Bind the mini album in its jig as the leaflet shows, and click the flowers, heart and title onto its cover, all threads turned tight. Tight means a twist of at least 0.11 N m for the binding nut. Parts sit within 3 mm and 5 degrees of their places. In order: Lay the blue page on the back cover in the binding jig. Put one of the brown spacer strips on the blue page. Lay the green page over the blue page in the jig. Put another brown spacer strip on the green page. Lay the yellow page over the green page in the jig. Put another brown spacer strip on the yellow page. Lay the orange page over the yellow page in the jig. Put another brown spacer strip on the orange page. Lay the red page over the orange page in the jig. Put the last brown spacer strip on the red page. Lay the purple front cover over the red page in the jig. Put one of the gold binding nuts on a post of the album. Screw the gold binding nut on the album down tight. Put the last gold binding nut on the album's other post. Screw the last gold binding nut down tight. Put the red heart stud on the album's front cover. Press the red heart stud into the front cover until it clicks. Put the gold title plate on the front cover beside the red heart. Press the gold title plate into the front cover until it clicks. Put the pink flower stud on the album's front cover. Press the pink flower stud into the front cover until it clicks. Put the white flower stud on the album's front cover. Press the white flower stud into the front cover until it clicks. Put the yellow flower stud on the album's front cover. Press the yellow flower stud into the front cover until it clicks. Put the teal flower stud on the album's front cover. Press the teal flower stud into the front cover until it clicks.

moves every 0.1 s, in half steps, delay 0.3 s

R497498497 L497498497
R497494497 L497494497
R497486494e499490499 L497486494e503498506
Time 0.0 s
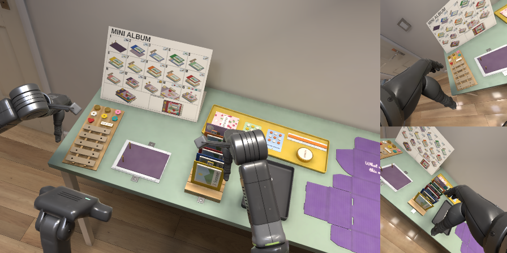C549 R542698391500600500508500600096t515488623i521606624m504606625r487607622l472604602e559690302 L423707422500600500492500400096t515512623i521394624m504394625r487393622l472396602e355696372

R498474493501500499500e500478494 L498476493501500499500e506494508
R497466492e500464492 L498466493503500500500e506484505
R498460493503500500500e500454492 L498460493e507476501
R498454496e498446490 L498454496e508468497
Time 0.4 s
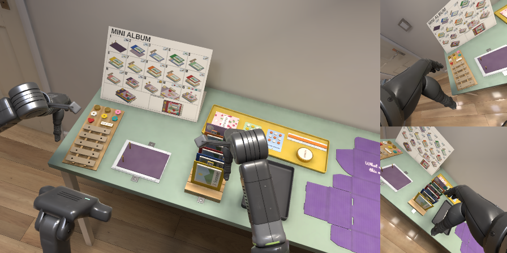C549 R542697391500600500508500600096t515488623i521606624m504606625r487607622l472604602e559690302 L423706421500600500492500400096t515512623i521394624m504394625r487393622l472396602e356696372

R497448497e495440493 L497450497e510464495
R497442497e491436495 L496444499e511460494
R497446497e491438495 L497446497501500499500e510460492
R497452497e494444495 L499452499e510462492
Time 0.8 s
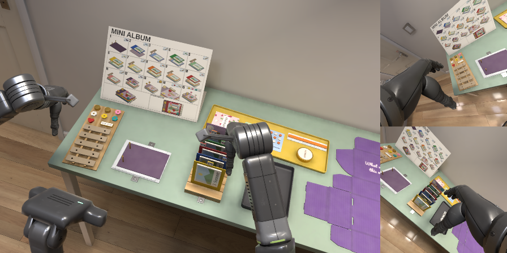C549 R542688390500600501508499600096t515488623i521606624m504606625r487607622l472604602e558681300 L423696420500600501492501400096t515512623i521394624m504394625r487393622l472396602e357690372

R497454500e496446496 L499454499e508462491
R497454500e496446496 L499456499e508460491
R499456499e495446493 L497456500e508460491
R497458497e495448493 L499458499e507460490
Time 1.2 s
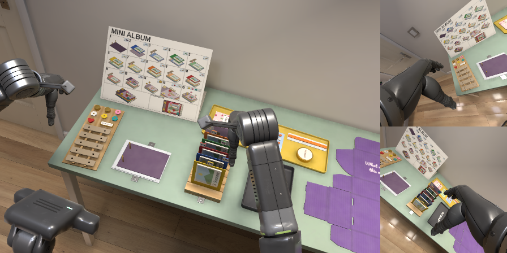C549 R542677389500600501508499600096t515488623i521606624m504606625r487607622l472604602e557668298 L423685420500600501492501400096t515512623i521394624m504394625r487393622l472396602e359682370

R497454497e496448496 L497456497500500500500e508460491
R497456500e496450496 L497458497e508462491
R497454500e494450497 L497456500e508462491
R497456500e496452499 L497458500e508462491
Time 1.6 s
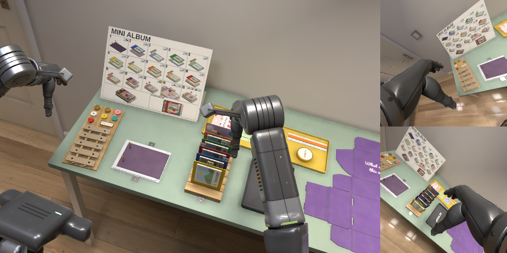C549 R542668389500600501508499600096t515488623i521606624m504606625r487607622l472604602e556656297 L423676420500600501492501400096t515512623i521394624m504394625r487393622l472396602e360673368

R499458499e497454497 L499460499e507464493
R499460499e497454497 L499462499e507464493
R499456499e496452499 L497456500e510462492
R496456499500500500500e496454499 L497456500e508462494
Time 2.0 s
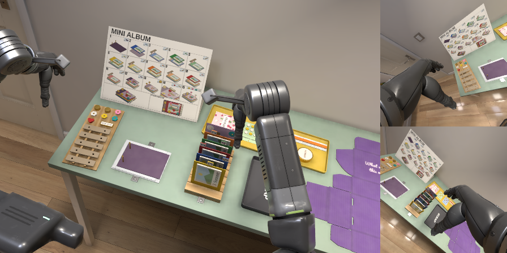C549 R542659390500600501508499600096t515488623i521606624m504606625r487607622l472604602e555646296 L423668420500600501492501400096t515512623i521394624m504394625r487393622l472396602e362665366

R496458499e496454499 L496460499e508464494
R497460500e496456499 L496462499500500500500e505466494
R499458499e497456500 L499460499e510464495
R499458499e497456500 L499456499e510462495
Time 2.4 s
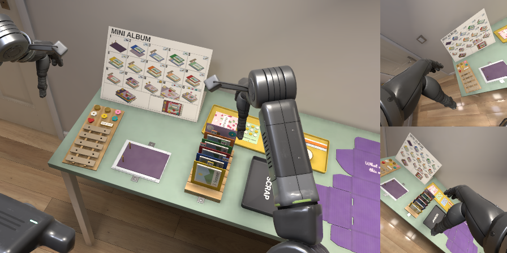C549 R542650390500600501508499600096t515488623i521606624m504606625r487607622l472604602e554636296 L423659421500600501492501400096t515512623i521394624m504394625r487393622l472396602e364657365

R499458499e499456499 L499458499500500500500e507464495
R497458500e499456501 L496458499e507464495
R496458499500500500500e499456501 L496460499e507466498
R496458499e499456501 L497460500e507466498
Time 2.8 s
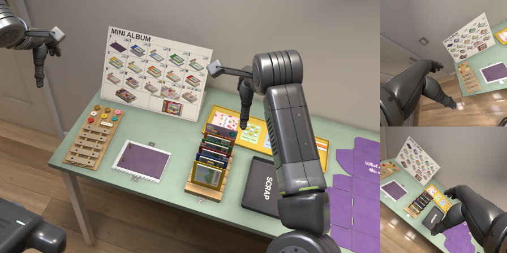C549 R542642390500600501508499600096t515488623i521606624m504606625r487607622l472604602e553627295 L423651421500600501492501400096t515512623i521394624m504394625r487393622l472396602e365650364

R496454499e499456501 L499458499e508464500
R497456500e499456501 L499458499500500500500e508464500
R497456500e499456501 L496456499e508464500
R499458499e499458501 L496460499e509468502
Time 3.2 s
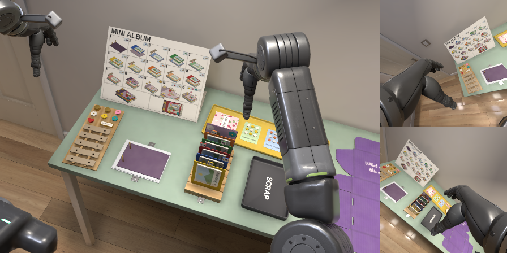C549 R542634391500600500508500600096t515488623i521606624m504606625r487607622l472604602e553618295 L423643421500600501492501400096t515512623i521394624m504394625r487393622l472396602e367642363

R497462497499500499500e501462501 L496464499e507474504
R497472497e506466500 L499472499e503480506
R496480499500500500500e506478500 L497480497e506488505
Re503490500 L497490497e506498505
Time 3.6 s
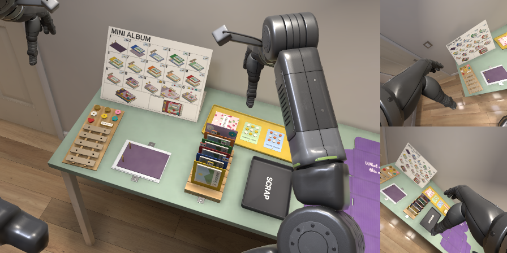C549 R543625391500600500508500600096t515488623i521606624m504606625r487607622l472604602e552609296 L423634421500600500493500400096t515512623i521394624m504394625r487393622l472396602e368635363

Le507504504
L497496497500500500500
hold
hold
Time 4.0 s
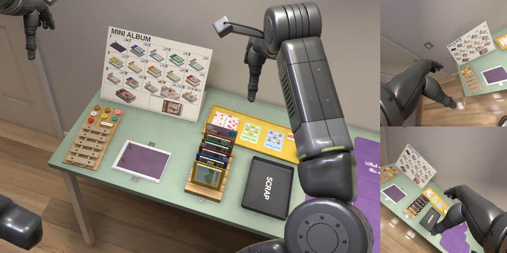C549 R542623391500600500508500600096t515488623i521606624m504606625r487607622l472604602e553604296 L423632422500600500492500400096t515512623i521394624m504394625r487393622l472396602e369633364

hold
B501500499
B508502491
B519506478
B531509463
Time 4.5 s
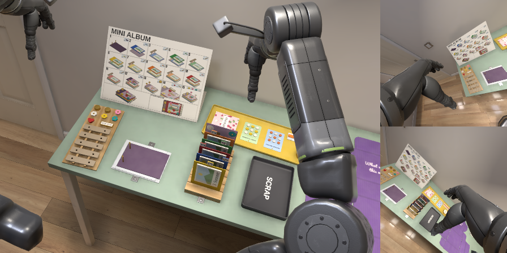C549 R542623391500600500508500600096t515488623i521606624m504606625r487607622l472604602e553604296 L423631422500600500493500400096t515512623i521394624m504394625r487393622l472396602e370633364

B541511452
B548512445
R500500508 B552513440
B551512441
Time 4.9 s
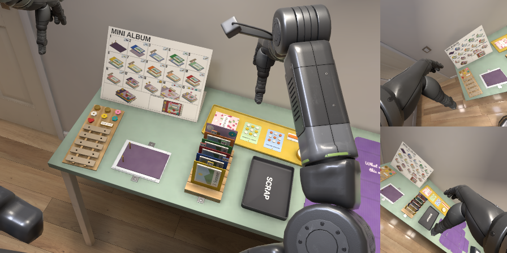C549 R548622390500600501514499599096t515488623i521606624m504606625r487607622l472604602e552604296 L431630428500600501486501401096t515512623i521394624m504394625r487393622l472396602e373633377

B548511444
L499492489500500500500 B540510453
B529508465
B518505479
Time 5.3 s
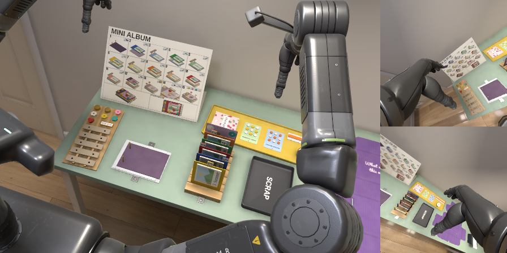C549 R562623395500600500531500595096t515488623i521606624m504606625r487607622l472604602e550604299 L453632453500600500469500405096t515512623i521394624m504394625r487393622l472396602e388633409

hold
hold
hold
hold
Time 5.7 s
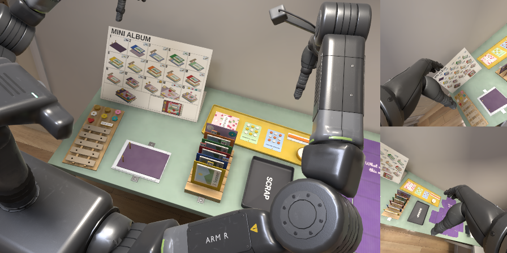C549 R573623394500600500542500591096t515488623i521606624m504606625r487607622l472604602e549604299 L471632464500600499458499409096t515512623i521394624m504394625r487393622l472396602e401633428

hold
hold
hold
hold
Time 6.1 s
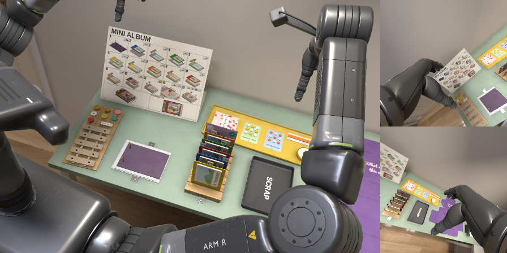C549 R572622392500600500542500591096t515488623i521606624m504606625r487607622l472604602e549604300 L470630462500600500458500409096t515512623i521394624m504394625r487393622l472396602e401633428

hold
hold
hold
R500498500
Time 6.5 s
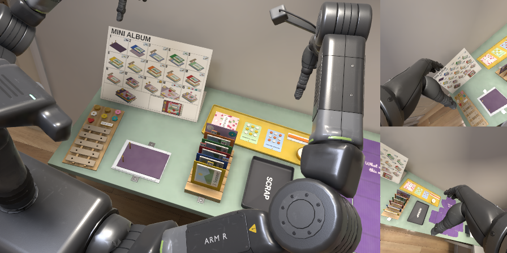C549 R572623394500600500542500591096t515488623i521606624m504606625r487607622l472604602e549604300 L471632464500600500458500409096t515512623i521394624m504394625r487393622l472396602e401633428

R508500491501502501500
R523502478503506503500
R540506458506510505500
R554512444509512508500e518528454
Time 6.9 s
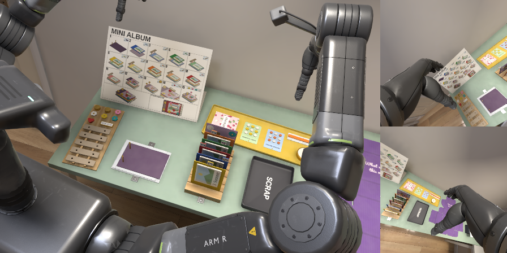C549 R573622393500600500542500591096t515488623i521606624m504606625r487607622l472604602e549604300 L471631463500600500458500409096t515512623i521394624m504394625r487393622l472396602e401633428

R566524433510514509500e519536444
R572536427512516514500e523550439
R573552426512518516500e530566438
R570570429512516519500e530576441
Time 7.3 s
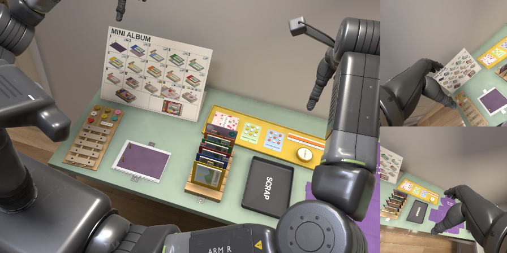C549 R581624386496600504547498588096t515488623i521606624m504606625r487607622l472604602e552608294 L471631464500600500458500409096t515512623i521394624m504394625r487393622l472396602e401633428

R562586438514512521500e530590443
R550604451515510525500e530606452
R533616470515506528500e528612466
R514624494514500529500e526618483
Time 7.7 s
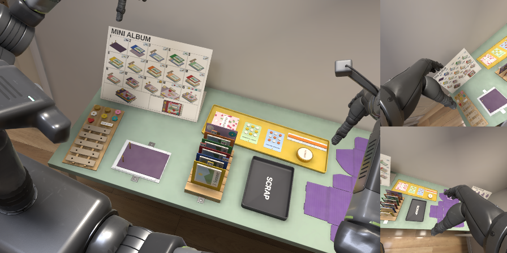C549 R596635372486598514558496582096t515488623i521606624m504606625r487607622l472604602e558621281 L471631463500600500458500409096t515512623i521394624m504394625r487393622l472396602e401633428

R491624519513494528500e523620499
R471620544513490525500e521618519
R452610565514484523500e519612536
R437594578512482522500e512602546
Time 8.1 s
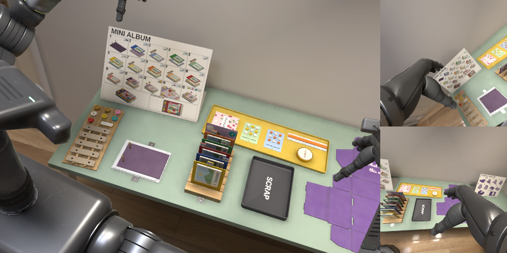C549 R603659365468591526562499579096t515488623i521606624m504606625r487607622l472604602e564644273 L471631463500600500458500409096t515512623i521394624m504394625r487393622l472396602e401633428

R422574589512478519500e510588560
R414558592511478515500e504576563
R409544588511478512500e502564566
R410530581510478509500e499554564
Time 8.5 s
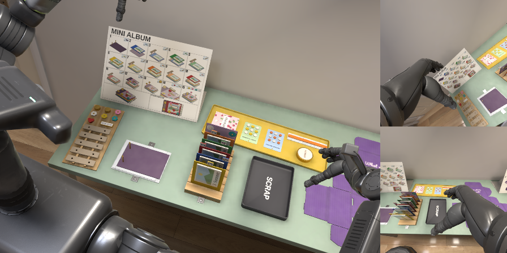C549 R594682378449581530553502585096t515488623i521606624m504606625r487607622l472604602e567668279 L471631464500600500458500409096t515512623i521394624m504394625r487393622l472396602e401633428

R420516568509480505500e499538558
R430508556507484504500e497528548 L497498497
R448502539506488503500e497518536
R464502524
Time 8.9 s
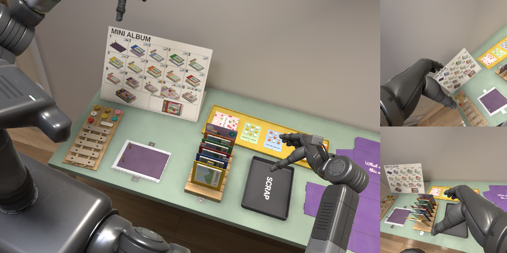C549 R576693396437573526538500592096t515488623i521606624m504606625r487607622l472604602e568682293 L471631464500600500458500409096t515512623i521394624m504394625r487393622l472396602e401633428

R482498508501498501500
R494496500
hold
hold
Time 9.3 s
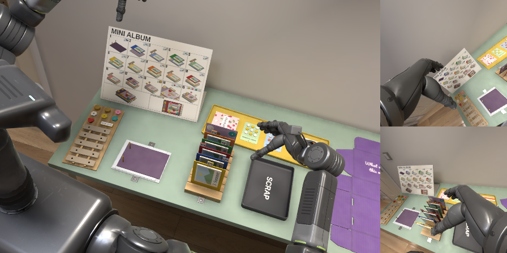C549 R565694406433571523529497596096t515488623i521606624m504606625r487607622l472604602e567686301 L471631464500600500458500409096t515512623i521394624m504394625r487393622l472396602e401633428

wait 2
R496496499
R494494497
R494494497
hold
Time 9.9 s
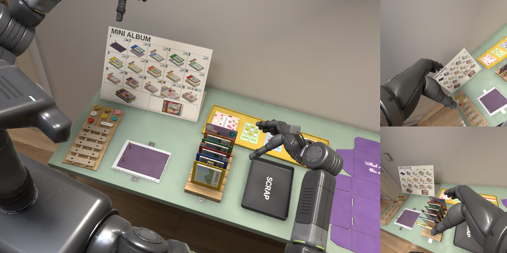C549 R564694406433570523529497596096t515488623i521606624m504606625r487607622l472604602e567687301 L471631464500600500458500409096t515512623i521394624m504394625r487393622l472396602e401633428

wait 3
Li501500500r500511501l500502501
Li502500500m501500500r500542494l502524507
Li502500500m502500500r502563467l506554496
Lr503551448l507561468
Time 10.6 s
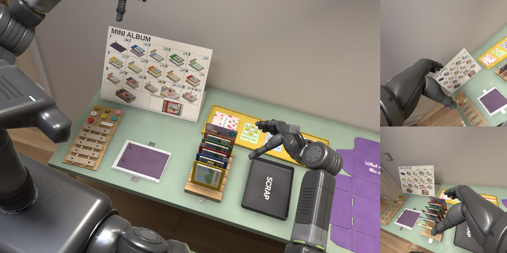C549 R564694406433570523529497596096t515488623i521606624m504606625r487607622l472604602e567686301 L471631464500600500458500409096t515512623i521394624m504394625r487393622l472396602e401633428

Ll505539455
Ll501511465
Ll500499484
Lr500499495l500499494
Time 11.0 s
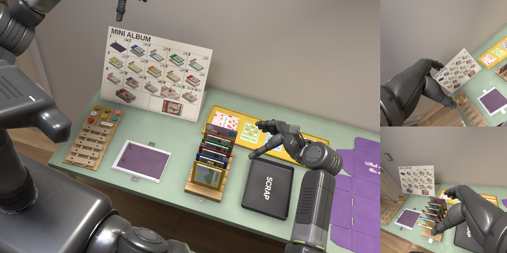C549 R564694406433570523529497596096t515488623i521606624m504606625r487607622l472604602e567686301 L471631464500600500458500409096t515512623i523394624m506394625r490460581l478459587e401633428

Ll501500497
Ri501500500r500489501l500498501
Ri502500500m501500500r500458494l502476507
Ri502500500m502500500r502437467l506446496
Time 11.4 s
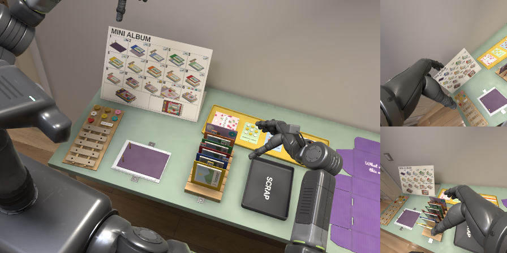C549 R564694406433570523529497596096t515488623i521606624m504606625r487607622l472604602e567686301 L471631464500600500458500409096t515512623i523394624m506394625r490460568l478461561e401633428

Rm502500500r503449447l507439468
Rr502477457l505461455
Rl501489465
Rr500500496l500501484
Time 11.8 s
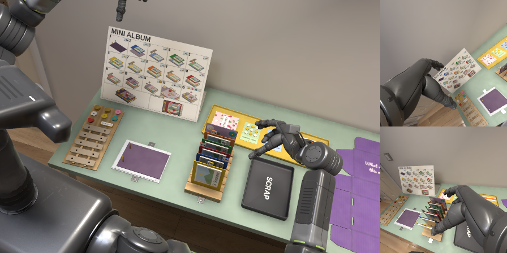C549 R564694406433570523529497596096t515488623i523605624m505606625r488550603l476563606e567686301 L471631464500600500458500409096t515512623i523394624m506394625r490460566l479461560e401633428

Ri501498501r500500495 Li501502501
R496500499t500506501i501491501m500494500l501500497 L490514493t500494501i501509501m500506500e485508505
R496506499t500511501i500486501m500488500 L478540485500498500500t500489501i500514501m500512500e455514511
R494512500t500511501i500488500m500488500 L466568478500496500500t500489501i500512500m500512500e431522513
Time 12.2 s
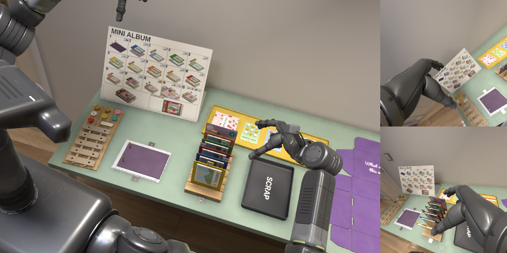C549 R564694406433570523529497596096t515488623i523606624m506606625r490540570l478539562e567686301 L471631464500600500458500409096t515512623i523394624m506394625r490460566l479461560e401633428

R494514500t500512500i500490500m500488500 L458588472500494500500t500488500i500510500m500512500e427540515
R494518500t500513500i500489500m500488500 L456598471t500487500i500511500m500512500e436556514
R496520499t500512500i500488500m500488500 L457600469499496499500t500488500i500512500m500512500e441564511
R496524499t500513500i500489500m500488500 L457598469499494499500t500487500i500511500m500512500e441560506
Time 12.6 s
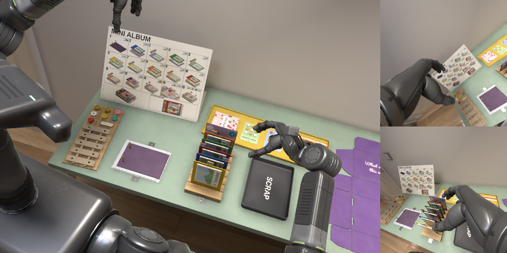C549 R564696406433570523529497596079t515499624i524591625m506594625r490540566l479539560e567687301 L467642460500600500460500408079t515501624i524409625m506406625r490460566l479461560e393636430

R494526500t500511500i500488500m500488500 L456598468500494500500t500489500i500512500m500512500
R494530500t500510500i500488500m500488500 L456598468499494501500t500490500i500507500m500512500
R494530500t500509500i500487500m500488500 L456598468499494501500t500491500i500506500m500505500
R494530500500498497500t500509500i500494500m500488500 L456600468t500498500i500503500m500505500
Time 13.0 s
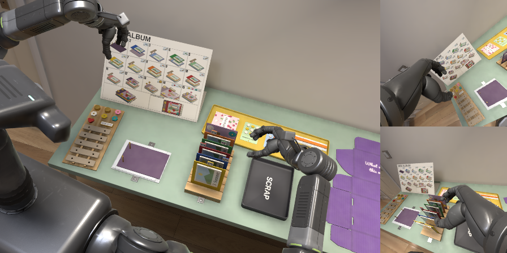C549 R563701406433570523529497596049t515514624i524577626m506579625r490540566l479539560e567688300 L458663454500600500464500407049t515486624i524423626m506421625r490460566l479461560e379648432

R494528500t500510500i500494500m500495500 L457600469500496500500t500497500i500503500
R494530500t500509500i500496500m500494500 L456600471500494500500i500502499l500500499e444544481
R494530500t500502499i500495499m500497499r500501499l500500499 L456598471500494500500t500492499i500505499m500504499r500500498l500499498
R493528499t501506498i499494498m500493498r500501498l500500498 L456598468500494500500t500499500i500501500m500501500r500500499l500499500
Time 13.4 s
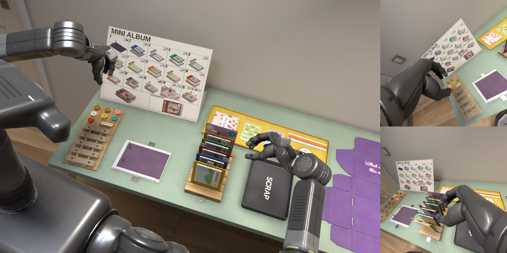C549 R563708407433571522528496596023t515526624i524564626m506564626r490540566l479539560e566691300 L449684448500600500467500406032t515477624i524431626m506430625r490460566l479461560e367660431

R493528499t500500499i500499500m500499500r500501500l500501500 L456600468500494500500t499500500i500499500m501499500l500500501
R492524500t500506499i500498499m500498499r500500499l500500499 L456600468500494500500t500502500r500500501
R492522500t501510498i499497499m500497499r500500497l500501498 L457598469500494500500m500499500
R490520502t501513496i499494498m500495497r500500497l501500497 L457598469
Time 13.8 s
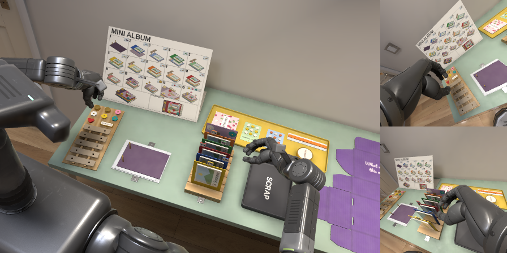C549 R562714407433571522528496596010t515533623i523558624m506559624r490540565l479539559e564693299 L441705442500600501471500404025t515473624i524434625m506433625r490460565l479460559e357669427

R490518502t499496501i500504501m500503501r500500502l500500501 L457598469499496499500
R489514503t499492503r500500502l500500502 L459598471499494499500
R487512502r500500502l500500502 L460602472500494500500
R489510503r500500501 L468600476
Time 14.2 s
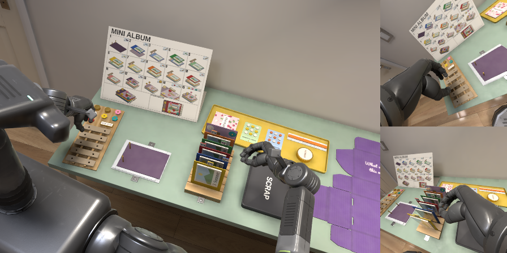C549 R560719407433571522528496596000t516543621i523554624m506555623r490540563l479540557e563696299 L432727435500600500474500403028t515475624i524432625m506432625r490460566l479461560e347679420

R490508502 L475596483500496500500
R493506502 L487582491
R493504502 L496562496e507520495
R496502502 L499536499
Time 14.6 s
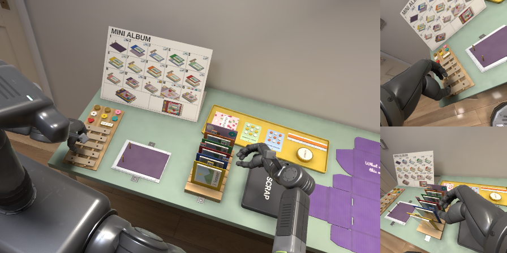C549 R558722408433571522528496596012t515534624i523560625m506561625r490540566l478539559e563697299 L425748430500600500478500402028t515475624i524432625m506432625r490460566l479461560e341686413

R497500500 L500514500
hold
hold
hold
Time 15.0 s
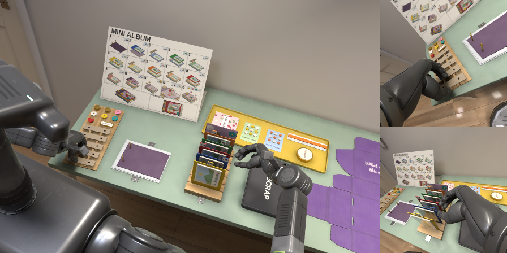C549 R557723408433571522528496596012t515534624i523560625m506561625r490540566l478539559e562698299 L424759429500600500479500402028t515475624i524432625m506432625r490460566l479461560e341691411

hold
hold
R500498500 L497496500
hold
R499498501
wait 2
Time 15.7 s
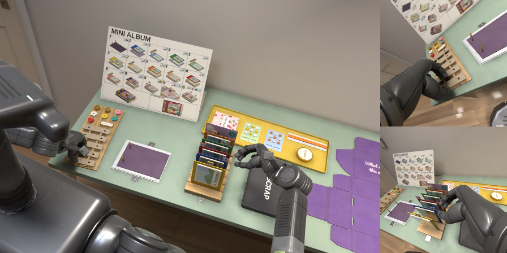C549 R557723408433571522528496596012t515534624i523560625m506561625r490540566l478539559e562698299 L424759429500600500479500402028t515475624i524432625m506432625r490460566l479461560e341691411

R497502500
R485514505499500501500
R472528510
R468532511
R471528508
R475522507
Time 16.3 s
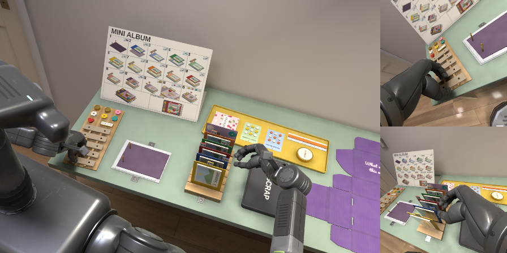C549 R556725409433571522528497596012t515534624i523560625m506561625r490540566l478539559e562699300 L424759429500600500479500402028t515475624i524432625m506432625r490460566l479461560e341691411

R480518507
R485516508
R485514508
R489508503
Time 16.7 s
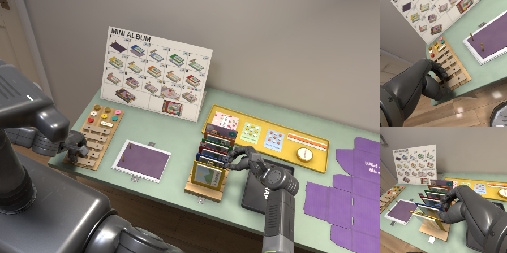C549 R550731411433571522528497596012t515534624i523560625m506561625r490540566l478539559e560702301 L424759429500600500479500402028t515475624i524432625m506432625r490460566l479461560e341691411

R494502500
hold
Rt500499500
Rm501500501
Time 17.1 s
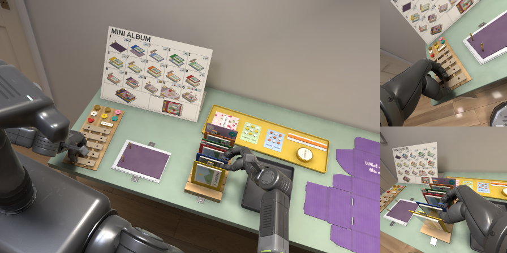C549 R548734412433571522528497596012t515534624i523560625m506560625r490540566l478539559e559704302 L424759429500600500479500402028t515475624i524432625m506432625r490460566l479461560e341691411

Rt500505500i500496500m500496500
Rt500504500
Rt500504500i500496500m500495500
Rt500504500i500496500m500496500
Rt500499500i500496500m500498500
Rt500501500i500498500
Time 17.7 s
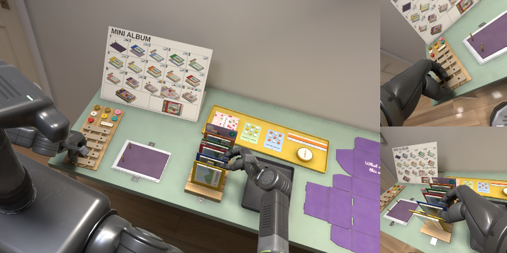C549 R548734412433571522528497596005t515537624i523558625m506557625r490540566l478539559e559704302 L424759429500600500479500402028t515475624i524432625m506432625r490460566l479461560e341691411

Rt500509497i499497499m500496498r500500499
Rt501519493i499495497m499492496r500500497l500500497
Rt502523491i498491496m499490495l501500497
Rr500500497
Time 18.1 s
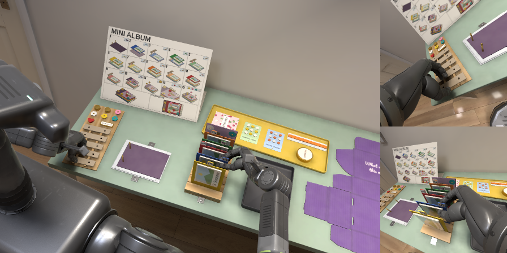C549 R548734412433571522528497596004t515536625i524555626m506555626r490540566l478539559e559704302 L424759429500600500479500402028t515475624i524432625m506432625r490460566l479461560e341691411

R500486500m500489495r500500497l501501498
R500466500t502520492i498490496l501501498
R490450502499502501500r500500497l500500498
R472444507497504503500r500500497l500500498
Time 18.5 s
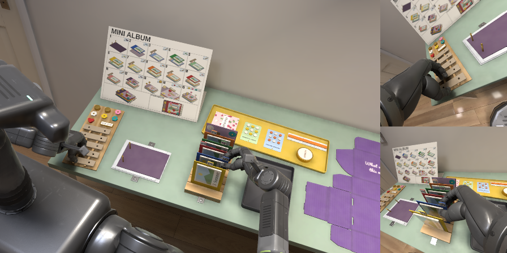C549 R548734412433571522528497596000t515540624i523555625m506555625r490540563l479539556e559704302 L424759429500600500479500402028t515475624i524432625m506432625r490460566l479461560e341691411

R451442515497504506500
R430434523497506506500r500501498l500501498
R418432525495508509500
R411430527495510512500
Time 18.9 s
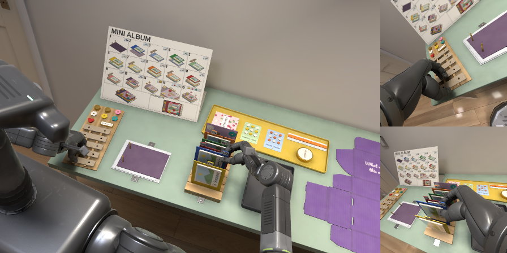C549 R545726413432570522530498595000t515540624i523555625m507555625r490540560l479540554e561701302 L424759429500600500479500402028t515475624i524432625m506432625r490460566l479461560e341691411

R409436526492514517500r500501498l500501499
R406446523488520522500
R406460517483528531500 L500498500
R413480513481536539500t502520491r499502499
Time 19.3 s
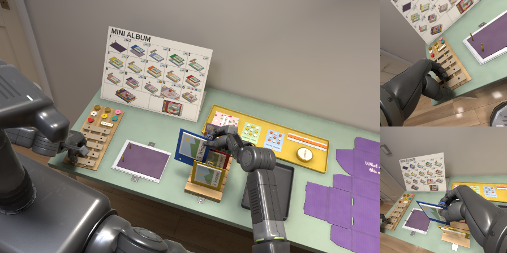C549 R529712418430567524535503594000t515540624i523555625m507555625r490541558l478541552e562699308 L423759429500600500479500402028t515475624i524432625m506432625r490460566l479461560e341691411

R424498506477540544500
R436514502475542545500
R448526498475542545500
R455538497475542545500e461550505
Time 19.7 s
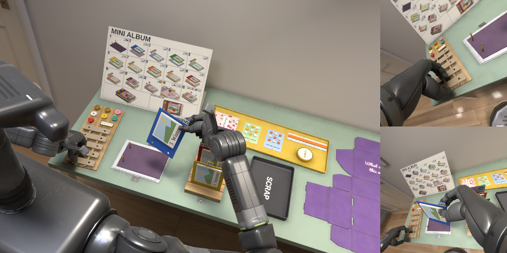C549 R510704423422555532549522584000t515540624i523555625m507555625r490542556l478542551e559703317 L423759430500600500479500402028t515475624i524432625m506432625r490460566l479461560e341691411

R462548495475542545500
R469558493475542545500
R477568493475542545500
R484578491475542545500
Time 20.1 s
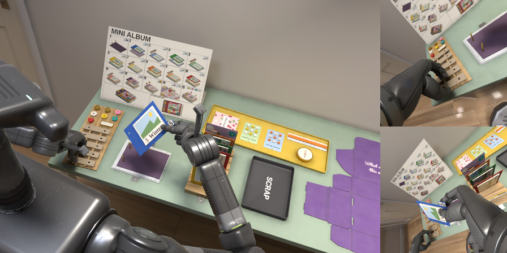C549 R498708424420536548560553561000t516540624i523555625m507554625r490543556l478542551e551713320 L423759430500600500479500402028t515475624i524432625m506432625r490460566l479461560e341691411

R491588489477540544500
R495596490477542544500
R498598490477540544500e440540459
R498592490479538541500e439536463
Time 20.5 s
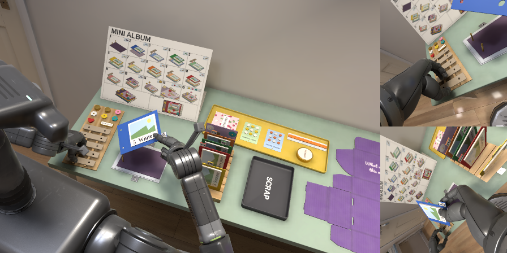C549 R493722423428521566552579531000t516540624i523555625m507554625r490543556l478542551e539725316 L423759430500600500479500402028t515475624i524432625m506432625r490460566l479461560e341691411

R500578492482532535500e428536470
R500558494486524525500e423532481
R501536496491516516500e441520490
Re471508496
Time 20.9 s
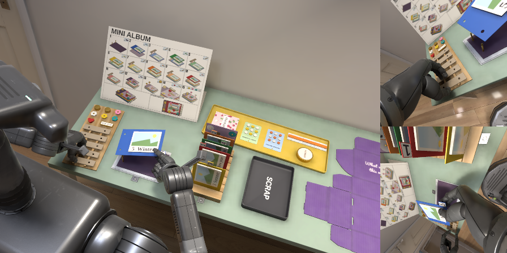C549 R493742422445513582529595505000t516540624i523555625m507554625r490543556l478542551e526734308 L423759429500600500479500402028t515475624i524432625m506432625r490460566l479461560e341691411

R501502499499502501500
hold
Rt503520492m498489494
hold
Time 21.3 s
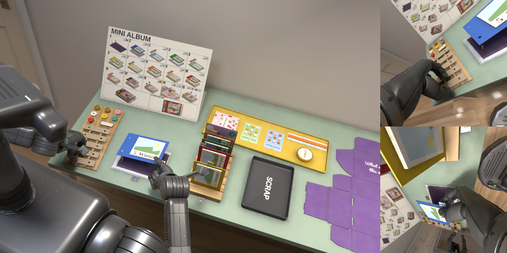C549 R493750421454512588516599495000t516540624i523555625m507554625r490543556l478542551e514738305 L423759430500600500479500402028t515475624i524432625m506432625r490460566l479461560e341691411

hold
R503498500
hold
hold
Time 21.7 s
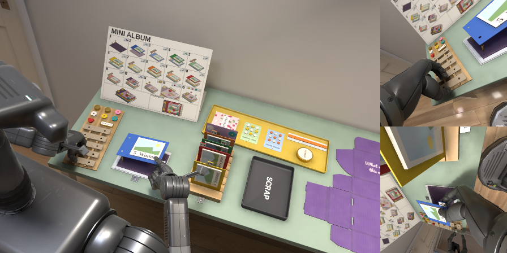C549 R493750421454512588516598495000t516539624i523555625m506554625r490543556l478542551e514738305 L423759430500600500479500402028t515475624i524432625m506432625r490460566l479461560e341691411

R503500500
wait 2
R501508499501500499500 L503516500
R501516499504498496500 L504534501500502503500
R501520499503498494500 L504536498
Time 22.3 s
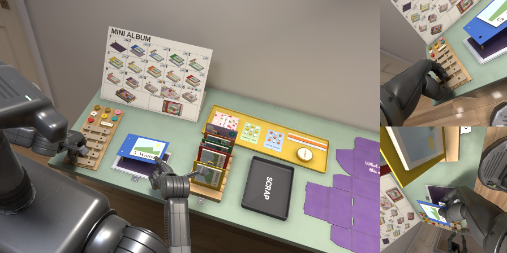C549 R493750421454512588517598495000t516539624i523555625m506554625r490543556l478542551e514738305 L423759429500600500479500402028t515475624i524432625m506432625r490460566l479461560e341691411

R501518499503500494500 L503524500
L501514499
R499504499 L500510494
L500508492
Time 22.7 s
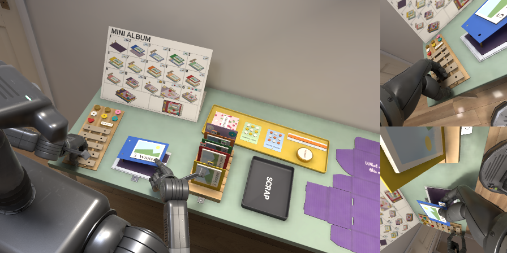C549 R493754421454513588520598496000t516539624i523555625m506554625r490543556l478542551e514738304 L424765430499600500478500402028t515475624i524432625m506432625r490460566l479461560e343693411

R501500499 L498506493
L500504497
hold
Lm501499501
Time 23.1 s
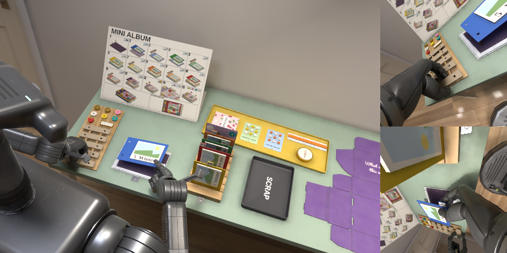C549 R493755421454512588521598497000t516539624i523555625m506554625r490543556l478542551e513739303 L424767429499600500478500402027t515475624i524432625m506433625r490460566l479461560e343695411

hold
hold
R501500501 Lt500496500i500503500m500505500
hold
R501500501t502520492m499490495 L501500499i500503500m500506499
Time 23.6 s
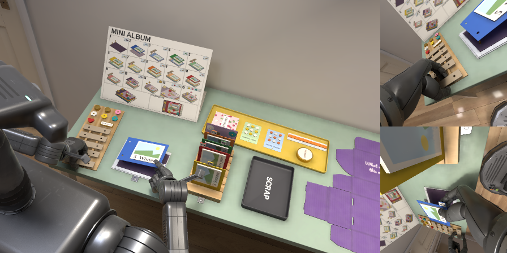C549 R493755421454512588521598497000t516539624i523555625m506554625r490543556l478542551e513739303 L423767428499600500478500402027t515475624i524432625m507432625r490460566l479461560e343695410

R501500501 Lt500501500i500504500m500501499
R501504501
R500506500 Lt500497499i500499500m499502499l500500499
R501510499 Lt501489498i499501500m499505499r500500498l500500498
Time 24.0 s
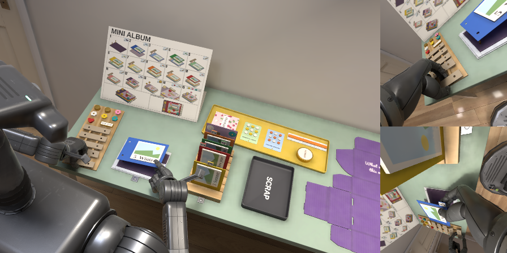C549 R493755421454512588521598497000t516539624i523555625m506554625r490543556l478542551e513739303 L423768428499600500478500402022t515472624i524435625m507436626r490460566l479461560e343695410

R501510499500500497500 Lt501484496i499504499m499507498r500500497l501500497
R500512500498500493500 Lt501484496i499506498m500508497
R497514500497500489500 Li499508498m500509497r500500497l501499497
R497516500495500487500 Lr500500497
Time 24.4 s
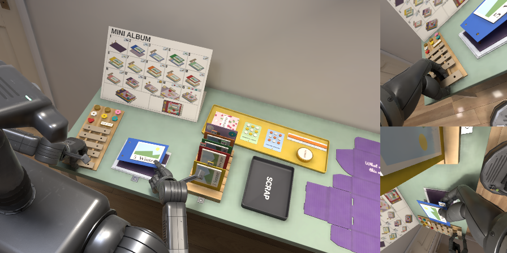C549 R493756421454512588521598497000t516539624i523555625m506554625r490543556l478542551e513739303 L423768428499600500478500402021t515472624i524435625m506437625r490460566l479461559e343695410

R499514501497500489500 Li499507498l500500498
R499506501498500493500 Lr500500497l500500498
hold
Lr500500497l500499498
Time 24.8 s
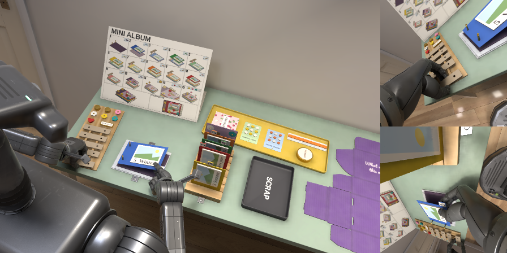C549 R493760421455517587528596495000t516539624i523555625m506554625r490543556l478542551e511739304 L423768428499600500478500402019t515471624i523436625m506437625r490460562l479460556e343695410

hold
hold
Lr499499499l500499498
Rt501520492m500491495
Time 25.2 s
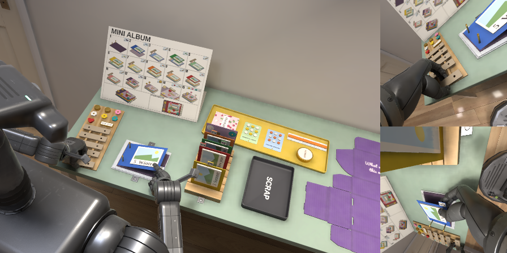C549 R492761421455520587531595494000t516539624i523555625m506554625r490543556l478542551e511739304 L423768428499600500478500402019t515471624i523436625m506437625r491460558l479460553e343695410

L503500500
Lt500485496r500499499
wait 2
Rt500510497i499495498m500495498 L503488500r500498499
Rt500499500i500499500m500499500 L504478498
Ri500501500m500501500 L510476501500508500500
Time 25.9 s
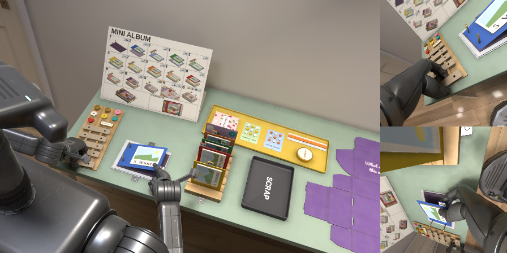C549 R492761421455520587530595494000t515539624i523555625m506554625r490543556l478542551e511739304 L424768428499600500478500402019t515471624i523436625m506437625r490459556l478459551e343695410

Rt500499500i500502500m500502500 L514480505500516500500
Rt500499500i500503500m500503500 L523482507500524500500
R501500496t500498500i500503500m500503500 L530482508499532499500
R495500476t500497500i500503500 L534480510501536499500e501476514
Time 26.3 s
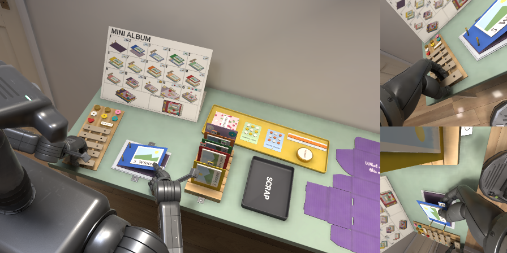C549 R492761421455520587530595494003t515537625i524556625m507555625r490543556l478542551e511739304 L424765428499600500476500403019t515471624i523436625m506437625r490457556l478458551e343694411

R489496452 L535480512501538499500
R493486439503498497500e509494443 L534480510500538500500
R504472439504494493500e526486442 L534480510500538500500
R528450442506486487500i500499500e553476448 L536480511500538500500
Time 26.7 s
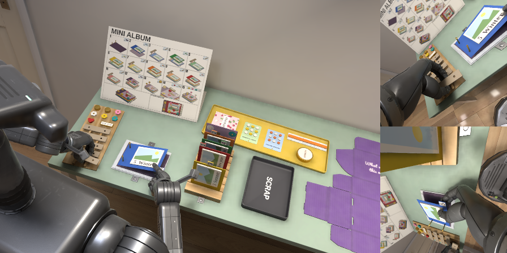C549 R492761420455520587530595494009t515535624i524559625m507558625r490543556l478542551e510739302 L430761430500600500456500410019t515471624i523436625m506437625r490457556l478458551e343690413

R553430448510480483500m500501500r500499502l500500502e581460452 L536480511500538500500
R570424458513474477500r500498506l501498505 L536482511499538499500
R579424466516468471500m500501500r500498504l500499503 L536482511499538499500
R586426473517466469500m500501500r501497504l501498505 L533486511500538500500
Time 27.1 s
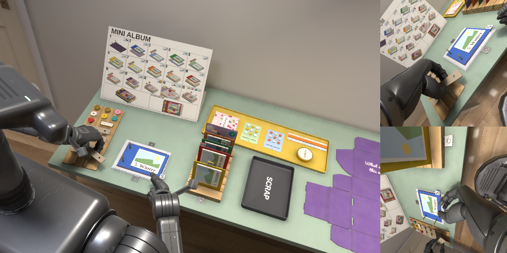C549 R493755407452520586536593498010t515534624i524560625m507559625r490543556l478542551e515737290 L437757433500600500433500426019t515471624i523436625m506437625r490457556l478458551e345686416

R588428477518466468500i500501500r500498504 L532488510501538499500
R591430480518464465500l501499504 L533488511501538499500
R591430483519462464500r500500502e598364473 L532490510500538500500
R597432488519460464500t500499500r500501502e587354476 L532492510500538500500
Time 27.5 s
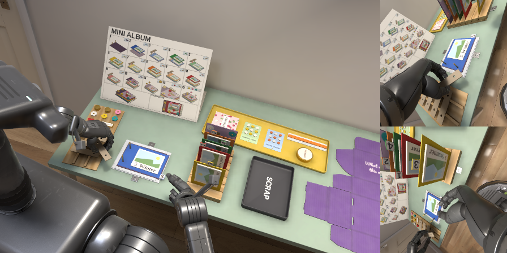C549 R508739399439522576552584517011t515534624i524560625m507560625r490541561l478540555e538722282 L444754435500600500415500447019t515471624i523436625m506437625r490457556l478458551e348682420

R597434494521460462500 L530496511500538500500
R596440504522460461500 L529500510501538499500e541472524
R591450515522458458500 L527504509501538499500e539482519
R584464533523456456500 L526508510500538500500e540498515
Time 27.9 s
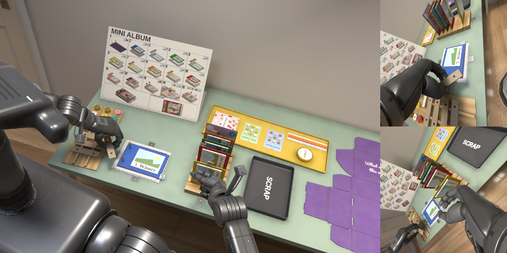C549 R527726394427531561563565543011t515534624i524561625m507560625r490539565l479539559e558696276 L451752437500600500404500473019t515471624i523436625m506437625r490457556l478458551e354677424

R572482549522454458500 L526514507500538500500e539512511
R557504568522456458500 L524514506500536500500e539520508
R547518586522458458500 L523514505499534499500i500505499m500509496e534526504
R537528593521460459500 L519512503500530497500
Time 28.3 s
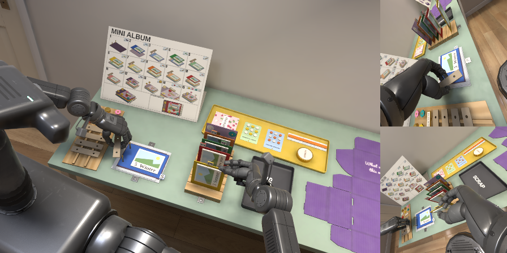C549 R547716397423545544561537570012t515533624i524561625m507560625r490540565l479539559e563686280 L458753439500600501400500500019t515471624i523436625m506437625r490457556l478458551e363674429

R531530588517464464500 L514510502500526497500
R520524567514472472500 L510506504501518499500
R515516546512482478500 L507504501500514500500
R508508521506492487500
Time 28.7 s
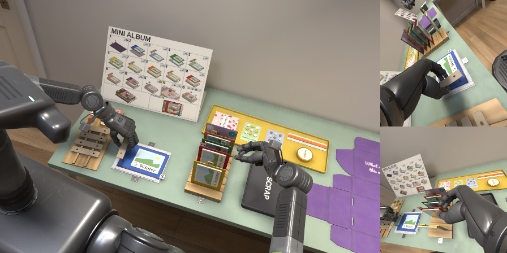C549 R559719413426561529542509590012t515533624i524561625m507560625r490540566l479539559e561701303 L463756440501600500403501524019t515471624i524436625m507437625r490457556l478458551e370679430

hold
R499498499
hold
hold
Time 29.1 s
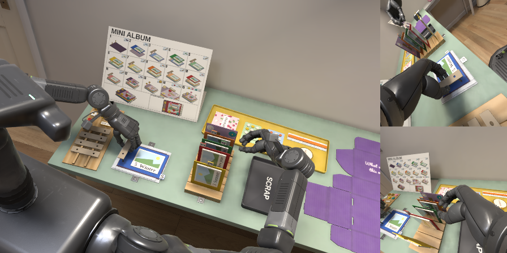C549 R563724424432570523529496596012t515533624i524561625m507560625r490540566l479539559e559703318 L465758441501600500406501534019t515471624i524436625m507437625r490457556l478458551e374682430

hold
hold
R494496497 L496498499
hold
hold
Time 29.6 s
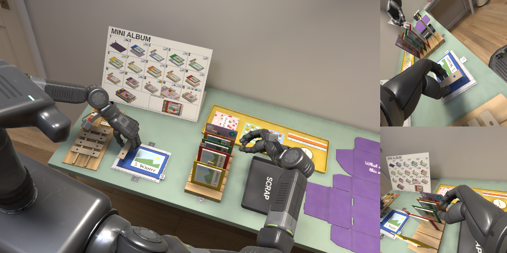C549 R563724424433570523529496596012t515533624i524561625m507560625r490540566l479539559e559703318 L465758441501600500406501534019t515471624i524436625m507437625r490457556l478458551e374682430

Lt502486496i499506498m499510496
hold
hold
R482510505 L496504499503500500500
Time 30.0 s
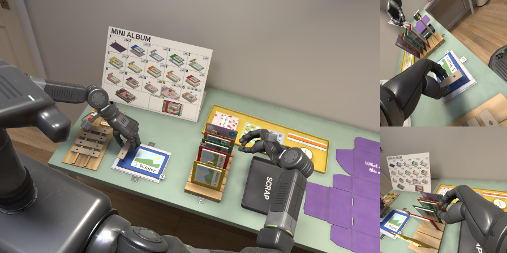C549 R562724423433570523529496596012t515533624i524561625m507560625r490540566l479539559e559703318 L464758441501600500406501534019t515471624i524436625m507437625r490457556l478458551e374681430

R468524511499498499500 L496506499506498500500
R462532512 L496506499
R467526510
R475522507
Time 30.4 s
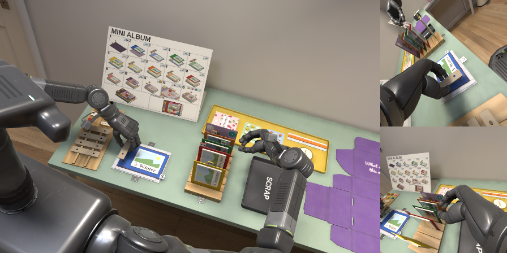C549 R561725424433570523529496596012t515533624i524561625m507560625r490540566l479539559e558703318 L464758441501600500406501534019t516471624i524436625m507438625r490457556l478458551e374682430

R480518507 L499496499
R483514506
R485512505
R487508502
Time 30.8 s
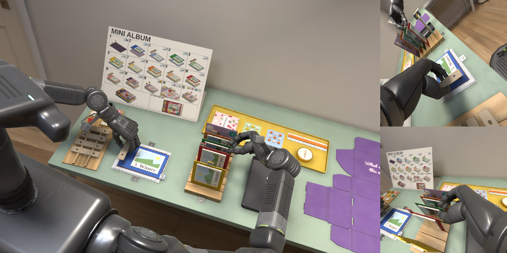C549 R555731426433571522528497596012t515533624i524561625m507560625r490540566l479539559e556707319 L464759441501600502406500533019t516471624i524436625m507438625r490457556l478458551e373682430

Lt500485496m499509496
hold
hold
Rt500505500i500495500m500495500 L499500499500502500500
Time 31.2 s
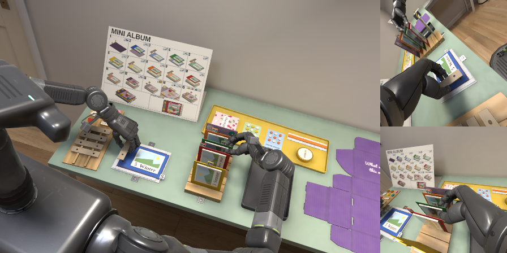C549 R552734428433571522528497596012t515533624i524561625m507560625r490540566l479539559e555708320 L464759441501600502406500533019t516471624i524436625m507438625r490457556l478458551e373682430

L499502499501506501500
Ri500495500m500495500 L499504499
Rt500504500i500494500 L499506499
Rt499500500i500494500m499500500 L499508499
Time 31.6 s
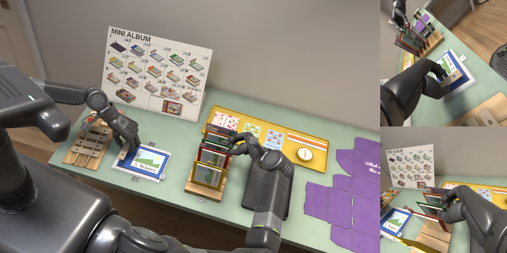C549 R552734428433571522528497596009t515535624i524560626m507559625r490540566l479539559e555708320 L464759441501600502406500533019t516471624i524436625m506438625r490457556l478458551e373682430

Rt500506498i499498499m499497499 L499506499
Rt501515495i498495497m499494497r500501498l500500498 L497506500
Rt502523491i498492495m500490495r500500497 L497508500
Ri498490496l501500497 L499508499t499485496
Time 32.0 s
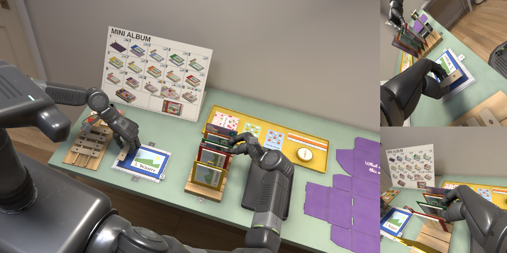C549 R552734428433571522528497596003t515537625i524554626m506555626r490540566l479539559e555708320 L464761441501600503407500536019t516471624i524436625m506438625r490457556l478458551e374683429

Rt502521491i498489496m499489495r500500497 L499508499
R499496499r500500497l501501498 L499508499
Rl500500498 L499510499
Rr500500497l500500498 L499510499
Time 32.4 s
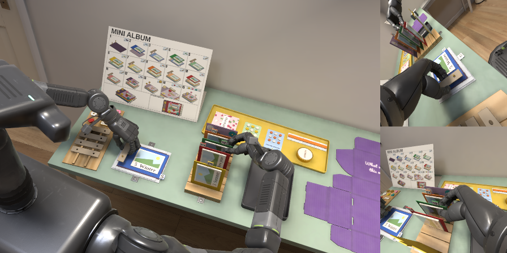C549 R552734428433571522528497596000t515539624i524555625m507554625r490540563l479539557e555708320 L464763441501600503407500536019t515471624i524436625m506438625r490457556l478458551e375684429

L499508499
Rm500490495r500501497l500501498 L499508499
L499508499
L499508499
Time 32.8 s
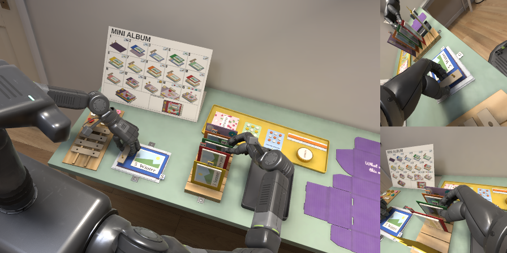C549 R552734428433571522528497596000t515539624i524554626m505554625r490540560l479539555e555708320 L464765441500600503407500535019t515471624i524437625m506438625r490457556l478458551e375685429

Rr500501499l500501498
hold
hold
R499476499t503521491r499501499 Lt500492498i500502499m500505498
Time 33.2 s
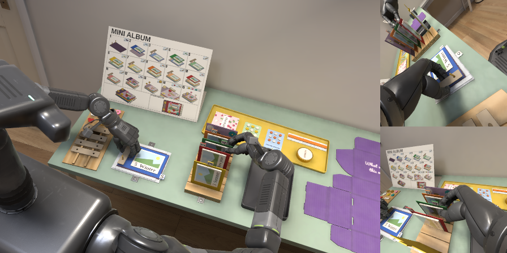C549 R552734428433571522528497596000t515539624i524554626m506554625r490541557l479540553e555708320 L464767441501600503407500536019t514471624i524437625m506438625r490457556l478458551e376687428

R494454500 Lt500501500i500501500m500501500
R479442505499502501500 Li500499500m500499500
R457442509499502504500 Lt500501500i500498500m500498500
R431440516497504506500 Lt500501500i500497500m500497500
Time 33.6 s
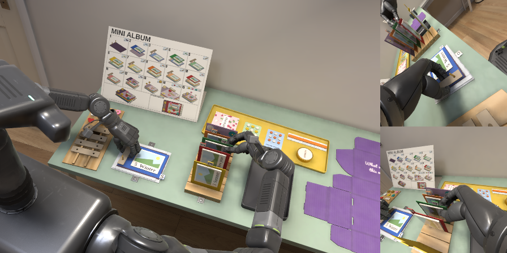C549 R552731428433571522528497596000t516539624i524554626m506554625r490542556l478541551e555708320 L464767441501600503407500536020t514472624i524437625m506438625r490457556l478458551e376687428

R413438521497504506500 L497492500t500502500i500497500m500497500
R405436524496506507500 L499466499i500497500e496476507
R403438523493510510500 L499436499500498500500t500501500i500499500m500498500r500502502l500501501e488456511
R400444518491516519500 L494416500500480500500m500498500r500501504l500501503
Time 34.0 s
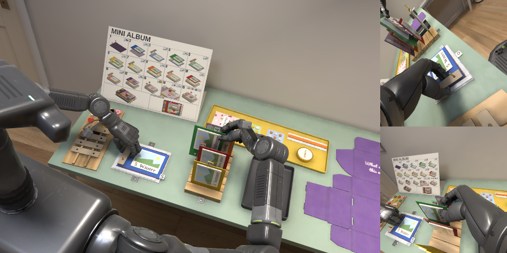C549 R542719430432569522531499595000t516539624i524554626m506554625r490542556l478541551e557705320 L464767441500600503407500536024t515474625i524435625m506435625r490457556l478458551e376687428

R397454512487524526500 L490410502500460500500i500500501r500502507l501503504
R401470505482534535500 L482422502500444500500i500499501l501501506
R412486499478538542500 L473442500499438499500r500500504l500500504e454460494
R425504491475542548500 L463470499497432500500r500500502l500500502e444490484
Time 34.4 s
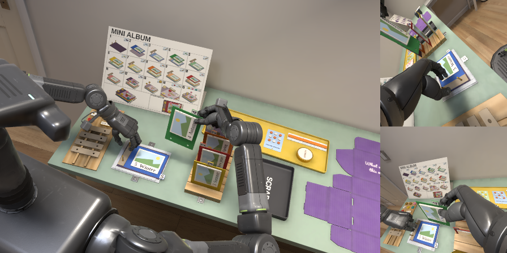C549 R521708435427563525539508592000t516539624i524554626m506554625r490542556l478541551e555704326 L464754441500600503404499526028t515475625i524433625m506432625r490458559l478460553e373679430

R437514489474544547500 L455492497497432500500r500500502l500500502e445508480
R450526484475542545500 L447508495499432499500
R457538479474542547500 L443518494499432499500r500500502
R465552476475542545500 L440526494501432499500t501499500r500501501l500500501
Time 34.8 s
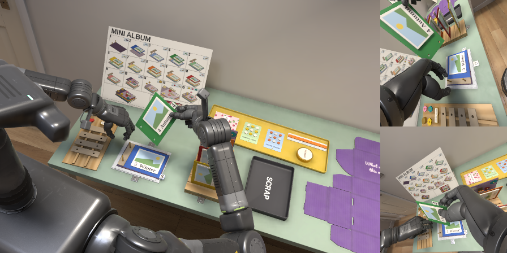C549 R504705435420545539556535575000t516539624i524554626m506554625r490542556l478541551e549710330 L457744442499600502402499482029t514475625i524432626m506432625r490459564l478461557e362670429

R472562474475542545500 L437530495501432499500
R480574471477542546500 L435534495500432500500
R486584468477542546500 L435534495499432499500
R491592465475542545500e442546439 L439534493499436499500e484526482
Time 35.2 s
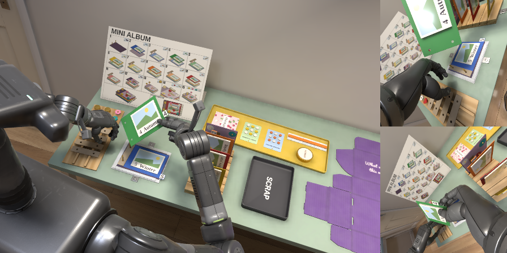C549 R495714432422528557558566548000t516539624i524554626m506554625r490542556l478541551e540721328 L445749441499600501422500438028t515475625i524432626m506432625r490460566l478461559e351676423

R494596465475542545500e440540438 L442532493500442500500
R497592468475540542500 L457524494500454500500
R497586470478538539500 L469516496500466500500
R497568476483530531500 L486508498
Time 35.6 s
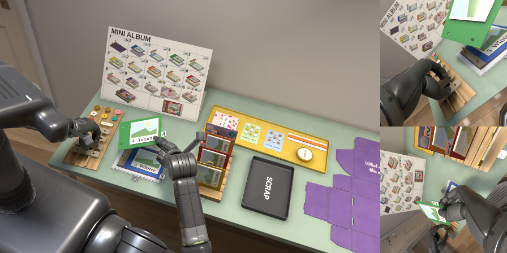C549 R493732427436515575542589518000t516539624i524554626m506554625r490542556l478541551e527732317 L431756440500600500459500409028t515475625i524432626m506432625r490460566l478461559e346683418

R499548483488520522500 L496502499499494501500
R501524490494510513500
Ri497489495r500501500 L503498500
R501500499500500500500
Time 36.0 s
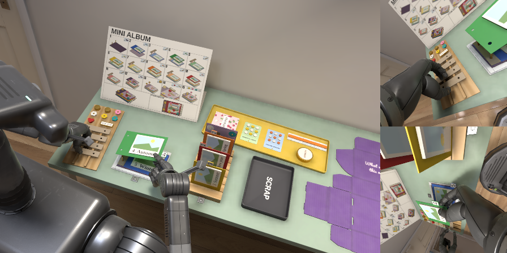C549 R493748421452512587520598497000t516539624i524554626m506554625r490542556l478541551e514738306 L426759439500600500478500402028t515475625i524432626m506432625r490460566l478461559e344686416

hold
R500498500
hold
hold
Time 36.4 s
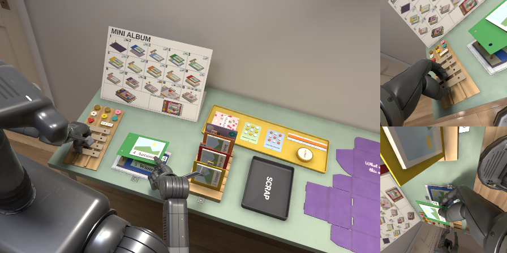C549 R493750421454512588516599495000t516539624i524554625m506554625r490543556l478541551e512739305 L426759439500600500478500402028t515475625i524432626m506432625r490460566l478461559e345686416

R504498501 L504498498
hold
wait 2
R501508499 L503514500
R501518499499498499500 L503528500
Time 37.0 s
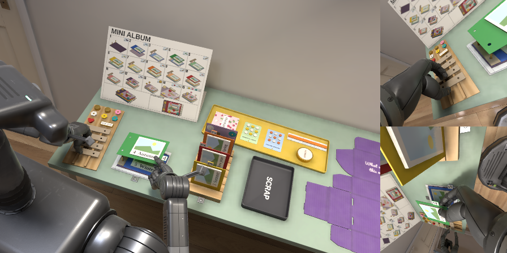C549 R493750421454512588516599495000t516539624i524554625m506554625r490543556l478541551e512739305 L426759439500600500478500402028t515475625i524432626m506432625r490460566l478461559e345687416

R501524499497496497500 L503530500
R503520500499496499500 L501522499
R503512500 L501514499
L501508496
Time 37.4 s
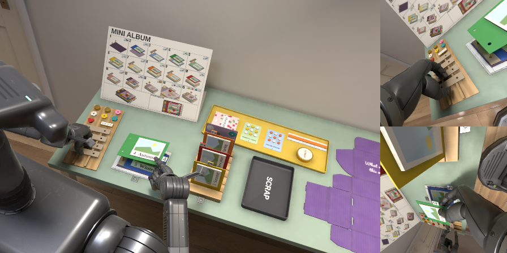C549 R493752421454513588517598495000t516539624i524554625m506554625r490543556l478541551e512739305 L426762439500600500478500402028t515475625i524432626m506432625r490460566l478461559e346688416

L501506493
L500506492
L498506493
L500506494
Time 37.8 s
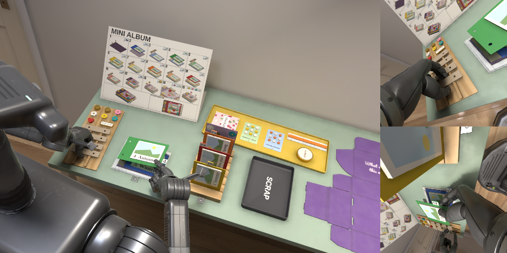C549 R493755421452514587517598494000t516539624i524554625m506554625r490543556l478541551e513739304 L426766439500600500478500402028t515475625i524432626m506432625r490460566l478461559e347690416

hold
hold
Lm501499501
hold
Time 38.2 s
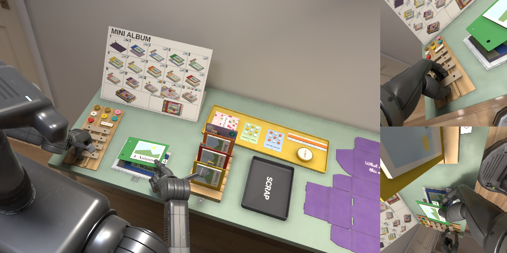C549 R493755421452514587517598494000t516539624i524554625m506554625r490543556l478541551e513739304 L426767438500600500478500402027t515475625i524432626m506433625r490460566l478461559e346691415

Lm501498501
Lt500494500i500506500m500505500
R501500499499498499500 Lm500506500
Li500507500
Lt500498499i500503499m500501499
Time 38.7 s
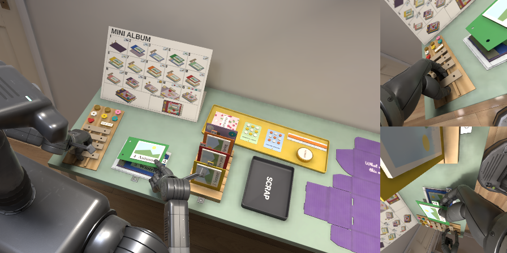C549 R493755421452514587518598494000t516539624i524554625m506554625r490543556l478541551e513739304 L426767437500600500478500402027t515474625i524432626m507432626r490460566l478461559e347691415

R501502501 Lt501491497i499504498m499503498r500500499l501500499
R501506501 Lt501485495i499506497m499505497r500500497l501500497
R500510500e506498500 Lt502482495i499508498m499507498
R500514497498500496500 Li499509498m500507498r500500497l501500497
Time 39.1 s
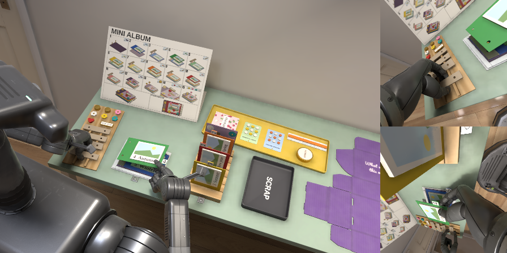C549 R493755421452515586518598494000t516539624i524554625m506554625r490543556l478541551e513739305 L426767437500600500478500402021t515472625i524437626m507436626r490460566l478461559e347691415

R501516499498500493500 Lt501484496r500500497l501500498
R499520501497500492500 Lm500508497l500500498
R497516500497500492500 Lr500500497l500500498
hold
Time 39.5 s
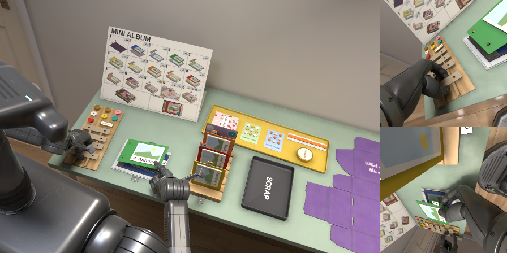C549 R493758421452516586520598493000t516539624i524554625m506554625r490543556l478541551e514739305 L426768437500600500478500402019t515470624i524436626m506436625r490460562l479461556e347691415

Lm499507497r500499497l500499498
R501500499
hold
Rt502516495i498491497m499492496 L501496499t502484495r499499499l500499499
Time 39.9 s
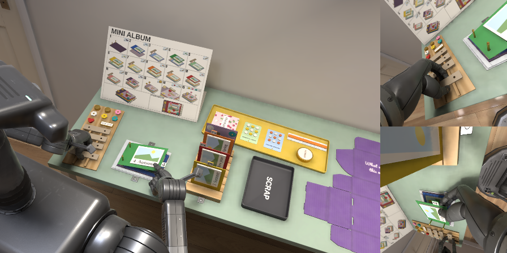C549 R493761421453520586525597491000t516539624i524554625m506554625r490543556l478541551e513739305 L426768437500600500478500402019t515470624i524437626m506436625r491460559l479460553e347691415

Rt501505499i499497499m500497499 L501488499
Rt500499500i500501500m500501500 L501478499500502500500
L507474501500510500500r500499499l500499499
Rt500499500i500502500m500502500 L516476501500518500500
Rt500498500i500502500m500502500 L523476502500526500500e500478508
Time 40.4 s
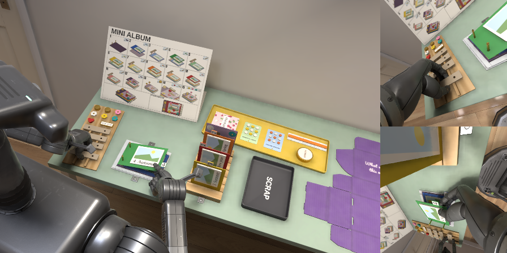C549 R493761421453520586524597491001t516538625i524554626m506554625r490543556l478541551e512739305 L426767437500600500478500402019t515470624i524437626m506436625r490459557l478459552e346691415

R501498496t500496500i500504500m500504500 L527474500500534500500e499474510
R495498476t500497500 L531474501500538500500
R489496455t500499500 L533476500500538500500
R491490441504496496500 L535472500501540499500
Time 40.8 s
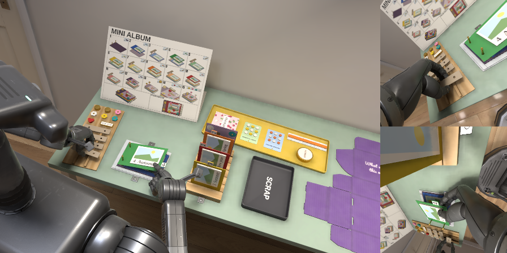C549 R493761421453520586524597491005t516536625i524557626m506556626r490543556l478541551e512739305 L429762438500600500467500406019t515470624i524437626m506436625r490458556l478458551e346687416

R503484438508488488500 L534472498501540499500
R527470438513476477500e564468439 L533474500500540500500
R550456442520464466500m500501500r500500503l501498502 L534478501500540500500
R566450452522458461500r500498506l501498505 L536480503499540499500
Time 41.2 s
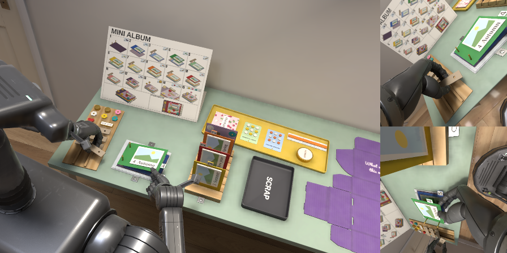C549 R491760413452519586526596492011t516534625i524560626m506560626r490543556l478541551e512739297 L435757438500600500442500419019t515470624i524437626m506436625r490458556l478458551e346683418

R573448458524458459500i499500500r500499504l500499504 L534484504499538499500
R580446465525458461500t499499500r500497504l500499503 L533488503500540500500e522472520
R586448470525458461500r500498504l500500502 L533490503501540499500e527470521
R591448477524458459500 L531494504501540499500
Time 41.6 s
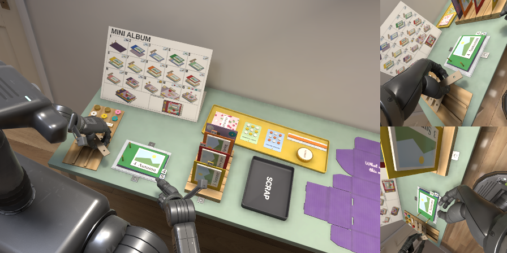C549 R499752401438522576546588512011t516534625i524560626m506560626r490542559l479540553e529729285 L442752438500600500421500439019t515470624i524437626m506436625r490458556l478458551e348678421

R591448480524458459500l501500502 L530498503500538500500
R587452484522460464500r500501502 L527504503500536500500
R584454487521464465500l500500502e558372501 L527506503500536500500
R579456491521466465500l500500502 L524510503500534500500
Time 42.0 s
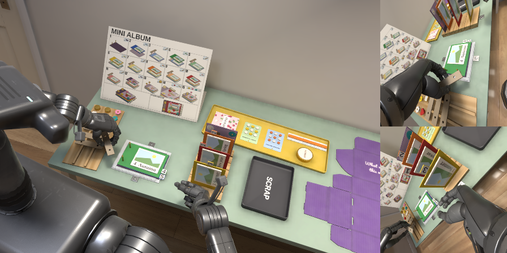C549 R516742394425531559561567542012t515533625i523560626m506561626r490540564l478539557e552707278 L449750439501600500407501464019t515470624i524437626m506436625r490458556l478458551e354673425

R579456493521466465500 L524512503500534500500
R572458498521464465500e501490496 L524516503500532500500
R571458505521460462500 L524516503500534497500
R567462515522458461500 L526516502500534497500
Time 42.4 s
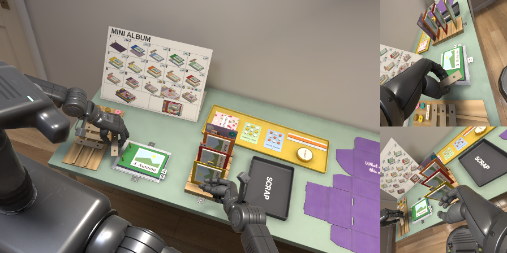C549 R534733390421544543561542567012t515533625i523560626m506561626r490540566l478539559e564681277 L455752439501600500401500489019t515470624i524437626m506436625r490458556l478458551e362669429

R551472536524460462500 L523514502500532497500
R534486549521466465500 L517510502500526500500
R517494550516474474500 L511508502500520500500i498510497r500499499
R506496538510482483500 L508504500501514499500
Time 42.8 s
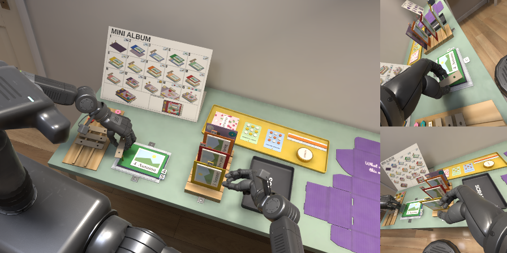C549 R550725391425559530547516587012t515533625i523560626m506561626r490541566l478539560e564684278 L461755440501600499401501513019t515470624i524437626m506436625r490458556l478458551e369674430

R499498518505490491500 L501502499
L499498499
hold
hold
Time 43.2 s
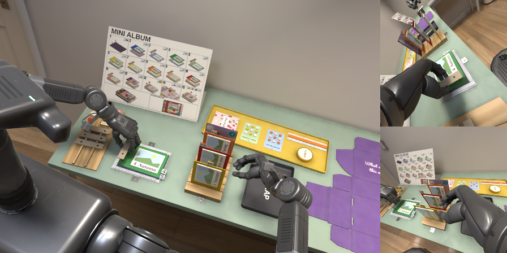C549 R556724400432569523530498596012t515533625i523560626m506561626r490541566l478539560e563695290 L464758440501600499404501528019t515470624i524437626m506436625r490457556l478458551e373679430

R497498500
hold
L497498500
R496498499 L494498500
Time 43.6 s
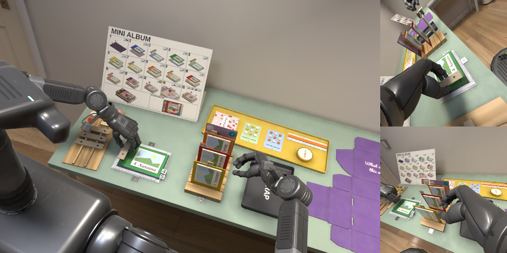C549 R556724401432570522528497596012t515533625i523560626m506561626r490541566l478539560e562696291 L464758440502600500404502529019t515470624i524437626m506436625r490457556l478458551e373679430

hold
hold
hold
R480512504500500497500 L497502500499502501500
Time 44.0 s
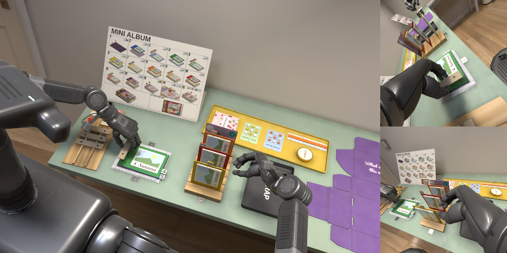C549 R556724401432570522528497596012t515533625i523560626m506561626r490541566l478539560e562696291 L464758441502600499404502529019t515470624i524437626m506436625r490457556l478458551e373679430

R466526507 L497506500497502503500
R462530509
R469524510
R474520508
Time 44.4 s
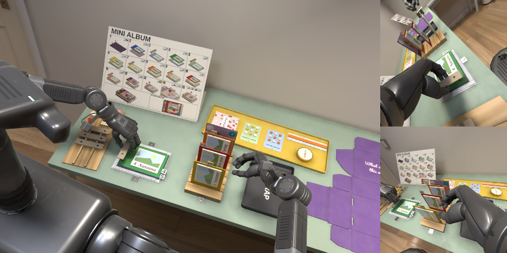C549 R554725401433571522528497596012t515533625i523560626m506561626r490541566l478539560e562696291 L464758441501600499404501529019t515470624i524437626m506436625r490457556l478458551e373679430

R479518505
R482514505
R483514506
R489508503
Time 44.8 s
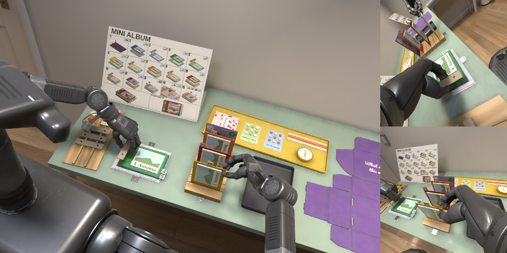C549 R548731403433571522528497596012t515533625i523560626m506561626r490541566l478539560e561699292 L464759441500600498404501529019t515470624i524437626m506436625r490457556l478458551e374680430

hold
Lm500506498
hold
hold
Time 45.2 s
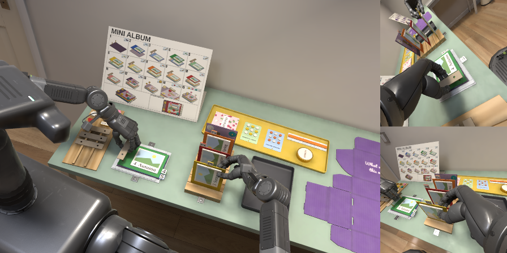C549 R545734405433571522528497596012t515533625i523560626m506561626r490541566l478539560e560702293 L464759441500600498404501529019t515470624i524437626m506436625r490457556l478458551e374680430

hold
hold
hold
hold
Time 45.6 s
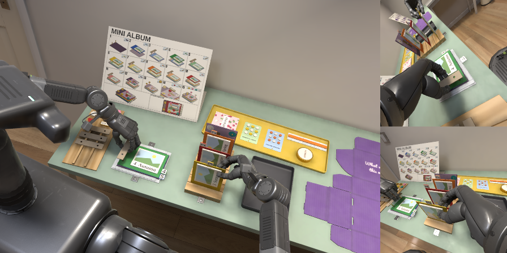C549 R545734405433571522528496596012t515533625i523560626m506561626r490541566l478539560e560701293 L464759441500600498404501529019t515470624i524437626m506436625r490457556l478458551e374680430

Rt500506500i500494500m500494500 L499500499
L497502497501500499500
Rt500506500i500494500m500494500 L497504497
R497496497t500504499i500494499m500494499 L499506499e503498500
Rt501509497i499495498m500496498r500500499l500500499 L499508499
Rt502517493i498493496m499493495r500500497l501500497 L499506499
R499498499t503524490i497491495m499491494 L497508497
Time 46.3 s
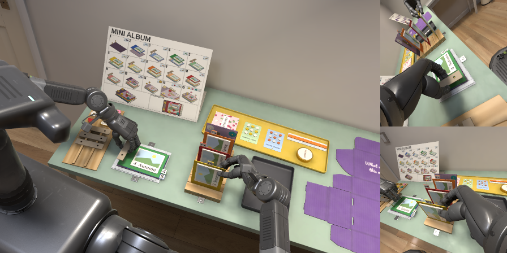C549 R545734405433571522528496596003t515537625i524555626m506555626r490541566l478539560e560701293 L464760441501600499404501529019t515470624i524437626m506436625r490457556l478458551e374680430

Rt503522491i498490496r500500497l501501497 L499506499
Ri498489496r500500497l501501497 L499506499
L499508499
Rr500500497l500500498 L499508499
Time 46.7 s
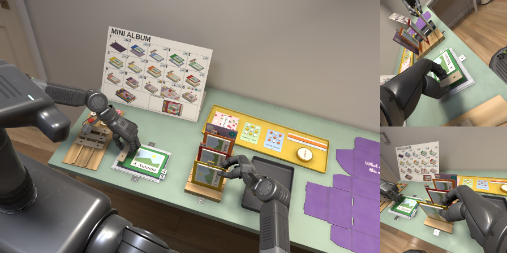C549 R545734404433571522528496596000t515539624i523555625m506554625r490540564l479539557e560701293 L464762440501600499404501529019t515470624i524437626m506436625r490457556l478458551e375681430

L497508500
Rr500501497l500500498 L497508500
L499510499
L499506499
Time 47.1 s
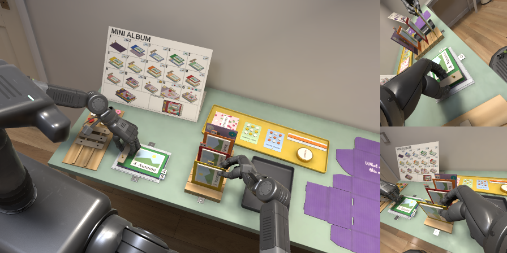C549 R545734404433571522528496596000t515539624i524554625m506554625r490540560l479540554e560701293 L464764440501600499404501529019t515470624i524437626m506436625r490457556l478458551e375682430

Rr500501498l500501499 L499502499
hold
hold
R497478500r499501499l500501499 Lt500492498i499505499m500503499
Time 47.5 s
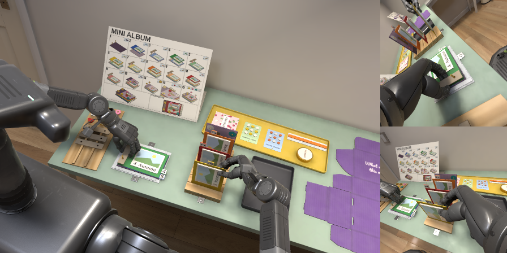C549 R545734404433571522528496596000t515539624i524554625m506554625r490542557l479540552e560701293 L464766441501600499404501529019t515470624i524437626m506436625r490457556l478458551e376683429

R497460500499502501500 Lt500501500i500501500m500501500
R494452500496506504500 Li500499500m500499500
R487456499492512512500 Lt500501500i500498500m500498500
R480462501487522523500 Lt500501500i500497500m500497500
R472466504483532533500 L497494497t500502500i500496500m500496500
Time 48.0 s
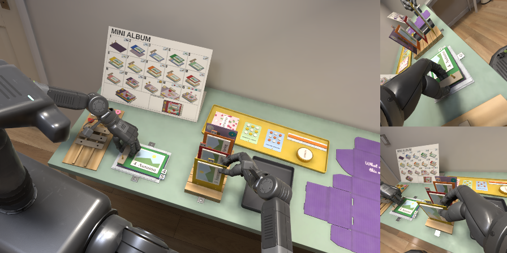C549 R545729405433570523529497596000t515539624i524554625m506554625r490543556l478542551e561700293 L464766441501600499404501529021t515473625i524437626m506436626r490457556l478458551e376683429

R462478506481536539500 L497470497t500503500i500495500m500496500
R455490508479538541500 L497442500500496500500t500501500m500498500r500501502l500501501
R448504510479538541500 L494422503500478500500i500499500r500502506l501502505e476434511
R444512511479536541500 L489418506501458501500r500501504l500501503e469416510
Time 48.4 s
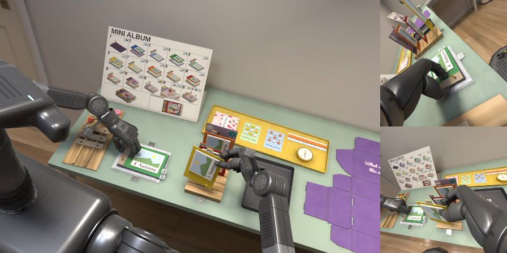C549 R541722406425560529545514588000t515539624i524554625m506554625r490543556l478542551e563695292 L464765440501600499404501529026t515474625i524433626m506432625r490457556l478458551e375683429

R443518513479534538500 L485432505500448500500r500501503l501502504
R441522514481534536500 L482448505499446499500r500501505l501502503e466450496
R441528514481534536500 L472468504497442500500e453492487
R438532514479536538500 L461486508499438501500r500500504l500500502e445524480
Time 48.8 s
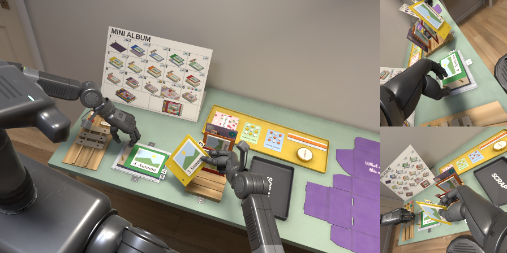C549 R530723408420542542558541570000t515539624i524554625m506554625r490543556l478542551e562697292 L463750441500600500400500510029t515475625i524431626m506431625r490459560l478460555e371671431

R437536516478538539500 L451504509500436500500e444538476
R437538516479538541500 L445512513501434499500l500500501e452536475
R441542514479538541500 L443522513500434500500l500500501
R441546514478538539500 L440528513501436501500l500500501
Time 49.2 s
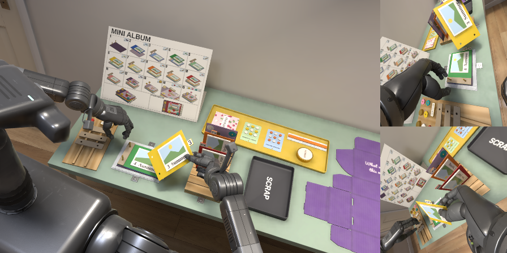C549 R518729412423528557559566547000t515539624i524554625m506554625r490543556l478542551e556707296 L456745443500600499405500468029t515475625i524431626m506431625r490460565l479461558e361668429

R444548514478538539500 L438534509501436501500
R444550514478538539500 L437538510500436500500
R448548512481534536500 L440536510500438500500
R451544512482532535500e407554513 L442534510500442500500e491522489
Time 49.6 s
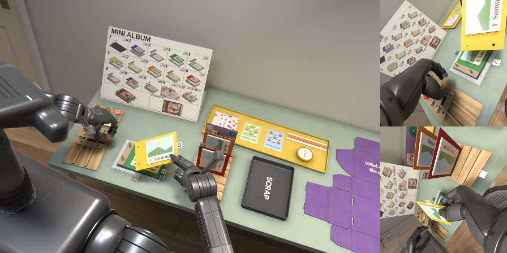C549 R506738416434517573546586521000t515539624i524554625m506554625r490543556l478542551e544721300 L444750445501600500430500429029t515475625i524431626m506431625r490460566l478461559e352675424

R462536512486526528500e401548510 L454526506500454500500
R472526507490520520500e410536507 L466520504500466503500
R486514504492512512500e442520504 L482510502500478503500
L496504499
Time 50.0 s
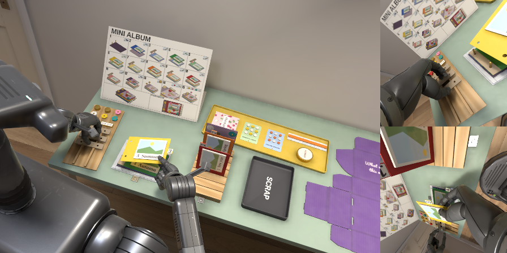C549 R496747420450513586524597500000t515539624i524554625m506554625r490543556l478542551e526734304 L431757448501600500466501406029t515475625i524431626m506431625r490460566l478461559e348682420

R501500499 L501500499
R501498499
hold
hold
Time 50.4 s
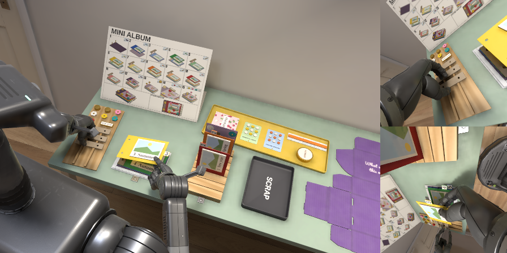C549 R493750421455513588517598494000t515539624i524554625m506554625r490543556l478542551e513739305 L428760448500600500479500402029t515475625i524431626m506431625r490460566l478461559e348683419

hold
R503498500 L503498497
R503498500501500501500 L506498497
hold
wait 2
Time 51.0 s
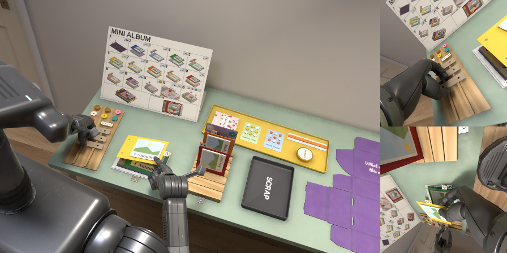C549 R493750421455513588517598494000t515539624i524554625m506554625r490543556l478542551e513739305 L428760448500600500478500402029t515475625i524431626m506431625r490460566l478461559e348683419

R501508499 L500512500
R501518499501502501500 L501526501499500499500
R501522499 L501528501
R501520499502502504500t502521491i497489495m500491496 L500520500
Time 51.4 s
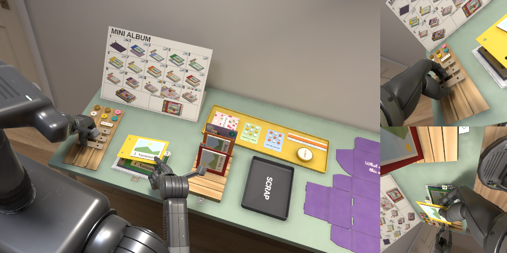C549 R493750421455513588517598494000t515539624i524554625m506554625r490543556l478542551e513739305 L428760448500600500478500402029t515475625i524431626m506431625r490460566l478461559e348684420

L500512497
R501504499 L501508496
L503506494
L501506493
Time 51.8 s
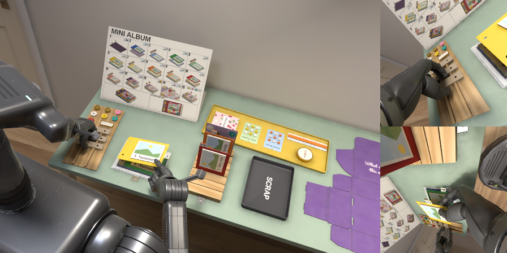C549 R493754421456511589515599495000t515539624i523554625m506554625r490543556l478542551e512739303 L428765448501600499478499402029t515475625i524431626m506431625r490460566l478461559e349686419

R500498500 L500506492
L498506493
hold
hold
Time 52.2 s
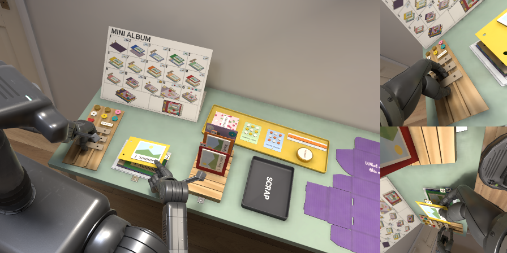C549 R493755421456511589515599495000t515539624i523554625m507555625r490543556l478542551e512739303 L428767447501600500478500402028t515475625i524431626m506432625r490460566l478461559e350687419

hold
R500498500499496501500
R500498500497494503500
R501498501
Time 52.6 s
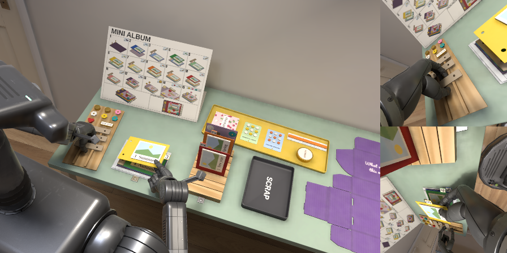C549 R493755421456511589515599495000t515539624i523554625m507555625r490543556l478542551e512739303 L428767447501600500478500402028t515475625i524431626m506432625r490460566l478461559e349687419

hold
hold
hold
hold
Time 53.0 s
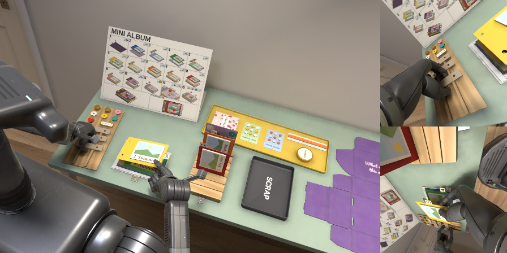C549 R493755421454512588513599494000t515539624i523554625m507555625r490543556l478542551e513739304 L428767447501600500478500402028t515475625i524431626m506432625r490460566l478461559e349687419

R501500499 Lt500494500i500506500m500505500
R501502499499500501500
R501504499 Lt500494500i500507500m500505500
R503506500 Lt500498499i500502499m500501499
R501510499499500499500 Lt501492498i499504499m500503499r500500499
R501514499498500496500t503521491i499490496m498490495 Lt502486496i499506498m500505498r500500497l501499498
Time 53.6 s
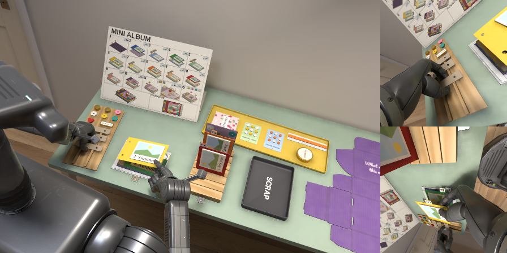C549 R493755421454512588513599493000t515539624i523554625m507555625r490543556l478542551e513739304 L428767447501600500478500402022t515472625i524435626m506435626r490460566l478461559e349687419

R499518499500500494500 Lt502483495i499508498m500507498
R499518499500500494500 Li499508497m499507497r500500497l501499497
R499512499498500496500 Lt502484495i499509497m499508497r500500497
R500504500 Ll500500498
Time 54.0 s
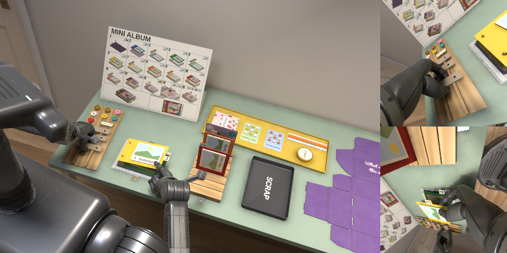C549 R493758421454513588515599493000t515539624i523554625m507555625r490543556l478542551e513739304 L428768447501600499478500402020t515471624i524436626m507436625r490460564l479461558e349687419

Lr500500497l500500498
hold
Lr500499497l500499498
Rt502511496i499495498m500495497 L501492499
Rt500499500i500499500m500499500 L501482499r499499498l500499498
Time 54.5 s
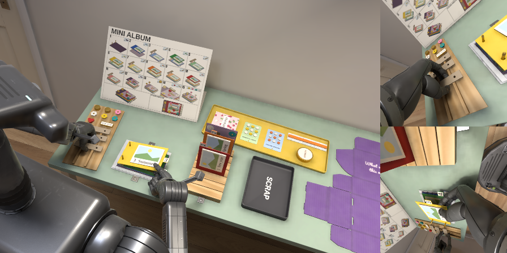C549 R493760421454515587517598492000t515539624i524554625m506555625r490543556l478542551e512739304 L428768447501600499478500402019t515470624i524436625m506436625r490460560l479460555e349687419

Ri500501500m500501500 L504476498500504500500
Rt500499500i500502500m500502500 L508476500500510500500
Rt500499500i500503500m500503500 L514478496500518500500r500499499l500499499
Rt500498500i500503500m500504500 L522478493500526500500
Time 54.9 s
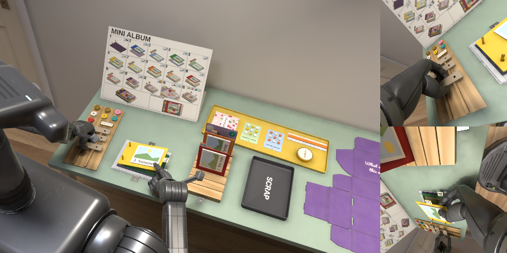C549 R493760421454515587517598492003t515537624i524555625m507555625r490543556l478542551e512739304 L428765447501600499478500402019t515470624i524436625m506436625r490459557l478459552e349687419

R498500487t500497500i500503500m500505501 L526478492500532500500
R491498462t500498500m500505501 L529478492500536500500e500478508
R492492444501498499500m500504501e507494447 L531476493500538500500e502476510
R497480438503496497500m500501500e516488441 L531476490501538499500e503478508
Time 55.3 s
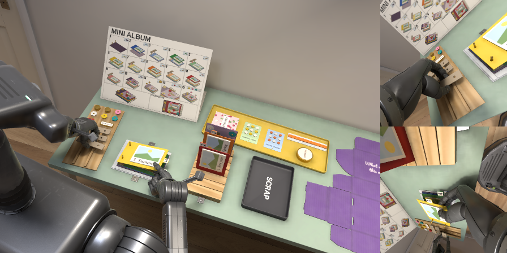C549 R493760421454515588517598492007t515536624i524558625m506557625r490543556l478542551e512739304 L431761446501600499464500407019t515470624i524436625m506436625r490458556l478458551e348684419

R517462440505492491500m500499500e534480445 L531476490501538499500
R543440447508486485500r500499502l500499501 L529478492500538500500
R568426461515478478500r500499504l501497503 L531478493500536500500
R584426479518470471500i499500500m500500499l501498505 L532480494500536500500
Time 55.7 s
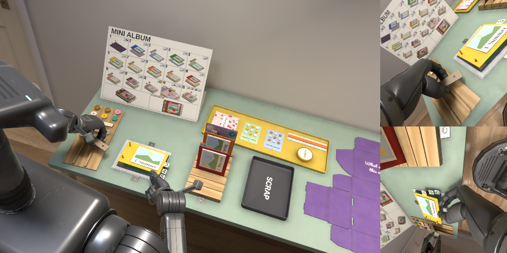C549 R491758410453515587519598493011t515534624i524560625m506561626r490543556l478542551e513738295 L437757444501600500440500420019t515470624i524436625m506436625r490458556l478458551e348680421

R592430494520466466500r500499506 L531484496499536499500
R596428504521464462500t500499500l500500502 L529486494499538499500
R598430508522462461500r500499505l500500502 L527490494500538500500
R597434512524462462500r500500502 L527494494500538500500
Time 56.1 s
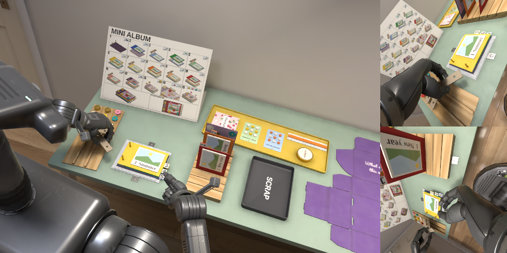C549 R505743402441516579536593508011t515534624i524560625m506560625r490542560l479539555e529730286 L444752442501600499421500439019t515470624i524436625m506436625r490458556l478458551e350676423

R597436515524460462500r500500502l501500502 L528496496500538500500e534470520
R597436518525460458500 L528498496501538499500e541468521
R596440522525460458500l501500502 L527502497501536499500
R592448527523458456500l500500502 L525508499499536499500
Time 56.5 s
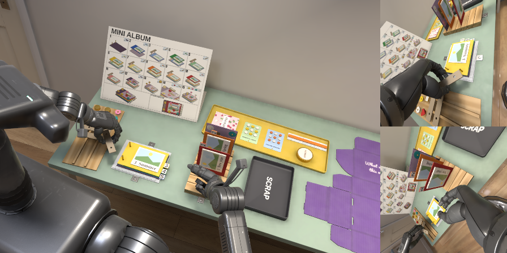C549 R525730404427524564555577534012t515533624i523560625m506560625r490541565l478539557e549714286 L450751441501600499407500463019t515470624i524436625m506436625r490458556l478458551e355671426

R585456534525458455500 L527512500499538499500
R575466539526458456500 L527514500501538499500
R566482549526458456500 L525516499501536499500
R555500561526458453500 L523514499500534500500
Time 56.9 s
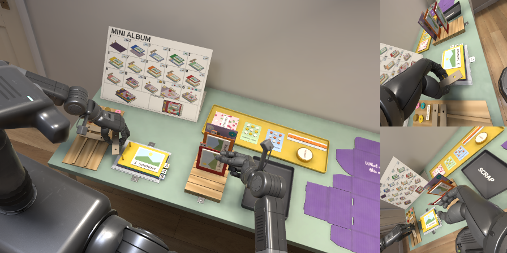C549 R545718408420538546560550562012t515533624i523560625m506560625r490541566l479539559e559703291 L456752441501600498401501489019t515470624i524436625m506436625r490458556l478458551e363665430

R540518569525460455500 L520512499500532500500
R532528572523460456500 L517510496500528497500
R523530564519466464500 L513508498500522497500e521520500
R514524547514476472500 L507506498501516499500
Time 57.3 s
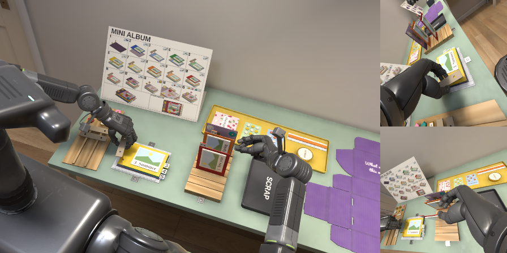C549 R559717419423556531548519586012t515533624i523560625m506560625r490541566l478539560e560703308 L461756441500600499401501514019t515470624i524436625m506436625r490458556l478458551e370671431

R508514529510486483500 L506502497500510500500
R502506510505494491500 L501500496500504500500
hold
hold
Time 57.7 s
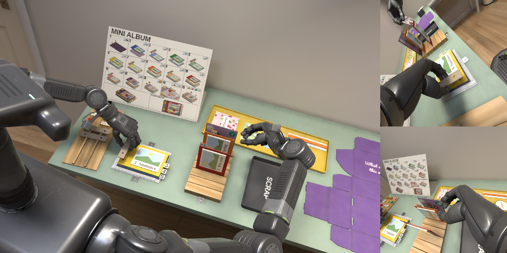C549 R564723431431569522529499596012t515533624i523560625m506560625r490541566l478539560e556703327 L464758441501600498404502529019t515470624i524436625m506436625r490458556l478458551e374676431

hold
hold
hold
L497498500
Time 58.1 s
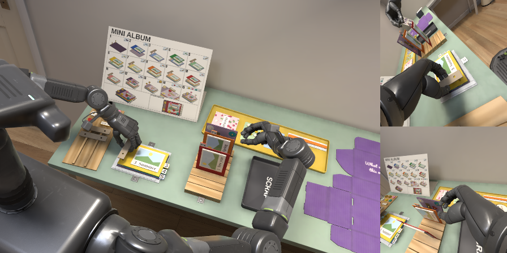C549 R565724432432570522528497596012t515533624i523560625m506560625r490541566l478539560e556702329 L464758441501600498404502529019t515470624i524436625m506436625r490458556l478458551e375677431

R499496499 L494498500
hold
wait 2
R483512504 L500502497501500501500
R468526506 L498506496504500501500
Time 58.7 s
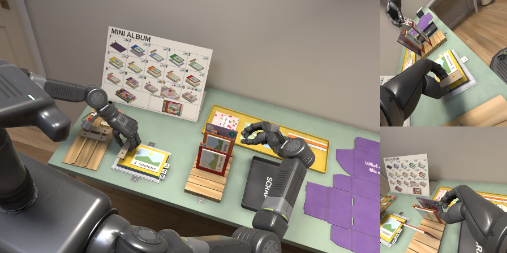C549 R565724432432570522528497596012t515533624i523560625m506560625r490541566l478539560e556702329 L464758441501600498404502529019t515470624i524436625m506436625r490458556l478458551e374677431

R462532509499502499500 L498504496t501484495r500499499
R468524509
R475522507
R479518505
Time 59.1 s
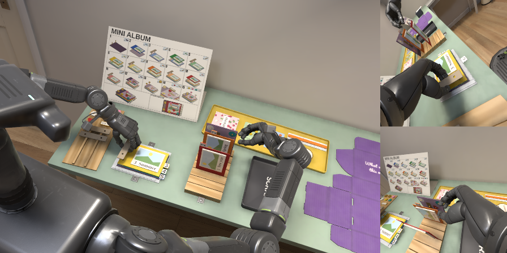C549 R562727432432570522528497596012t515533624i523560625m506560625r490541566l478539560e555704329 L464759441501600500404501529019t515470624i524436625m506436625r490458556l478458551e375677431

R483514506
R483512506
R489508503
Rm500501501
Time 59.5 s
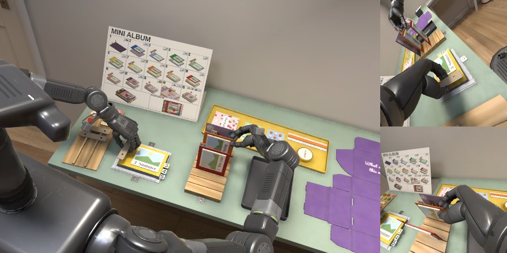C549 R557732434433571522529497596012t515533624i523560625m506560625r490541566l478539560e553707329 L464759441501600500404501529019t514470624i524436625m506436625r490457556l478458551e375677431

hold
Rm500502501
hold
Rt500505500i500495500m500496500 L499500499
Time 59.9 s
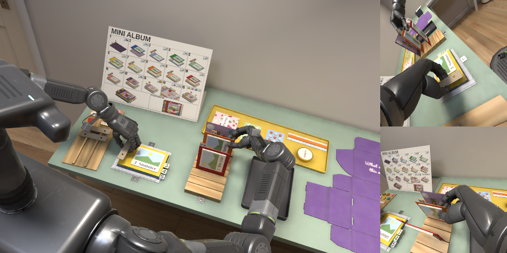C549 R555734435433571523529497596011t515533624i523560625m506559625r490541566l478539560e552708329 L464759441501600500404501529019t514470624i524436625m506436625r490457556l478458551e375677431

L499502499
R494498500500498500500t500505500i500494500m500496500 L497506500
Rt500505500i500494500m500495500 L497508500
R499496499t500504498i500498499m500499499 L497508497
Rt501513495i499495497m500496497r500500498l501500498 L499506499
Rt502521491i498492495m499493495r500500497 L499508499
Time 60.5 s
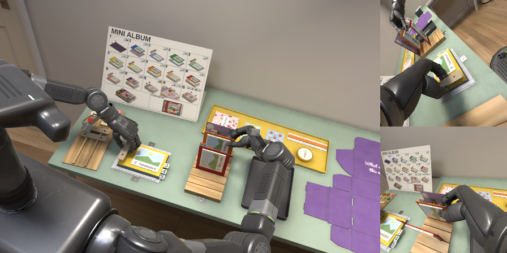C549 R555734435433571522529497596004t515537625i524555626m506555625r490541566l478539560e551708329 L464760441501600500404501529019t514470624i524436625m506436625r490457556l478458551e375677431

Rt503521492i497490496m499491496l501500497 L499510499
Rr500500497l501500497 L499510499
Rt502513495i498493497m500494497r500500497 L499508499
Rm500494497r500500497l501500498 L499506499
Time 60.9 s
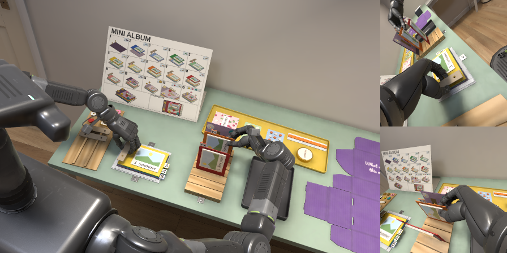C549 R555734435433571522529497596001t515539624i524554625m506554624r490540565l479539558e551708329 L464762441501600500404501529019t514470624i524436625m506436625r490457556l478458551e375679431

Ri499493497r500500497l500500498
Rt502514495l500500498
Rr500501497l500500498
hold
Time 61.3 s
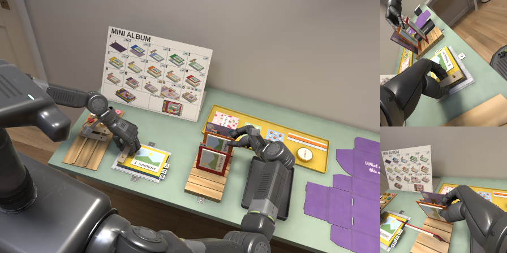C549 R555734435433571522529497596001t515538624i523554625m506554625r490540561l479539555e551708329 L464764441501600500404501529019t514470624i524436625m506436625r490457556l478458551e376680430

hold
Rr500501498l500501499
R497498497 L500498497
hold
R496496499r499501499l500501499
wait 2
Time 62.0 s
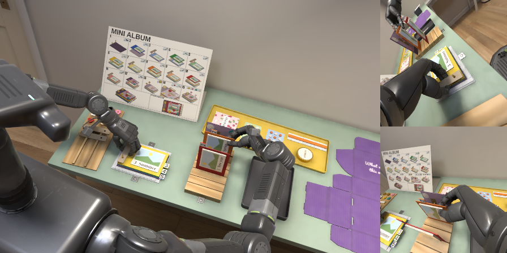C549 R555734435433571522529497596001t515538624i523554625m506554625r490542557l479540552e551708329 L464764441501600500404501529019t514470624i524436625m506436625r490457556l478458551e376680430

R499498499
R499494499 Lt502488497i498507498m500506498
R499478499 Lt500496499i499502499m500502499
R496460499 Lt500501500i500499500m500499500
R489452501497506506500 Lt500501500i501499500
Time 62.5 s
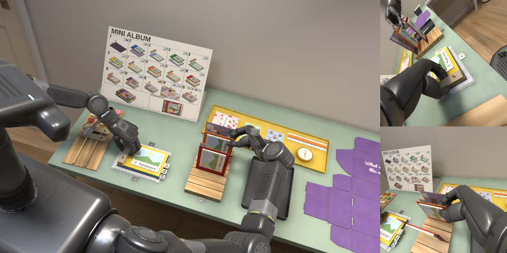C549 R554734435433571522529497596001t515538624i523554625m506554625r489542556l478541551e551708329 L464764441501600500404501529019t514470624i524436625m506436625r490457556l478458551e376680430

R478450504494512513500 Lt500501500i501498500m500498500
R459448509487522523500 Lt500502500i500498500m500498500
R444444514482530532500 L497494497t500502500i500498500m500497500
R433444515479536538500 L497470497m500499500
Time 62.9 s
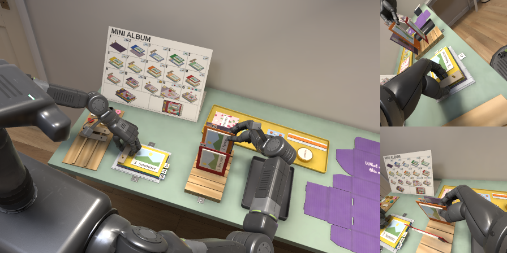C549 R553727436432569523531499595001t515538624i523554625m506554625r489542556l478541551e553707329 L464764441501600500404501529023t514472624i524435625m506435625r490457556l478458551e376680430

R430446512479536541500r500501500l500501500 L497442500500494500500i500499500m500499500r500501502l500501501
R428456499479536541500t502515494 L493422505500476500500r500502506l501502505e476432508
R427470488479536541500t502514495 L487418505500454500500r500501505l500501503
R427486477481536539500e493518480 L485426508500446500500r500501503l501502505e472416501
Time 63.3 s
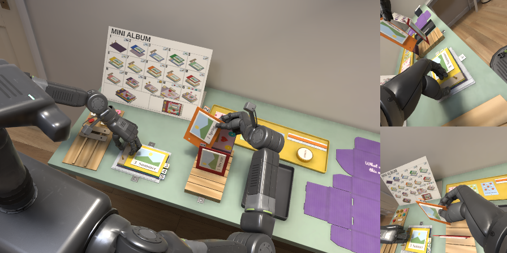C549 R541715439423556531549520585001t515538624i523554625m506554625r489542556l478541551e553706328 L464760441501600500404501529027t514474624i524433625m506432625r490457556l478458551e375679431

R425496467482534538500 L482438508499444499500r500500502l500501504e467446495
R426512457479534538500 L474460511497442500500r500500502e457492488
R424528453478534539500 L465480514499438501500r500500502e454516485
R427542455479536541500 L456498522500436500500r500500502l501500501
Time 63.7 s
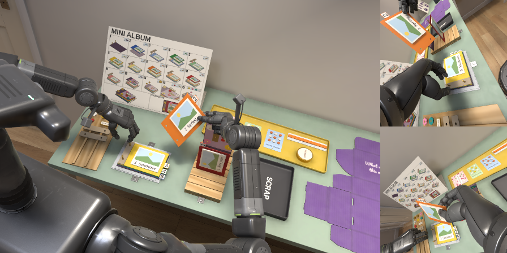C549 R526709437420539545560547566001t515539624i523554625m506554625r490543556l478542551e552709326 L462745442501600501400501498027t514474624i524432625m506432625r490459561l478460556e370663432

R431560459478536542500 L450514525500434500500r500500502l501500501
R440568465479536541500 L447526525500436500500r500500502
R446578470478536539500 L445536525500436500500
R452584475478536539500 L442542525500436500500r500501501
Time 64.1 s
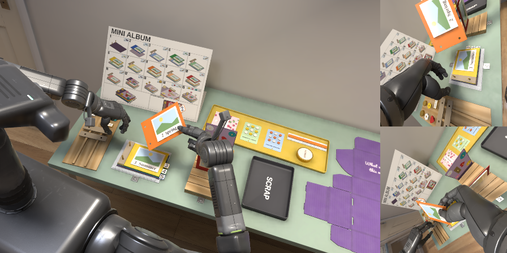C549 R511716428424525561557571542001t515539624i523554625m506554625r490543556l478542551e547717319 L454742446500600500410500456027t514474624i524432625m506432625r490459564l479461559e360664429

R454588480478536539500 L439544526500436500500r500501501
R458586481479536538500 L442544525500440500500e491530489
R462580482482532535500 L443542524500442500500e495522493
R470564486486526528500 L456534519501452501500
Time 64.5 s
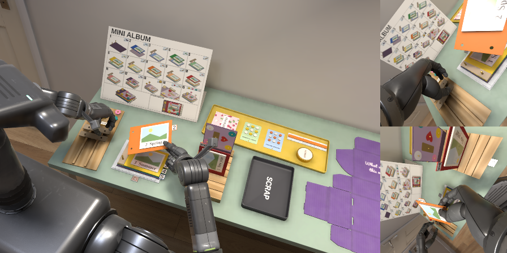C549 R500733423437515576541590516001t515539624i523554625m506554625r490543556l478542551e533729311 L442750452500600500440500420027t514474624i524432625m506432625r490460565l479461559e354672425

R478546491488520519500 L468526514501466501500
R488526495492512512500e459514492 L483514506500480500500
R497510497 L493504502
hold
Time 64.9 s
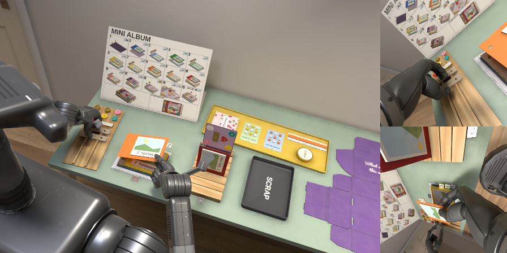C549 R493748421451512587520598498001t515539624i523554625m506554625r490543556l478542551e518737305 L431758456500600500473500404027t514474624i524432625m506432625r490460566l479461559e352678423

hold
hold
R501498499
hold
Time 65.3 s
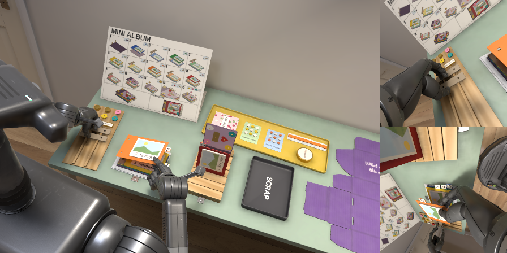C549 R492750421454513588517598495001t515539624i523554625m506554625r490543556l478542551e512739304 L430759457501600500479500402027t514474624i524432625m506432625r490460566l479461559e352679423

R503498497 L504498498
R504498498
hold
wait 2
R500508500501500501500 L501514499
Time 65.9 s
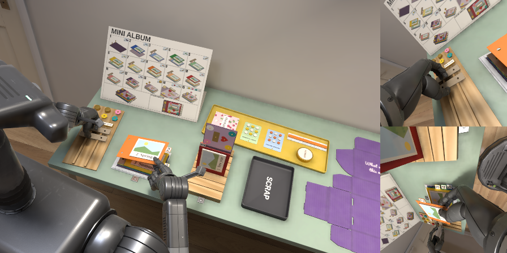C549 R493750420454513588517598495001t515539624i523554625m506554625r490543556l478542551e512739304 L430759457501600500479500402027t514474624i524432625m506432625r490460566l479461559e352679423

R500518500503500503500 L501528501500500503500
R500524500 L501530501
R503520500503500503500 L501522499
R501512499 L500514497
L501508496
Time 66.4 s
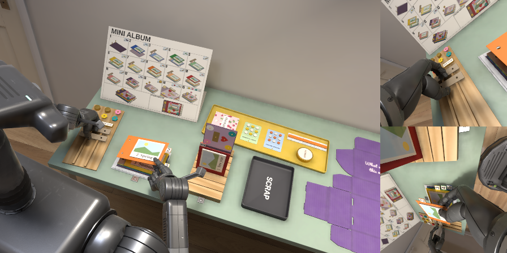C549 R493752421454511588516599496001t515539624i523554625m506554625r490543556l478542551e512739304 L430762457500600500479500402027t514474624i524432625m506432625r490460566l479461559e353681423

L500506494
L500506492
L498506493
L500506494
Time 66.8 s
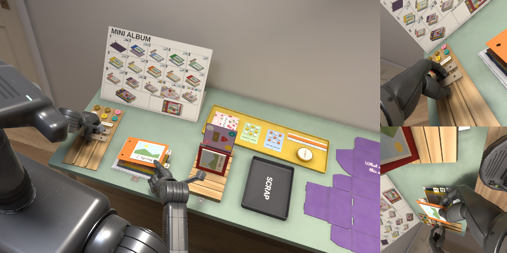C549 R493755421454510588515599497001t515539624i523554625m506554625r490543556l478542551e512739302 L430766457499600500479500402027t514474624i524432625m506432625r490460566l479461559e354683423

hold
L501500499m500499501
hold
hold
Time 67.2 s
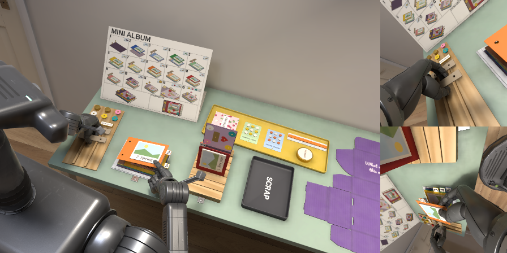C549 R493755421454510588515599497001t515539624i523554625m506554625r490543556l478542551e512739302 L430768456499600500479500402027t514474624i524432625m506432625r490460566l479461559e354684423

R501500501 Lt501495500i500505500m500505500
hold
R501502501500498500500 Lt501495500i500506500m500506500
R501506499 Lt500498499i499501499m500501499
R501510499499500499500 Lt501492498i499503499m500503499r500500499l500500499
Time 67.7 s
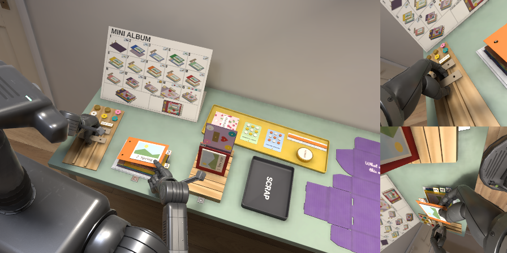C549 R493755421454510588515599497001t515539624i523554625m506554625r490543556l478542551e512739303 L430767456499600500479500402023t515472625i524434626m506434626r490460566l479461559e354684423

R501512499 Lt501486496i499506498m500505497r500500497l500500497
R500512500498500496500 Lt501483495i499508498m500507497
R499512499498500493500 Lr500500497
Lr500500497l501499498
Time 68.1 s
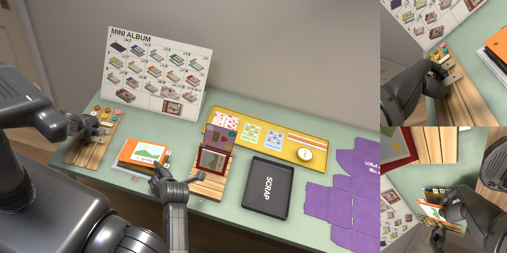C549 R493757421453511588516599496001t515539624i523554625m506554625r490543556l478542551e512739303 L430768456499600500479500402021t515471624i524436625m506436625r490460565l479461559e354684423

R500500500499500499500 Ll501499498
Lr500500497l501499498
Lr500500497l500500498
R501500499
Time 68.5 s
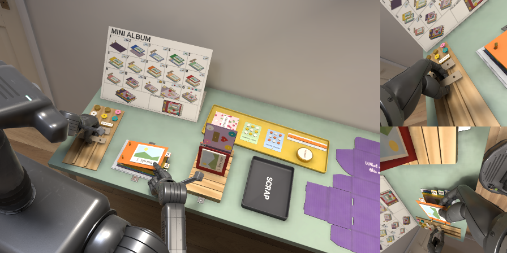C549 R492759421454513588519598495001t515539624i523554625m506554625r490543556l478542551e511739303 L430768456499600500479500402019t515470624i524436625m507436625r490460561l479460556e354684423

Lr500499498l500500498
hold
R501500499
Lr499499499l500499499
hold
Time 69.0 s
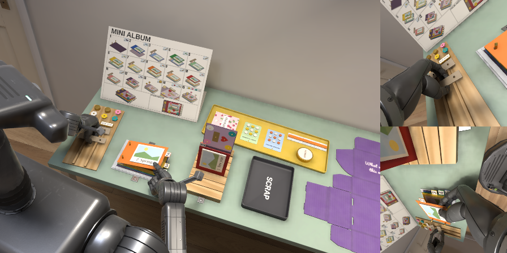C549 R492759421454514588519598495001t515539624i523554625m506554625r490543556l478542551e511739303 L430768456499600500479500402019t515470624i524436625m507436625r491460558l479460553e354684423

hold
Rt501507498i499497499m500497499 L501488499r500499499l500499499
Rt499500500i500499500m500499500 L501478499500502500500
Rt500499500i500501500m500501500 L507472495500508500500
Rt500499500i500502500m500502500 L512474492500518500500
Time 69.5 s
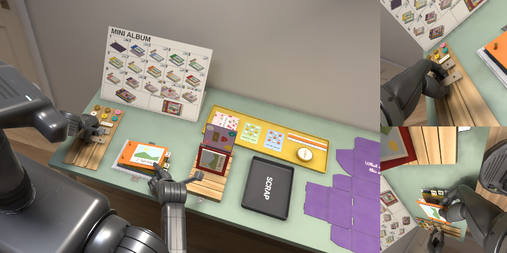C549 R492759421454514588519598495001t515539624i523554625m506554625r490543556l478542551e511739303 L430768456499600500479500402019t515470624i524436625m507436625r490459557l478459552e354684423

Rt500499500i500503500m500503500 L522476488500528500500e496478504
R501500496t500498500i500503500m500504500 L528474487500534500500
R495500476t500498499m500504500 L532472486499538499500
R489498455501500499500 L530472484499540499500
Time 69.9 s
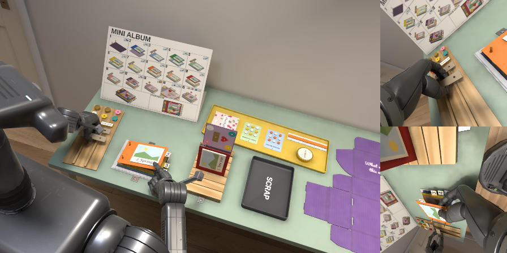C549 R493759421454514588519598495004t515536624i523556625m506555625r490543556l478542551e511739303 L431763455500600500473500404019t515470624i524436625m507436625r490458556l478458551e353682423

R494488444504494493500 L530472484500540500500
R510480441506488487500e537482444 L532472483500540500500
R540466450514476475500 L532474483500540500500
R565454459521466465500t500500501i500501500r500498503l501498502 L533476484500540497500
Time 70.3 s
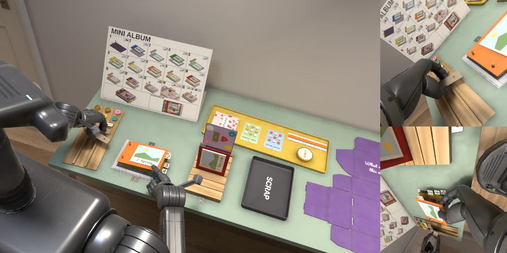C549 R491759416454514588520598495009t515534624i524559625m506559625r490543556l478542551e510739298 L437758452500600500448500414019t515470624i524436625m507436625r490458556l478458551e352677423

R578448465524460459500m500501501r500499503l500499503 L532482486500540497500e512470511
R579444466523458456500r500498507l501498506 L531484487500540500500
R579444472523458456500r500500504l501499503 L529488489500540500500
R581446479523458456500t500499500r500500503l501498503 L529492486499540499500
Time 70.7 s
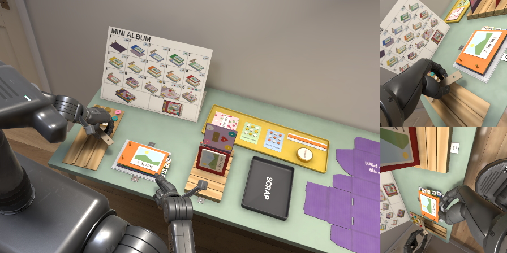C549 R497753406443515581536593508010t515534624i523559625m506559625r490543557l478541551e523733288 L443753449500600500426500433019t515470624i524436625m507436625r490458556l478458551e353672425

R584448487523458456500r500500502l501499503 L528496487499540499500
R589450494525458458500 L528498487500540500500
R594452504524460459500r500500502 L526504489501540499500e539480514
R598450514523460456500r500500502 L526510489501540499500e536498511
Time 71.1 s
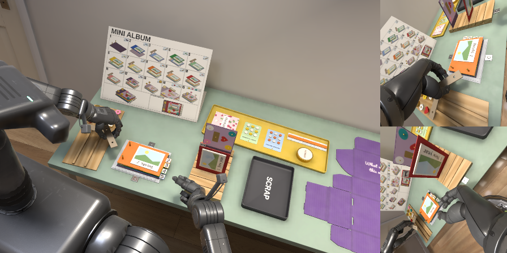C549 R513742399427524564556574536011t515534624i524560625m506560625r490541562l478539556e546714281 L450751446501600500410500457019t515470624i524436625m507436625r490458556l478458551e358666428

R596452522523460456500 L525514490500540500500e529520507
R595454529523460456500r500499501 L525516490500540500500e523536505
R589458535523460456500 L524518489500538497500e520546502
R581462541523458456500 L522518488500538497500
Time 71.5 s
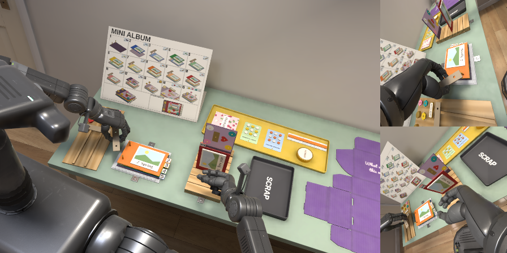C549 R533733399420539546560548564012t515533624i524560625m506560626r490541565l479538559e560695282 L456752444501600500401501485019t515470624i524436625m507436625r490458556l478458551e366662431

R563472549524460459500 L518512489500534497500
R542486555521464462500 L515510492500528500500
R522496547515472468500 L511508494500520500500
R510498536512480475500 L507506495501514499500
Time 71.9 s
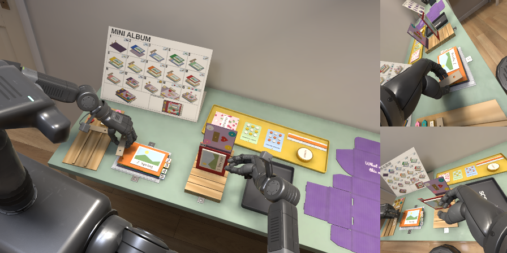C549 R553725405424557531548518586012t515533624i524560625m506560626r490540566l479538559e562697292 L461755442501600499401501512019t515470624i524436625m507436625r490458556l478458551e371670431

R501498517506490487500 L503502494501508499500
hold
hold
R499498499
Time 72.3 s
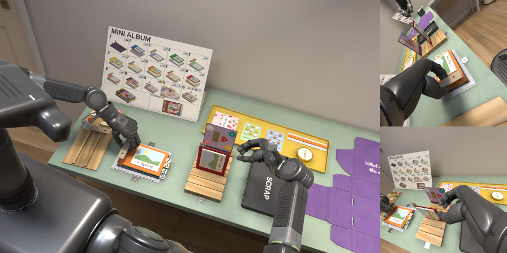C549 R560724415432570523530498595012t515533624i524560625m506560626r490540566l479538559e561701308 L464758441502600499404502528019t515470624i524436625m507436625r490458556l478458551e374676431

hold
hold
L497498500
R494494500 L494498500
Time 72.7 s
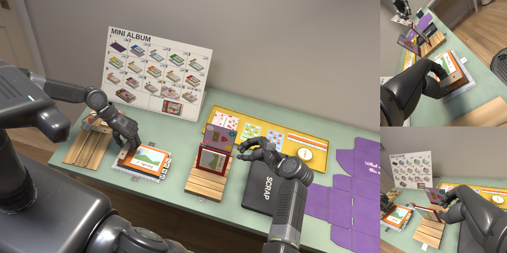C549 R560724416433571523529497596012t515533624i524560625m506560626r490540566l479538559e561701308 L464758440502600499404502529019t515470624i524436625m507436625r490458556l478458551e375676431

hold
hold
L497498500
hold
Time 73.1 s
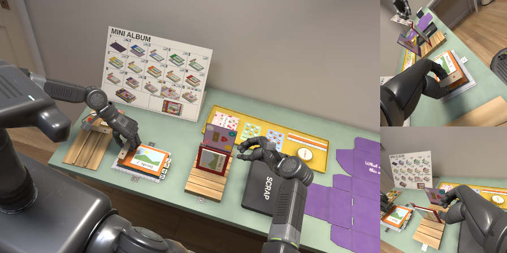C549 R560724416433571523529497596012t515533624i524560625m506560626r490540566l479538559e561701309 L464758441502600499404502529019t515470624i524436625m507436625r490458556l478458551e374676431

hold
R483512504 L499502499499500501500
R468528509 L500506497
R464534510500498500500
R469528510 L497500500501500501500
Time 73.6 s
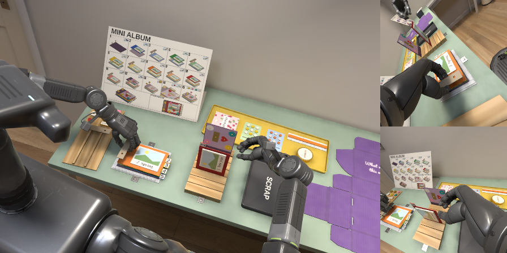C549 R560724416433571523529497596012t515533624i524560625m506560626r490540566l479538559e561701309 L464758441502600499404502529019t515470624i524436625m507436625r490458556l478458551e374676431

R475522507 L497498500
R479518505
R482514505
R483512506
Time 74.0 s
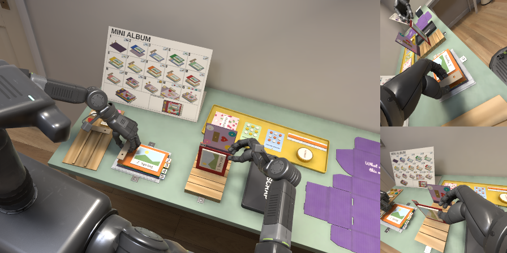C549 R553731419433571522528497596012t515533624i524560625m506560626r490540566l479538559e559705309 L464759441500600499404501529019t515470624i524436625m507436625r490458556l478458551e375677431

R489508503
R494502500
hold
hold
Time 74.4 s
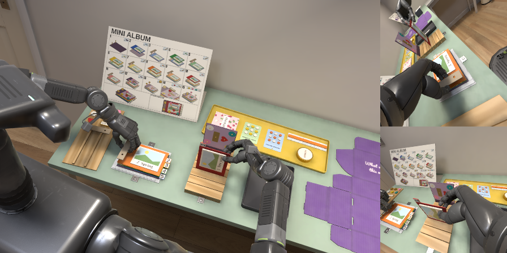C549 R550734420433571522528497596012t515533624i524560625m506560626r490540566l479538559e557707310 L464759441500600499404500529019t515470624i524436625m507436625r490458556l478458551e375676431

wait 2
Rt500503500i500498500m500497500
Rt500505500i500495500m500495500 L499502499499500499500
Rm500494500 L499504499
Rt500505500i500495500m500494500 L499506499
Rt501500500i500495500m500494500 L500506500
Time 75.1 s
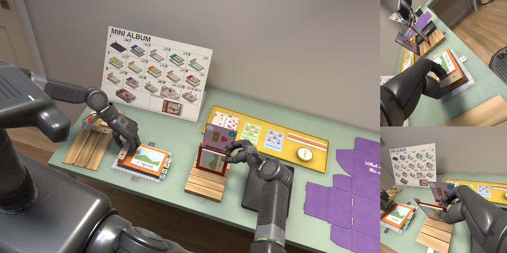C549 R550734420433571522528497596011t515534624i524560625m506560626r490540566l479538559e557707310 L464759441500600499404500529019t515470624i524436625m507436625r490458556l478458551e375676431

Rt501504499i500498500m500498499 L499506499
Rt501513495i499496497m499495496r500500498l500501499 L499506499
Rt502522491i498493496m499492494r500500497l501500498 L499508499
Rt502523491i498491496m499490495l501500497 L499508499
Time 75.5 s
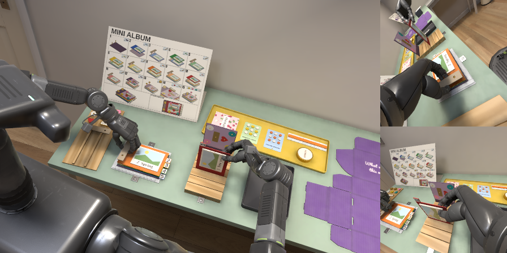C549 R550734420433571522528497596003t515536625i524554626m507554627r490540566l479538559e557707310 L464761441501600498404501529019t515470624i524436625m507436625r490458556l478458551e375678431

Rt503520492m499490495r500500497l501500497 L499504499
Rr500500497
Rt502520492r500500497l500500498
Rr500500497l500500498
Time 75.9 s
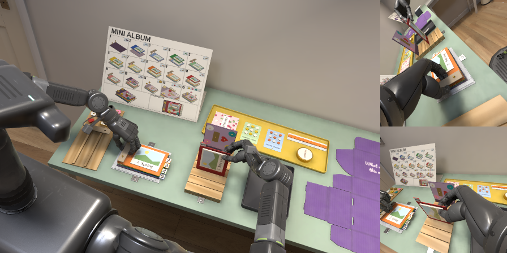C549 R550734420433571522528497596000t515539624i524554625m507554625r490540563l479539557e557707310 L464763441501600498404501529019t515470624i524436625m507436625r490458556l478458551e376679431

hold
Rr500501497l500501498
hold
hold
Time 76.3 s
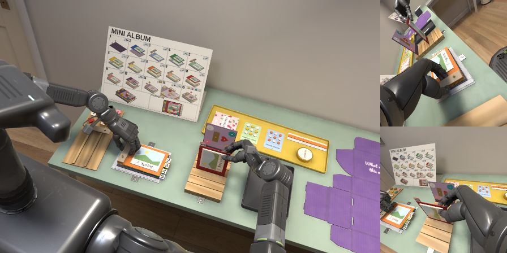C549 R550734420433571522528497596000t515539624i524554625m506554625r490540560l479539554e557707310 L464763441501600498404501529019t515470624i524436625m507436625r490458556l478458551e376679431

Rr500501499l500501499 L500496497
hold
L499498499
Ri497490496r499501499l500501499 Lt503484495m499506498r500499500
hold
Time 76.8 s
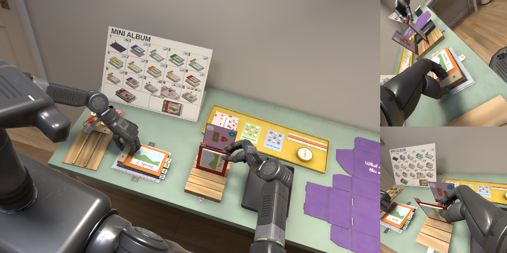C549 R550734420433571522528497596000t515539624i524554625m506554625r490541557l478540552e557707310 L464763441501600498404501529019t515470624i524436625m507436625r490458556l478458551e376679431

R499488499 Lt501492498i500504499m500503499
R499470499 Lt499500500i500501500m501500500r500501500
R496456499497504503500 Lt499501500i500499500m501499500
R490454499495508509500 Lt500501500i500498500m500498500
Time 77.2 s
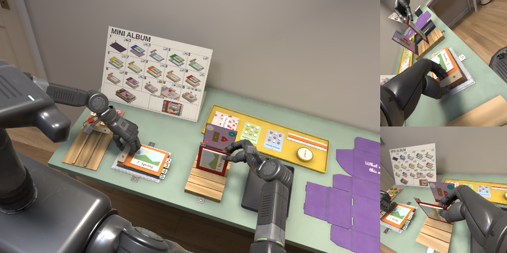C549 R550734420433571522528497596000t515539624i523554625m506554625r490542556l478542551e557707310 L464763441501600498404501529019t515470624i524436625m506436625r490457556l478458551e376679431

R483458501491518519500 Lt500502500i500498500m500498500
R476464500484528529500 Li500498500m500498500
R466472499481534536500 L499482499501498499500t500502500
R456482498479536541500 L499456499501496499500i500498500r500501502l500501501e492466506
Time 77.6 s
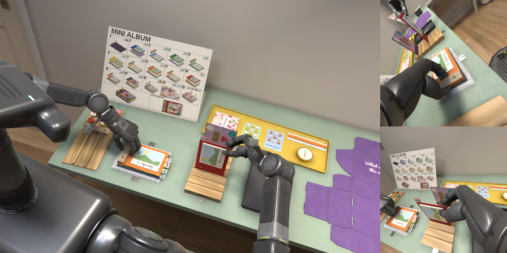C549 R549726420431568523532500595000t514539624i523554625m506554625r490542556l478542551e559704310 L464763441501600498404501529023t515472624i524434626m507434625r490458556l478458551e376679431

R449494497479536541500 L494440503500484500500r500501506l501503503
R443504497479536541500 L492438509500460500500l500501504
R440512497479536538500 L488448513500446500500m499499500l500501503
R443516497482532535500 L482464516500446500500r500500502l500499504
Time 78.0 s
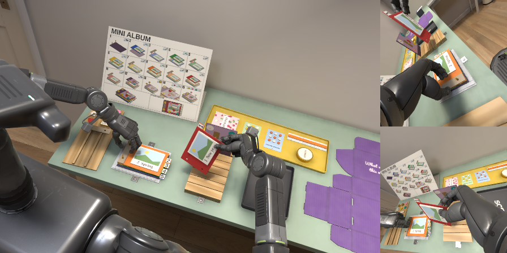C549 R541721421422553533551524583000t514539624i523554625m506554625r490542556l478542551e560703307 L464757441501600499404501527027t515474624i524432626m507432625r490459557l478459551e375676431

R446520497483530533500 L475480518499450501500r500500502l501501504
R445526496482530532500 L471492520497450500500l501501504e471492493
R440530497480532534500 L466500526497446500500r500500502e448540485
R436534496479534538500 L456508533500440500500r500500502
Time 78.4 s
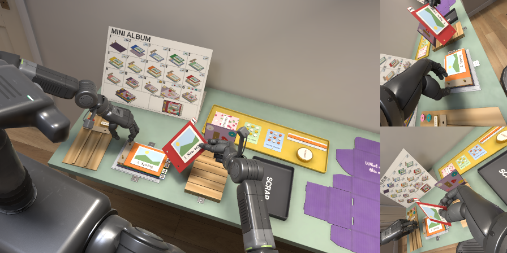C549 R529723421420537547560549564000t514539624i523554625m506554625r490542556l478542551e558706304 L461748444501600500400501492028t515474624i524431626m506432625r490459562l478460556e371661432

R433538496481536539500 L449512538501438501500
R435544495479538541500 L448520539501438501500r500500501
R436548496478538539500 L448522539500438500500
R438550497478536539500e435556506 L445524539500438500500
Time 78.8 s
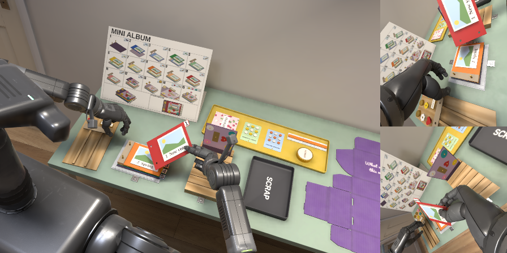C549 R517730421425524561556571541000t514539624i523554625m506554625r490542556l478542551e552713304 L454749450501600499411500454028t515474624i524431626m506431625r490459565l479461559e363665430

R438552497478536539500e429552503 L445526539501438501500
R442548496479534538500e426548501 L449526538501442501500
R447544495482532535500e416548500 L452522535501444501500
R457536496486526528500e411544497 L459520527500454500500
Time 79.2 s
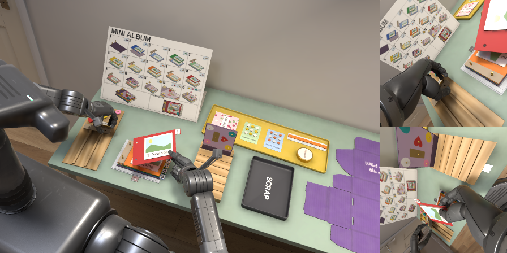C549 R504740421438515577541590515000t515539624i523554625m506554625r490542556l478542551e539726305 L442754459501600499441500420028t515474624i524431626m506431625r490459566l479461559e356673426

R467526497490520520500e415536498 L471514520500466500500
R480514498492512512500e443520500 L485506511501480501500
Re476508500 L496502502
hold
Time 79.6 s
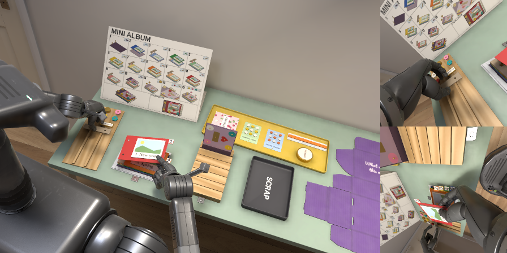C549 R495749421452512587520598497000t515539624i523554625m506554625r490542556l478542551e522736305 L433759466501600500473500404028t515474624i524431626m506431625r490459566l479461559e355678425

hold
hold
R501498499t501519492r500501500
hold
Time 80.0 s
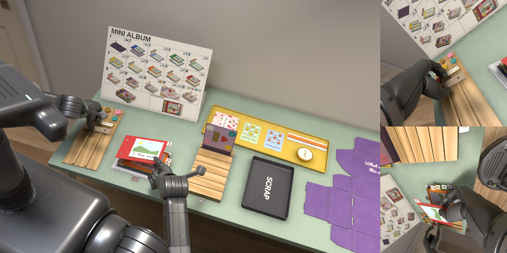C549 R493750421455513588517598494000t515539624i523554625m506554625r490542556l478542551e514738305 L432760467500600500479500402028t515474624i524431626m506431625r490459566l479461559e356679425

R504498498501500501500 L504496498
hold
hold
hold
R500508497500504500500 L501514501
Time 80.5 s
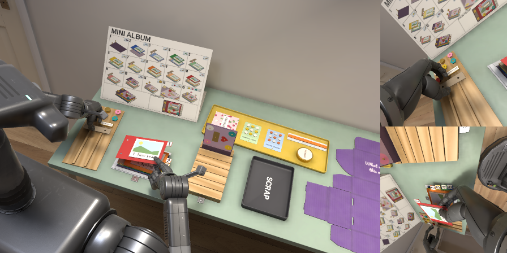C549 R493750421455513588517598494000t514539624i523554625m506554625r490543556l478542551e515738305 L432760467500600500479500402028t515474624i524431626m506431625r490459566l479461559e356679425

R500516497500506500500e469510493 L502528504499502501500
R497520497500508500500e459512492 L503530503
R499520499500508500500e460510493 L500522500
R500512497500506500500 L500514497
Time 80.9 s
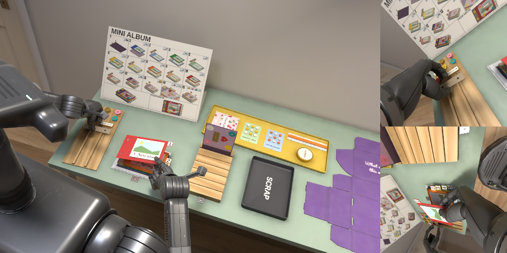C549 R493751421456512589516598494000t514539624i523554625m506554625r490543556l478542551e514738304 L432761467500600500479500402028t515474624i524431626m506431625r490459566l479461559e357680425

L500508494
R501498499 L501506493
L501506493
hold
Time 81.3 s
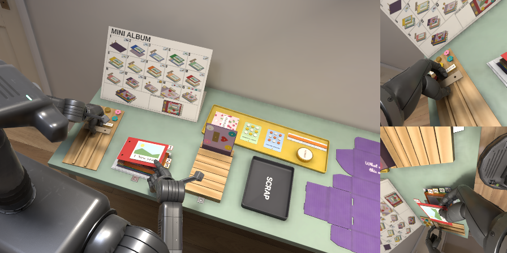C549 R493755421460513591516598493000t514539624i523554625m506554625r490543556l478542551e507740303 L432766467500600500478500402028t515474624i524431626m506431625r490459566l479461559e358682425

L500500497
hold
hold
hold
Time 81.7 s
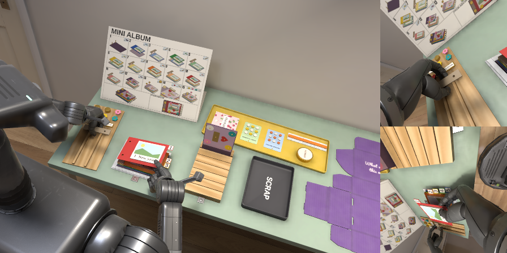C549 R493755421460513591516598493000t514539624i523554625m506554625r490543556l478542551e507740303 L432768466500600500478500402028t515474624i524431626m506431625r490459566l479461559e358683425

R501500499499500501500 Lt500495500i499506500m500505500
hold
R503504500 Lt500495500i500506500m500505500
R503506500 Lt500499500i500502500m500501500
R501508499 Lt501493498i500504498m500503498l500500499
R500508497500500497500 Lt502487496i499506497m500505497r500500497l500500497
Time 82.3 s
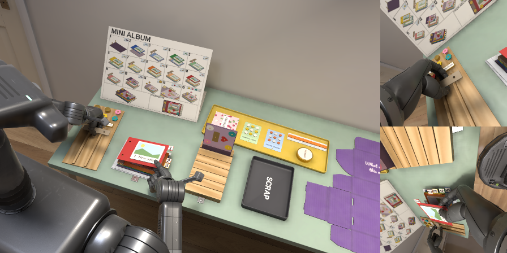C549 R493755421460513591515599493000t514539624i523554625m506554625r490543556l478542551e507740303 L432768466500600500478500402022t515472625i524436626m506435626r490459566l479461559e358683425

R500506497498500493500 Lt502483495i499508497m500507497
R499502499498500493500
R500500500498500496500 Lr500500497l501499498
Ll501499498
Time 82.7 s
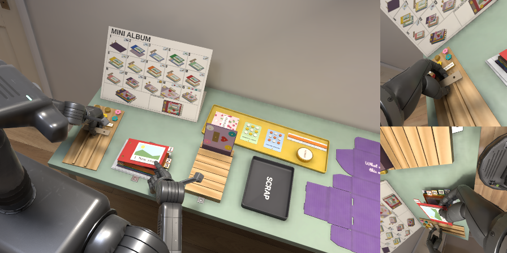C549 R493757421460514591517598493000t514539624i523554625m506554625r490543556l478542551e506740303 L432768466500600500478500402020t515471624i524436625m506436625r490459564l479461558e358683425

R501498499 Lr500500497l501499498
Lr499500497l500500498
hold
Rt500510497i499495498m500495498 L501492499r500499497l500500498e500490503
Rt501500500i500499500m500499500 L500482500
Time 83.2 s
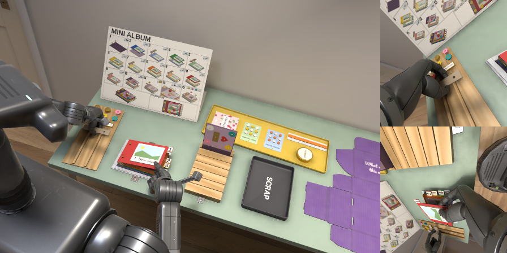C549 R493758421461516591520598491000t514539624i523554625m506554625r490543556l478542551e506740303 L432768466500600500478500402019t515470624i524436625m506436625r491459560l479460555e358683425

Rt500499500i500501500m500501500 L504474498500502500500
Rt500499500i500502500m500502500 L507476495500508500500r499499499l500499499
Rt500499500i500502500m500503500 L514474491500518500500
Rt500498500i500503500m500503500 L519474488500526500500
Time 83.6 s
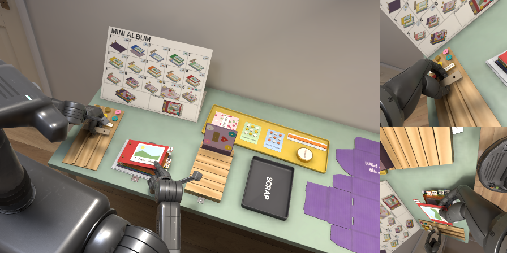C549 R493757421461516591520598491002t514538624i523554625m506554626r490543556l478542551e506740303 L432766466500600500478500402019t515470624i524436625m506436625r490459557l479460552e358682425

R496498486t500497500i500503500m500504500 L523474486500532500500r500499499l500499499
R491498462t500499500 L525472485500536500500
R487494445501496496500e489500450 L526472483500536500500
R489486441502488489500m499500500e486498447 L527470482501536499500e500472506
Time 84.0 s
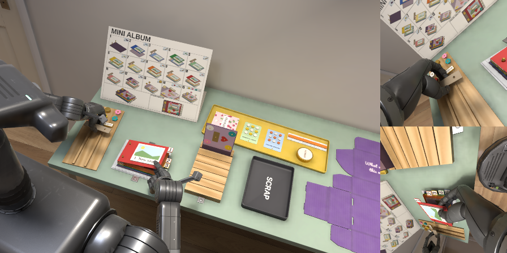C549 R493757421461516591520598491006t514536624i523557625m506557625r490543556l478542551e506740303 L434761465500600500467500406019t515470624i524437625m506436625r490458556l478459551e357679425

R497476446503476479500m500499500e514492458 L527472482501536499500
R506464457505464467500m500501500r500499502l500499502e557482473 L528472485500538500500
R518458471506454457500t500499500r500497504l500499503 L529476483497538500500
R530456484506452454500i500501500m500501500r500498506l501497504 L530478484500536500500
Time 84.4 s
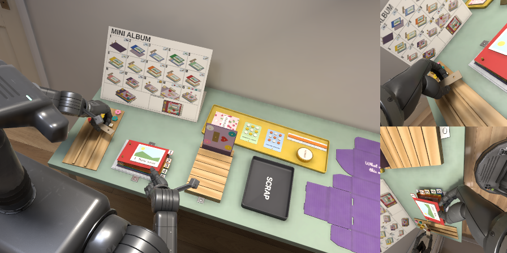C549 R491756412458517589524597493010t514535624i523559625m506560626r490543556l478542551e504740295 L440756462500600500444500417019t515470624i524437625m506436625r490457556l478458551e356674426

R541454499508452456500r500500504l501499505 L529482483500536500500
R550454516508452456500t501499500r500500503 L526486480500536500500
R562452530506452454500r500500502l501500503 L526488480500538500500
R570452539505452456500r500500502l500500502 L524492479500538500500
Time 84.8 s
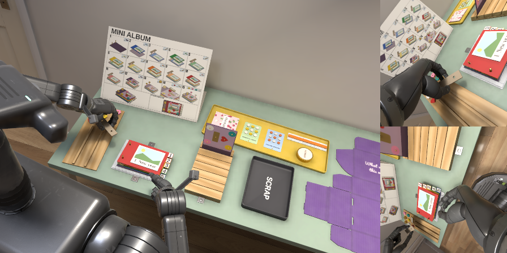C549 R493749404440529574550586507011t514534624i523560625m506561626r490540560l478540554e519735292 L445751458500600500424500436019t515470624i524437625m506436625r490457556l478458551e357669427

R577450546508452456500r500500502l500500502 L524496479500536500500
R583450554508452456500r500500502 L524500479500536500500
R585450558506452454500 L524506476500538500500e532492510
R586450560508452453500 L523510475500538500500e526506507
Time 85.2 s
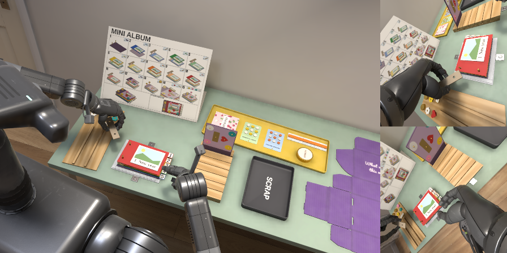C549 R505740409430548553568566532012t515533624i523560625m506561626r490541564l479539558e539726302 L451749454500600500409500458019t515470624i524437625m506436625r490457556l478458551e361664429

R584450560509452454500 L521516473501538499500e520522505
R582452561509452454500 L523520469500538497500e519536503
R581450563508452453500 L523518472500536497500
R578454563508452453500 L521518473500534500500
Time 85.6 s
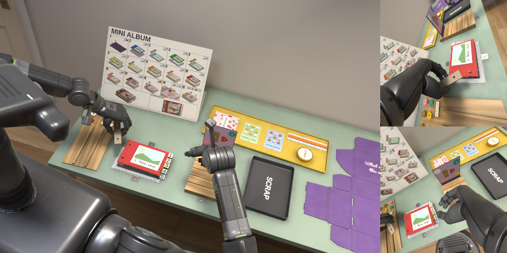C549 R523731420434568531570541559012t515533624i523560625m506561626r490541565l478539559e552713316 L456750450500600500401500484019t515470624i524437625m506436625r490457556l478458551e367662431

R572454560508454456500 L517516478500530500500
R566458558506456457500 L515514481501526499500
R555464550507462463500 L510510483501520499500
R540472536506472470500 L508506485500516500500
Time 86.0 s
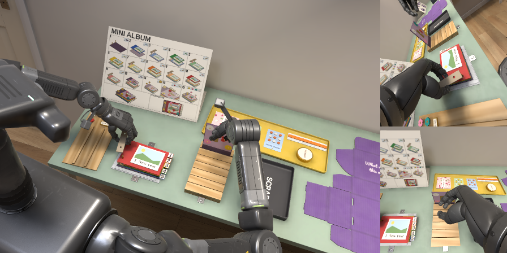C549 R541722433451586515554516583012t515533624i523560625m506561626r490541565l478539559e557701330 L461754444501600500400501510019t515470624i524437625m506436625r490457556l478458551e371670431

R525482520503484481500 L505504491500510500500
R509492508502494491500
L500498497
hold
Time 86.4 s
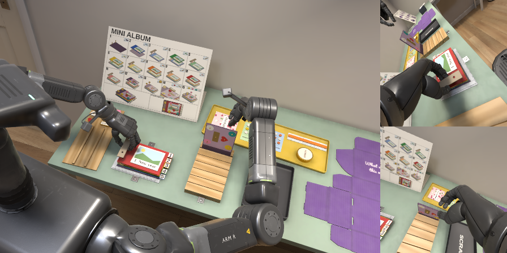C549 R554715443472596508531502595012t515533624i523560625m506561626r490541565l478539559e556692341 L464757441501600500403501525019t515470624i524437625m506436625r490457556l478458551e374675431

hold
hold
hold
L497498500
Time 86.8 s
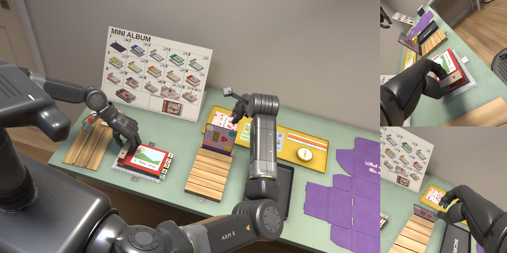C549 R556715444476597508529500596012t515533624i523560625m506561626r490541565l478539559e556691342 L464758441501600500404501527019t515470624i524437625m506436625r490457556l478458551e374675431

R497498497
L496498499
R497496497
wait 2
R492524500500498500500 L501504496503502503500
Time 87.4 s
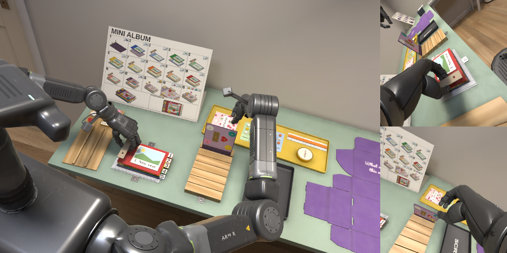C549 R555715444475597508529500596012t515533624i523560625m506561626r490541565l478539559e556691342 L464758441501600500404501527019t515470624i524437625m506436625r490457556l478458551e374675431

R486550504 L501508496
R483560504 L501506496
R483552504 L499500499501500501500
R485542502500500500500 L499498499
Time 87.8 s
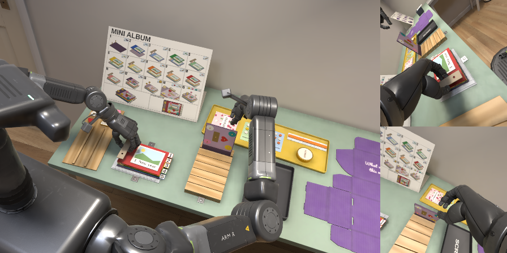C549 R554718445475597507528500596012t515533624i523560625m506561626r490541565l478539559e556692342 L464758440500600501404500528019t515470624i524437625m506436625r490457556l478458551e374675431

R489530501
R493524502
R494522503
R496514502
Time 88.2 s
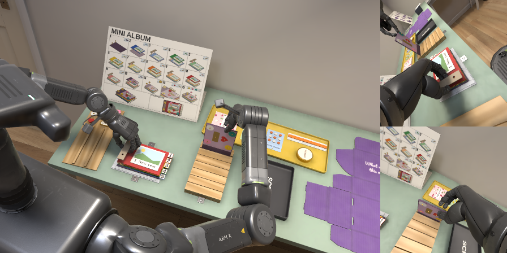C549 R552729446475597507528500596012t515533624i523560625m506561626r490541565l478539559e553697342 L464759441499600502404499528019t515470624i524437625m506436625r490457556l478458551e375675431

hold
hold
Rt500503500i500497500m500497500
Rt500505500i500495500m500494500 L499500499
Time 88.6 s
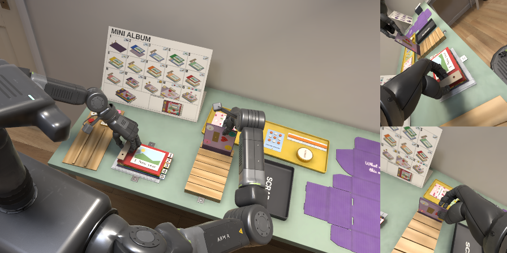C549 R551733446475597507528500596012t515533624i523560625m506561626r490541565l478539559e552699342 L464759441499600502404499528019t515470624i524437625m506436625r490457556l478458551e375675431

Rt500505500i500495500 L499502499499498499500
Rt500505500i500494500m500494500 L500506497
Rt500505500i500494500m500495500 L499506499
Rt500503499i500498499m500498499 L499506499
Rt501512495i499496497m500495496r500500498l501500499 L499506499
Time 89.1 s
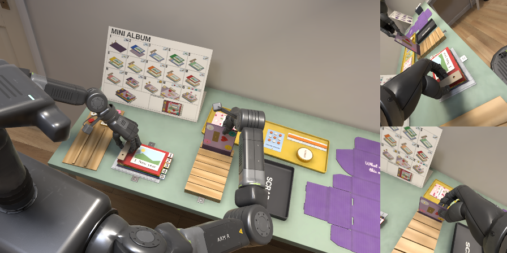C549 R551733446475597507528500596003t515537624i523556626m506555626r490541565l478539559e552699342 L464760440500600501404499527019t515470624i524437625m506436625r490457556l478458551e375676431

Rt502520491i498493495m500492494r500500497l501500497
Rt502521491i498491496m499491495 Lt503484495
Ri498490496m499490495r500500497l501500497
Rt502519492r500500497
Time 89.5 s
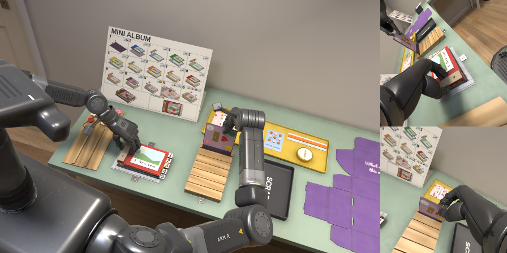C549 R551733446475597507528500596000t515539624i524554625m506554625r490541565l479539559e552699342 L464762440500600501404499527019t515470624i524437625m506436625r490457556l478458551e375677431

Rl500500498
R499486499t503525489i496488495m499487494r500501497l500500498 Lt501492498i499504499m500503499
R499466499t503526488i496487495m498487493l500500498 Lt499500500i500501500m500501500
R496452496497504506500t503527487i497486494r500501497l500501498 Lt500501500i500499500m500499500
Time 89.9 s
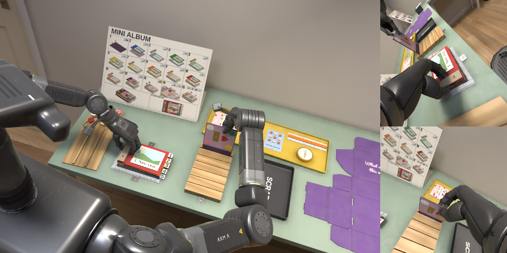C549 R551733446475597507528500596000t515540624i524554625m507554625r490540561l479539555e552699342 L464761440500600501404500527019t516470624i524436625m506436625r490457556l478458551e375677431

R490454493494512513500m498486492l500501498 Lt500501500i500498500m500498500
R481460488487522523500e505482510 Lt500501500i500497500m500497500
R471466484480532534500m502488493r500501499l500501499 Lt500501500
R462478479478538539500 L497486500i500498500
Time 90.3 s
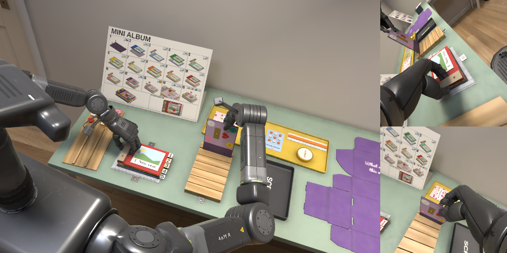C549 R550726446473596507530502595000t515540624i524553625m502553625r490541558l479540553e553697342 L464761440500600501404500527022t515473624i524436625m506435625r490457556l478458551e375677431

R454494477478540542500 L493466502i500498500e492474503
R445510474477542544500 L474454511t500501500r500500503l500501503
R439518472475540542500 L445460528r500501503
R436526469475540542500 L421468542t500501500r500502507l501502506
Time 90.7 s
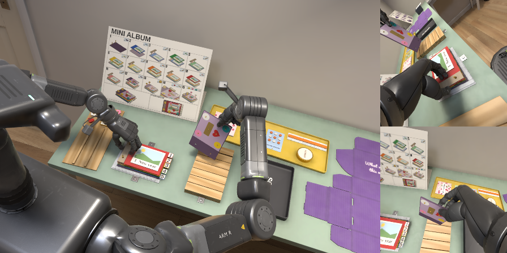C549 R543721443451587504548524584000t515540624i525553625m501552624r490542557l478541551e553695344 L464760441500600501404500527026t515473624i524433625m506432625r490457556l478458551e375677431

R436530469476540541500 L416470545m500499500r500501504l500501503
R433536469478542542500 L419472545l500500503e445488483
R433540469478540542500i495486493m504487493r500501499 L425474540r500500502l500500502e457488485
R435544471477540544500 L439478534e464488486
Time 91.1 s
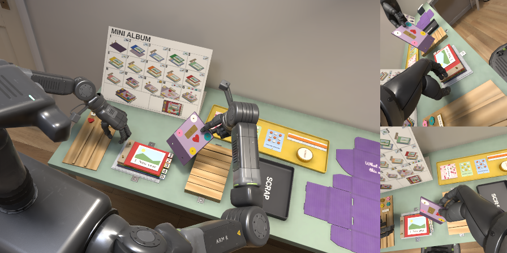C549 R530725437428569508558553562000t515540624i525553625m501552624r490542557l478541551e551701342 L452752447500600501404500527027t515474624i524432625m506432625r490459561l478460555e366672430

R438546473477540544500 L453482525r500500502
R439548475477540544500 L471490514r500500502l501500501
R438550476477540544500 L489494506
R441552476476540541500t502528487i498484493
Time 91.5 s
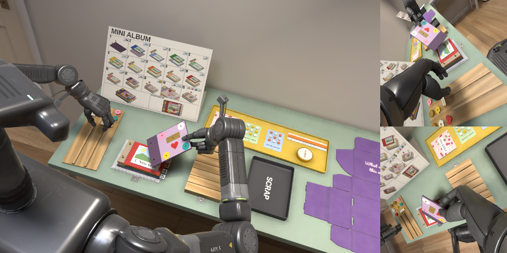C549 R515733432415548522552578534000t515540624i522554625m501551624r490543556l478541551e546711337 L438747456500600501404500527027t515474624i524432625m506431625r490459564l478460558e356670426

R444548479479538538500 Lr500501501l500501501
R454540482483532533500 L500498497
R464530486487522526500
R478518491492514515500
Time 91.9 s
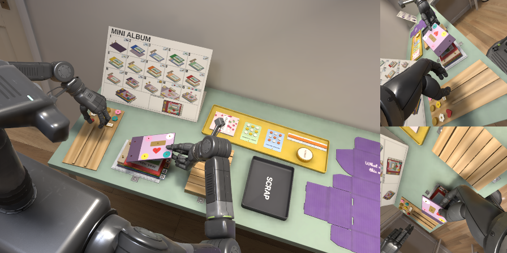C549 R502743428413527541532595507000t515540624i523554625m501551624r490543556l478541551e538722330 L435747457500600501404500527027t515474624i524432625m506431625r490459565l479460559e354670426

R491508495496506507500
R500500497t501529486
hold
hold
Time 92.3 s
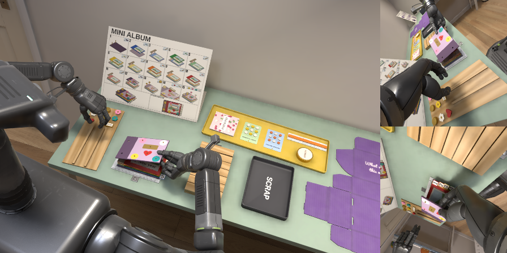C549 R496748427417517553517598495000t515539624i524553625m502551624r490543556l478541551e531729325 L435747457500600501404500527027t515474624i524432625m506431625r490460566l478461560e354670426

hold
L500496497
L501496496
R503498497
Rt500528486i496484493m503487493
hold
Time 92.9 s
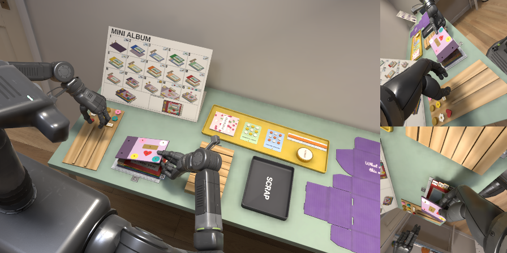C549 R496748426416516552516599495000t515539624i524553625m501551624r490543556l478541551e531729324 L435747457500600501404500527027t515474624i524432625m506431625r490460566l478461560e354670426

Rt500529486i494484492m502488494
Rm498493497
R501504499499500504500t501531485i493488494m497494498
R501512499495498512500t503531485i496490495m497493497
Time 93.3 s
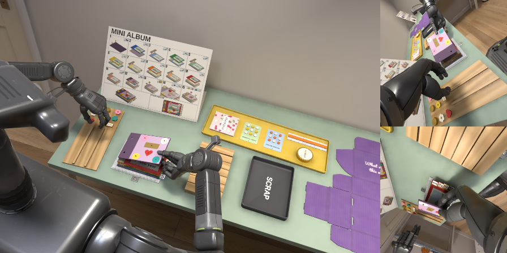C549 R496748426416516552516599495000t515538624i527549624m508553625r490543556l478541551e531729324 L435747457500600501404500527027t515474624i524432625m506431625r490460566l478461560e354670426

R501520499492496517500t505529486i497490495m497489495
R503524500491494522500m498487493
R500524500491496522500
R500520500492496517500t506528487m498486493
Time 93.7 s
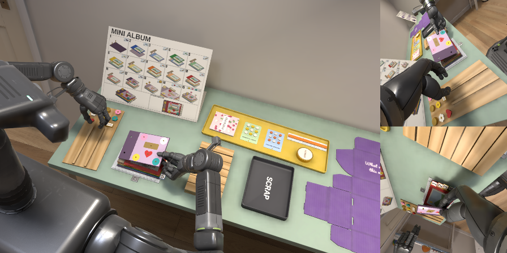C549 R496750426416514552513599493000t512540624i522550624m508555626r490543556l478541551e531729325 L435747457500600501404500527027t515474624i524432625m506431625r490460566l478461560e354670426

R500514497495496512500
hold
R500500497499500501500t507528486m500485491
hold
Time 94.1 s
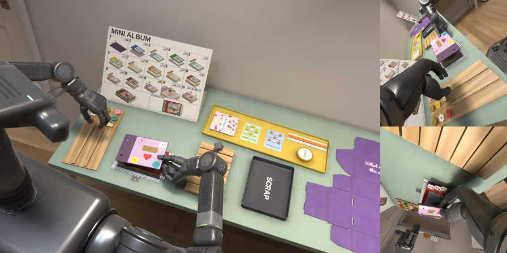C549 R496755427413505548499599487000t512540623i521551624m507555626r490543556l478541551e529729328 L435747457500600501404500527027t515474624i524432625m506431625r490460566l478461560e354670426

hold
R500496497501504496500m498489494
R501494499501506493500
R500492497499508489500
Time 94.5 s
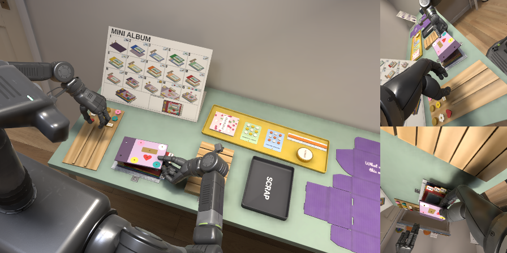C549 R496756427412504547496599486000t513540624i522552625m507554625r490543556l478541551e528729329 L435747457500600501404500527027t515474624i524432625m506431625r490460566l478461560e354670426

R501492499501508487500t506527487m499487493
R499492499501508487500
R499494499501508490500e508496491
R499494499501508493500
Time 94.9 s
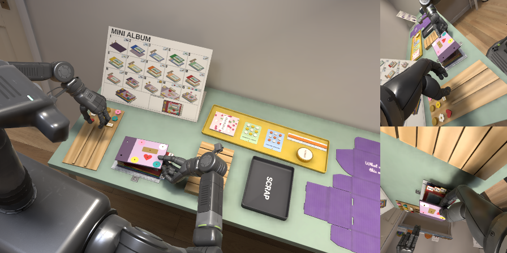C549 R496755427414508551501599486000t513540623i522553625m506554625r490543556l478541551e529729327 L435747457500600501404500527027t515474624i524432625m506431625r490460566l478461560e354670426

R501496499500506494500
hold
R501496499501500499500
hold
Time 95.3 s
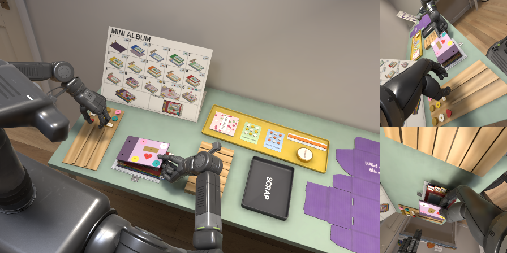C549 R496754427418515556508599486000t514540624i522552625m508554625r490543556l478541551e530729325 L435747457500600501404500527027t515474624i524432625m506431625r490460566l478461560e354670426

Rt507528487
R500498497
hold
R500500497499500501500
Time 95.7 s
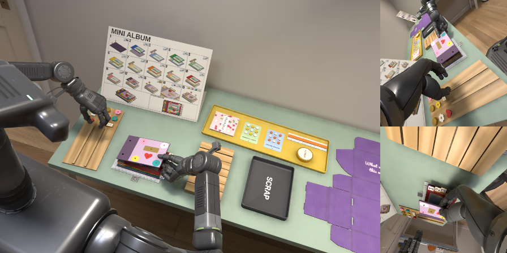C549 R496754427419516556509599486000t514540624i522552625m508554625r490543556l478541551e530729325 L435747457500600501404500527027t515474624i524432625m506431625r490460566l478461560e354670426

R501502496
R500502494
R500504497
R500506497
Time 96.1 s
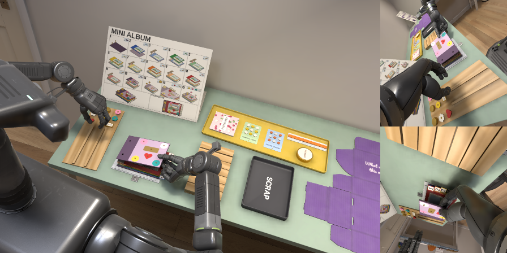C549 R496754427419516556509599485000t514540624i522553625m508554625r490543556l478541551e530729325 L435747457500600501404500527027t515474624i524432625m506431625r490460566l478461560e354670426

R500506497499500499500
R499500499497500494500t507528486m497486493
R499496499498500493500
R499496499
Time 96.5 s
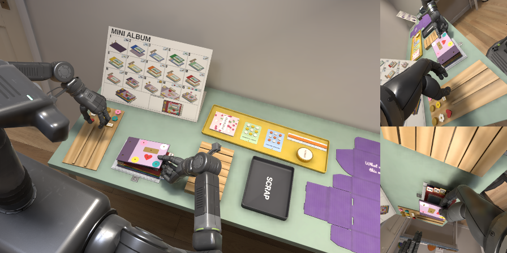C549 R496756427419516556509599485000t514540624i522553625m508554625r490543556l478541551e530729325 L435747457500600501404500527027t515474624i524432625m506431625r490460566l478461560e354670426

hold
hold
Rt507528486i499488494m496485492
Lt500504501i499494502m500504498
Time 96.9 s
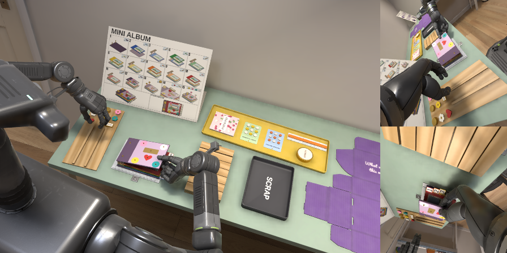C549 R496756427419519556512598484000t515540624i522552625m509554625r490543556l478541551e530729325 L435747457500600501404500527027t515474624i524432625m506431625r490460566l478461560e354670426

Lt500516502i497482503m499517486
Ri496485494m504489494 Lt500528501i496470501m499524469
Lt500532498i493470497m500519458
Lt500523496i494481495m501508466
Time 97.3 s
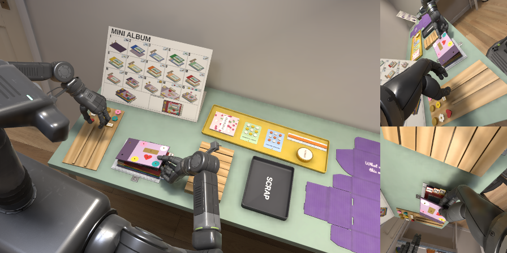C549 R496756427419519556512598484000t516540624i524554625m501552625r490543556l478541551e530729325 L435747457500600501404500527028t515475624i524431626m506432625r490460566l478461560e354670426

Rt503528486i495484492 Lt500512497m501502483
Lm500501494
Lm500500497
hold
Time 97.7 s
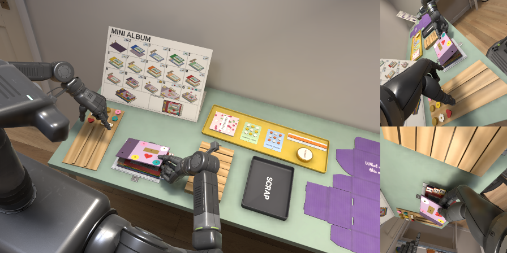C549 R496756427419519556512598484000t518540624i525554626m506552625r490543556l478541551e530729325 L435747457500600501404500527065t515508624i517399625m506457582r490460566l478461560e354670426

hold
hold
Rt502527486i496484493
hold
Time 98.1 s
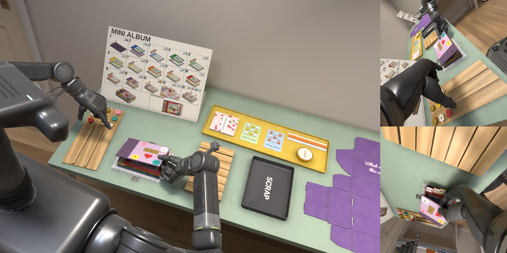C549 R496756427419519556512598484000t518540624i524554625m506552625r490543556l478541551e530729325 L435747457500600501404500527070t515512623i516399625m506457575r490460566l478461560e354670426

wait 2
Rt501527487m499490494
Rt500524489i496485494m499491495 Lt500495501i499500500
Rt500511496i498493498m499496498 L501498501500498500500t500488501i499506500
Rt501500500i501500500m499500500 L499500507500494500500t500485501i499511500
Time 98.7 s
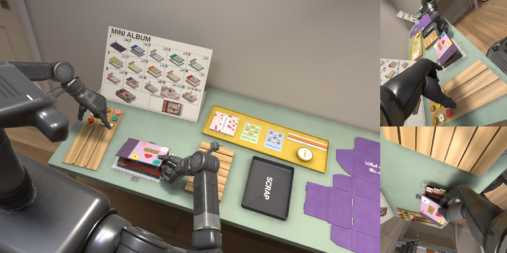C549 R496756427419519556512598484000t518541624i524555625m506552625r490543556l478541551e530729325 L435747457500600501404500527070t515512623i516399625m506457575r490460566l478461560e354670426

Rt500499500i501501500m500501500 L498500511501490499500t500487496i500511497
Rt500499500i500502500m500501500 L497502516503488500500t500488490i500510490
R507500495t500499499i499502499m500502499 L497502519501484501500t501488484i501512483
R518502492t500497499i500504499m500503499 L495504520500482500500t501491486i501511485
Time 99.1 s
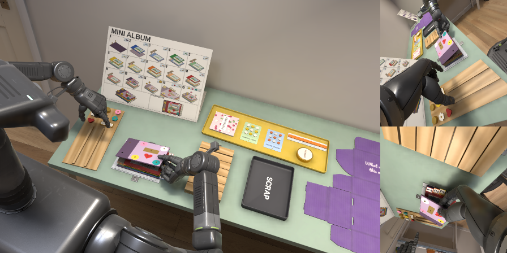C549 R496756427419519556512598484001t518539624i525556626m506553625r490543556l478541551e530729325 L435747458500600501403500524052t515499624i515408625m506457575r490460566l478461560e354670426

R528506490t498495500i500504500m500506500r500498503l500499502 L495504523500482500500t501489492i501510492
R529510489t498496500r500497504l501498505 L494504524500480500500t501490497i501506499
R531506490505494494500t498498501r500499505l500499504 L496504526500480500500t500494498i501505498m500500499r500500499l501500499
R532496489514486488500r500499503 L494506527500480500500t500500499i500502500m500499500r500499500l501500500
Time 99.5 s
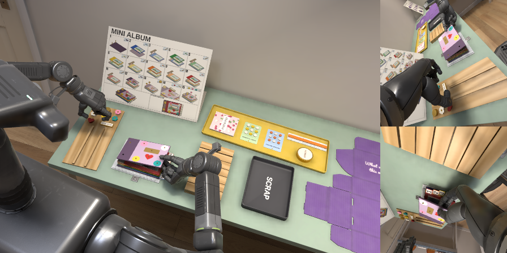C549 R498757426419519556512598484006t518537623i524559625m506557625r490543556l478541551e531729325 L434748462500600501401500513029t516485608i516423608m506457575r490460566l478461560e354670425

R532486491525476482500t499500501m500499500r500500502l500500502 L494508527500480500500t500500499i500503500
R529480494536468476500t499500500r500500502 L494508527500478500500t500499501r500500501
R524474495540462471500r500500502 L494508527501478499500t500497500
R514472494538462470500r500500502l501500502 L494508527501480499500t500495499i501505498m500500499r500500499l500500499
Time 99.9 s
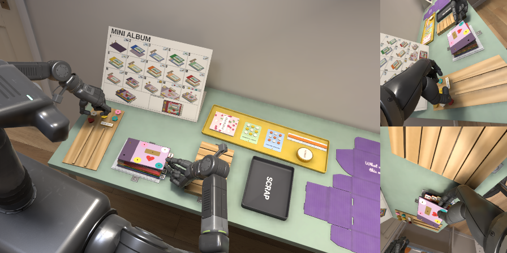C549 R505757424417521552519598491013t516533624i524561626m506561625r490541561l478540556e533727323 L433750469500600501400500498020t517478606i517429607m506456574r490460566l479461559e354671426

R508470494537460468500r500500502 L494510527500482500500t500501500i500501500m500501500r500500499l500500499e512498505
R504468496537460468500r500500502 L494510527500482500500t500499500i500502500l500499500
R503468494538460470500r500500502l500500501 L494508527500480500500i499498501r500500501l500500501
R500472494538458470500 L493510526501480501500i500499500
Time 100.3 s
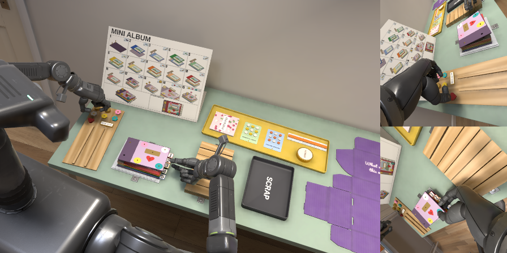C549 R508753423410527535536590525012t515533624i524561626m506560625r490541564l479539558e538725320 L432752475500600501401500483015t517474606i517433607m506456574r490460566l479461559e355672426

R497474497537458468500 L496510526501482501500m500499500
R496478499537460468500 L494510527501482499500t500501500
R493484502538460470500 L493512526500482500500
R490488502537460468500 L493512526500484500500
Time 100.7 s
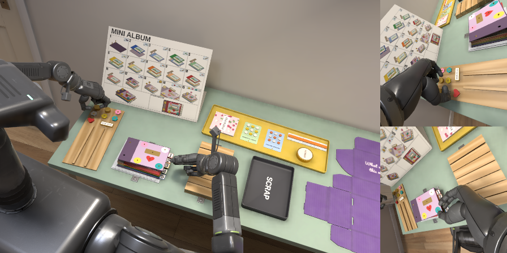C549 R509747421410541516542569558012t515533624i524561626m506560625r490541566l479539559e542722320 L430754481500600501405500470015t517474606i517432608m506457574r490460566l479461560e357672427

R487490505537458468500 L496512526500484500500
R489494506537460468500 L496512526501484499500
R486498506537460471500 L494512524503484500500
R483500506538460470500 L495512523501486501500
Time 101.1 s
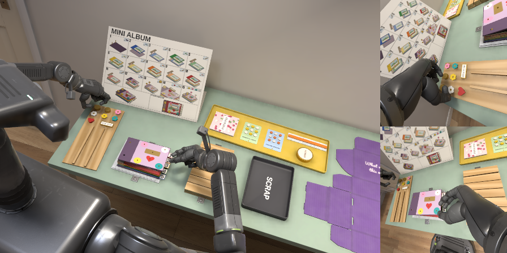C549 R507745422419558504534541585012t515533624i524561626m506560625r490541566l479539559e544720320 L429758487500600500409500458016t517475606i517432607m506456574r490460566l479461560e360673428

R483502506537460468500 L495510520500486500500
R482504508537460468500 L495510520500486500500
R483506509537460468500 L497510519500488500500
R482506508537460468500 L497510516500490500500
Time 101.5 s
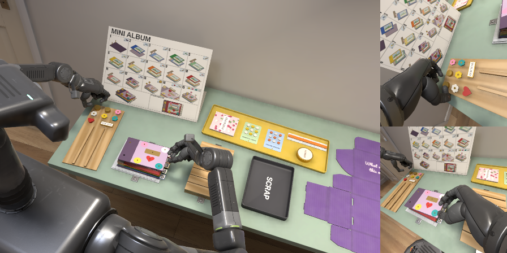C549 R505746423433575500512511599012t515533624i524561626m506560625r490541566l479539559e544719322 L428761492500600501414500448016t517475606i517432607m506456574r490460566l479461560e363675428

R482506508538458470500 L498510511500492500500
R480508507538458470500 L499512504
R482508505535462470500 L499510501501498501500
R482506505533464473500 L500508500
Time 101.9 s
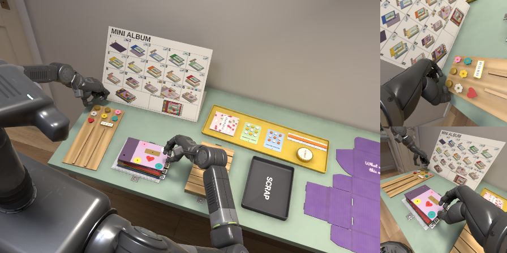C549 R502748426452588504482485597012t515533624i524561626m506560625r490541566l479539559e543719324 L427763496500600500419500441016t517475606i517432607m506456574r490460566l479461560e366677429

R487504505527470476500 L500508500
R492504503520478483500 L500506497
R494502500512486489500 L500502497
L501498499
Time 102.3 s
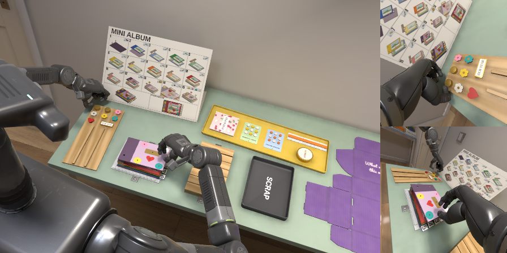C549 R499750428468593516452470582012t515533624i524561626m506560625r490541566l479539559e543719326 L427766497500600500420500440016t517475606i517432607m506456574r490460566l479461560e368679429

hold
hold
hold
Rt501500500i500501500
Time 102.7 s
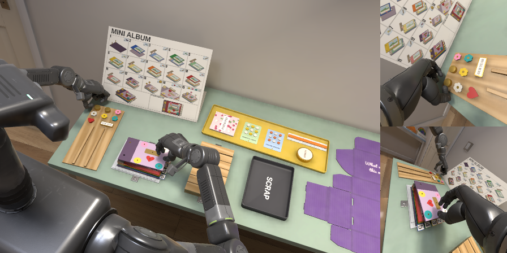C549 R498751429473594520443467575012t515533624i524561626m506560625r490541566l479539559e542719327 L427767497500600500420500440016t517475606i517432607m506456574r490460566l479461560e368680429

Rt519508499i501514502m500509503r500499503
Rt541525489i503549496m501532506r499500521l500498508
Rt547542473i503570480m500562498r495532550l495512535
Rt530552460i501559474m498574481r493585541l485551543
Rt499550458i500536474m497559471r493602507l480580517
Rt491530475m498528480l484567494
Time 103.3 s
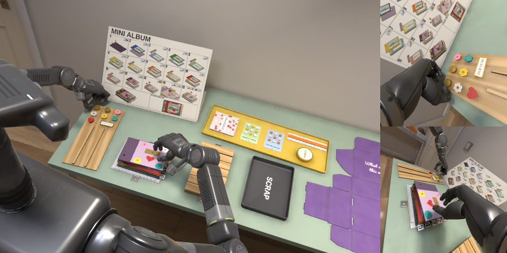C549 R498751429473594520443467576025t546547620i526593627m507581631r490539580l479538565e542719327 L427767497500600500420500440016t517475606i517432607m506456574r490460566l479461560e368680429

Rt494512489i499502498m499508493r500519489l493530487
Rt498498502i495485514m499487510r501498501l499508493
Rt496484510i490454528m499444521r502464518l502491506
Rt486470513i492423525m501406496r505421504l509453512
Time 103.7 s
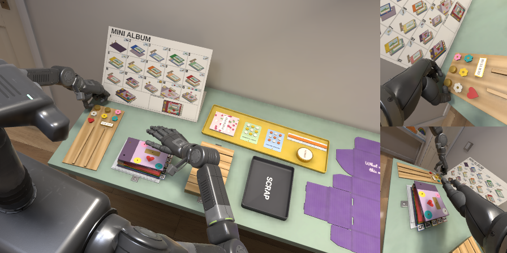C549 R498751429473594520443467576029t559601576i527642598m504649606r482641602l459615592e542719327 L427767497500600501420500440016t517475606i517432607m506456574r490460566l479461560e368680429

Rt475458506i496423510m502414463r506411470l517425489
Rt470459495i500450499m502452449r505439450l515437465
Ri500484497r502480461l514471459
Rt487484497i500498499
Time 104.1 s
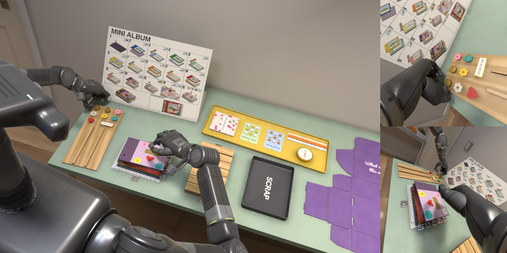C549 R498751429473594520443467576000t549581588i517582629m505571619r487578618l464586604e542719327 L427767497500600501420500440016t517475606i517432607m506456574r490460566l479461560e368680429

Rt495496498i500498500r500500494l501499494
R499500507t497497498i500496499m500500499r500500496l500500497
R494504530i500498500
R491510557i500498500
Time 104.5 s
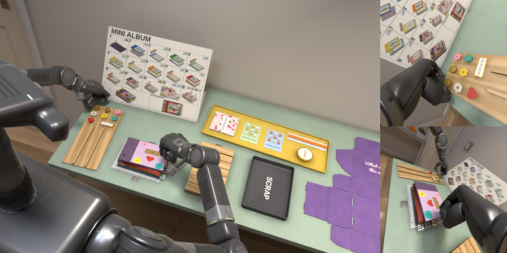C549 R498751429473594520443467576000t523546582i517551625m506543575r490540570l478538562e542719327 L427767497500600501420500440016t517475606i517432607m506456574r490460566l479461560e368680429

R487514580
R484518586501500501500
R486520571
R492524547
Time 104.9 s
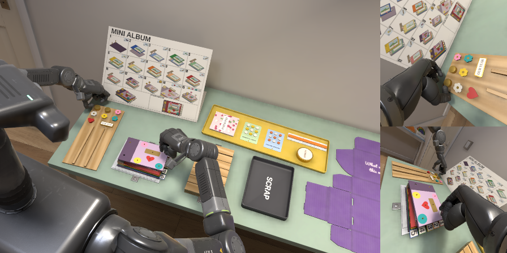C549 R497752437473594520443467576000t521544580i517548625m506543574r490540567l478538560e539719333 L427767497499600501420500440016t517475606i517432607m506456574r490460566l479461560e368680429

R498530523
R502530504
R500522492
R498510487
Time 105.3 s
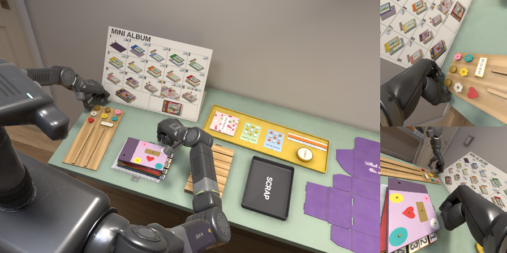C549 R494758451472594520443467575000t521544580i517548624m506543574r490540567l478538560e531718347 L427767497500600500420500440016t517475606i517432607m506456574r490460566l479461560e368680429

R499502489
R501500490
R501498490i500498500
R499498489
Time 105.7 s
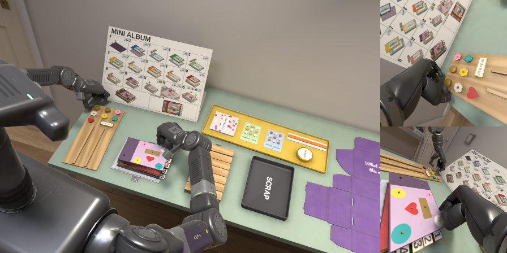C549 R494762450472594521443467575000t521544580i517548624m506543574r490540567l478538560e529719347 L427767497500600501420500440016t517475606i517432607m506456574r490460566l479461560e368680429

R499498489i500499500
R500498492i500501500
R500496492
R500498492
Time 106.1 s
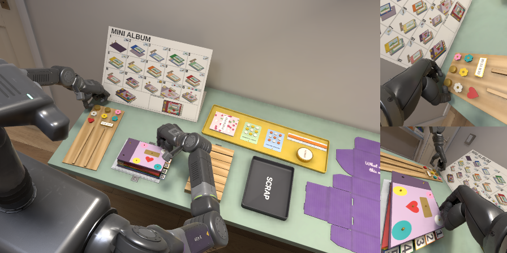C549 R494762448472594521443467575000t521544580i517546624m506543574r490540567l478538560e529720345 L427767497500600500420500440016t517475606i517432607m506456574r490460566l479461560e368680429

hold
Ri500502501
hold
Ri500499500
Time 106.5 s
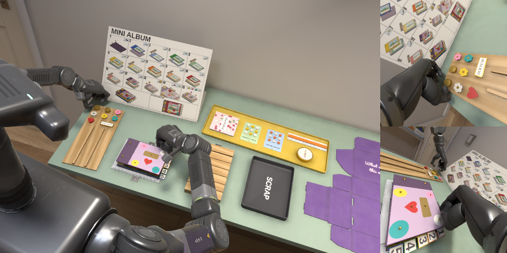C549 R494762447472594521443467575000t521544580i517548624m506543574r490540567l478538560e530720344 L427767497500600500420500440016t517475606i517432607m506456574r490460566l479461560e368680429

hold
R503490500 L501504496501498499500
R503480503 L501514496500498497500
R503468500 L498518496499498499500
R501460490 L500516497
R504468463 L503510497e511506502
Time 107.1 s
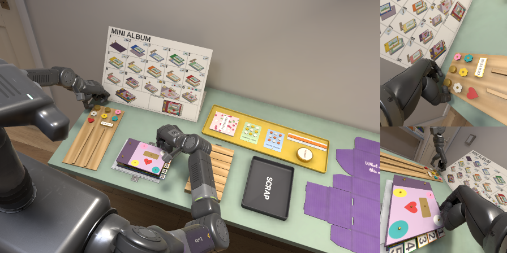C549 R494761447472594521443467575000t521544580i517548625m506543574r490540567l478538560e530720344 L427768497500600501420501439016t517475606i517432607m506456574r490460566l479461560e368680429

R507484433500498500500 L501512496
R508496423
R504500430e528504442 L501502496
R501510452
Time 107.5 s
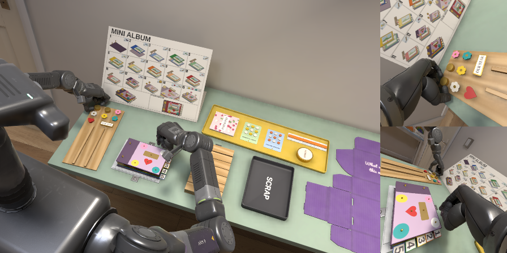C549 R494755443472594521443467575000t521544580i517548625m506543574r490540567l478538560e533719342 L427772497501600500421500439016t517475606i517432607m506456574r490460566l479461560e370683428

R499520469
R498518485
hold
R500500497499500499500
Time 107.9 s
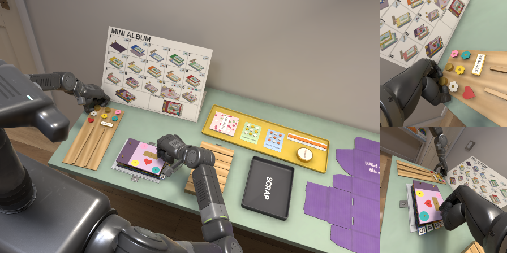C549 R495757431472594521443467575000t521544580i517548625m506543574r490540567l478538560e539721329 L427773497501600500421501439016t517475606i517432607m506456574r490460566l479461560e371684428

hold
Li499499501
Lt501497501i500503501
Lt501496501i500504501
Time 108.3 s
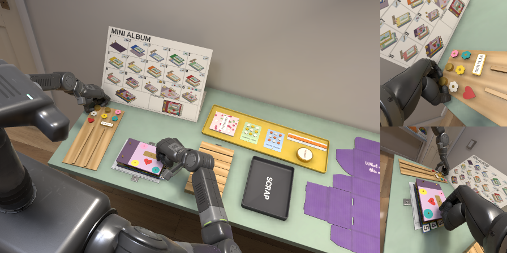C549 R495758429473594520443467575000t521544580i517548625m506543574r490540567l478538560e539722327 L427773497501600500421501439016t517475606i517432607m506456574r490460566l479461560e371684428

Lt501496500i501505500
Lt500497500i500505500
Lt500500499i500502499
Lt500497498i501504498m500500497r500500497l500500498
Lt500493496i501507496l501500497
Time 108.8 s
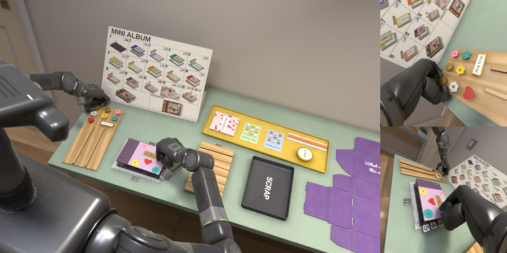C549 R495758429473594520443467575000t521544580i517548625m506543574r490540567l478538560e539722328 L427772497501600500421501439012t517472607i517435608m506456574r490460566l479461560e371684428

Lt501493497i501506497m500500497r500500497
Lt501493498i501508498m500500497r500500497l501499497
Lm500500497r500500497e497508497
Lm500500497r500500497l500500498e495516493
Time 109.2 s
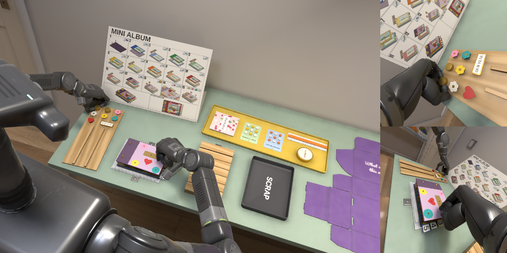C549 R495758430473594520443467575000t521544580i517548625m506543574r490540567l478538560e539722328 L427773497501600500421500439010t517471606i518436607m506456572r490460564l479461558e371684428

Li501507497m500500497r500500497l500500498e494520492
Le495520490
R500502497 L500490497t501493497m500500497r500499497l500499498
R500508497 L501476496500498500500e484496497
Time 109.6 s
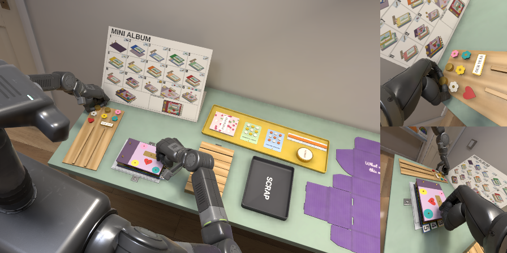C549 R495758429473594520443468575000t521544580i517548625m506543574r490540567l478538560e539722328 L427773497501600500421501439010t517471607i518437608m506456569r490460561l479460555e370686428

R500512497 L509468490500492500500m500500497l500499498
R501510496 L519474479500482500500m500499498r499499499
R501506496 L527480470501476501500
R503506497 L528486466500474500500e504448514
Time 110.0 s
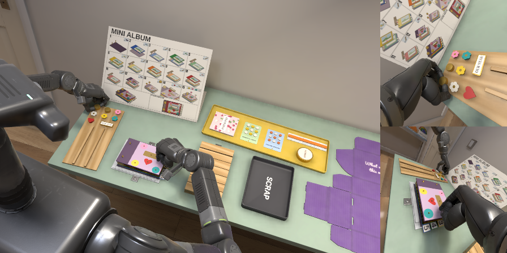C549 R495759429473594520443467575000t521544580i517548625m506543574r490540567l478538560e539722327 L427771497501600500421500439010t518471607i518436608m506456565r490459558l479460553e368687426

R503508497 L531486463499472499500r500499499l500499499e508458512
R503510497 L531486463497470500500e502480504
R503512494 L531486463499468501500
R503516494 L532486464500468500500
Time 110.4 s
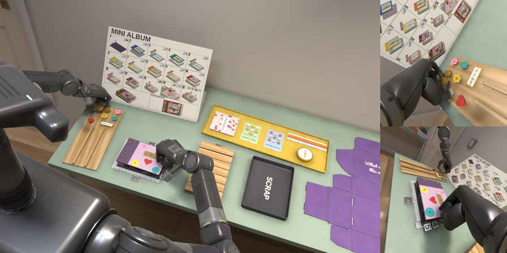C549 R495760429472594520443467575000t521544580i517548625m506543574r490540567l478538560e538722327 L432767492500600501431500428010t518471607i518436608m506455563r490458557l478459551e366678429

L540484456500460500500
L557478441500448500500e527516503
R503516497499498499500 L566474430500438500500e551516509
L567474426501434501500e570520509
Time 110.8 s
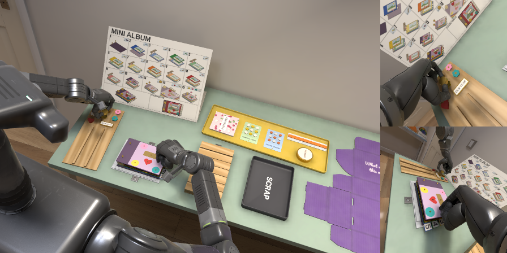C549 R495761429472594521443466575000t521544580i517549625m506543574r490540567l478538560e538723327 L438764484500600500448500414010t518471607i518436608m506455563r490458556l478458551e366677429

R501516496499500499500i500498499 L566480422501432501500e585524507
L564482420500432500500e598526502
L557492422497434500500e600530494
Ri500499500 L549506425497438503500e597536485
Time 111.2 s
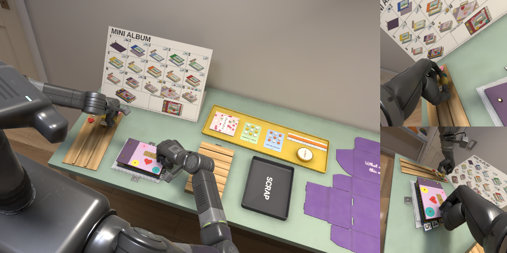C549 R495761429472594521442466574000t521544580i517549625m506543574r490540567l478538560e538723327 L450760471500600500487500401010t518471607i518436608m506455563r490458556l478458551e375681430

R501516496i499500500 L537512436499448501500e581534482
Ri500499500 L526514448499460501500
Ri501496499 L513510468499476501500
L505506486499490501500
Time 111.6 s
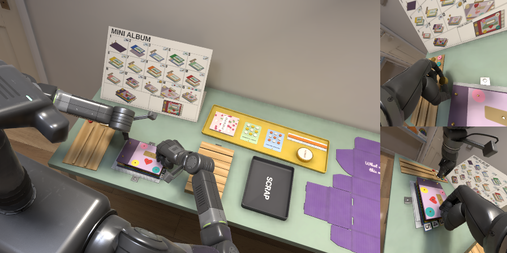C549 R495761429472593521443465574000t521544580i517549625m506543574r490540567l478538560e538723327 L462758455500600500534500406010t518471607i518436608m506455563r490458556l478458551e394687429

Ri501495498
Ri500494498
L499498501500500500500
Ri501494498
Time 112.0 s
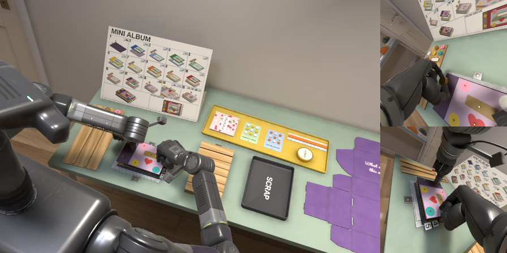C549 R495761429472593522443465574000t521544580i517550625m506543574r490540567l478538560e538723327 L466760447500600500552500414010t518471607i518436608m506455563r490458556l478458551e403692426

L500498500
L500500500
L499500501
hold
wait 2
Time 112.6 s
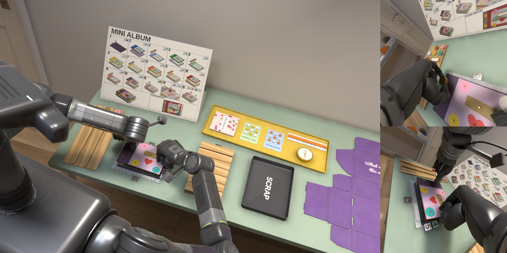C549 R495761429472593522443465574000t521544580i517548625m506543574r490540567l478538560e538723327 L466760447499600500552500415010t518471607i518436608m506455563r490458556l478458551e403692426

Ri501494498
R501516493
hold
R501518493
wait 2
L501504499500500497500
L501510499
L501512499
L500510500
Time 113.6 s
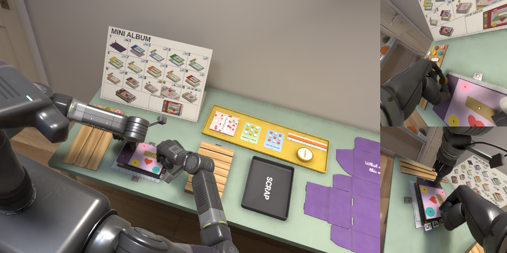C549 R495761429472593522443465574000t521544580i517548625m506543574r490540567l478538560e538723327 L465761448500600500552500414010t518471607i518436608m506455563r490458556l478458551e403692426

L500508500
L500508500
hold
Ri501493497
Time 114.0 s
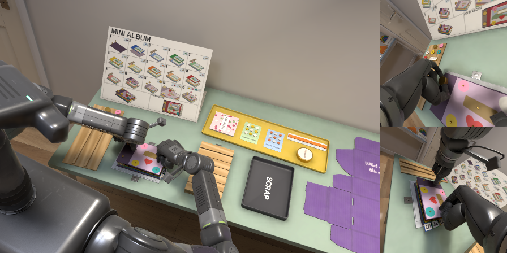C549 R495761429472593522443465574000t521544580i517549625m506543574r490540567l478538560e538723327 L466763447501600500552500414010t518470606i518437607m506455563r490458556l478458551e403693426

hold
hold
Ri501493497
Ri501494498 L499502501
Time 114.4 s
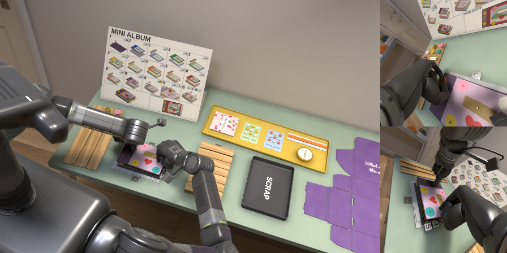C549 R495761429472593522443465574000t521544580i517549625m506543574r490540567l478538560e538723327 L466763447501600500552500414009t518470606i518437607m506455563r490458556l478458551e403693425

L499496501
L499492501
Ri501491497 L500492503
L502496504
L500500503500502500500
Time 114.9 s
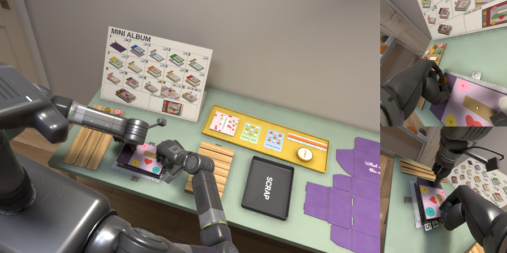C549 R495761429471593522443465574000t521544580i517549625m506543574r490540567l478538560e538723327 L466763447501600500552500414009t518470606i518436607m506455563r490458556l478458551e403693425

L500504500
Ri501494498 L500504500
L501504499
L501504499
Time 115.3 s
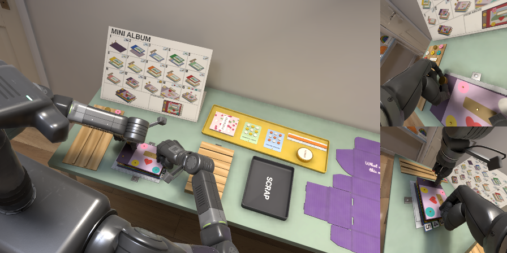C549 R495761429471593522443465574000t521544580i517548624m506543574r490540567l478538560e538723327 L466762448501600500551500414009t518470606i518436608m506455563r490458556l478458551e403693426

L499504499
hold
hold
hold
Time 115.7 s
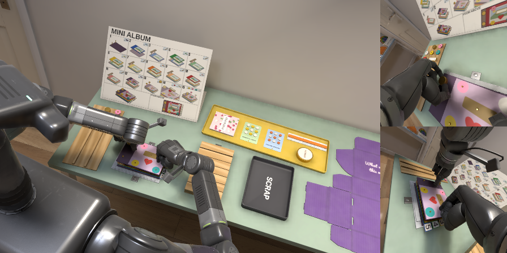C549 R495761429471593522443465574000t521544580i517548624m506543574r490540567l478538560e538723327 L466764448501600500551500414009t518470606i518436608m506455563r490458556l478458551e403693425

L501498499t500491496i502510495r500499500e498510496
Lt500490496i502511495e492534485
Lt500489495i502512494e487552475
Le489560468
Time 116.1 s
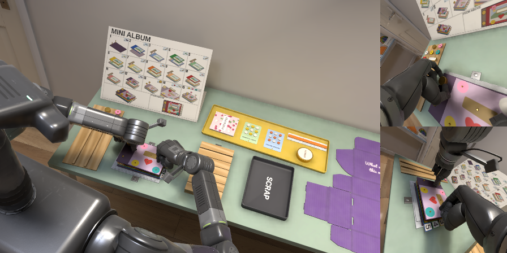C549 R495761429471593522443465574000t521544580i517548624m506543574r490540567l478538560e538723327 L466764448501600500551500414009t518470606i518437607m506455563r490458556l478458551e403694425

L501498499e493560464
Le497556462
Le499554459
Le503552455
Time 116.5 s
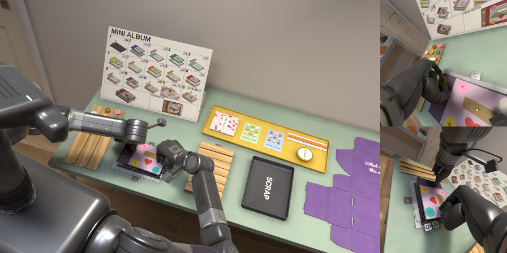C549 R495761429471593522443465574000t521544580i517548624m506543574r490540567l478538560e538723327 L466764448501600500551500414009t518470606i518437607m506455563r490457556l478458551e401703421

Le508550453
Ri501495498 Le512548451
Le515546448
Le519542447
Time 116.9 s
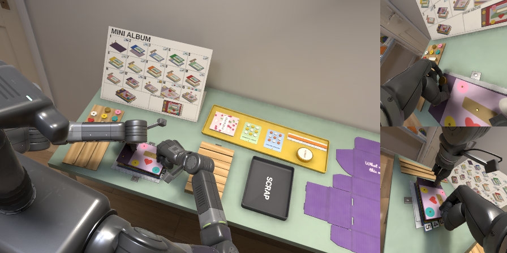C549 R495761429472593522443465574000t521544580i517548624m506543574r490540567l478538560e538723327 L466764448500600500551500414009t517470607i518437607m506455563r490457556l478458551e401714412

Ri500496498 L500498500500504500500e511528461
L500498500500512500500e494510489
L500498500501536499500
Ri500497499 L500498500501570499500
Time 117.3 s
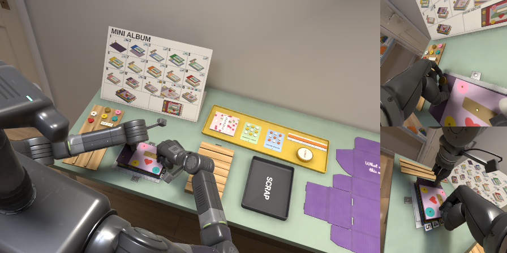C549 R495761429471593522443465574000t521544580i517547624m506543574r490540567l478538560e538723327 L466764448500600500551500414009t517470607i518437607m506455563r490457556l478458551e404723402

Ri500498499 L500498503500594500500
L500498503500604500500
Ri500499499 L501498501500604497500
Ri500499499 L501498501500604497500
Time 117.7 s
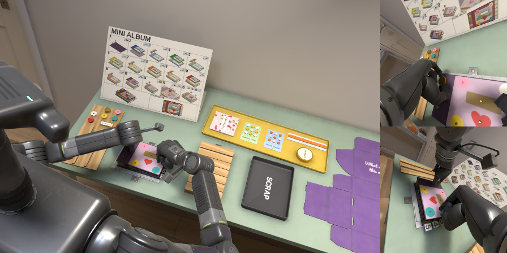C549 R495761429471593522443465574000t521544580i517547624m506543574r490540567l478538560e538723327 L466764448500600500527500404009t517470607i518437607m506455563r490457556l478458551e397725401

Ri500500499 L501498501500604500500
R503518494i500501500 L503498500500606500500e446438545
L503498500499598499500
Ri499502500 L503498500499590499500
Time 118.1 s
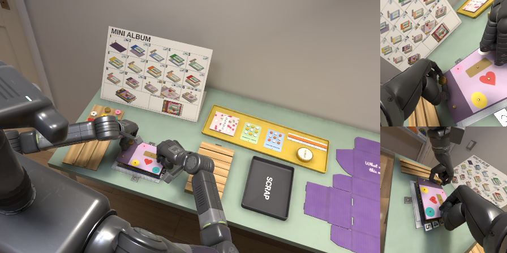C549 R495761429472593522443465574000t521544580i517547624m506543574r490540567l478538560e538723327 L466764449500600500454500411009t517470607i518437607m506455563r490457556l478458551e378720407

L503498500499586499500
Ri499503501 L503498500499582499500
L503498500500582500500
Ri499503501 L503498500500588500500
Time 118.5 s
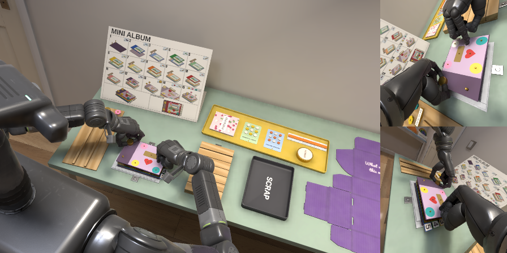C549 R495761429472593522443465574000t521544580i517548624m506543574r490540567l478538560e538723327 L466764449500600500407500463009t517470607i518437607m506455563r490457556l478458551e370708416

Ri500502500 L504498498501598499500
L504498498501602499500
L504500498500604500500
L503500497500604500500
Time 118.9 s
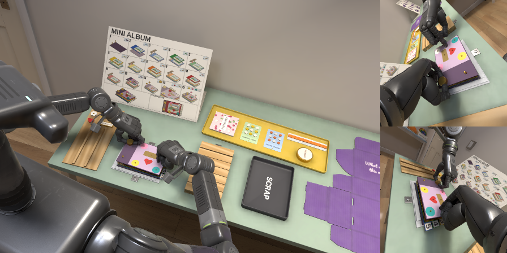C549 R495761429472593522443465574000t521544580i517550625m506543574r490540567l478538560e538723327 L467764449500600500403500523009t517470607i518437607m506455563r490457556l478458551e378703421

Ri499502500 L503500497501606501500
Ri499503500 L503498497501584501500
L503498497501542501500
Ri499504500 L501498499501512501500
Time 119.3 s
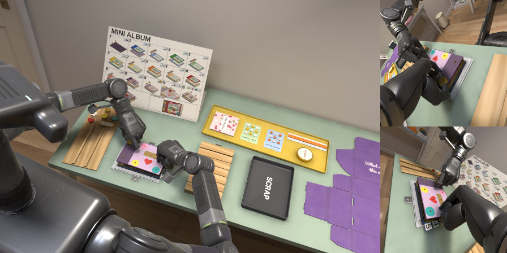C549 R495761429472593522443465574000t521544580i517549625m506543574r490540567l478538560e538723327 L467764448501600500443501582009t518470606i518437607m506455563r490457556l478458551e399699423

hold
Ri499504501
Ri499505501 Lt500491496i501509497
R500518494i499505501 L501498499501494501500t500497499i501503499e488498508
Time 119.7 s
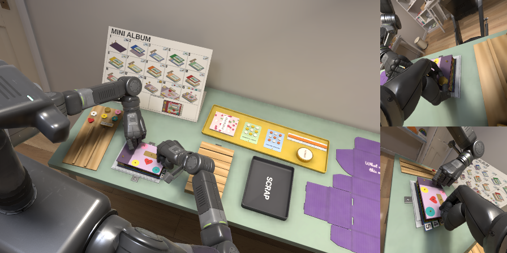C549 R495761429471593522443465574000t521544580i517549625m506543574r490540567l478538560e538723327 L467764448501600499477501597009t518470606i518437607m506455563r490457556l478458551e414694422

Ri499505501 L501498499501480501500t500501500i500499500e467502510
Ri499505501 L500500500501444501500t500501500
Ri499505501 L499500501500410500500t500502499i500498499
Ri499505501 L494500500500392500500t500502500i500497500
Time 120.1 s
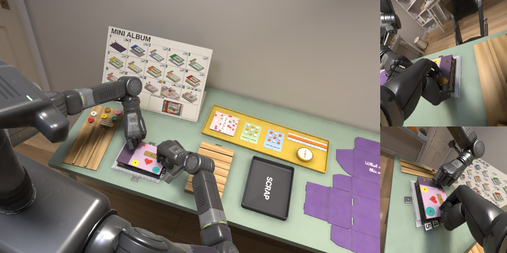C549 R495761429472593522443465574000t521544580i517549625m506543574r490540567l478538560e538723327 L467764448501600500476501597009t518470607i518437607m506455563r490457556l478458551e414694422

L494498500500390500500t500503500i499497500e369526492
L496498499499398499500t500503500
Ri499506501 L497498500499404499500
L497500500500410500500t500500499i500499500m500501505r500502504l500502504e431514481
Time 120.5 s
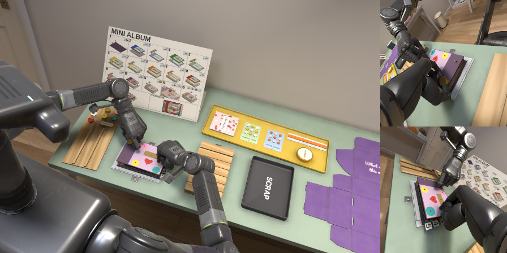C549 R495761429471593522443465574000t521544580i517550625m506543574r490540567l478538560e538723327 L467764449500600500429500571013t518473607i518435607m506455563r490457556l478458551e393700424

L499498499501414499500m500502507r500501503l500501503e449530470
L499498499500416497500t499499500m500502508r500502507l501502506
L499498499499416499500m500500506r500500504l501501503
L499500501500412500500r500500504l500500503
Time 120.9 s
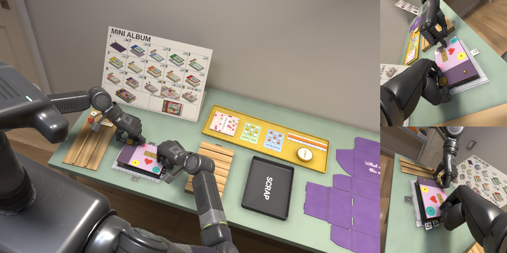C549 R495761429472593522443465574000t521544580i517550625m506543574r490540567l478538560e538723327 L467764449499600500400499509017t518476607i517433607m506455564r490457557l478459551e375702421

L500500500500408500500m500499502r500500502l500500502
L499498501500400500500r500500502
L499498501500392500500m500500501
L500500500499388501500r500501501l500500501
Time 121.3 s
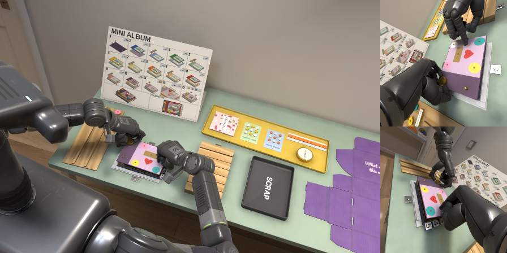C549 R495761429472593522443465574000t521544580i517551625m506543574r490540567l478538560e538723327 L466764448500600500413500451015t517475607i517432607m506457573r490459563l478460557e370709415

L500500497500386503500r500501501
L500500497500388503500r500501501
L500500497499388501500l501500501e616516470
L500500497497388503500
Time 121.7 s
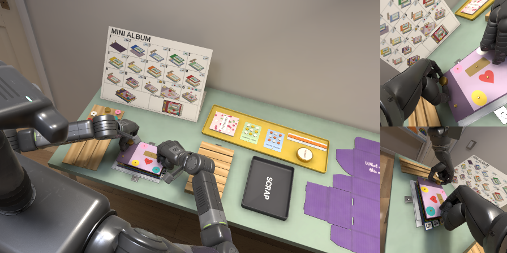C549 R495761429472593522443466574000t521544580i517551625m506543574r490540567l478538560e538723327 L466763448502600500470500405016t517475607i517432607m506456574r490459565l478460558e381721406

L501500499497396503500
L501500496497414503500
L501498499499428501500e590488466
L500498500499438501500e595490446
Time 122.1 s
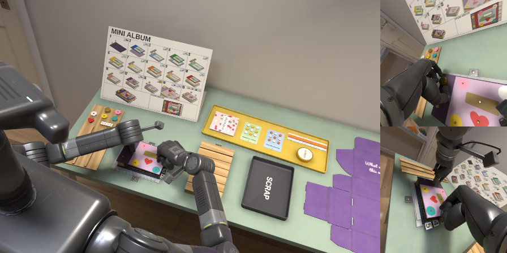C549 R495761429472593522443465574000t521544580i517551625m506543574r490540567l478538560e538723327 L466763448502600501548500412016t517475607i517432607m506456574r490460566l479460559e403725399

L498504496497460503500e570492456
L498504496499484501500
Ri499504500
Ri499503500
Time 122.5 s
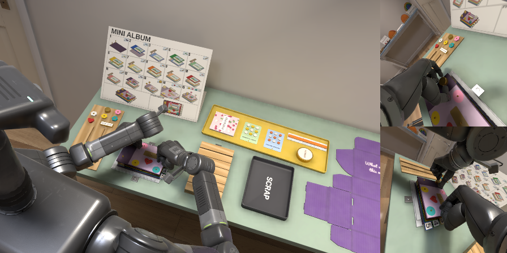C549 R495761429472593522443465574000t521544580i517551625m506543574r490540567l478538560e538723327 L467763448502600501587499451016t517475607i517432607m506456574r490460566l479460560e423723392

hold
hold
hold
hold
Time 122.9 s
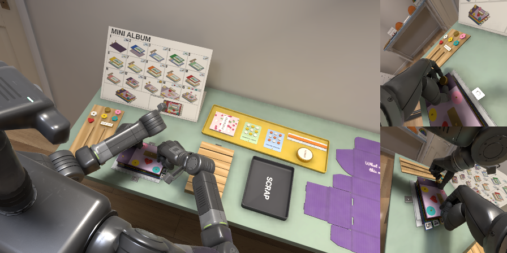C549 R495761429472593522443465574000t521544580i517551625m506543574r490540567l478538560e538723327 L466763447501600500591499458016t517475607i517432607m506456574r490460566l479460560e427722389

Ri499503500 L499498501500502500500t500498500i500501501
L499500501500504500500t500495500i500504501
L497500500500510500500i500505500e486504506
L497500500500522500500i500500499e471510511
L497498503500556500500t500501500i500501499e429518530
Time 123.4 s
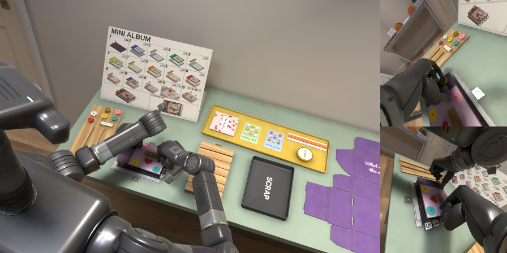C549 R495761429472593522443465574000t521544580i517551625m506543574r490540567l478538560e538723327 L467763447501600500590500457015t517474607i517432608m506456574r490460566l479460560e427722389

L497500503500588500500t500498498i501505498m500500499r500500499l500500499e393522538
L496502502500606500500t501494496i502511496m500500497r500500497l500500497
L496502502499610499500t501490495i502512495
L497500500499610499500m500500497r500500497
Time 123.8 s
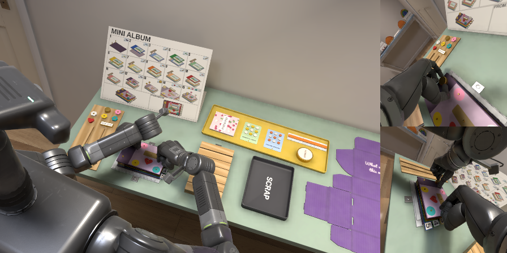C549 R495761429471593522443465574000t521544580i517551625m506543574r490540567l478538560e538723327 L467763448500600501574500433011t517471607i517433608m506456574r490460566l479460559e419725392

Ri499503500 L499500501500612500500t501489496i502511495m500500497r500500497l501499498
L500500503500610500500t500489496m500500497l501499498
L500500503501608499500i502512495m500500497r500500497l500499498
L500500503500608497500m500500497r500500497l500500498
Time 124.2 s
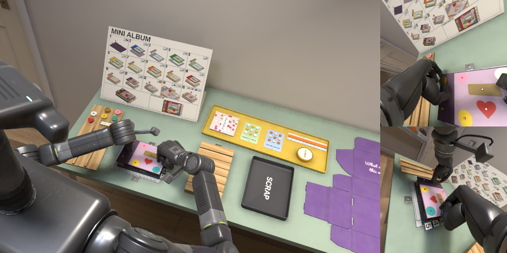C549 R495761429472593522443465574000t521544580i517551625m506543574r490540567l478538560e538723327 L466763448500600500504500400009t518471606i518436607m506456570r490460562l479460557e395728398

L500502503499608499500
L500502503499602499500m500500497r500499498l500499498
L500502503500596497500
R498518496 L500502503500590497500
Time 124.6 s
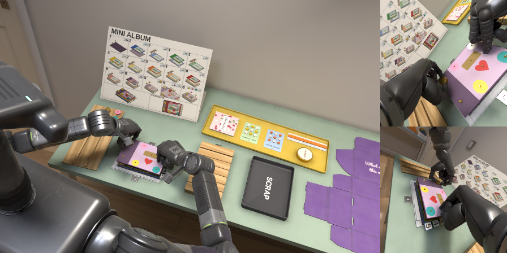C549 R495761429472593522443465574000t521544580i517550625m506543574r490540567l478538560e538723327 L466763448500600500432500427009t518470606i517435608m506456567r491460559l479459554e376721405

L503502503500588500500t500490496m500499498r499499499l500500498
L503502503500588500500
L503502503500594500500
L501502501500600500500r500499499
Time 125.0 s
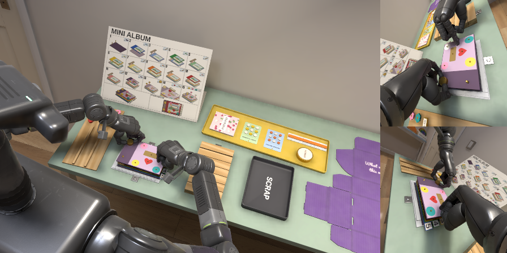C549 R495761429472593522443465574000t521544580i517550625m506543574r490540567l478538560e538723327 L466763449500600500401500487009t518470606i517435608m506456564r491459558l478458552e371710414

L501502501500606500500
L503502500499608501500
L503502500499612501500
Ri499504500 L501500499499604501500
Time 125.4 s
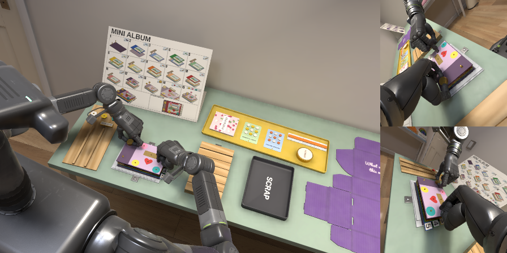C549 R495761429472593522443465574000t521544580i517550625m506543574r490540567l478538560e538723327 L467763449501600501415500553010t518470606i518436608m506455563r490458556l478459551e383705420

L501498499499566501500
hold
hold
hold
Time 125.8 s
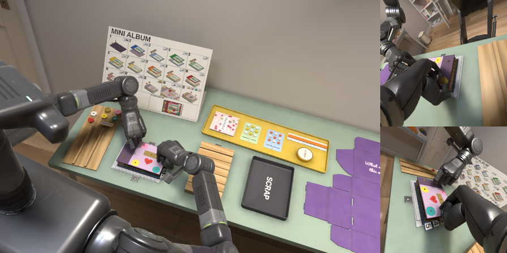C549 R495761429472593522443465574000t521544580i517551625m506543574r490540567l478538560e538723327 L467764448501600500473500596010t518470606i518436608m506455563r490458556l478459550e410697422

L500500500500492500500t499495498i501506497
L500500500500480500500t500500499i500501500e468506509
L499500501500446500500t500501500i500499500
L499500501499412501500t500502500i500498500
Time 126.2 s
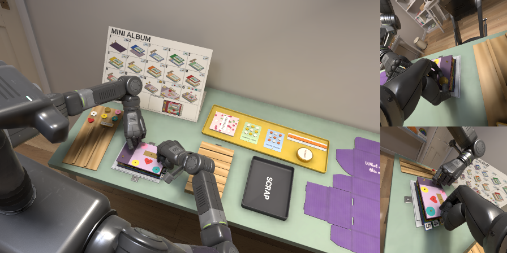C549 R495761429472593522443465574000t521544580i517550625m506543574r490540567l478538560e538723327 L467764448501600500477500597010t518470606i518436608m506455563r490458556l478459550e415695421

L496500502500392500500t500503500i500498500
L496500502500388500500t500503500i500497499e372534486
L496498502499394499500i500498500
L497498500499398499500t499501500m500501503r500501502l500501502
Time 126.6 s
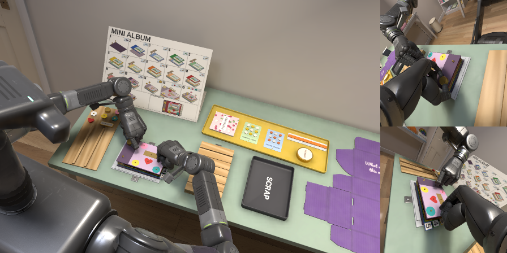C549 R495761429472593522443465574000t521544580i517551625m506543574r490540567l478538560e538723327 L467764449500600500437500577013t518472606i517434608m506455563r490458556l478459550e400699423

L499498499500404497500m500501507r500501504l500502505e431520475
L499498499500410497500m500502507l500501504
L499500499499412499500m500500506r500501506l501501506
L500500500499412501500t500500501m500500505
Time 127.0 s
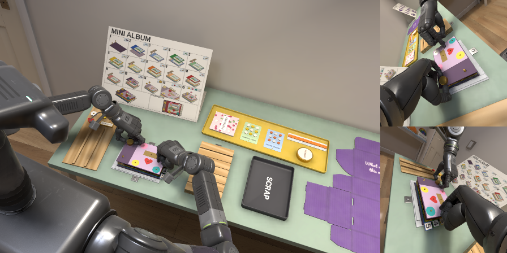C549 R495761429472593522443465574000t521544580i517551625m506543574r490540567l478538560e538723327 L466764449500600500401500513016t518475606i517432608m506456564r490459557l478459552e377705420

L500500500500410500500r500501505l501501504e510548463
L500498500500402500500r500500502l500500502
L497500500500394500500r500500502
L500500500499390501500
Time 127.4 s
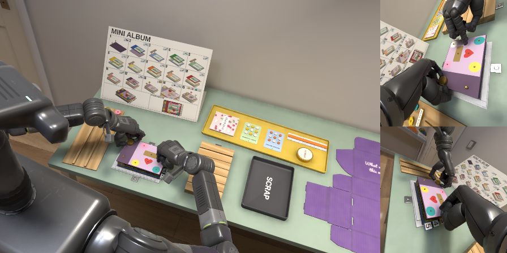C549 R495761429472593522443465574000t521544580i517551625m506543574r490540567l478538560e538723327 L466764449500600500413500451015t517475606i517432608m506457573r490460564l479461558e370710414

L500502500499388501500m500500501
L500502500500388503500e603532467
L500502497499388504500
L500500497497388503500
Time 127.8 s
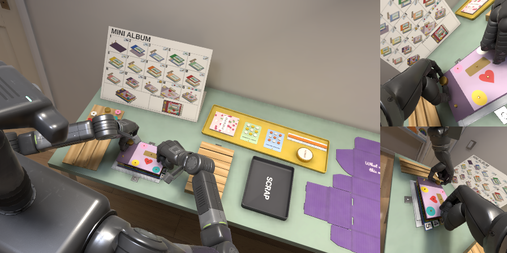C549 R495761429472593522443465574000t521544580i517551625m506543574r490540567l478538560e538723327 L466763448502600500470500405015t517475607i517432608m506457574r490460566l478461560e379722405

L501500496497392503500
L501500496497402503500e604480486
L503498497499416501500
L500498500499426501500e596480463
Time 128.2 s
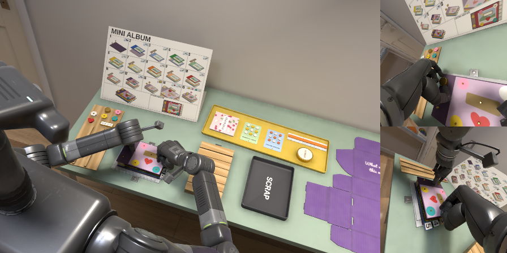C549 R495761429472593522443465574000t521544580i517551625m506543574r490540567l478538560e538723327 L466764448502600500547499412015t517475607i517432608m506457574r490460566l478461560e401727398

L499500499499450501500e580488454
L498506493497478503500
hold
hold
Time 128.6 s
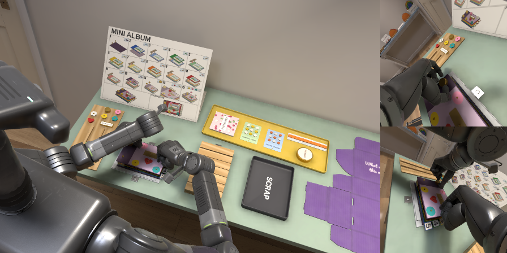C549 R495761429472593522443465574000t521544580i517551625m506543574r490540567l478538560e538723327 L466763448502600501588499453015t517475607i517432608m506457574r490460566l478461560e421723393

hold
hold
L500498500500502500500t500496500i500504500
L500498500500504500500t500495500i500505500
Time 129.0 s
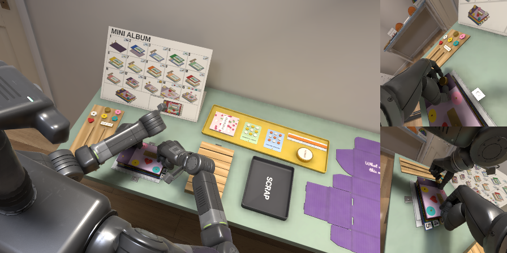C549 R495761429472593522443465574000t521544580i517551625m506543574r490540567l478538560e538723327 L466764448500600500590500457015t517475607i517432608m506457574r490460566l478461560e426722390

L497500500500510500500i500505500e485506505
L497500500500522500500t500499500i500500499e469512513
Ri500502500 L497498503500556500500t500498498i501505497m500500499r500500499l501500499e426518530
L497500503499588499500t500494496i502509495m500500497r500500497l501500497e393520538
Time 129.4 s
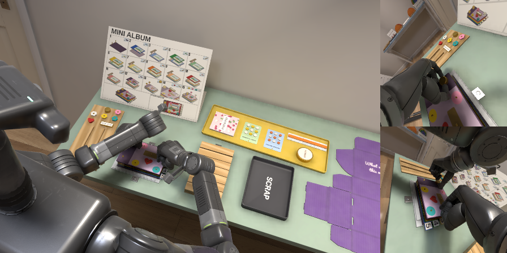C549 R495761429472593522443465574000t521544580i517551625m506543574r490540567l478538560e538723327 L466764448500600500589500455011t517471607i517434608m506457574r490460566l478461560e426722390

L496502502499604499500t500490495i502512494
L496500502500610500500i502510496m500500497r500500497l501500497
L497498500500612500500t501489496i502511496m500500497r500500497l501500497
Ri499503500 L497500500500612500500m500500497r500500497
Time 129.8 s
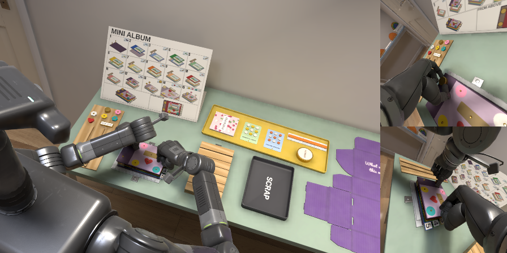C549 R495761429472593522443465574000t521544580i517551625m506543574r490540567l478538560e538723327 L466764448500600500560500420009t518471606i518436607m506457572r490460564l479461558e412726395

L497500503501610499500m500500497r500500497l500500498
L497500503500608497500m500500497r500500497l500500498
L500500503499612499500
L500500503499610499500m500500497r500499498l500499498
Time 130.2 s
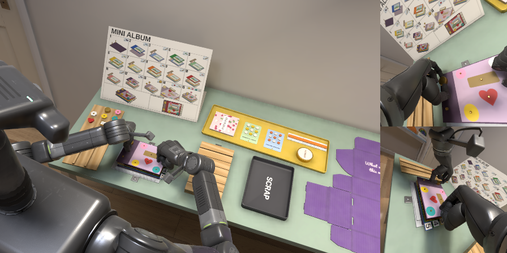C549 R495761429472593522443465574000t521544580i517551625m506543574r490540567l478538560e538723327 L466764448500600500485500401009t518470606i518436608m506457569r490460561l479461555e390726400

L500500503500604497500
L500500503500594497500
L500500503500590497500m500499498r499499499l500499499
L500500503501590499500
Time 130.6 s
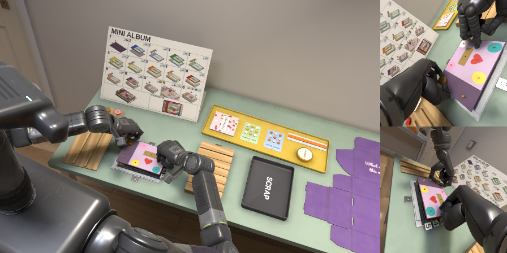C549 R495761429472593522443465574000t521544580i517550625m506543574r490540567l478538560e538723327 L466764448499600500419499441009t518470606i518436608m506457565r491460558l479460552e373718408

L501500501501590499500
Ri499504500 L503500503500596500500m500499499r500498499l500499499
L503500503500600500500
L503500500500606500500
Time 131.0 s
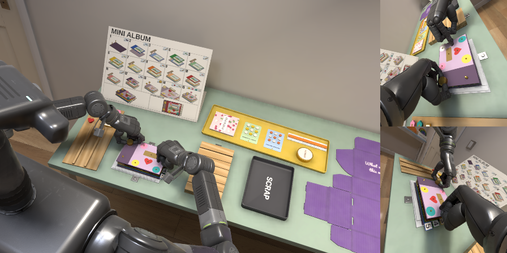C549 R495761429472593522443465574000t521544580i517550625m506543574r490540567l478538560e538723327 L466764448500600501400500502009t518470606i518436608m506456563r490459557l478459551e373708416

L503500500500608500500
L504500498500610500500
L503500497500602500500
L501498499499564501500
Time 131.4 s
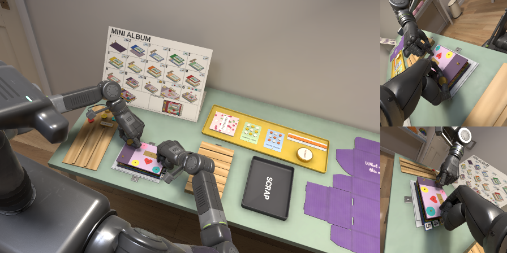C549 R495761429472593522443465574000t521544580i517551625m506543574r490540567l478538560e538723327 L467764448501600501428500569010t518470606i518436608m506455562r490457556l478458550e389704421

L501498499499526501500
hold
hold
L500498500501492501500t499492497i501509496e486498506
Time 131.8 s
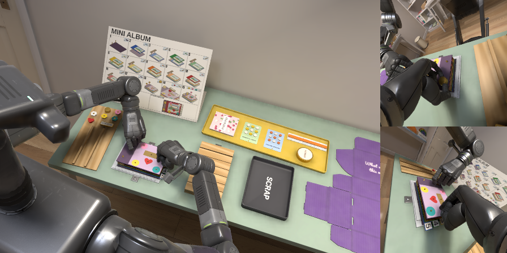C549 R495761429471593522443465574000t521544580i517551625m506543574r490540567l478538560e538723327 L467764448501600499477501597010t519470606i518436608m506455562r490457556l478458550e413696422

L500498500501478501500t500497499i501503499
L501500501500444500500t500501500i500499500
L500500503499410499500t500502500
L496500502499392499500t500502500i500498500e365540497
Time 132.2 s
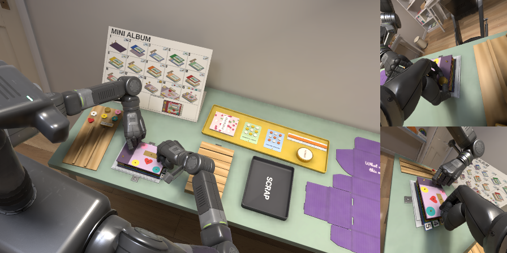C549 R495761429472593522443465574000t521544580i517550625m506543574r490540567l478538560e538723327 L467764448500600500474500597010t518470606i518436608m506455562r490457556l478458550e414695422

L496498502500390500500t500503500i500497500
L497498500500396500500t500503500i499496500
L497500500500402500500
L497500500500408497500m500501505r500501502l500501501
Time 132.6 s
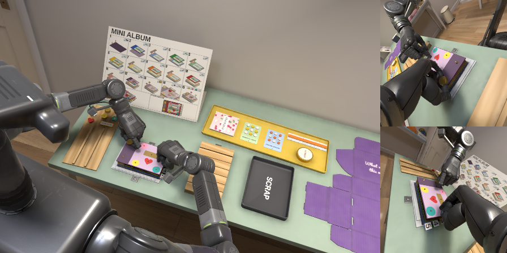C549 R495761429472593522443465574000t521544580i517551625m506543574r490540567l478538560e538723327 L467764449500600500422500563013t518473607i518434608m506455562r490457556l478458550e393701423

L497500500500410497500t499500500l501503503e449520476
L499500499499412499500m500501505r500503503l501502505
L499500499499414501500m500501504r500503503
L500500500500414500500r500502503l500500503
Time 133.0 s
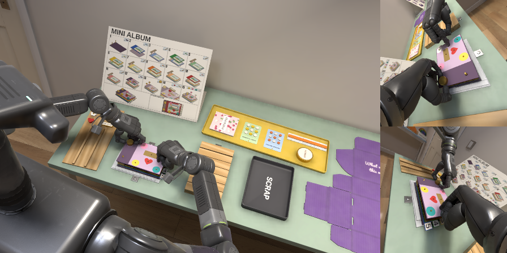C549 R495761429472593522443465574000t521544580i517551625m506543574r490540567l478538560e538723327 L466764449500600500400500498017t518475607i517431608m506456565r490458557l478459551e374705419

L500498500500404500500m500500503
L500500500500396500500m500500502r500500502l500500502
L499500501500390500500m500500502r500500502
L500500500499388501500m500500502r500500502l500500502
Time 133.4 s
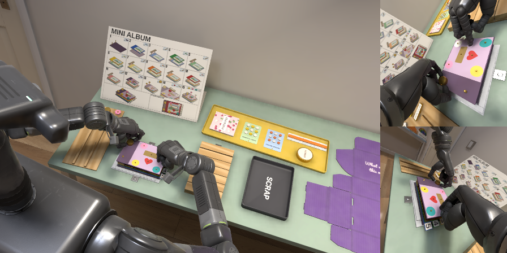C549 R495761429472593522443465574000t521544580i517551625m506543574r490540567l478538560e538723327 L466764448501600500420500440016t517475607i517431608m506457570r490461561l478460556e370712413

L499500499500388503500m500500502r500500502
L500502497499388504500r500500502l500500502e612524469
L500502497497388503500m500500501l501500501
L501500499499388501500r500499501
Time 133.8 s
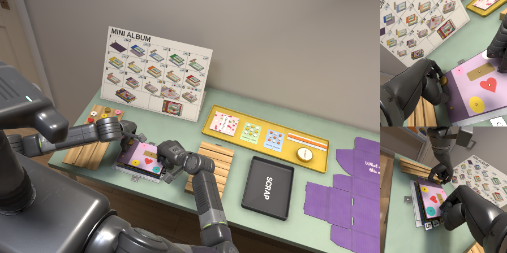C549 R495761429472593522443465574000t521544580i517551625m506543574r490540567l478538560e538723327 L466764448502600500485500401016t517475607i517431608m506457573r490461563l478461558e382723404

L501500496497402503500r500499501
L501500496497418503500r500499501e587476493
L500498500499430501500e586480473
L500498500499442501500e587486455
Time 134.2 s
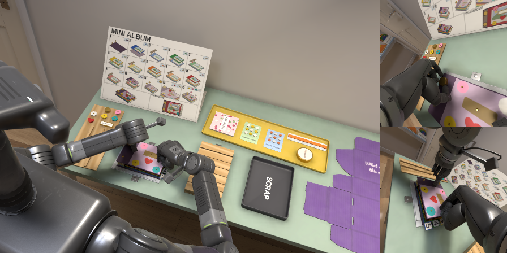C549 R495761429472593522443465574000t521544580i517551625m506543574r490540567l478538560e538723327 L466764448502600501560499420016t517475607i517431608m506457574r490460565l479461559e405726397

L500504494497468503500
hold
hold
hold
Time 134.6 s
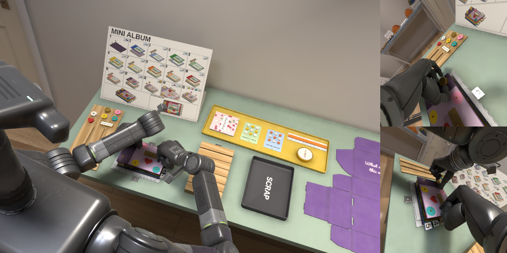C549 R495761429472593522443465574000t521544580i517551625m506543574r490540567l478538560e538723327 L466764448501600500590499456016t517475607i517431608m506457574r490460566l479461559e424723391

hold
hold
hold
Ri500502500
L497500500
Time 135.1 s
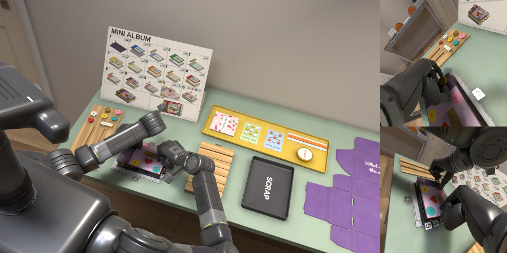C549 R495761429472593522443465574000t521544580i517551625m506543574r490540567l478538560e538723327 L466764448500600500590500457016t517475607i517431608m506457574r490460566l479461559e426722390

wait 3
Lt500496500i500504500
L499500501500504500500t500495500i500505500
L499500501500510500500i500505500
L499498501501522499500t500499500i500500499e472510510
L499498504501556499500t500498498i501505497e427516533
L496500504500588500500t500494496i502509495m500500497r500500497l500500498e392520542
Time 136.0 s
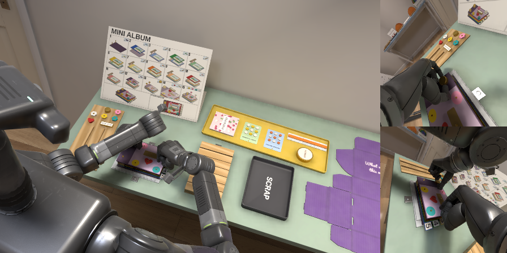C549 R495761429472593522443465574000t521544580i517551625m506543574r490540567l478538560e538723327 L466764447500600500590500456012t517472607i517433608m506457574r490460566l479461559e425722390

Ri499502500 L494502503500604500500t500490495i502512495
L496500502499608499500t500490496m500500497r500500497l501500497
L496500502500610500500t501488496i502510496m500500497r500500497
Ri499503500 L496500502500612500500m500500497l501500498
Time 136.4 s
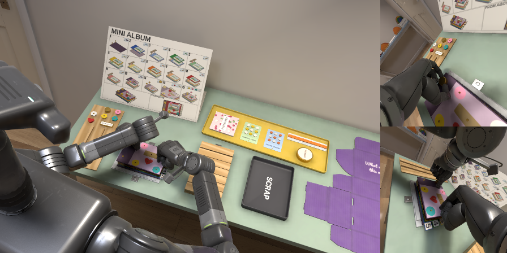C549 R495761429471593522443465574000t521544580i517551625m506543574r490540567l478538560e538723327 L466764448500600501567500426010t518472606i518436607m506457573r490460565l479461559e412725396

L497500503500610500500i502511496m500500497r500500497l500500498
L497500503499610499500t499489495m500500497r500500497l500500498
L499500504499612499500e416450542
L499500504500608497500m500500497r499499498l500499498
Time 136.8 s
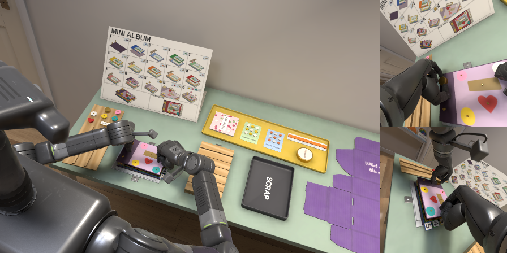C549 R495761429472593522443465574000t521544580i517551625m506543574r490540567l478538560e538723327 L466764448500600500495500400010t519471606i518436607m506457569r491460561l479460556e389726400

L499500504500602497500
L499500504501594499500
L499500504500592500500i502512495m500499498r500499499l500499498
L499500504500588500500
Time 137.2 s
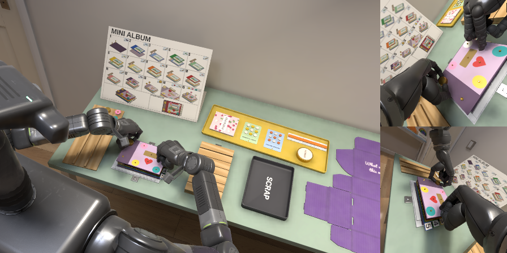C549 R495761429472593522443465574000t521544580i517550625m506543574r490540567l478538560e538723327 L466764448500600500425500434009t518470606i518435607m506457566r490460558l479460553e373717409

L500500506499588499500
L502500504499592499500m500499500r500499499
Ri499503500 L502500504500598500500
L502500504500604500500
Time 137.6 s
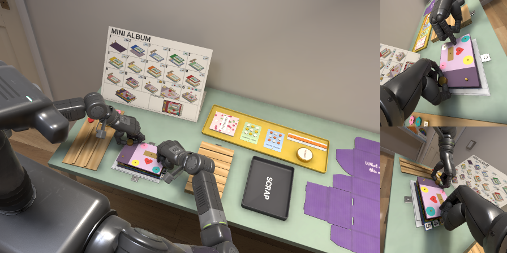C549 R495761429472593522443465574000t521544580i517550625m506543574r490540567l478538560e538723327 L466764448500600500400500494010t518470606i518435608m506456563r490459557l478459551e373707417

L501500501500608500500
Ri499503500 L501500501500610500500
Ri499503500 L501500501500604500500
L500500500500570500500
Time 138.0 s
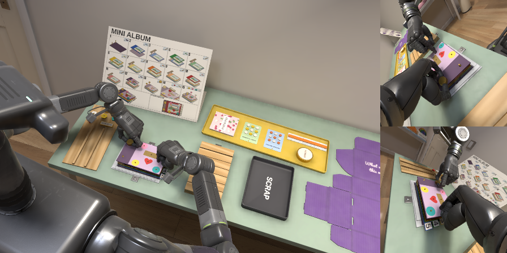C549 R495761429472593522443465574000t521544580i517551625m506543574r490540567l478538560e538723327 L467764449500600500420500559010t518470606i518435608m506455563r490458556l478459551e388703422

L500498500501530501500
Ri499503500
hold
hold
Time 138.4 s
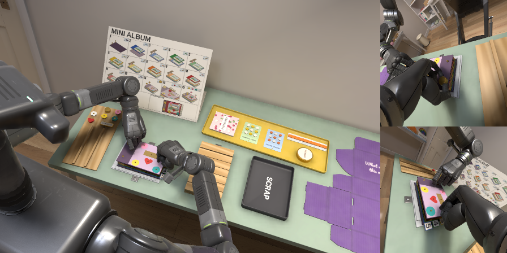C549 R495761429472593522443465574000t521544580i517551625m506543574r490540567l478538560e538723327 L467764448501600500475501597010t519470606i518435608m506455563r490458556l478459551e413696422

L499500501500492500500t500494498i501507497e492498506
L499500501500480500500t500499500i500501500e474502508
L500500503500446500500t500501500i500499500
L499500504500410500500t500502500i500498500
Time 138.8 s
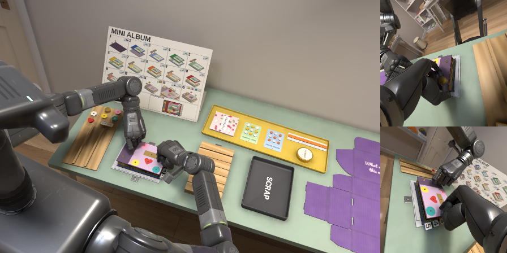C549 R495761429472593522443465574000t521544580i517551625m506543574r490540567l478538560e538723327 L467764448501600500477500597010t518470606i518435608m506455563r490458556l478459551e414695421

L497500503500392500500t500503500i500497500
L496500502499390499500e372532489
L496498502499394499500i499498501
L497498500499400499500i499498501
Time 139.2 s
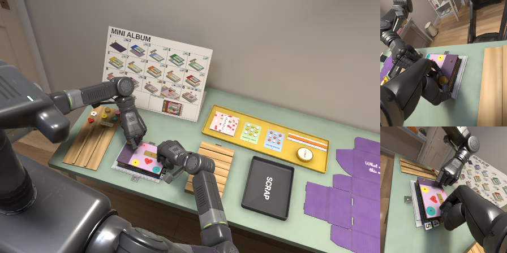C549 R495761429472593522443465574000t521544580i517551625m506543574r490540567l478538560e538723327 L467764449500600501444499583012t519472606i518434607m506455563r490458556l478459551e400699423

L499500499500408497500e432518476
L499500499500414497500
L499500499500416500500
Ri499504500 L499500499499416501500i500499500
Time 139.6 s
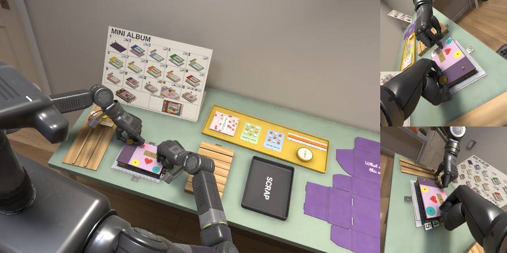C549 R495761429472593522443465575000t521544580i517550625m506543574r490540567l478538560e538723327 L466764449499600500402499521016t519474607i517432608m506455563r490458556l478459551e377704420

L500500500500414500500
L500500500500408500500t499500500
L500500500500396500500
L499500501500390500500
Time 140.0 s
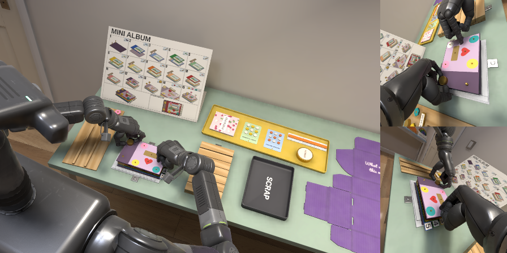C549 R495761429472593522443465574000t521544580i517551625m506543574r490540567l478538560e538723327 L466764449500600500408500461016t519474607i517431608m506455563r490458556l478459551e370708416

L500500500500388500500m500500501
L500500500499390501500i500501500m500501504r500501502l500502502
L501502499499390501500m500501507r500502506l500502505
L501500499499388504500m500501507l500501504
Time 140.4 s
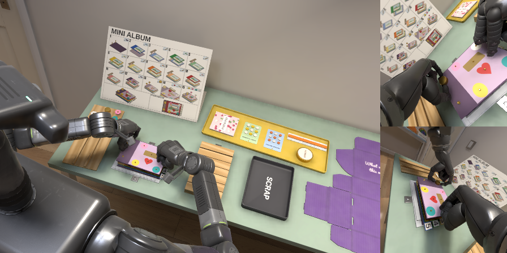C549 R495761429472593522443465574000t521544580i517551625m506543574r490540567l478538560e538723327 L466764449501600500456500410016t518474607i517431608m506455563r490458556l478459551e377720407

L500500497499388504500m500500505l501500502e621496477
L501500496497398503500m500500503r500500502l501500502
L501500499499414501500r500500502
L501498501499428501500e589484470
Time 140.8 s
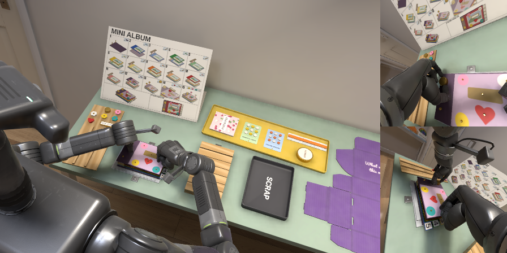C549 R495761429472593522443465574000t521544580i517551625m506543574r490540567l478538560e538723327 L466764449502600500533500406015t518474607i517432608m506456569r490460561l478460555e399726399

L500500500499442501500l500500502e587488455
L500502494499468501500r500500501
Lm500500501r500500501
Ri500502500 L497500500500498500500r500500502l500500501
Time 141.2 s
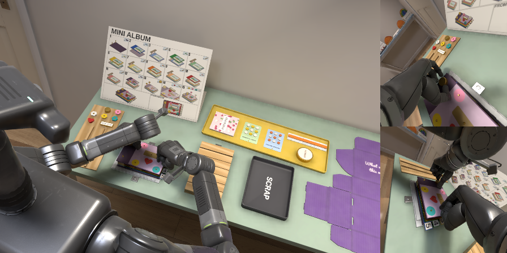C549 R495761429472593522443465574000t521544580i517551625m506543574r490540567l478538560e538723327 L466764449501600501583499445015t518474607i517432608m506456572r490460564l479460557e419723395

Lm500500501l500500501
Lt500499500i500501500m500500501
L499500501500502500500t500495500i501507500l500500501
L499500501500504500500i501505500
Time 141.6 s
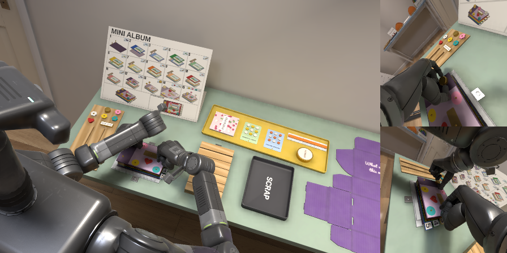C549 R495761429472593522443465574000t521544580i517551625m506543574r490540567l478538560e538723327 L466764448501600500591500458015t518474607i517432608m506456573r490460565l479461558e425722391

L497500500500510500500i499500500
L499500499500516500500t500498498i501504498e482508505
L497498503500544500500t500490495i502512494m500500498r500500498l501500498e443514524
L496498504500580500500t501482490i504521488m500500497r500500497e401518540
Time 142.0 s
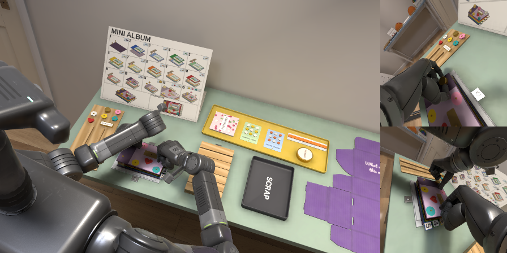C549 R495761429472593522443465574000t521544580i517551625m506543574r490540567l478538560e538723327 L466764448501600500590500457012t518472607i518434608m506456574r490460566l478461559e425722391

L497498503500602500500t502478488i505524485m500500497r500500497l501500497
L500498506500610497500t502477488i505524485m500500497r500500497e384510530
L507498507500592497500m500500497r500500497l500500498
Ri499503500 L513498506500564497500m500500497r500500497l500500498
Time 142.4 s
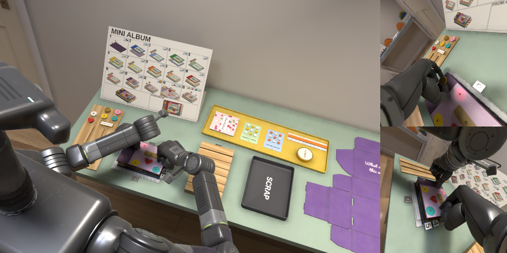C549 R495761429472593522443465574000t521544580i517551625m506543574r490540567l478538560e538723327 L466764448500600500572500431011t518471606i518434608m506456572r490460564l479461558e414725395

Ri499505501 L519494503500544497500t505484491i503516491m500500497r500500497l500500498e468502503
R498520496 L518494501500540497500t505489495i503513494m500500497r500500497l500499498
Ri499507501 L517494499500538497500m500500497l500499498
Ri499507502 L515496498500540497500i503513493m500500497r500499498l500499498
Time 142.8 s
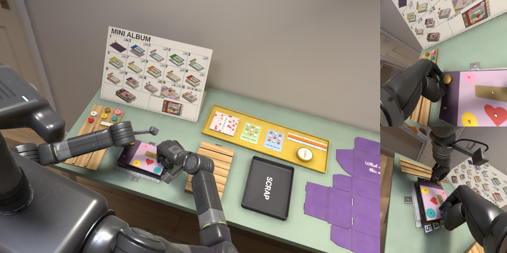C549 R495761429472594522443466575000t521544580i517547624m506543574r490540567l478538560e538723327 L463765448499600500519500402000t515458601i520446603m507456568r490460561l479460555e394727399

Ri498508502 L515498498500560500500t504491495i502512494l500499498
R498518496i498509502 L517498496500588500500t504494497i502510496m500499498r500499498
Ri498511502 L517498494499606499500t503498499i501507498r499499499e428454540
L517500491499610499500t503499500i501505499r499499499l500499499e439444547
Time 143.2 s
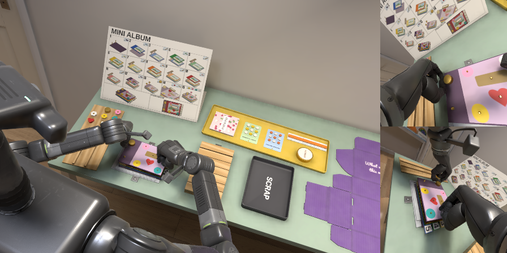C549 R495761429472594522443466575000t521544580i517547624m506543574r490540567l478538560e538723327 L464764449500600500491500400000t515457602i519446605m507456565r490460558l479459553e386726401

Ri498512503 L515500489500606497500t502502501i500500499r499498499
L516498488500600497500t502503501i500498500
Ri498513503 L515498487499596499500t501504501m500500501r500499501l501501501
R497516494i498512502 L513498485499594499500t500506502i500498501m500501511r500502510l501503508
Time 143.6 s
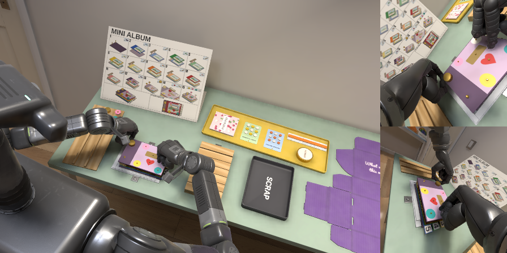C549 R495761429472594521443466575000t521544580i517547624m506543574r490540567l478538560e538723327 L464764450499600500430500428000t516457604i519447606m507455563r490459556l478458551e373717409

Ri498512502 L512500481499592499500i500499500
Ri498513502 L509500478499566499500
Li501503499r500500502
L499504480500510500500i501506497r500500501l500500501
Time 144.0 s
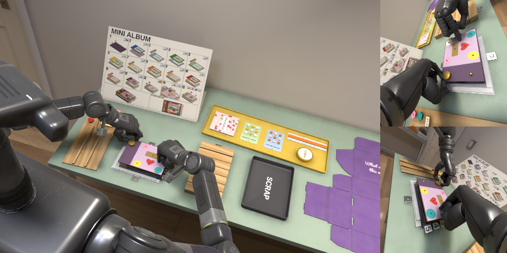C549 R495761429472594521443466575000t521544580i517548625m506543574r490540567l478538560e539723326 L465764452500600500401500488000t518462605i518440608m507456566r490458558l479459553e372707417

R496514496i498512502 L494504489i502509497
Li502510496
Lt501497500i502512495
L497498500500500500500t501497499i502513495
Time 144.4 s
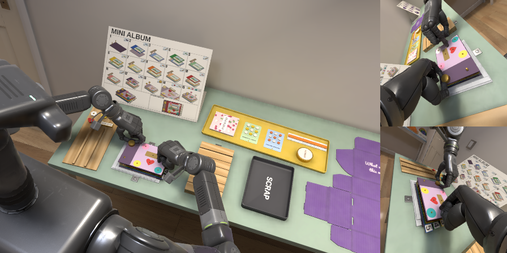C549 R496761429472594521443466575000t521544580i517551625m506543574r490540567l478538560e539723326 L467763450501600500401501517006t517466607i517434610m507456574r490460565l479461559e377705419

Lt502496498i503514494
R494514497i498508501 Li503514493
Lt502494497i503514492
Li503515492
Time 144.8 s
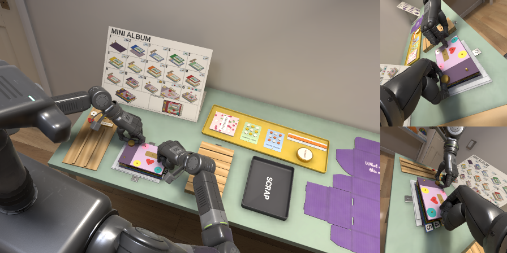C549 R496761429472594521443466575000t521544580i516552626m506543574r490540567l478538560e539723326 L467764450501600500401501517006t516467607i517436610m507456574r490460566l478461559e377705419

Ri499507501 L497498500t502493497i503515491
Ri499506501 Lt502492496i503516490
L497498497i502517490
Lt501492496i502517489
R496514496i499504500 Lt501499499i501511490m500500501
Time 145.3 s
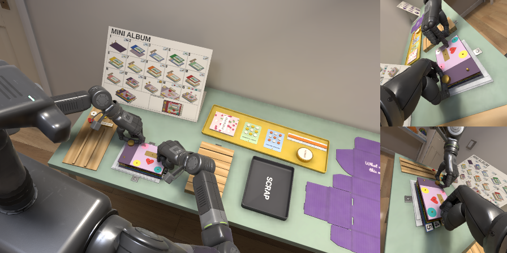C549 R496761429472594521443466575000t521544580i516552626m506543574r490540567l478538560e538723326 L468763450501600500401501517006t518468607i519437610m507456574r490460566l478461559e377705419

Lt500503500i501505490
R496516496 Lt500504500i501504490
Lt500505501i501503493
Lt500504501i500502496
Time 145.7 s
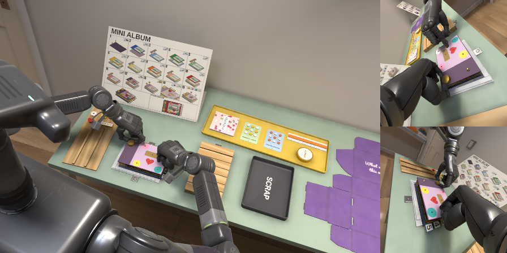C549 R496761429472594521443466575000t521544580i517552626m506543574r490540567l478538560e538723326 L468764450501600500401501517006t518468606i518438609m507456574r490460566l478461559e377705419

Ri499504500 Lt500502500i500502498
L494498497t499501499i499502499
L495500493i499501500
L497502489i499501501
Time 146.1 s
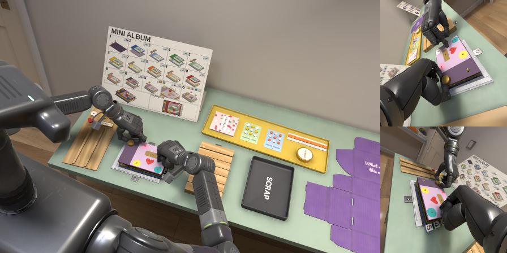C549 R495761429472593522443466574000t521544580i517551625m506543574r490540567l478538560e538723327 L468764450501600500401501517012t518474607i518436603m507456574r490460566l478461559e377705419

L498502487499500501500i499501501
L498502490i499500501
Ri499503500 Li499500501
Li498499501
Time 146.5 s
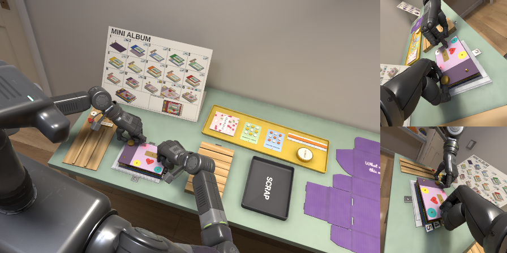C549 R495761429472593522443466575000t521544580i517551625m506543574r490540567l478538560e538723327 L467764449501600500401501517014t517475606i518435604m507456574r490460566l478461559e377706419

Li498499502
Li498499501
Lt500498500i499501501
L500498500500502500500t501495500i501505500
L500498500500504500500
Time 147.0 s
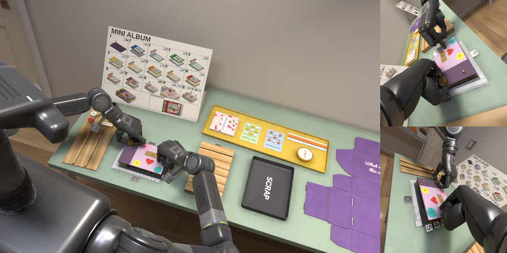C549 R495761429472593522443466575000t521544580i517551625m506543574r490540567l478538560e538723327 L467764448501600500401501517015t517475606i517433607m507456574r490460566l478461559e376706419

L501498501501510501500t501496500i500499500
L500498500500518500500t500500499i500502499
L500500500500544500500t500496498i501506497m500500498r500500498l501500498
R497518494 L503500500500576500500t500492496i502511495m500500497r500500497
L503498500500594500500t500491496i502511495m500500497l501499497
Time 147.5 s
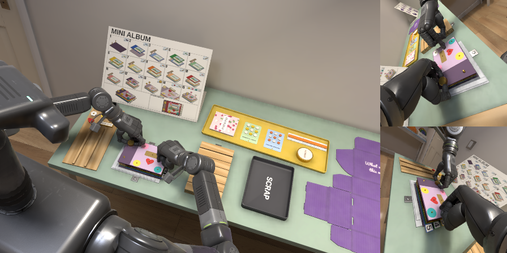C549 R495761429472593522443466575000t521544580i517551625m506543574r490540567l478538560e538723327 L467764448500600500402500520011t518471607i518435608m507456574r490460566l478461559e377706419

L503498500500598500500t500492497m500500497r500500497
L503496500500578500500t500491496i502511495m500500497r500500497l501500498
L503496500500554500500t499491496m500500497l500500498
L501496499501538499500m500500497r500500497l500500498
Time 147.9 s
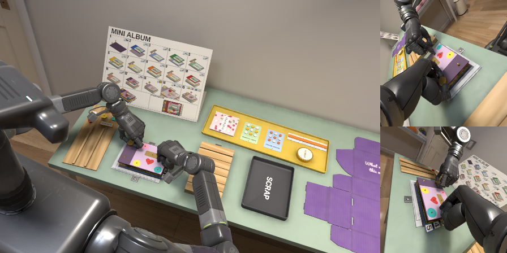C549 R495761429472593522443465575000t521544580i517551625m506543574r490540567l478538560e538723327 L468764448500600500422500562009t519470606i518436607m507456572r490460563l479461557e390703422

L501496499501534499500m500500497l500500498
L500496500501534501500
Ri499503500 L501496499501534501500m500500497r500499497l500499498
L501496499501522501500
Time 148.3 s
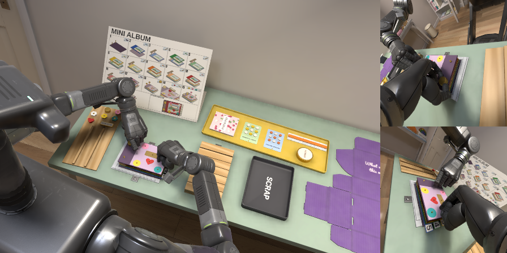C549 R495761429472593522443465574000t521544580i517551625m506543574r490540567l478538560e538723327 L468764448501600499456501590009t519470606i518436607m507456568r490460560l479460555e406698422

L500496500500510500500
L499498499500494500500t498491496m500499498r500499499l500499499
hold
hold
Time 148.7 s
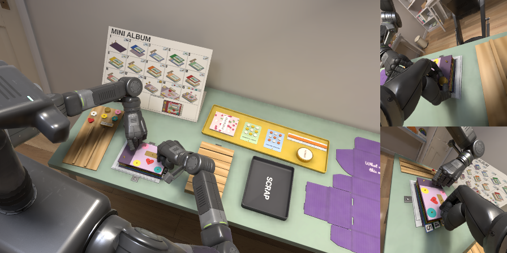C549 R495761429472593522443465574000t521544580i517551625m506543574r490540567l478538560e538723327 L468764448500600500476500597009t519470606i518436608m507456565r490459557l478459552e414695421

Lr500499499
hold
L500498500500498500500t499495497i501506497
L500498500500490500500t500499500i500501500r500501500
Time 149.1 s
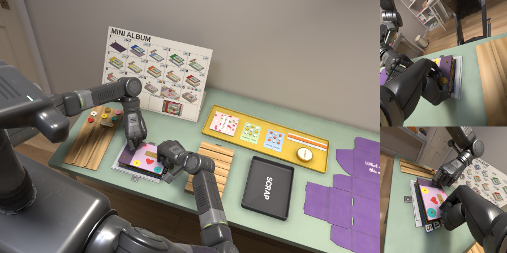C549 R495761429472593522443465574000t521544580i517551625m506543574r490540567l478538560e538723327 L468764448500600500474501596010t519470606i518436608m507455563r490458556l478458551e413696422

L500498500500466500500t500501500i500499500
L500498500500430500500t500502500i500498500
L497500500500404500500t500503500i500498500
L494500500500392500500t500503500i500497500e371540488
L496498502500392500500
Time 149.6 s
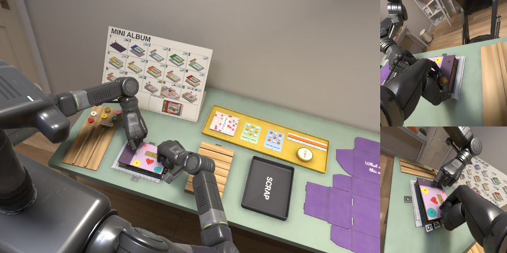C549 R495761429472593522443465574000t521544580i517551625m506543574r490540567l478538560e538723327 L468764448500600500458500591011t519471607i518435608m507455563r490458556l478458551e409697422

L497498500500398500500i499497500
L499500499499404499500t499500500i499499500m500501505r500501502l501502502
L499500499499408499500m500501506r500501506l501503503e442524472
L497500500500412500500t499500500m500500506r500501505l500502505
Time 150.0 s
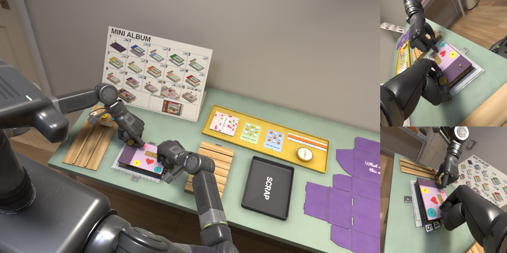C549 R495761429472593522443465574000t521544580i517551625m506543574r490540567l478538560e538723327 L467764448500600500407500537016t519475607i518432608m507455563r490458556l478458551e385705420

L497498500500410500500m500500506
L499500499500408500500r500500502l500500503
L500500500500404500500m499501504r500500502l501499503
Ri500503500 L500500500500396500500t499500500l501500502
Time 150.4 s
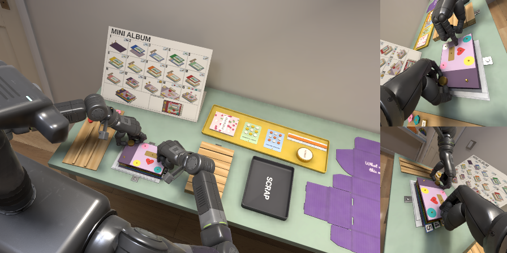C549 R495761429472593522443465574000t521544580i517551625m506543574r490540567l478538560e538723327 L467764448500600500404500473016t518475607i517431608m507456569r490460561l478461555e372710415

L499500499499392501500r500500502l500500502
L499500499500390503500r500500502
L499500499500388503500r500500502l500500501
L500500497500390503500
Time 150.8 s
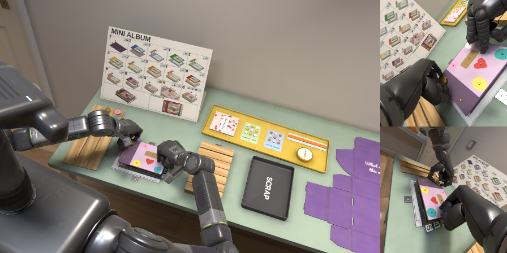C549 R495761429472593522443465575000t521544580i517551625m506543574r490540567l478538560e538723327 L467764448501600499445500417016t517475607i517431608m506457574r490460563l479461558e375720407

L500502497497390503500e616508473
L500502497497390503500
L501500496497396503500e610478489
L503500494497412503500e588466504
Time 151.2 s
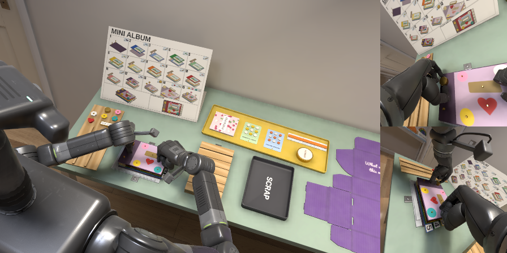C549 R495761429472593522443465575000t521544580i517551625m506543574r490540567l478538560e538723327 L467764447502600500520500402016t517475607i517431608m506457574r490460565l478461559e394728397

L503498500499424501500e588474483
Ri499502500 L500498500499436501500e593482457
L498502493497464503500
hold
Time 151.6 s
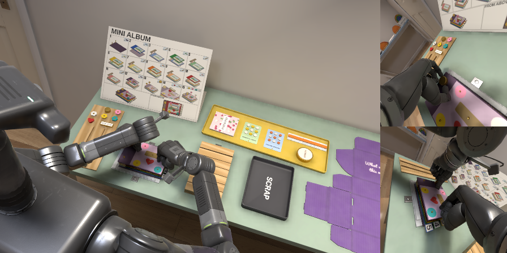C549 R495761429472593522443465574000t521544580i517551625m506543574r490540567l478538560e538723327 L467764447501600500579499438016t517475607i517431608m506457574r490460566l479461560e415725395

hold
L497500503500500500500
Ri500501500 L499500501
Lt500499500i500501500
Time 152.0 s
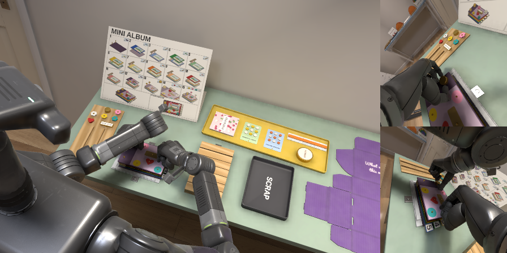C549 R495761429472593522443465574000t521544580i517551625m506543574r490540567l478538560e538723327 L467764447500600500591500458016t517475607i517431608m506457574r490460566l479461560e427722390

Lt501495500i501505500
L499498501500504500500
L499498501500508500500i501505500
L497500500500514500500t500501500i500501500
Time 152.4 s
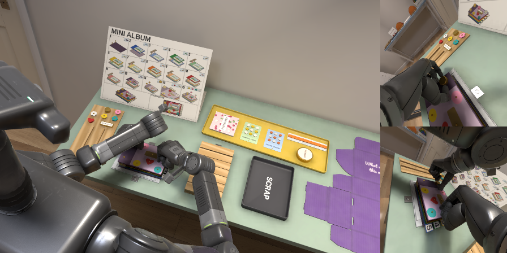C549 R495761429472593522443465574000t521544580i517551625m506543574r490540567l478538560e538723327 L467764447500600500591500458015t517474607i517432608m506457574r490460566l479461560e427722390

L497500503500540500500t500498498i501505497m500500499r500500499l500500499e447516520
L497498503501578499500t500493496i501509495m501500497r500500497l501500497e401522540
L496500502499602499500t501490495i502512494
L496502499499610499500m500500497r500500497e382518528
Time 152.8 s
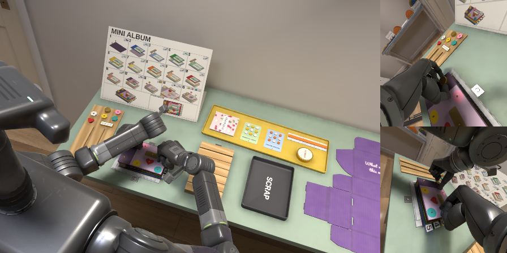C549 R495761429472593522443465574000t521544580i517551625m506543574r490540567l478538560e538723327 L467764447500600500587500450011t518472607i518434609m506457574r490460566l479461560e426723389

L497502500500610500500t500489496i502511496m500500497r500500497l501500498
L497500503500610500500m500500497l500500498
L497502503499612499500i502512495m500500497r500500497l500500498
L497502503500610497500m500500497l500500498
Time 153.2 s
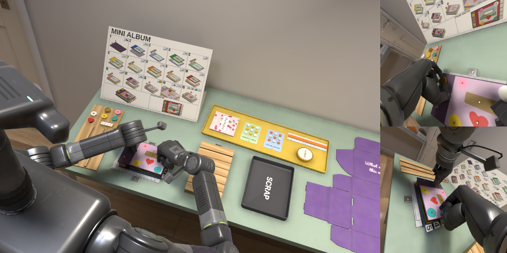C549 R495761429472593522443465574000t521544580i517551625m506543574r490540567l478538560e538723327 L467764448500600500532500405010t519471606i518436607m506457570r491460562l479461557e404727397

L499502504501610499500m500500497r499499497l500499498
L500502503501610499500
L500502503499606499500m500499498l500499498
L500502503499598499500
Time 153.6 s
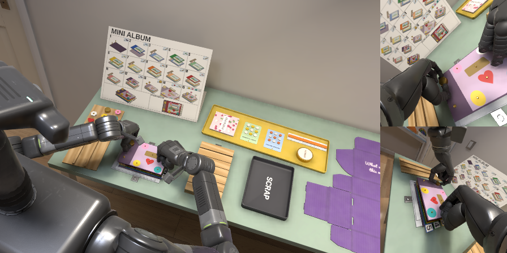C549 R495761429472593522443465574000t521544580i517551625m506543574r490540567l478538560e538723327 L467764448500600500455500411009t519471606i518436608m506457566r491460559l479461554e382724403

L499502504500592497500t498489495m500499498r500499499l500499499
L500500506500592497500
L500500506501590499500
L502500507501564499500t497490496m500499500r500499499l500499499
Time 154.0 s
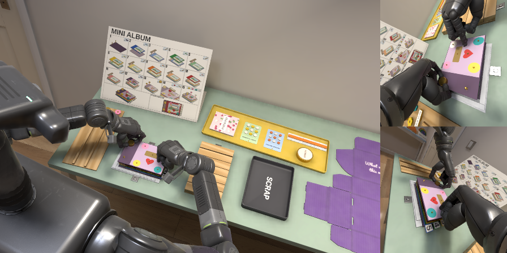C549 R495761429472593522443465574000t521544580i517550625m506543574r490540567l478538560e538723327 L467764448499600499406499465010t520471606i517436608m506456564r490459557l478459552e372713412

L502498507500530497500
hold
hold
hold
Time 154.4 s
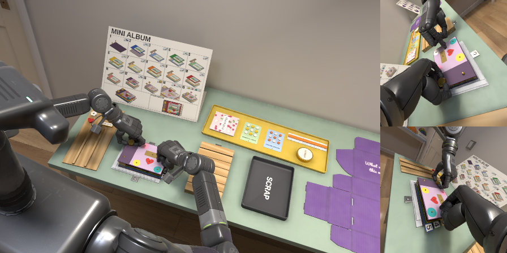C549 R495761429472593522443465574000t521544580i517551625m506543574r490540567l478538560e538723327 L467764447500600500401500516009t521470606i518437608m506455563r490458556l478458551e377707418

hold
Ri500500499
hold
Lt495491496i502512493r500499500
hold
hold
L500500500500500500500
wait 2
Ri500500499
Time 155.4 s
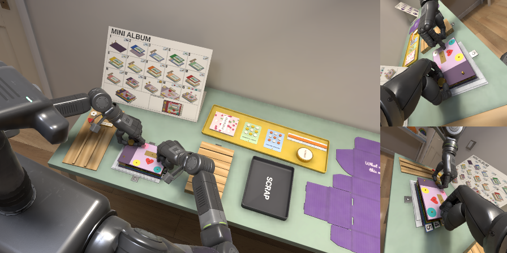C549 R495761429472593522443465574000t521544580i517551625m506543574r490540567l478538560e538723327 L467764447500600499402501518009t521469606i518437608m506455563r490457556l478458551e377707418

L500500500
hold
hold
R500518494
L500498500
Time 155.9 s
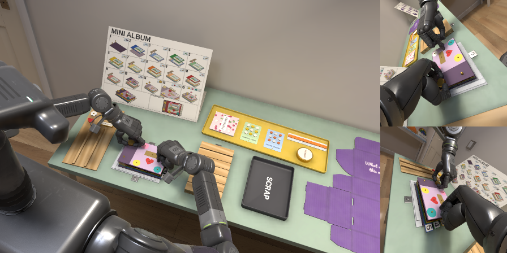C549 R495761429472593522443465574000t521544580i517551625m506543574r490540567l478538560e538723327 L467764446500600499402501518008t519469606i518437608m506455563r490457556l478458551e377707418

hold
Lt498490496i502512495
hold
Lt499490496
hold
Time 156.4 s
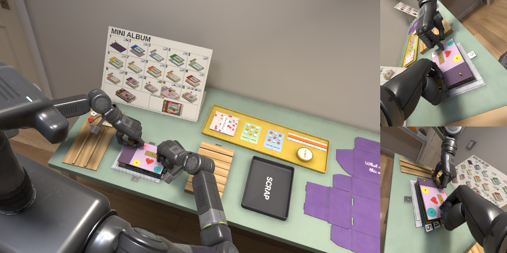C549 R495761429472593522443465574000t521544580i517551625m506543574r490540567l478538560e538723327 L467764445500600499402500518005t517468605i519441606m506455563r490457556l478458551e376707418

Ri500499499 Lt499489495i502509496
L501498511t499493497i501506498
L504498520501496499500t499500500i500499501
L504498525501492499500t500503501i499494503
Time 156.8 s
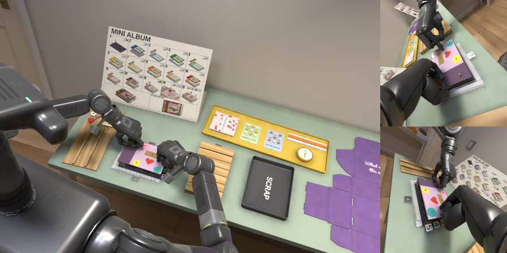C549 R495761429472593522443465574000t521544580i517551625m506543574r490540567l478538560e538723327 L467764445500600499402500518001t518465605i519443606m506455563r490457556l478458551e376707418

R498520496i500499499 L504498525501486499500t500504501i499493503
Ri500499499 L501498525501474501500t500503500i499492503
L500500524501448501500t499503501i498492503
L498500523500428500500t499507500i498485504m500501503r500501502l500501501
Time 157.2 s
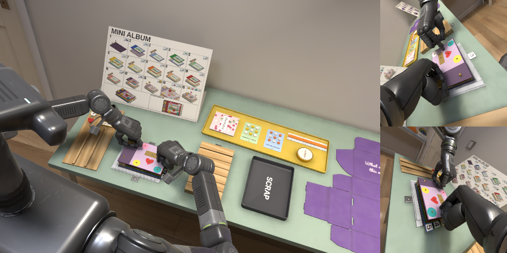C549 R495761429472593522443465574000t521544580i517551625m506543574r490540567l478538560e538723327 L467764445501600499401501516000t518466606i520448603m506455563r490457556l478458551e376708418

R500522497 L498500523500418500500i496482506m500502507r500503503l501503503
L495500523499416501500i496481506m500502507r500501505l501502506
Ri500498499 L495500517497416500500i497489504m500500506r500501503l501501503
L500498503499426499500i500500501m500500504r500500502l500500502
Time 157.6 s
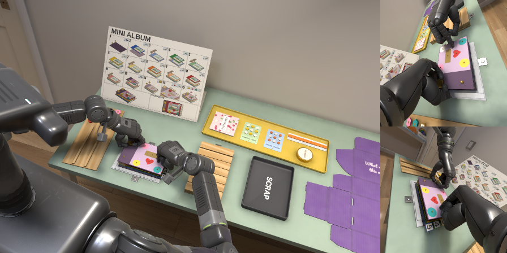C549 R495761429472593522443465574000t521544580i517551625m506543574r490540567l478538560e538723327 L468764445501600500402500478009t517472606i519441603m506455565r490458557l478459551e372709416

R501520493i500501500 L500500500500456500500i500503500m500500503r500500502l500500502
Li500504500m500500502r500500502
Ri500501500 Li500503499r500500502
Ri500501500 Lm500500501r500500502l500500502
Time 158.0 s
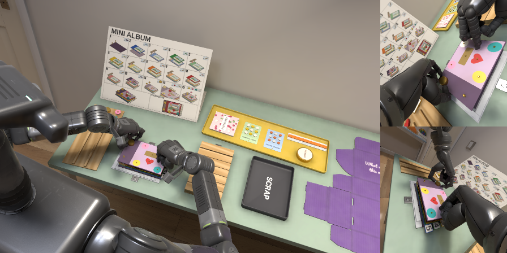C549 R495761429471593522443465574000t521544580i517549625m506543574r490540567l478538560e538723327 L467764448501600499427500431018t517475606i517428608m506457572r490459561l478460555e373716410

Ri500502500 Li500502500r500500502
Li500501500r500500502
Ri499502500 L501498499l501500501
Ri499502500 Lr500501501
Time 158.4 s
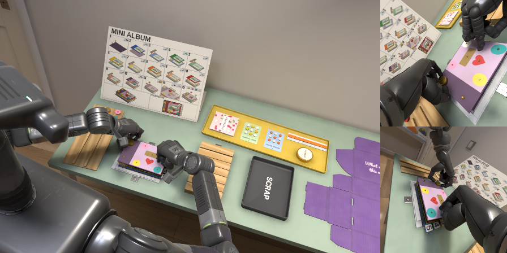C549 R495761429472593522443465574000t521544580i517549625m506543574r490540567l478538560e538723327 L467764448500600499429500429016t517475606i517431607m506457574r490459564l478461558e374717409

Ri499502500 L503498500r500501501
hold
Ri499503500
L500500500
Lt500499500i500501500
Lt501494500i501505500
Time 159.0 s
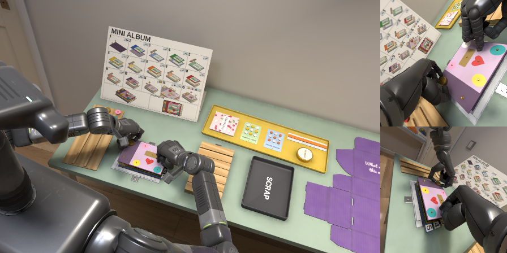C549 R495761429472593522443465574000t521544580i517550625m506543574r490540567l478538560e538723327 L467764448500600499429500429015t517475606i517432608m506457574r490460566l479461559e374717409

L499500501t501490500
Lt500491500i500505500
Lt500498498i501504497m500500499r500500499
L500500503t501491495i502512494m500500497r500500497l500500498
Lt502484491i504518489
Lm500500497r500500497l501500497
Ri499503500 Lt501481490i502520489m500500497r500500497
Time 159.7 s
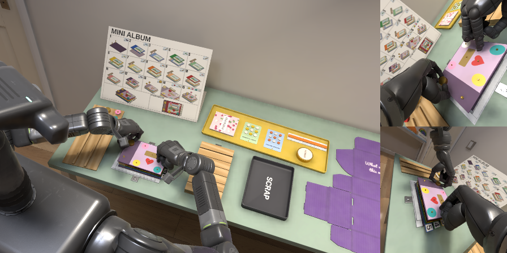C549 R495761429472593522443465574000t521544580i517551625m506543574r490540567l478538560e538723327 L467764448501600500429500429009t517470607i517434608m506457574r490460566l479461559e374717409

Lt501481490m500500497r500500497l501499498
Lm500500497r500500497l500500498
Li499519489m500500497r500500497l500500498
hold
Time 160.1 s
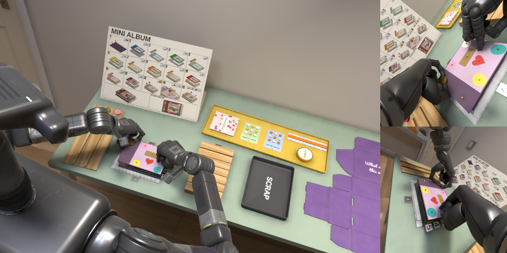C549 R495761429472593522443465574000t521544580i517550625m506543574r490540567l478538560e538723327 L467764448500600500429500429008t518470606i523436608m506457570r490460562l479460556e374717409

L500500503500510500500t503481490m500500497r500499498l500499498
L499498504500526500500
L499500504500536500500
L499500504500538500500m500499498r499499499l500499498
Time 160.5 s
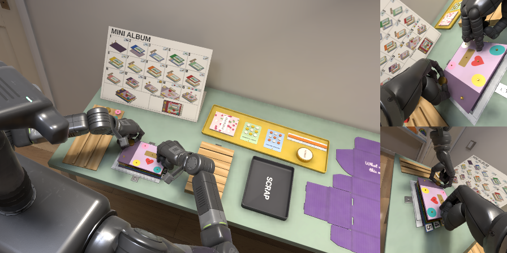C549 R495761429472593522443465574000t521544580i517551625m506543574r490540567l478538560e538723327 L467764448501600500429500429008t517470606i519436608m506457566r491460559l479460554e374717409

L500500503500538500500
L500500503500540500500
L500500503500540500500t499481490m500499499r500499499
L501500501501538499500
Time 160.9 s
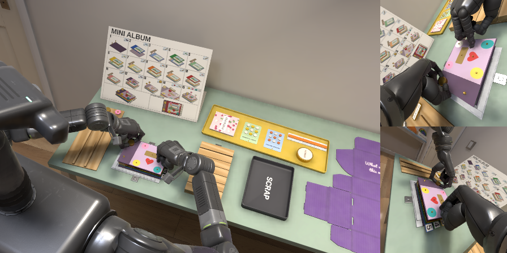C549 R495761429472593522443465574000t521544580i517551625m506543574r490540567l478538560e538723327 L467764448500600499415500447008t520470606i518436608m506456564r490459557l479459552e372714412

L500500503501530499500
L500500503500522500500
L500498503500516500500
L500498503500512500500
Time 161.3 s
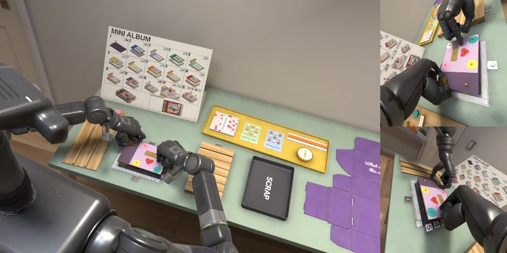C549 R495761429472593522443465574000t521544580i517551625m506543574r490540567l478538560e538723327 L467764448500600500404500472009t521470606i518436608m506455562r490458556l478458551e372709415

L501500501500512500500
L501498501500514500500
L501498501499514499500
L501500501499512499500
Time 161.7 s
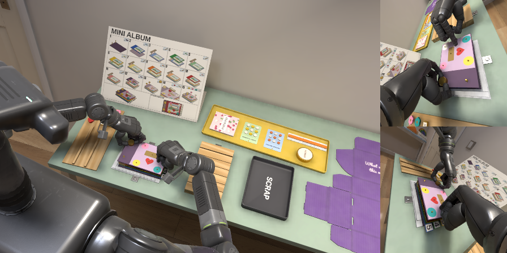C549 R495761429472593522443465574000t521544580i517551625m506543574r490540567l478538560e538723327 L467764448500600500401500485009t521470606i518436608m506455562r490458556l478458551e372708417

L501498501500512500500
L501498501500514500500
L501500501500514500500
L501498501500514500500t497481490i504519488r500499499
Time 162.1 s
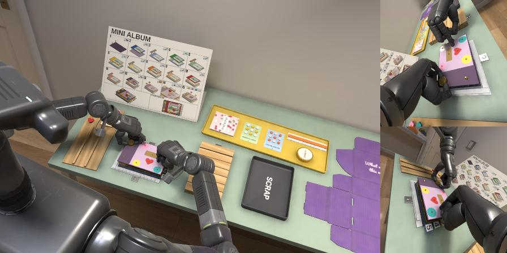C549 R495761429472593522443465574000t521544580i517551625m506543574r490540567l478538560e538723327 L467764448500600499400500494009t521470606i518436608m506455562r490458556l478458551e373707417

L501498501500514500500
L501500501500512500500
L501498501500512497500
L501498501500514500500
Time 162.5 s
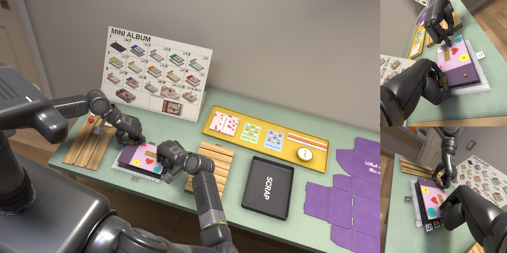C549 R495761429472593522443465574000t521544580i517551625m506543574r490540567l478538560e538723327 L467764448500600500400500503009t521470606i518436608m506455562r490458556l478458551e375707418

L501500501500514500500
L501498501500514500500
L501498501500520500500
L501498501500530500500
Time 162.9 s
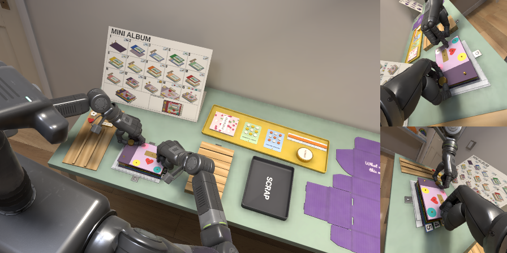C549 R495761429472593522443465574000t521544580i517551625m506543574r490540567l478538560e538723327 L467764448500600500401500512009t520470606i518436608m506455562r490457556l478458551e376707418

L501498501499538499500
L501498501499540499500e535486512
L503498503500532500500
L503498503500522500500
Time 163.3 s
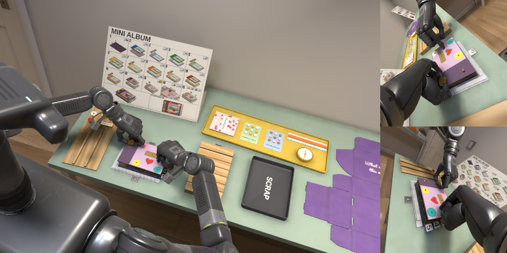C549 R495761429472593522443465574000t521544580i517551625m506543574r490540567l478538560e538723327 L467764448500600500404500527009t520470606i518436608m506455562r490457556l478458551e379706419

L501498501500516500500
L501498501500514500500
L501498501500514500500
L503498500500512500500
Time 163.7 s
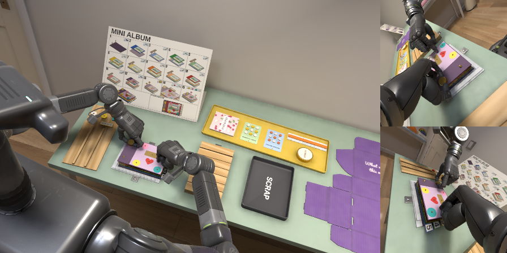C549 R495761429472593522443465574000t521544580i517551625m506543574r490540567l478538560e538723327 L467764448500600500412501548009t520470606i518436608m506455562r490457556l478458551e385704421

L503498500500508500500
hold
L500500500500500500500
hold
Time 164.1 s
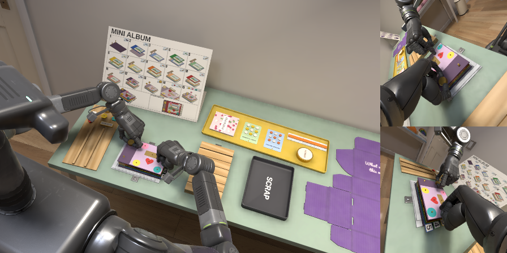C549 R495761429472593522443465574000t521544580i517551625m506543574r490540567l478538560e538723327 L467764448501600500417501556009t520470606i518436608m506455562r490457556l478458551e388704421

hold
hold
hold
L501500501500498500500t498485492i503516490
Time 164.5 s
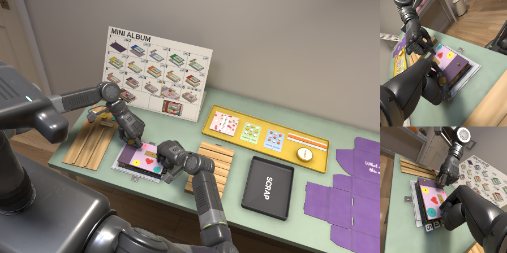C549 R495761429472593522443465574000t521544580i517551625m506543574r490540567l478538560e538723327 L467764448501600500417501556009t520470606i518436608m506455562r490457556l478458551e388704421

L503500503500496500500t499494498i501507497
Ri500503500 L503498503500490500500t500501500i499500500
L503498503500480500500t500501500i498499500
L502500504499450501500t500502500i499498500
R498518496 L500500503497428500500t500502500i500497500
L499498501499446499500t499503499i499496500
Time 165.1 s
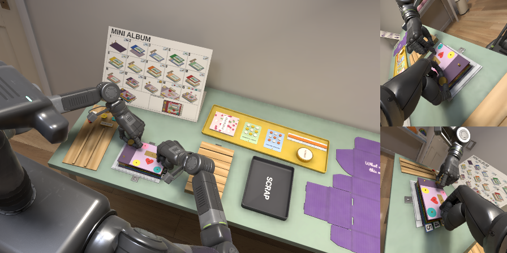C549 R495761429472593522443465574000t521544580i517551625m506543574r490540567l478538560e538723327 L468764448501600500415500553010t520471607i519436608m506455562r490457556l478458551e387704421

hold
Ri499503500 Lm500501502r500501501l500501501
Lt499500500m500501506r500501502
Lt498500501m500500507r500501505l500501504
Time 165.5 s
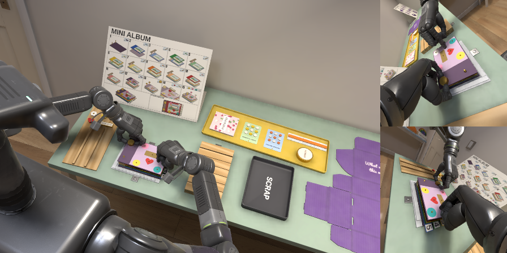C549 R495761429472593522443465574000t521544580i517551625m506543574r490540567l478538560e538723327 L468764449501600499402501518015t520473607i518433608m506455562r490457556l478458551e378706419

Li500501499m500500506r500501504l500501504
Lm500500505r500501507l501501506
L497500500m500501505
Lr500501504l501501504
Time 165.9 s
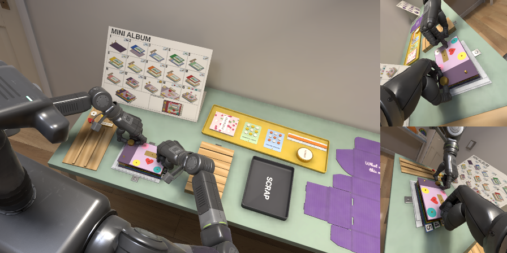C549 R495761429472593522443465574000t521544580i517551625m506543574r490540567l478538560e538723327 L468764449501600499401501516016t518475606i517431608m506456567r490458558l478459552e377706419

Lr500500502l500500502
L500500500l500500501
hold
hold
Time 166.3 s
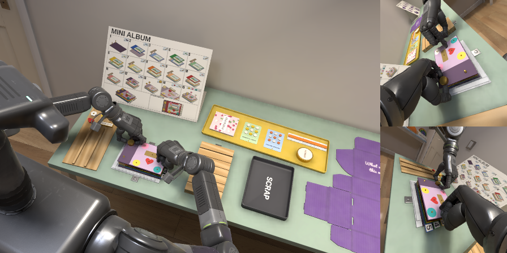C549 R495761429472593522443465574000t521544580i517551625m506543574r490540567l478538560e538723327 L467764449501600499401501516016t517475607i517432607m506456574r490460565l479461558e377706419

L501498499t500495499i501505500
Li501510500
Li500505501
L500500500500502500500t500499499i500503498
L500500500501514501500t501490496i502509494m500500498r500500498l500500498
L500500500501530501500t502482491i504517489m500500497r500500497
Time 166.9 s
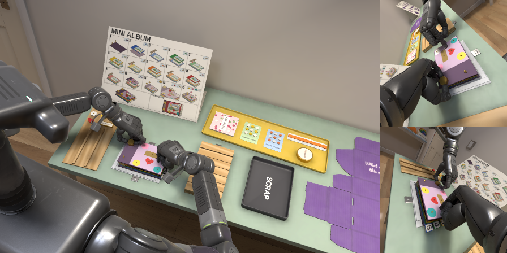C549 R495761429472593522443465574000t521544580i517551625m506543574r490540567l478538560e538723327 L467764449501600499401501516011t517472606i518435608m506457574r490460566l479461559e377706419

L501500499500538500500t502480490i504519489m500500497l501500497
L501498499499538499500t501479489i503520488m500500497r500500497
L500498497499538499500t500479490m500500497r500500497l501499498
L501498499500538500500i504521488m500500497l501500498
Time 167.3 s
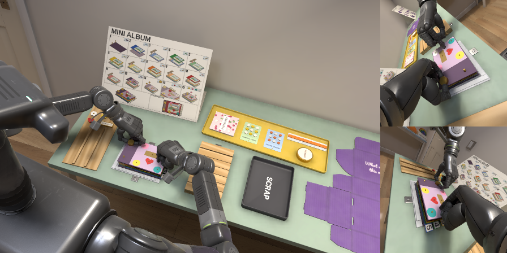C549 R495761429472593522443465574000t521544580i517550625m506543574r490540567l478538560e538723327 L468764449500600500404500526010t518471606i518436607m507456572r490460564l479461558e380706420

L501498499500528500500m500500497r500500497l500500498
Ri499504500 L501498499500518500500t499482491i502519489m500500497l500500498
L501498501500514500500t500480490i505521487m500500497r499500497l500500498
L501498501501514501500m500500497r499499498l500499498
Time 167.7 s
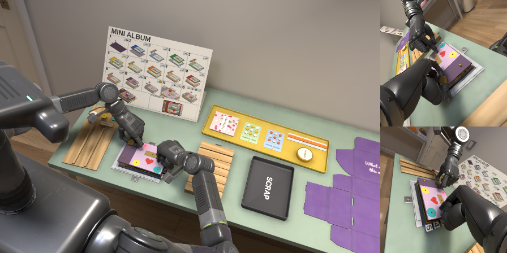C549 R495761429472593522443465574000t521544580i517550625m506543574r490540567l478538560e538723327 L468764449501600499414501552009t520470606i519436608m507456569r491460561l479460555e387704421

L503498500501514501500
L501500501500514500500m500499498r500499499l500499499
L501500501500522500500
L503498500500530500500t498480489m500499499r500499499l500499499
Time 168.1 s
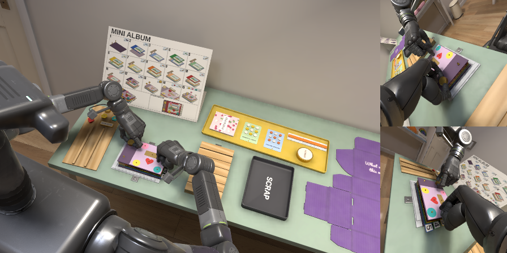C549 R495761429472593522443465574000t521544580i517551625m506543574r490540567l478538560e538723327 L468764448500600499421501562009t520470606i518436608m507456565r490460558l479460553e390703422

L503498500500528500500
L503498500501520499500
L500498500501514499500r500499499
L500498500500514500500
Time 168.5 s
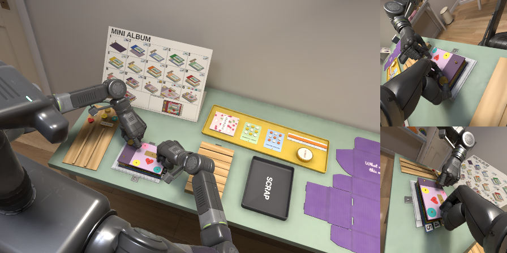C549 R495761429472593522443465574000t521544580i517551625m506543574r490540567l478538560e538723327 L468764449500600500432500573009t521470606i518437608m507455563r490459557l478459552e396702422

L503498500500514500500
L503498500500512500500
L501498499500508500500
hold
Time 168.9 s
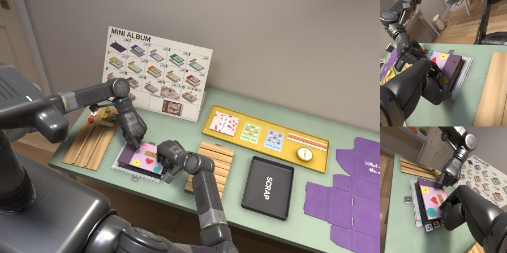C549 R495761429472593522443465574000t521544580i517551625m506543574r490540567l478538560e538723327 L468764448501600500441501581009t521470606i518437608m507455563r490458556l478458551e400701422

hold
Lt498489495i502512494
Lt501500500i500501500
Lt500501500i500499500
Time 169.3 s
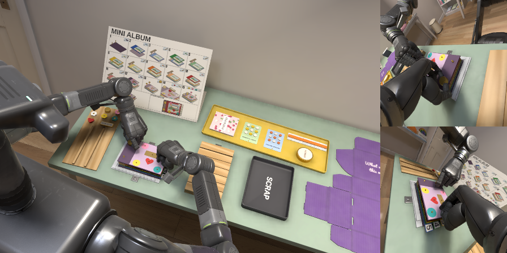C549 R495761429472593522443465574000t521544580i517550625m506543574r490540567l478538560e538723327 L468764448501600500446501584009t521470606i518437608m507455563r490457556l478458551e402700422

Lt500502500i500498500
L500500500t499502500i500498500
Lt499503500i500497500
Lt499504500i499496500
Li499496500
Lt500500499i499497500
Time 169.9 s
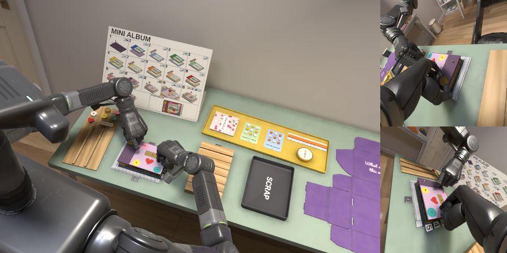C549 R495761429472593522443465574000t521544580i517551625m506543574r490540567l478538560e538723327 L468764448501600500446501584013t521473607i518435608m507455563r490457556l478458551e402700422

hold
L499492501500488500500e482496505
L499482501500468500500t500499500e451500507
L493470507500446500500t499500501m500501504r500502502l500501501
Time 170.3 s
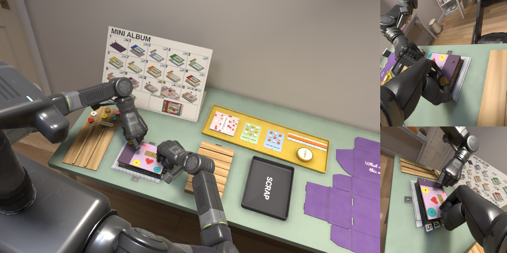C549 R495761429472593522443465574000t521544580i517551625m506543574r490540567l478538560e538723327 L468764448501600500446501584018t521476607i517431608m507455563r490457556l478458551e402700422

L485464516500430500500t497500500i500501499m500502507r500502506l500501503
L472466537500420500500t497500500m500502507r500500505l500501503
L459480557500416500500m500500506r500500504l501501506
L450496573499418499500i500501500m500499505l500500503
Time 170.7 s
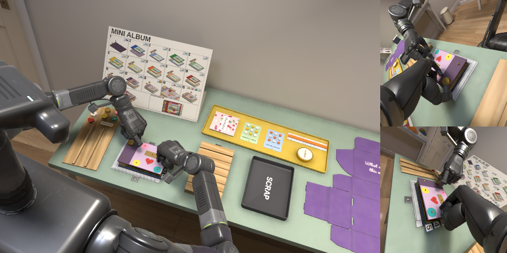C549 R495761429471593522443465574000t521544580i517551625m506543574r490540567l478538560e538723327 L468760450500600500425500566017t520475607i517430608m507456565r490459557l478459552e394700423

L446506580499424499500r500500502l500500503
L445512585500428500500r500500502l500500502
L445516585501430501500e466492496
L445518585501430501500r500500502
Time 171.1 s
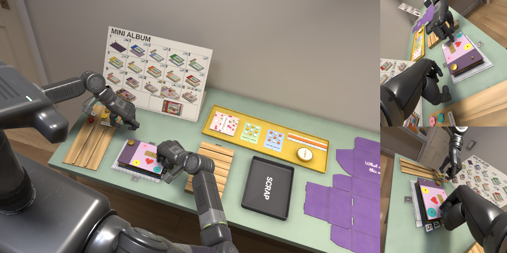C549 R495761429472593522443465574000t521544580i517551625m506543574r490540567l478538560e538723327 L459757462500600500401500513016t518475606i517431607m507457573r490459562l478460557e376701422

L445518585500432500500r500500502
L447518579500436500500l501501501
L453516573501442501500r500501501
L463520556501454501500
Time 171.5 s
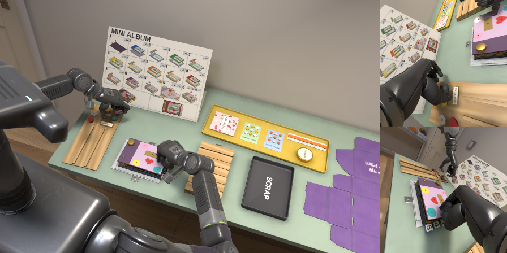C549 R495761429472593522443465574000t521544580i517551625m506543574r490540567l478538560e538723327 L447760480500600500407500463016t518475606i517432608m507456574r490459564l478460559e369700421

L482528532500474500500
L493526510500490500500
L499512501
L500502500
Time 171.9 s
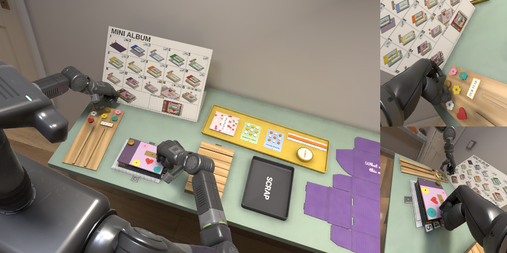C549 R495761429472593522443465574000t521544580i517551625m506543574r490540567l478538560e538723327 L438764494500600500427500431016t518475606i517432608m507456574r490460566l479461560e369700421

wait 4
L503498500
L504498498
hold
L501498499
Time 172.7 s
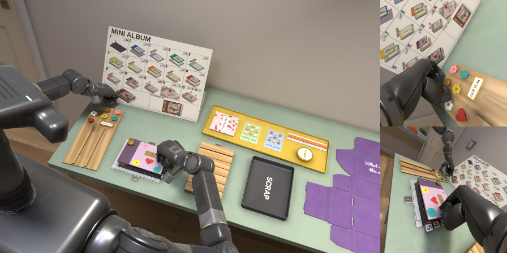C549 R495761429472593522443465574000t521544580i517551625m506543574r490540567l478538560e538723327 L437767494500600500429500430016t518475606i517432608m507456574r490460566l479461560e371701421

hold
hold
L499508501499498501500
L497518503499496501500
L499520501
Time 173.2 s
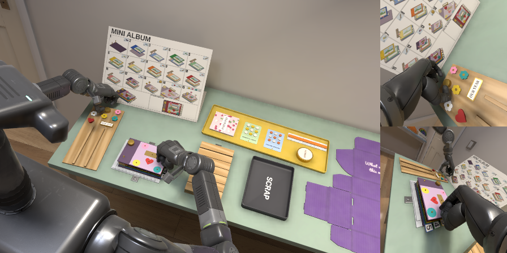C549 R495761429472593522443465574000t521544580i517551625m506543574r490540567l478538560e538723327 L438767494500600500429500430016t518475606i517432608m507456574r490460566l479461560e371701421

L497516500
Ri499504501 L500514500
L501512499
L501508499
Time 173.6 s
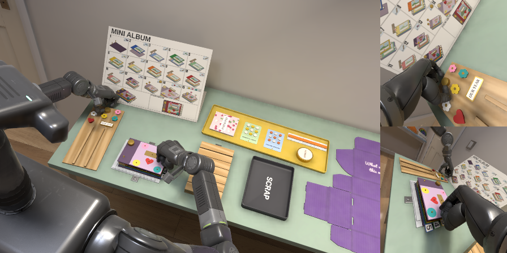C549 R495761429472593522443465574000t521544580i517551625m506543574r490540567l478538560e538723327 L437770495500600500430499429016t518475606i517432608m507456574r490460566l479461560e372702420

hold
Ri499504501
hold
hold
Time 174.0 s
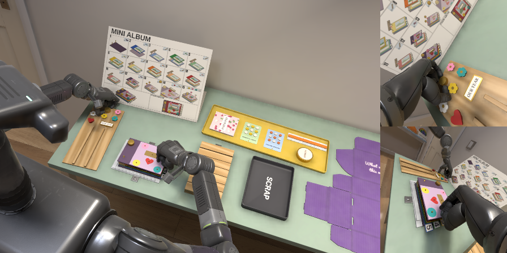C549 R495761429472593522443465574000t521544580i517552626m506543574r490540567l478538560e538723327 L438773495500600500430499429016t518475606i517432607m507456574r490460566l479461560e374703420

Ri500503500
Ri500502500
L499500501
Ri499503500
Li500499501
hold
hold
Lt500495500i500505500
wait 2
Lt500501500i500501500
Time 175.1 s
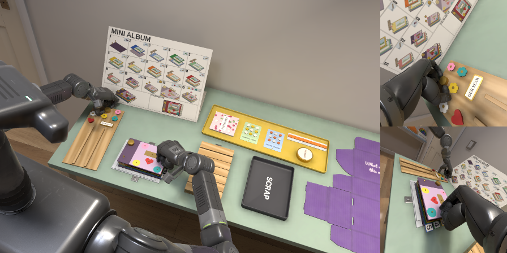C549 R495761429472593522443465574000t521544580i517551625m506543574r490540567l478538560e538723327 L437773495500600500430500429016t518475606i517432608m507456574r490460566l479461560e374703420

Lt500498498i501503498m500500499r500500499l500500499
Lt500495497i501506497m500500497r500500497l500500497
L501492499t500493497i501507497l501500497
L503476497500498500500t501493498i501507498m500500497r500500497
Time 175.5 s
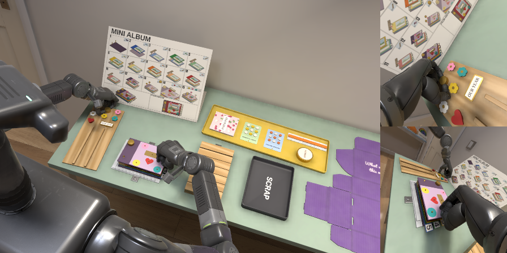C549 R495761429472593522443465574000t521544580i517551625m506543574r490540567l478538560e538723327 L437773495500600500430500429011t518472607i517435608m507456574r490460566l479461560e374703420

Ri499503500 L508466483500488500500m500500497r500500497l501499497
L516466455500472500500t501493498i501507498m500500497
L526468429500458500500m500500497r500500497l500500498
L535464413500446500500m500500497r500500497l500500498
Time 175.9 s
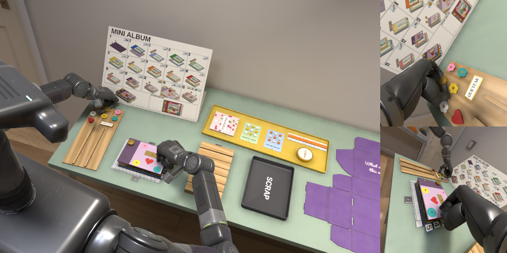C549 R495761429472593522443465574000t521544580i517551625m506543574r490540567l478538560e538723327 L437771494500600500430499428009t517471606i518436607m507456571r490460563l479461557e373703420

L541462407500440500500
L541460405500438500500m500500497r500499498l500499498e522528488
L541462402500436500500e542530489
L542466400499434501500e562536489
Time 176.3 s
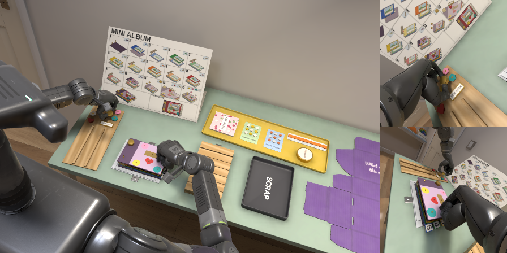C549 R495761429472593522443465574000t521544580i517551625m506543574r490540567l478538560e538723327 L442764481500600500452500412009t518470606i518436608m507456567r491460559l479461554e366705417

L543474399499436501500m500499498r499499499l500499499e580542483
Ri500502500 L543486396499436501500e591544477
L542502397499440501500
L541522407499446501500r500499499
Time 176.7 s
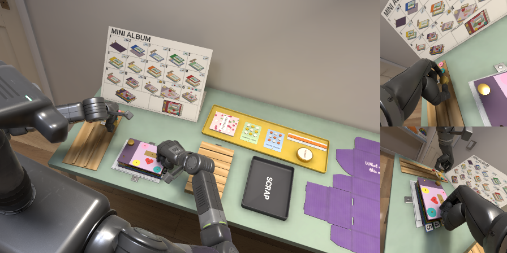C549 R495761429472593522443465574000t521544580i517551625m506543574r490540567l478538560e538723327 L450756461500600501496501400009t518470606i518436608m507456564r491459557l479460552e373711414

L539534422497458500500e570512485
L528530442497470500500e544458538
L513520468499480501500e527442554
L499510489e513464533
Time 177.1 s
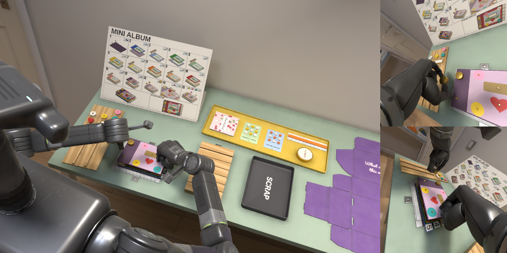C549 R495761429472593522443465574000t521544580i517551625m506543574r490540567l478538560e538723327 L459756441501600501538501407009t518470606i518436608m507455562r490458557l478459551e391721407

L497504497
R500518494
hold
hold
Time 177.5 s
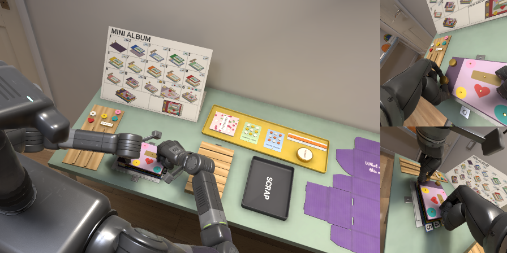C549 R495761429471593522443465574000t521544580i517551625m506543574r490540567l478538560e538723327 L463761432500600501552501415009t518470606i518436608m507455562r490458556l478459551e397713414

Ri499501500 L497504500499500501500
L496508499
L496510499497500500500
L499510501
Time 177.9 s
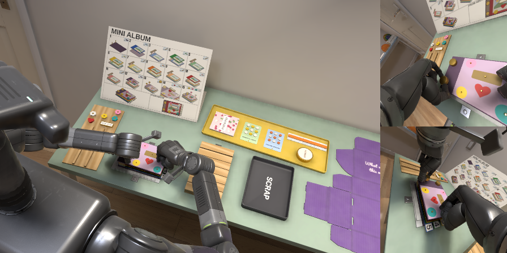C549 R495761429472593522443465574000t521544580i517551625m506543574r490540567l478538560e538723327 L462761432500600500552500415009t518470606i518436608m507455562r490458556l478459551e397713414

L499508501
L500508500
hold
Ri499500500
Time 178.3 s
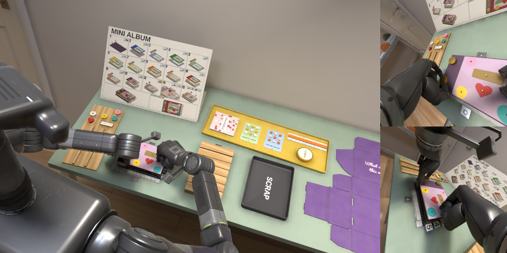C549 R495761429472593522443465574000t521544580i517551625m506543574r490540567l478538560e538723327 L462763432500600499552499415009t518470606i518436608m507455562r490458556l478459551e397714413

hold
Ri500500499
Ri500498499
L500500500500504500500t501493497i502508496r500499500
Ri500499499 L500500500500512500500
L500500503500534500500
L499500504500570500500
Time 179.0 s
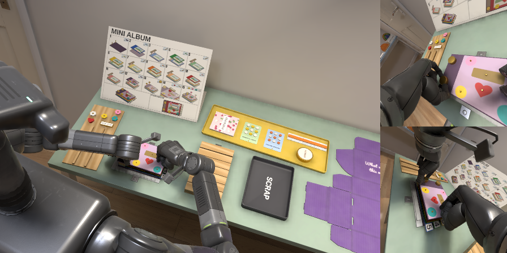C549 R495761429472593522443465574000t521544580i517551625m506543574r490540567l478538560e538723327 L462764432500600499552499415009t518470606i518436608m507455562r490458556l478459551e397714413

L500500506500598500500e417456535
L500500506499612499500
L500500506499612499500e408440527
L502500504499612499500
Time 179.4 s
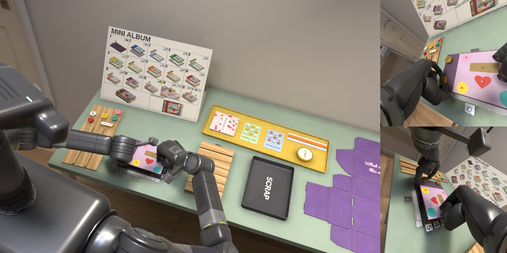C549 R495761429472593522443465574000t521544580i517551625m506543574r490540567l478538560e538723327 L462764432500600499528499404009t518470606i518436607m507455562r490457556l478459551e390712416

L502500504499610499500e433434520
L503502503499610499500
L504500501499600499500e481428526
L503500500499578499500
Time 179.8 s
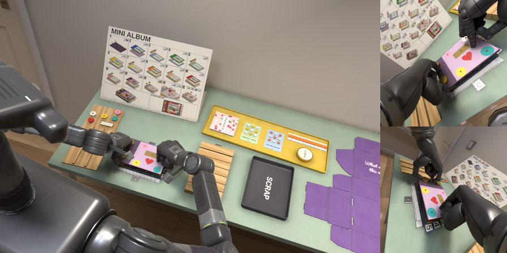C549 R495761429472593522443465574000t521544580i517550625m506543574r490540567l478538560e538723327 L462764433499600499450499414009t518470606i518436607m507455562r490457556l478459551e372700422

L503500500500560497500
L503500500499554499500
L503500500499550499500
Ri500501500 L501500501500548500500
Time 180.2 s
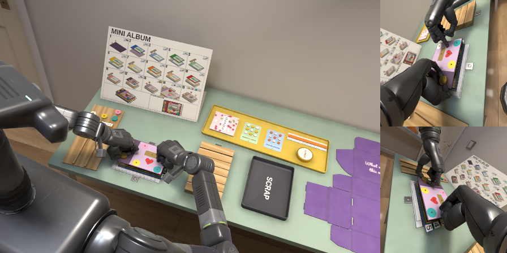C549 R495761429472593522443465574000t521544580i517550625m506543574r490540567l478538560e538723327 L462764434499600499406499466009t518470606i519437607m507455562r490457556l478459551e367686427

L501498501500546500500
L501498501500546500500e501532493
L503498500500546500500e496554486
L503500500500552500500e508558485
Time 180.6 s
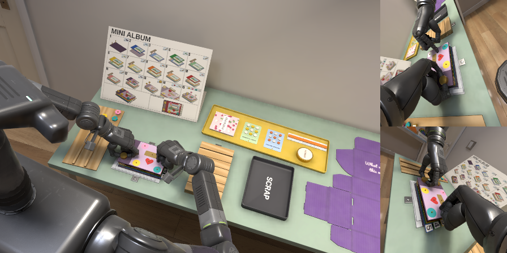C549 R495761429472593522443465574000t521544580i517550625m506543574r490540567l478538560e538723327 L463764434500600499400500502009t518470606i519437607m507455562r490457556l478459551e373676431

L503500500500574500500
L503500497499596499500
L503500497499608499500
Ri499501500 L503500497499612499500
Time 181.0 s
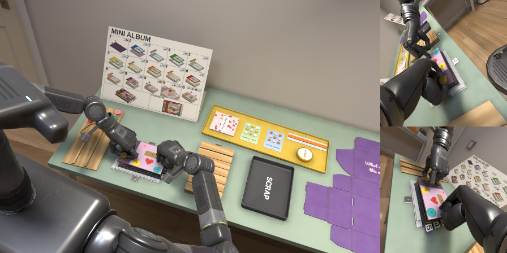C549 R495761429472593522443465574000t521544580i517550625m506543574r490540567l478538560e538723327 L463764434499600500407499536009t519470606i519436607m507455562r490457556l478459551e374684429

L501500496500612500500e614498496
L500498497500606500500
L500498497500568500500
L500498500500526500500
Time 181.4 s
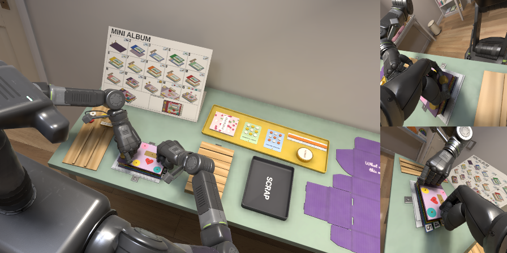C549 R495761429472593522443465574000t521544580i517550625m506543574r490540567l478538560e538723327 L464764433500600499454501589009t518470606i519436607m507455562r490457556l478459551e391690428

hold
hold
L499498501500492500500t500495498i500506498
L499498501500478500500t500498499i500502499
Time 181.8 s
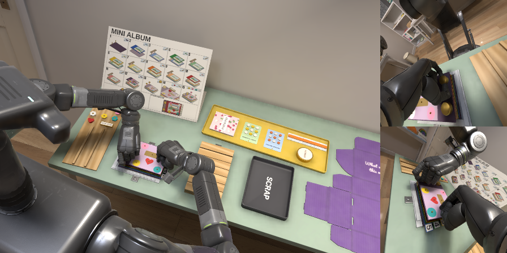C549 R495761429471593522443465574000t521544580i517551625m506543574r490540567l478538560e538723327 L464764433500600499503501600009t518470606i519436607m507455562r490457556l478459551e405689427

L499498501501444501500t500501500i500499500e444500508
L497498503501410501500t500502500
L496498502500390500500t500502500i500499500e386498507
L496498502500388500500t500503500i500498500
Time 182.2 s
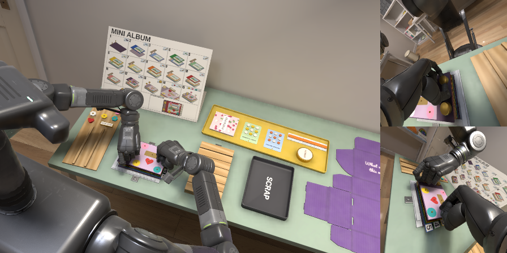C549 R495761429471593522443465574000t521544580i517551625m506543574r490540567l478538560e538723327 L464764433500600499496501600009t518470606i518436607m507455562r490457556l478459551e403689427

L497498500500394500500t500503500i500497500
L497498500501400499500e425464502
L499498499501416499500m500501504r500501502l500500502e455442511
L500498500500440497500t499500500i499500500m500501506l500501503e487438515
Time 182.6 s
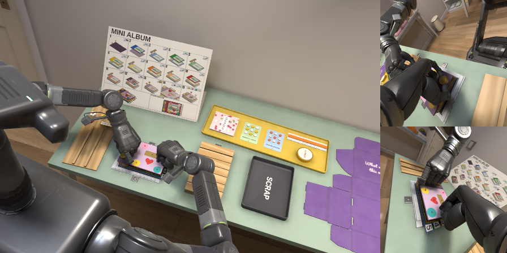C549 R495761429472593522443465574000t521544580i517550625m506543574r490540567l478538560e538723327 L463764434499600500432499573013t518472606i518434608m507455562r490457556l478459551e383689429

L501500499499454499500t499500500i499500500m500502507r500502506
L500498500500458500500m500500506r500501504l501502504
Ri499502500 L499498499500458500500m500500505
L500498497499456501500m500500504r500500502l501501503
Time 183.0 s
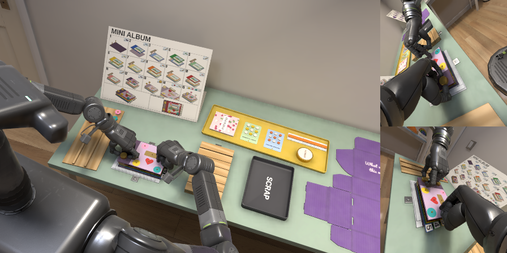C549 R495761429472593522443465574000t521544580i517550625m506543574r490540567l478538560e538723327 L463764434499600500403499523016t518474606i518432607m507456566r490458558l478459553e373679430

L500500497499450501500r500500502l500500502
L500500500500444500500l500500502
L497498503501440499500r500500502l500500502
L499498501501428501500
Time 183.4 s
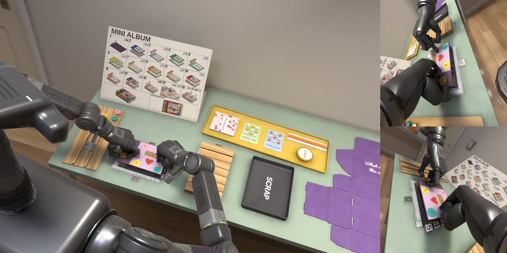C549 R495761429472593522443465574000t521544580i517551625m506543574r490540567l478538560e538723327 L463764433499600499400499492015t517474606i517432607m507457573r490459562l479461557e373675431

L499498501501408501500r500500502e512566478
L501498499501392501500
L501498499503388500500
L501498499501388501500e578562482
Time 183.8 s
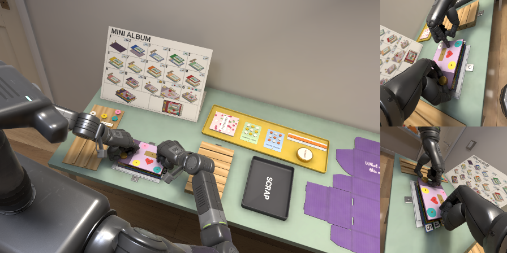C549 R495761429472593522443465574000t521544580i517551625m506543574r490540567l478538560e538723327 L462764433499600499413499451015t517474606i517432607m507457574r490459565l479461559e368688426

L500500497501388501500r500501500
L501500496500386503500e598550473
L501500496500388503500
L503498497500414503500
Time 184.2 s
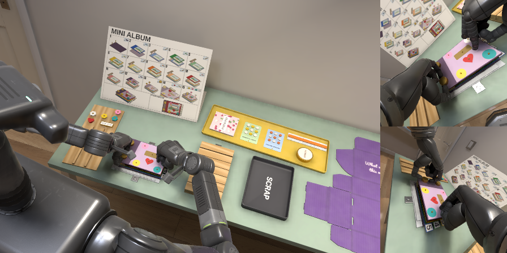C549 R495761429472593522443465574000t521544580i517551625m506543574r490540567l478538560e538723327 L462764433500600499473499404015t517474606i517432607m507457574r490459566l479461559e378702422

L501502496500456503500
hold
L500500500499498501500
hold
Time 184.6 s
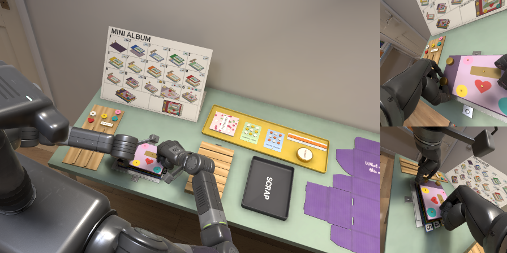C549 R495761429471593522443465574000t521544580i517551625m506543574r490540567l478538560e538723327 L462763433501600500547499412015t517474606i517432607m507457574r490460566l479461559e395711415

hold
L499500501500504500500t500497500i500502500
L499500501500506500500t500495500i500505500
L499500501500510500500
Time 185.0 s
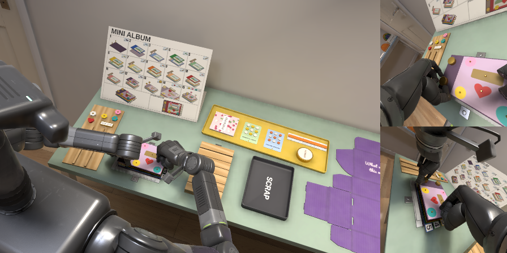C549 R495761429472593522443465574000t521544580i517551625m506543574r490540567l478538560e538723327 L462763432500600499552500415015t517474606i517432607m507457574r490460566l479461559e397712415

L500500500500522500500t500502500i501505500
Ri500501500 L500500503500556500500t500500499i500502499e456474525
L499500504499590499500t500495498i501505497m500500498r500499498l500500498
L497498503499608499500t501490496i502508495m500500497r500500497
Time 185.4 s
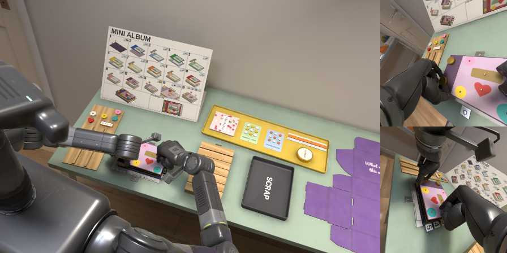C549 R495761429472593522443465574000t521544580i517551625m506543574r490540567l478538560e538723327 L462764432500600499548500413011t517472607i517435608m507457574r490460566l479461559e396712415

L497498503499610499500t501490496i502509496m500500497l501500497e408444527
L500498503500610497500t501489496i502510496m500500497r500500497
L500496503500612497500m500500497r500500497l501499497e426434519
L500498503499612499500i501510496m500500497r500500497
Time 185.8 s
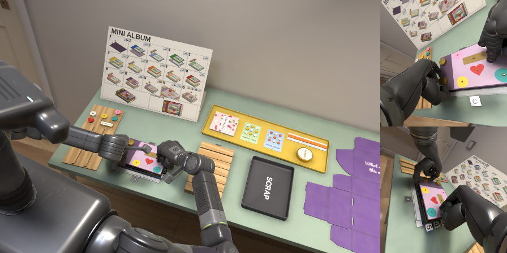C549 R495761429471593522443465574000t521544580i517551625m506543574r490540567l478538560e538723327 L462764433499600499494499400010t518471606i518437607m507457572r490460564l479461558e383705420

L501498501499608499500m500500497r500500497l500500498
L501498501499584499500m500500497r500500497l500500498e494430524
L500498503499560499500
L501498501499548499500m500500497r499499498l500499498
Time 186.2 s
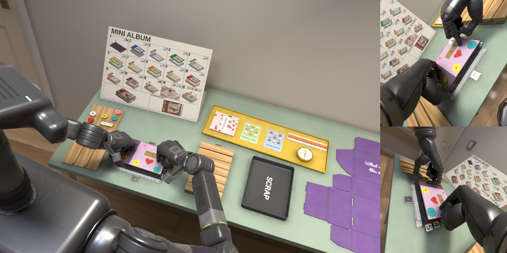C549 R495761429472593522443465574000t521544580i517551625m506543574r490540567l478538560e538723327 L462764433499600500424499435009t518470606i518436607m507457568r491460561l479460555e369691425

L501498501499546499500
Ri499501500 L500498503500544500500e533450517
L502498504500542500500m500499499r500499499l500499499e520480508
L502498504500542500500
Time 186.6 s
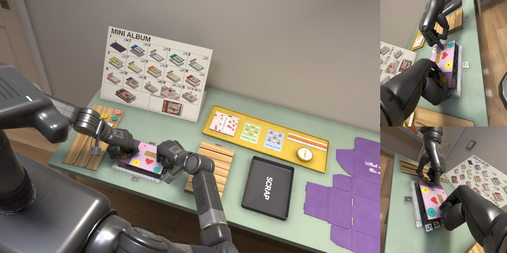C549 R495761429472593522443465574000t521544580i517551625m506543574r490540567l478538560e538723327 L462764433499600499402499480009t518470606i518436608m507457565r490460558l479460552e370679430

L500498503500542500500e492542490
L501498501500542500500t499490496m500499499r500498499
L501498501499542499500e496552486
L501498501500560500500e519556488
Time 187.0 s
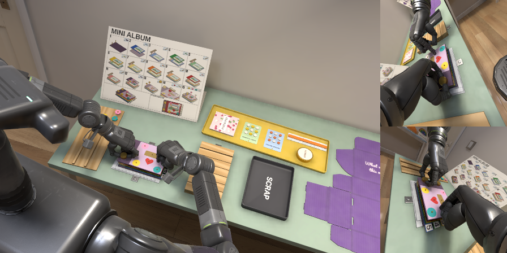C549 R495761429472593522443465574000t521544580i517551625m506543574r490540567l478538560e538723327 L463764433499600500401499511009t519470606i518436608m507456563r490459557l478459551e374674431

L501498501500586500500
L503498500499604499500
L503498500499610499500
Ri499502500 L503498500500612500500e615502499
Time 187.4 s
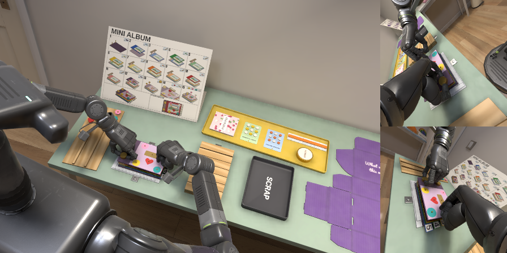C549 R495761429472593522443465574000t521544580i517550625m506543574r490540567l478538560e538723327 L463764433499600500410499544010t518470606i518436608m507455562r490457556l478459551e375684429

L503498500499612501500
L501498499499584501500
L501498499499542501500
hold
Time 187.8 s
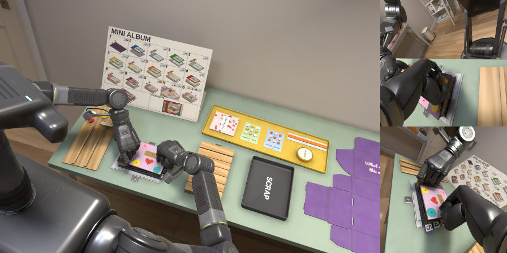C549 R495761429472593522443465574000t521544580i517550625m506543574r490540567l478538560e538723327 L463764433500600500466500594010t518470606i518436608m507455562r490457556l478459551e394688429

hold
L501498501501492501500t500493497i502508497
L501498501501478501500t500498499i500502499
L501498501501444501500t500501500i500499500e445498510
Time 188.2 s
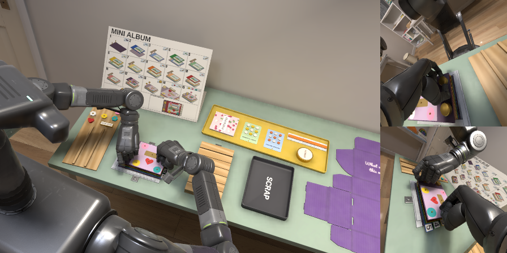C549 R495761429471593522443465574000t521544580i517551625m506543574r490540567l478538560e538723327 L463764433500600499504501600010t518470606i518436608m507455562r490457556l478459551e405688427

L500498503500410500500t500502500i499499500
L497498503499390501500t500502500i500498500e391498507
L496498502499390501500t500503500i500498500
L496498502500396500500t500503500i500497499
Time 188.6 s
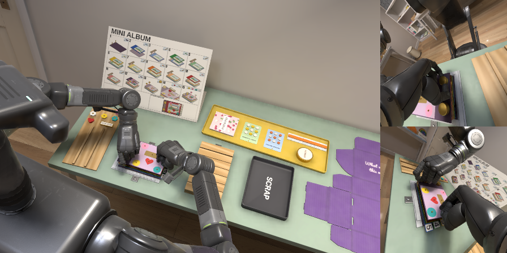C549 R495761429471593522443465574000t521544580i517551625m506543574r490540567l478538560e538723327 L463764433500600500485500599010t518471607i518435608m507455562r490457556l478459551e400688428

L497500500500404500500e425472499
L499500499500418500500m500501505r500502504l500500503
L500498500501436499500t499500500m500502507r500501504l500501503e471460506
L500498500501448499500m500502508r500502507l501502506
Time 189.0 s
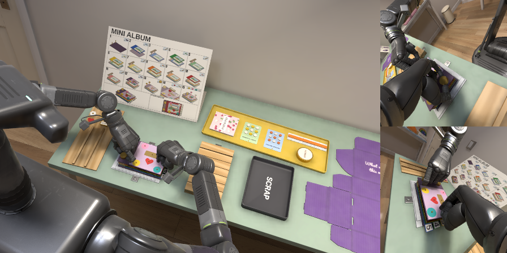C549 R495761429472593522443465574000t521544580i517551625m506543574r490540567l478538560e538723327 L463764434499600500420499560015t518474607i517433608m507455562r490457556l478459551e379687429

L500498500500452500500m500500506r500500504l500501504e498462509
L499500499499454501500m500499505r500500503l500500503
L500500497497452500500r500500502l500500502
L499500499500444500500
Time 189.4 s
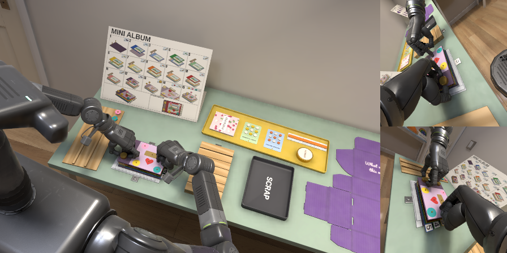C549 R495761429472593522443465574000t521544580i517551625m506543574r490540567l478538560e538723327 L463764434499600500401499515016t517475607i517431607m507457569r490459560l478460554e372679430

L500500500500438500500r500500502
L500498503501434501500r500500502l500500501
L499500501501418501500r500501501
L500498500503400500500r500501501e524570476
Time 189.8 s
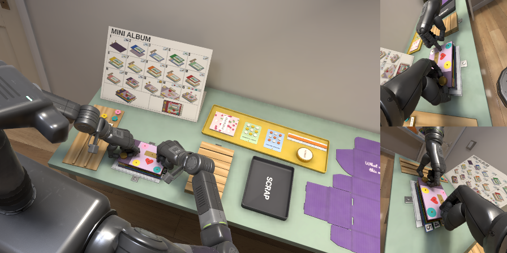C549 R495761429471593522443465574000t521544580i517551625m506543574r490540567l478538560e538723327 L462764433499600499402499479016t517475607i517431607m507456574r490459564l478460558e369681429

L500498500503390500500
L503498500501386501500e573564482
L503500497501386501500
L503500497501388501500e595554476
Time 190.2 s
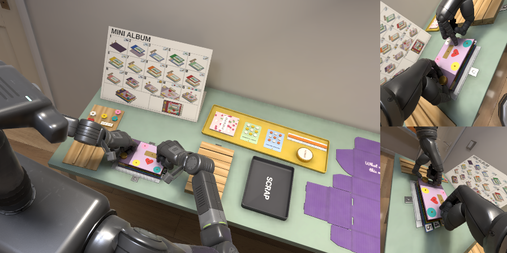C549 R495761429472593522443465574000t521544580i517551625m506543574r490540567l478538560e538723327 L462764433499600499429499429016t517475607i517431607m507456574r490460566l478460559e368695424

L501500496500388503500
L500500497500396503500
L501502496499432504500
hold
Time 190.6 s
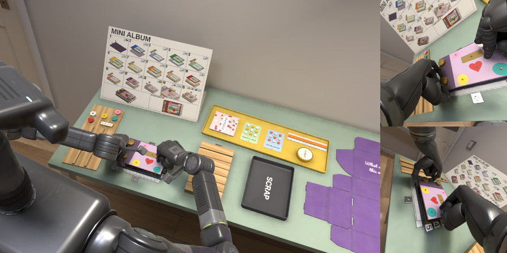C549 R495761429472593522443465574000t521544580i517551625m506543574r490540567l478538560e538723327 L462764433501600499504499400016t517475607i517431607m507456574r490460566l478460559e384707419

L500500500
hold
hold
L500500500500502500500t500495500i500505501
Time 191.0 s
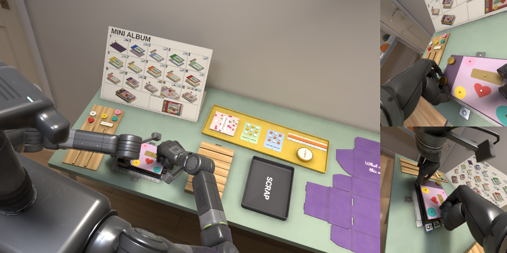C549 R495761429471593522443465574000t521544580i517551625m506543574r490540567l478538560e538723327 L462764432499600500552500414016t517475607i517431607m507456574r490460566l478460559e397714414

L500500500500504500500
L499500501500510500500t501496500i501505500
L499498501500522500500t500502499i500501499
Ri500501500 L500498503499556499500t501498498i501505497m500500499r500500499l501500499e453474525
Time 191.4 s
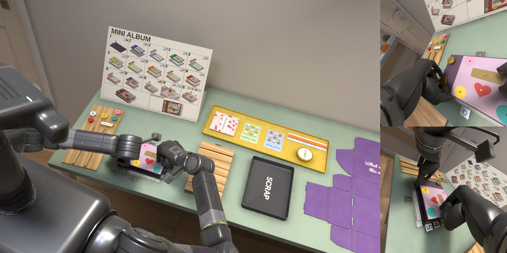C549 R495761429471593522443465574000t521544580i517551625m506543574r490540567l478538560e538723327 L462764432499600500551500414013t517473607i517433608m507456574r490460566l478460559e397714414

L500500503499590499500t500493497i501508496m500500497r500500497l501500498
L497500503499608499500t501490496i502510495l501500497e408448533
L499498501500612497500m500500497r500500497
L500498503500612497500t501490496i502511496m500500497r500500497l500500498e413438524
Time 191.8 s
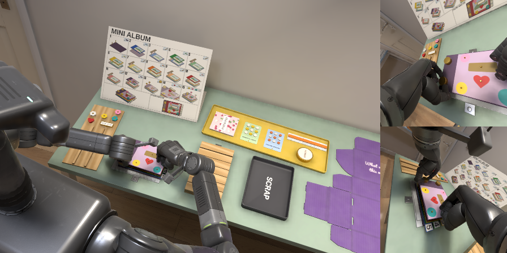C549 R495761429471593522443465574000t521544580i517551625m506543574r490540567l478538560e538723327 L462764433499600499524499403011t518472606i518436607m507456573r490460566l479460559e392711416

L500498503499610499500t500490496m500500497r500500497l500500498
L501498501499610499500m500500497r500500497l500499498
L501500501499606499500m500500497r500500497l500499498e470426524
L501498501499586499500
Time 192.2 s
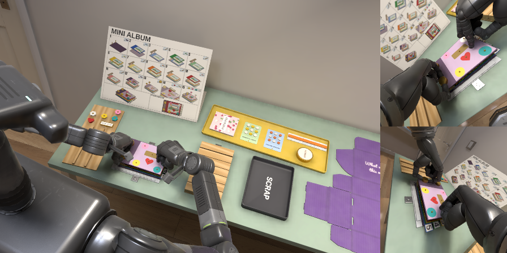C549 R495761429472593522443465574000t521544580i517551625m506543574r490540567l478538560e538723327 L462764433499600500447499415009t519471606i518436607m507456569r490460562l479460556e374700422

L501498501499564499500i502511495m500500497r500499498l500499498
Ri499502500 L501498501499552499500
L501498501499550499500
L501498501500548500500m500499498r499499499l500499499
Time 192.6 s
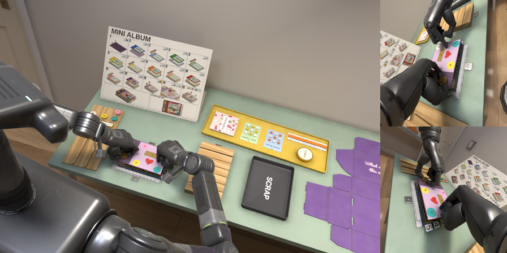C549 R495761429472593522443465574000t521544580i517550625m506543574r490540567l478538560e538723327 L462764433499600500405499467009t519470606i518436608m507456566r491460559l479459553e367686427

L502498504500546500500
L502498504500544500500e507514498
L501498501500544500500t499491496r500499499e495544490
L501498501500544500500e496554486
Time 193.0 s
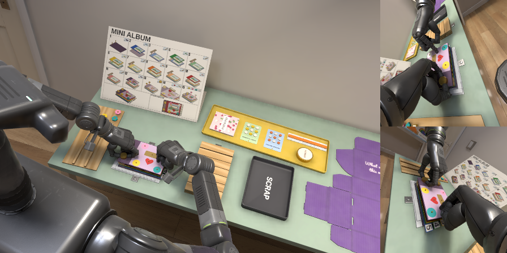C549 R495761429472593522443465574000t521544580i517550625m506543574r490540567l478538560e538723327 L463764433499600500400499503009t519470606i518436608m507455563r490459557l478458552e373675431

L501498501500554500500e509556487
L503498500499576499500
L503498500499596499500
L501498499499608499500
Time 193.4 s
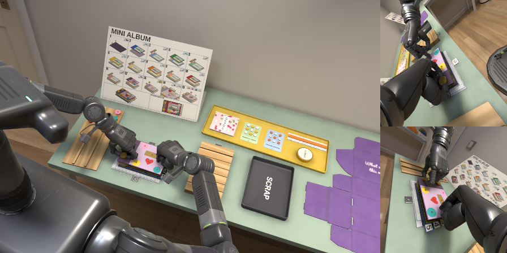C549 R495761429472593522443465574000t521544580i517551625m506543574r490540567l478538560e538723327 L463764433499600500406499534009t519470606i518436608m507455562r490458556l478458551e373681430

L501498499500612500500e610504500
L503498497500614500500
L501498499499600501500
L501498499499560501500
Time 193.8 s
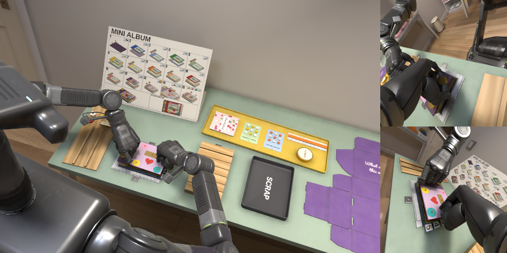C549 R495761429472593522443465574000t521544580i517551625m506543574r490540567l478538560e538723327 L463764433500600500449501586009t518470606i518436608m507455562r490458556l478458551e385689429

hold
L500496500501504501500
hold
Ri499502500 Lt499492497r500499499
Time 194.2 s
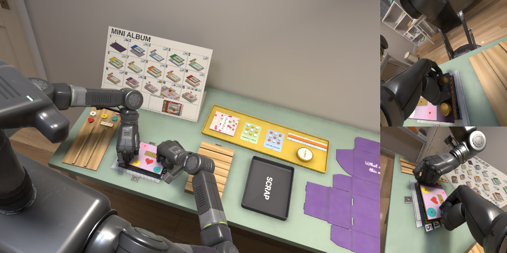C549 R495761429471593522443465574000t521544580i517551625m506543574r490540567l478538560e538723327 L463764433500600499502501600009t518470606i518436608m507455562r490458556l478458551e404688427

L500498500501494501500t500496499i501505498
L500498500501486501500t500501500i500499500r500501500
Ri499502500 L500498500500456500500r500501500e459498509
L500498503500418500500t500502500i500498500
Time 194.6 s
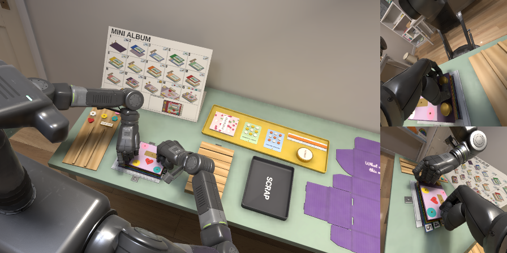C549 R495761429471593522443465574000t521544580i517550625m506543574r490540567l478538560e538723327 L463764433500600499503501600009t518470606i518436608m507455562r490457556l478458551e405688427

Ri499502500 L497500503499396501500t500502500i500498500
L496500502500388500500t500504500i500497499e390496502
L496500502500390500500
L497498500500398500500t499501500i499498500m500500501r500500501l500500501e421470501
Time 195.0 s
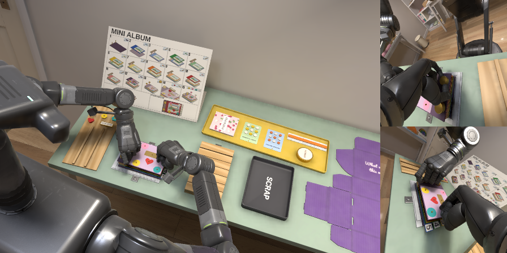C549 R495761429471593522443465574000t521544580i517551625m506543574r490540567l478538560e538723327 L464764433499600500463500593013t518472607i518434609m507455562r490458556l478458551e396688429

L499498499500414500500m500501505r500502503l500502503e452450508
L500498500501436499500m500501506r500501506l501503504e482440514
L500500500501452499500m500500506r500501504l500501504e501442514
L500500500500460500500m499500506l500500502
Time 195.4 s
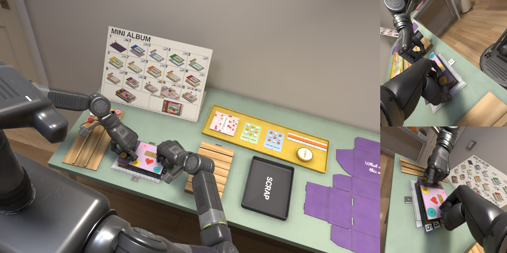C549 R495761429472593522443465574000t521544580i517551625m506543574r490540567l478538560e538723327 L463764433499600500409499541017t518475607i517431608m507455563r490458557l478458552e376685429

L500498500500462500500m499500505r500499504l500500502
Ri499503500 L499498499499462501500m500501504
L498500496497456500500l500500502
L499500499500448500500r500500502
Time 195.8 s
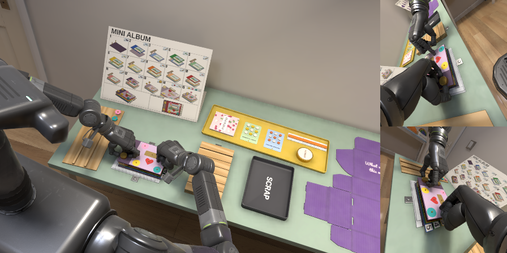C549 R495761429472593522443465574000t521544580i517551625m506543574r490540567l478538560e538723327 L463764434499600500400499508016t517475607i517431608m506456571r490460561l478460556e375674432

L500500503500442500500r500501501
L499498504501438501500l501500501
L499500501501422501500l501501502
L500500500503404500500e517570478
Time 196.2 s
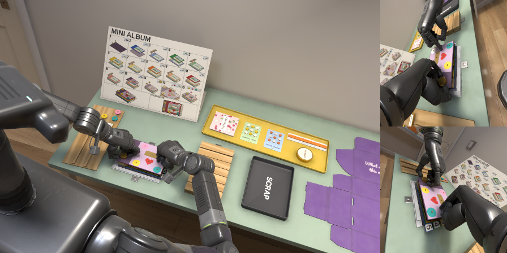C549 R495761429472593522443465574000t521544580i517551625m506543574r490540567l478538560e538723327 L462764433499600499403499475016t517475607i517431608m506457574r490459565l478460558e371677430

L501498499503390500500
L503498500501388501500e567564483
L501500499501388501500
L501500499501388501500e594556477
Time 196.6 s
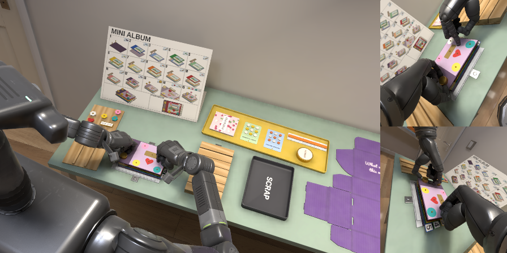C549 R495761429472593522443465574000t521544580i517551625m506543574r490540567l478538560e538723327 L462764433500600499435499424016t517475607i517431608m506457574r490460566l479461560e369692425

L501502496500388503500
L503500494500390503500e595544467
L501500496500424503500
Ri500502500 L501500499500466503500
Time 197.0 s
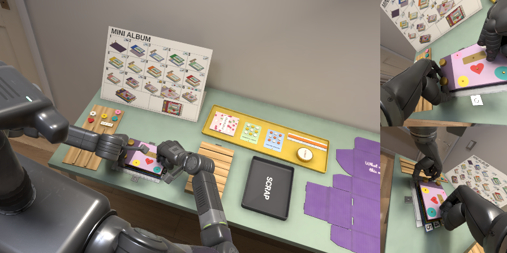C549 R495761429472593522443465574000t521544580i517551625m506543574r490540567l478538560e538723327 L462764433501600500510500400016t517475607i517431608m506457574r490460566l479461560e384704421

hold
hold
Ri499501500 L500500500499504499500t500498500i500502500
L501500501499506499500t500495500i501505500
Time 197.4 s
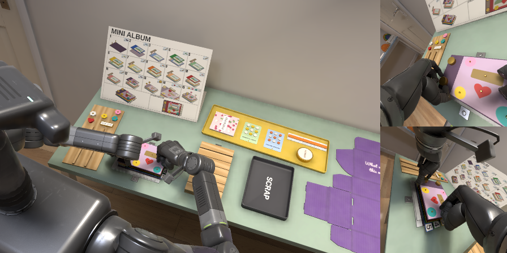C549 R495761429471593522443465574000t521544580i517551625m506543574r490540567l478538560e538723327 L462764432500600500552500415016t517475607i517431608m506457574r490460566l479461560e397711416

L500500500500510500500i501505500
L500498500500522500500i501506500
L499498501500556500500t500501499i500502499
L499500504500590500500t500497497i501506496m500500498r500500498l500500498e428460532
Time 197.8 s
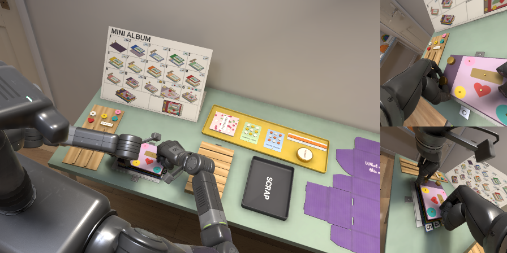C549 R495761429472593522443465574000t521544580i517551625m506543574r490540567l478538560e538723327 L462764432500600499550499413012t517472607i517434608m506457574r490460566l479461560e397711416

L497500503499608499500t500492496i501509495m500500497r500500497
L499500501499612499500t500491496m500500497l501500497e409442528
L499498501499612499500t500491497i502509496m500500497r500500497
L500498503499612499500t500489496i502511495m500500497r500500497l501499497
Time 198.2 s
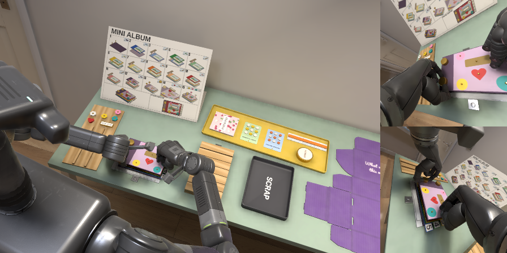C549 R495761429471593522443465574000t521544580i517551625m506543574r490540567l478538560e538723327 L462764433499600500505500400010t518472606i518436607m507457573r490460565l479461559e389706420

L501500501499610499500m500500497e446430518
L500500500499608499500m500500497r500500497l500500498
Ri500501500 L501500501499584499500m500500497l500500498
L501500501499558499500m500500497r500499497l500500498
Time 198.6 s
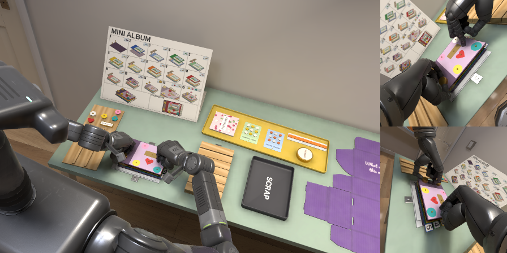C549 R495761429472593522443465574000t521544580i517551625m506543574r490540567l478538560e538723327 L462764433499600499431499428009t518471606i518436607m507457569r490460561l479460556e372695424

L500500500499544499500e522446520
L500500500499542499500m500499498l500499498
L500500500500542500500m500499498r499499499e538442518
L500500503500540500500e533466511
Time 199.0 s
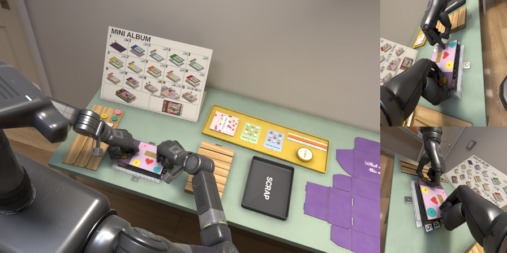C549 R495761429472593522443465574000t521544580i517550625m506543574r490540567l478538560e538723327 L463764433499600500403499475009t518471606i518436608m507457565r491459558l479460553e369681429

Ri499502500 L500500503500536500500e511498502
L500498503500536500500m500499499r500499499l500499499e490532493
L501498501500538500500e484552488
L501498501500538500500
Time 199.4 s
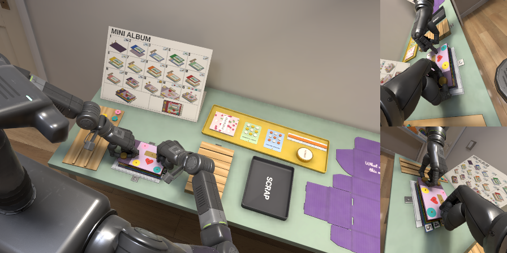C549 R495761429472593522443465574000t521544580i517550625m506543574r490540567l478538560e538723327 L463764433500600499400500504010t518471606i518436607m507456563r490458557l478459552e376670432

L501498501500538500500e499548489
L501498501500558500500
L500498500500584500500
L501500499500602500500
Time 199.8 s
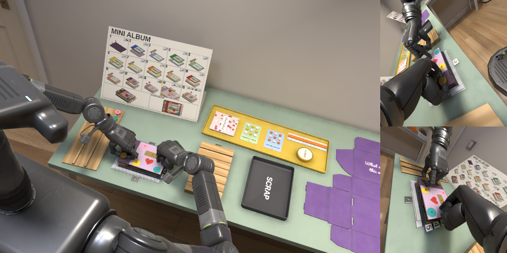C549 R495761429472593522443465574000t521544580i517551625m506543574r490540567l478538560e538723327 L463764433500600500405500530010t518471606i518436608m507455562r490458556l478458551e374678431

L501500499499610501500
L501500499499614501500
L501498499500614500500e619500491
L501498499500584500500
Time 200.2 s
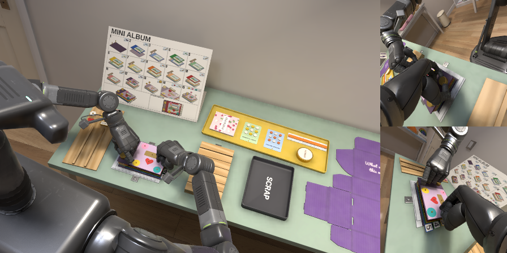C549 R495761429472593522443465574000t521544580i517551625m506543574r490540567l478538560e538723327 L463764433500600500439500579010t518470606i518436608m507455562r490458556l478458551e383686429

L500498500500540503500
L500498500
L500498500501502501500
hold
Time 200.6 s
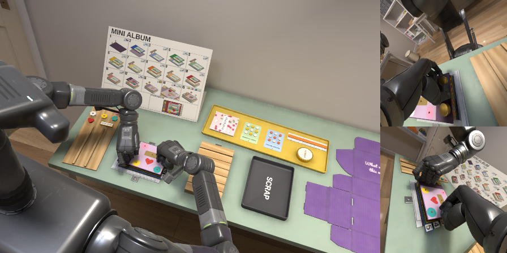C549 R495761429471593522443465574000t521544580i517551625m506543574r490540567l478538560e538723327 L463764433501600499502501600010t519470606i518436608m507455562r490458556l478458551e403687428

L500498500500498500500t499493497i501508497
L500498500500492500500t500498499i501503499
L500498500500476500500t500501500i500499500
L501500501501440501500t500502500e445500510
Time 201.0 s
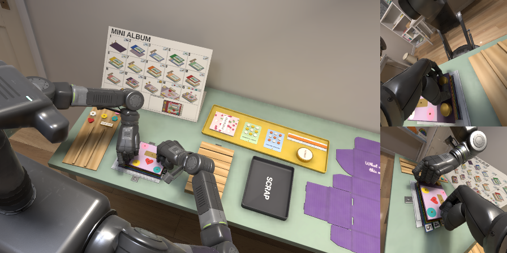C549 R495761429472593522443465574000t521544580i517551625m506543574r490540567l478538560e538723327 L463764433500600499504501600010t518470606i518436608m507455562r490458556l478458551e405687427

L499500501501408501500t500502500i500498500
L496498502501392501500t500503500i500497500
L496498502500390500500i499497500e394492501
L499498501499396499500
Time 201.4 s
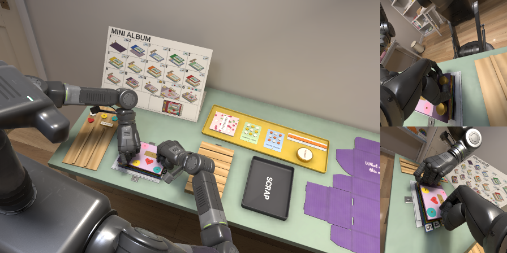C549 R495761429471593522443465574000t521544580i517551625m506543574r490540567l478538560e538723327 L464764433499600500474500596012t518472606i518435608m507455562r490458556l478458551e399688428

L499500501500404500500t499501500m500501505r500500503l500502504e431466502
Ri499502500 L497500500500422500500t499500500m500502507r500501504l500501503
L499498501501440499500m500502507l501502506e478460507
L500498500500452500500m500500505r500503504
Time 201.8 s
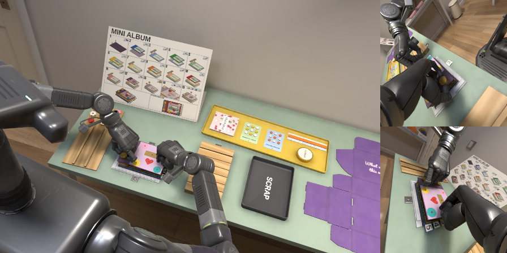C549 R495761429472593522443465574000t521544580i517550625m506543574r490540567l478538560e538723327 L463764433499600499414500552016t519475607i517432608m507455562r490458556l478458551e379686429

Ri499502500 L500498500500458500500m500500504l501501504e506458511
L499500499500458500500r500501503l500500502
L500500497500456500500m500500502r500500502l500500502
L500500497499450501500r500500502
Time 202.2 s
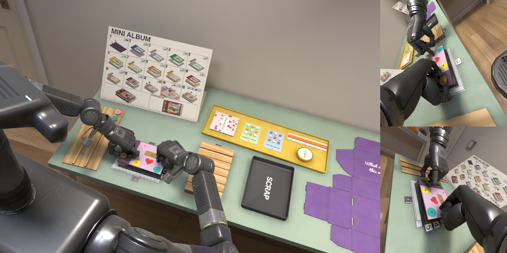C549 R495761429472593522443465574000t521544580i517550625m506543574r490540567l478538560e538723327 L463764434499600500401499512016t518475607i517432608m507457571r490460561l479461557e373678430

L500500500500442500500m500500501r500500502
L500500503500440500500
L500500503501428501500r500499501
L499500501501408501500e512568475
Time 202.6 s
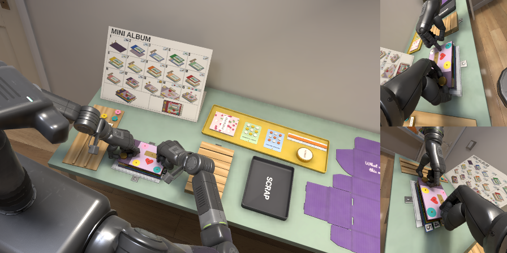C549 R495761429472593522443465574000t521544580i517551625m506543574r490540567l478538560e538723327 L462764433499600499402499479016t518475607i517432608m507457573r490461564l479461559e371678430

L500498500503394500500
L500498500503388500500e560566482
L501500499501386501500
Ri499503500 L503500497500388503500
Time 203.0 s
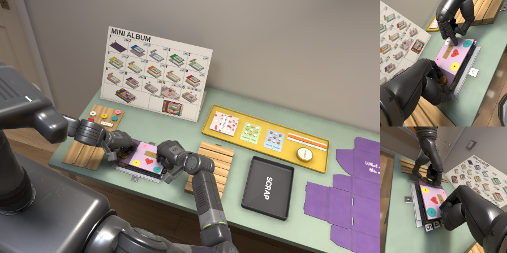C549 R495761429472593522443465574000t521544580i517551625m506543574r490540567l478538560e538723327 L462764433499600499430499429015t518475607i517432608m507457574r490460565l479461559e368692425

L503500497500388503500e598552473
L503500497500388503500m500500501
L501500496500412503500
L501502496500454503500
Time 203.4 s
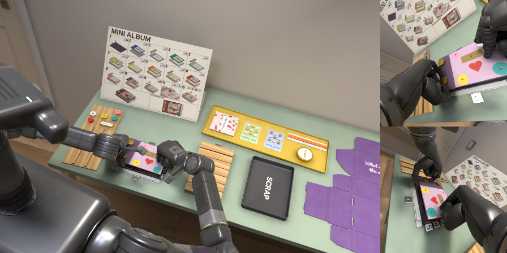C549 R495761429472593522443465574000t521544580i517551625m506543574r490540567l478538560e538723327 L462764433501600499504499400015t518475607i517432608m507457574r490460566l479461559e382705420

hold
L500500500
Ri500501500
Lt500497500i501503500
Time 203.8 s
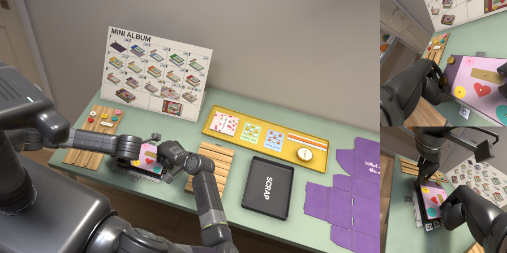C549 R495761429471593522443465574000t521544580i517551625m506543574r490540567l478538560e538723327 L462764432500600500551500414015t518475607i517432608m507457575r490460566l479461559e397713414

Lt500495500i501505500
L500498500499504499500
L499498501499512499500t500497500i499500500
L499500501500524500500t500501499i500502499
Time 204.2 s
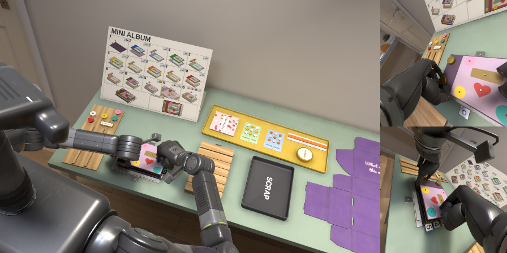C549 R495761429472593522443465574000t521544580i517551625m506543574r490540567l478538560e538723327 L462764432499600500551500414013t518473607i518433608m507457575r490460566l479461559e397713414

L500500503500556500500t500497498i501507497m500500497r500500498l500500498e457474523
L500500503500590500500t500492496i502511495r500500497
L500498503499608499500t500493497i501509496m500500497l501500497e411448533
L499498501499612499500t500494498i501506498m500500497r500500497
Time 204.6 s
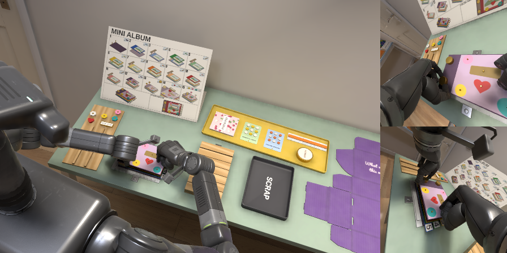C549 R495761429471593522443465574000t521544580i517551625m506543574r490540567l478538560e538723327 L462764432500600500539500408011t518472606i517434608m507457574r490460565l479461559e395712415

L499498501499612499500t501493498i501507498m500500497r500500497l501499498e415438523
L501498501499610499500t501492497i501508497m500500497l501499498
L501500501499610499500t501491496i502509496m500500497r500500497l500500498e446430521
L500500500499606499500t501490495i502510495m500500497l500500498
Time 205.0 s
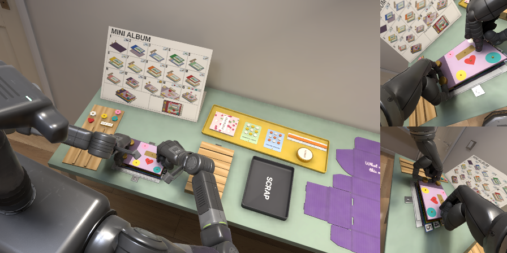C549 R495761429472593522443465574000t521544580i517551625m506543574r490540567l478538560e538723327 L462764433499600499464499407009t517471606i518436607m507457570r490460562l479461556e379702421

L501498501499584499500i502511495m500500497r500499497l500500498
Ri499502500 L501498501499560499500m500500497l500499498
L503498500499548499500l500499498e521442522
L501498499499546499500t501491496i502510495m500499498r499499499
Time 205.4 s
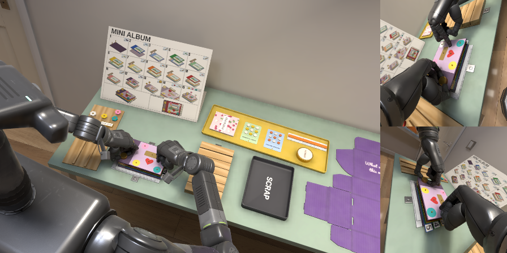C549 R495761429472593522443465574000t521544580i517550625m506543574r490540567l478538560e538723327 L462764433499600500409499458009t518470606i518436608m507457566r491460559l479460554e368688426

L501498501500544500500t500495498i501507497l500499499e535448518
L501498501500542500500t500497498i501505498m500499499r499499499e520482508
L501498501500542500500m500499499r500499499e503520497
L501498501500542500500t500495498i501506498r500498499e491544489
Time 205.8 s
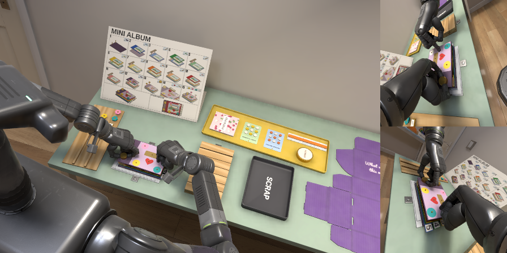C549 R495761429472593522443465574000t521544580i517550625m506543574r490540567l478538560e538723327 L462764433500600499400499493009t518470606i518436608m507456563r490459557l478459551e372676431

L500498500500542500500i501507497
L501498499499544499500t499494497e501548487
L503500500500564500500t500493497i502509496
L501498499500588500500t500492497
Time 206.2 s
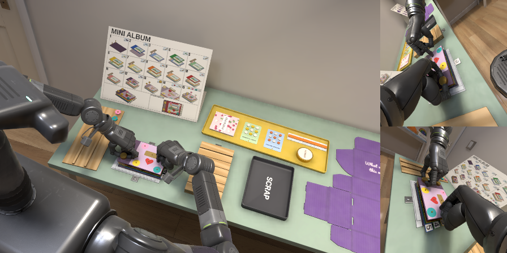C549 R495761429472593522443465574000t521544580i517551625m506543574r490540567l478538560e538723327 L463764433499600500402499522010t518471606i518436608m507455562r490457556l478458551e373678431

L501498499499604499500t500491496i502511495
L501498499499612499500
Ri499502500 L501498499500612500500t501490496
L501498499500610500500e613494492
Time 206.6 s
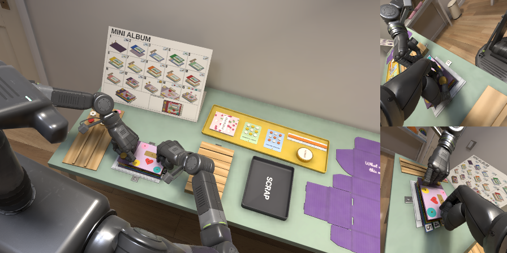C549 R495761429472593522443465574000t521544580i517551625m506543574r490540567l478538560e538723327 L463764433499600500426500567010t518470606i518436608m507455562r490457556l478458551e379686429

L501498499500580500500
L501498499500538500500
Ri499502500 L500498500501510501500
hold
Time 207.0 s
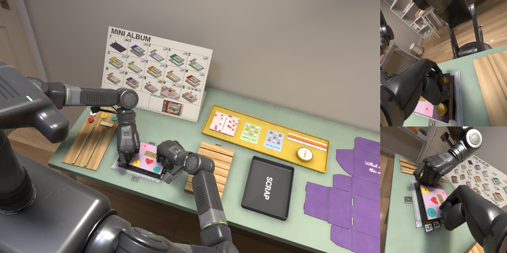C549 R495761429471593522443465574000t521544580i517550625m506543574r490540567l478538560e538723327 L463764433500600499494501600010t518471606i518436608m507455562r490457556l478458551e400689428

Ri499503500
L500498500500498500500t500493497i501507497
L500498500500490500500t500498499i500502499
L500498500500472500500t500501500i500499500
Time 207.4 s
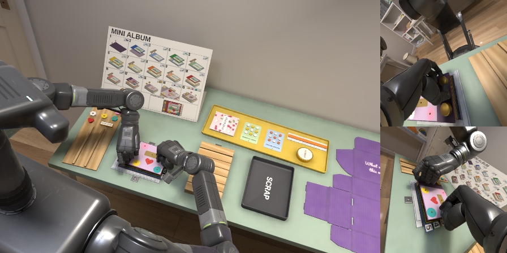C549 R495761429471593522443465574000t521544580i517550625m506543574r490540567l478538560e538723327 L463764433500600499504501600010t518471607i518436608m507455562r490457556l478458551e405688427

L499498501501436501500t500502500i500498500
L499500501501406501500t500503500i500498500e403500509
L496500502500390500500t500503500i500498500
L496500502500388500500t500503500i500497500
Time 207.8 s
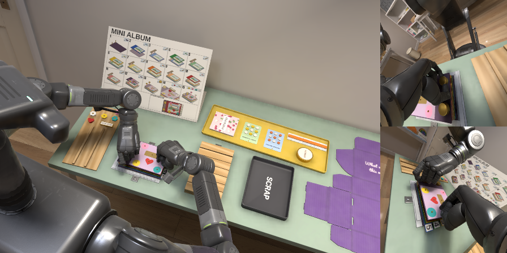C549 R495761429471593522443465574000t521544580i517551625m506543574r490540567l478538560e538723327 L463764433500600499489501599012t518472607i517435608m507455562r490457556l478458551e402689428

L497498503500394500500i499497500e408482497
L499500501500402500500t499500500i499497500e434454505
L500498500501422499500m500500501r500501501l500500501e467438513
L499500499501444499500m500501504r500502504l501502502e492440515
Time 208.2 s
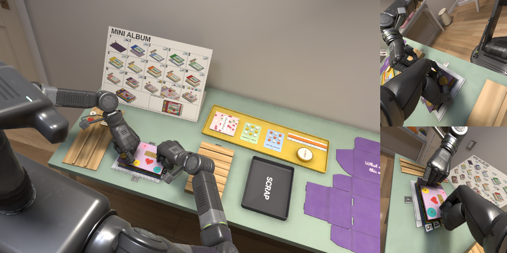C549 R495761429472593522443465574000t521544580i517551625m506543574r490540567l478538560e538723327 L463764433499600500423499564016t518475607i518432608m507455562r490457556l478458551e382689429

L500500500500456500500i500501500m500501505l500502504
L499500501500460500500i500501500m500501506r500500503l500500503
L500500500499462501500r500500502l500500503
L500500497497460500500r500500502
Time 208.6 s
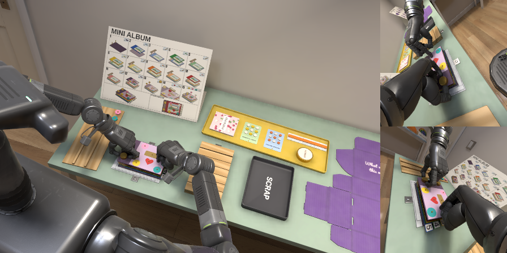C549 R495761429472593522443465574000t521544580i517551625m506543574r490540567l478538560e538723327 L463764433499600500402499518017t517475607i517430608m507456565r490458558l478459553e374678431

L500500497500452500500
L499500501500444500500m500500502r500500502l501500501
L499498504501440501500
L499500501501430501500m500500501r500501501l500501501e489564476
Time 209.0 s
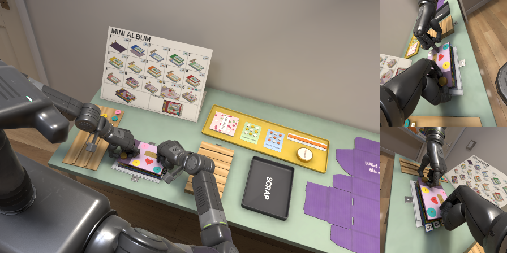C549 R495761429471593522443465574000t521544580i517551625m506543574r490540567l478538560e538723327 L463764433499600499401499489016t517475607i517431608m507456569r490459561l478460556e373674431

L499500501501410501500
L500500500503394500500m500500501r500501501e533570479
L500498500503388500500
L503498500501388501500e578562482
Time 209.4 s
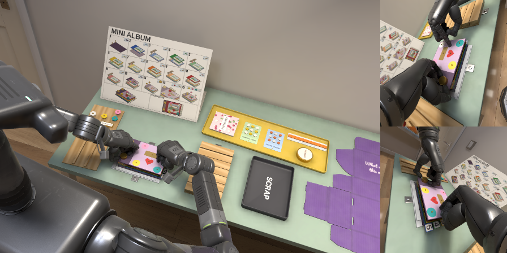C549 R495761429472593522443465574000t521544580i517551625m506543574r490540567l478538560e538723327 L462764433499600499416499445016t517475607i517432607m507456571r490459563l478460557e368687427

L503500497499388501500m500500501r500500501l501500501
L503500497500386503500m500500502r500500502l501500502e596554474
L503502497500386503500
L504500496500408503500
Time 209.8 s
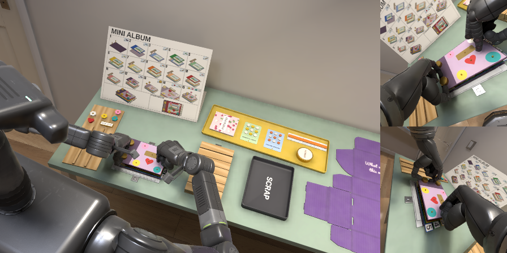C549 R495761429472593522443465574000t521544580i517551625m506543574r490540567l478538560e538723327 L462764433500600499481499402016t517475607i517432608m507456572r490460564l478461557e378701422

L501500496500452503500r500500501
hold
Ri500501500
hold
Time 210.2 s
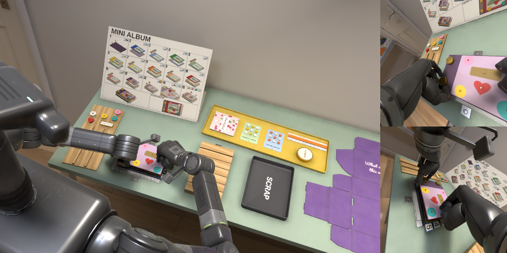C549 R495761429471593522443465574000t521544580i517551625m506543574r490540567l478538560e538723327 L462764432500600499550499413016t517475607i517432608m507456574r490460565l479461559e395711416

Lt500498500i500502500
Lt501495500i501505500
L500500500500504500500
L500500500500510500500i500505500
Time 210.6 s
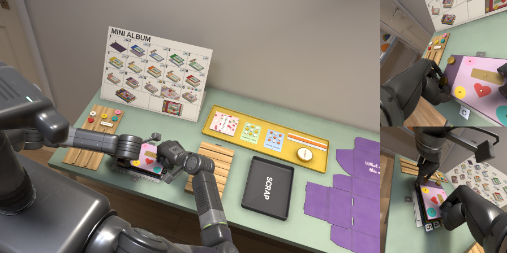C549 R495761429472593522443465574000t521544580i517551625m506543574r490540567l478538560e538723327 L462764432500600500551500414016t517475607i517432608m507456574r490460566l479461559e397712415

L499500501500520500500t499501499i500502499e485488511
L500500503499552499500t500497497i501506497m500500498r500500498l500500498
L499500504499586499500t500492496i502509495m500500497r500500497
L497500503499606499500t501490496i502510495m500500497l501500497e412450531
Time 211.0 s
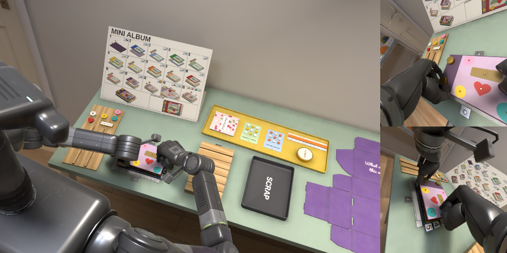C549 R495761429472593522443465574000t521544580i517551625m506543574r490540567l478538560e538723327 L462764432499600500547500412011t518471607i517435608m507456574r490460566l479461559e397712415

L499498501500610500500t501489497i502510496m500500497r500500497
Ri499501500 L500498503499610499500t500489496m500500497r500500497l501499498e416440524
L500498503499612499500i502511496m500500497l500500498
L500500503499612499500m500500497r500500497l500500498e441430520
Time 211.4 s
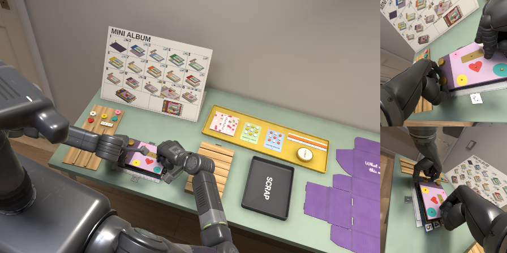C549 R495761429472593522443465574000t521544580i517551625m506543574r490540567l478538560e538723327 L462764433499600499487499401009t518471606i518436607m507456571r490460563l479461557e384705421

L501500501499608499500
L501500501497586497500m500500497r500499497l500499498
L501500501497562497500
L501500501499548499500e525440523
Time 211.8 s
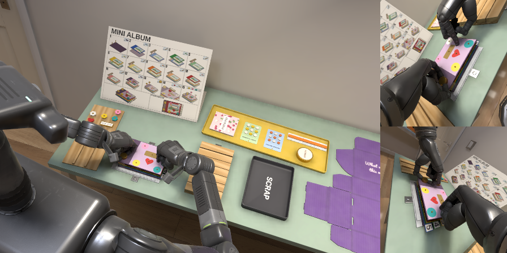C549 R495761429472593522443465574000t521544580i517551625m506543574r490540567l478538560e538723327 L462764433499600500419499441009t519470606i518436608m507456567r490460560l479461554e369692425

L500500500500544500500m500499498r499499498l500499498
L501500501500542500500e539444519
L500500503500526500500
Lr500498499
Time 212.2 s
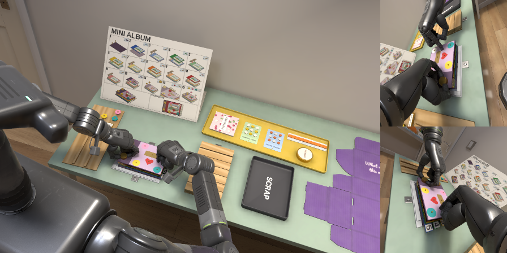C549 R495761429472593522443465574000t521544580i517550625m506543574r490540567l478538560e538723327 L463764433500600499402500482009t518470606i518436608m507456565r490459558l479460553e370679430

L499498501500502503500
hold
hold
L500500503500500500500
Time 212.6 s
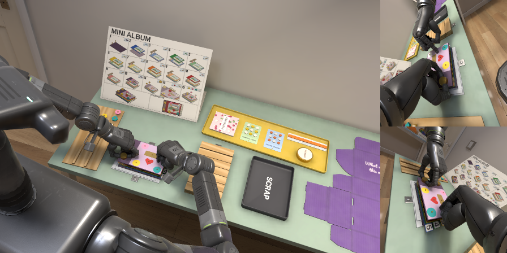C549 R495761429472593522443465574000t521544580i517551625m506543574r490540567l478538560e538723327 L463764433501600499400501498010t519470606i518436608m507455563r490458556l478459551e375671432

hold
hold
L500500500499508501500t500487494i502514493
L500500500499516501500i502514492e503504500
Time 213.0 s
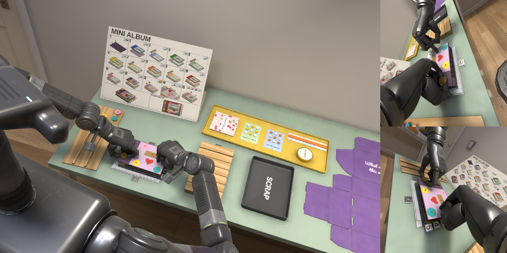C549 R495761429472593522443465574000t521544580i517551625m506543574r490540567l478538560e538723327 L463764433500600499400500498010t519470606i518436608m507455563r490457556l478459551e375671432

L500500500501528501500t500485493i502516492e491524495
L501500499500536500500l500499500e484548488
L500500500500544500500
Ri499502500 L501500499500552500500
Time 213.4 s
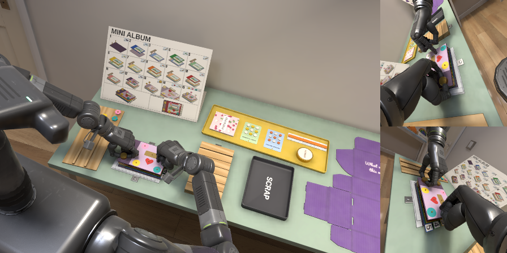C549 R495761429472593522443465574000t521544580i517551625m506543574r490540567l478538560e538723327 L463764433500600499400500506009t519470606i518436608m507455563r490457556l478459551e376671432

L501500499500560500500
L501500499500562500500
L501500499500564500500
L501500499500562500500
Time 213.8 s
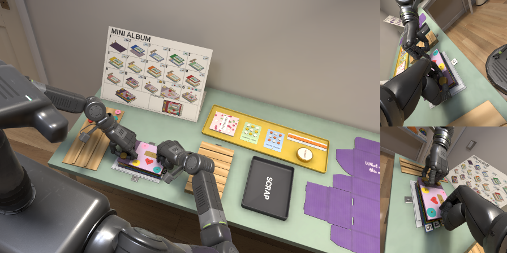C549 R495761429472593522443465574000t521544580i517550625m506543574r490540567l478538560e538723327 L463764433500600500407500538009t519470607i518437608m507455563r490457556l478458551e375680430

L501500499500562500500e555506502
L501500499500562500500
L501500499500562500500
L501500499501562499500
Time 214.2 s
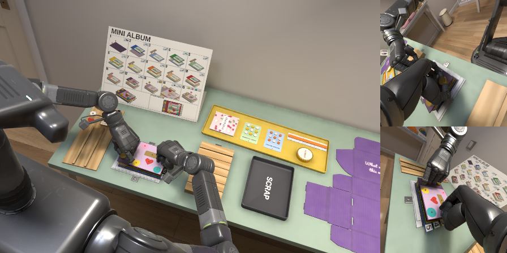C549 R495761429472593522443465574000t521544580i517550625m506543574r490540567l478538560e538723327 L463764433500600499433501574009t519470607i518437608m507455563r490457556l478458551e382686430

L501500499503560500500
L501500499501562501500e563494493
L501500499500556500500
L501498499500534500500
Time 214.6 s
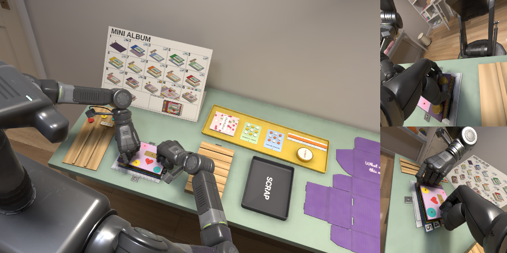C549 R495761429472593522443465574000t521544580i517550625m506543574r490540567l478538560e538723327 L463764433500600499472501596009t519470607i518437608m507455563r490457556l478458551e395687429

hold
Ri499503500
hold
Lt499486493
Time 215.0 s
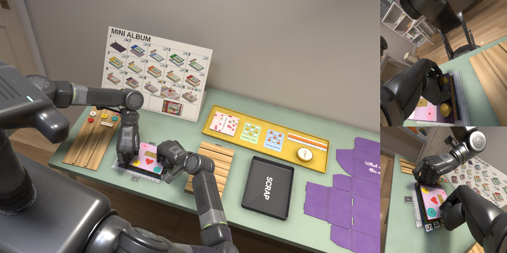C549 R495761429471593522443465574000t521544580i517550625m506543574r490540567l478538560e538723327 L463764432500600498503502600009t519470607i518437608m507455563r490457556l478458551e405686428

Lt499493497i501508496
L500500500503498500500t500501500i500501500
L500500500501492501500i500499500
L499500501500484500500t500502500i500498500
L500500503500458500500t500502500i500497500
L500500503500422500500t499503500i499496500e423498511
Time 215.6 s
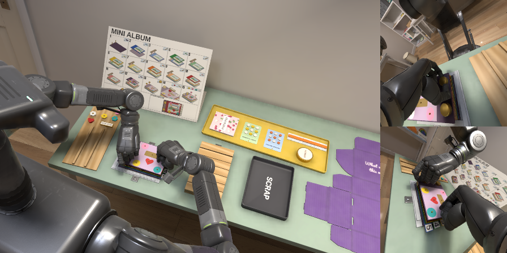C549 R495761429472593522443465574000t521544580i517551625m506543574r490540567l478538560e538723327 L463764432500600500502500600011t519471607i518437608m507455563r490457556l478458551e405686428

L497500503500398500500t499504500i499496500
L494500503500390500500e393490505
L496500502500394500500t500501500i499497501
L499500501500404500500e426472501
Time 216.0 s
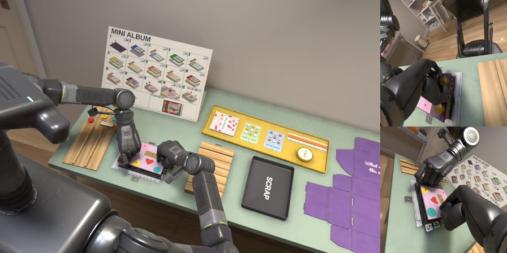C549 R495761429471593522443465574000t521544580i517551625m506543574r490540567l478538560e538723327 L464764433499600500463500593015t519474607i517433608m507455563r490457556l478458551e397686429

L500500500500414500500t500499500e452456505
L499500501501432499500
L499500501501448499500
L500500500500456500500
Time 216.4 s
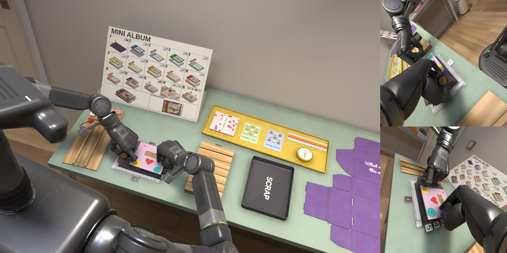C549 R495761429472593522443465574000t521544580i517551625m506543574r490540567l478538560e538723327 L463764433499600499410499544018t518476607i517431608m507455563r490457556l478458551e378683430

L500500500499458501500e503474506
L500502500499460501500i499500501
L500502500499454501500
L499502501500446500500
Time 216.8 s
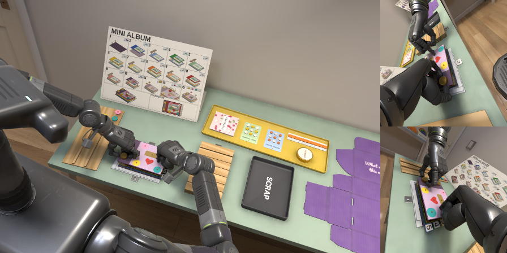C549 R495761429472593522443465574000t521544580i517551625m506543574r490540567l478538560e538723327 L463764433500600500400500508018t518476607i517431608m507455563r490457556l478458551e375673432

L497502503501438501500
L497502506501432501500
L499502504501416501500
L497502503501398501500e524572476
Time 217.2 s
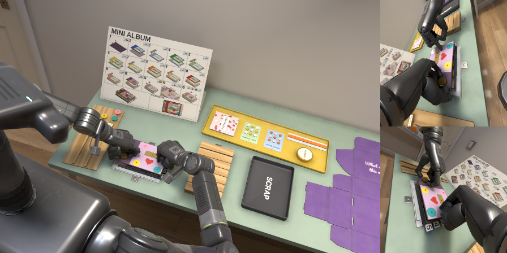C549 R495761429472593522443465574000t521544580i517551625m506543574r490540567l478538560e538723327 L463764432500600499403500474017t518476607i517432608m507455563r490457556l478458551e371678430

L497502503500388503500
L499502501500386503500
L499502499500384503500e587564479
L499502499502386504500
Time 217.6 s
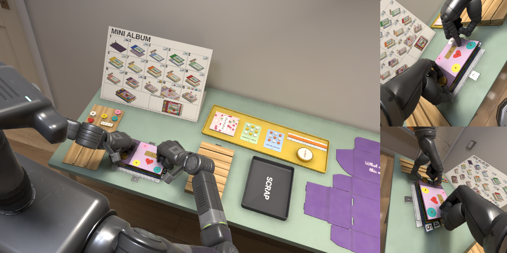C549 R495761429472593522443465574000t521544580i517551625m506543574r490540567l478538560e538723327 L462764433501600499437500422017t518476607i517432608m507455563r490457556l478458551e370693424

L499502499500386506500
L497502497499394504500e589542465
L496502496499432504500
L497502497
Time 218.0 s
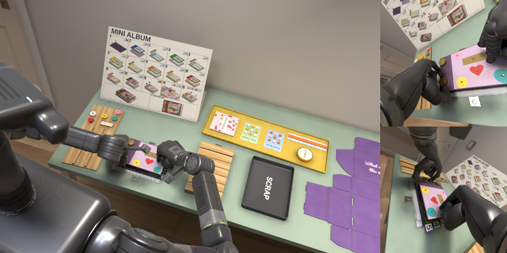C549 R495761429472593522443465574000t521544580i517551625m506543574r490540567l478538560e538723327 L463764433501600500514500401017t518476607i517431608m507455563r490457556l478458551e385706420

L497502500499494501500
hold
hold
L499502499500502500500t499495500i500505500m500501511r500503510l501503509
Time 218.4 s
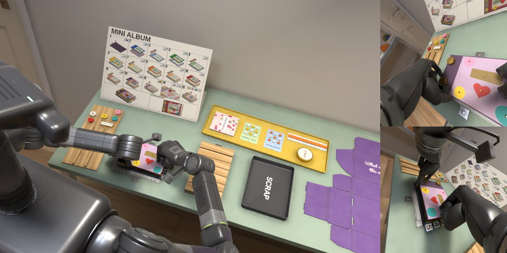C549 R495761429471593522443465574000t521544580i517551625m506543574r490540567l478538560e538723327 L463764432500600500551500414017t518476607i517431608m507455563r490457556l478458551e397711415

Ri500502500 L499502499500506500500i501506500
L496502499500510500500
L497500500500516500500t500500499i500501499r500500503
L499500499497534500500t500497497i501505497m499500500r500500499l500500499
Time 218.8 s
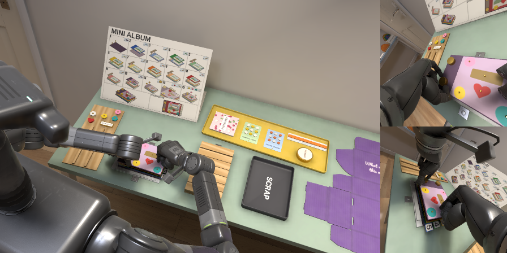C549 R495761429472593522443465574000t521544580i517551625m506543574r490540567l478538560e538723327 L462764432500600500551500414013t518473607i517434608m507457569r490459561l479460555e397712415

L499500501497554500500t500491496i502510495m500500497r500500497l500500497
L499500501499564499500t501487494i503514493l501500497e449472524
Ri499502500 L500498503501566499500t501488495m500500497r500500497l501499497
L501498501500564500500t501486494i502515493m500500497r500500497
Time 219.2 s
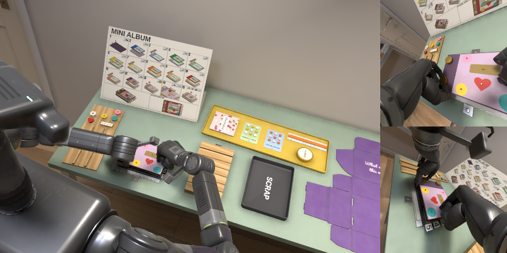C549 R495761429472593522443465574000t521544580i517551625m506543574r490540567l478538560e538723327 L462764432499600499535500406011t518472606i518435607m506456574r490460565l479461559e394711416

L501498501499564499500m500500497l500500498
L501498501499566499500i503515493m500500497r500500497l500500498e446462515
L501500501499566499500t500491496i502511495m500500497l500500498
L501500501499564499500t500495498i502508497m500500497r500499497l500499498
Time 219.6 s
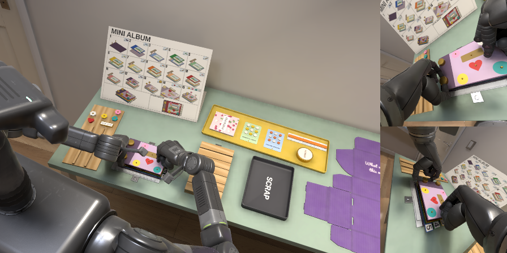C549 R495761429472593522443465574000t521544580i517551625m506543574r490540567l478538560e538723327 L462764433499600500488500401010t518471606i518436608m506456569r490460561l479460555e383705421

L501500501499564499500m500500497l500499498e461462510
L503500500500564500500i501508497m500500497l500499498
L503500500500566500500t499494497m500499498r500499499
L501500499499566499500i501509496l500499499
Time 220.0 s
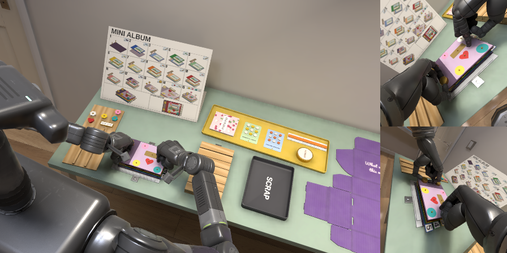C549 R495761429472593522443465574000t521544580i517550625m506543574r490540567l478538560e538723327 L462764433499600499445499417010t518471606i518436608m506456565r490459558l479460553e373698423

L501500499499564499500t499492497i502510496r499499499e494448519
L501500499499548499500t499491496i502512494r499499499
L501500499500532500500t499490496i502513494
L501500499500522500500t500488495i503514493
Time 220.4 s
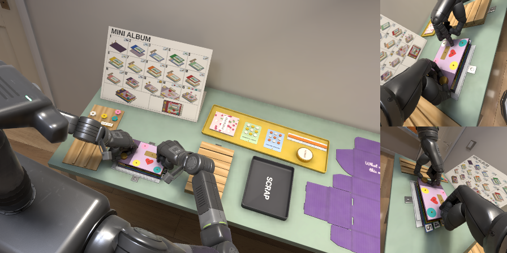C549 R495761429472593522443465574000t521544580i517550625m506543574r490540567l478538560e538723327 L462764433499600500413499451010t519471606i518436608m506455563r490458557l478458551e368689426

L501500499500522500500t500487494i503515492r500499500
L501500499500522500500
L501498499500520500500
L500498497500514500500
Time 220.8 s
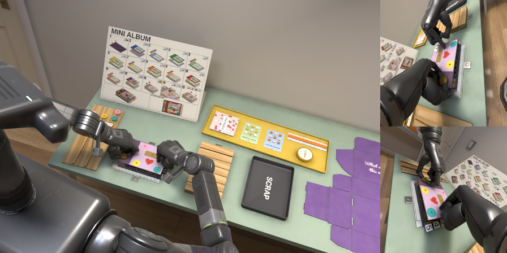C549 R495761429472593522443465574000t521544580i517550625m506543574r490540567l478538560e538723327 L462764433500600500404500472010t519470606i518436608m506455563r490458556l478458551e369682428

Ri499503501
hold
Ri499503500 L500498500500500500500
Ri500501499
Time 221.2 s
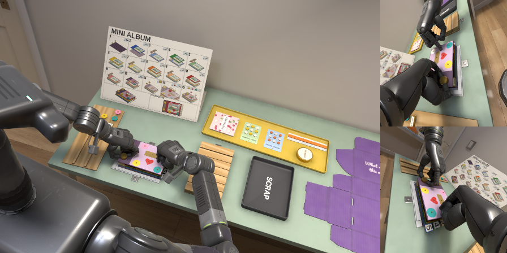C549 R495761429472593522443465574000t521544580i517550625m506543574r490540567l478538560e538723327 L462764434500600500401500484009t519470606i518436608m506455563r490457556l478458551e371678430

R500520497i500502500
Ri500499499
Ri500498500
L501498499500506500500t499484492i504518489
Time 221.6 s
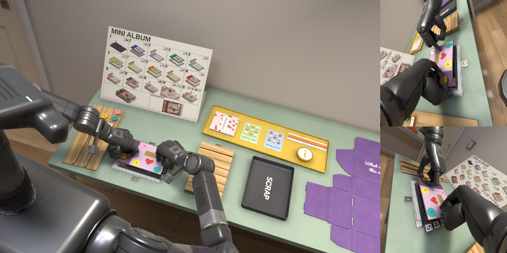C549 R495761429472593522443465574000t521544580i516553625m506543574r490540567l478538560e538723326 L462764434500600500401500484009t519470606i518436608m506455563r490457556l478458551e371677430

Ri500497500 L500500497500522500500t499483491i504519488
Ri500497499 L501500499500534500500t499481491i504521488e533458514
R501518496 L500498500501538501500e520480508
Ri500497499 L500498500501540501500
Ri500496499 L501500499500540500500
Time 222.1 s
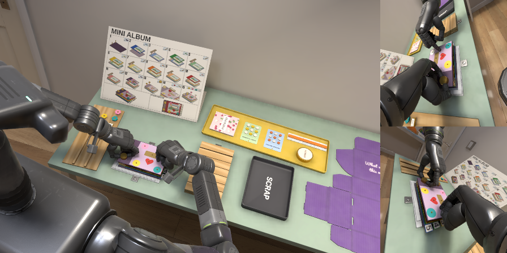C549 R495761429471593522443465574000t521544580i517551625m506543574r490540567l478538560e538723327 L462764433500600500400500490009t519470606i518436608m506455563r490457556l478458551e372675431

L500500497499542499500
L500500497500542500500
Ri501496499 L500500497500542500500
Ri501495499 L500500497500542500500
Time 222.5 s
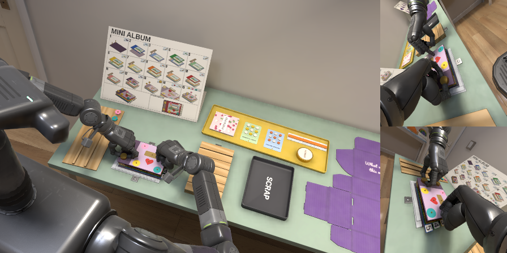C549 R495761429471593522443465574000t521544580i517551625m506543574r490540567l478538560e538723327 L463764434500600500402500518009t518470606i519437608m506455563r490457556l478458551e375675431

L500500497500542500500
Ri501494498 L500500497501542501500
L500500497501540501500e531506501
L500500497500542500500
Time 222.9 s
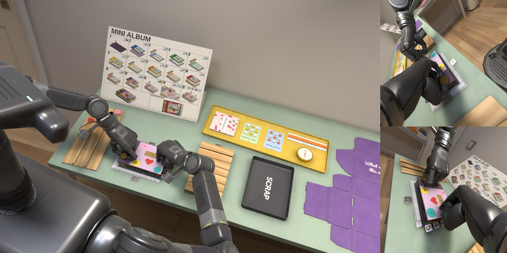C549 R495761429471593522443465574000t521544580i517550625m506543574r490540567l478538560e538723327 L463764434501600500411501545009t518470606i519437608m506455563r490457556l478458551e376682430

Ri501493498 L499500499500538500500
Ri501493497 L499498499501528501500
L499498499501520501500
Ri501493498 L499500499500516500500
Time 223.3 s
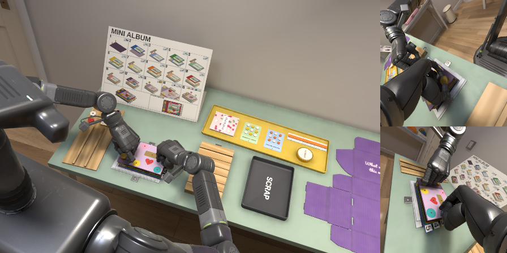C549 R495761429471593522443465574000t521544580i517550625m506543574r490540567l478538560e538723327 L464764433501600500428501569009t518470607i519437608m506455563r490457556l478458551e383684430

L496500499500514500500
Ri500495498 L496498499501514501500
L497498500501514501500
L497500500500514500500
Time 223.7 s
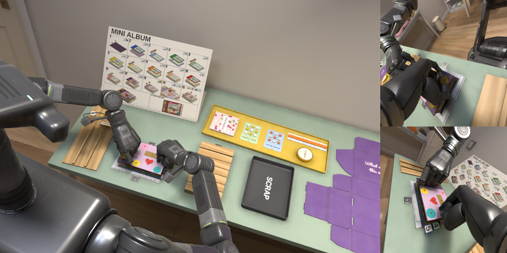C549 R495761429471593522443465574000t521544580i518547624m506543574r490540567l478538560e538723327 L464764433501600499440501580009t518470607i519437608m506455563r490457556l478458551e387685430

L499498499500498500500
Ri501493497
hold
Ri501492497
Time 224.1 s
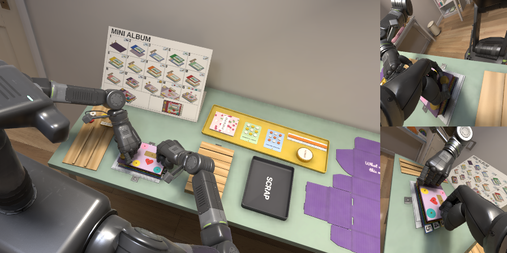C549 R495761429471593522443465574000t521544580i517549625m506543574r490540567l478538560e538723327 L464764433500600499448501585009t518470607i519437609m506455563r490457556l478458551e389686430

hold
Lt501485493i502516490
Ri501493497 Lt500495498i500506497
Lt500501500i501500500
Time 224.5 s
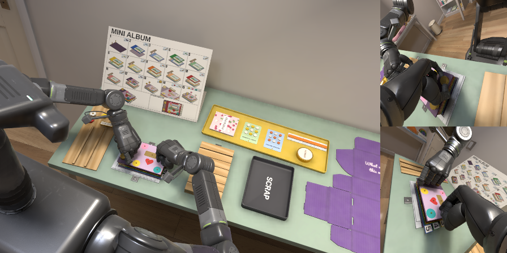C549 R495760429471593522443465574000t521544580i517548625m506543574r490540567l478538560e538723327 L464764433500600499445501583009t518470607i519437609m506455563r490457556l478458551e388686430

Li501499500
Ri501492497 Lt500502500i501498500
Lt500503500i500498500
Ri501491497 Lt500505500i500496500
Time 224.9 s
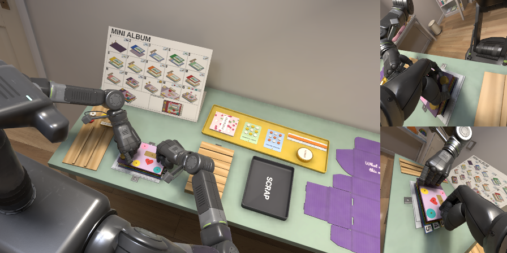C549 R495760429471593522443465574000t521544580i517548625m506543574r490540567l478538560e538723327 L464764433500600499445501583010t518471607i518436609m506455563r490457556l478458551e388686430

Ri501493497 Li500496500
Ri501493497 Lt500501500
Ri501493497 Li500498500
R502514491i501493497 L501496499500496500500
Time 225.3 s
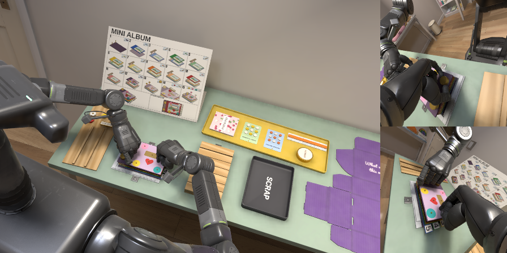C549 R495761429471593522443465574000t521544580i517548624m506543574r490540567l478538560e538723327 L463764433500600499445501583016t518475607i518433609m506455563r490457556l478458551e388686430

R502504491 L501486499500482500500
R502490491 L497474503500462500500m500501503r500501502l500501501
R508478491i501494497 L484468518500444500500i499501499m500500506r500500504l500500503e435470503
R516468488i500497499 L469466534500432500500m500500506r500501504l500501503e422462500
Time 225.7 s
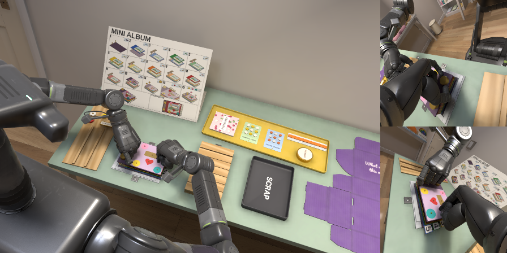C549 R495761429472593521443466574000t521544580i518546624m506543574r490540567l478538560e538723327 L464764433500600499443501582018t518475607i518430609m506455563r490457556l478458551e388686430

R530464479i500501501 L455468546500424500500m500500506l501502506e416462494
R544464470499500499500i499503501 L450470552501422499500m500501505r500503504e417460490
R545466468i500502501 L454474550501430499500m500501504r500502504l500500503e436460490
R542468471499500499500 L460478544500438500500r500501505l500500502
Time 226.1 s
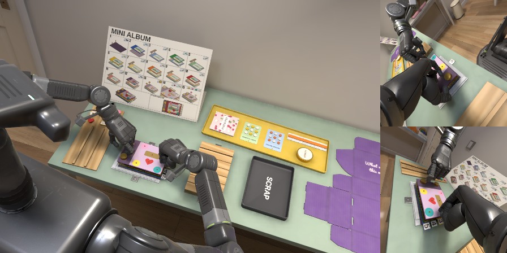C549 R498756427472594520442467575000t521543581i518542622m506543574r490540567l478538560e541721326 L460758438500600499414500551017t518475607i518431608m506456569r490458560l478459554e376680430

R534476477i500502501 L469482534500450500500r500500502
R526482483i499502501 L477486525500464500500m500500501r500500502
R512490489i499502501 L488492513500482500500
Ri499502501 L496496502500494500500l501500501
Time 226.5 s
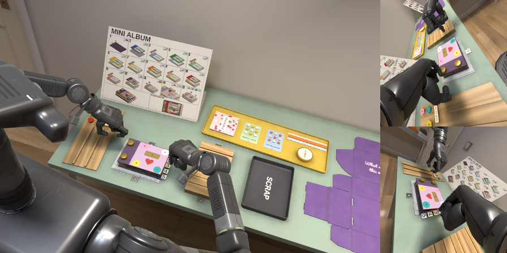C549 R507750421474594520442468575000t521544580i518545623m506543574r490540567l478538560e547717320 L450753449501600500400501505016t518475607i517431608m506457574r490460565l478460558e362672429

hold
hold
hold
hold
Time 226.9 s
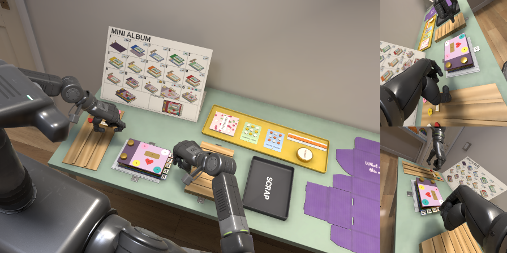C549 R509748420473594519442468575000t521544580i517547624m506543574r490540567l478538560e549716318 L448752451501600500400501493016t518475607i517431608m506457574r490460566l479461559e359669428

hold
hold
R501498499
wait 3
Li499499502
Lt500505508i498492511
Lt500518516i497478517
Lt500530515i498471513
Lt498530508i500477505
Lt499519501i501486499
Lt498509499
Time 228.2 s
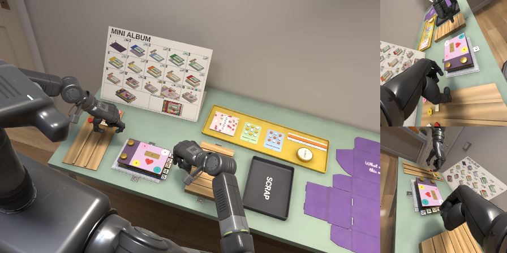C549 R509748420473594519442468575000t521544580i517548625m506543574r490540567l478538560e549715318 L448752451501600500400501493028t518481616i515421620m506457574r490460566l479461560e359669428

hold
hold
hold
R486514512
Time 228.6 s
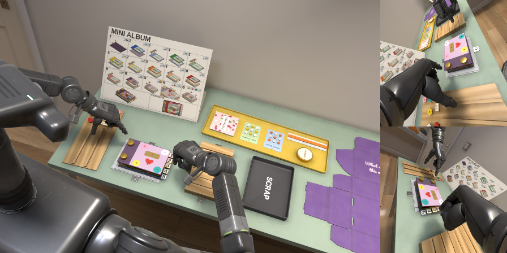C549 R509748420473594519442468575000t521544580i517548625m506543574r490540567l478538560e549715318 L448752451501600500400501493070t516511623i515395624m506457574r490460566l479461560e359669428

R476532524
R473540527501500501500 L499498499
R483540519
R489540509
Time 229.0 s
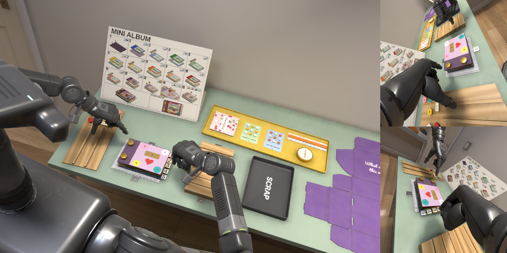C549 R508750421473594519442468575000t521544580i517548624m506543574r490540567l478538560e548716319 L448752451501600500400501493072t515512623i515395624m506457574r490460566l479461560e359669428

R496538502
R497528497
R496516499
R492506500
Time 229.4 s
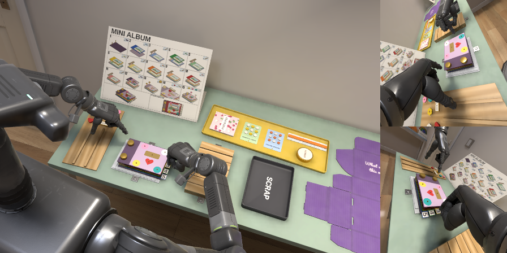C549 R504759425473594520442468575000t521544580i517548625m506543574r490540567l478538560e543720323 L448752451501600500400501493072t515512623i515395624m506457574r490460566l479461560e359669428

R490502502
R490498502
R492496500
R493496499i500499500
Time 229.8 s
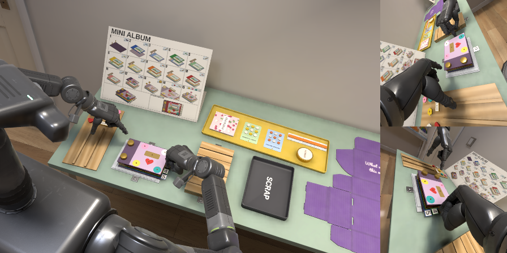C549 R503763425473594520442468575000t521544580i517548625m506543574r490540567l478538560e541721323 L448752451501600500400501493072t515512623i515395624m506457574r490460566l479461560e359669428

hold
Ri500501500
hold
R506496497
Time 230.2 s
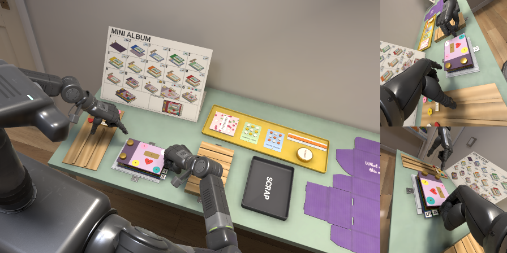C549 R502763426473594520442468575000t521544580i517547624m506543574r490540567l478538560e541722323 L448752451501600500400501493072t515512623i515395624m506457574r490460566l479461560e359669428

R513492495i500502501
R511478497i500502501
R504464498
R500462497
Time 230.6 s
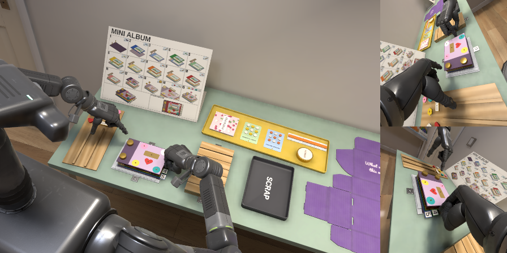C549 R502762426473594520442468575000t521544580i518545624m506543574r490540567l478538560e541722323 L448752451501600500400501493072t515512623i515395624m506457574r490460566l479461560e359669428

R500468497
R500480497
R500490500
hold
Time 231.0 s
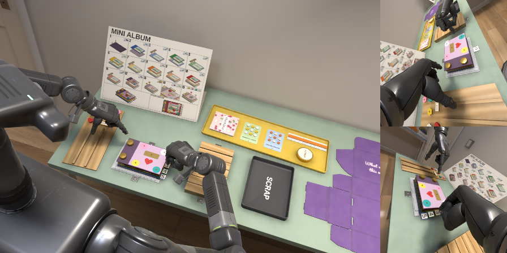C549 R503756425473594520442468575000t521544580i518547624m506543574r490540567l478538560e543720323 L448752451501600500400501493072t515512623i515395624m506457574r490460566l479461560e359669428

hold
hold
L485504513500488500500t500495502i500510502
R500498497 L468512533500478500500t500489502i500516502
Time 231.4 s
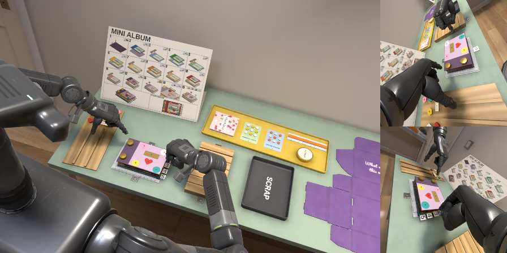C549 R503754426473594520442468575000t521544580i518547624m506543574r490540567l478538560e544719323 L448752451501600500400501493072t515512623i515395624m506457574r490460566l479461560e359669428

L453520552500470500500t500489501i500515501e484500494
L445526561500468500500t500489500i500511500e488504495
L441526565501468501500i500510500
L441526565501468501500i500511500
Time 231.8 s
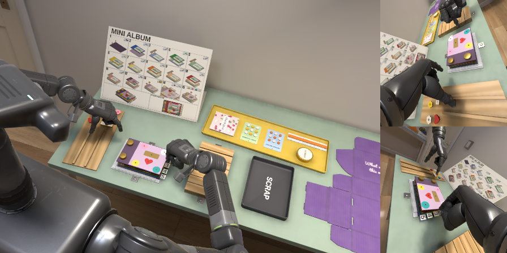C549 R503755426473594520442468575000t521544580i518547624m506543574r490540567l478538560e544719323 L444754456501600500402501482059t515506625i515407626m506457574r490460566l479461560e357669427

L446524559500472500500t500497499i500511500
L454520553500476500500t500491500i500512500
R500498497 L462514541501480501500t500489500i500506500
L474510528501486501500t500491500i500505500
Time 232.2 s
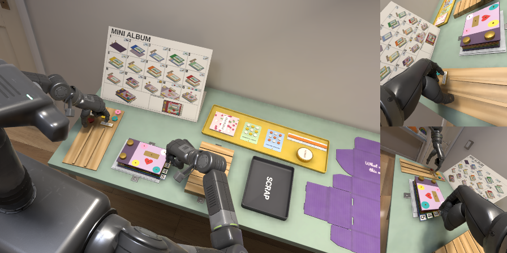C549 R503755426473594520442468575000t521544580i518547624m506543574r490540567l478538560e544719323 L432760470500600500408500460043t515497625i515421626m506457574r490460566l479461560e354670426

L487504515t500491500
Lt500490500
Lt500497499i500505499
Lt501487497i502516496m500500497r500499498l500500498
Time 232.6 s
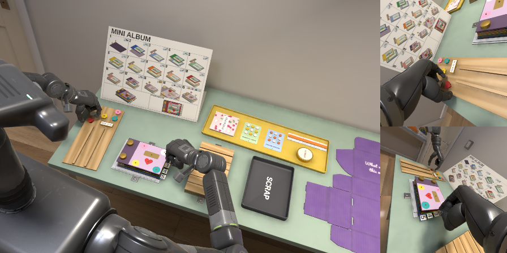C549 R503755426473594520442468575000t521544580i518547624m506543574r490540567l478538560e544719323 L425763478500600500414500449028t515486625i515429626m506457574r490460566l479461560e353673425

Lt500497500i500499500m500499500r500499500l500501500
Lt500491499i500505499m500500499r500500499l500500499
Lt499502501i499491502m500500502r500500501l500500501
hold
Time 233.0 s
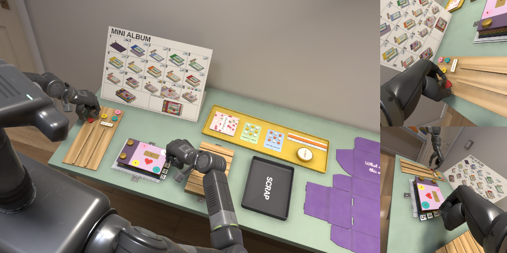C549 R503755426473594520442468575000t521544580i518547624m506543574r490540567l478538560e544719323 L424763478500600500414500449012t516475623i516440624m506457573r490460565l479461559e353673425

L503496497
hold
hold
hold
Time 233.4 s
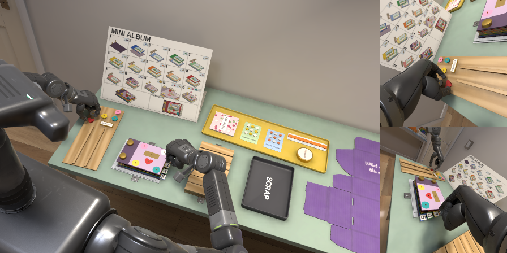C549 R503755426473594520442468575000t521544580i518547624m506543574r490540567l478538560e544719323 L425763478500600500414500449015t515474624i516432626m507457574r490460566l478461560e353673425

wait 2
L499500499
L500504500
L500508500
L500510500
L500510500
L500508500
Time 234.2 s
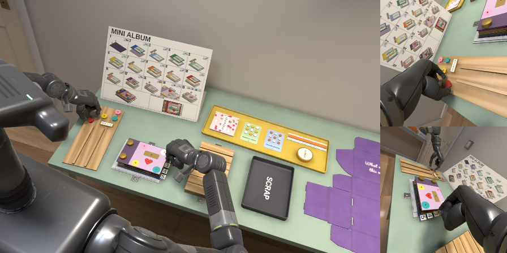C549 R503755426473594520442468575000t521544580i518547624m506543574r490540567l478538560e544719323 L425764478500600500414500449016t515475624i515431626m507457575r490459566l478461560e354673425

L500508497
L500508497
L501508499
L501508499
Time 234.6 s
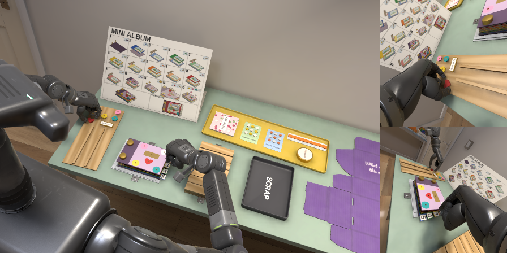C549 R503755426473594520442468575000t521544580i518547624m506543574r490540567l478538560e544719323 L425766479500600500414500449016t515475624i515431626m507457575r490459566l478461560e354675425

L500508497
L500498497
Li499498500
hold
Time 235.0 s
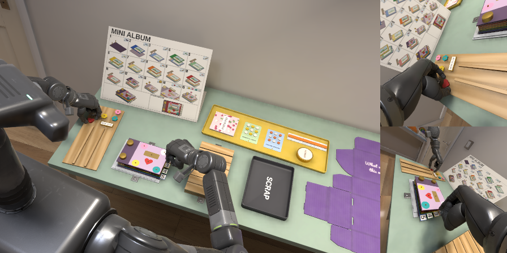C549 R503754426473594520442468575000t521544580i518547624m506543574r490540567l478538560e544719323 L425768479500600500414500449016t515475624i516432625m507457575r490459566l478461560e355677425

hold
hold
hold
Lt500497500i500503500
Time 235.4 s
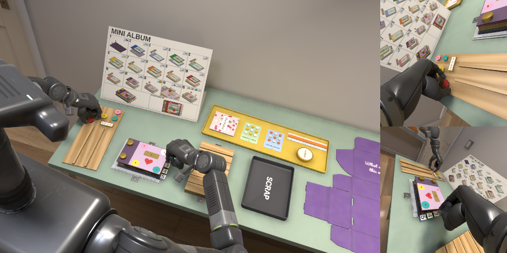C549 R503755426473594520442468575000t521544580i518547624m506543574r490540567l478538560e544719323 L425768479500600500414500449017t515476624i515431625m507457575r490459566l478461560e355677425

L499498499t500495500i500505500
hold
Lt500496500i500505500
Lt500496500i501505500
Lt500496500i501506500
L500498497t500497499i500504499m500500499r500500499
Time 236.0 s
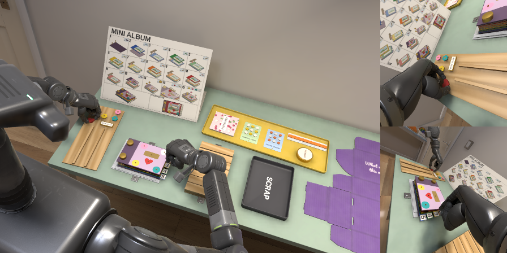C549 R503755426473594520442468575000t521544580i518547624m506543574r490540567l478538560e544719323 L425768479500600500414500449011t515471624i515435625m507457575r490459566l478461560e355677425

Lt501494498i501508497m500500497r500500497l501500497
R503494494 L500496497i501507497
R513482482 L503482494t500491498i501508498m500500497r500500497
R523470472 L509468490t500493498i500505499m500500497r500500497l500500498
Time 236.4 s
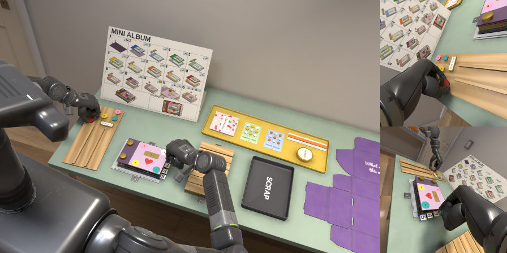C549 R503755426473594520442468575000t521544580i518547624m506543574r490540567l478538560e544719323 L425768479500600500414500449009t515470625i515436626m507457574r490459566l478461560e355677425

R525468469 L531462474t500494499m500500497l500500498
R521472473501500501500 L553462456t501494499i501505499m500500497r500499498l500499498
R513484485 L571460443500502500500
L578458435
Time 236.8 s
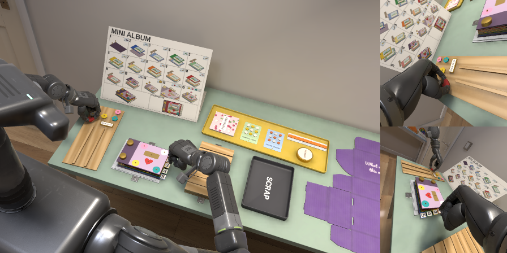C549 R506751422473594520442468575000t521544580i518547624m506543574r490540567l478538560e546718320 L426764478500600500414500449008t515470624i515437625m507456570r490460562l479461556e354674425

L579462434
L579466434499502499500e527498511
L580472432t501493498i501507498e535504512
R500498497 L584478431500502500500t501495499i500506499e545514513
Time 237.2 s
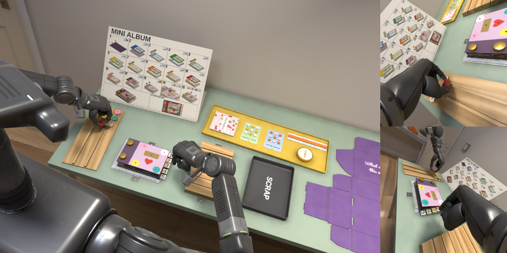C549 R509748420473594520443467575000t521544580i518547624m506543574r490540567l478538560e548716317 L440756466500600500414500450008t515470624i515437626m507456568r490459561l479460555e357668427

L583488429500504500500e554518514
L584498428e559524513
L584508431500504500500e568530511
L582514431500506500500e574530508
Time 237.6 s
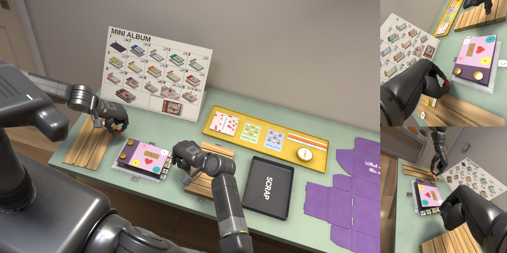C549 R508748420473594520443467575000t521544580i518547624m506543574r490540567l478538560e548716317 L457751452500600500413500451008t515470624i515437626m507456568r490459561l479460555e364670430

L578516435501506499500
L568516440501504499500
L552514455500504500500
L535508470
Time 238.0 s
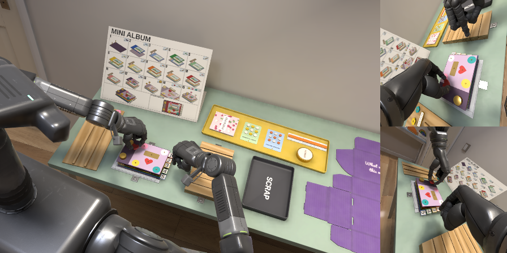C549 R509748420472594520443467575000t521544580i518547624m506543574r490540567l478538560e548716317 L475753437500600500411500455009t515470625i515437626m507456568r490459561l479460555e378675432

L516502485
hold
hold
hold
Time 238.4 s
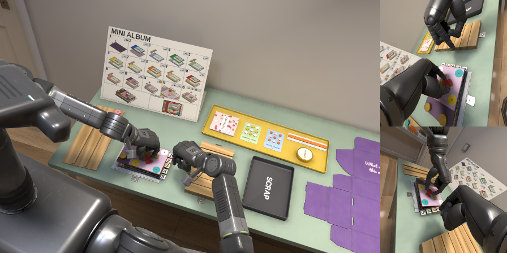C549 R509748419472594521443467575000t521544580i518547624m506543574r490540567l478538560e548716317 L485756429500600500410500456009t515470625i515437626m507456568r490459561l479460555e389681431

hold
R497498500 L496498499
L494498500
hold
hold
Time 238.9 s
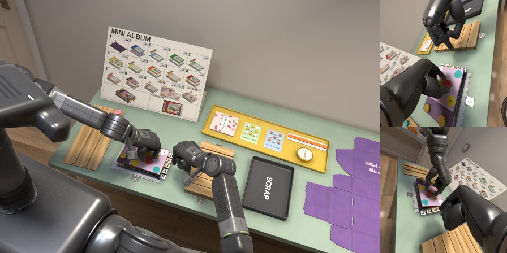C549 R509748419472594520443467575000t521544580i518547624m506543574r490540567l478538560e548716317 L485756429500600500410500456009t515470625i515437626m507456568r490459561l479460555e390681431

L499500499
L500504500500496500500
L503508500500494500500
L501510501
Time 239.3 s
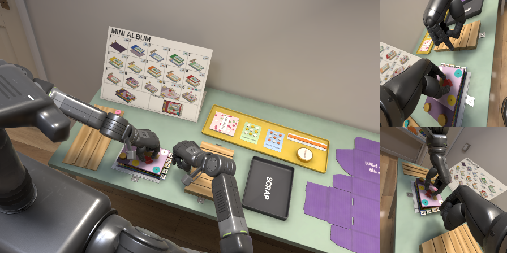C549 R508748420472594520443467575000t521544580i518547624m506543574r490540567l478538560e548716317 L485756429500600500410500456009t515470625i515437626m507456568r490459561l479460555e389681431

L500510500
hold
L499500499
hold
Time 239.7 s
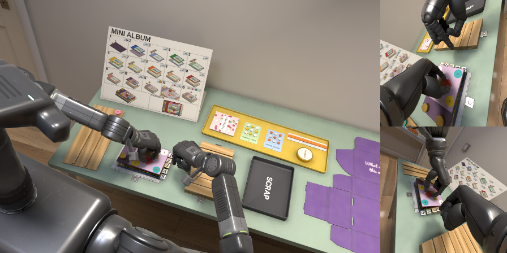C549 R509748420472594520443467575000t521544580i518547624m506543574r490540567l478538560e548716317 L485758429500600500411500454009t515470625i515437626m507456568r490459561l479460555e390683431

hold
Lt500497499i500503499
Lt499500500i500500501
Lt500501500i500499500
Lt500502500i500498500
Lt501502500i500498499
Lt500503500i499497500
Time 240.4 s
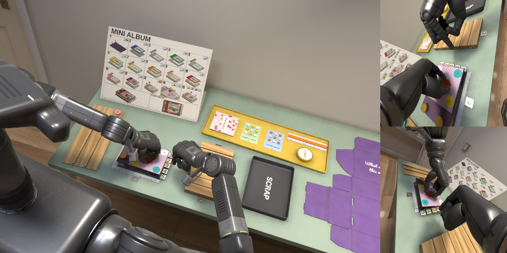C549 R509748420472594520443467575000t521544580i518547624m506543574r490540567l478538560e548716317 L486759429500600500411500454010t515471625i515436627m507456568r490459561l479460555e390683431

Li500496500m500500502r500500502l500500501
Lm500501503l500500502
Li500499500m500500505l500500503
Lm500501503r500500502l500500502
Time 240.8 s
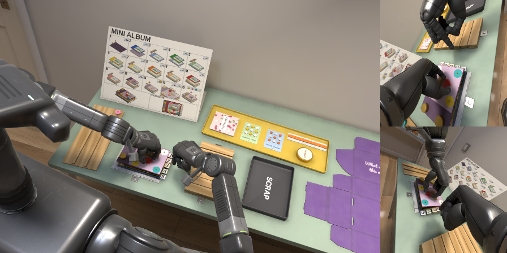C549 R509748420472594520443467575000t521544580i518547624m506543574r490540567l478538560e548716317 L486759429500600500411500454014t515474625i515433626m507456568r490459561l479460555e390683431

R494498500 L493488502m499500502r500500502l500500502
R487500502 L488470508500504500500i500501499m499499502r500500502e488472508
R479504505 L469462526500514500500r500500502e468452511
R474506508 L440470548500526500500l500501501e447438511
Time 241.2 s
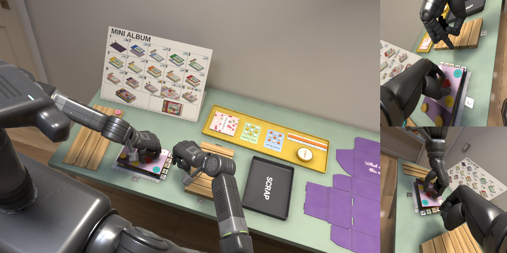C549 R508748420472594520443467575000t521544580i518547624m506543574r490540567l478538560e548716317 L485759429500600500411500454015t515475625i515431626m507457572r490459563l478460557e390683431

R472508510 L425480562500532500500r500501501
R472506510 L427484563499532499500l501501501
R474506508 L433488558499530499500
R475506507 L439494558500528500500
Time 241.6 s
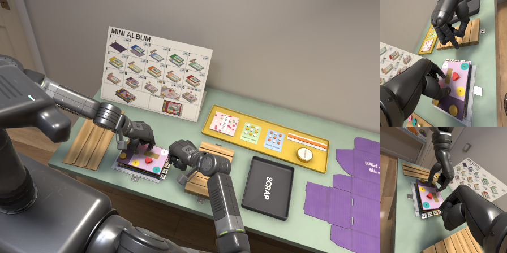C549 R505749421472594521443467575000t521544580i518547624m506543574r490540567l478538560e547717319 L477753436499600500406500466016t515475625i515432625m506456574r490459565l478460559e384675432

R478506507 L445502555500526500500e456520489
R478506507 L444510552500526500500e453560484
R478506507 L434522561500528500500e459576479
R476504508 L428532573501530499500
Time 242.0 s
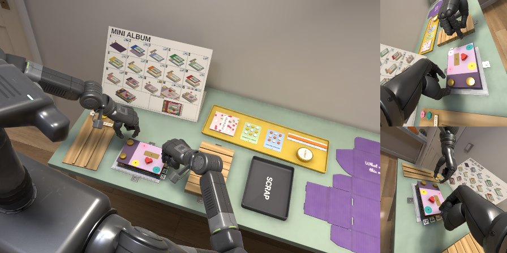C549 R499751423472594520443467575000t521544580i518547624m506543574r490540567l478538560e544719321 L464751450500600500401500486016t515475625i515432625m506456574r490460566l479461560e375664433

R478504507 L428538573501530499500
R482506505 L435540568500528500500
R486504504 L452532553501524501500
R490502502 L466522537503518500500
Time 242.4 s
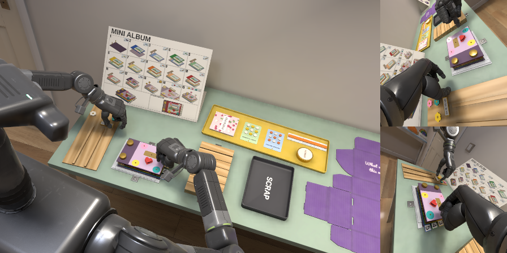C549 R494753425473594521443467575000t521544580i518547624m506543574r490540567l478538560e542720324 L450757464500600500400500506016t515475625i515432625m506456574r490460566l479461560e367677429

R494500500500500500500 L481510521
hold
hold
hold
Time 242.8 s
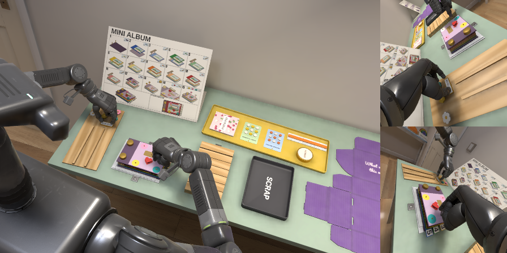C549 R492754426473594520443467575000t521544580i518547624m506543574r490540567l478538560e540721325 L440763474501600500402501521016t515475625i515432625m506456574r490460566l479461560e371686428

hold
hold
hold
R503496497 L503498497
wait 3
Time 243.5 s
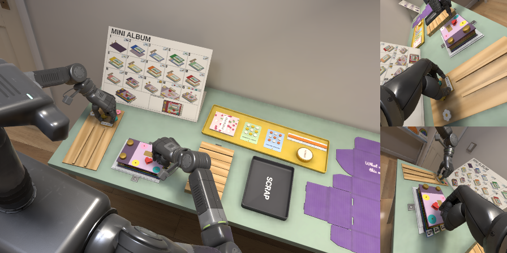C549 R491754426472594520443467575000t521544580i518547624m506543574r490540567l478538560e540722325 L440763475501600500402501521016t515475625i515432625m506456574r490460566l479461560e372686428

R480504504 Lt500505500i500495500
R465510509 Lt500510500i500489500
R469516507 Lt500515500i500485500
R485520502 Lt500512500i500488500
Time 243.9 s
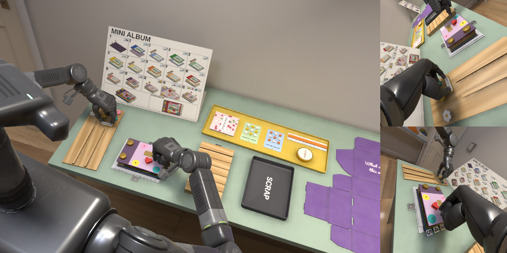C549 R492754426473594520443467575000t521544580i518547624m506543574r490540567l478538560e540721325 L440763475501600500402500521016t515475625i515432625m506456574r490460566l479461560e372686428

R497520497
R503518494
R504524493i499501500
R507530493 L501498499
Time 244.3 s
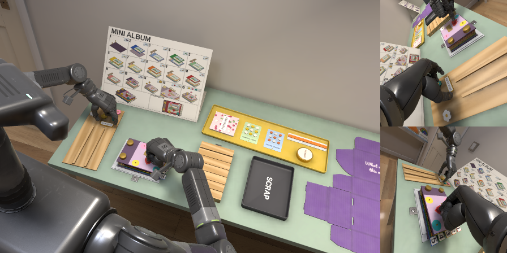C549 R486758428472594520443467575000t521544580i518547624m506543574r490540567l478538560e537723327 L440763475501600500402501521038t515489625i515417625m506456574r490460566l479461560e372686428

R507538493i499501500
R508542491
R510544492 L501506501499502501500
R508540494 L503514503
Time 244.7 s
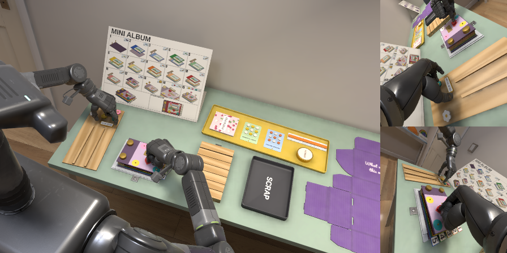C549 R486758428471593522443465574000t521544580i517547624m506543574r490540567l478538560e536724327 L440763474501600500402501521040t515491625i515415625m506456574r490460566l479461560e373686428

R504524496 L504518504
R501504499 L503516506
R500486500i500501500 L503514503
R500472500 L500510500
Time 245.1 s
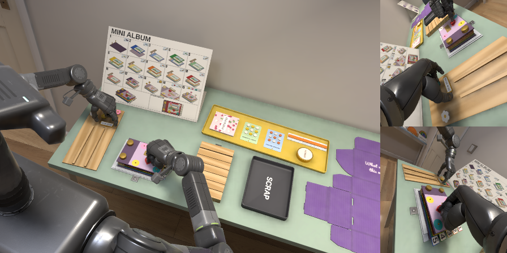C549 R486758428471593523443464574000t521544580i517548624m506543574r490540567l478538560e536724326 L440765474500600500402500522040t515491625i515415625m506456574r490460566l479461560e374687428

R499474499i500501501 L500504497
Ri500501500
Ri500502501
hold
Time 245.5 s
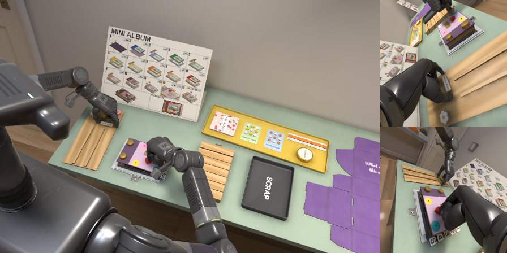C549 R486755428472594520443467575000t521544580i518546624m506543574r490540567l478538560e537723327 L441768475500600499402500522040t515491625i515415625m506456574r490460566l479461560e375689427

Ri500499500
Ri500499500
Lt500498499i500503500
Lt500496500i500505500
Lt500495500i500505500
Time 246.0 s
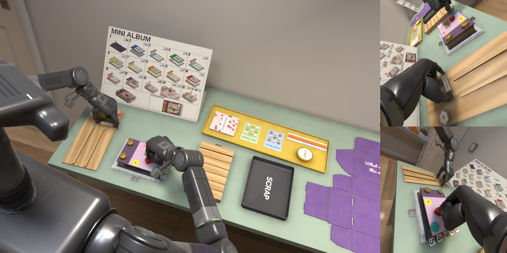C549 R486755428473594520443467575000t521544580i517548625m506543574r490540567l478538560e537723328 L441768475500600500402500522040t515491625i515415625m506456574r490460566l479461560e376689427

Lt500495500i499500500
Li500499500
Lt500497500
Lt500496500
L500498497t500496500
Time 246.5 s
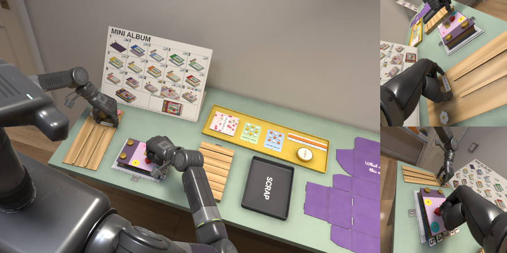C549 R486755428473594520443467575000t521544580i518547624m506543574r490540567l478538560e537723328 L441768475500600500402500522035t515488624i515419625m506456574r490460566l479461560e376689427

hold
Lt500496500
Lt500496500
hold
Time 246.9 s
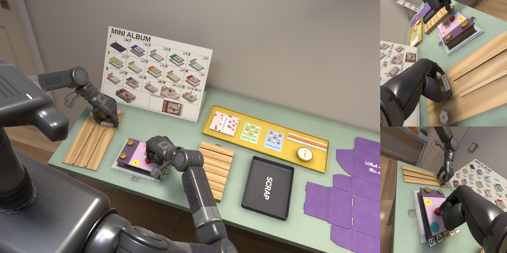C549 R486755428473594520443467575000t521544580i518547624m506543574r490540567l478538560e537723328 L440768475500600500402500522033t515485624i515417625m506456574r490460566l479461560e375689427

Lt500496500
Lt500496500
Lt500498500i500503500
Lt501495499i501508500m500500498r500500498l500500498
R504496496 L501498499t501494499m500500497r500500497
R519492491 L503486497t500492499i500508500l501500497
R539486484 L508472494t500492499m500500497r500500497e492480506
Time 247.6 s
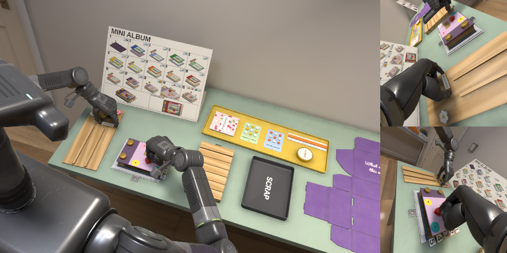C549 R486755428473594520443467575000t521544580i518547624m506543574r490540567l478538560e537723328 L440768475500600500402500522030t515482625i515417625m506456574r490460566l479461560e375689427

R558480477 L528462487500502500500m501500497r500500497l501500498e499474510
R571478473 L551460476500504500500m501500497r500500497l500500498
R572478471 L573458467500506500500m500500497r500500497l500500498
R563478476 L585456463501506501500
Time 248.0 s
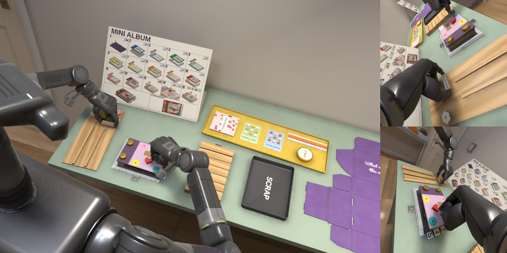C549 R491753426473594520443467575000t521544580i518547624m506543574r490540567l478538560e539722326 L442765474500600500402500522029t515481624i515419626m506456570r490460562l479461556e374687428

R547484481 L589456459500506500500i501507499m500500497r500499498l500499498
R535488486 L584462452500506500500e540478509
R518494492 L581474444e537480507
L579484434501504499500r499499499l500499499e536486505
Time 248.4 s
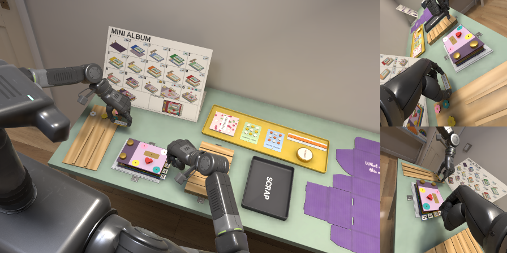C549 R505749421473594521443467575000t521544580i518547624m506543574r490540567l478538560e547718319 L457756468499600500403499526029t515481624i515419626m506456567r491460559l479461554e378683430

L569500424e528496501
L561508421e527498500
L553516421e530500500
L545518427
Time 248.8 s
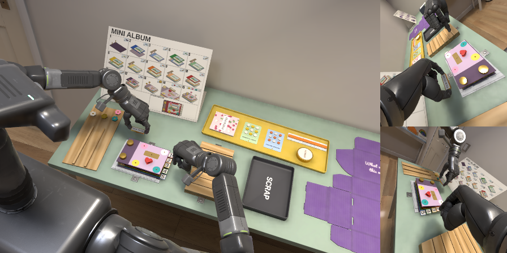C549 R509748420472594520443467575000t521544580i518547624m506543574r490540567l478538560e548716317 L474752456500600500404500529029t515481624i515419625m507456565r490459558l479459552e386679432

L533514443
L524508459
L510504480
hold
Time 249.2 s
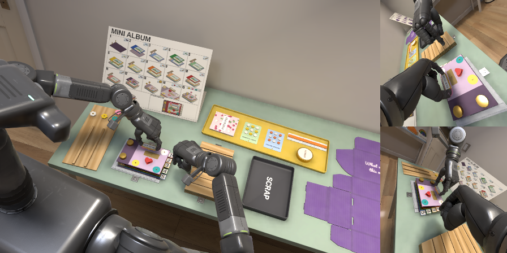C549 R509748420472594520443467575000t521544580i518547624m506543574r490540567l478538560e548716317 L485756440500600500404500529029t515481624i515419625m507456565r490459557l478459552e392679432

hold
hold
hold
hold
R496498499 L496498499
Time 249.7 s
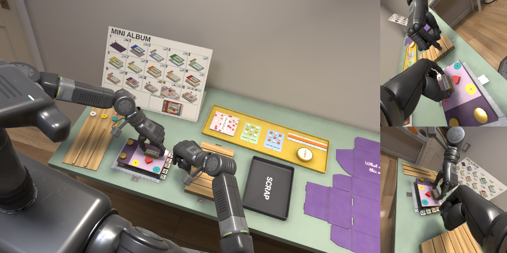C549 R509748420472594520443467575000t521544580i518547624m506543574r490540567l478538560e548716317 L487757436500600500404500529029t515481624i515419625m507456565r490459557l478459552e395679431

L494498500
hold
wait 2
L503502500500502500500
L504508498
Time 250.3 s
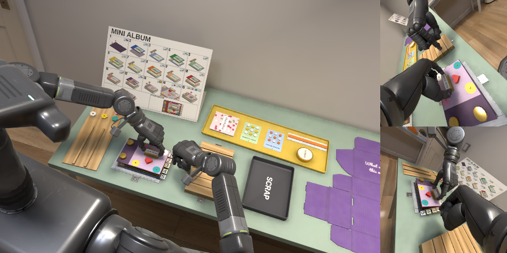C549 R508748420472594520443467575000t521544580i518547624m506543574r490540567l478538560e548716317 L487757437500600500404500529029t515481624i515419625m507456565r490459557l478459552e394679431

L503510497
L500508500
hold
hold
hold
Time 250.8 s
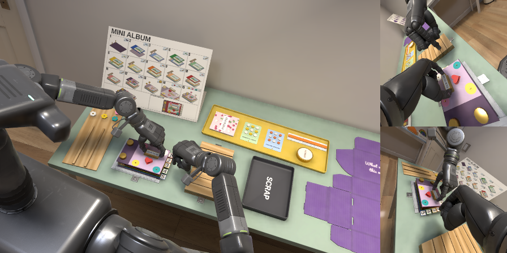C549 R509748420472594520443467575000t521544580i518547624m506543574r490540567l478538560e548716317 L488758436500600500405500530029t515481624i515419625m507456565r490459557l478459552e395681431

L496498499
L494496500
L492496500
L490496502500498500500
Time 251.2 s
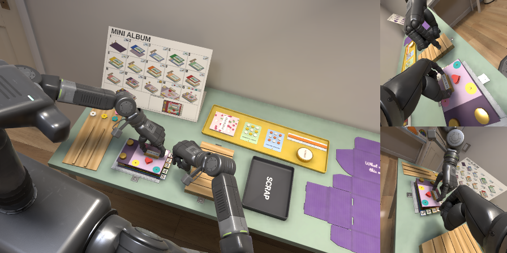C549 R508748420472594520443467575000t521544580i518547624m506543574r490540567l478538560e548716317 L488759437500600500405500530029t515481624i515419625m507456565r490459557l478459552e396681431

hold
hold
hold
hold
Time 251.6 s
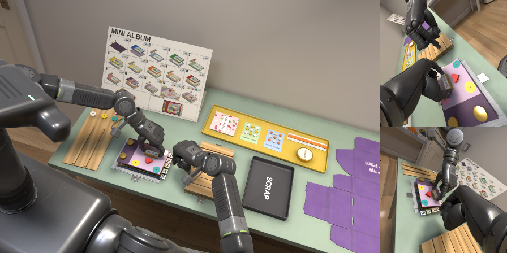C549 R509748420472594520443467575000t521544580i518547624m506543574r490540567l478538560e548716317 L487758437500600500404500529029t515481624i515419625m507456565r490459557l478459552e394681431

hold
L499500499
L499504499
hold
L499500499
hold
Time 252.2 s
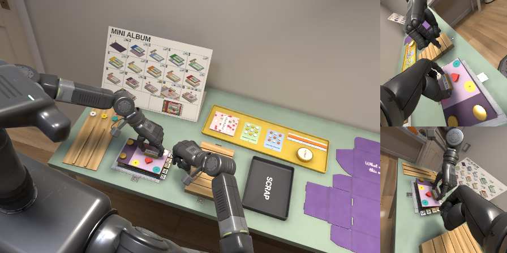C549 R508748420472594520443467575000t521544580i518547624m506543574r490540567l478538560e548716317 L486759437500600500404500529029t515481624i515419625m507456565r490459557l478459552e394681431

hold
Lt500496500i500504500
Lt501500500i500501500
Lt500501500i500499500
Lt500502500i500498500
Lt500502500i500497500
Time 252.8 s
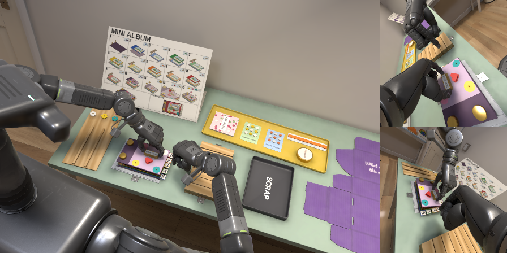C549 R508748420472594520443467575000t521544580i518547624m506543574r490540567l478538560e548716317 L486759437500600500404500529029t515481625i515419625m507456565r490459557l478459552e394681431

Lt500503500i500497500
Lt500509500i500495500m500501503r500500502l500501502
Li500498500m500500506r500500504l500501504
Lm500500506r500501503l500501503
Li500501500m500500505r500500502
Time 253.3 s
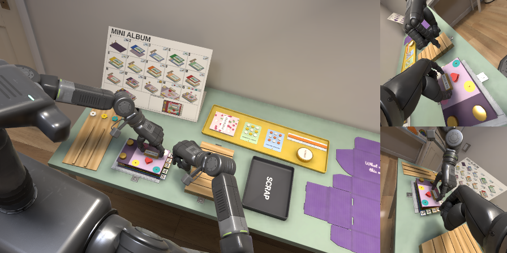C549 R509748420472594520443467575000t521544580i518547624m506543574r490540567l478538560e548716317 L486759437500600500404500529034t515484625i515415625m507456565r490459557l478459552e394681431

R496498502 L497488500m500500504r500500502l500500502
R493500505 L493472505r500500502
R488504511 L481462524500498500500r500500502
R485504513 L466468550500492500500r500500502l501500502e473480506
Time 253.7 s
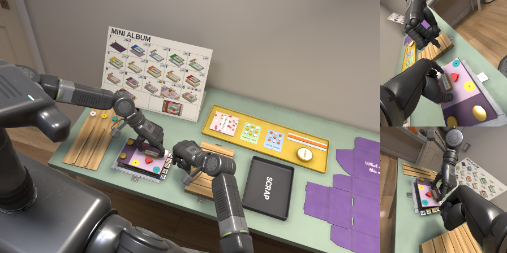C549 R508748420472594520443467575000t521544580i518547624m506543574r490540567l478538560e548716317 L486759437500600500404500529043t515492625i515413625m507456571r490459561l478460555e394681431

R481506518 L451480572500486500500r500500502e469486504
R481508521 L444490582500482500500r500500502
R478508521 L442502582500478500500l500501501
R478508521 L440512581500474500500r500501501
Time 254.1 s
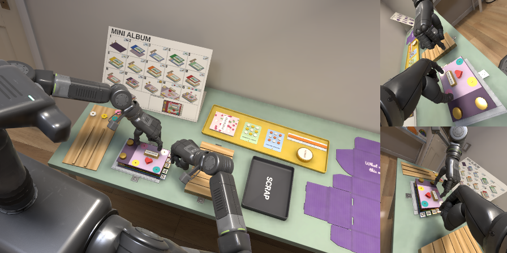C549 R507749422472594520443467575000t521544580i518547624m506543574r490540567l478538560e547717320 L483753442500600500404500527043t515493625i515413625m507456574r490459563l478460558e391678432

R480508519 L440516581500470500500
R483506519 L442520582500470500500e483508495
R484506518 L442522582501470499500l501500500
R487504515 L443524581501470499500
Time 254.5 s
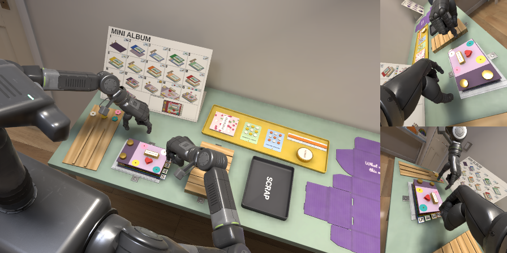C549 R503751426472594520443467575000t521544580i518547624m506543574r490540567l478538560e544718324 L471754460500600500401500511043t515493625i515413625m507456574r490459565l478461559e384679432

R486504512 L446524575501470501500
R489502509 L450520570501472501500
R490502508 L458516559501476501500
R493502507 L468512541500482500500
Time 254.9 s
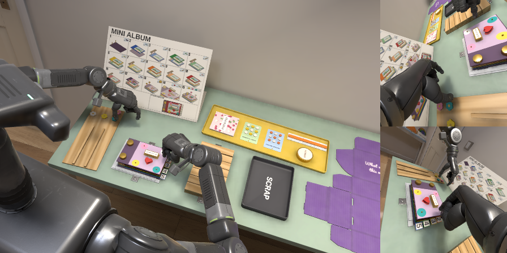C549 R499753431472594520443467575000t521544580i518547624m506543574r490540567l478538560e541719328 L459759478501600500401500489043t515493625i515413625m507456574r490460566l479461560e380682431

R496500504 L480506525500490500500
hold
R499498499
L501498496503500500500
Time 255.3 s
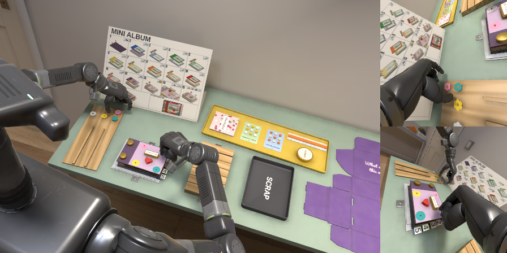C549 R497754433472594520443467575000t521544580i518547624m506543574r490540567l478538560e540720331 L450763490500600499404500472043t515493625i515413625m507456574r490460566l479461560e382685430

hold
hold
hold
hold
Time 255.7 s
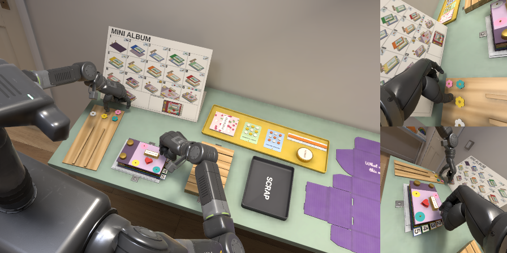C549 R497754433472594520443467575000t521544580i518547624m506543574r490540567l478538560e539720331 L449763492500600500405500470043t515493625i515413625m507456574r490460566l479461560e383686429

L501496499
R503498497 L503496497
hold
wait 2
R478500504 Lt500499500i500503500
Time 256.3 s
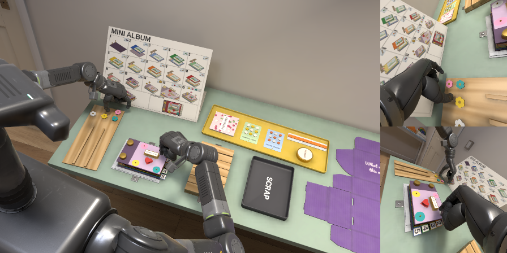C549 R497754433473594520443467575000t521544580i518547624m506543574r490540567l478538560e539720331 L449763492500600500405500470043t515493625i515413625m507456574r490460566l479461560e383686429

R459504509 Lt500493500i500509500
R455506511 Lt500490500i500512500
R468510509 Lt500490500i500512500
R480514504 Lt500491500i500505500
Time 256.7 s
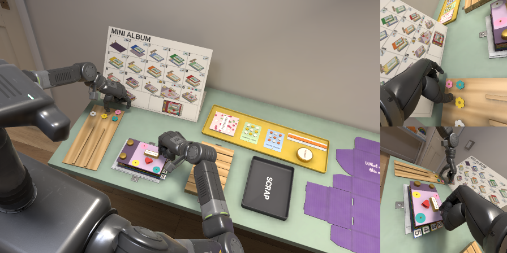C549 R494754434472594520443467575000t521544580i518547624m506543574r490540567l478538560e539720331 L449763492500600500405500470042t515492625i515415625m507456574r490460566l479461560e383686430

R493518499 Lt500492500i500505500
R501518496 Lt500500499
R504516496 Lt501496499i501509499m500500497r500499498l500499498
R505524494500498500500i499502501 Lt500501500i500501500m499500500r500499500l500499500
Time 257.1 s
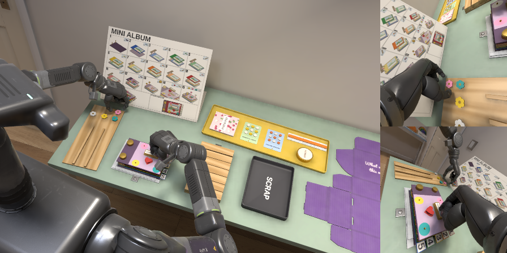C549 R489757436473594520443467575000t521544580i518547624m506543574r490540567l478538560e535722334 L449763492500600500405500470024t515480625i515427625m507456574r490460566l479461560e383686429

R505530494 Lt500495500i500503500m499500500
R507538493 Lt500500501i500498500m500500502r500500501l500501501
R508542491 Lt500498500i500502500
R508544491 L501508501i500499500
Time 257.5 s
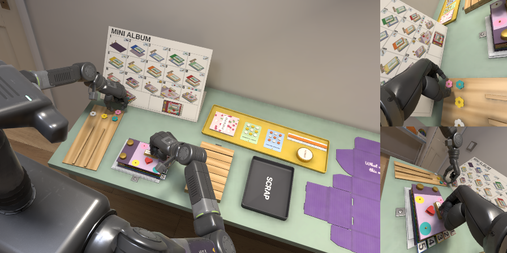C549 R489758436471593522443465574000t521544580i517547624m506543574r490540567l478538560e534723334 L449763492500600500405500470018t515478624i515432625m506456573r490459565l479460559e383686429

R505540494 L500516503499500501500
R501524499 L500518503
R499504501 L500516503
R499486501 L500514503
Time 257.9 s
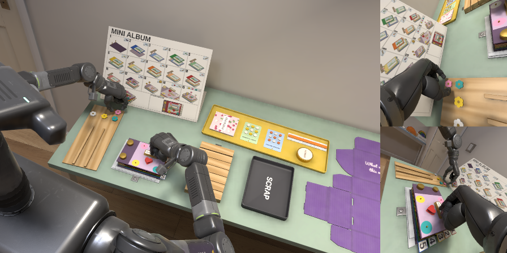C549 R489758435470593523443463573000t521544580i517549625m506543574r490540567l478538560e534723333 L449764491500600501405500470016t515476624i516432625m506457574r490459566l478461560e383686429

R499472501i500499500 L500510500
R499472499 L500502497
hold
hold
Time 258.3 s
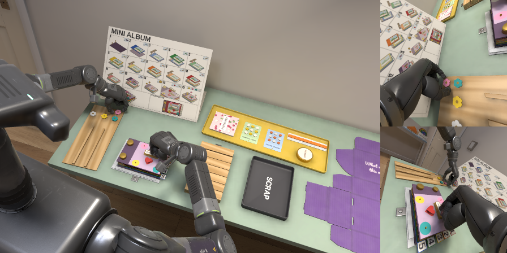C549 R489757436472594520442466574000t521544580i517548625m506543574r490540567l478538560e535722334 L449768492500600500405500470017t515476624i516431625m506456574r490459566l478461560e385688429

hold
hold
Lt500495500i500504500
hold
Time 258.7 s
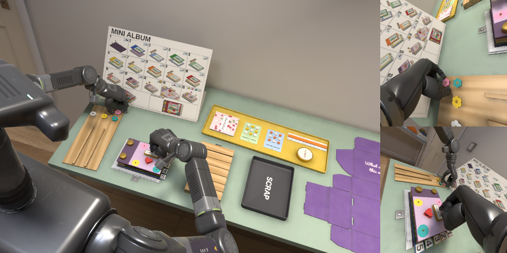C549 R489754436472594520442467574000t521544580i517547624m506543574r490540567l478538560e536722334 L449768492500600500405500470017t515476624i516431625m506456574r490459566l478461559e385689429

hold
Lt500496500i500504500
Lt500496500i500504500
Lt500499500i500501500
Lt500496498i500505498m500500499r500500499l501499499
Lt500494498i500506498m500500497r500500497l501500497
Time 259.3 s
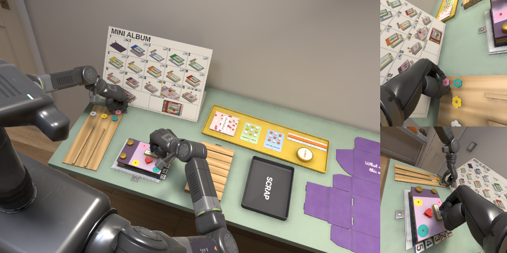C549 R489754436472594520442467574000t521544580i517547624m506543574r490540567l478538560e536721334 L449768492500600500405500470010t515471625i516435626m506456574r490459566l478461560e385689429

R508494488 L501492496t501492498i501507498
R524486471 L504478493m500500497r500500497l501500497e489480506
R533482460500502500500 L515468481m500500497r500500497l501500497
R532482462 L533466460500502500500t500493499m500500497
R523488472 L552470437500504500500m500500497r500500497l500499498
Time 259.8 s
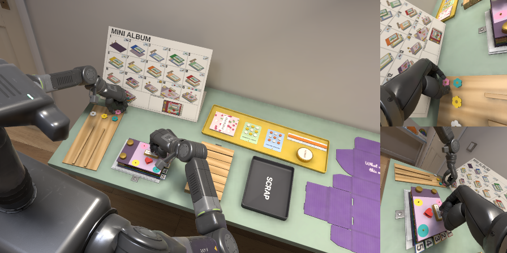C549 R489754435472594520442467574000t521544580i517547624m506543574r490540567l478538560e536721334 L449768492500600500405500470009t515470624i515436625m507456572r490459563l479461557e385689429

R511494485499500499500 L562472426500504500500
L567472420499504499500m500500497r500499498l500499499e506458511
L567472420499504499500e519454512
L567472417500506500500m500500497l500499499
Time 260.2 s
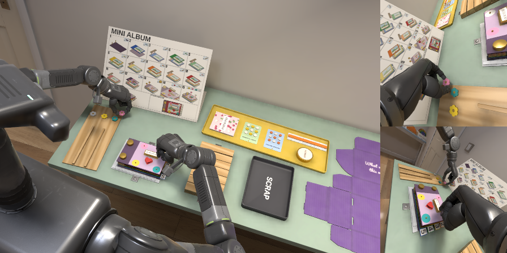C549 R495751428472594521443467575000t521544580i517547624m506543574r490540567l478538560e541720326 L455762484500600500404500471009t515470624i516436625m507456568r490460560l479461554e381682430

L565474413500506500500t501493498m500499498r499499499
L557484414
L545494414499502499500e538464505
L530504425e533474503
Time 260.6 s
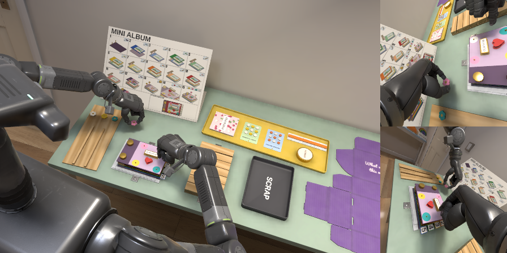C549 R495751428473594520443468575000t521544580i517547624m506543574r490540567l478538560e541720326 L469756468500600500403500475008t515470625i516436625m507456565r490459559l479460553e383673433

L517510443500500500500
L507508463
L499504483
hold
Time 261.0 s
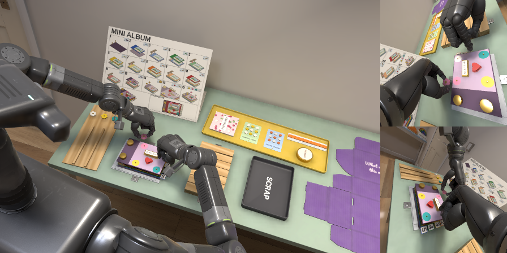C549 R496751428473594520443468575000t521544580i517547624m506543574r490540567l478538560e541720326 L479755451500600500403500477009t515470624i516436625m507455564r490458558l478459552e390665434

L499498499
hold
hold
L497504500
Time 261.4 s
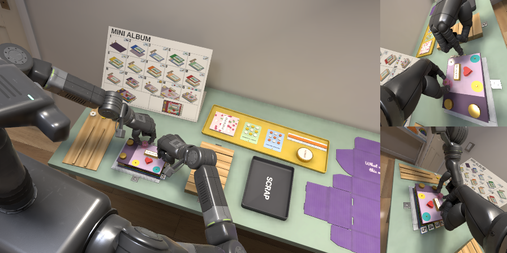C549 R495751428473594520443468575000t521544580i517547624m506543574r490540567l478538560e541720326 L480756446500600500403500477009t515470624i516436625m507455564r490458558l478459552e391666434

L494508500500502500500
L496510499
L499508499
hold
hold
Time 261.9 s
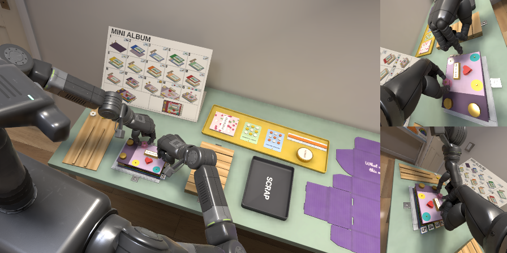C549 R496751428473594520443468575000t521544580i517547624m506543574r490540567l478538560e541720326 L480758446500600500403500478009t515470624i516436625m507455564r490458558l478459552e391666434

hold
Lt500496499i500503499
Lt500499500i500501500
Lt500501500i500499500
Lt500502500i500498500
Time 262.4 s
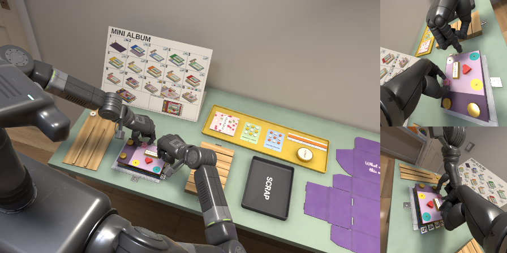C549 R495751428473594520443468575000t521544580i517547624m506543574r490540567l478538560e541720326 L480759446500600500403500478009t515470624i516436625m507455564r490458558l478459552e392667434

Lt500502500i500498500
Lt500502500i500498500
Lt500502500i500499500m500501502r500501502l500501501
Lt500502500m500501505r500500502l501502503
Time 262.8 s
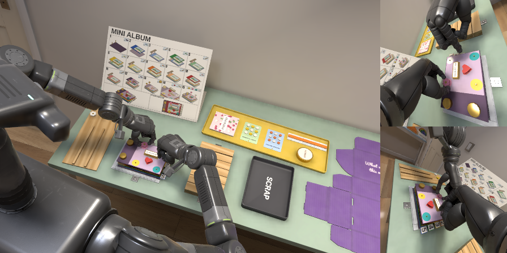C549 R496751428473594520443468575000t521544580i517547624m506543574r490540567l478538560e541720326 L480759446500600500403500478012t515472625i515434625m507455564r490458558l478459552e392667434

R497498503 L496490499500498500500m500501507r501502504
R493498507 L492472503500494500500m500500506l501502503
R492500512 L475464515500480500500i500499500m499500505r500502503l500501503
R489502515 L452468532500462500500m499500502r500500502l500500502
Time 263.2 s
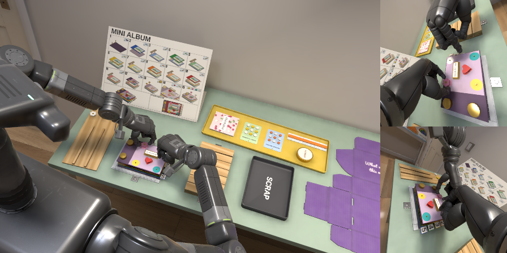C549 R496751428473594520443468575000t521544580i517547624m506543574r490540567l478538560e541720326 L480759446500600500403500478014t515474625i515433625m507456567r490459560l479460554e392667434

R485502519 L433482547501448499500m500500502r500500502l500500502
R484502523 L419496559501444499500r500500502
R484502526 L414506562500446500500r500500502l500500501e440520489
R484502526501500501500 L415512564500450500500l500499501e448514488
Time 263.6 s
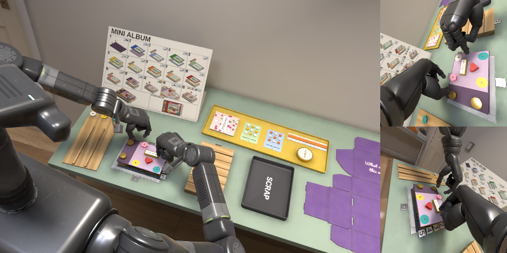C549 R494752431473594520443467575000t521544580i517547624m506543574r490540567l478538560e540720329 L473753451500600500409500459015t515474625i516432625m506457573r490461563l479462558e385665434

R486502525 L418516561500454500500r500499501e457518488
R488502522 L416522559500454500500e464518489
R490500520 L417520562501456501500
R490502517 L418522561501456501500
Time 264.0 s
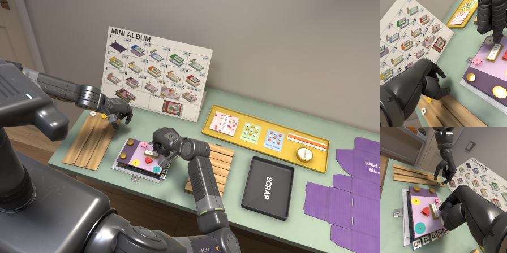C549 R491753436472594520443467575000t521544580i517547624m506543574r490540567l478538560e537720334 L456755465501600500430501428015t515474625i516432625m507457574r490461565l478461559e371670431

R489502515 L421520558500458500500
R492500512 L426520552500462500500
R495500509 L436514547501466501500
R496500507 L453510533501476501500e499504499
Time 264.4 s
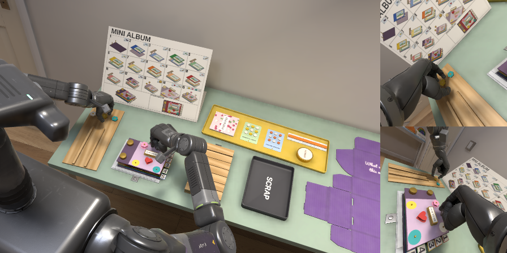C549 R488753441472594520443467575000t521544580i517547624m506543574r490540567l478538560e534720339 L438760478500600500457500410015t515474625i516432625m507457574r490460566l478461559e363673429

R497498506 L474504520501486501500
L490500508500494500500
L499498499500498500500
hold
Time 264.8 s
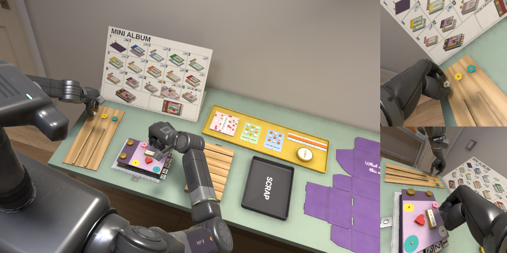C549 R487754443472594520443467575000t521544580i517547624m506543574r490540567l478538560e532720341 L426763487500600500477500403015t515474625i516432625m507457574r490460566l478461559e361676427

hold
R483504501 Lt500502500i499499500
R466510507501500499500 L501498499
R468516506 Lt500501500
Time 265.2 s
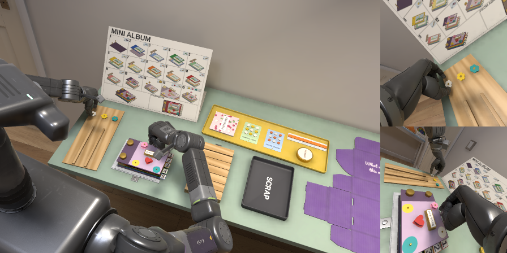C549 R487754444472594520443467575000t521544580i517547624m506543574r490540567l478538560e532720342 L425763488500600500479500402015t515474625i516432625m507457574r490460566l478461559e361676427

R486520501
R498522496
R504518496
R505522494
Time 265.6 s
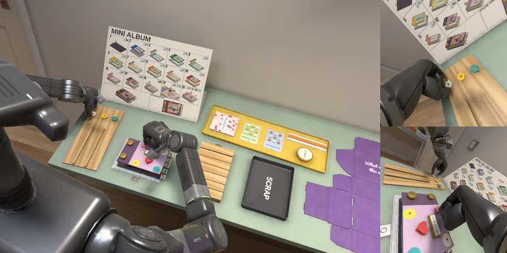C549 R482757445473594521442467575000t521544580i517547624m506543574r490540567l478538560e529721343 L425763488500600500479500402017t515476625i515431625m507457574r490460566l478461559e361676427

R505530494i500502501
R507538493
R508544491
L501508501499502501500
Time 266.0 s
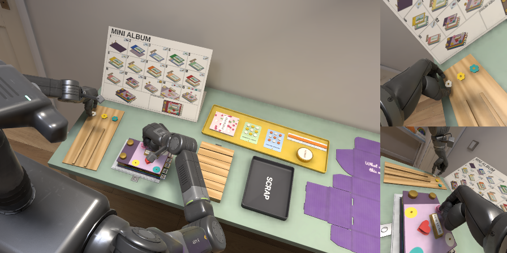C549 R481758445472593522443465574000t521544580i517547624m506543574r490540567l478538560e528722343 L425763487500600500479500402017t515476625i515431625m507457574r490460566l478461559e361676427

R505542494 L501516501499504501500
R501524499 L500520503
R499506501i499499500 L500516503
R499488501 L501512501
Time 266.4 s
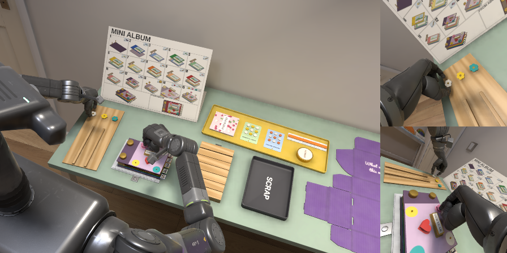C549 R482758445471593523443464574000t521544580i517549625m506543574r490540567l478538560e528722342 L425764487500600500478500402017t515476625i515431625m507457574r490460566l478461559e361676428

R499474501 L501510501
R499474499
Ri500501500
hold
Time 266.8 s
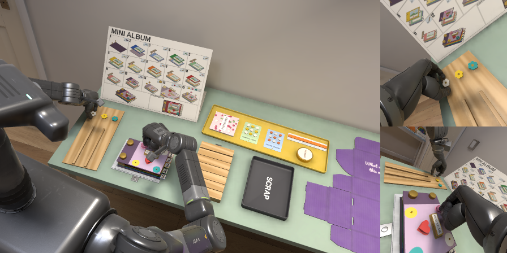C549 R482757445473594521443467575000t521544580i517547624m506543574r490540567l478538560e528722343 L425768487500600500477500403017t515476625i515431625m507457574r490460566l478461559e362678427

hold
R501496499i500502501 L500500497i501500500
R501496499i500502501 Lt500494500i500505500
hold
hold
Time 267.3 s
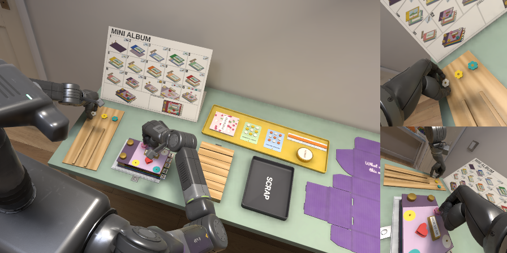C549 R481755445473594521442467575000t521544580i518545624m506543574r490540567l478538560e529721344 L425768488500600500477500403017t515475625i515430625m507456574r490460566l478461559e362678427

Lt500495500i500506500
Lt500495500i501506500
Lt500499500i500502500
Lt501495498i501506498r500500499
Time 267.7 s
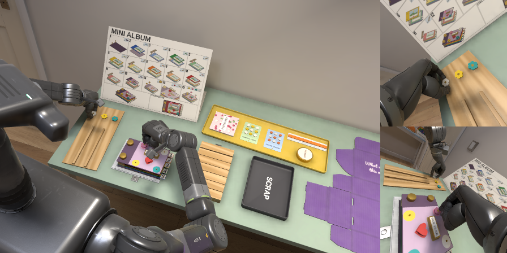C549 R481755445473594521442467575000t521544580i518547624m506543574r490540567l478538560e529721344 L425768487500600500477500403011t515471625i515434626m507456574r490460566l478461559e362678427

Lt501492497i501508497m500500497r500500497l501500497
R514496488 L501494496
R537490468 L504480493t500492498i501509498m500500497r500500497
R563484449e551492449 L519468485m500500497r500500497l500500498
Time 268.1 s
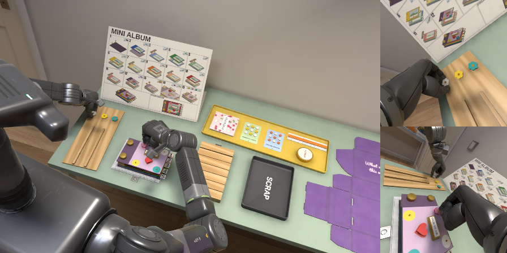C549 R481755445473594521442467575000t521544580i518547624m506543574r490540567l478538560e529721344 L425768488500600500477500403009t515470625i515435626m507456574r490460566l478461559e362678427

R580478435 L544466470m500500497l500500498
R591476426 L566468457501502501500t501492498m500500497r499500497l500500498e522490509
R591476426 L578470447m500500497l500499498e535492512
R591476429 L582470442500502500500e542494514
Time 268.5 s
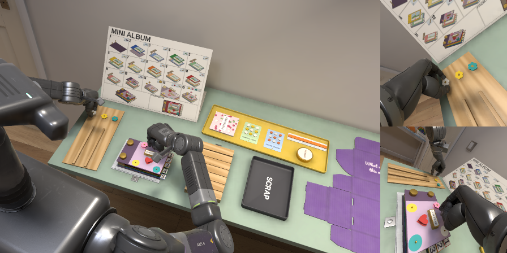C549 R488753440473594521443467575000t521544580i518547624m506543574r490540567l478538560e534720338 L426765486500600500477500403008t515469624i515436626m507456570r491460562l479461556e361677427

R591478429499500501500 L585468442m500500497r500499498l500499498e543496512
R589478429 L585472442500504500500e553498513
R583478432 L586476441e560500511
R571482443 L586480441500502500500m500499499r500498499l500499500e567502510
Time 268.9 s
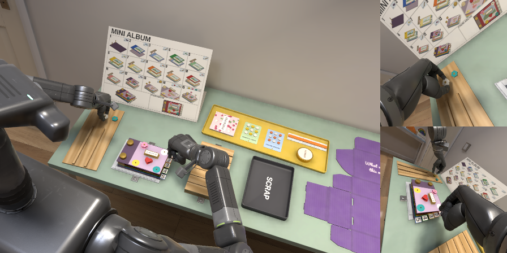C549 R507748425473594521443467575000t521544580i518547624m506543574r490540567l478538560e547716322 L441759476500600500476500403008t515469624i515436626m507456567r490460559l478460554e368675430

R553486456 L588484442
R531490472 L586492443500502500500
R514494488 L586498443500504500500
L588504445e585514493
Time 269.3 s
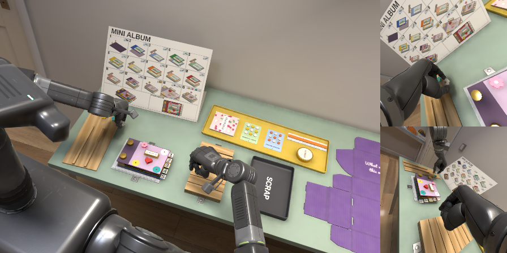C549 R525744411473594521443467575000t521544580i518547624m506543574r490540567l478538560e554710308 L459754464500600500474500403008t515469624i515436626m507456564r490459558l478459552e380675432

R497498500 L588508445500502500500e587514487
L584510446500502500500e584518482
L580512448e580518478
L566510457500502500500
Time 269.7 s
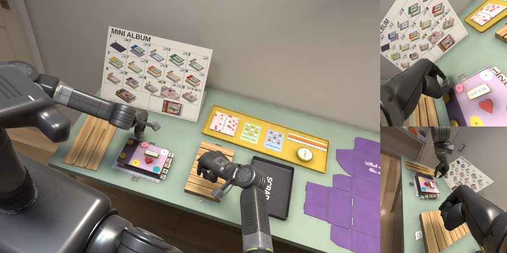C549 R529743408472594521443467575000t521544580i518547624m506543574r490540567l478538560e556709305 L478754452500600500472500404009t515469624i515436626m507455564r490458557l478459552e396678431

L547506469
L529502480
hold
hold
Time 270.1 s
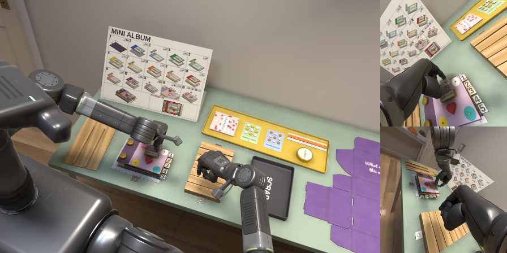C549 R529743408472594521443467575000t521544580i518547624m506543574r490540567l478538560e556709305 L495756442499600500471500404009t515469624i515436626m507455564r490458557l478459552e413682427

hold
hold
hold
R496498499 L496500499
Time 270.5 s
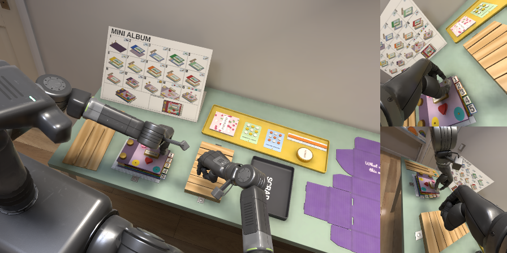C549 R529743408472594521443467575000t521544580i518547624m506543574r490540567l478538560e556709305 L499757440499600500471500404009t515469624i515436626m507455564r490458557l478459552e417683425

hold
hold
hold
L497500503500498500500
L497504503500496500500
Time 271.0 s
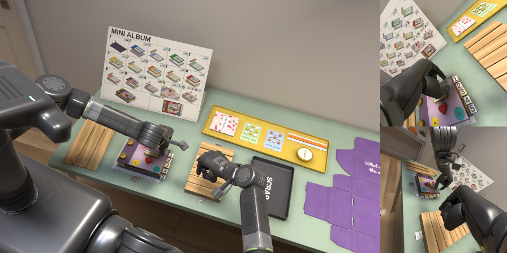C549 R529743408472594521443467575000t521544580i518547624m506543574r490540567l478538560e556709305 L499757440499600500471500404009t515469624i515436626m507455564r490458557l478459552e416683425

L499506501
L499508499
hold
hold
hold
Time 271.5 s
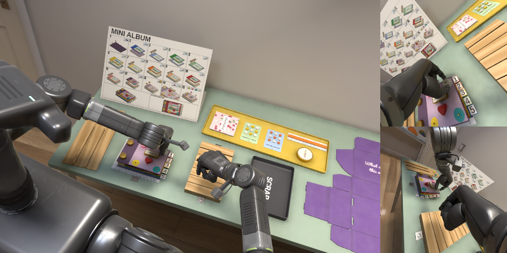C549 R529743408472594521443467575000t521544580i518547624m506543574r490540567l478538560e556709305 L499758440499600500473500404009t515469624i515436626m507455564r490458557l478459552e417684425

Lt501496499i501504499
Lt500501500i500501500
Li500499500
Lt500501500i500498500
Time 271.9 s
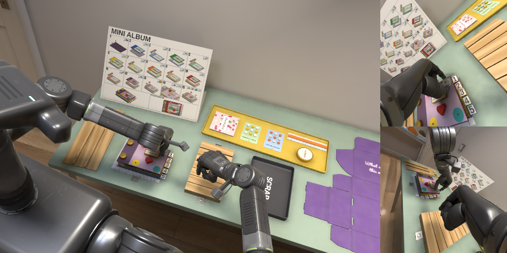C549 R529743408472594521443467575000t521544580i518547624m506543574r490540567l478538560e556709305 L499759440499600500473500404009t515469624i515436626m507455564r490458557l478459552e417684425

Lt500502500i500498500
Lt500503500i500497500
hold
Lm500501505r500500502l501502503
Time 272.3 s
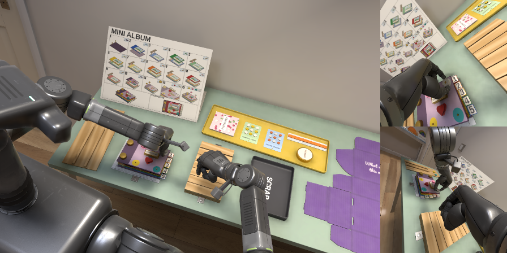C549 R529743408472594521443467575000t521544580i518547624m506543574r490540567l478538560e556709305 L499759440499600500473500404011t515471624i515434626m507455564r490458557l478459552e417684425

Lm499500506r500503504l500501503
Li500501500m499500506r500502506
R494500503 L494488500m500500502r500500504l501502503
R489502512 L490470505m500500502r500500504l501502503
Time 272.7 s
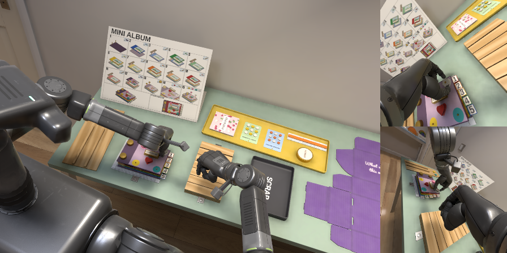C549 R529743408472594521443467575000t521544580i518547624m506543574r490540567l478538560e556709305 L499759440499600500473500404015t515474624i515432626m507456565r490458558l478459553e417685425

R480504522 L475460518m500500502r500500502l501501503
R474508528 L451464536500498497500r500500502e452470524
R469510534 L430472553m500500502e433470526
R468512538 L419480559500498500500m500500502r500500501l500500501e423476522
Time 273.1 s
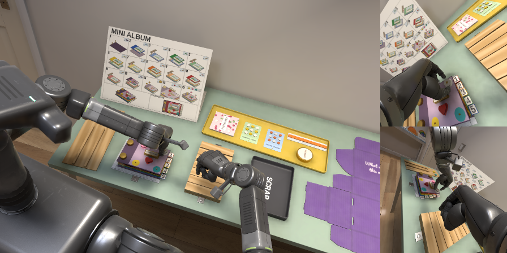C549 R528744409472594520443467575000t521544580i518547624m506543574r490540567l478538560e555709306 L498757441499600500473500404015t515474624i515432626m506456570r490459564l479462557e416683426

R467510540 L416490559500498500500e423484516
R467512540 L415500558m500500502e423492511
R467512540 L415508558500498500500e427496506
R467512540500498500500 L412516558e428496502
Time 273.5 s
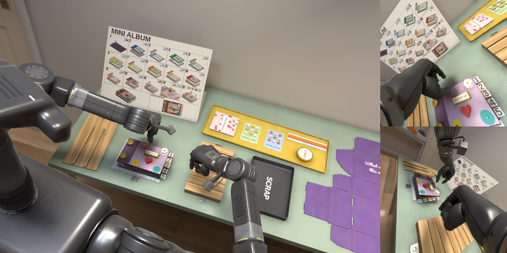C549 R522746416472594520443467575000t521544580i518547624m506543574r490540567l478538560e552712313 L485751451500600501474501403015t515474624i515432626m506456573r490459566l479461559e403678431

R467512540 L415522558500496500500e435500497
R465510538 L415524558e437502495
R469510537 L416526554e446504494
R473510532 L416528554500498500500e450504492
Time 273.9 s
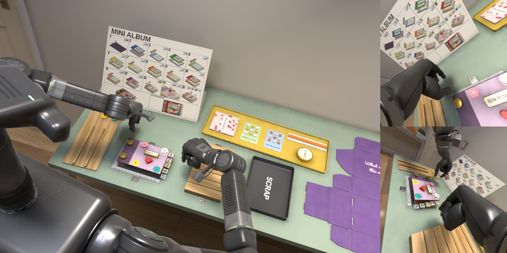C549 R516750425472594520442467575000t521544580i518547624m506543574r490540567l478538560e548715322 L468753463500600500475500403015t515474624i515432626m506456574r490459566l479461559e387676432

R476510527 L419526553
R478506524 L427524547501498499500
R483504519 L438518538501498499500
R488504513 L453514528500498500500
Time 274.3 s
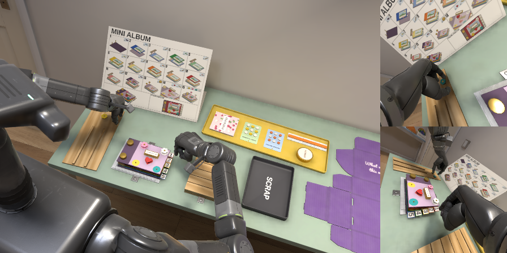C549 R509752433472594520442467575000t521544580i518547624m506543574r490540567l478538560e544717330 L450758475500600500477500403015t515474624i515432626m506456575r490459566l479461559e375677431

R493502507 L471506520500498500500
R497500503 L489502506
hold
hold
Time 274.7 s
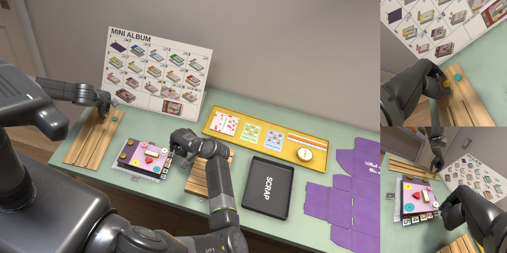C549 R506754437472594520442467575000t521544580i518547624m506543574r490540567l478538560e541717334 L437763484501600500478500402015t515474624i515432626m506456575r490459566l479461559e368678429

hold
hold
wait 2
R503496497 L503498497
hold
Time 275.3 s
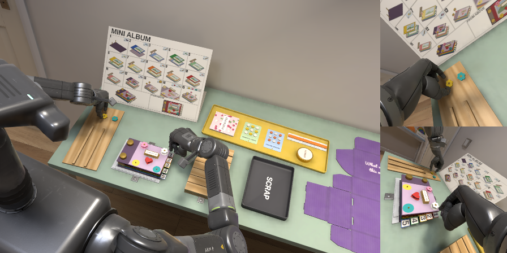C549 R505754438472594520442467575000t521544580i518547624m506543574r490540567l478538560e540717335 L436764485501600500479500402015t515474624i515432626m506456575r490459566l479461559e367678429

hold
hold
R480504504 Lt501502500i500499500
R465510509500502500500
R469516507 Lt500502500
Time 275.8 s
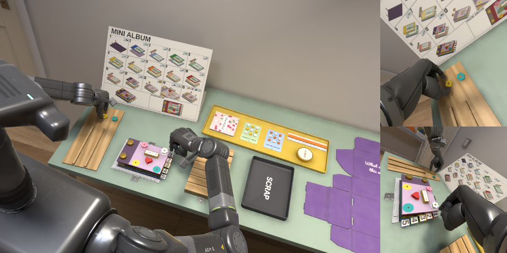C549 R506754438472594520442467575000t521544580i518547624m506543574r490540567l478538560e540717335 L436764485501600500479500402015t515474624i515432626m506456575r490459566l479461559e368679429

R483518504
R496520499
R501520496
R504524493i499501500
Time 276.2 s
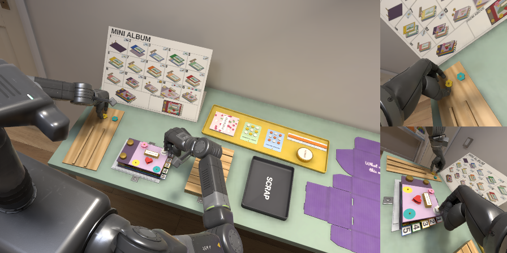C549 R500757440472594520443467575000t521544580i518547624m506543574r490540567l478538560e538719337 L436764485501600500479500402017t515476624i515431626m506456575r490459566l479461559e368679429

R505532491 L501498499
R505538491497500497500i499501500
R508544491
R508544491 L504506501
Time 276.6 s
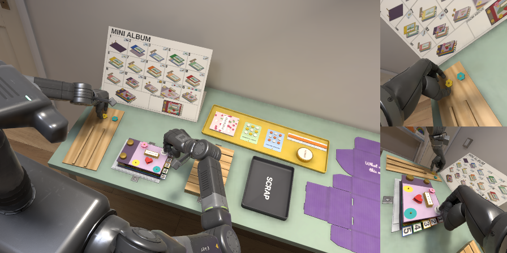C549 R500758440471593522443465575000t521544580i517547624m506543574r490540567l478538560e537719337 L436763485501600500479500402017t515476624i515431626m506456575r490459566l479461559e368679429

R507540493 L504512501
R503524494 L506516503499500501500
R499504499 L504514504e509500502
R497486500i500501500 L503512503
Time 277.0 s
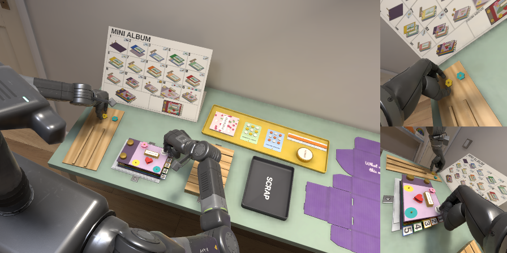C549 R500758440471593523443464574000t521544580i517548624m506543574r490540567l478538560e536720336 L436764485501600500479500402017t515476624i515431626m506456575r490459566l479461559e368679429

R499474499 L500508500
R500474497i500502501
Ri500501500
Ri500502501 Li500499500
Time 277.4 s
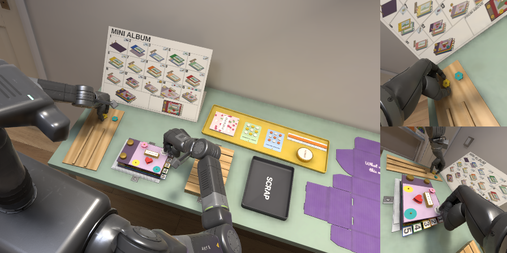C549 R500757440472594520443467575000t521544580i517546624m506543574r490540567l478538560e537719337 L436768486500600499479499402017t515476624i515431626m506456575r490459566l479461559e370680429

hold
Ri499502501
Lt500495500i500506500
hold
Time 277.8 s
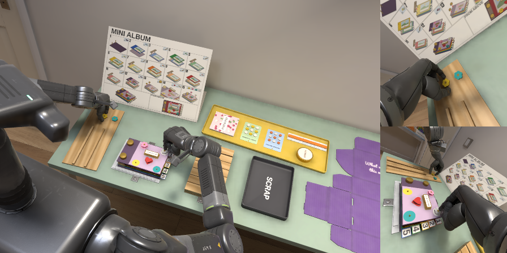C549 R500755440473594520443467575000t521544580i518546624m506543574r490540567l478538560e538719337 L436768485500600500479500402017t515476624i515431626m506456575r490459566l479461559e370680429

Lt500495500i500506500
Lt500495500i500507500
Lt500499500i500503499
L500500497t500495499i501507498m500500498r500500499l500499499
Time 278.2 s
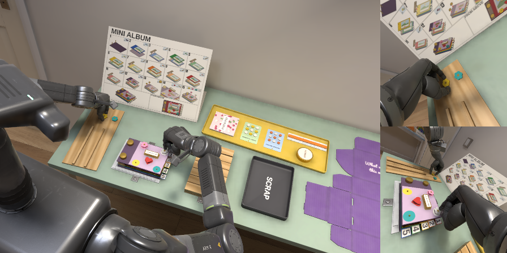C549 R500755440473594520443467575000t521544580i517548625m506543574r490540567l478538560e538719337 L436768485500600500479500402011t515472624i515435626m506456575r490459566l479461559e370680429

Lt501493498i502508497m500500497r500500497l501500497
Lt501491498i501509498
L501492496m500500497r500500497l501500497
L504478493m500500497r500500497l500500497
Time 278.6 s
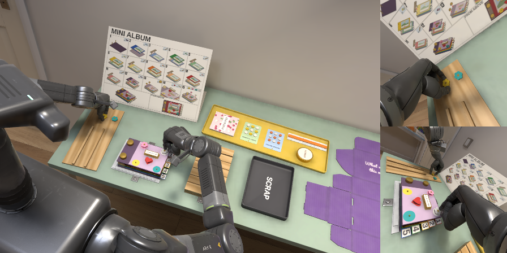C549 R500755440473594520443467575000t521544580i517548625m506543574r490540567l478538560e538719337 L436768485500600500479500402010t515472625i515438626m506456574r490459565l479461559e370680429

L516466479m500500497
L533464455501502501500m500500497r500500497l500499498
L549466431
L558466421m500500497r500499498l500499499e519490506
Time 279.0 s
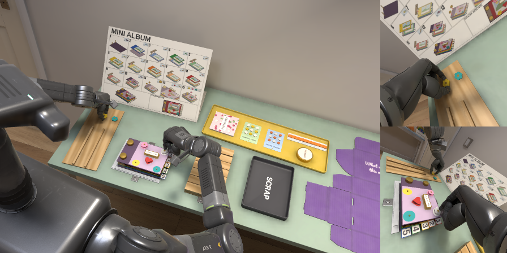C549 R500755440473594520443467575000t521544580i517548625m506543574r490540567l478538560e538719337 L437765484500600500479500402009t515471625i515438626m507456570r490460561l479461555e369679429

L562464413e527490509
L564464412m500500497r499499499l500499499e533494508
L564468409500502500500e541500508
R499496499 L562472411500504500500e547500508
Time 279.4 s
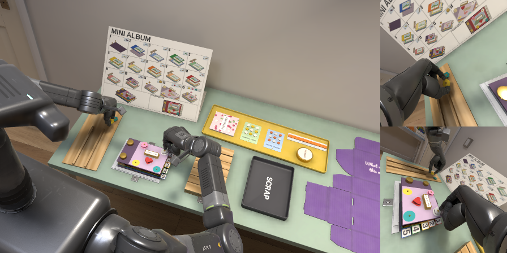C549 R500755440473594520443467575000t521544580i517548625m506543574r490540567l478538560e538718337 L447758470500600501478500402010t515471625i515438626m507456567r490459559l479460553e370677430

L561480406e554504506
L560488404499504501500r500499499
L555502407499506501500
L548518411500508500500
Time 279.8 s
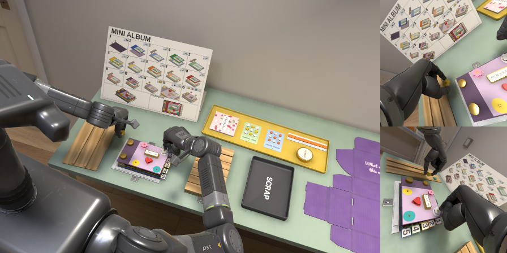C549 R500755440473594520443467575000t521544580i517548625m506543574r490540567l478538560e538719337 L460752452500600501476501403010t515471625i515438626m507456564r490458558l478459553e378677432

L536526427500506500500
L524524444500504500500e539520492
L512514465499504499500
L505504486
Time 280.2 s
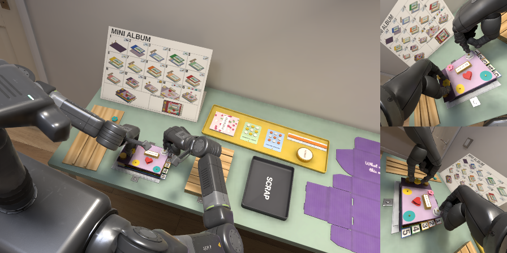C549 R500755440473594520443467575000t521544580i517548625m506543574r490540567l478538560e538718337 L471754433499600501472500404010t515471625i515438626m507456564r490458558l478459552e391681431

hold
L499498499
hold
hold
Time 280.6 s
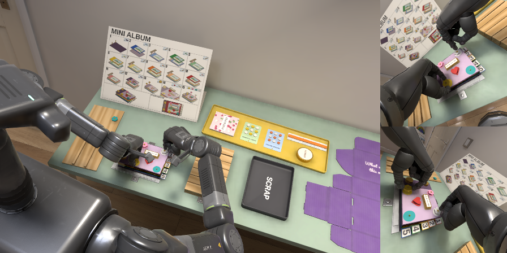C549 R500755440473594520443467575000t521544580i517548625m506543574r490540567l478538560e538718337 L474757427500600500470500404010t515471625i515438626m507456564r490458558l478459552e396684430

hold
hold
L497498500
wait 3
L501500501501496501500
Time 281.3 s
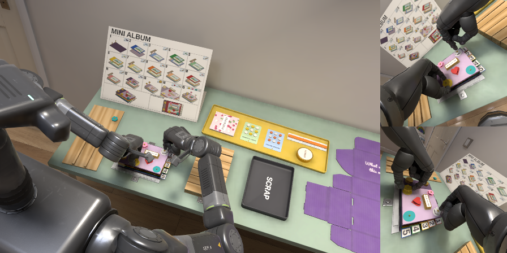C549 R500755440473594520443467575000t521544580i517548625m506543574r490540567l478538560e538718337 L474757427500600500470500404010t515471625i515438626m507456564r490458558l478459552e396684430

L503504503501494501500
L501506501
L500508500
hold
hold
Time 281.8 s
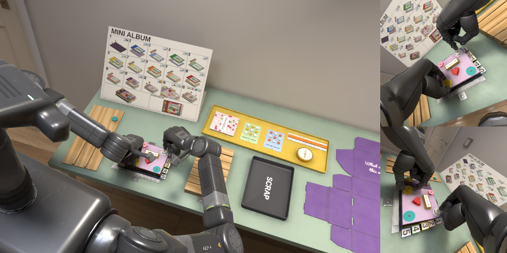C549 R500755440473594520443467575000t521544580i517548625m506543574r490540567l478538560e538718337 L474758427499600500473500404010t515471625i515438626m507456564r490458558l478459552e397685430

hold
Lt500496499i500504499
Lt500501500i500501500
Li500499500
Lt500501500i500498500
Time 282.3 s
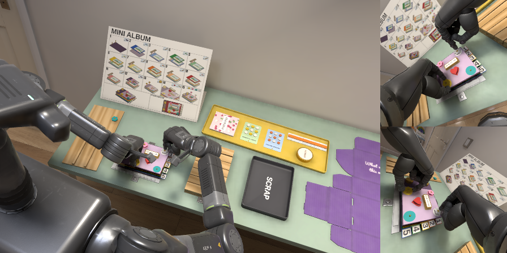C549 R500755440473594520443467575000t521544580i517548625m506543574r490540567l478538560e538718337 L474759428499600500473500404010t515472625i515438626m507456564r490458558l478459552e397686429

Lt500502500i500498500
Lt500503500i499497500
Lt500503500i499495500m500501503r500501502l500501502
Lt500500499i500496499m500501505r500502504l501502503
Li500498499m500500504r500503504l500501505
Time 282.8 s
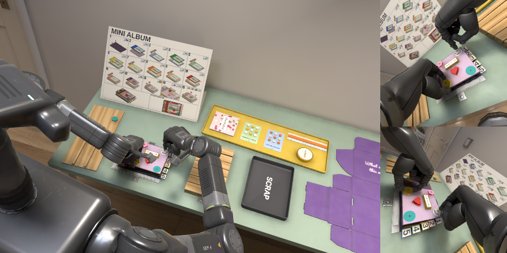C549 R500755440473594520443467575000t521544580i517548625m506543574r490540567l478538560e538718337 L474759428499600500473500404013t515474625i515436626m507456564r490458558l478459552e397686429

Lt500499500m500500502r500502504
R496498496 L496488502m500500502l500500503
R488498489 L492470509r500500502
R479496484 L480462531m499500502r500500502l501500502
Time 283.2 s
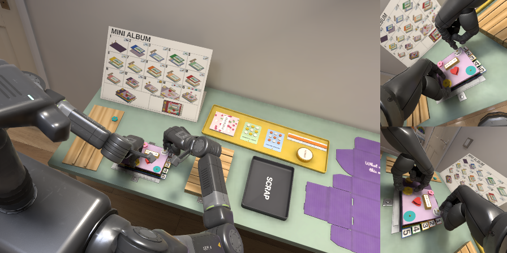C549 R500755440473594520443467575000t521544580i517548625m506543574r490540567l478538560e538718337 L474759428499600500473500404016t515475624i515432625m507456569r490460562l478461556e397686429

R473496479 L465470560m499500502
R469498475 L452482583499498499500i500501500m500500502r500499501e438468509
R463498472 L448496596499496499500m500500502r500499501e441472506
R462496471 L448508599m500500502e448484501
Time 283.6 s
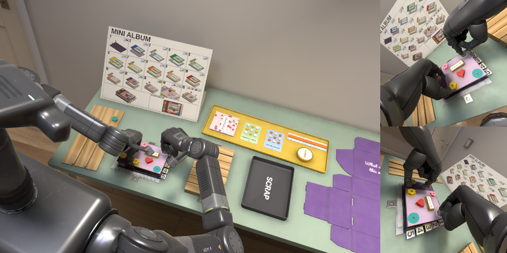C549 R498754437473594520443467575000t521544580i517548625m506543574r490540567l478538560e538719335 L472754432499600501473500404016t515475625i515431625m506457571r490461565l479461559e394683430

R463498469 L449518597501496499500m500500502e456494498
R466496472 L451522596501496499500
R469496475 L454526596m500499501
R473496479 L454528593500496500500
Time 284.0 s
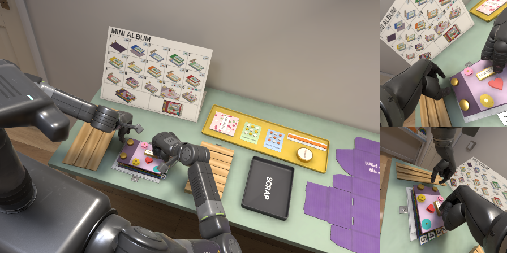C549 R490754432473594520443467575000t521544580i517548625m506543574r490540567l478538560e538721331 L461754452500600500475500403015t515475625i515432625m506457573r490460566l479461560e382678432

R478498480 L457526586
R481498483 L463524574501496499500e499504499
R485498487 L474516555
R490498491 L486508533
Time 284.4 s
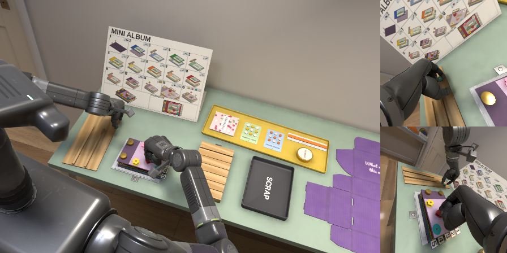C549 R484754427473594520443467575000t521544580i517548625m506543574r490540567l478538560e537723328 L452760472500600499477499403016t515475625i515432625m506456574r490460566l479461560e376678431

L495502512
hold
L500496497
hold
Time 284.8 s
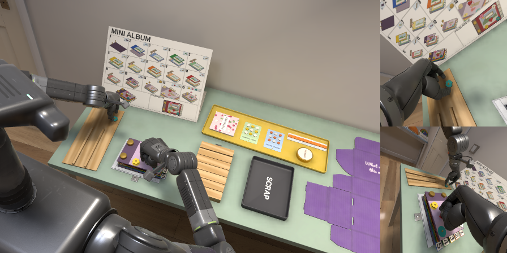C549 R481754425473594520443467575000t521544580i517548625m506543574r490540567l478538560e537724326 L447764483501600500479500402016t515475625i515432625m506456574r490460566l479461560e376679431

hold
hold
hold
L503498497
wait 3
R482502502501498501500 Lt500501500i500499500
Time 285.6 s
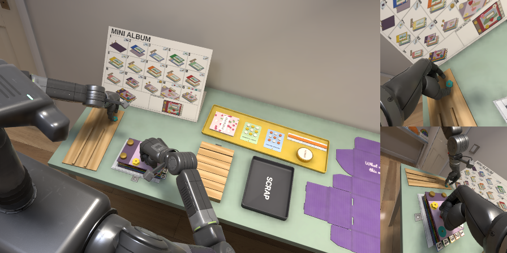C549 R481754425473594520443467575000t521544580i517548625m506543574r490540567l478538560e537724326 L447763483501600500479500402016t515475625i515432625m506456574r490460566l479461560e376679431

R465508506
R466514504 Li500499500
R483518501
R497520497
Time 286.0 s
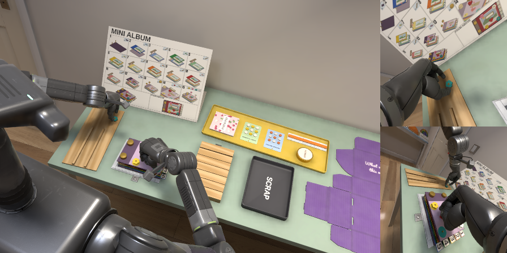C549 R480754425472594520443467575000t521544580i517548625m506543574r490540567l478538560e536724327 L447763483501600500479500402016t515475625i515432625m506456574r490460566l479461560e376679431

R503520497
R505522494
R507530493
R507538493
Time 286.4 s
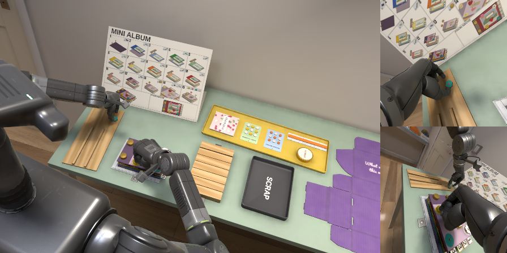C549 R475758426472594521442466574000t521544580i517548624m506543574r490540567l478538560e533726328 L447763483501600500479500402017t515476625i515431625m506456574r490460566l479461560e376679431

R507542493 L500500500
R507542493 L500508500
R507538495i500498499 L500516500500500503500
R503522497 L501518501
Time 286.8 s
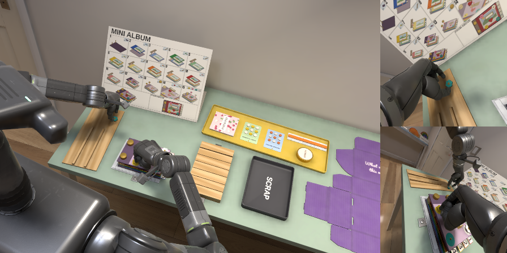C549 R476758426470593522443464574000t521544580i517549625m506543574r490540567l478538560e533726327 L447763483501600500479500402017t515476625i515431625m506456574r490460566l479461560e376679431

R499502501 L501516501
R497486503i501496499 L500514503
R499472501 L501510501
R499472499
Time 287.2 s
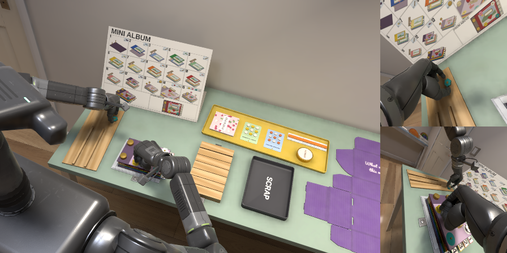C549 R476758426471593523443464574000t521544580i517550625m506543574r490540567l478538560e533726327 L447765482500600500479500402017t515476625i515431625m506456574r490460566l479461560e377681430

Ri500501500 L500500494
Lt501499500
hold
R501498499i499502501
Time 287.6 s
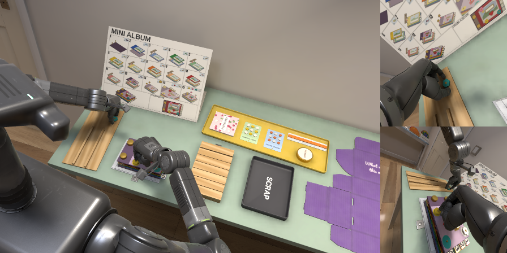C549 R475755427472594520442466575000t521544580i518547624m506543574r490540567l478538560e533725328 L447768483500600500479500402018t514476625i515431625m506456574r490460566l479461560e378682430

Ri499502501 Lt501494500i500505500
hold
Li500505500
Lt500495500i500505500
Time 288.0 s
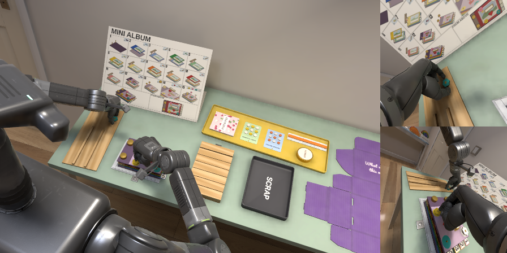C549 R475754426472594520442467575000t521544580i517547624m506543574r490540567l478538560e533725329 L447768483500600500479500402017t514475625i515431625m506456574r490460566l479461560e378682430

Lt500495500i501506500
Lt500498499i500503499
Lt500494498i501507498m500500498r500500498l500500498
Lt501492497i501508497m500500497r500500497
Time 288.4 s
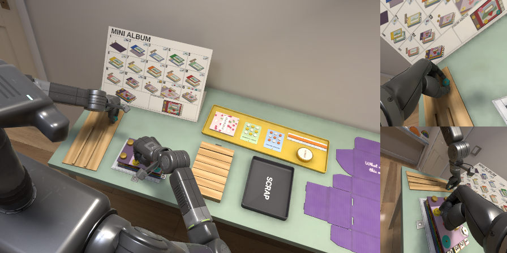C549 R476754426472594520442467575000t521544580i517547624m506543574r490540567l478538560e534725328 L447768483500600500479500402010t515470625i515435626m506456574r490460566l479461560e378682430

R513496495 L500494497i501508498m500500497l501500497
R536492490 L503480494m500500497r500500497
R561486483 L513464482m500500497r500500497l501500498
R580480481 L529458462500502500500m500500497l500500498
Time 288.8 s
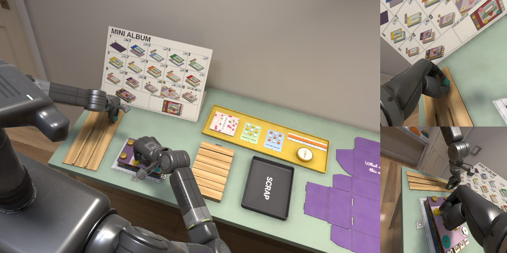C549 R476754426472594520442467575000t521544580i517547624m506543574r490540567l478538560e534725328 L447768483500600500479500402008t515469624i515436625m506456572r490460564l479460558e378682430

R591480477 L544458443m500500497r500500497l500500498e509480505
R595480478 L555454431500504500500e520480508
R592480479 L560454422500504500500m500500497r500499498l500499498e526484507
R584482479499500499500 L563460416500504500500e533492505
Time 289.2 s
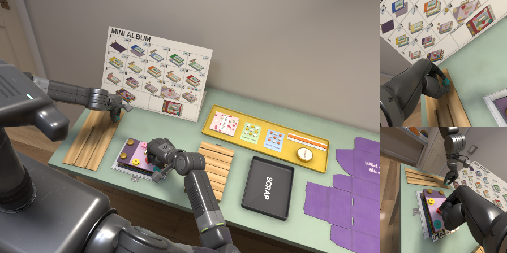C549 R489752423472594521442467575000t521544580i517547624m506543574r490540567l478538560e540722324 L451762477500600500478500402008t515469624i515436625m507456569r490460561l479460555e377680431

R567484483 L563468416e543496504
R552488488 L564478415499504499500m500500499r500499499l500499499e552502502
R532492491 L563492416e558510499
L562502413e566518495
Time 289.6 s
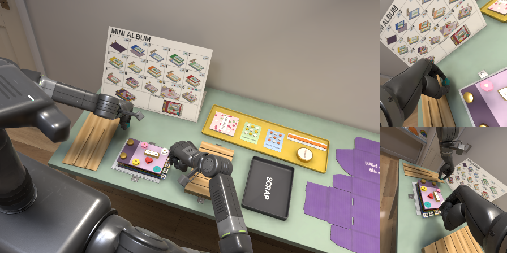C549 R508748419472594520442467575000t521544580i517547624m506543574r490540567l478538560e548716317 L463753461500600501475501403008t515469624i515436625m507456565r490460558l478459553e382676432

L564508412500502500500r499499499e570520491
L562512411500504500500
L558514418
L556516421
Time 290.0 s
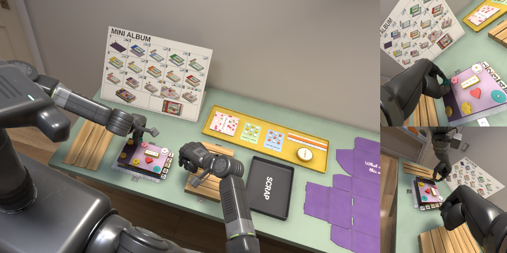C549 R514747418472594520442467575000t521544580i517547624m506543574r490540567l478538560e551714315 L477752444500600500474500403008t515469624i515436625m507456565r490459558l478459552e393678432

L546514434500502500500e560520479
L533510452e545510484
L518504471
L506500487
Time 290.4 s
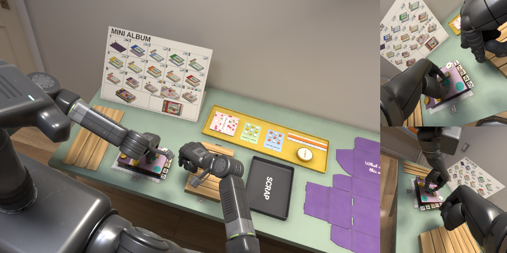C549 R514747417472594520442467575000t521544580i517547624m506543574r490540567l478538560e551714315 L489755426500600500472500404008t515469624i515436625m507456565r490458557l478458552e408684428

hold
L497498500
R499498499
hold
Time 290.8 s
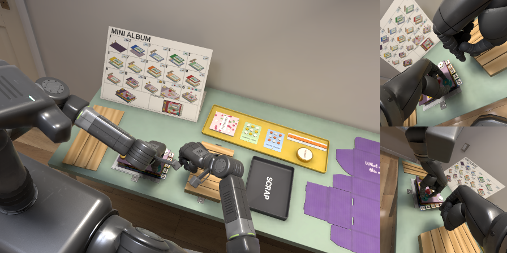C549 R514747417472594520442467575000t521544580i517547624m506543574r490540567l478538560e551714315 L493756421500600500472500404008t515469624i515436625m507456565r490458557l478458552e415686425

hold
L497498500
L494498500
hold
hold
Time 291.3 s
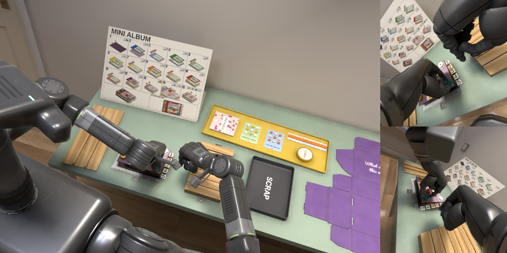C549 R514747417472594520442467575000t521544580i517547624m506543574r490540567l478538560e551714315 L493756421500600500472500404008t515469624i515436625m507456565r490458557l478458552e415686425

hold
L497504500
L497510500
L497512500500498500500
L499508499
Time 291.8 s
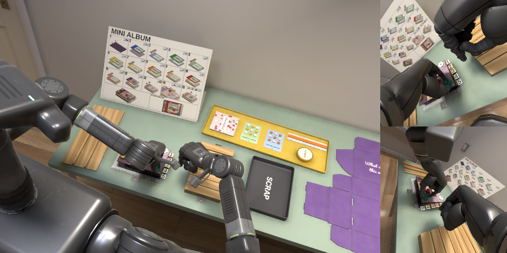C549 R514747417472594520442467575000t521544580i517547624m506543574r490540567l478538560e551714315 L493756421500600500472500404008t515469624i515436625m507456565r490458557l478458552e415686425

L499504499
hold
hold
Lt500494499i501506499
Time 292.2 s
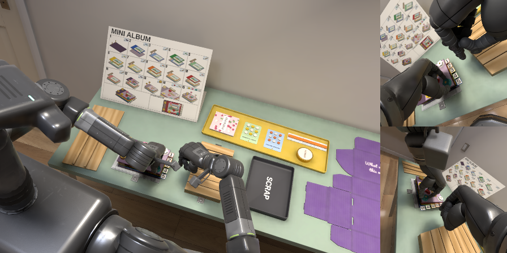C549 R514747417472594520442467575000t521544580i517547624m506543574r490540567l478538560e551714315 L493759421500600500472500404009t515469624i515436625m507456565r490458557l478458552e415687425

Lt500498500i500502500
Lt500501500i500499500
Lt500501500i500499500
Lt500502500i500498500
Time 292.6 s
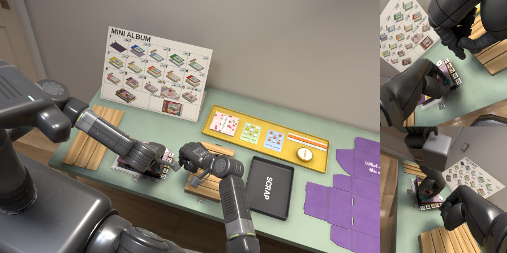C549 R514747417472594520442467575000t521544580i517547624m506543574r490540567l478538560e551714315 L493759421500600500472500404009t515470624i515436626m507456565r490458557l478458552e415687425

Lt500502500i500497500
hold
Lm500500502r500500502l500500502
Lt500501500m500501505r500502503
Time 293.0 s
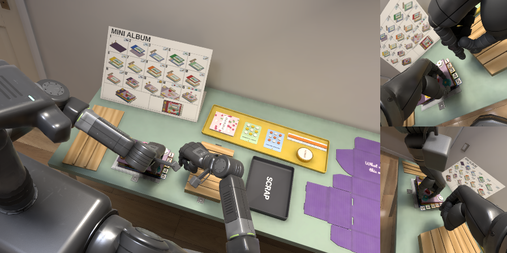C549 R514747417472594520442467575000t521544580i517547624m506543574r490540567l478538560e551714315 L493759422500600500472500404012t515472624i515434626m507456565r490458557l478458552e415687425

Lm500500506r500501506l501503503
R496498499 L496494499m500500505r500500504l500501503
R492502500 L493478499m499500504r500500504l500500503
R483506501 L485462502l500500503
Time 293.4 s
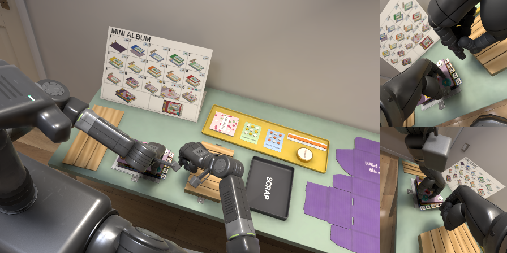C549 R514747417472594520442467575000t521544580i517547624m506543574r490540567l478538560e551714315 L493759422500600500472500404014t515473624i515432626m507457568r490459559l478459554e415687425

R476508503501502499500 L461454508m500500502r500500502
R470510503 L434456510m500500502r500500502e440466527
R468512503 L413460516l501500501e421466528
R466514502 L404466516e409470523
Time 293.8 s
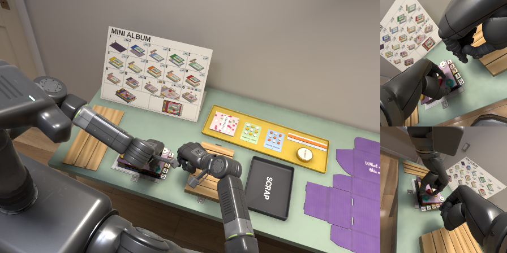C549 R512748418472594520442467575000t521544580i517547624m506543574r490540567l478538560e550714315 L491754422500600500472500404014t515474624i515432626m506457573r490460564l478460558e413686426

R469512501 L400472515l501501501e404474516
R473510503 L403476515e403474509
R476510503 L409480514e404480502
R480508501 L416482513e411478497
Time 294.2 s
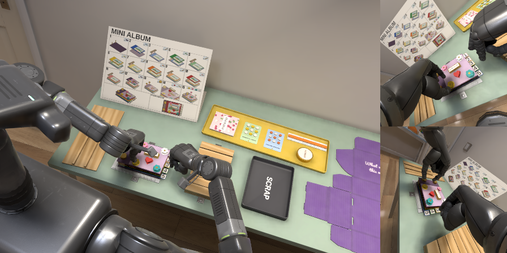C549 R506751419473594521443467575000t521544580i517547624m506543574r490540567l478538560e548717316 L473746425500600500472500404014t515474624i515432626m506457574r490460566l479460559e398679431

R484506499 L434486510
R487504499 L454488506
L477494501
hold
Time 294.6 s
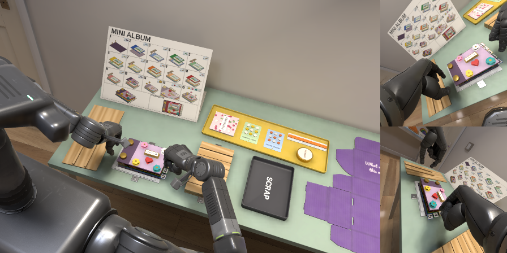C549 R501753419473594521443467575000t521544580i517547624m506543574r490540567l478538560e546718317 L455743428500600500472500404014t515474624i515432626m506457574r490460566l479461560e378675432

hold
hold
hold
hold
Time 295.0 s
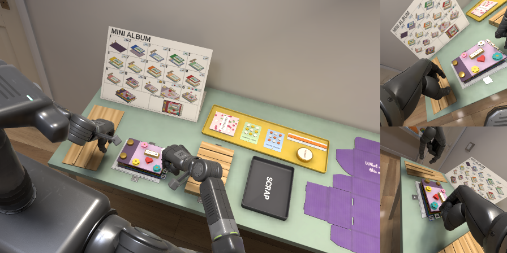C549 R500754419473594521443467575000t521544580i517547624m506543574r490540567l478538560e545719317 L450742429500600500472500404014t515474624i515432626m506457574r490460566l479461560e371673431

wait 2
R480502504499500501500
R462506509
R466514507
R483518504
R497520497
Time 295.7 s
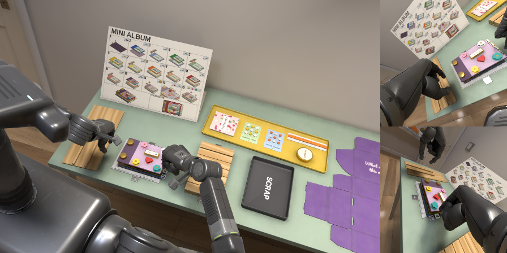C549 R499754420473594520443467575000t521544580i517547624m506543574r490540567l478538560e545719318 L451742429500600500472500404014t515474624i515432626m506457574r490460566l479461560e372673431

R501518496
R504522493
R504528493
R504536493i500501500
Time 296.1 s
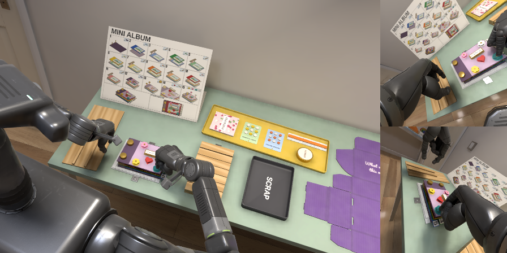C549 R494758421472594520443467575000t521544580i517547624m506543574r490540567l478538560e542721320 L450742429500600500472500404014t515474624i515432626m506457574r490460566l479461560e372673431

R505540494 L501500501
R505542494i500502501
R504538493
R500522497i499503501
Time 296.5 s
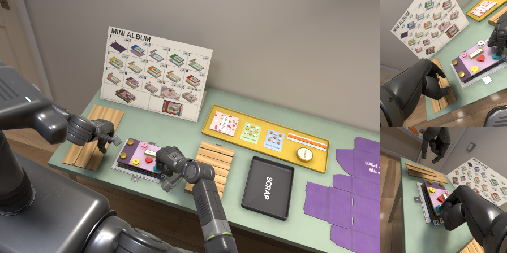C549 R495758421472593522443465575000t521544580i517548624m506543574r490540567l478538560e542722319 L450742428500600500472500404014t515474624i515432626m506457574r490460566l479461560e372673431

R496502502494498497500i500501500
R494486503i500499500
R496472502
R497472500
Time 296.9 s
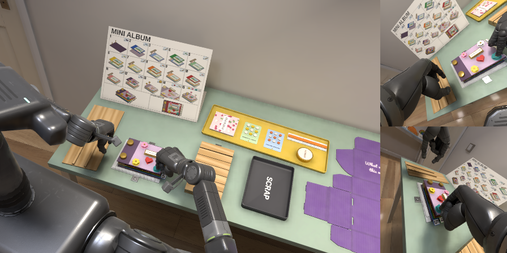C549 R495758420472593522443465575000t521544580i517550625m506543574r490540567l478538560e542722319 L450742428500600500472500404014t515474624i515432626m506457574r490460566l479461560e372673431

Ri500499500
Ri500499500
hold
hold
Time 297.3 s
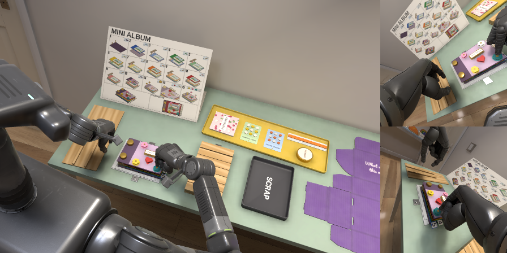C549 R494755421472594520443467575000t521544580i517549625m506543574r490540567l478538560e543721320 L451742429500600500472500404014t515474624i515432626m506457574r490460566l479461560e372673431

R523500510
R545502522
R551508524
R538516518501500499500
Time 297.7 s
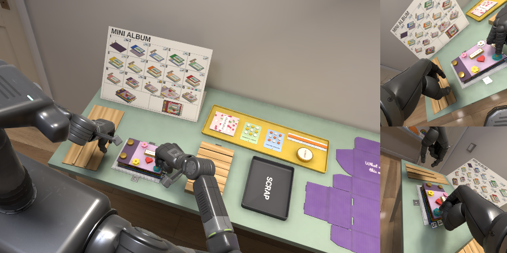C549 R495754421472594520443467575000t521544580i517548624m506543574r490540567l478538560e543721320 L451742429500600500472500404014t515474624i515432626m506457574r490460566l479461560e372673431

R522526509
R506532503
R497528500
R492516500
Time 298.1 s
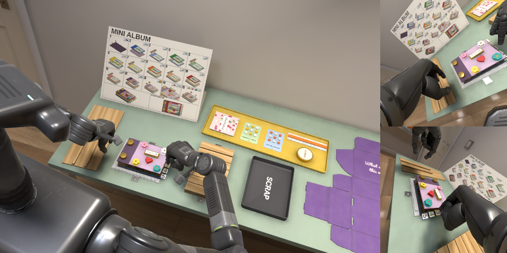C549 R504757426472594520442467575000t521544580i517548624m506543574r490540567l478538560e544719323 L451742429500600500472500404014t515474624i515432626m506457574r490460566l479461560e372673431

R492506500
R490502502
R489498501
R489498501
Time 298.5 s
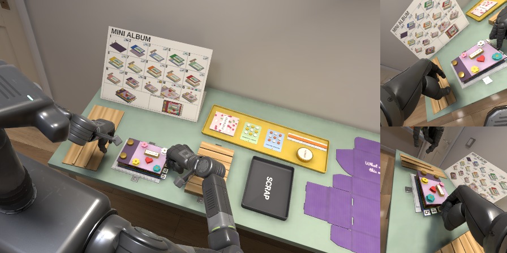C549 R503762426473594521442467575000t521544580i517548624m506543574r490540567l478538560e542721323 L451742429500600500472500404014t515474624i515432626m506457574r490460566l479461560e372673431

hold
R496498499
hold
hold
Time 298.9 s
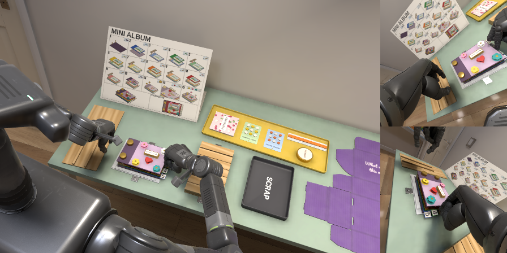C549 R502763427473594521442467575000t521544580i517547624m506543574r490540567l478538560e541721324 L451742429500600500472500404014t515474624i515432626m506457574r490460566l479461560e372673431

hold
hold
R496498499
hold
Ri500502501
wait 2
Ri499503501
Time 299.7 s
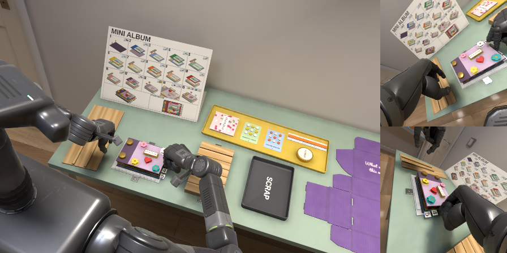C549 R501763427473594521442467575000t521544580i517547624m506543574r490540567l478538560e541721324 L451742429500600500472500404014t515474624i515432626m506457574r490460566l479461560e372673431

R503494497
R510490492
R515478489499502501500
R514460491i500499500
R516442485
R524432471
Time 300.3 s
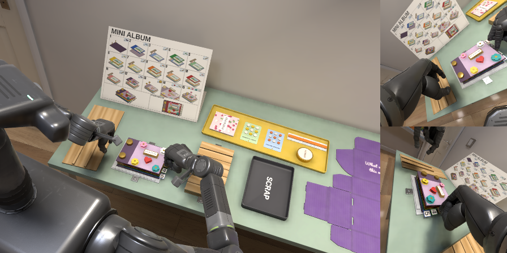C549 R502761426473594520443467575000t521544580i517550625m506543574r490540567l478538560e541721324 L451742429500600500472500404014t515474624i515432626m506457574r490460566l479461560e372673431

R533432455i500499500e545466460
R534436447
R532446453
R522460464
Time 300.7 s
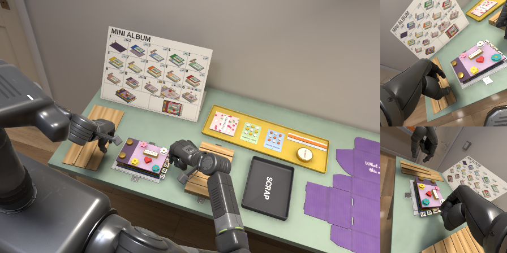C549 R507750422472594520443467575000t521544580i517548625m506543574r490540567l478538560e546717320 L451742429500600500472500404014t515474624i515432626m506457574r490460566l479461560e372673431

R513474477
R504488490
hold
R500498500
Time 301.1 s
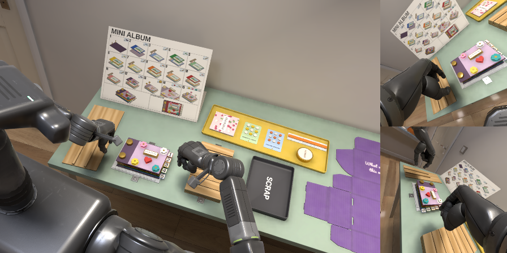C549 R513740413472594520443467575000t521544580i517547624m506543574r490540567l478538560e554711311 L451742429500600500472500404014t515474624i515432626m506457574r490460566l479461560e372673431

hold
hold
hold
hold
R500498500
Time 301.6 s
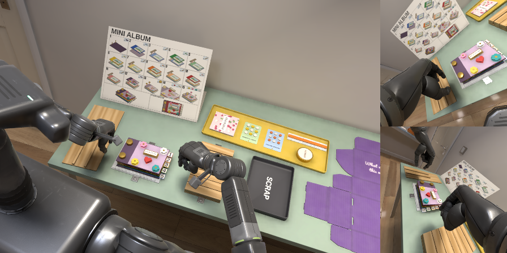C549 R513739412472594520443467575000t521544580i517547624m506543574r490540567l478538560e555710310 L451742429500600500472500404014t515474624i515432626m506457574r490460566l479461560e372673431

hold
hold
hold
hold
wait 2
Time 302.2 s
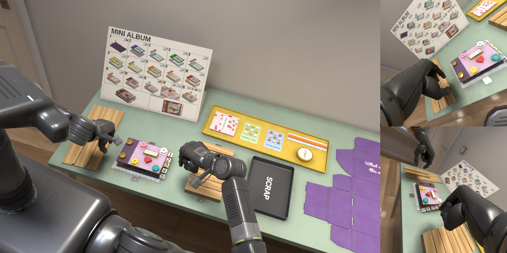C549 R514739412472594520443467575000t521544580i517547624m506543574r490540567l478538560e555710310 L451742429500600500472500404014t515474624i515432626m506457574r490460566l479461560e372673431

hold
hold
hold
hold
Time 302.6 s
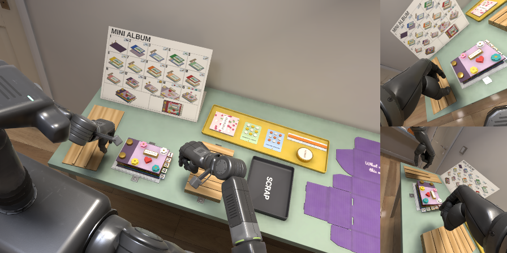C549 R514739412472594520443467575000t521544580i517547624m506543574r490540567l478538560e555710310 L451742429500600500472500404014t515474624i515432626m506457574r490460566l479461560e372673431

done
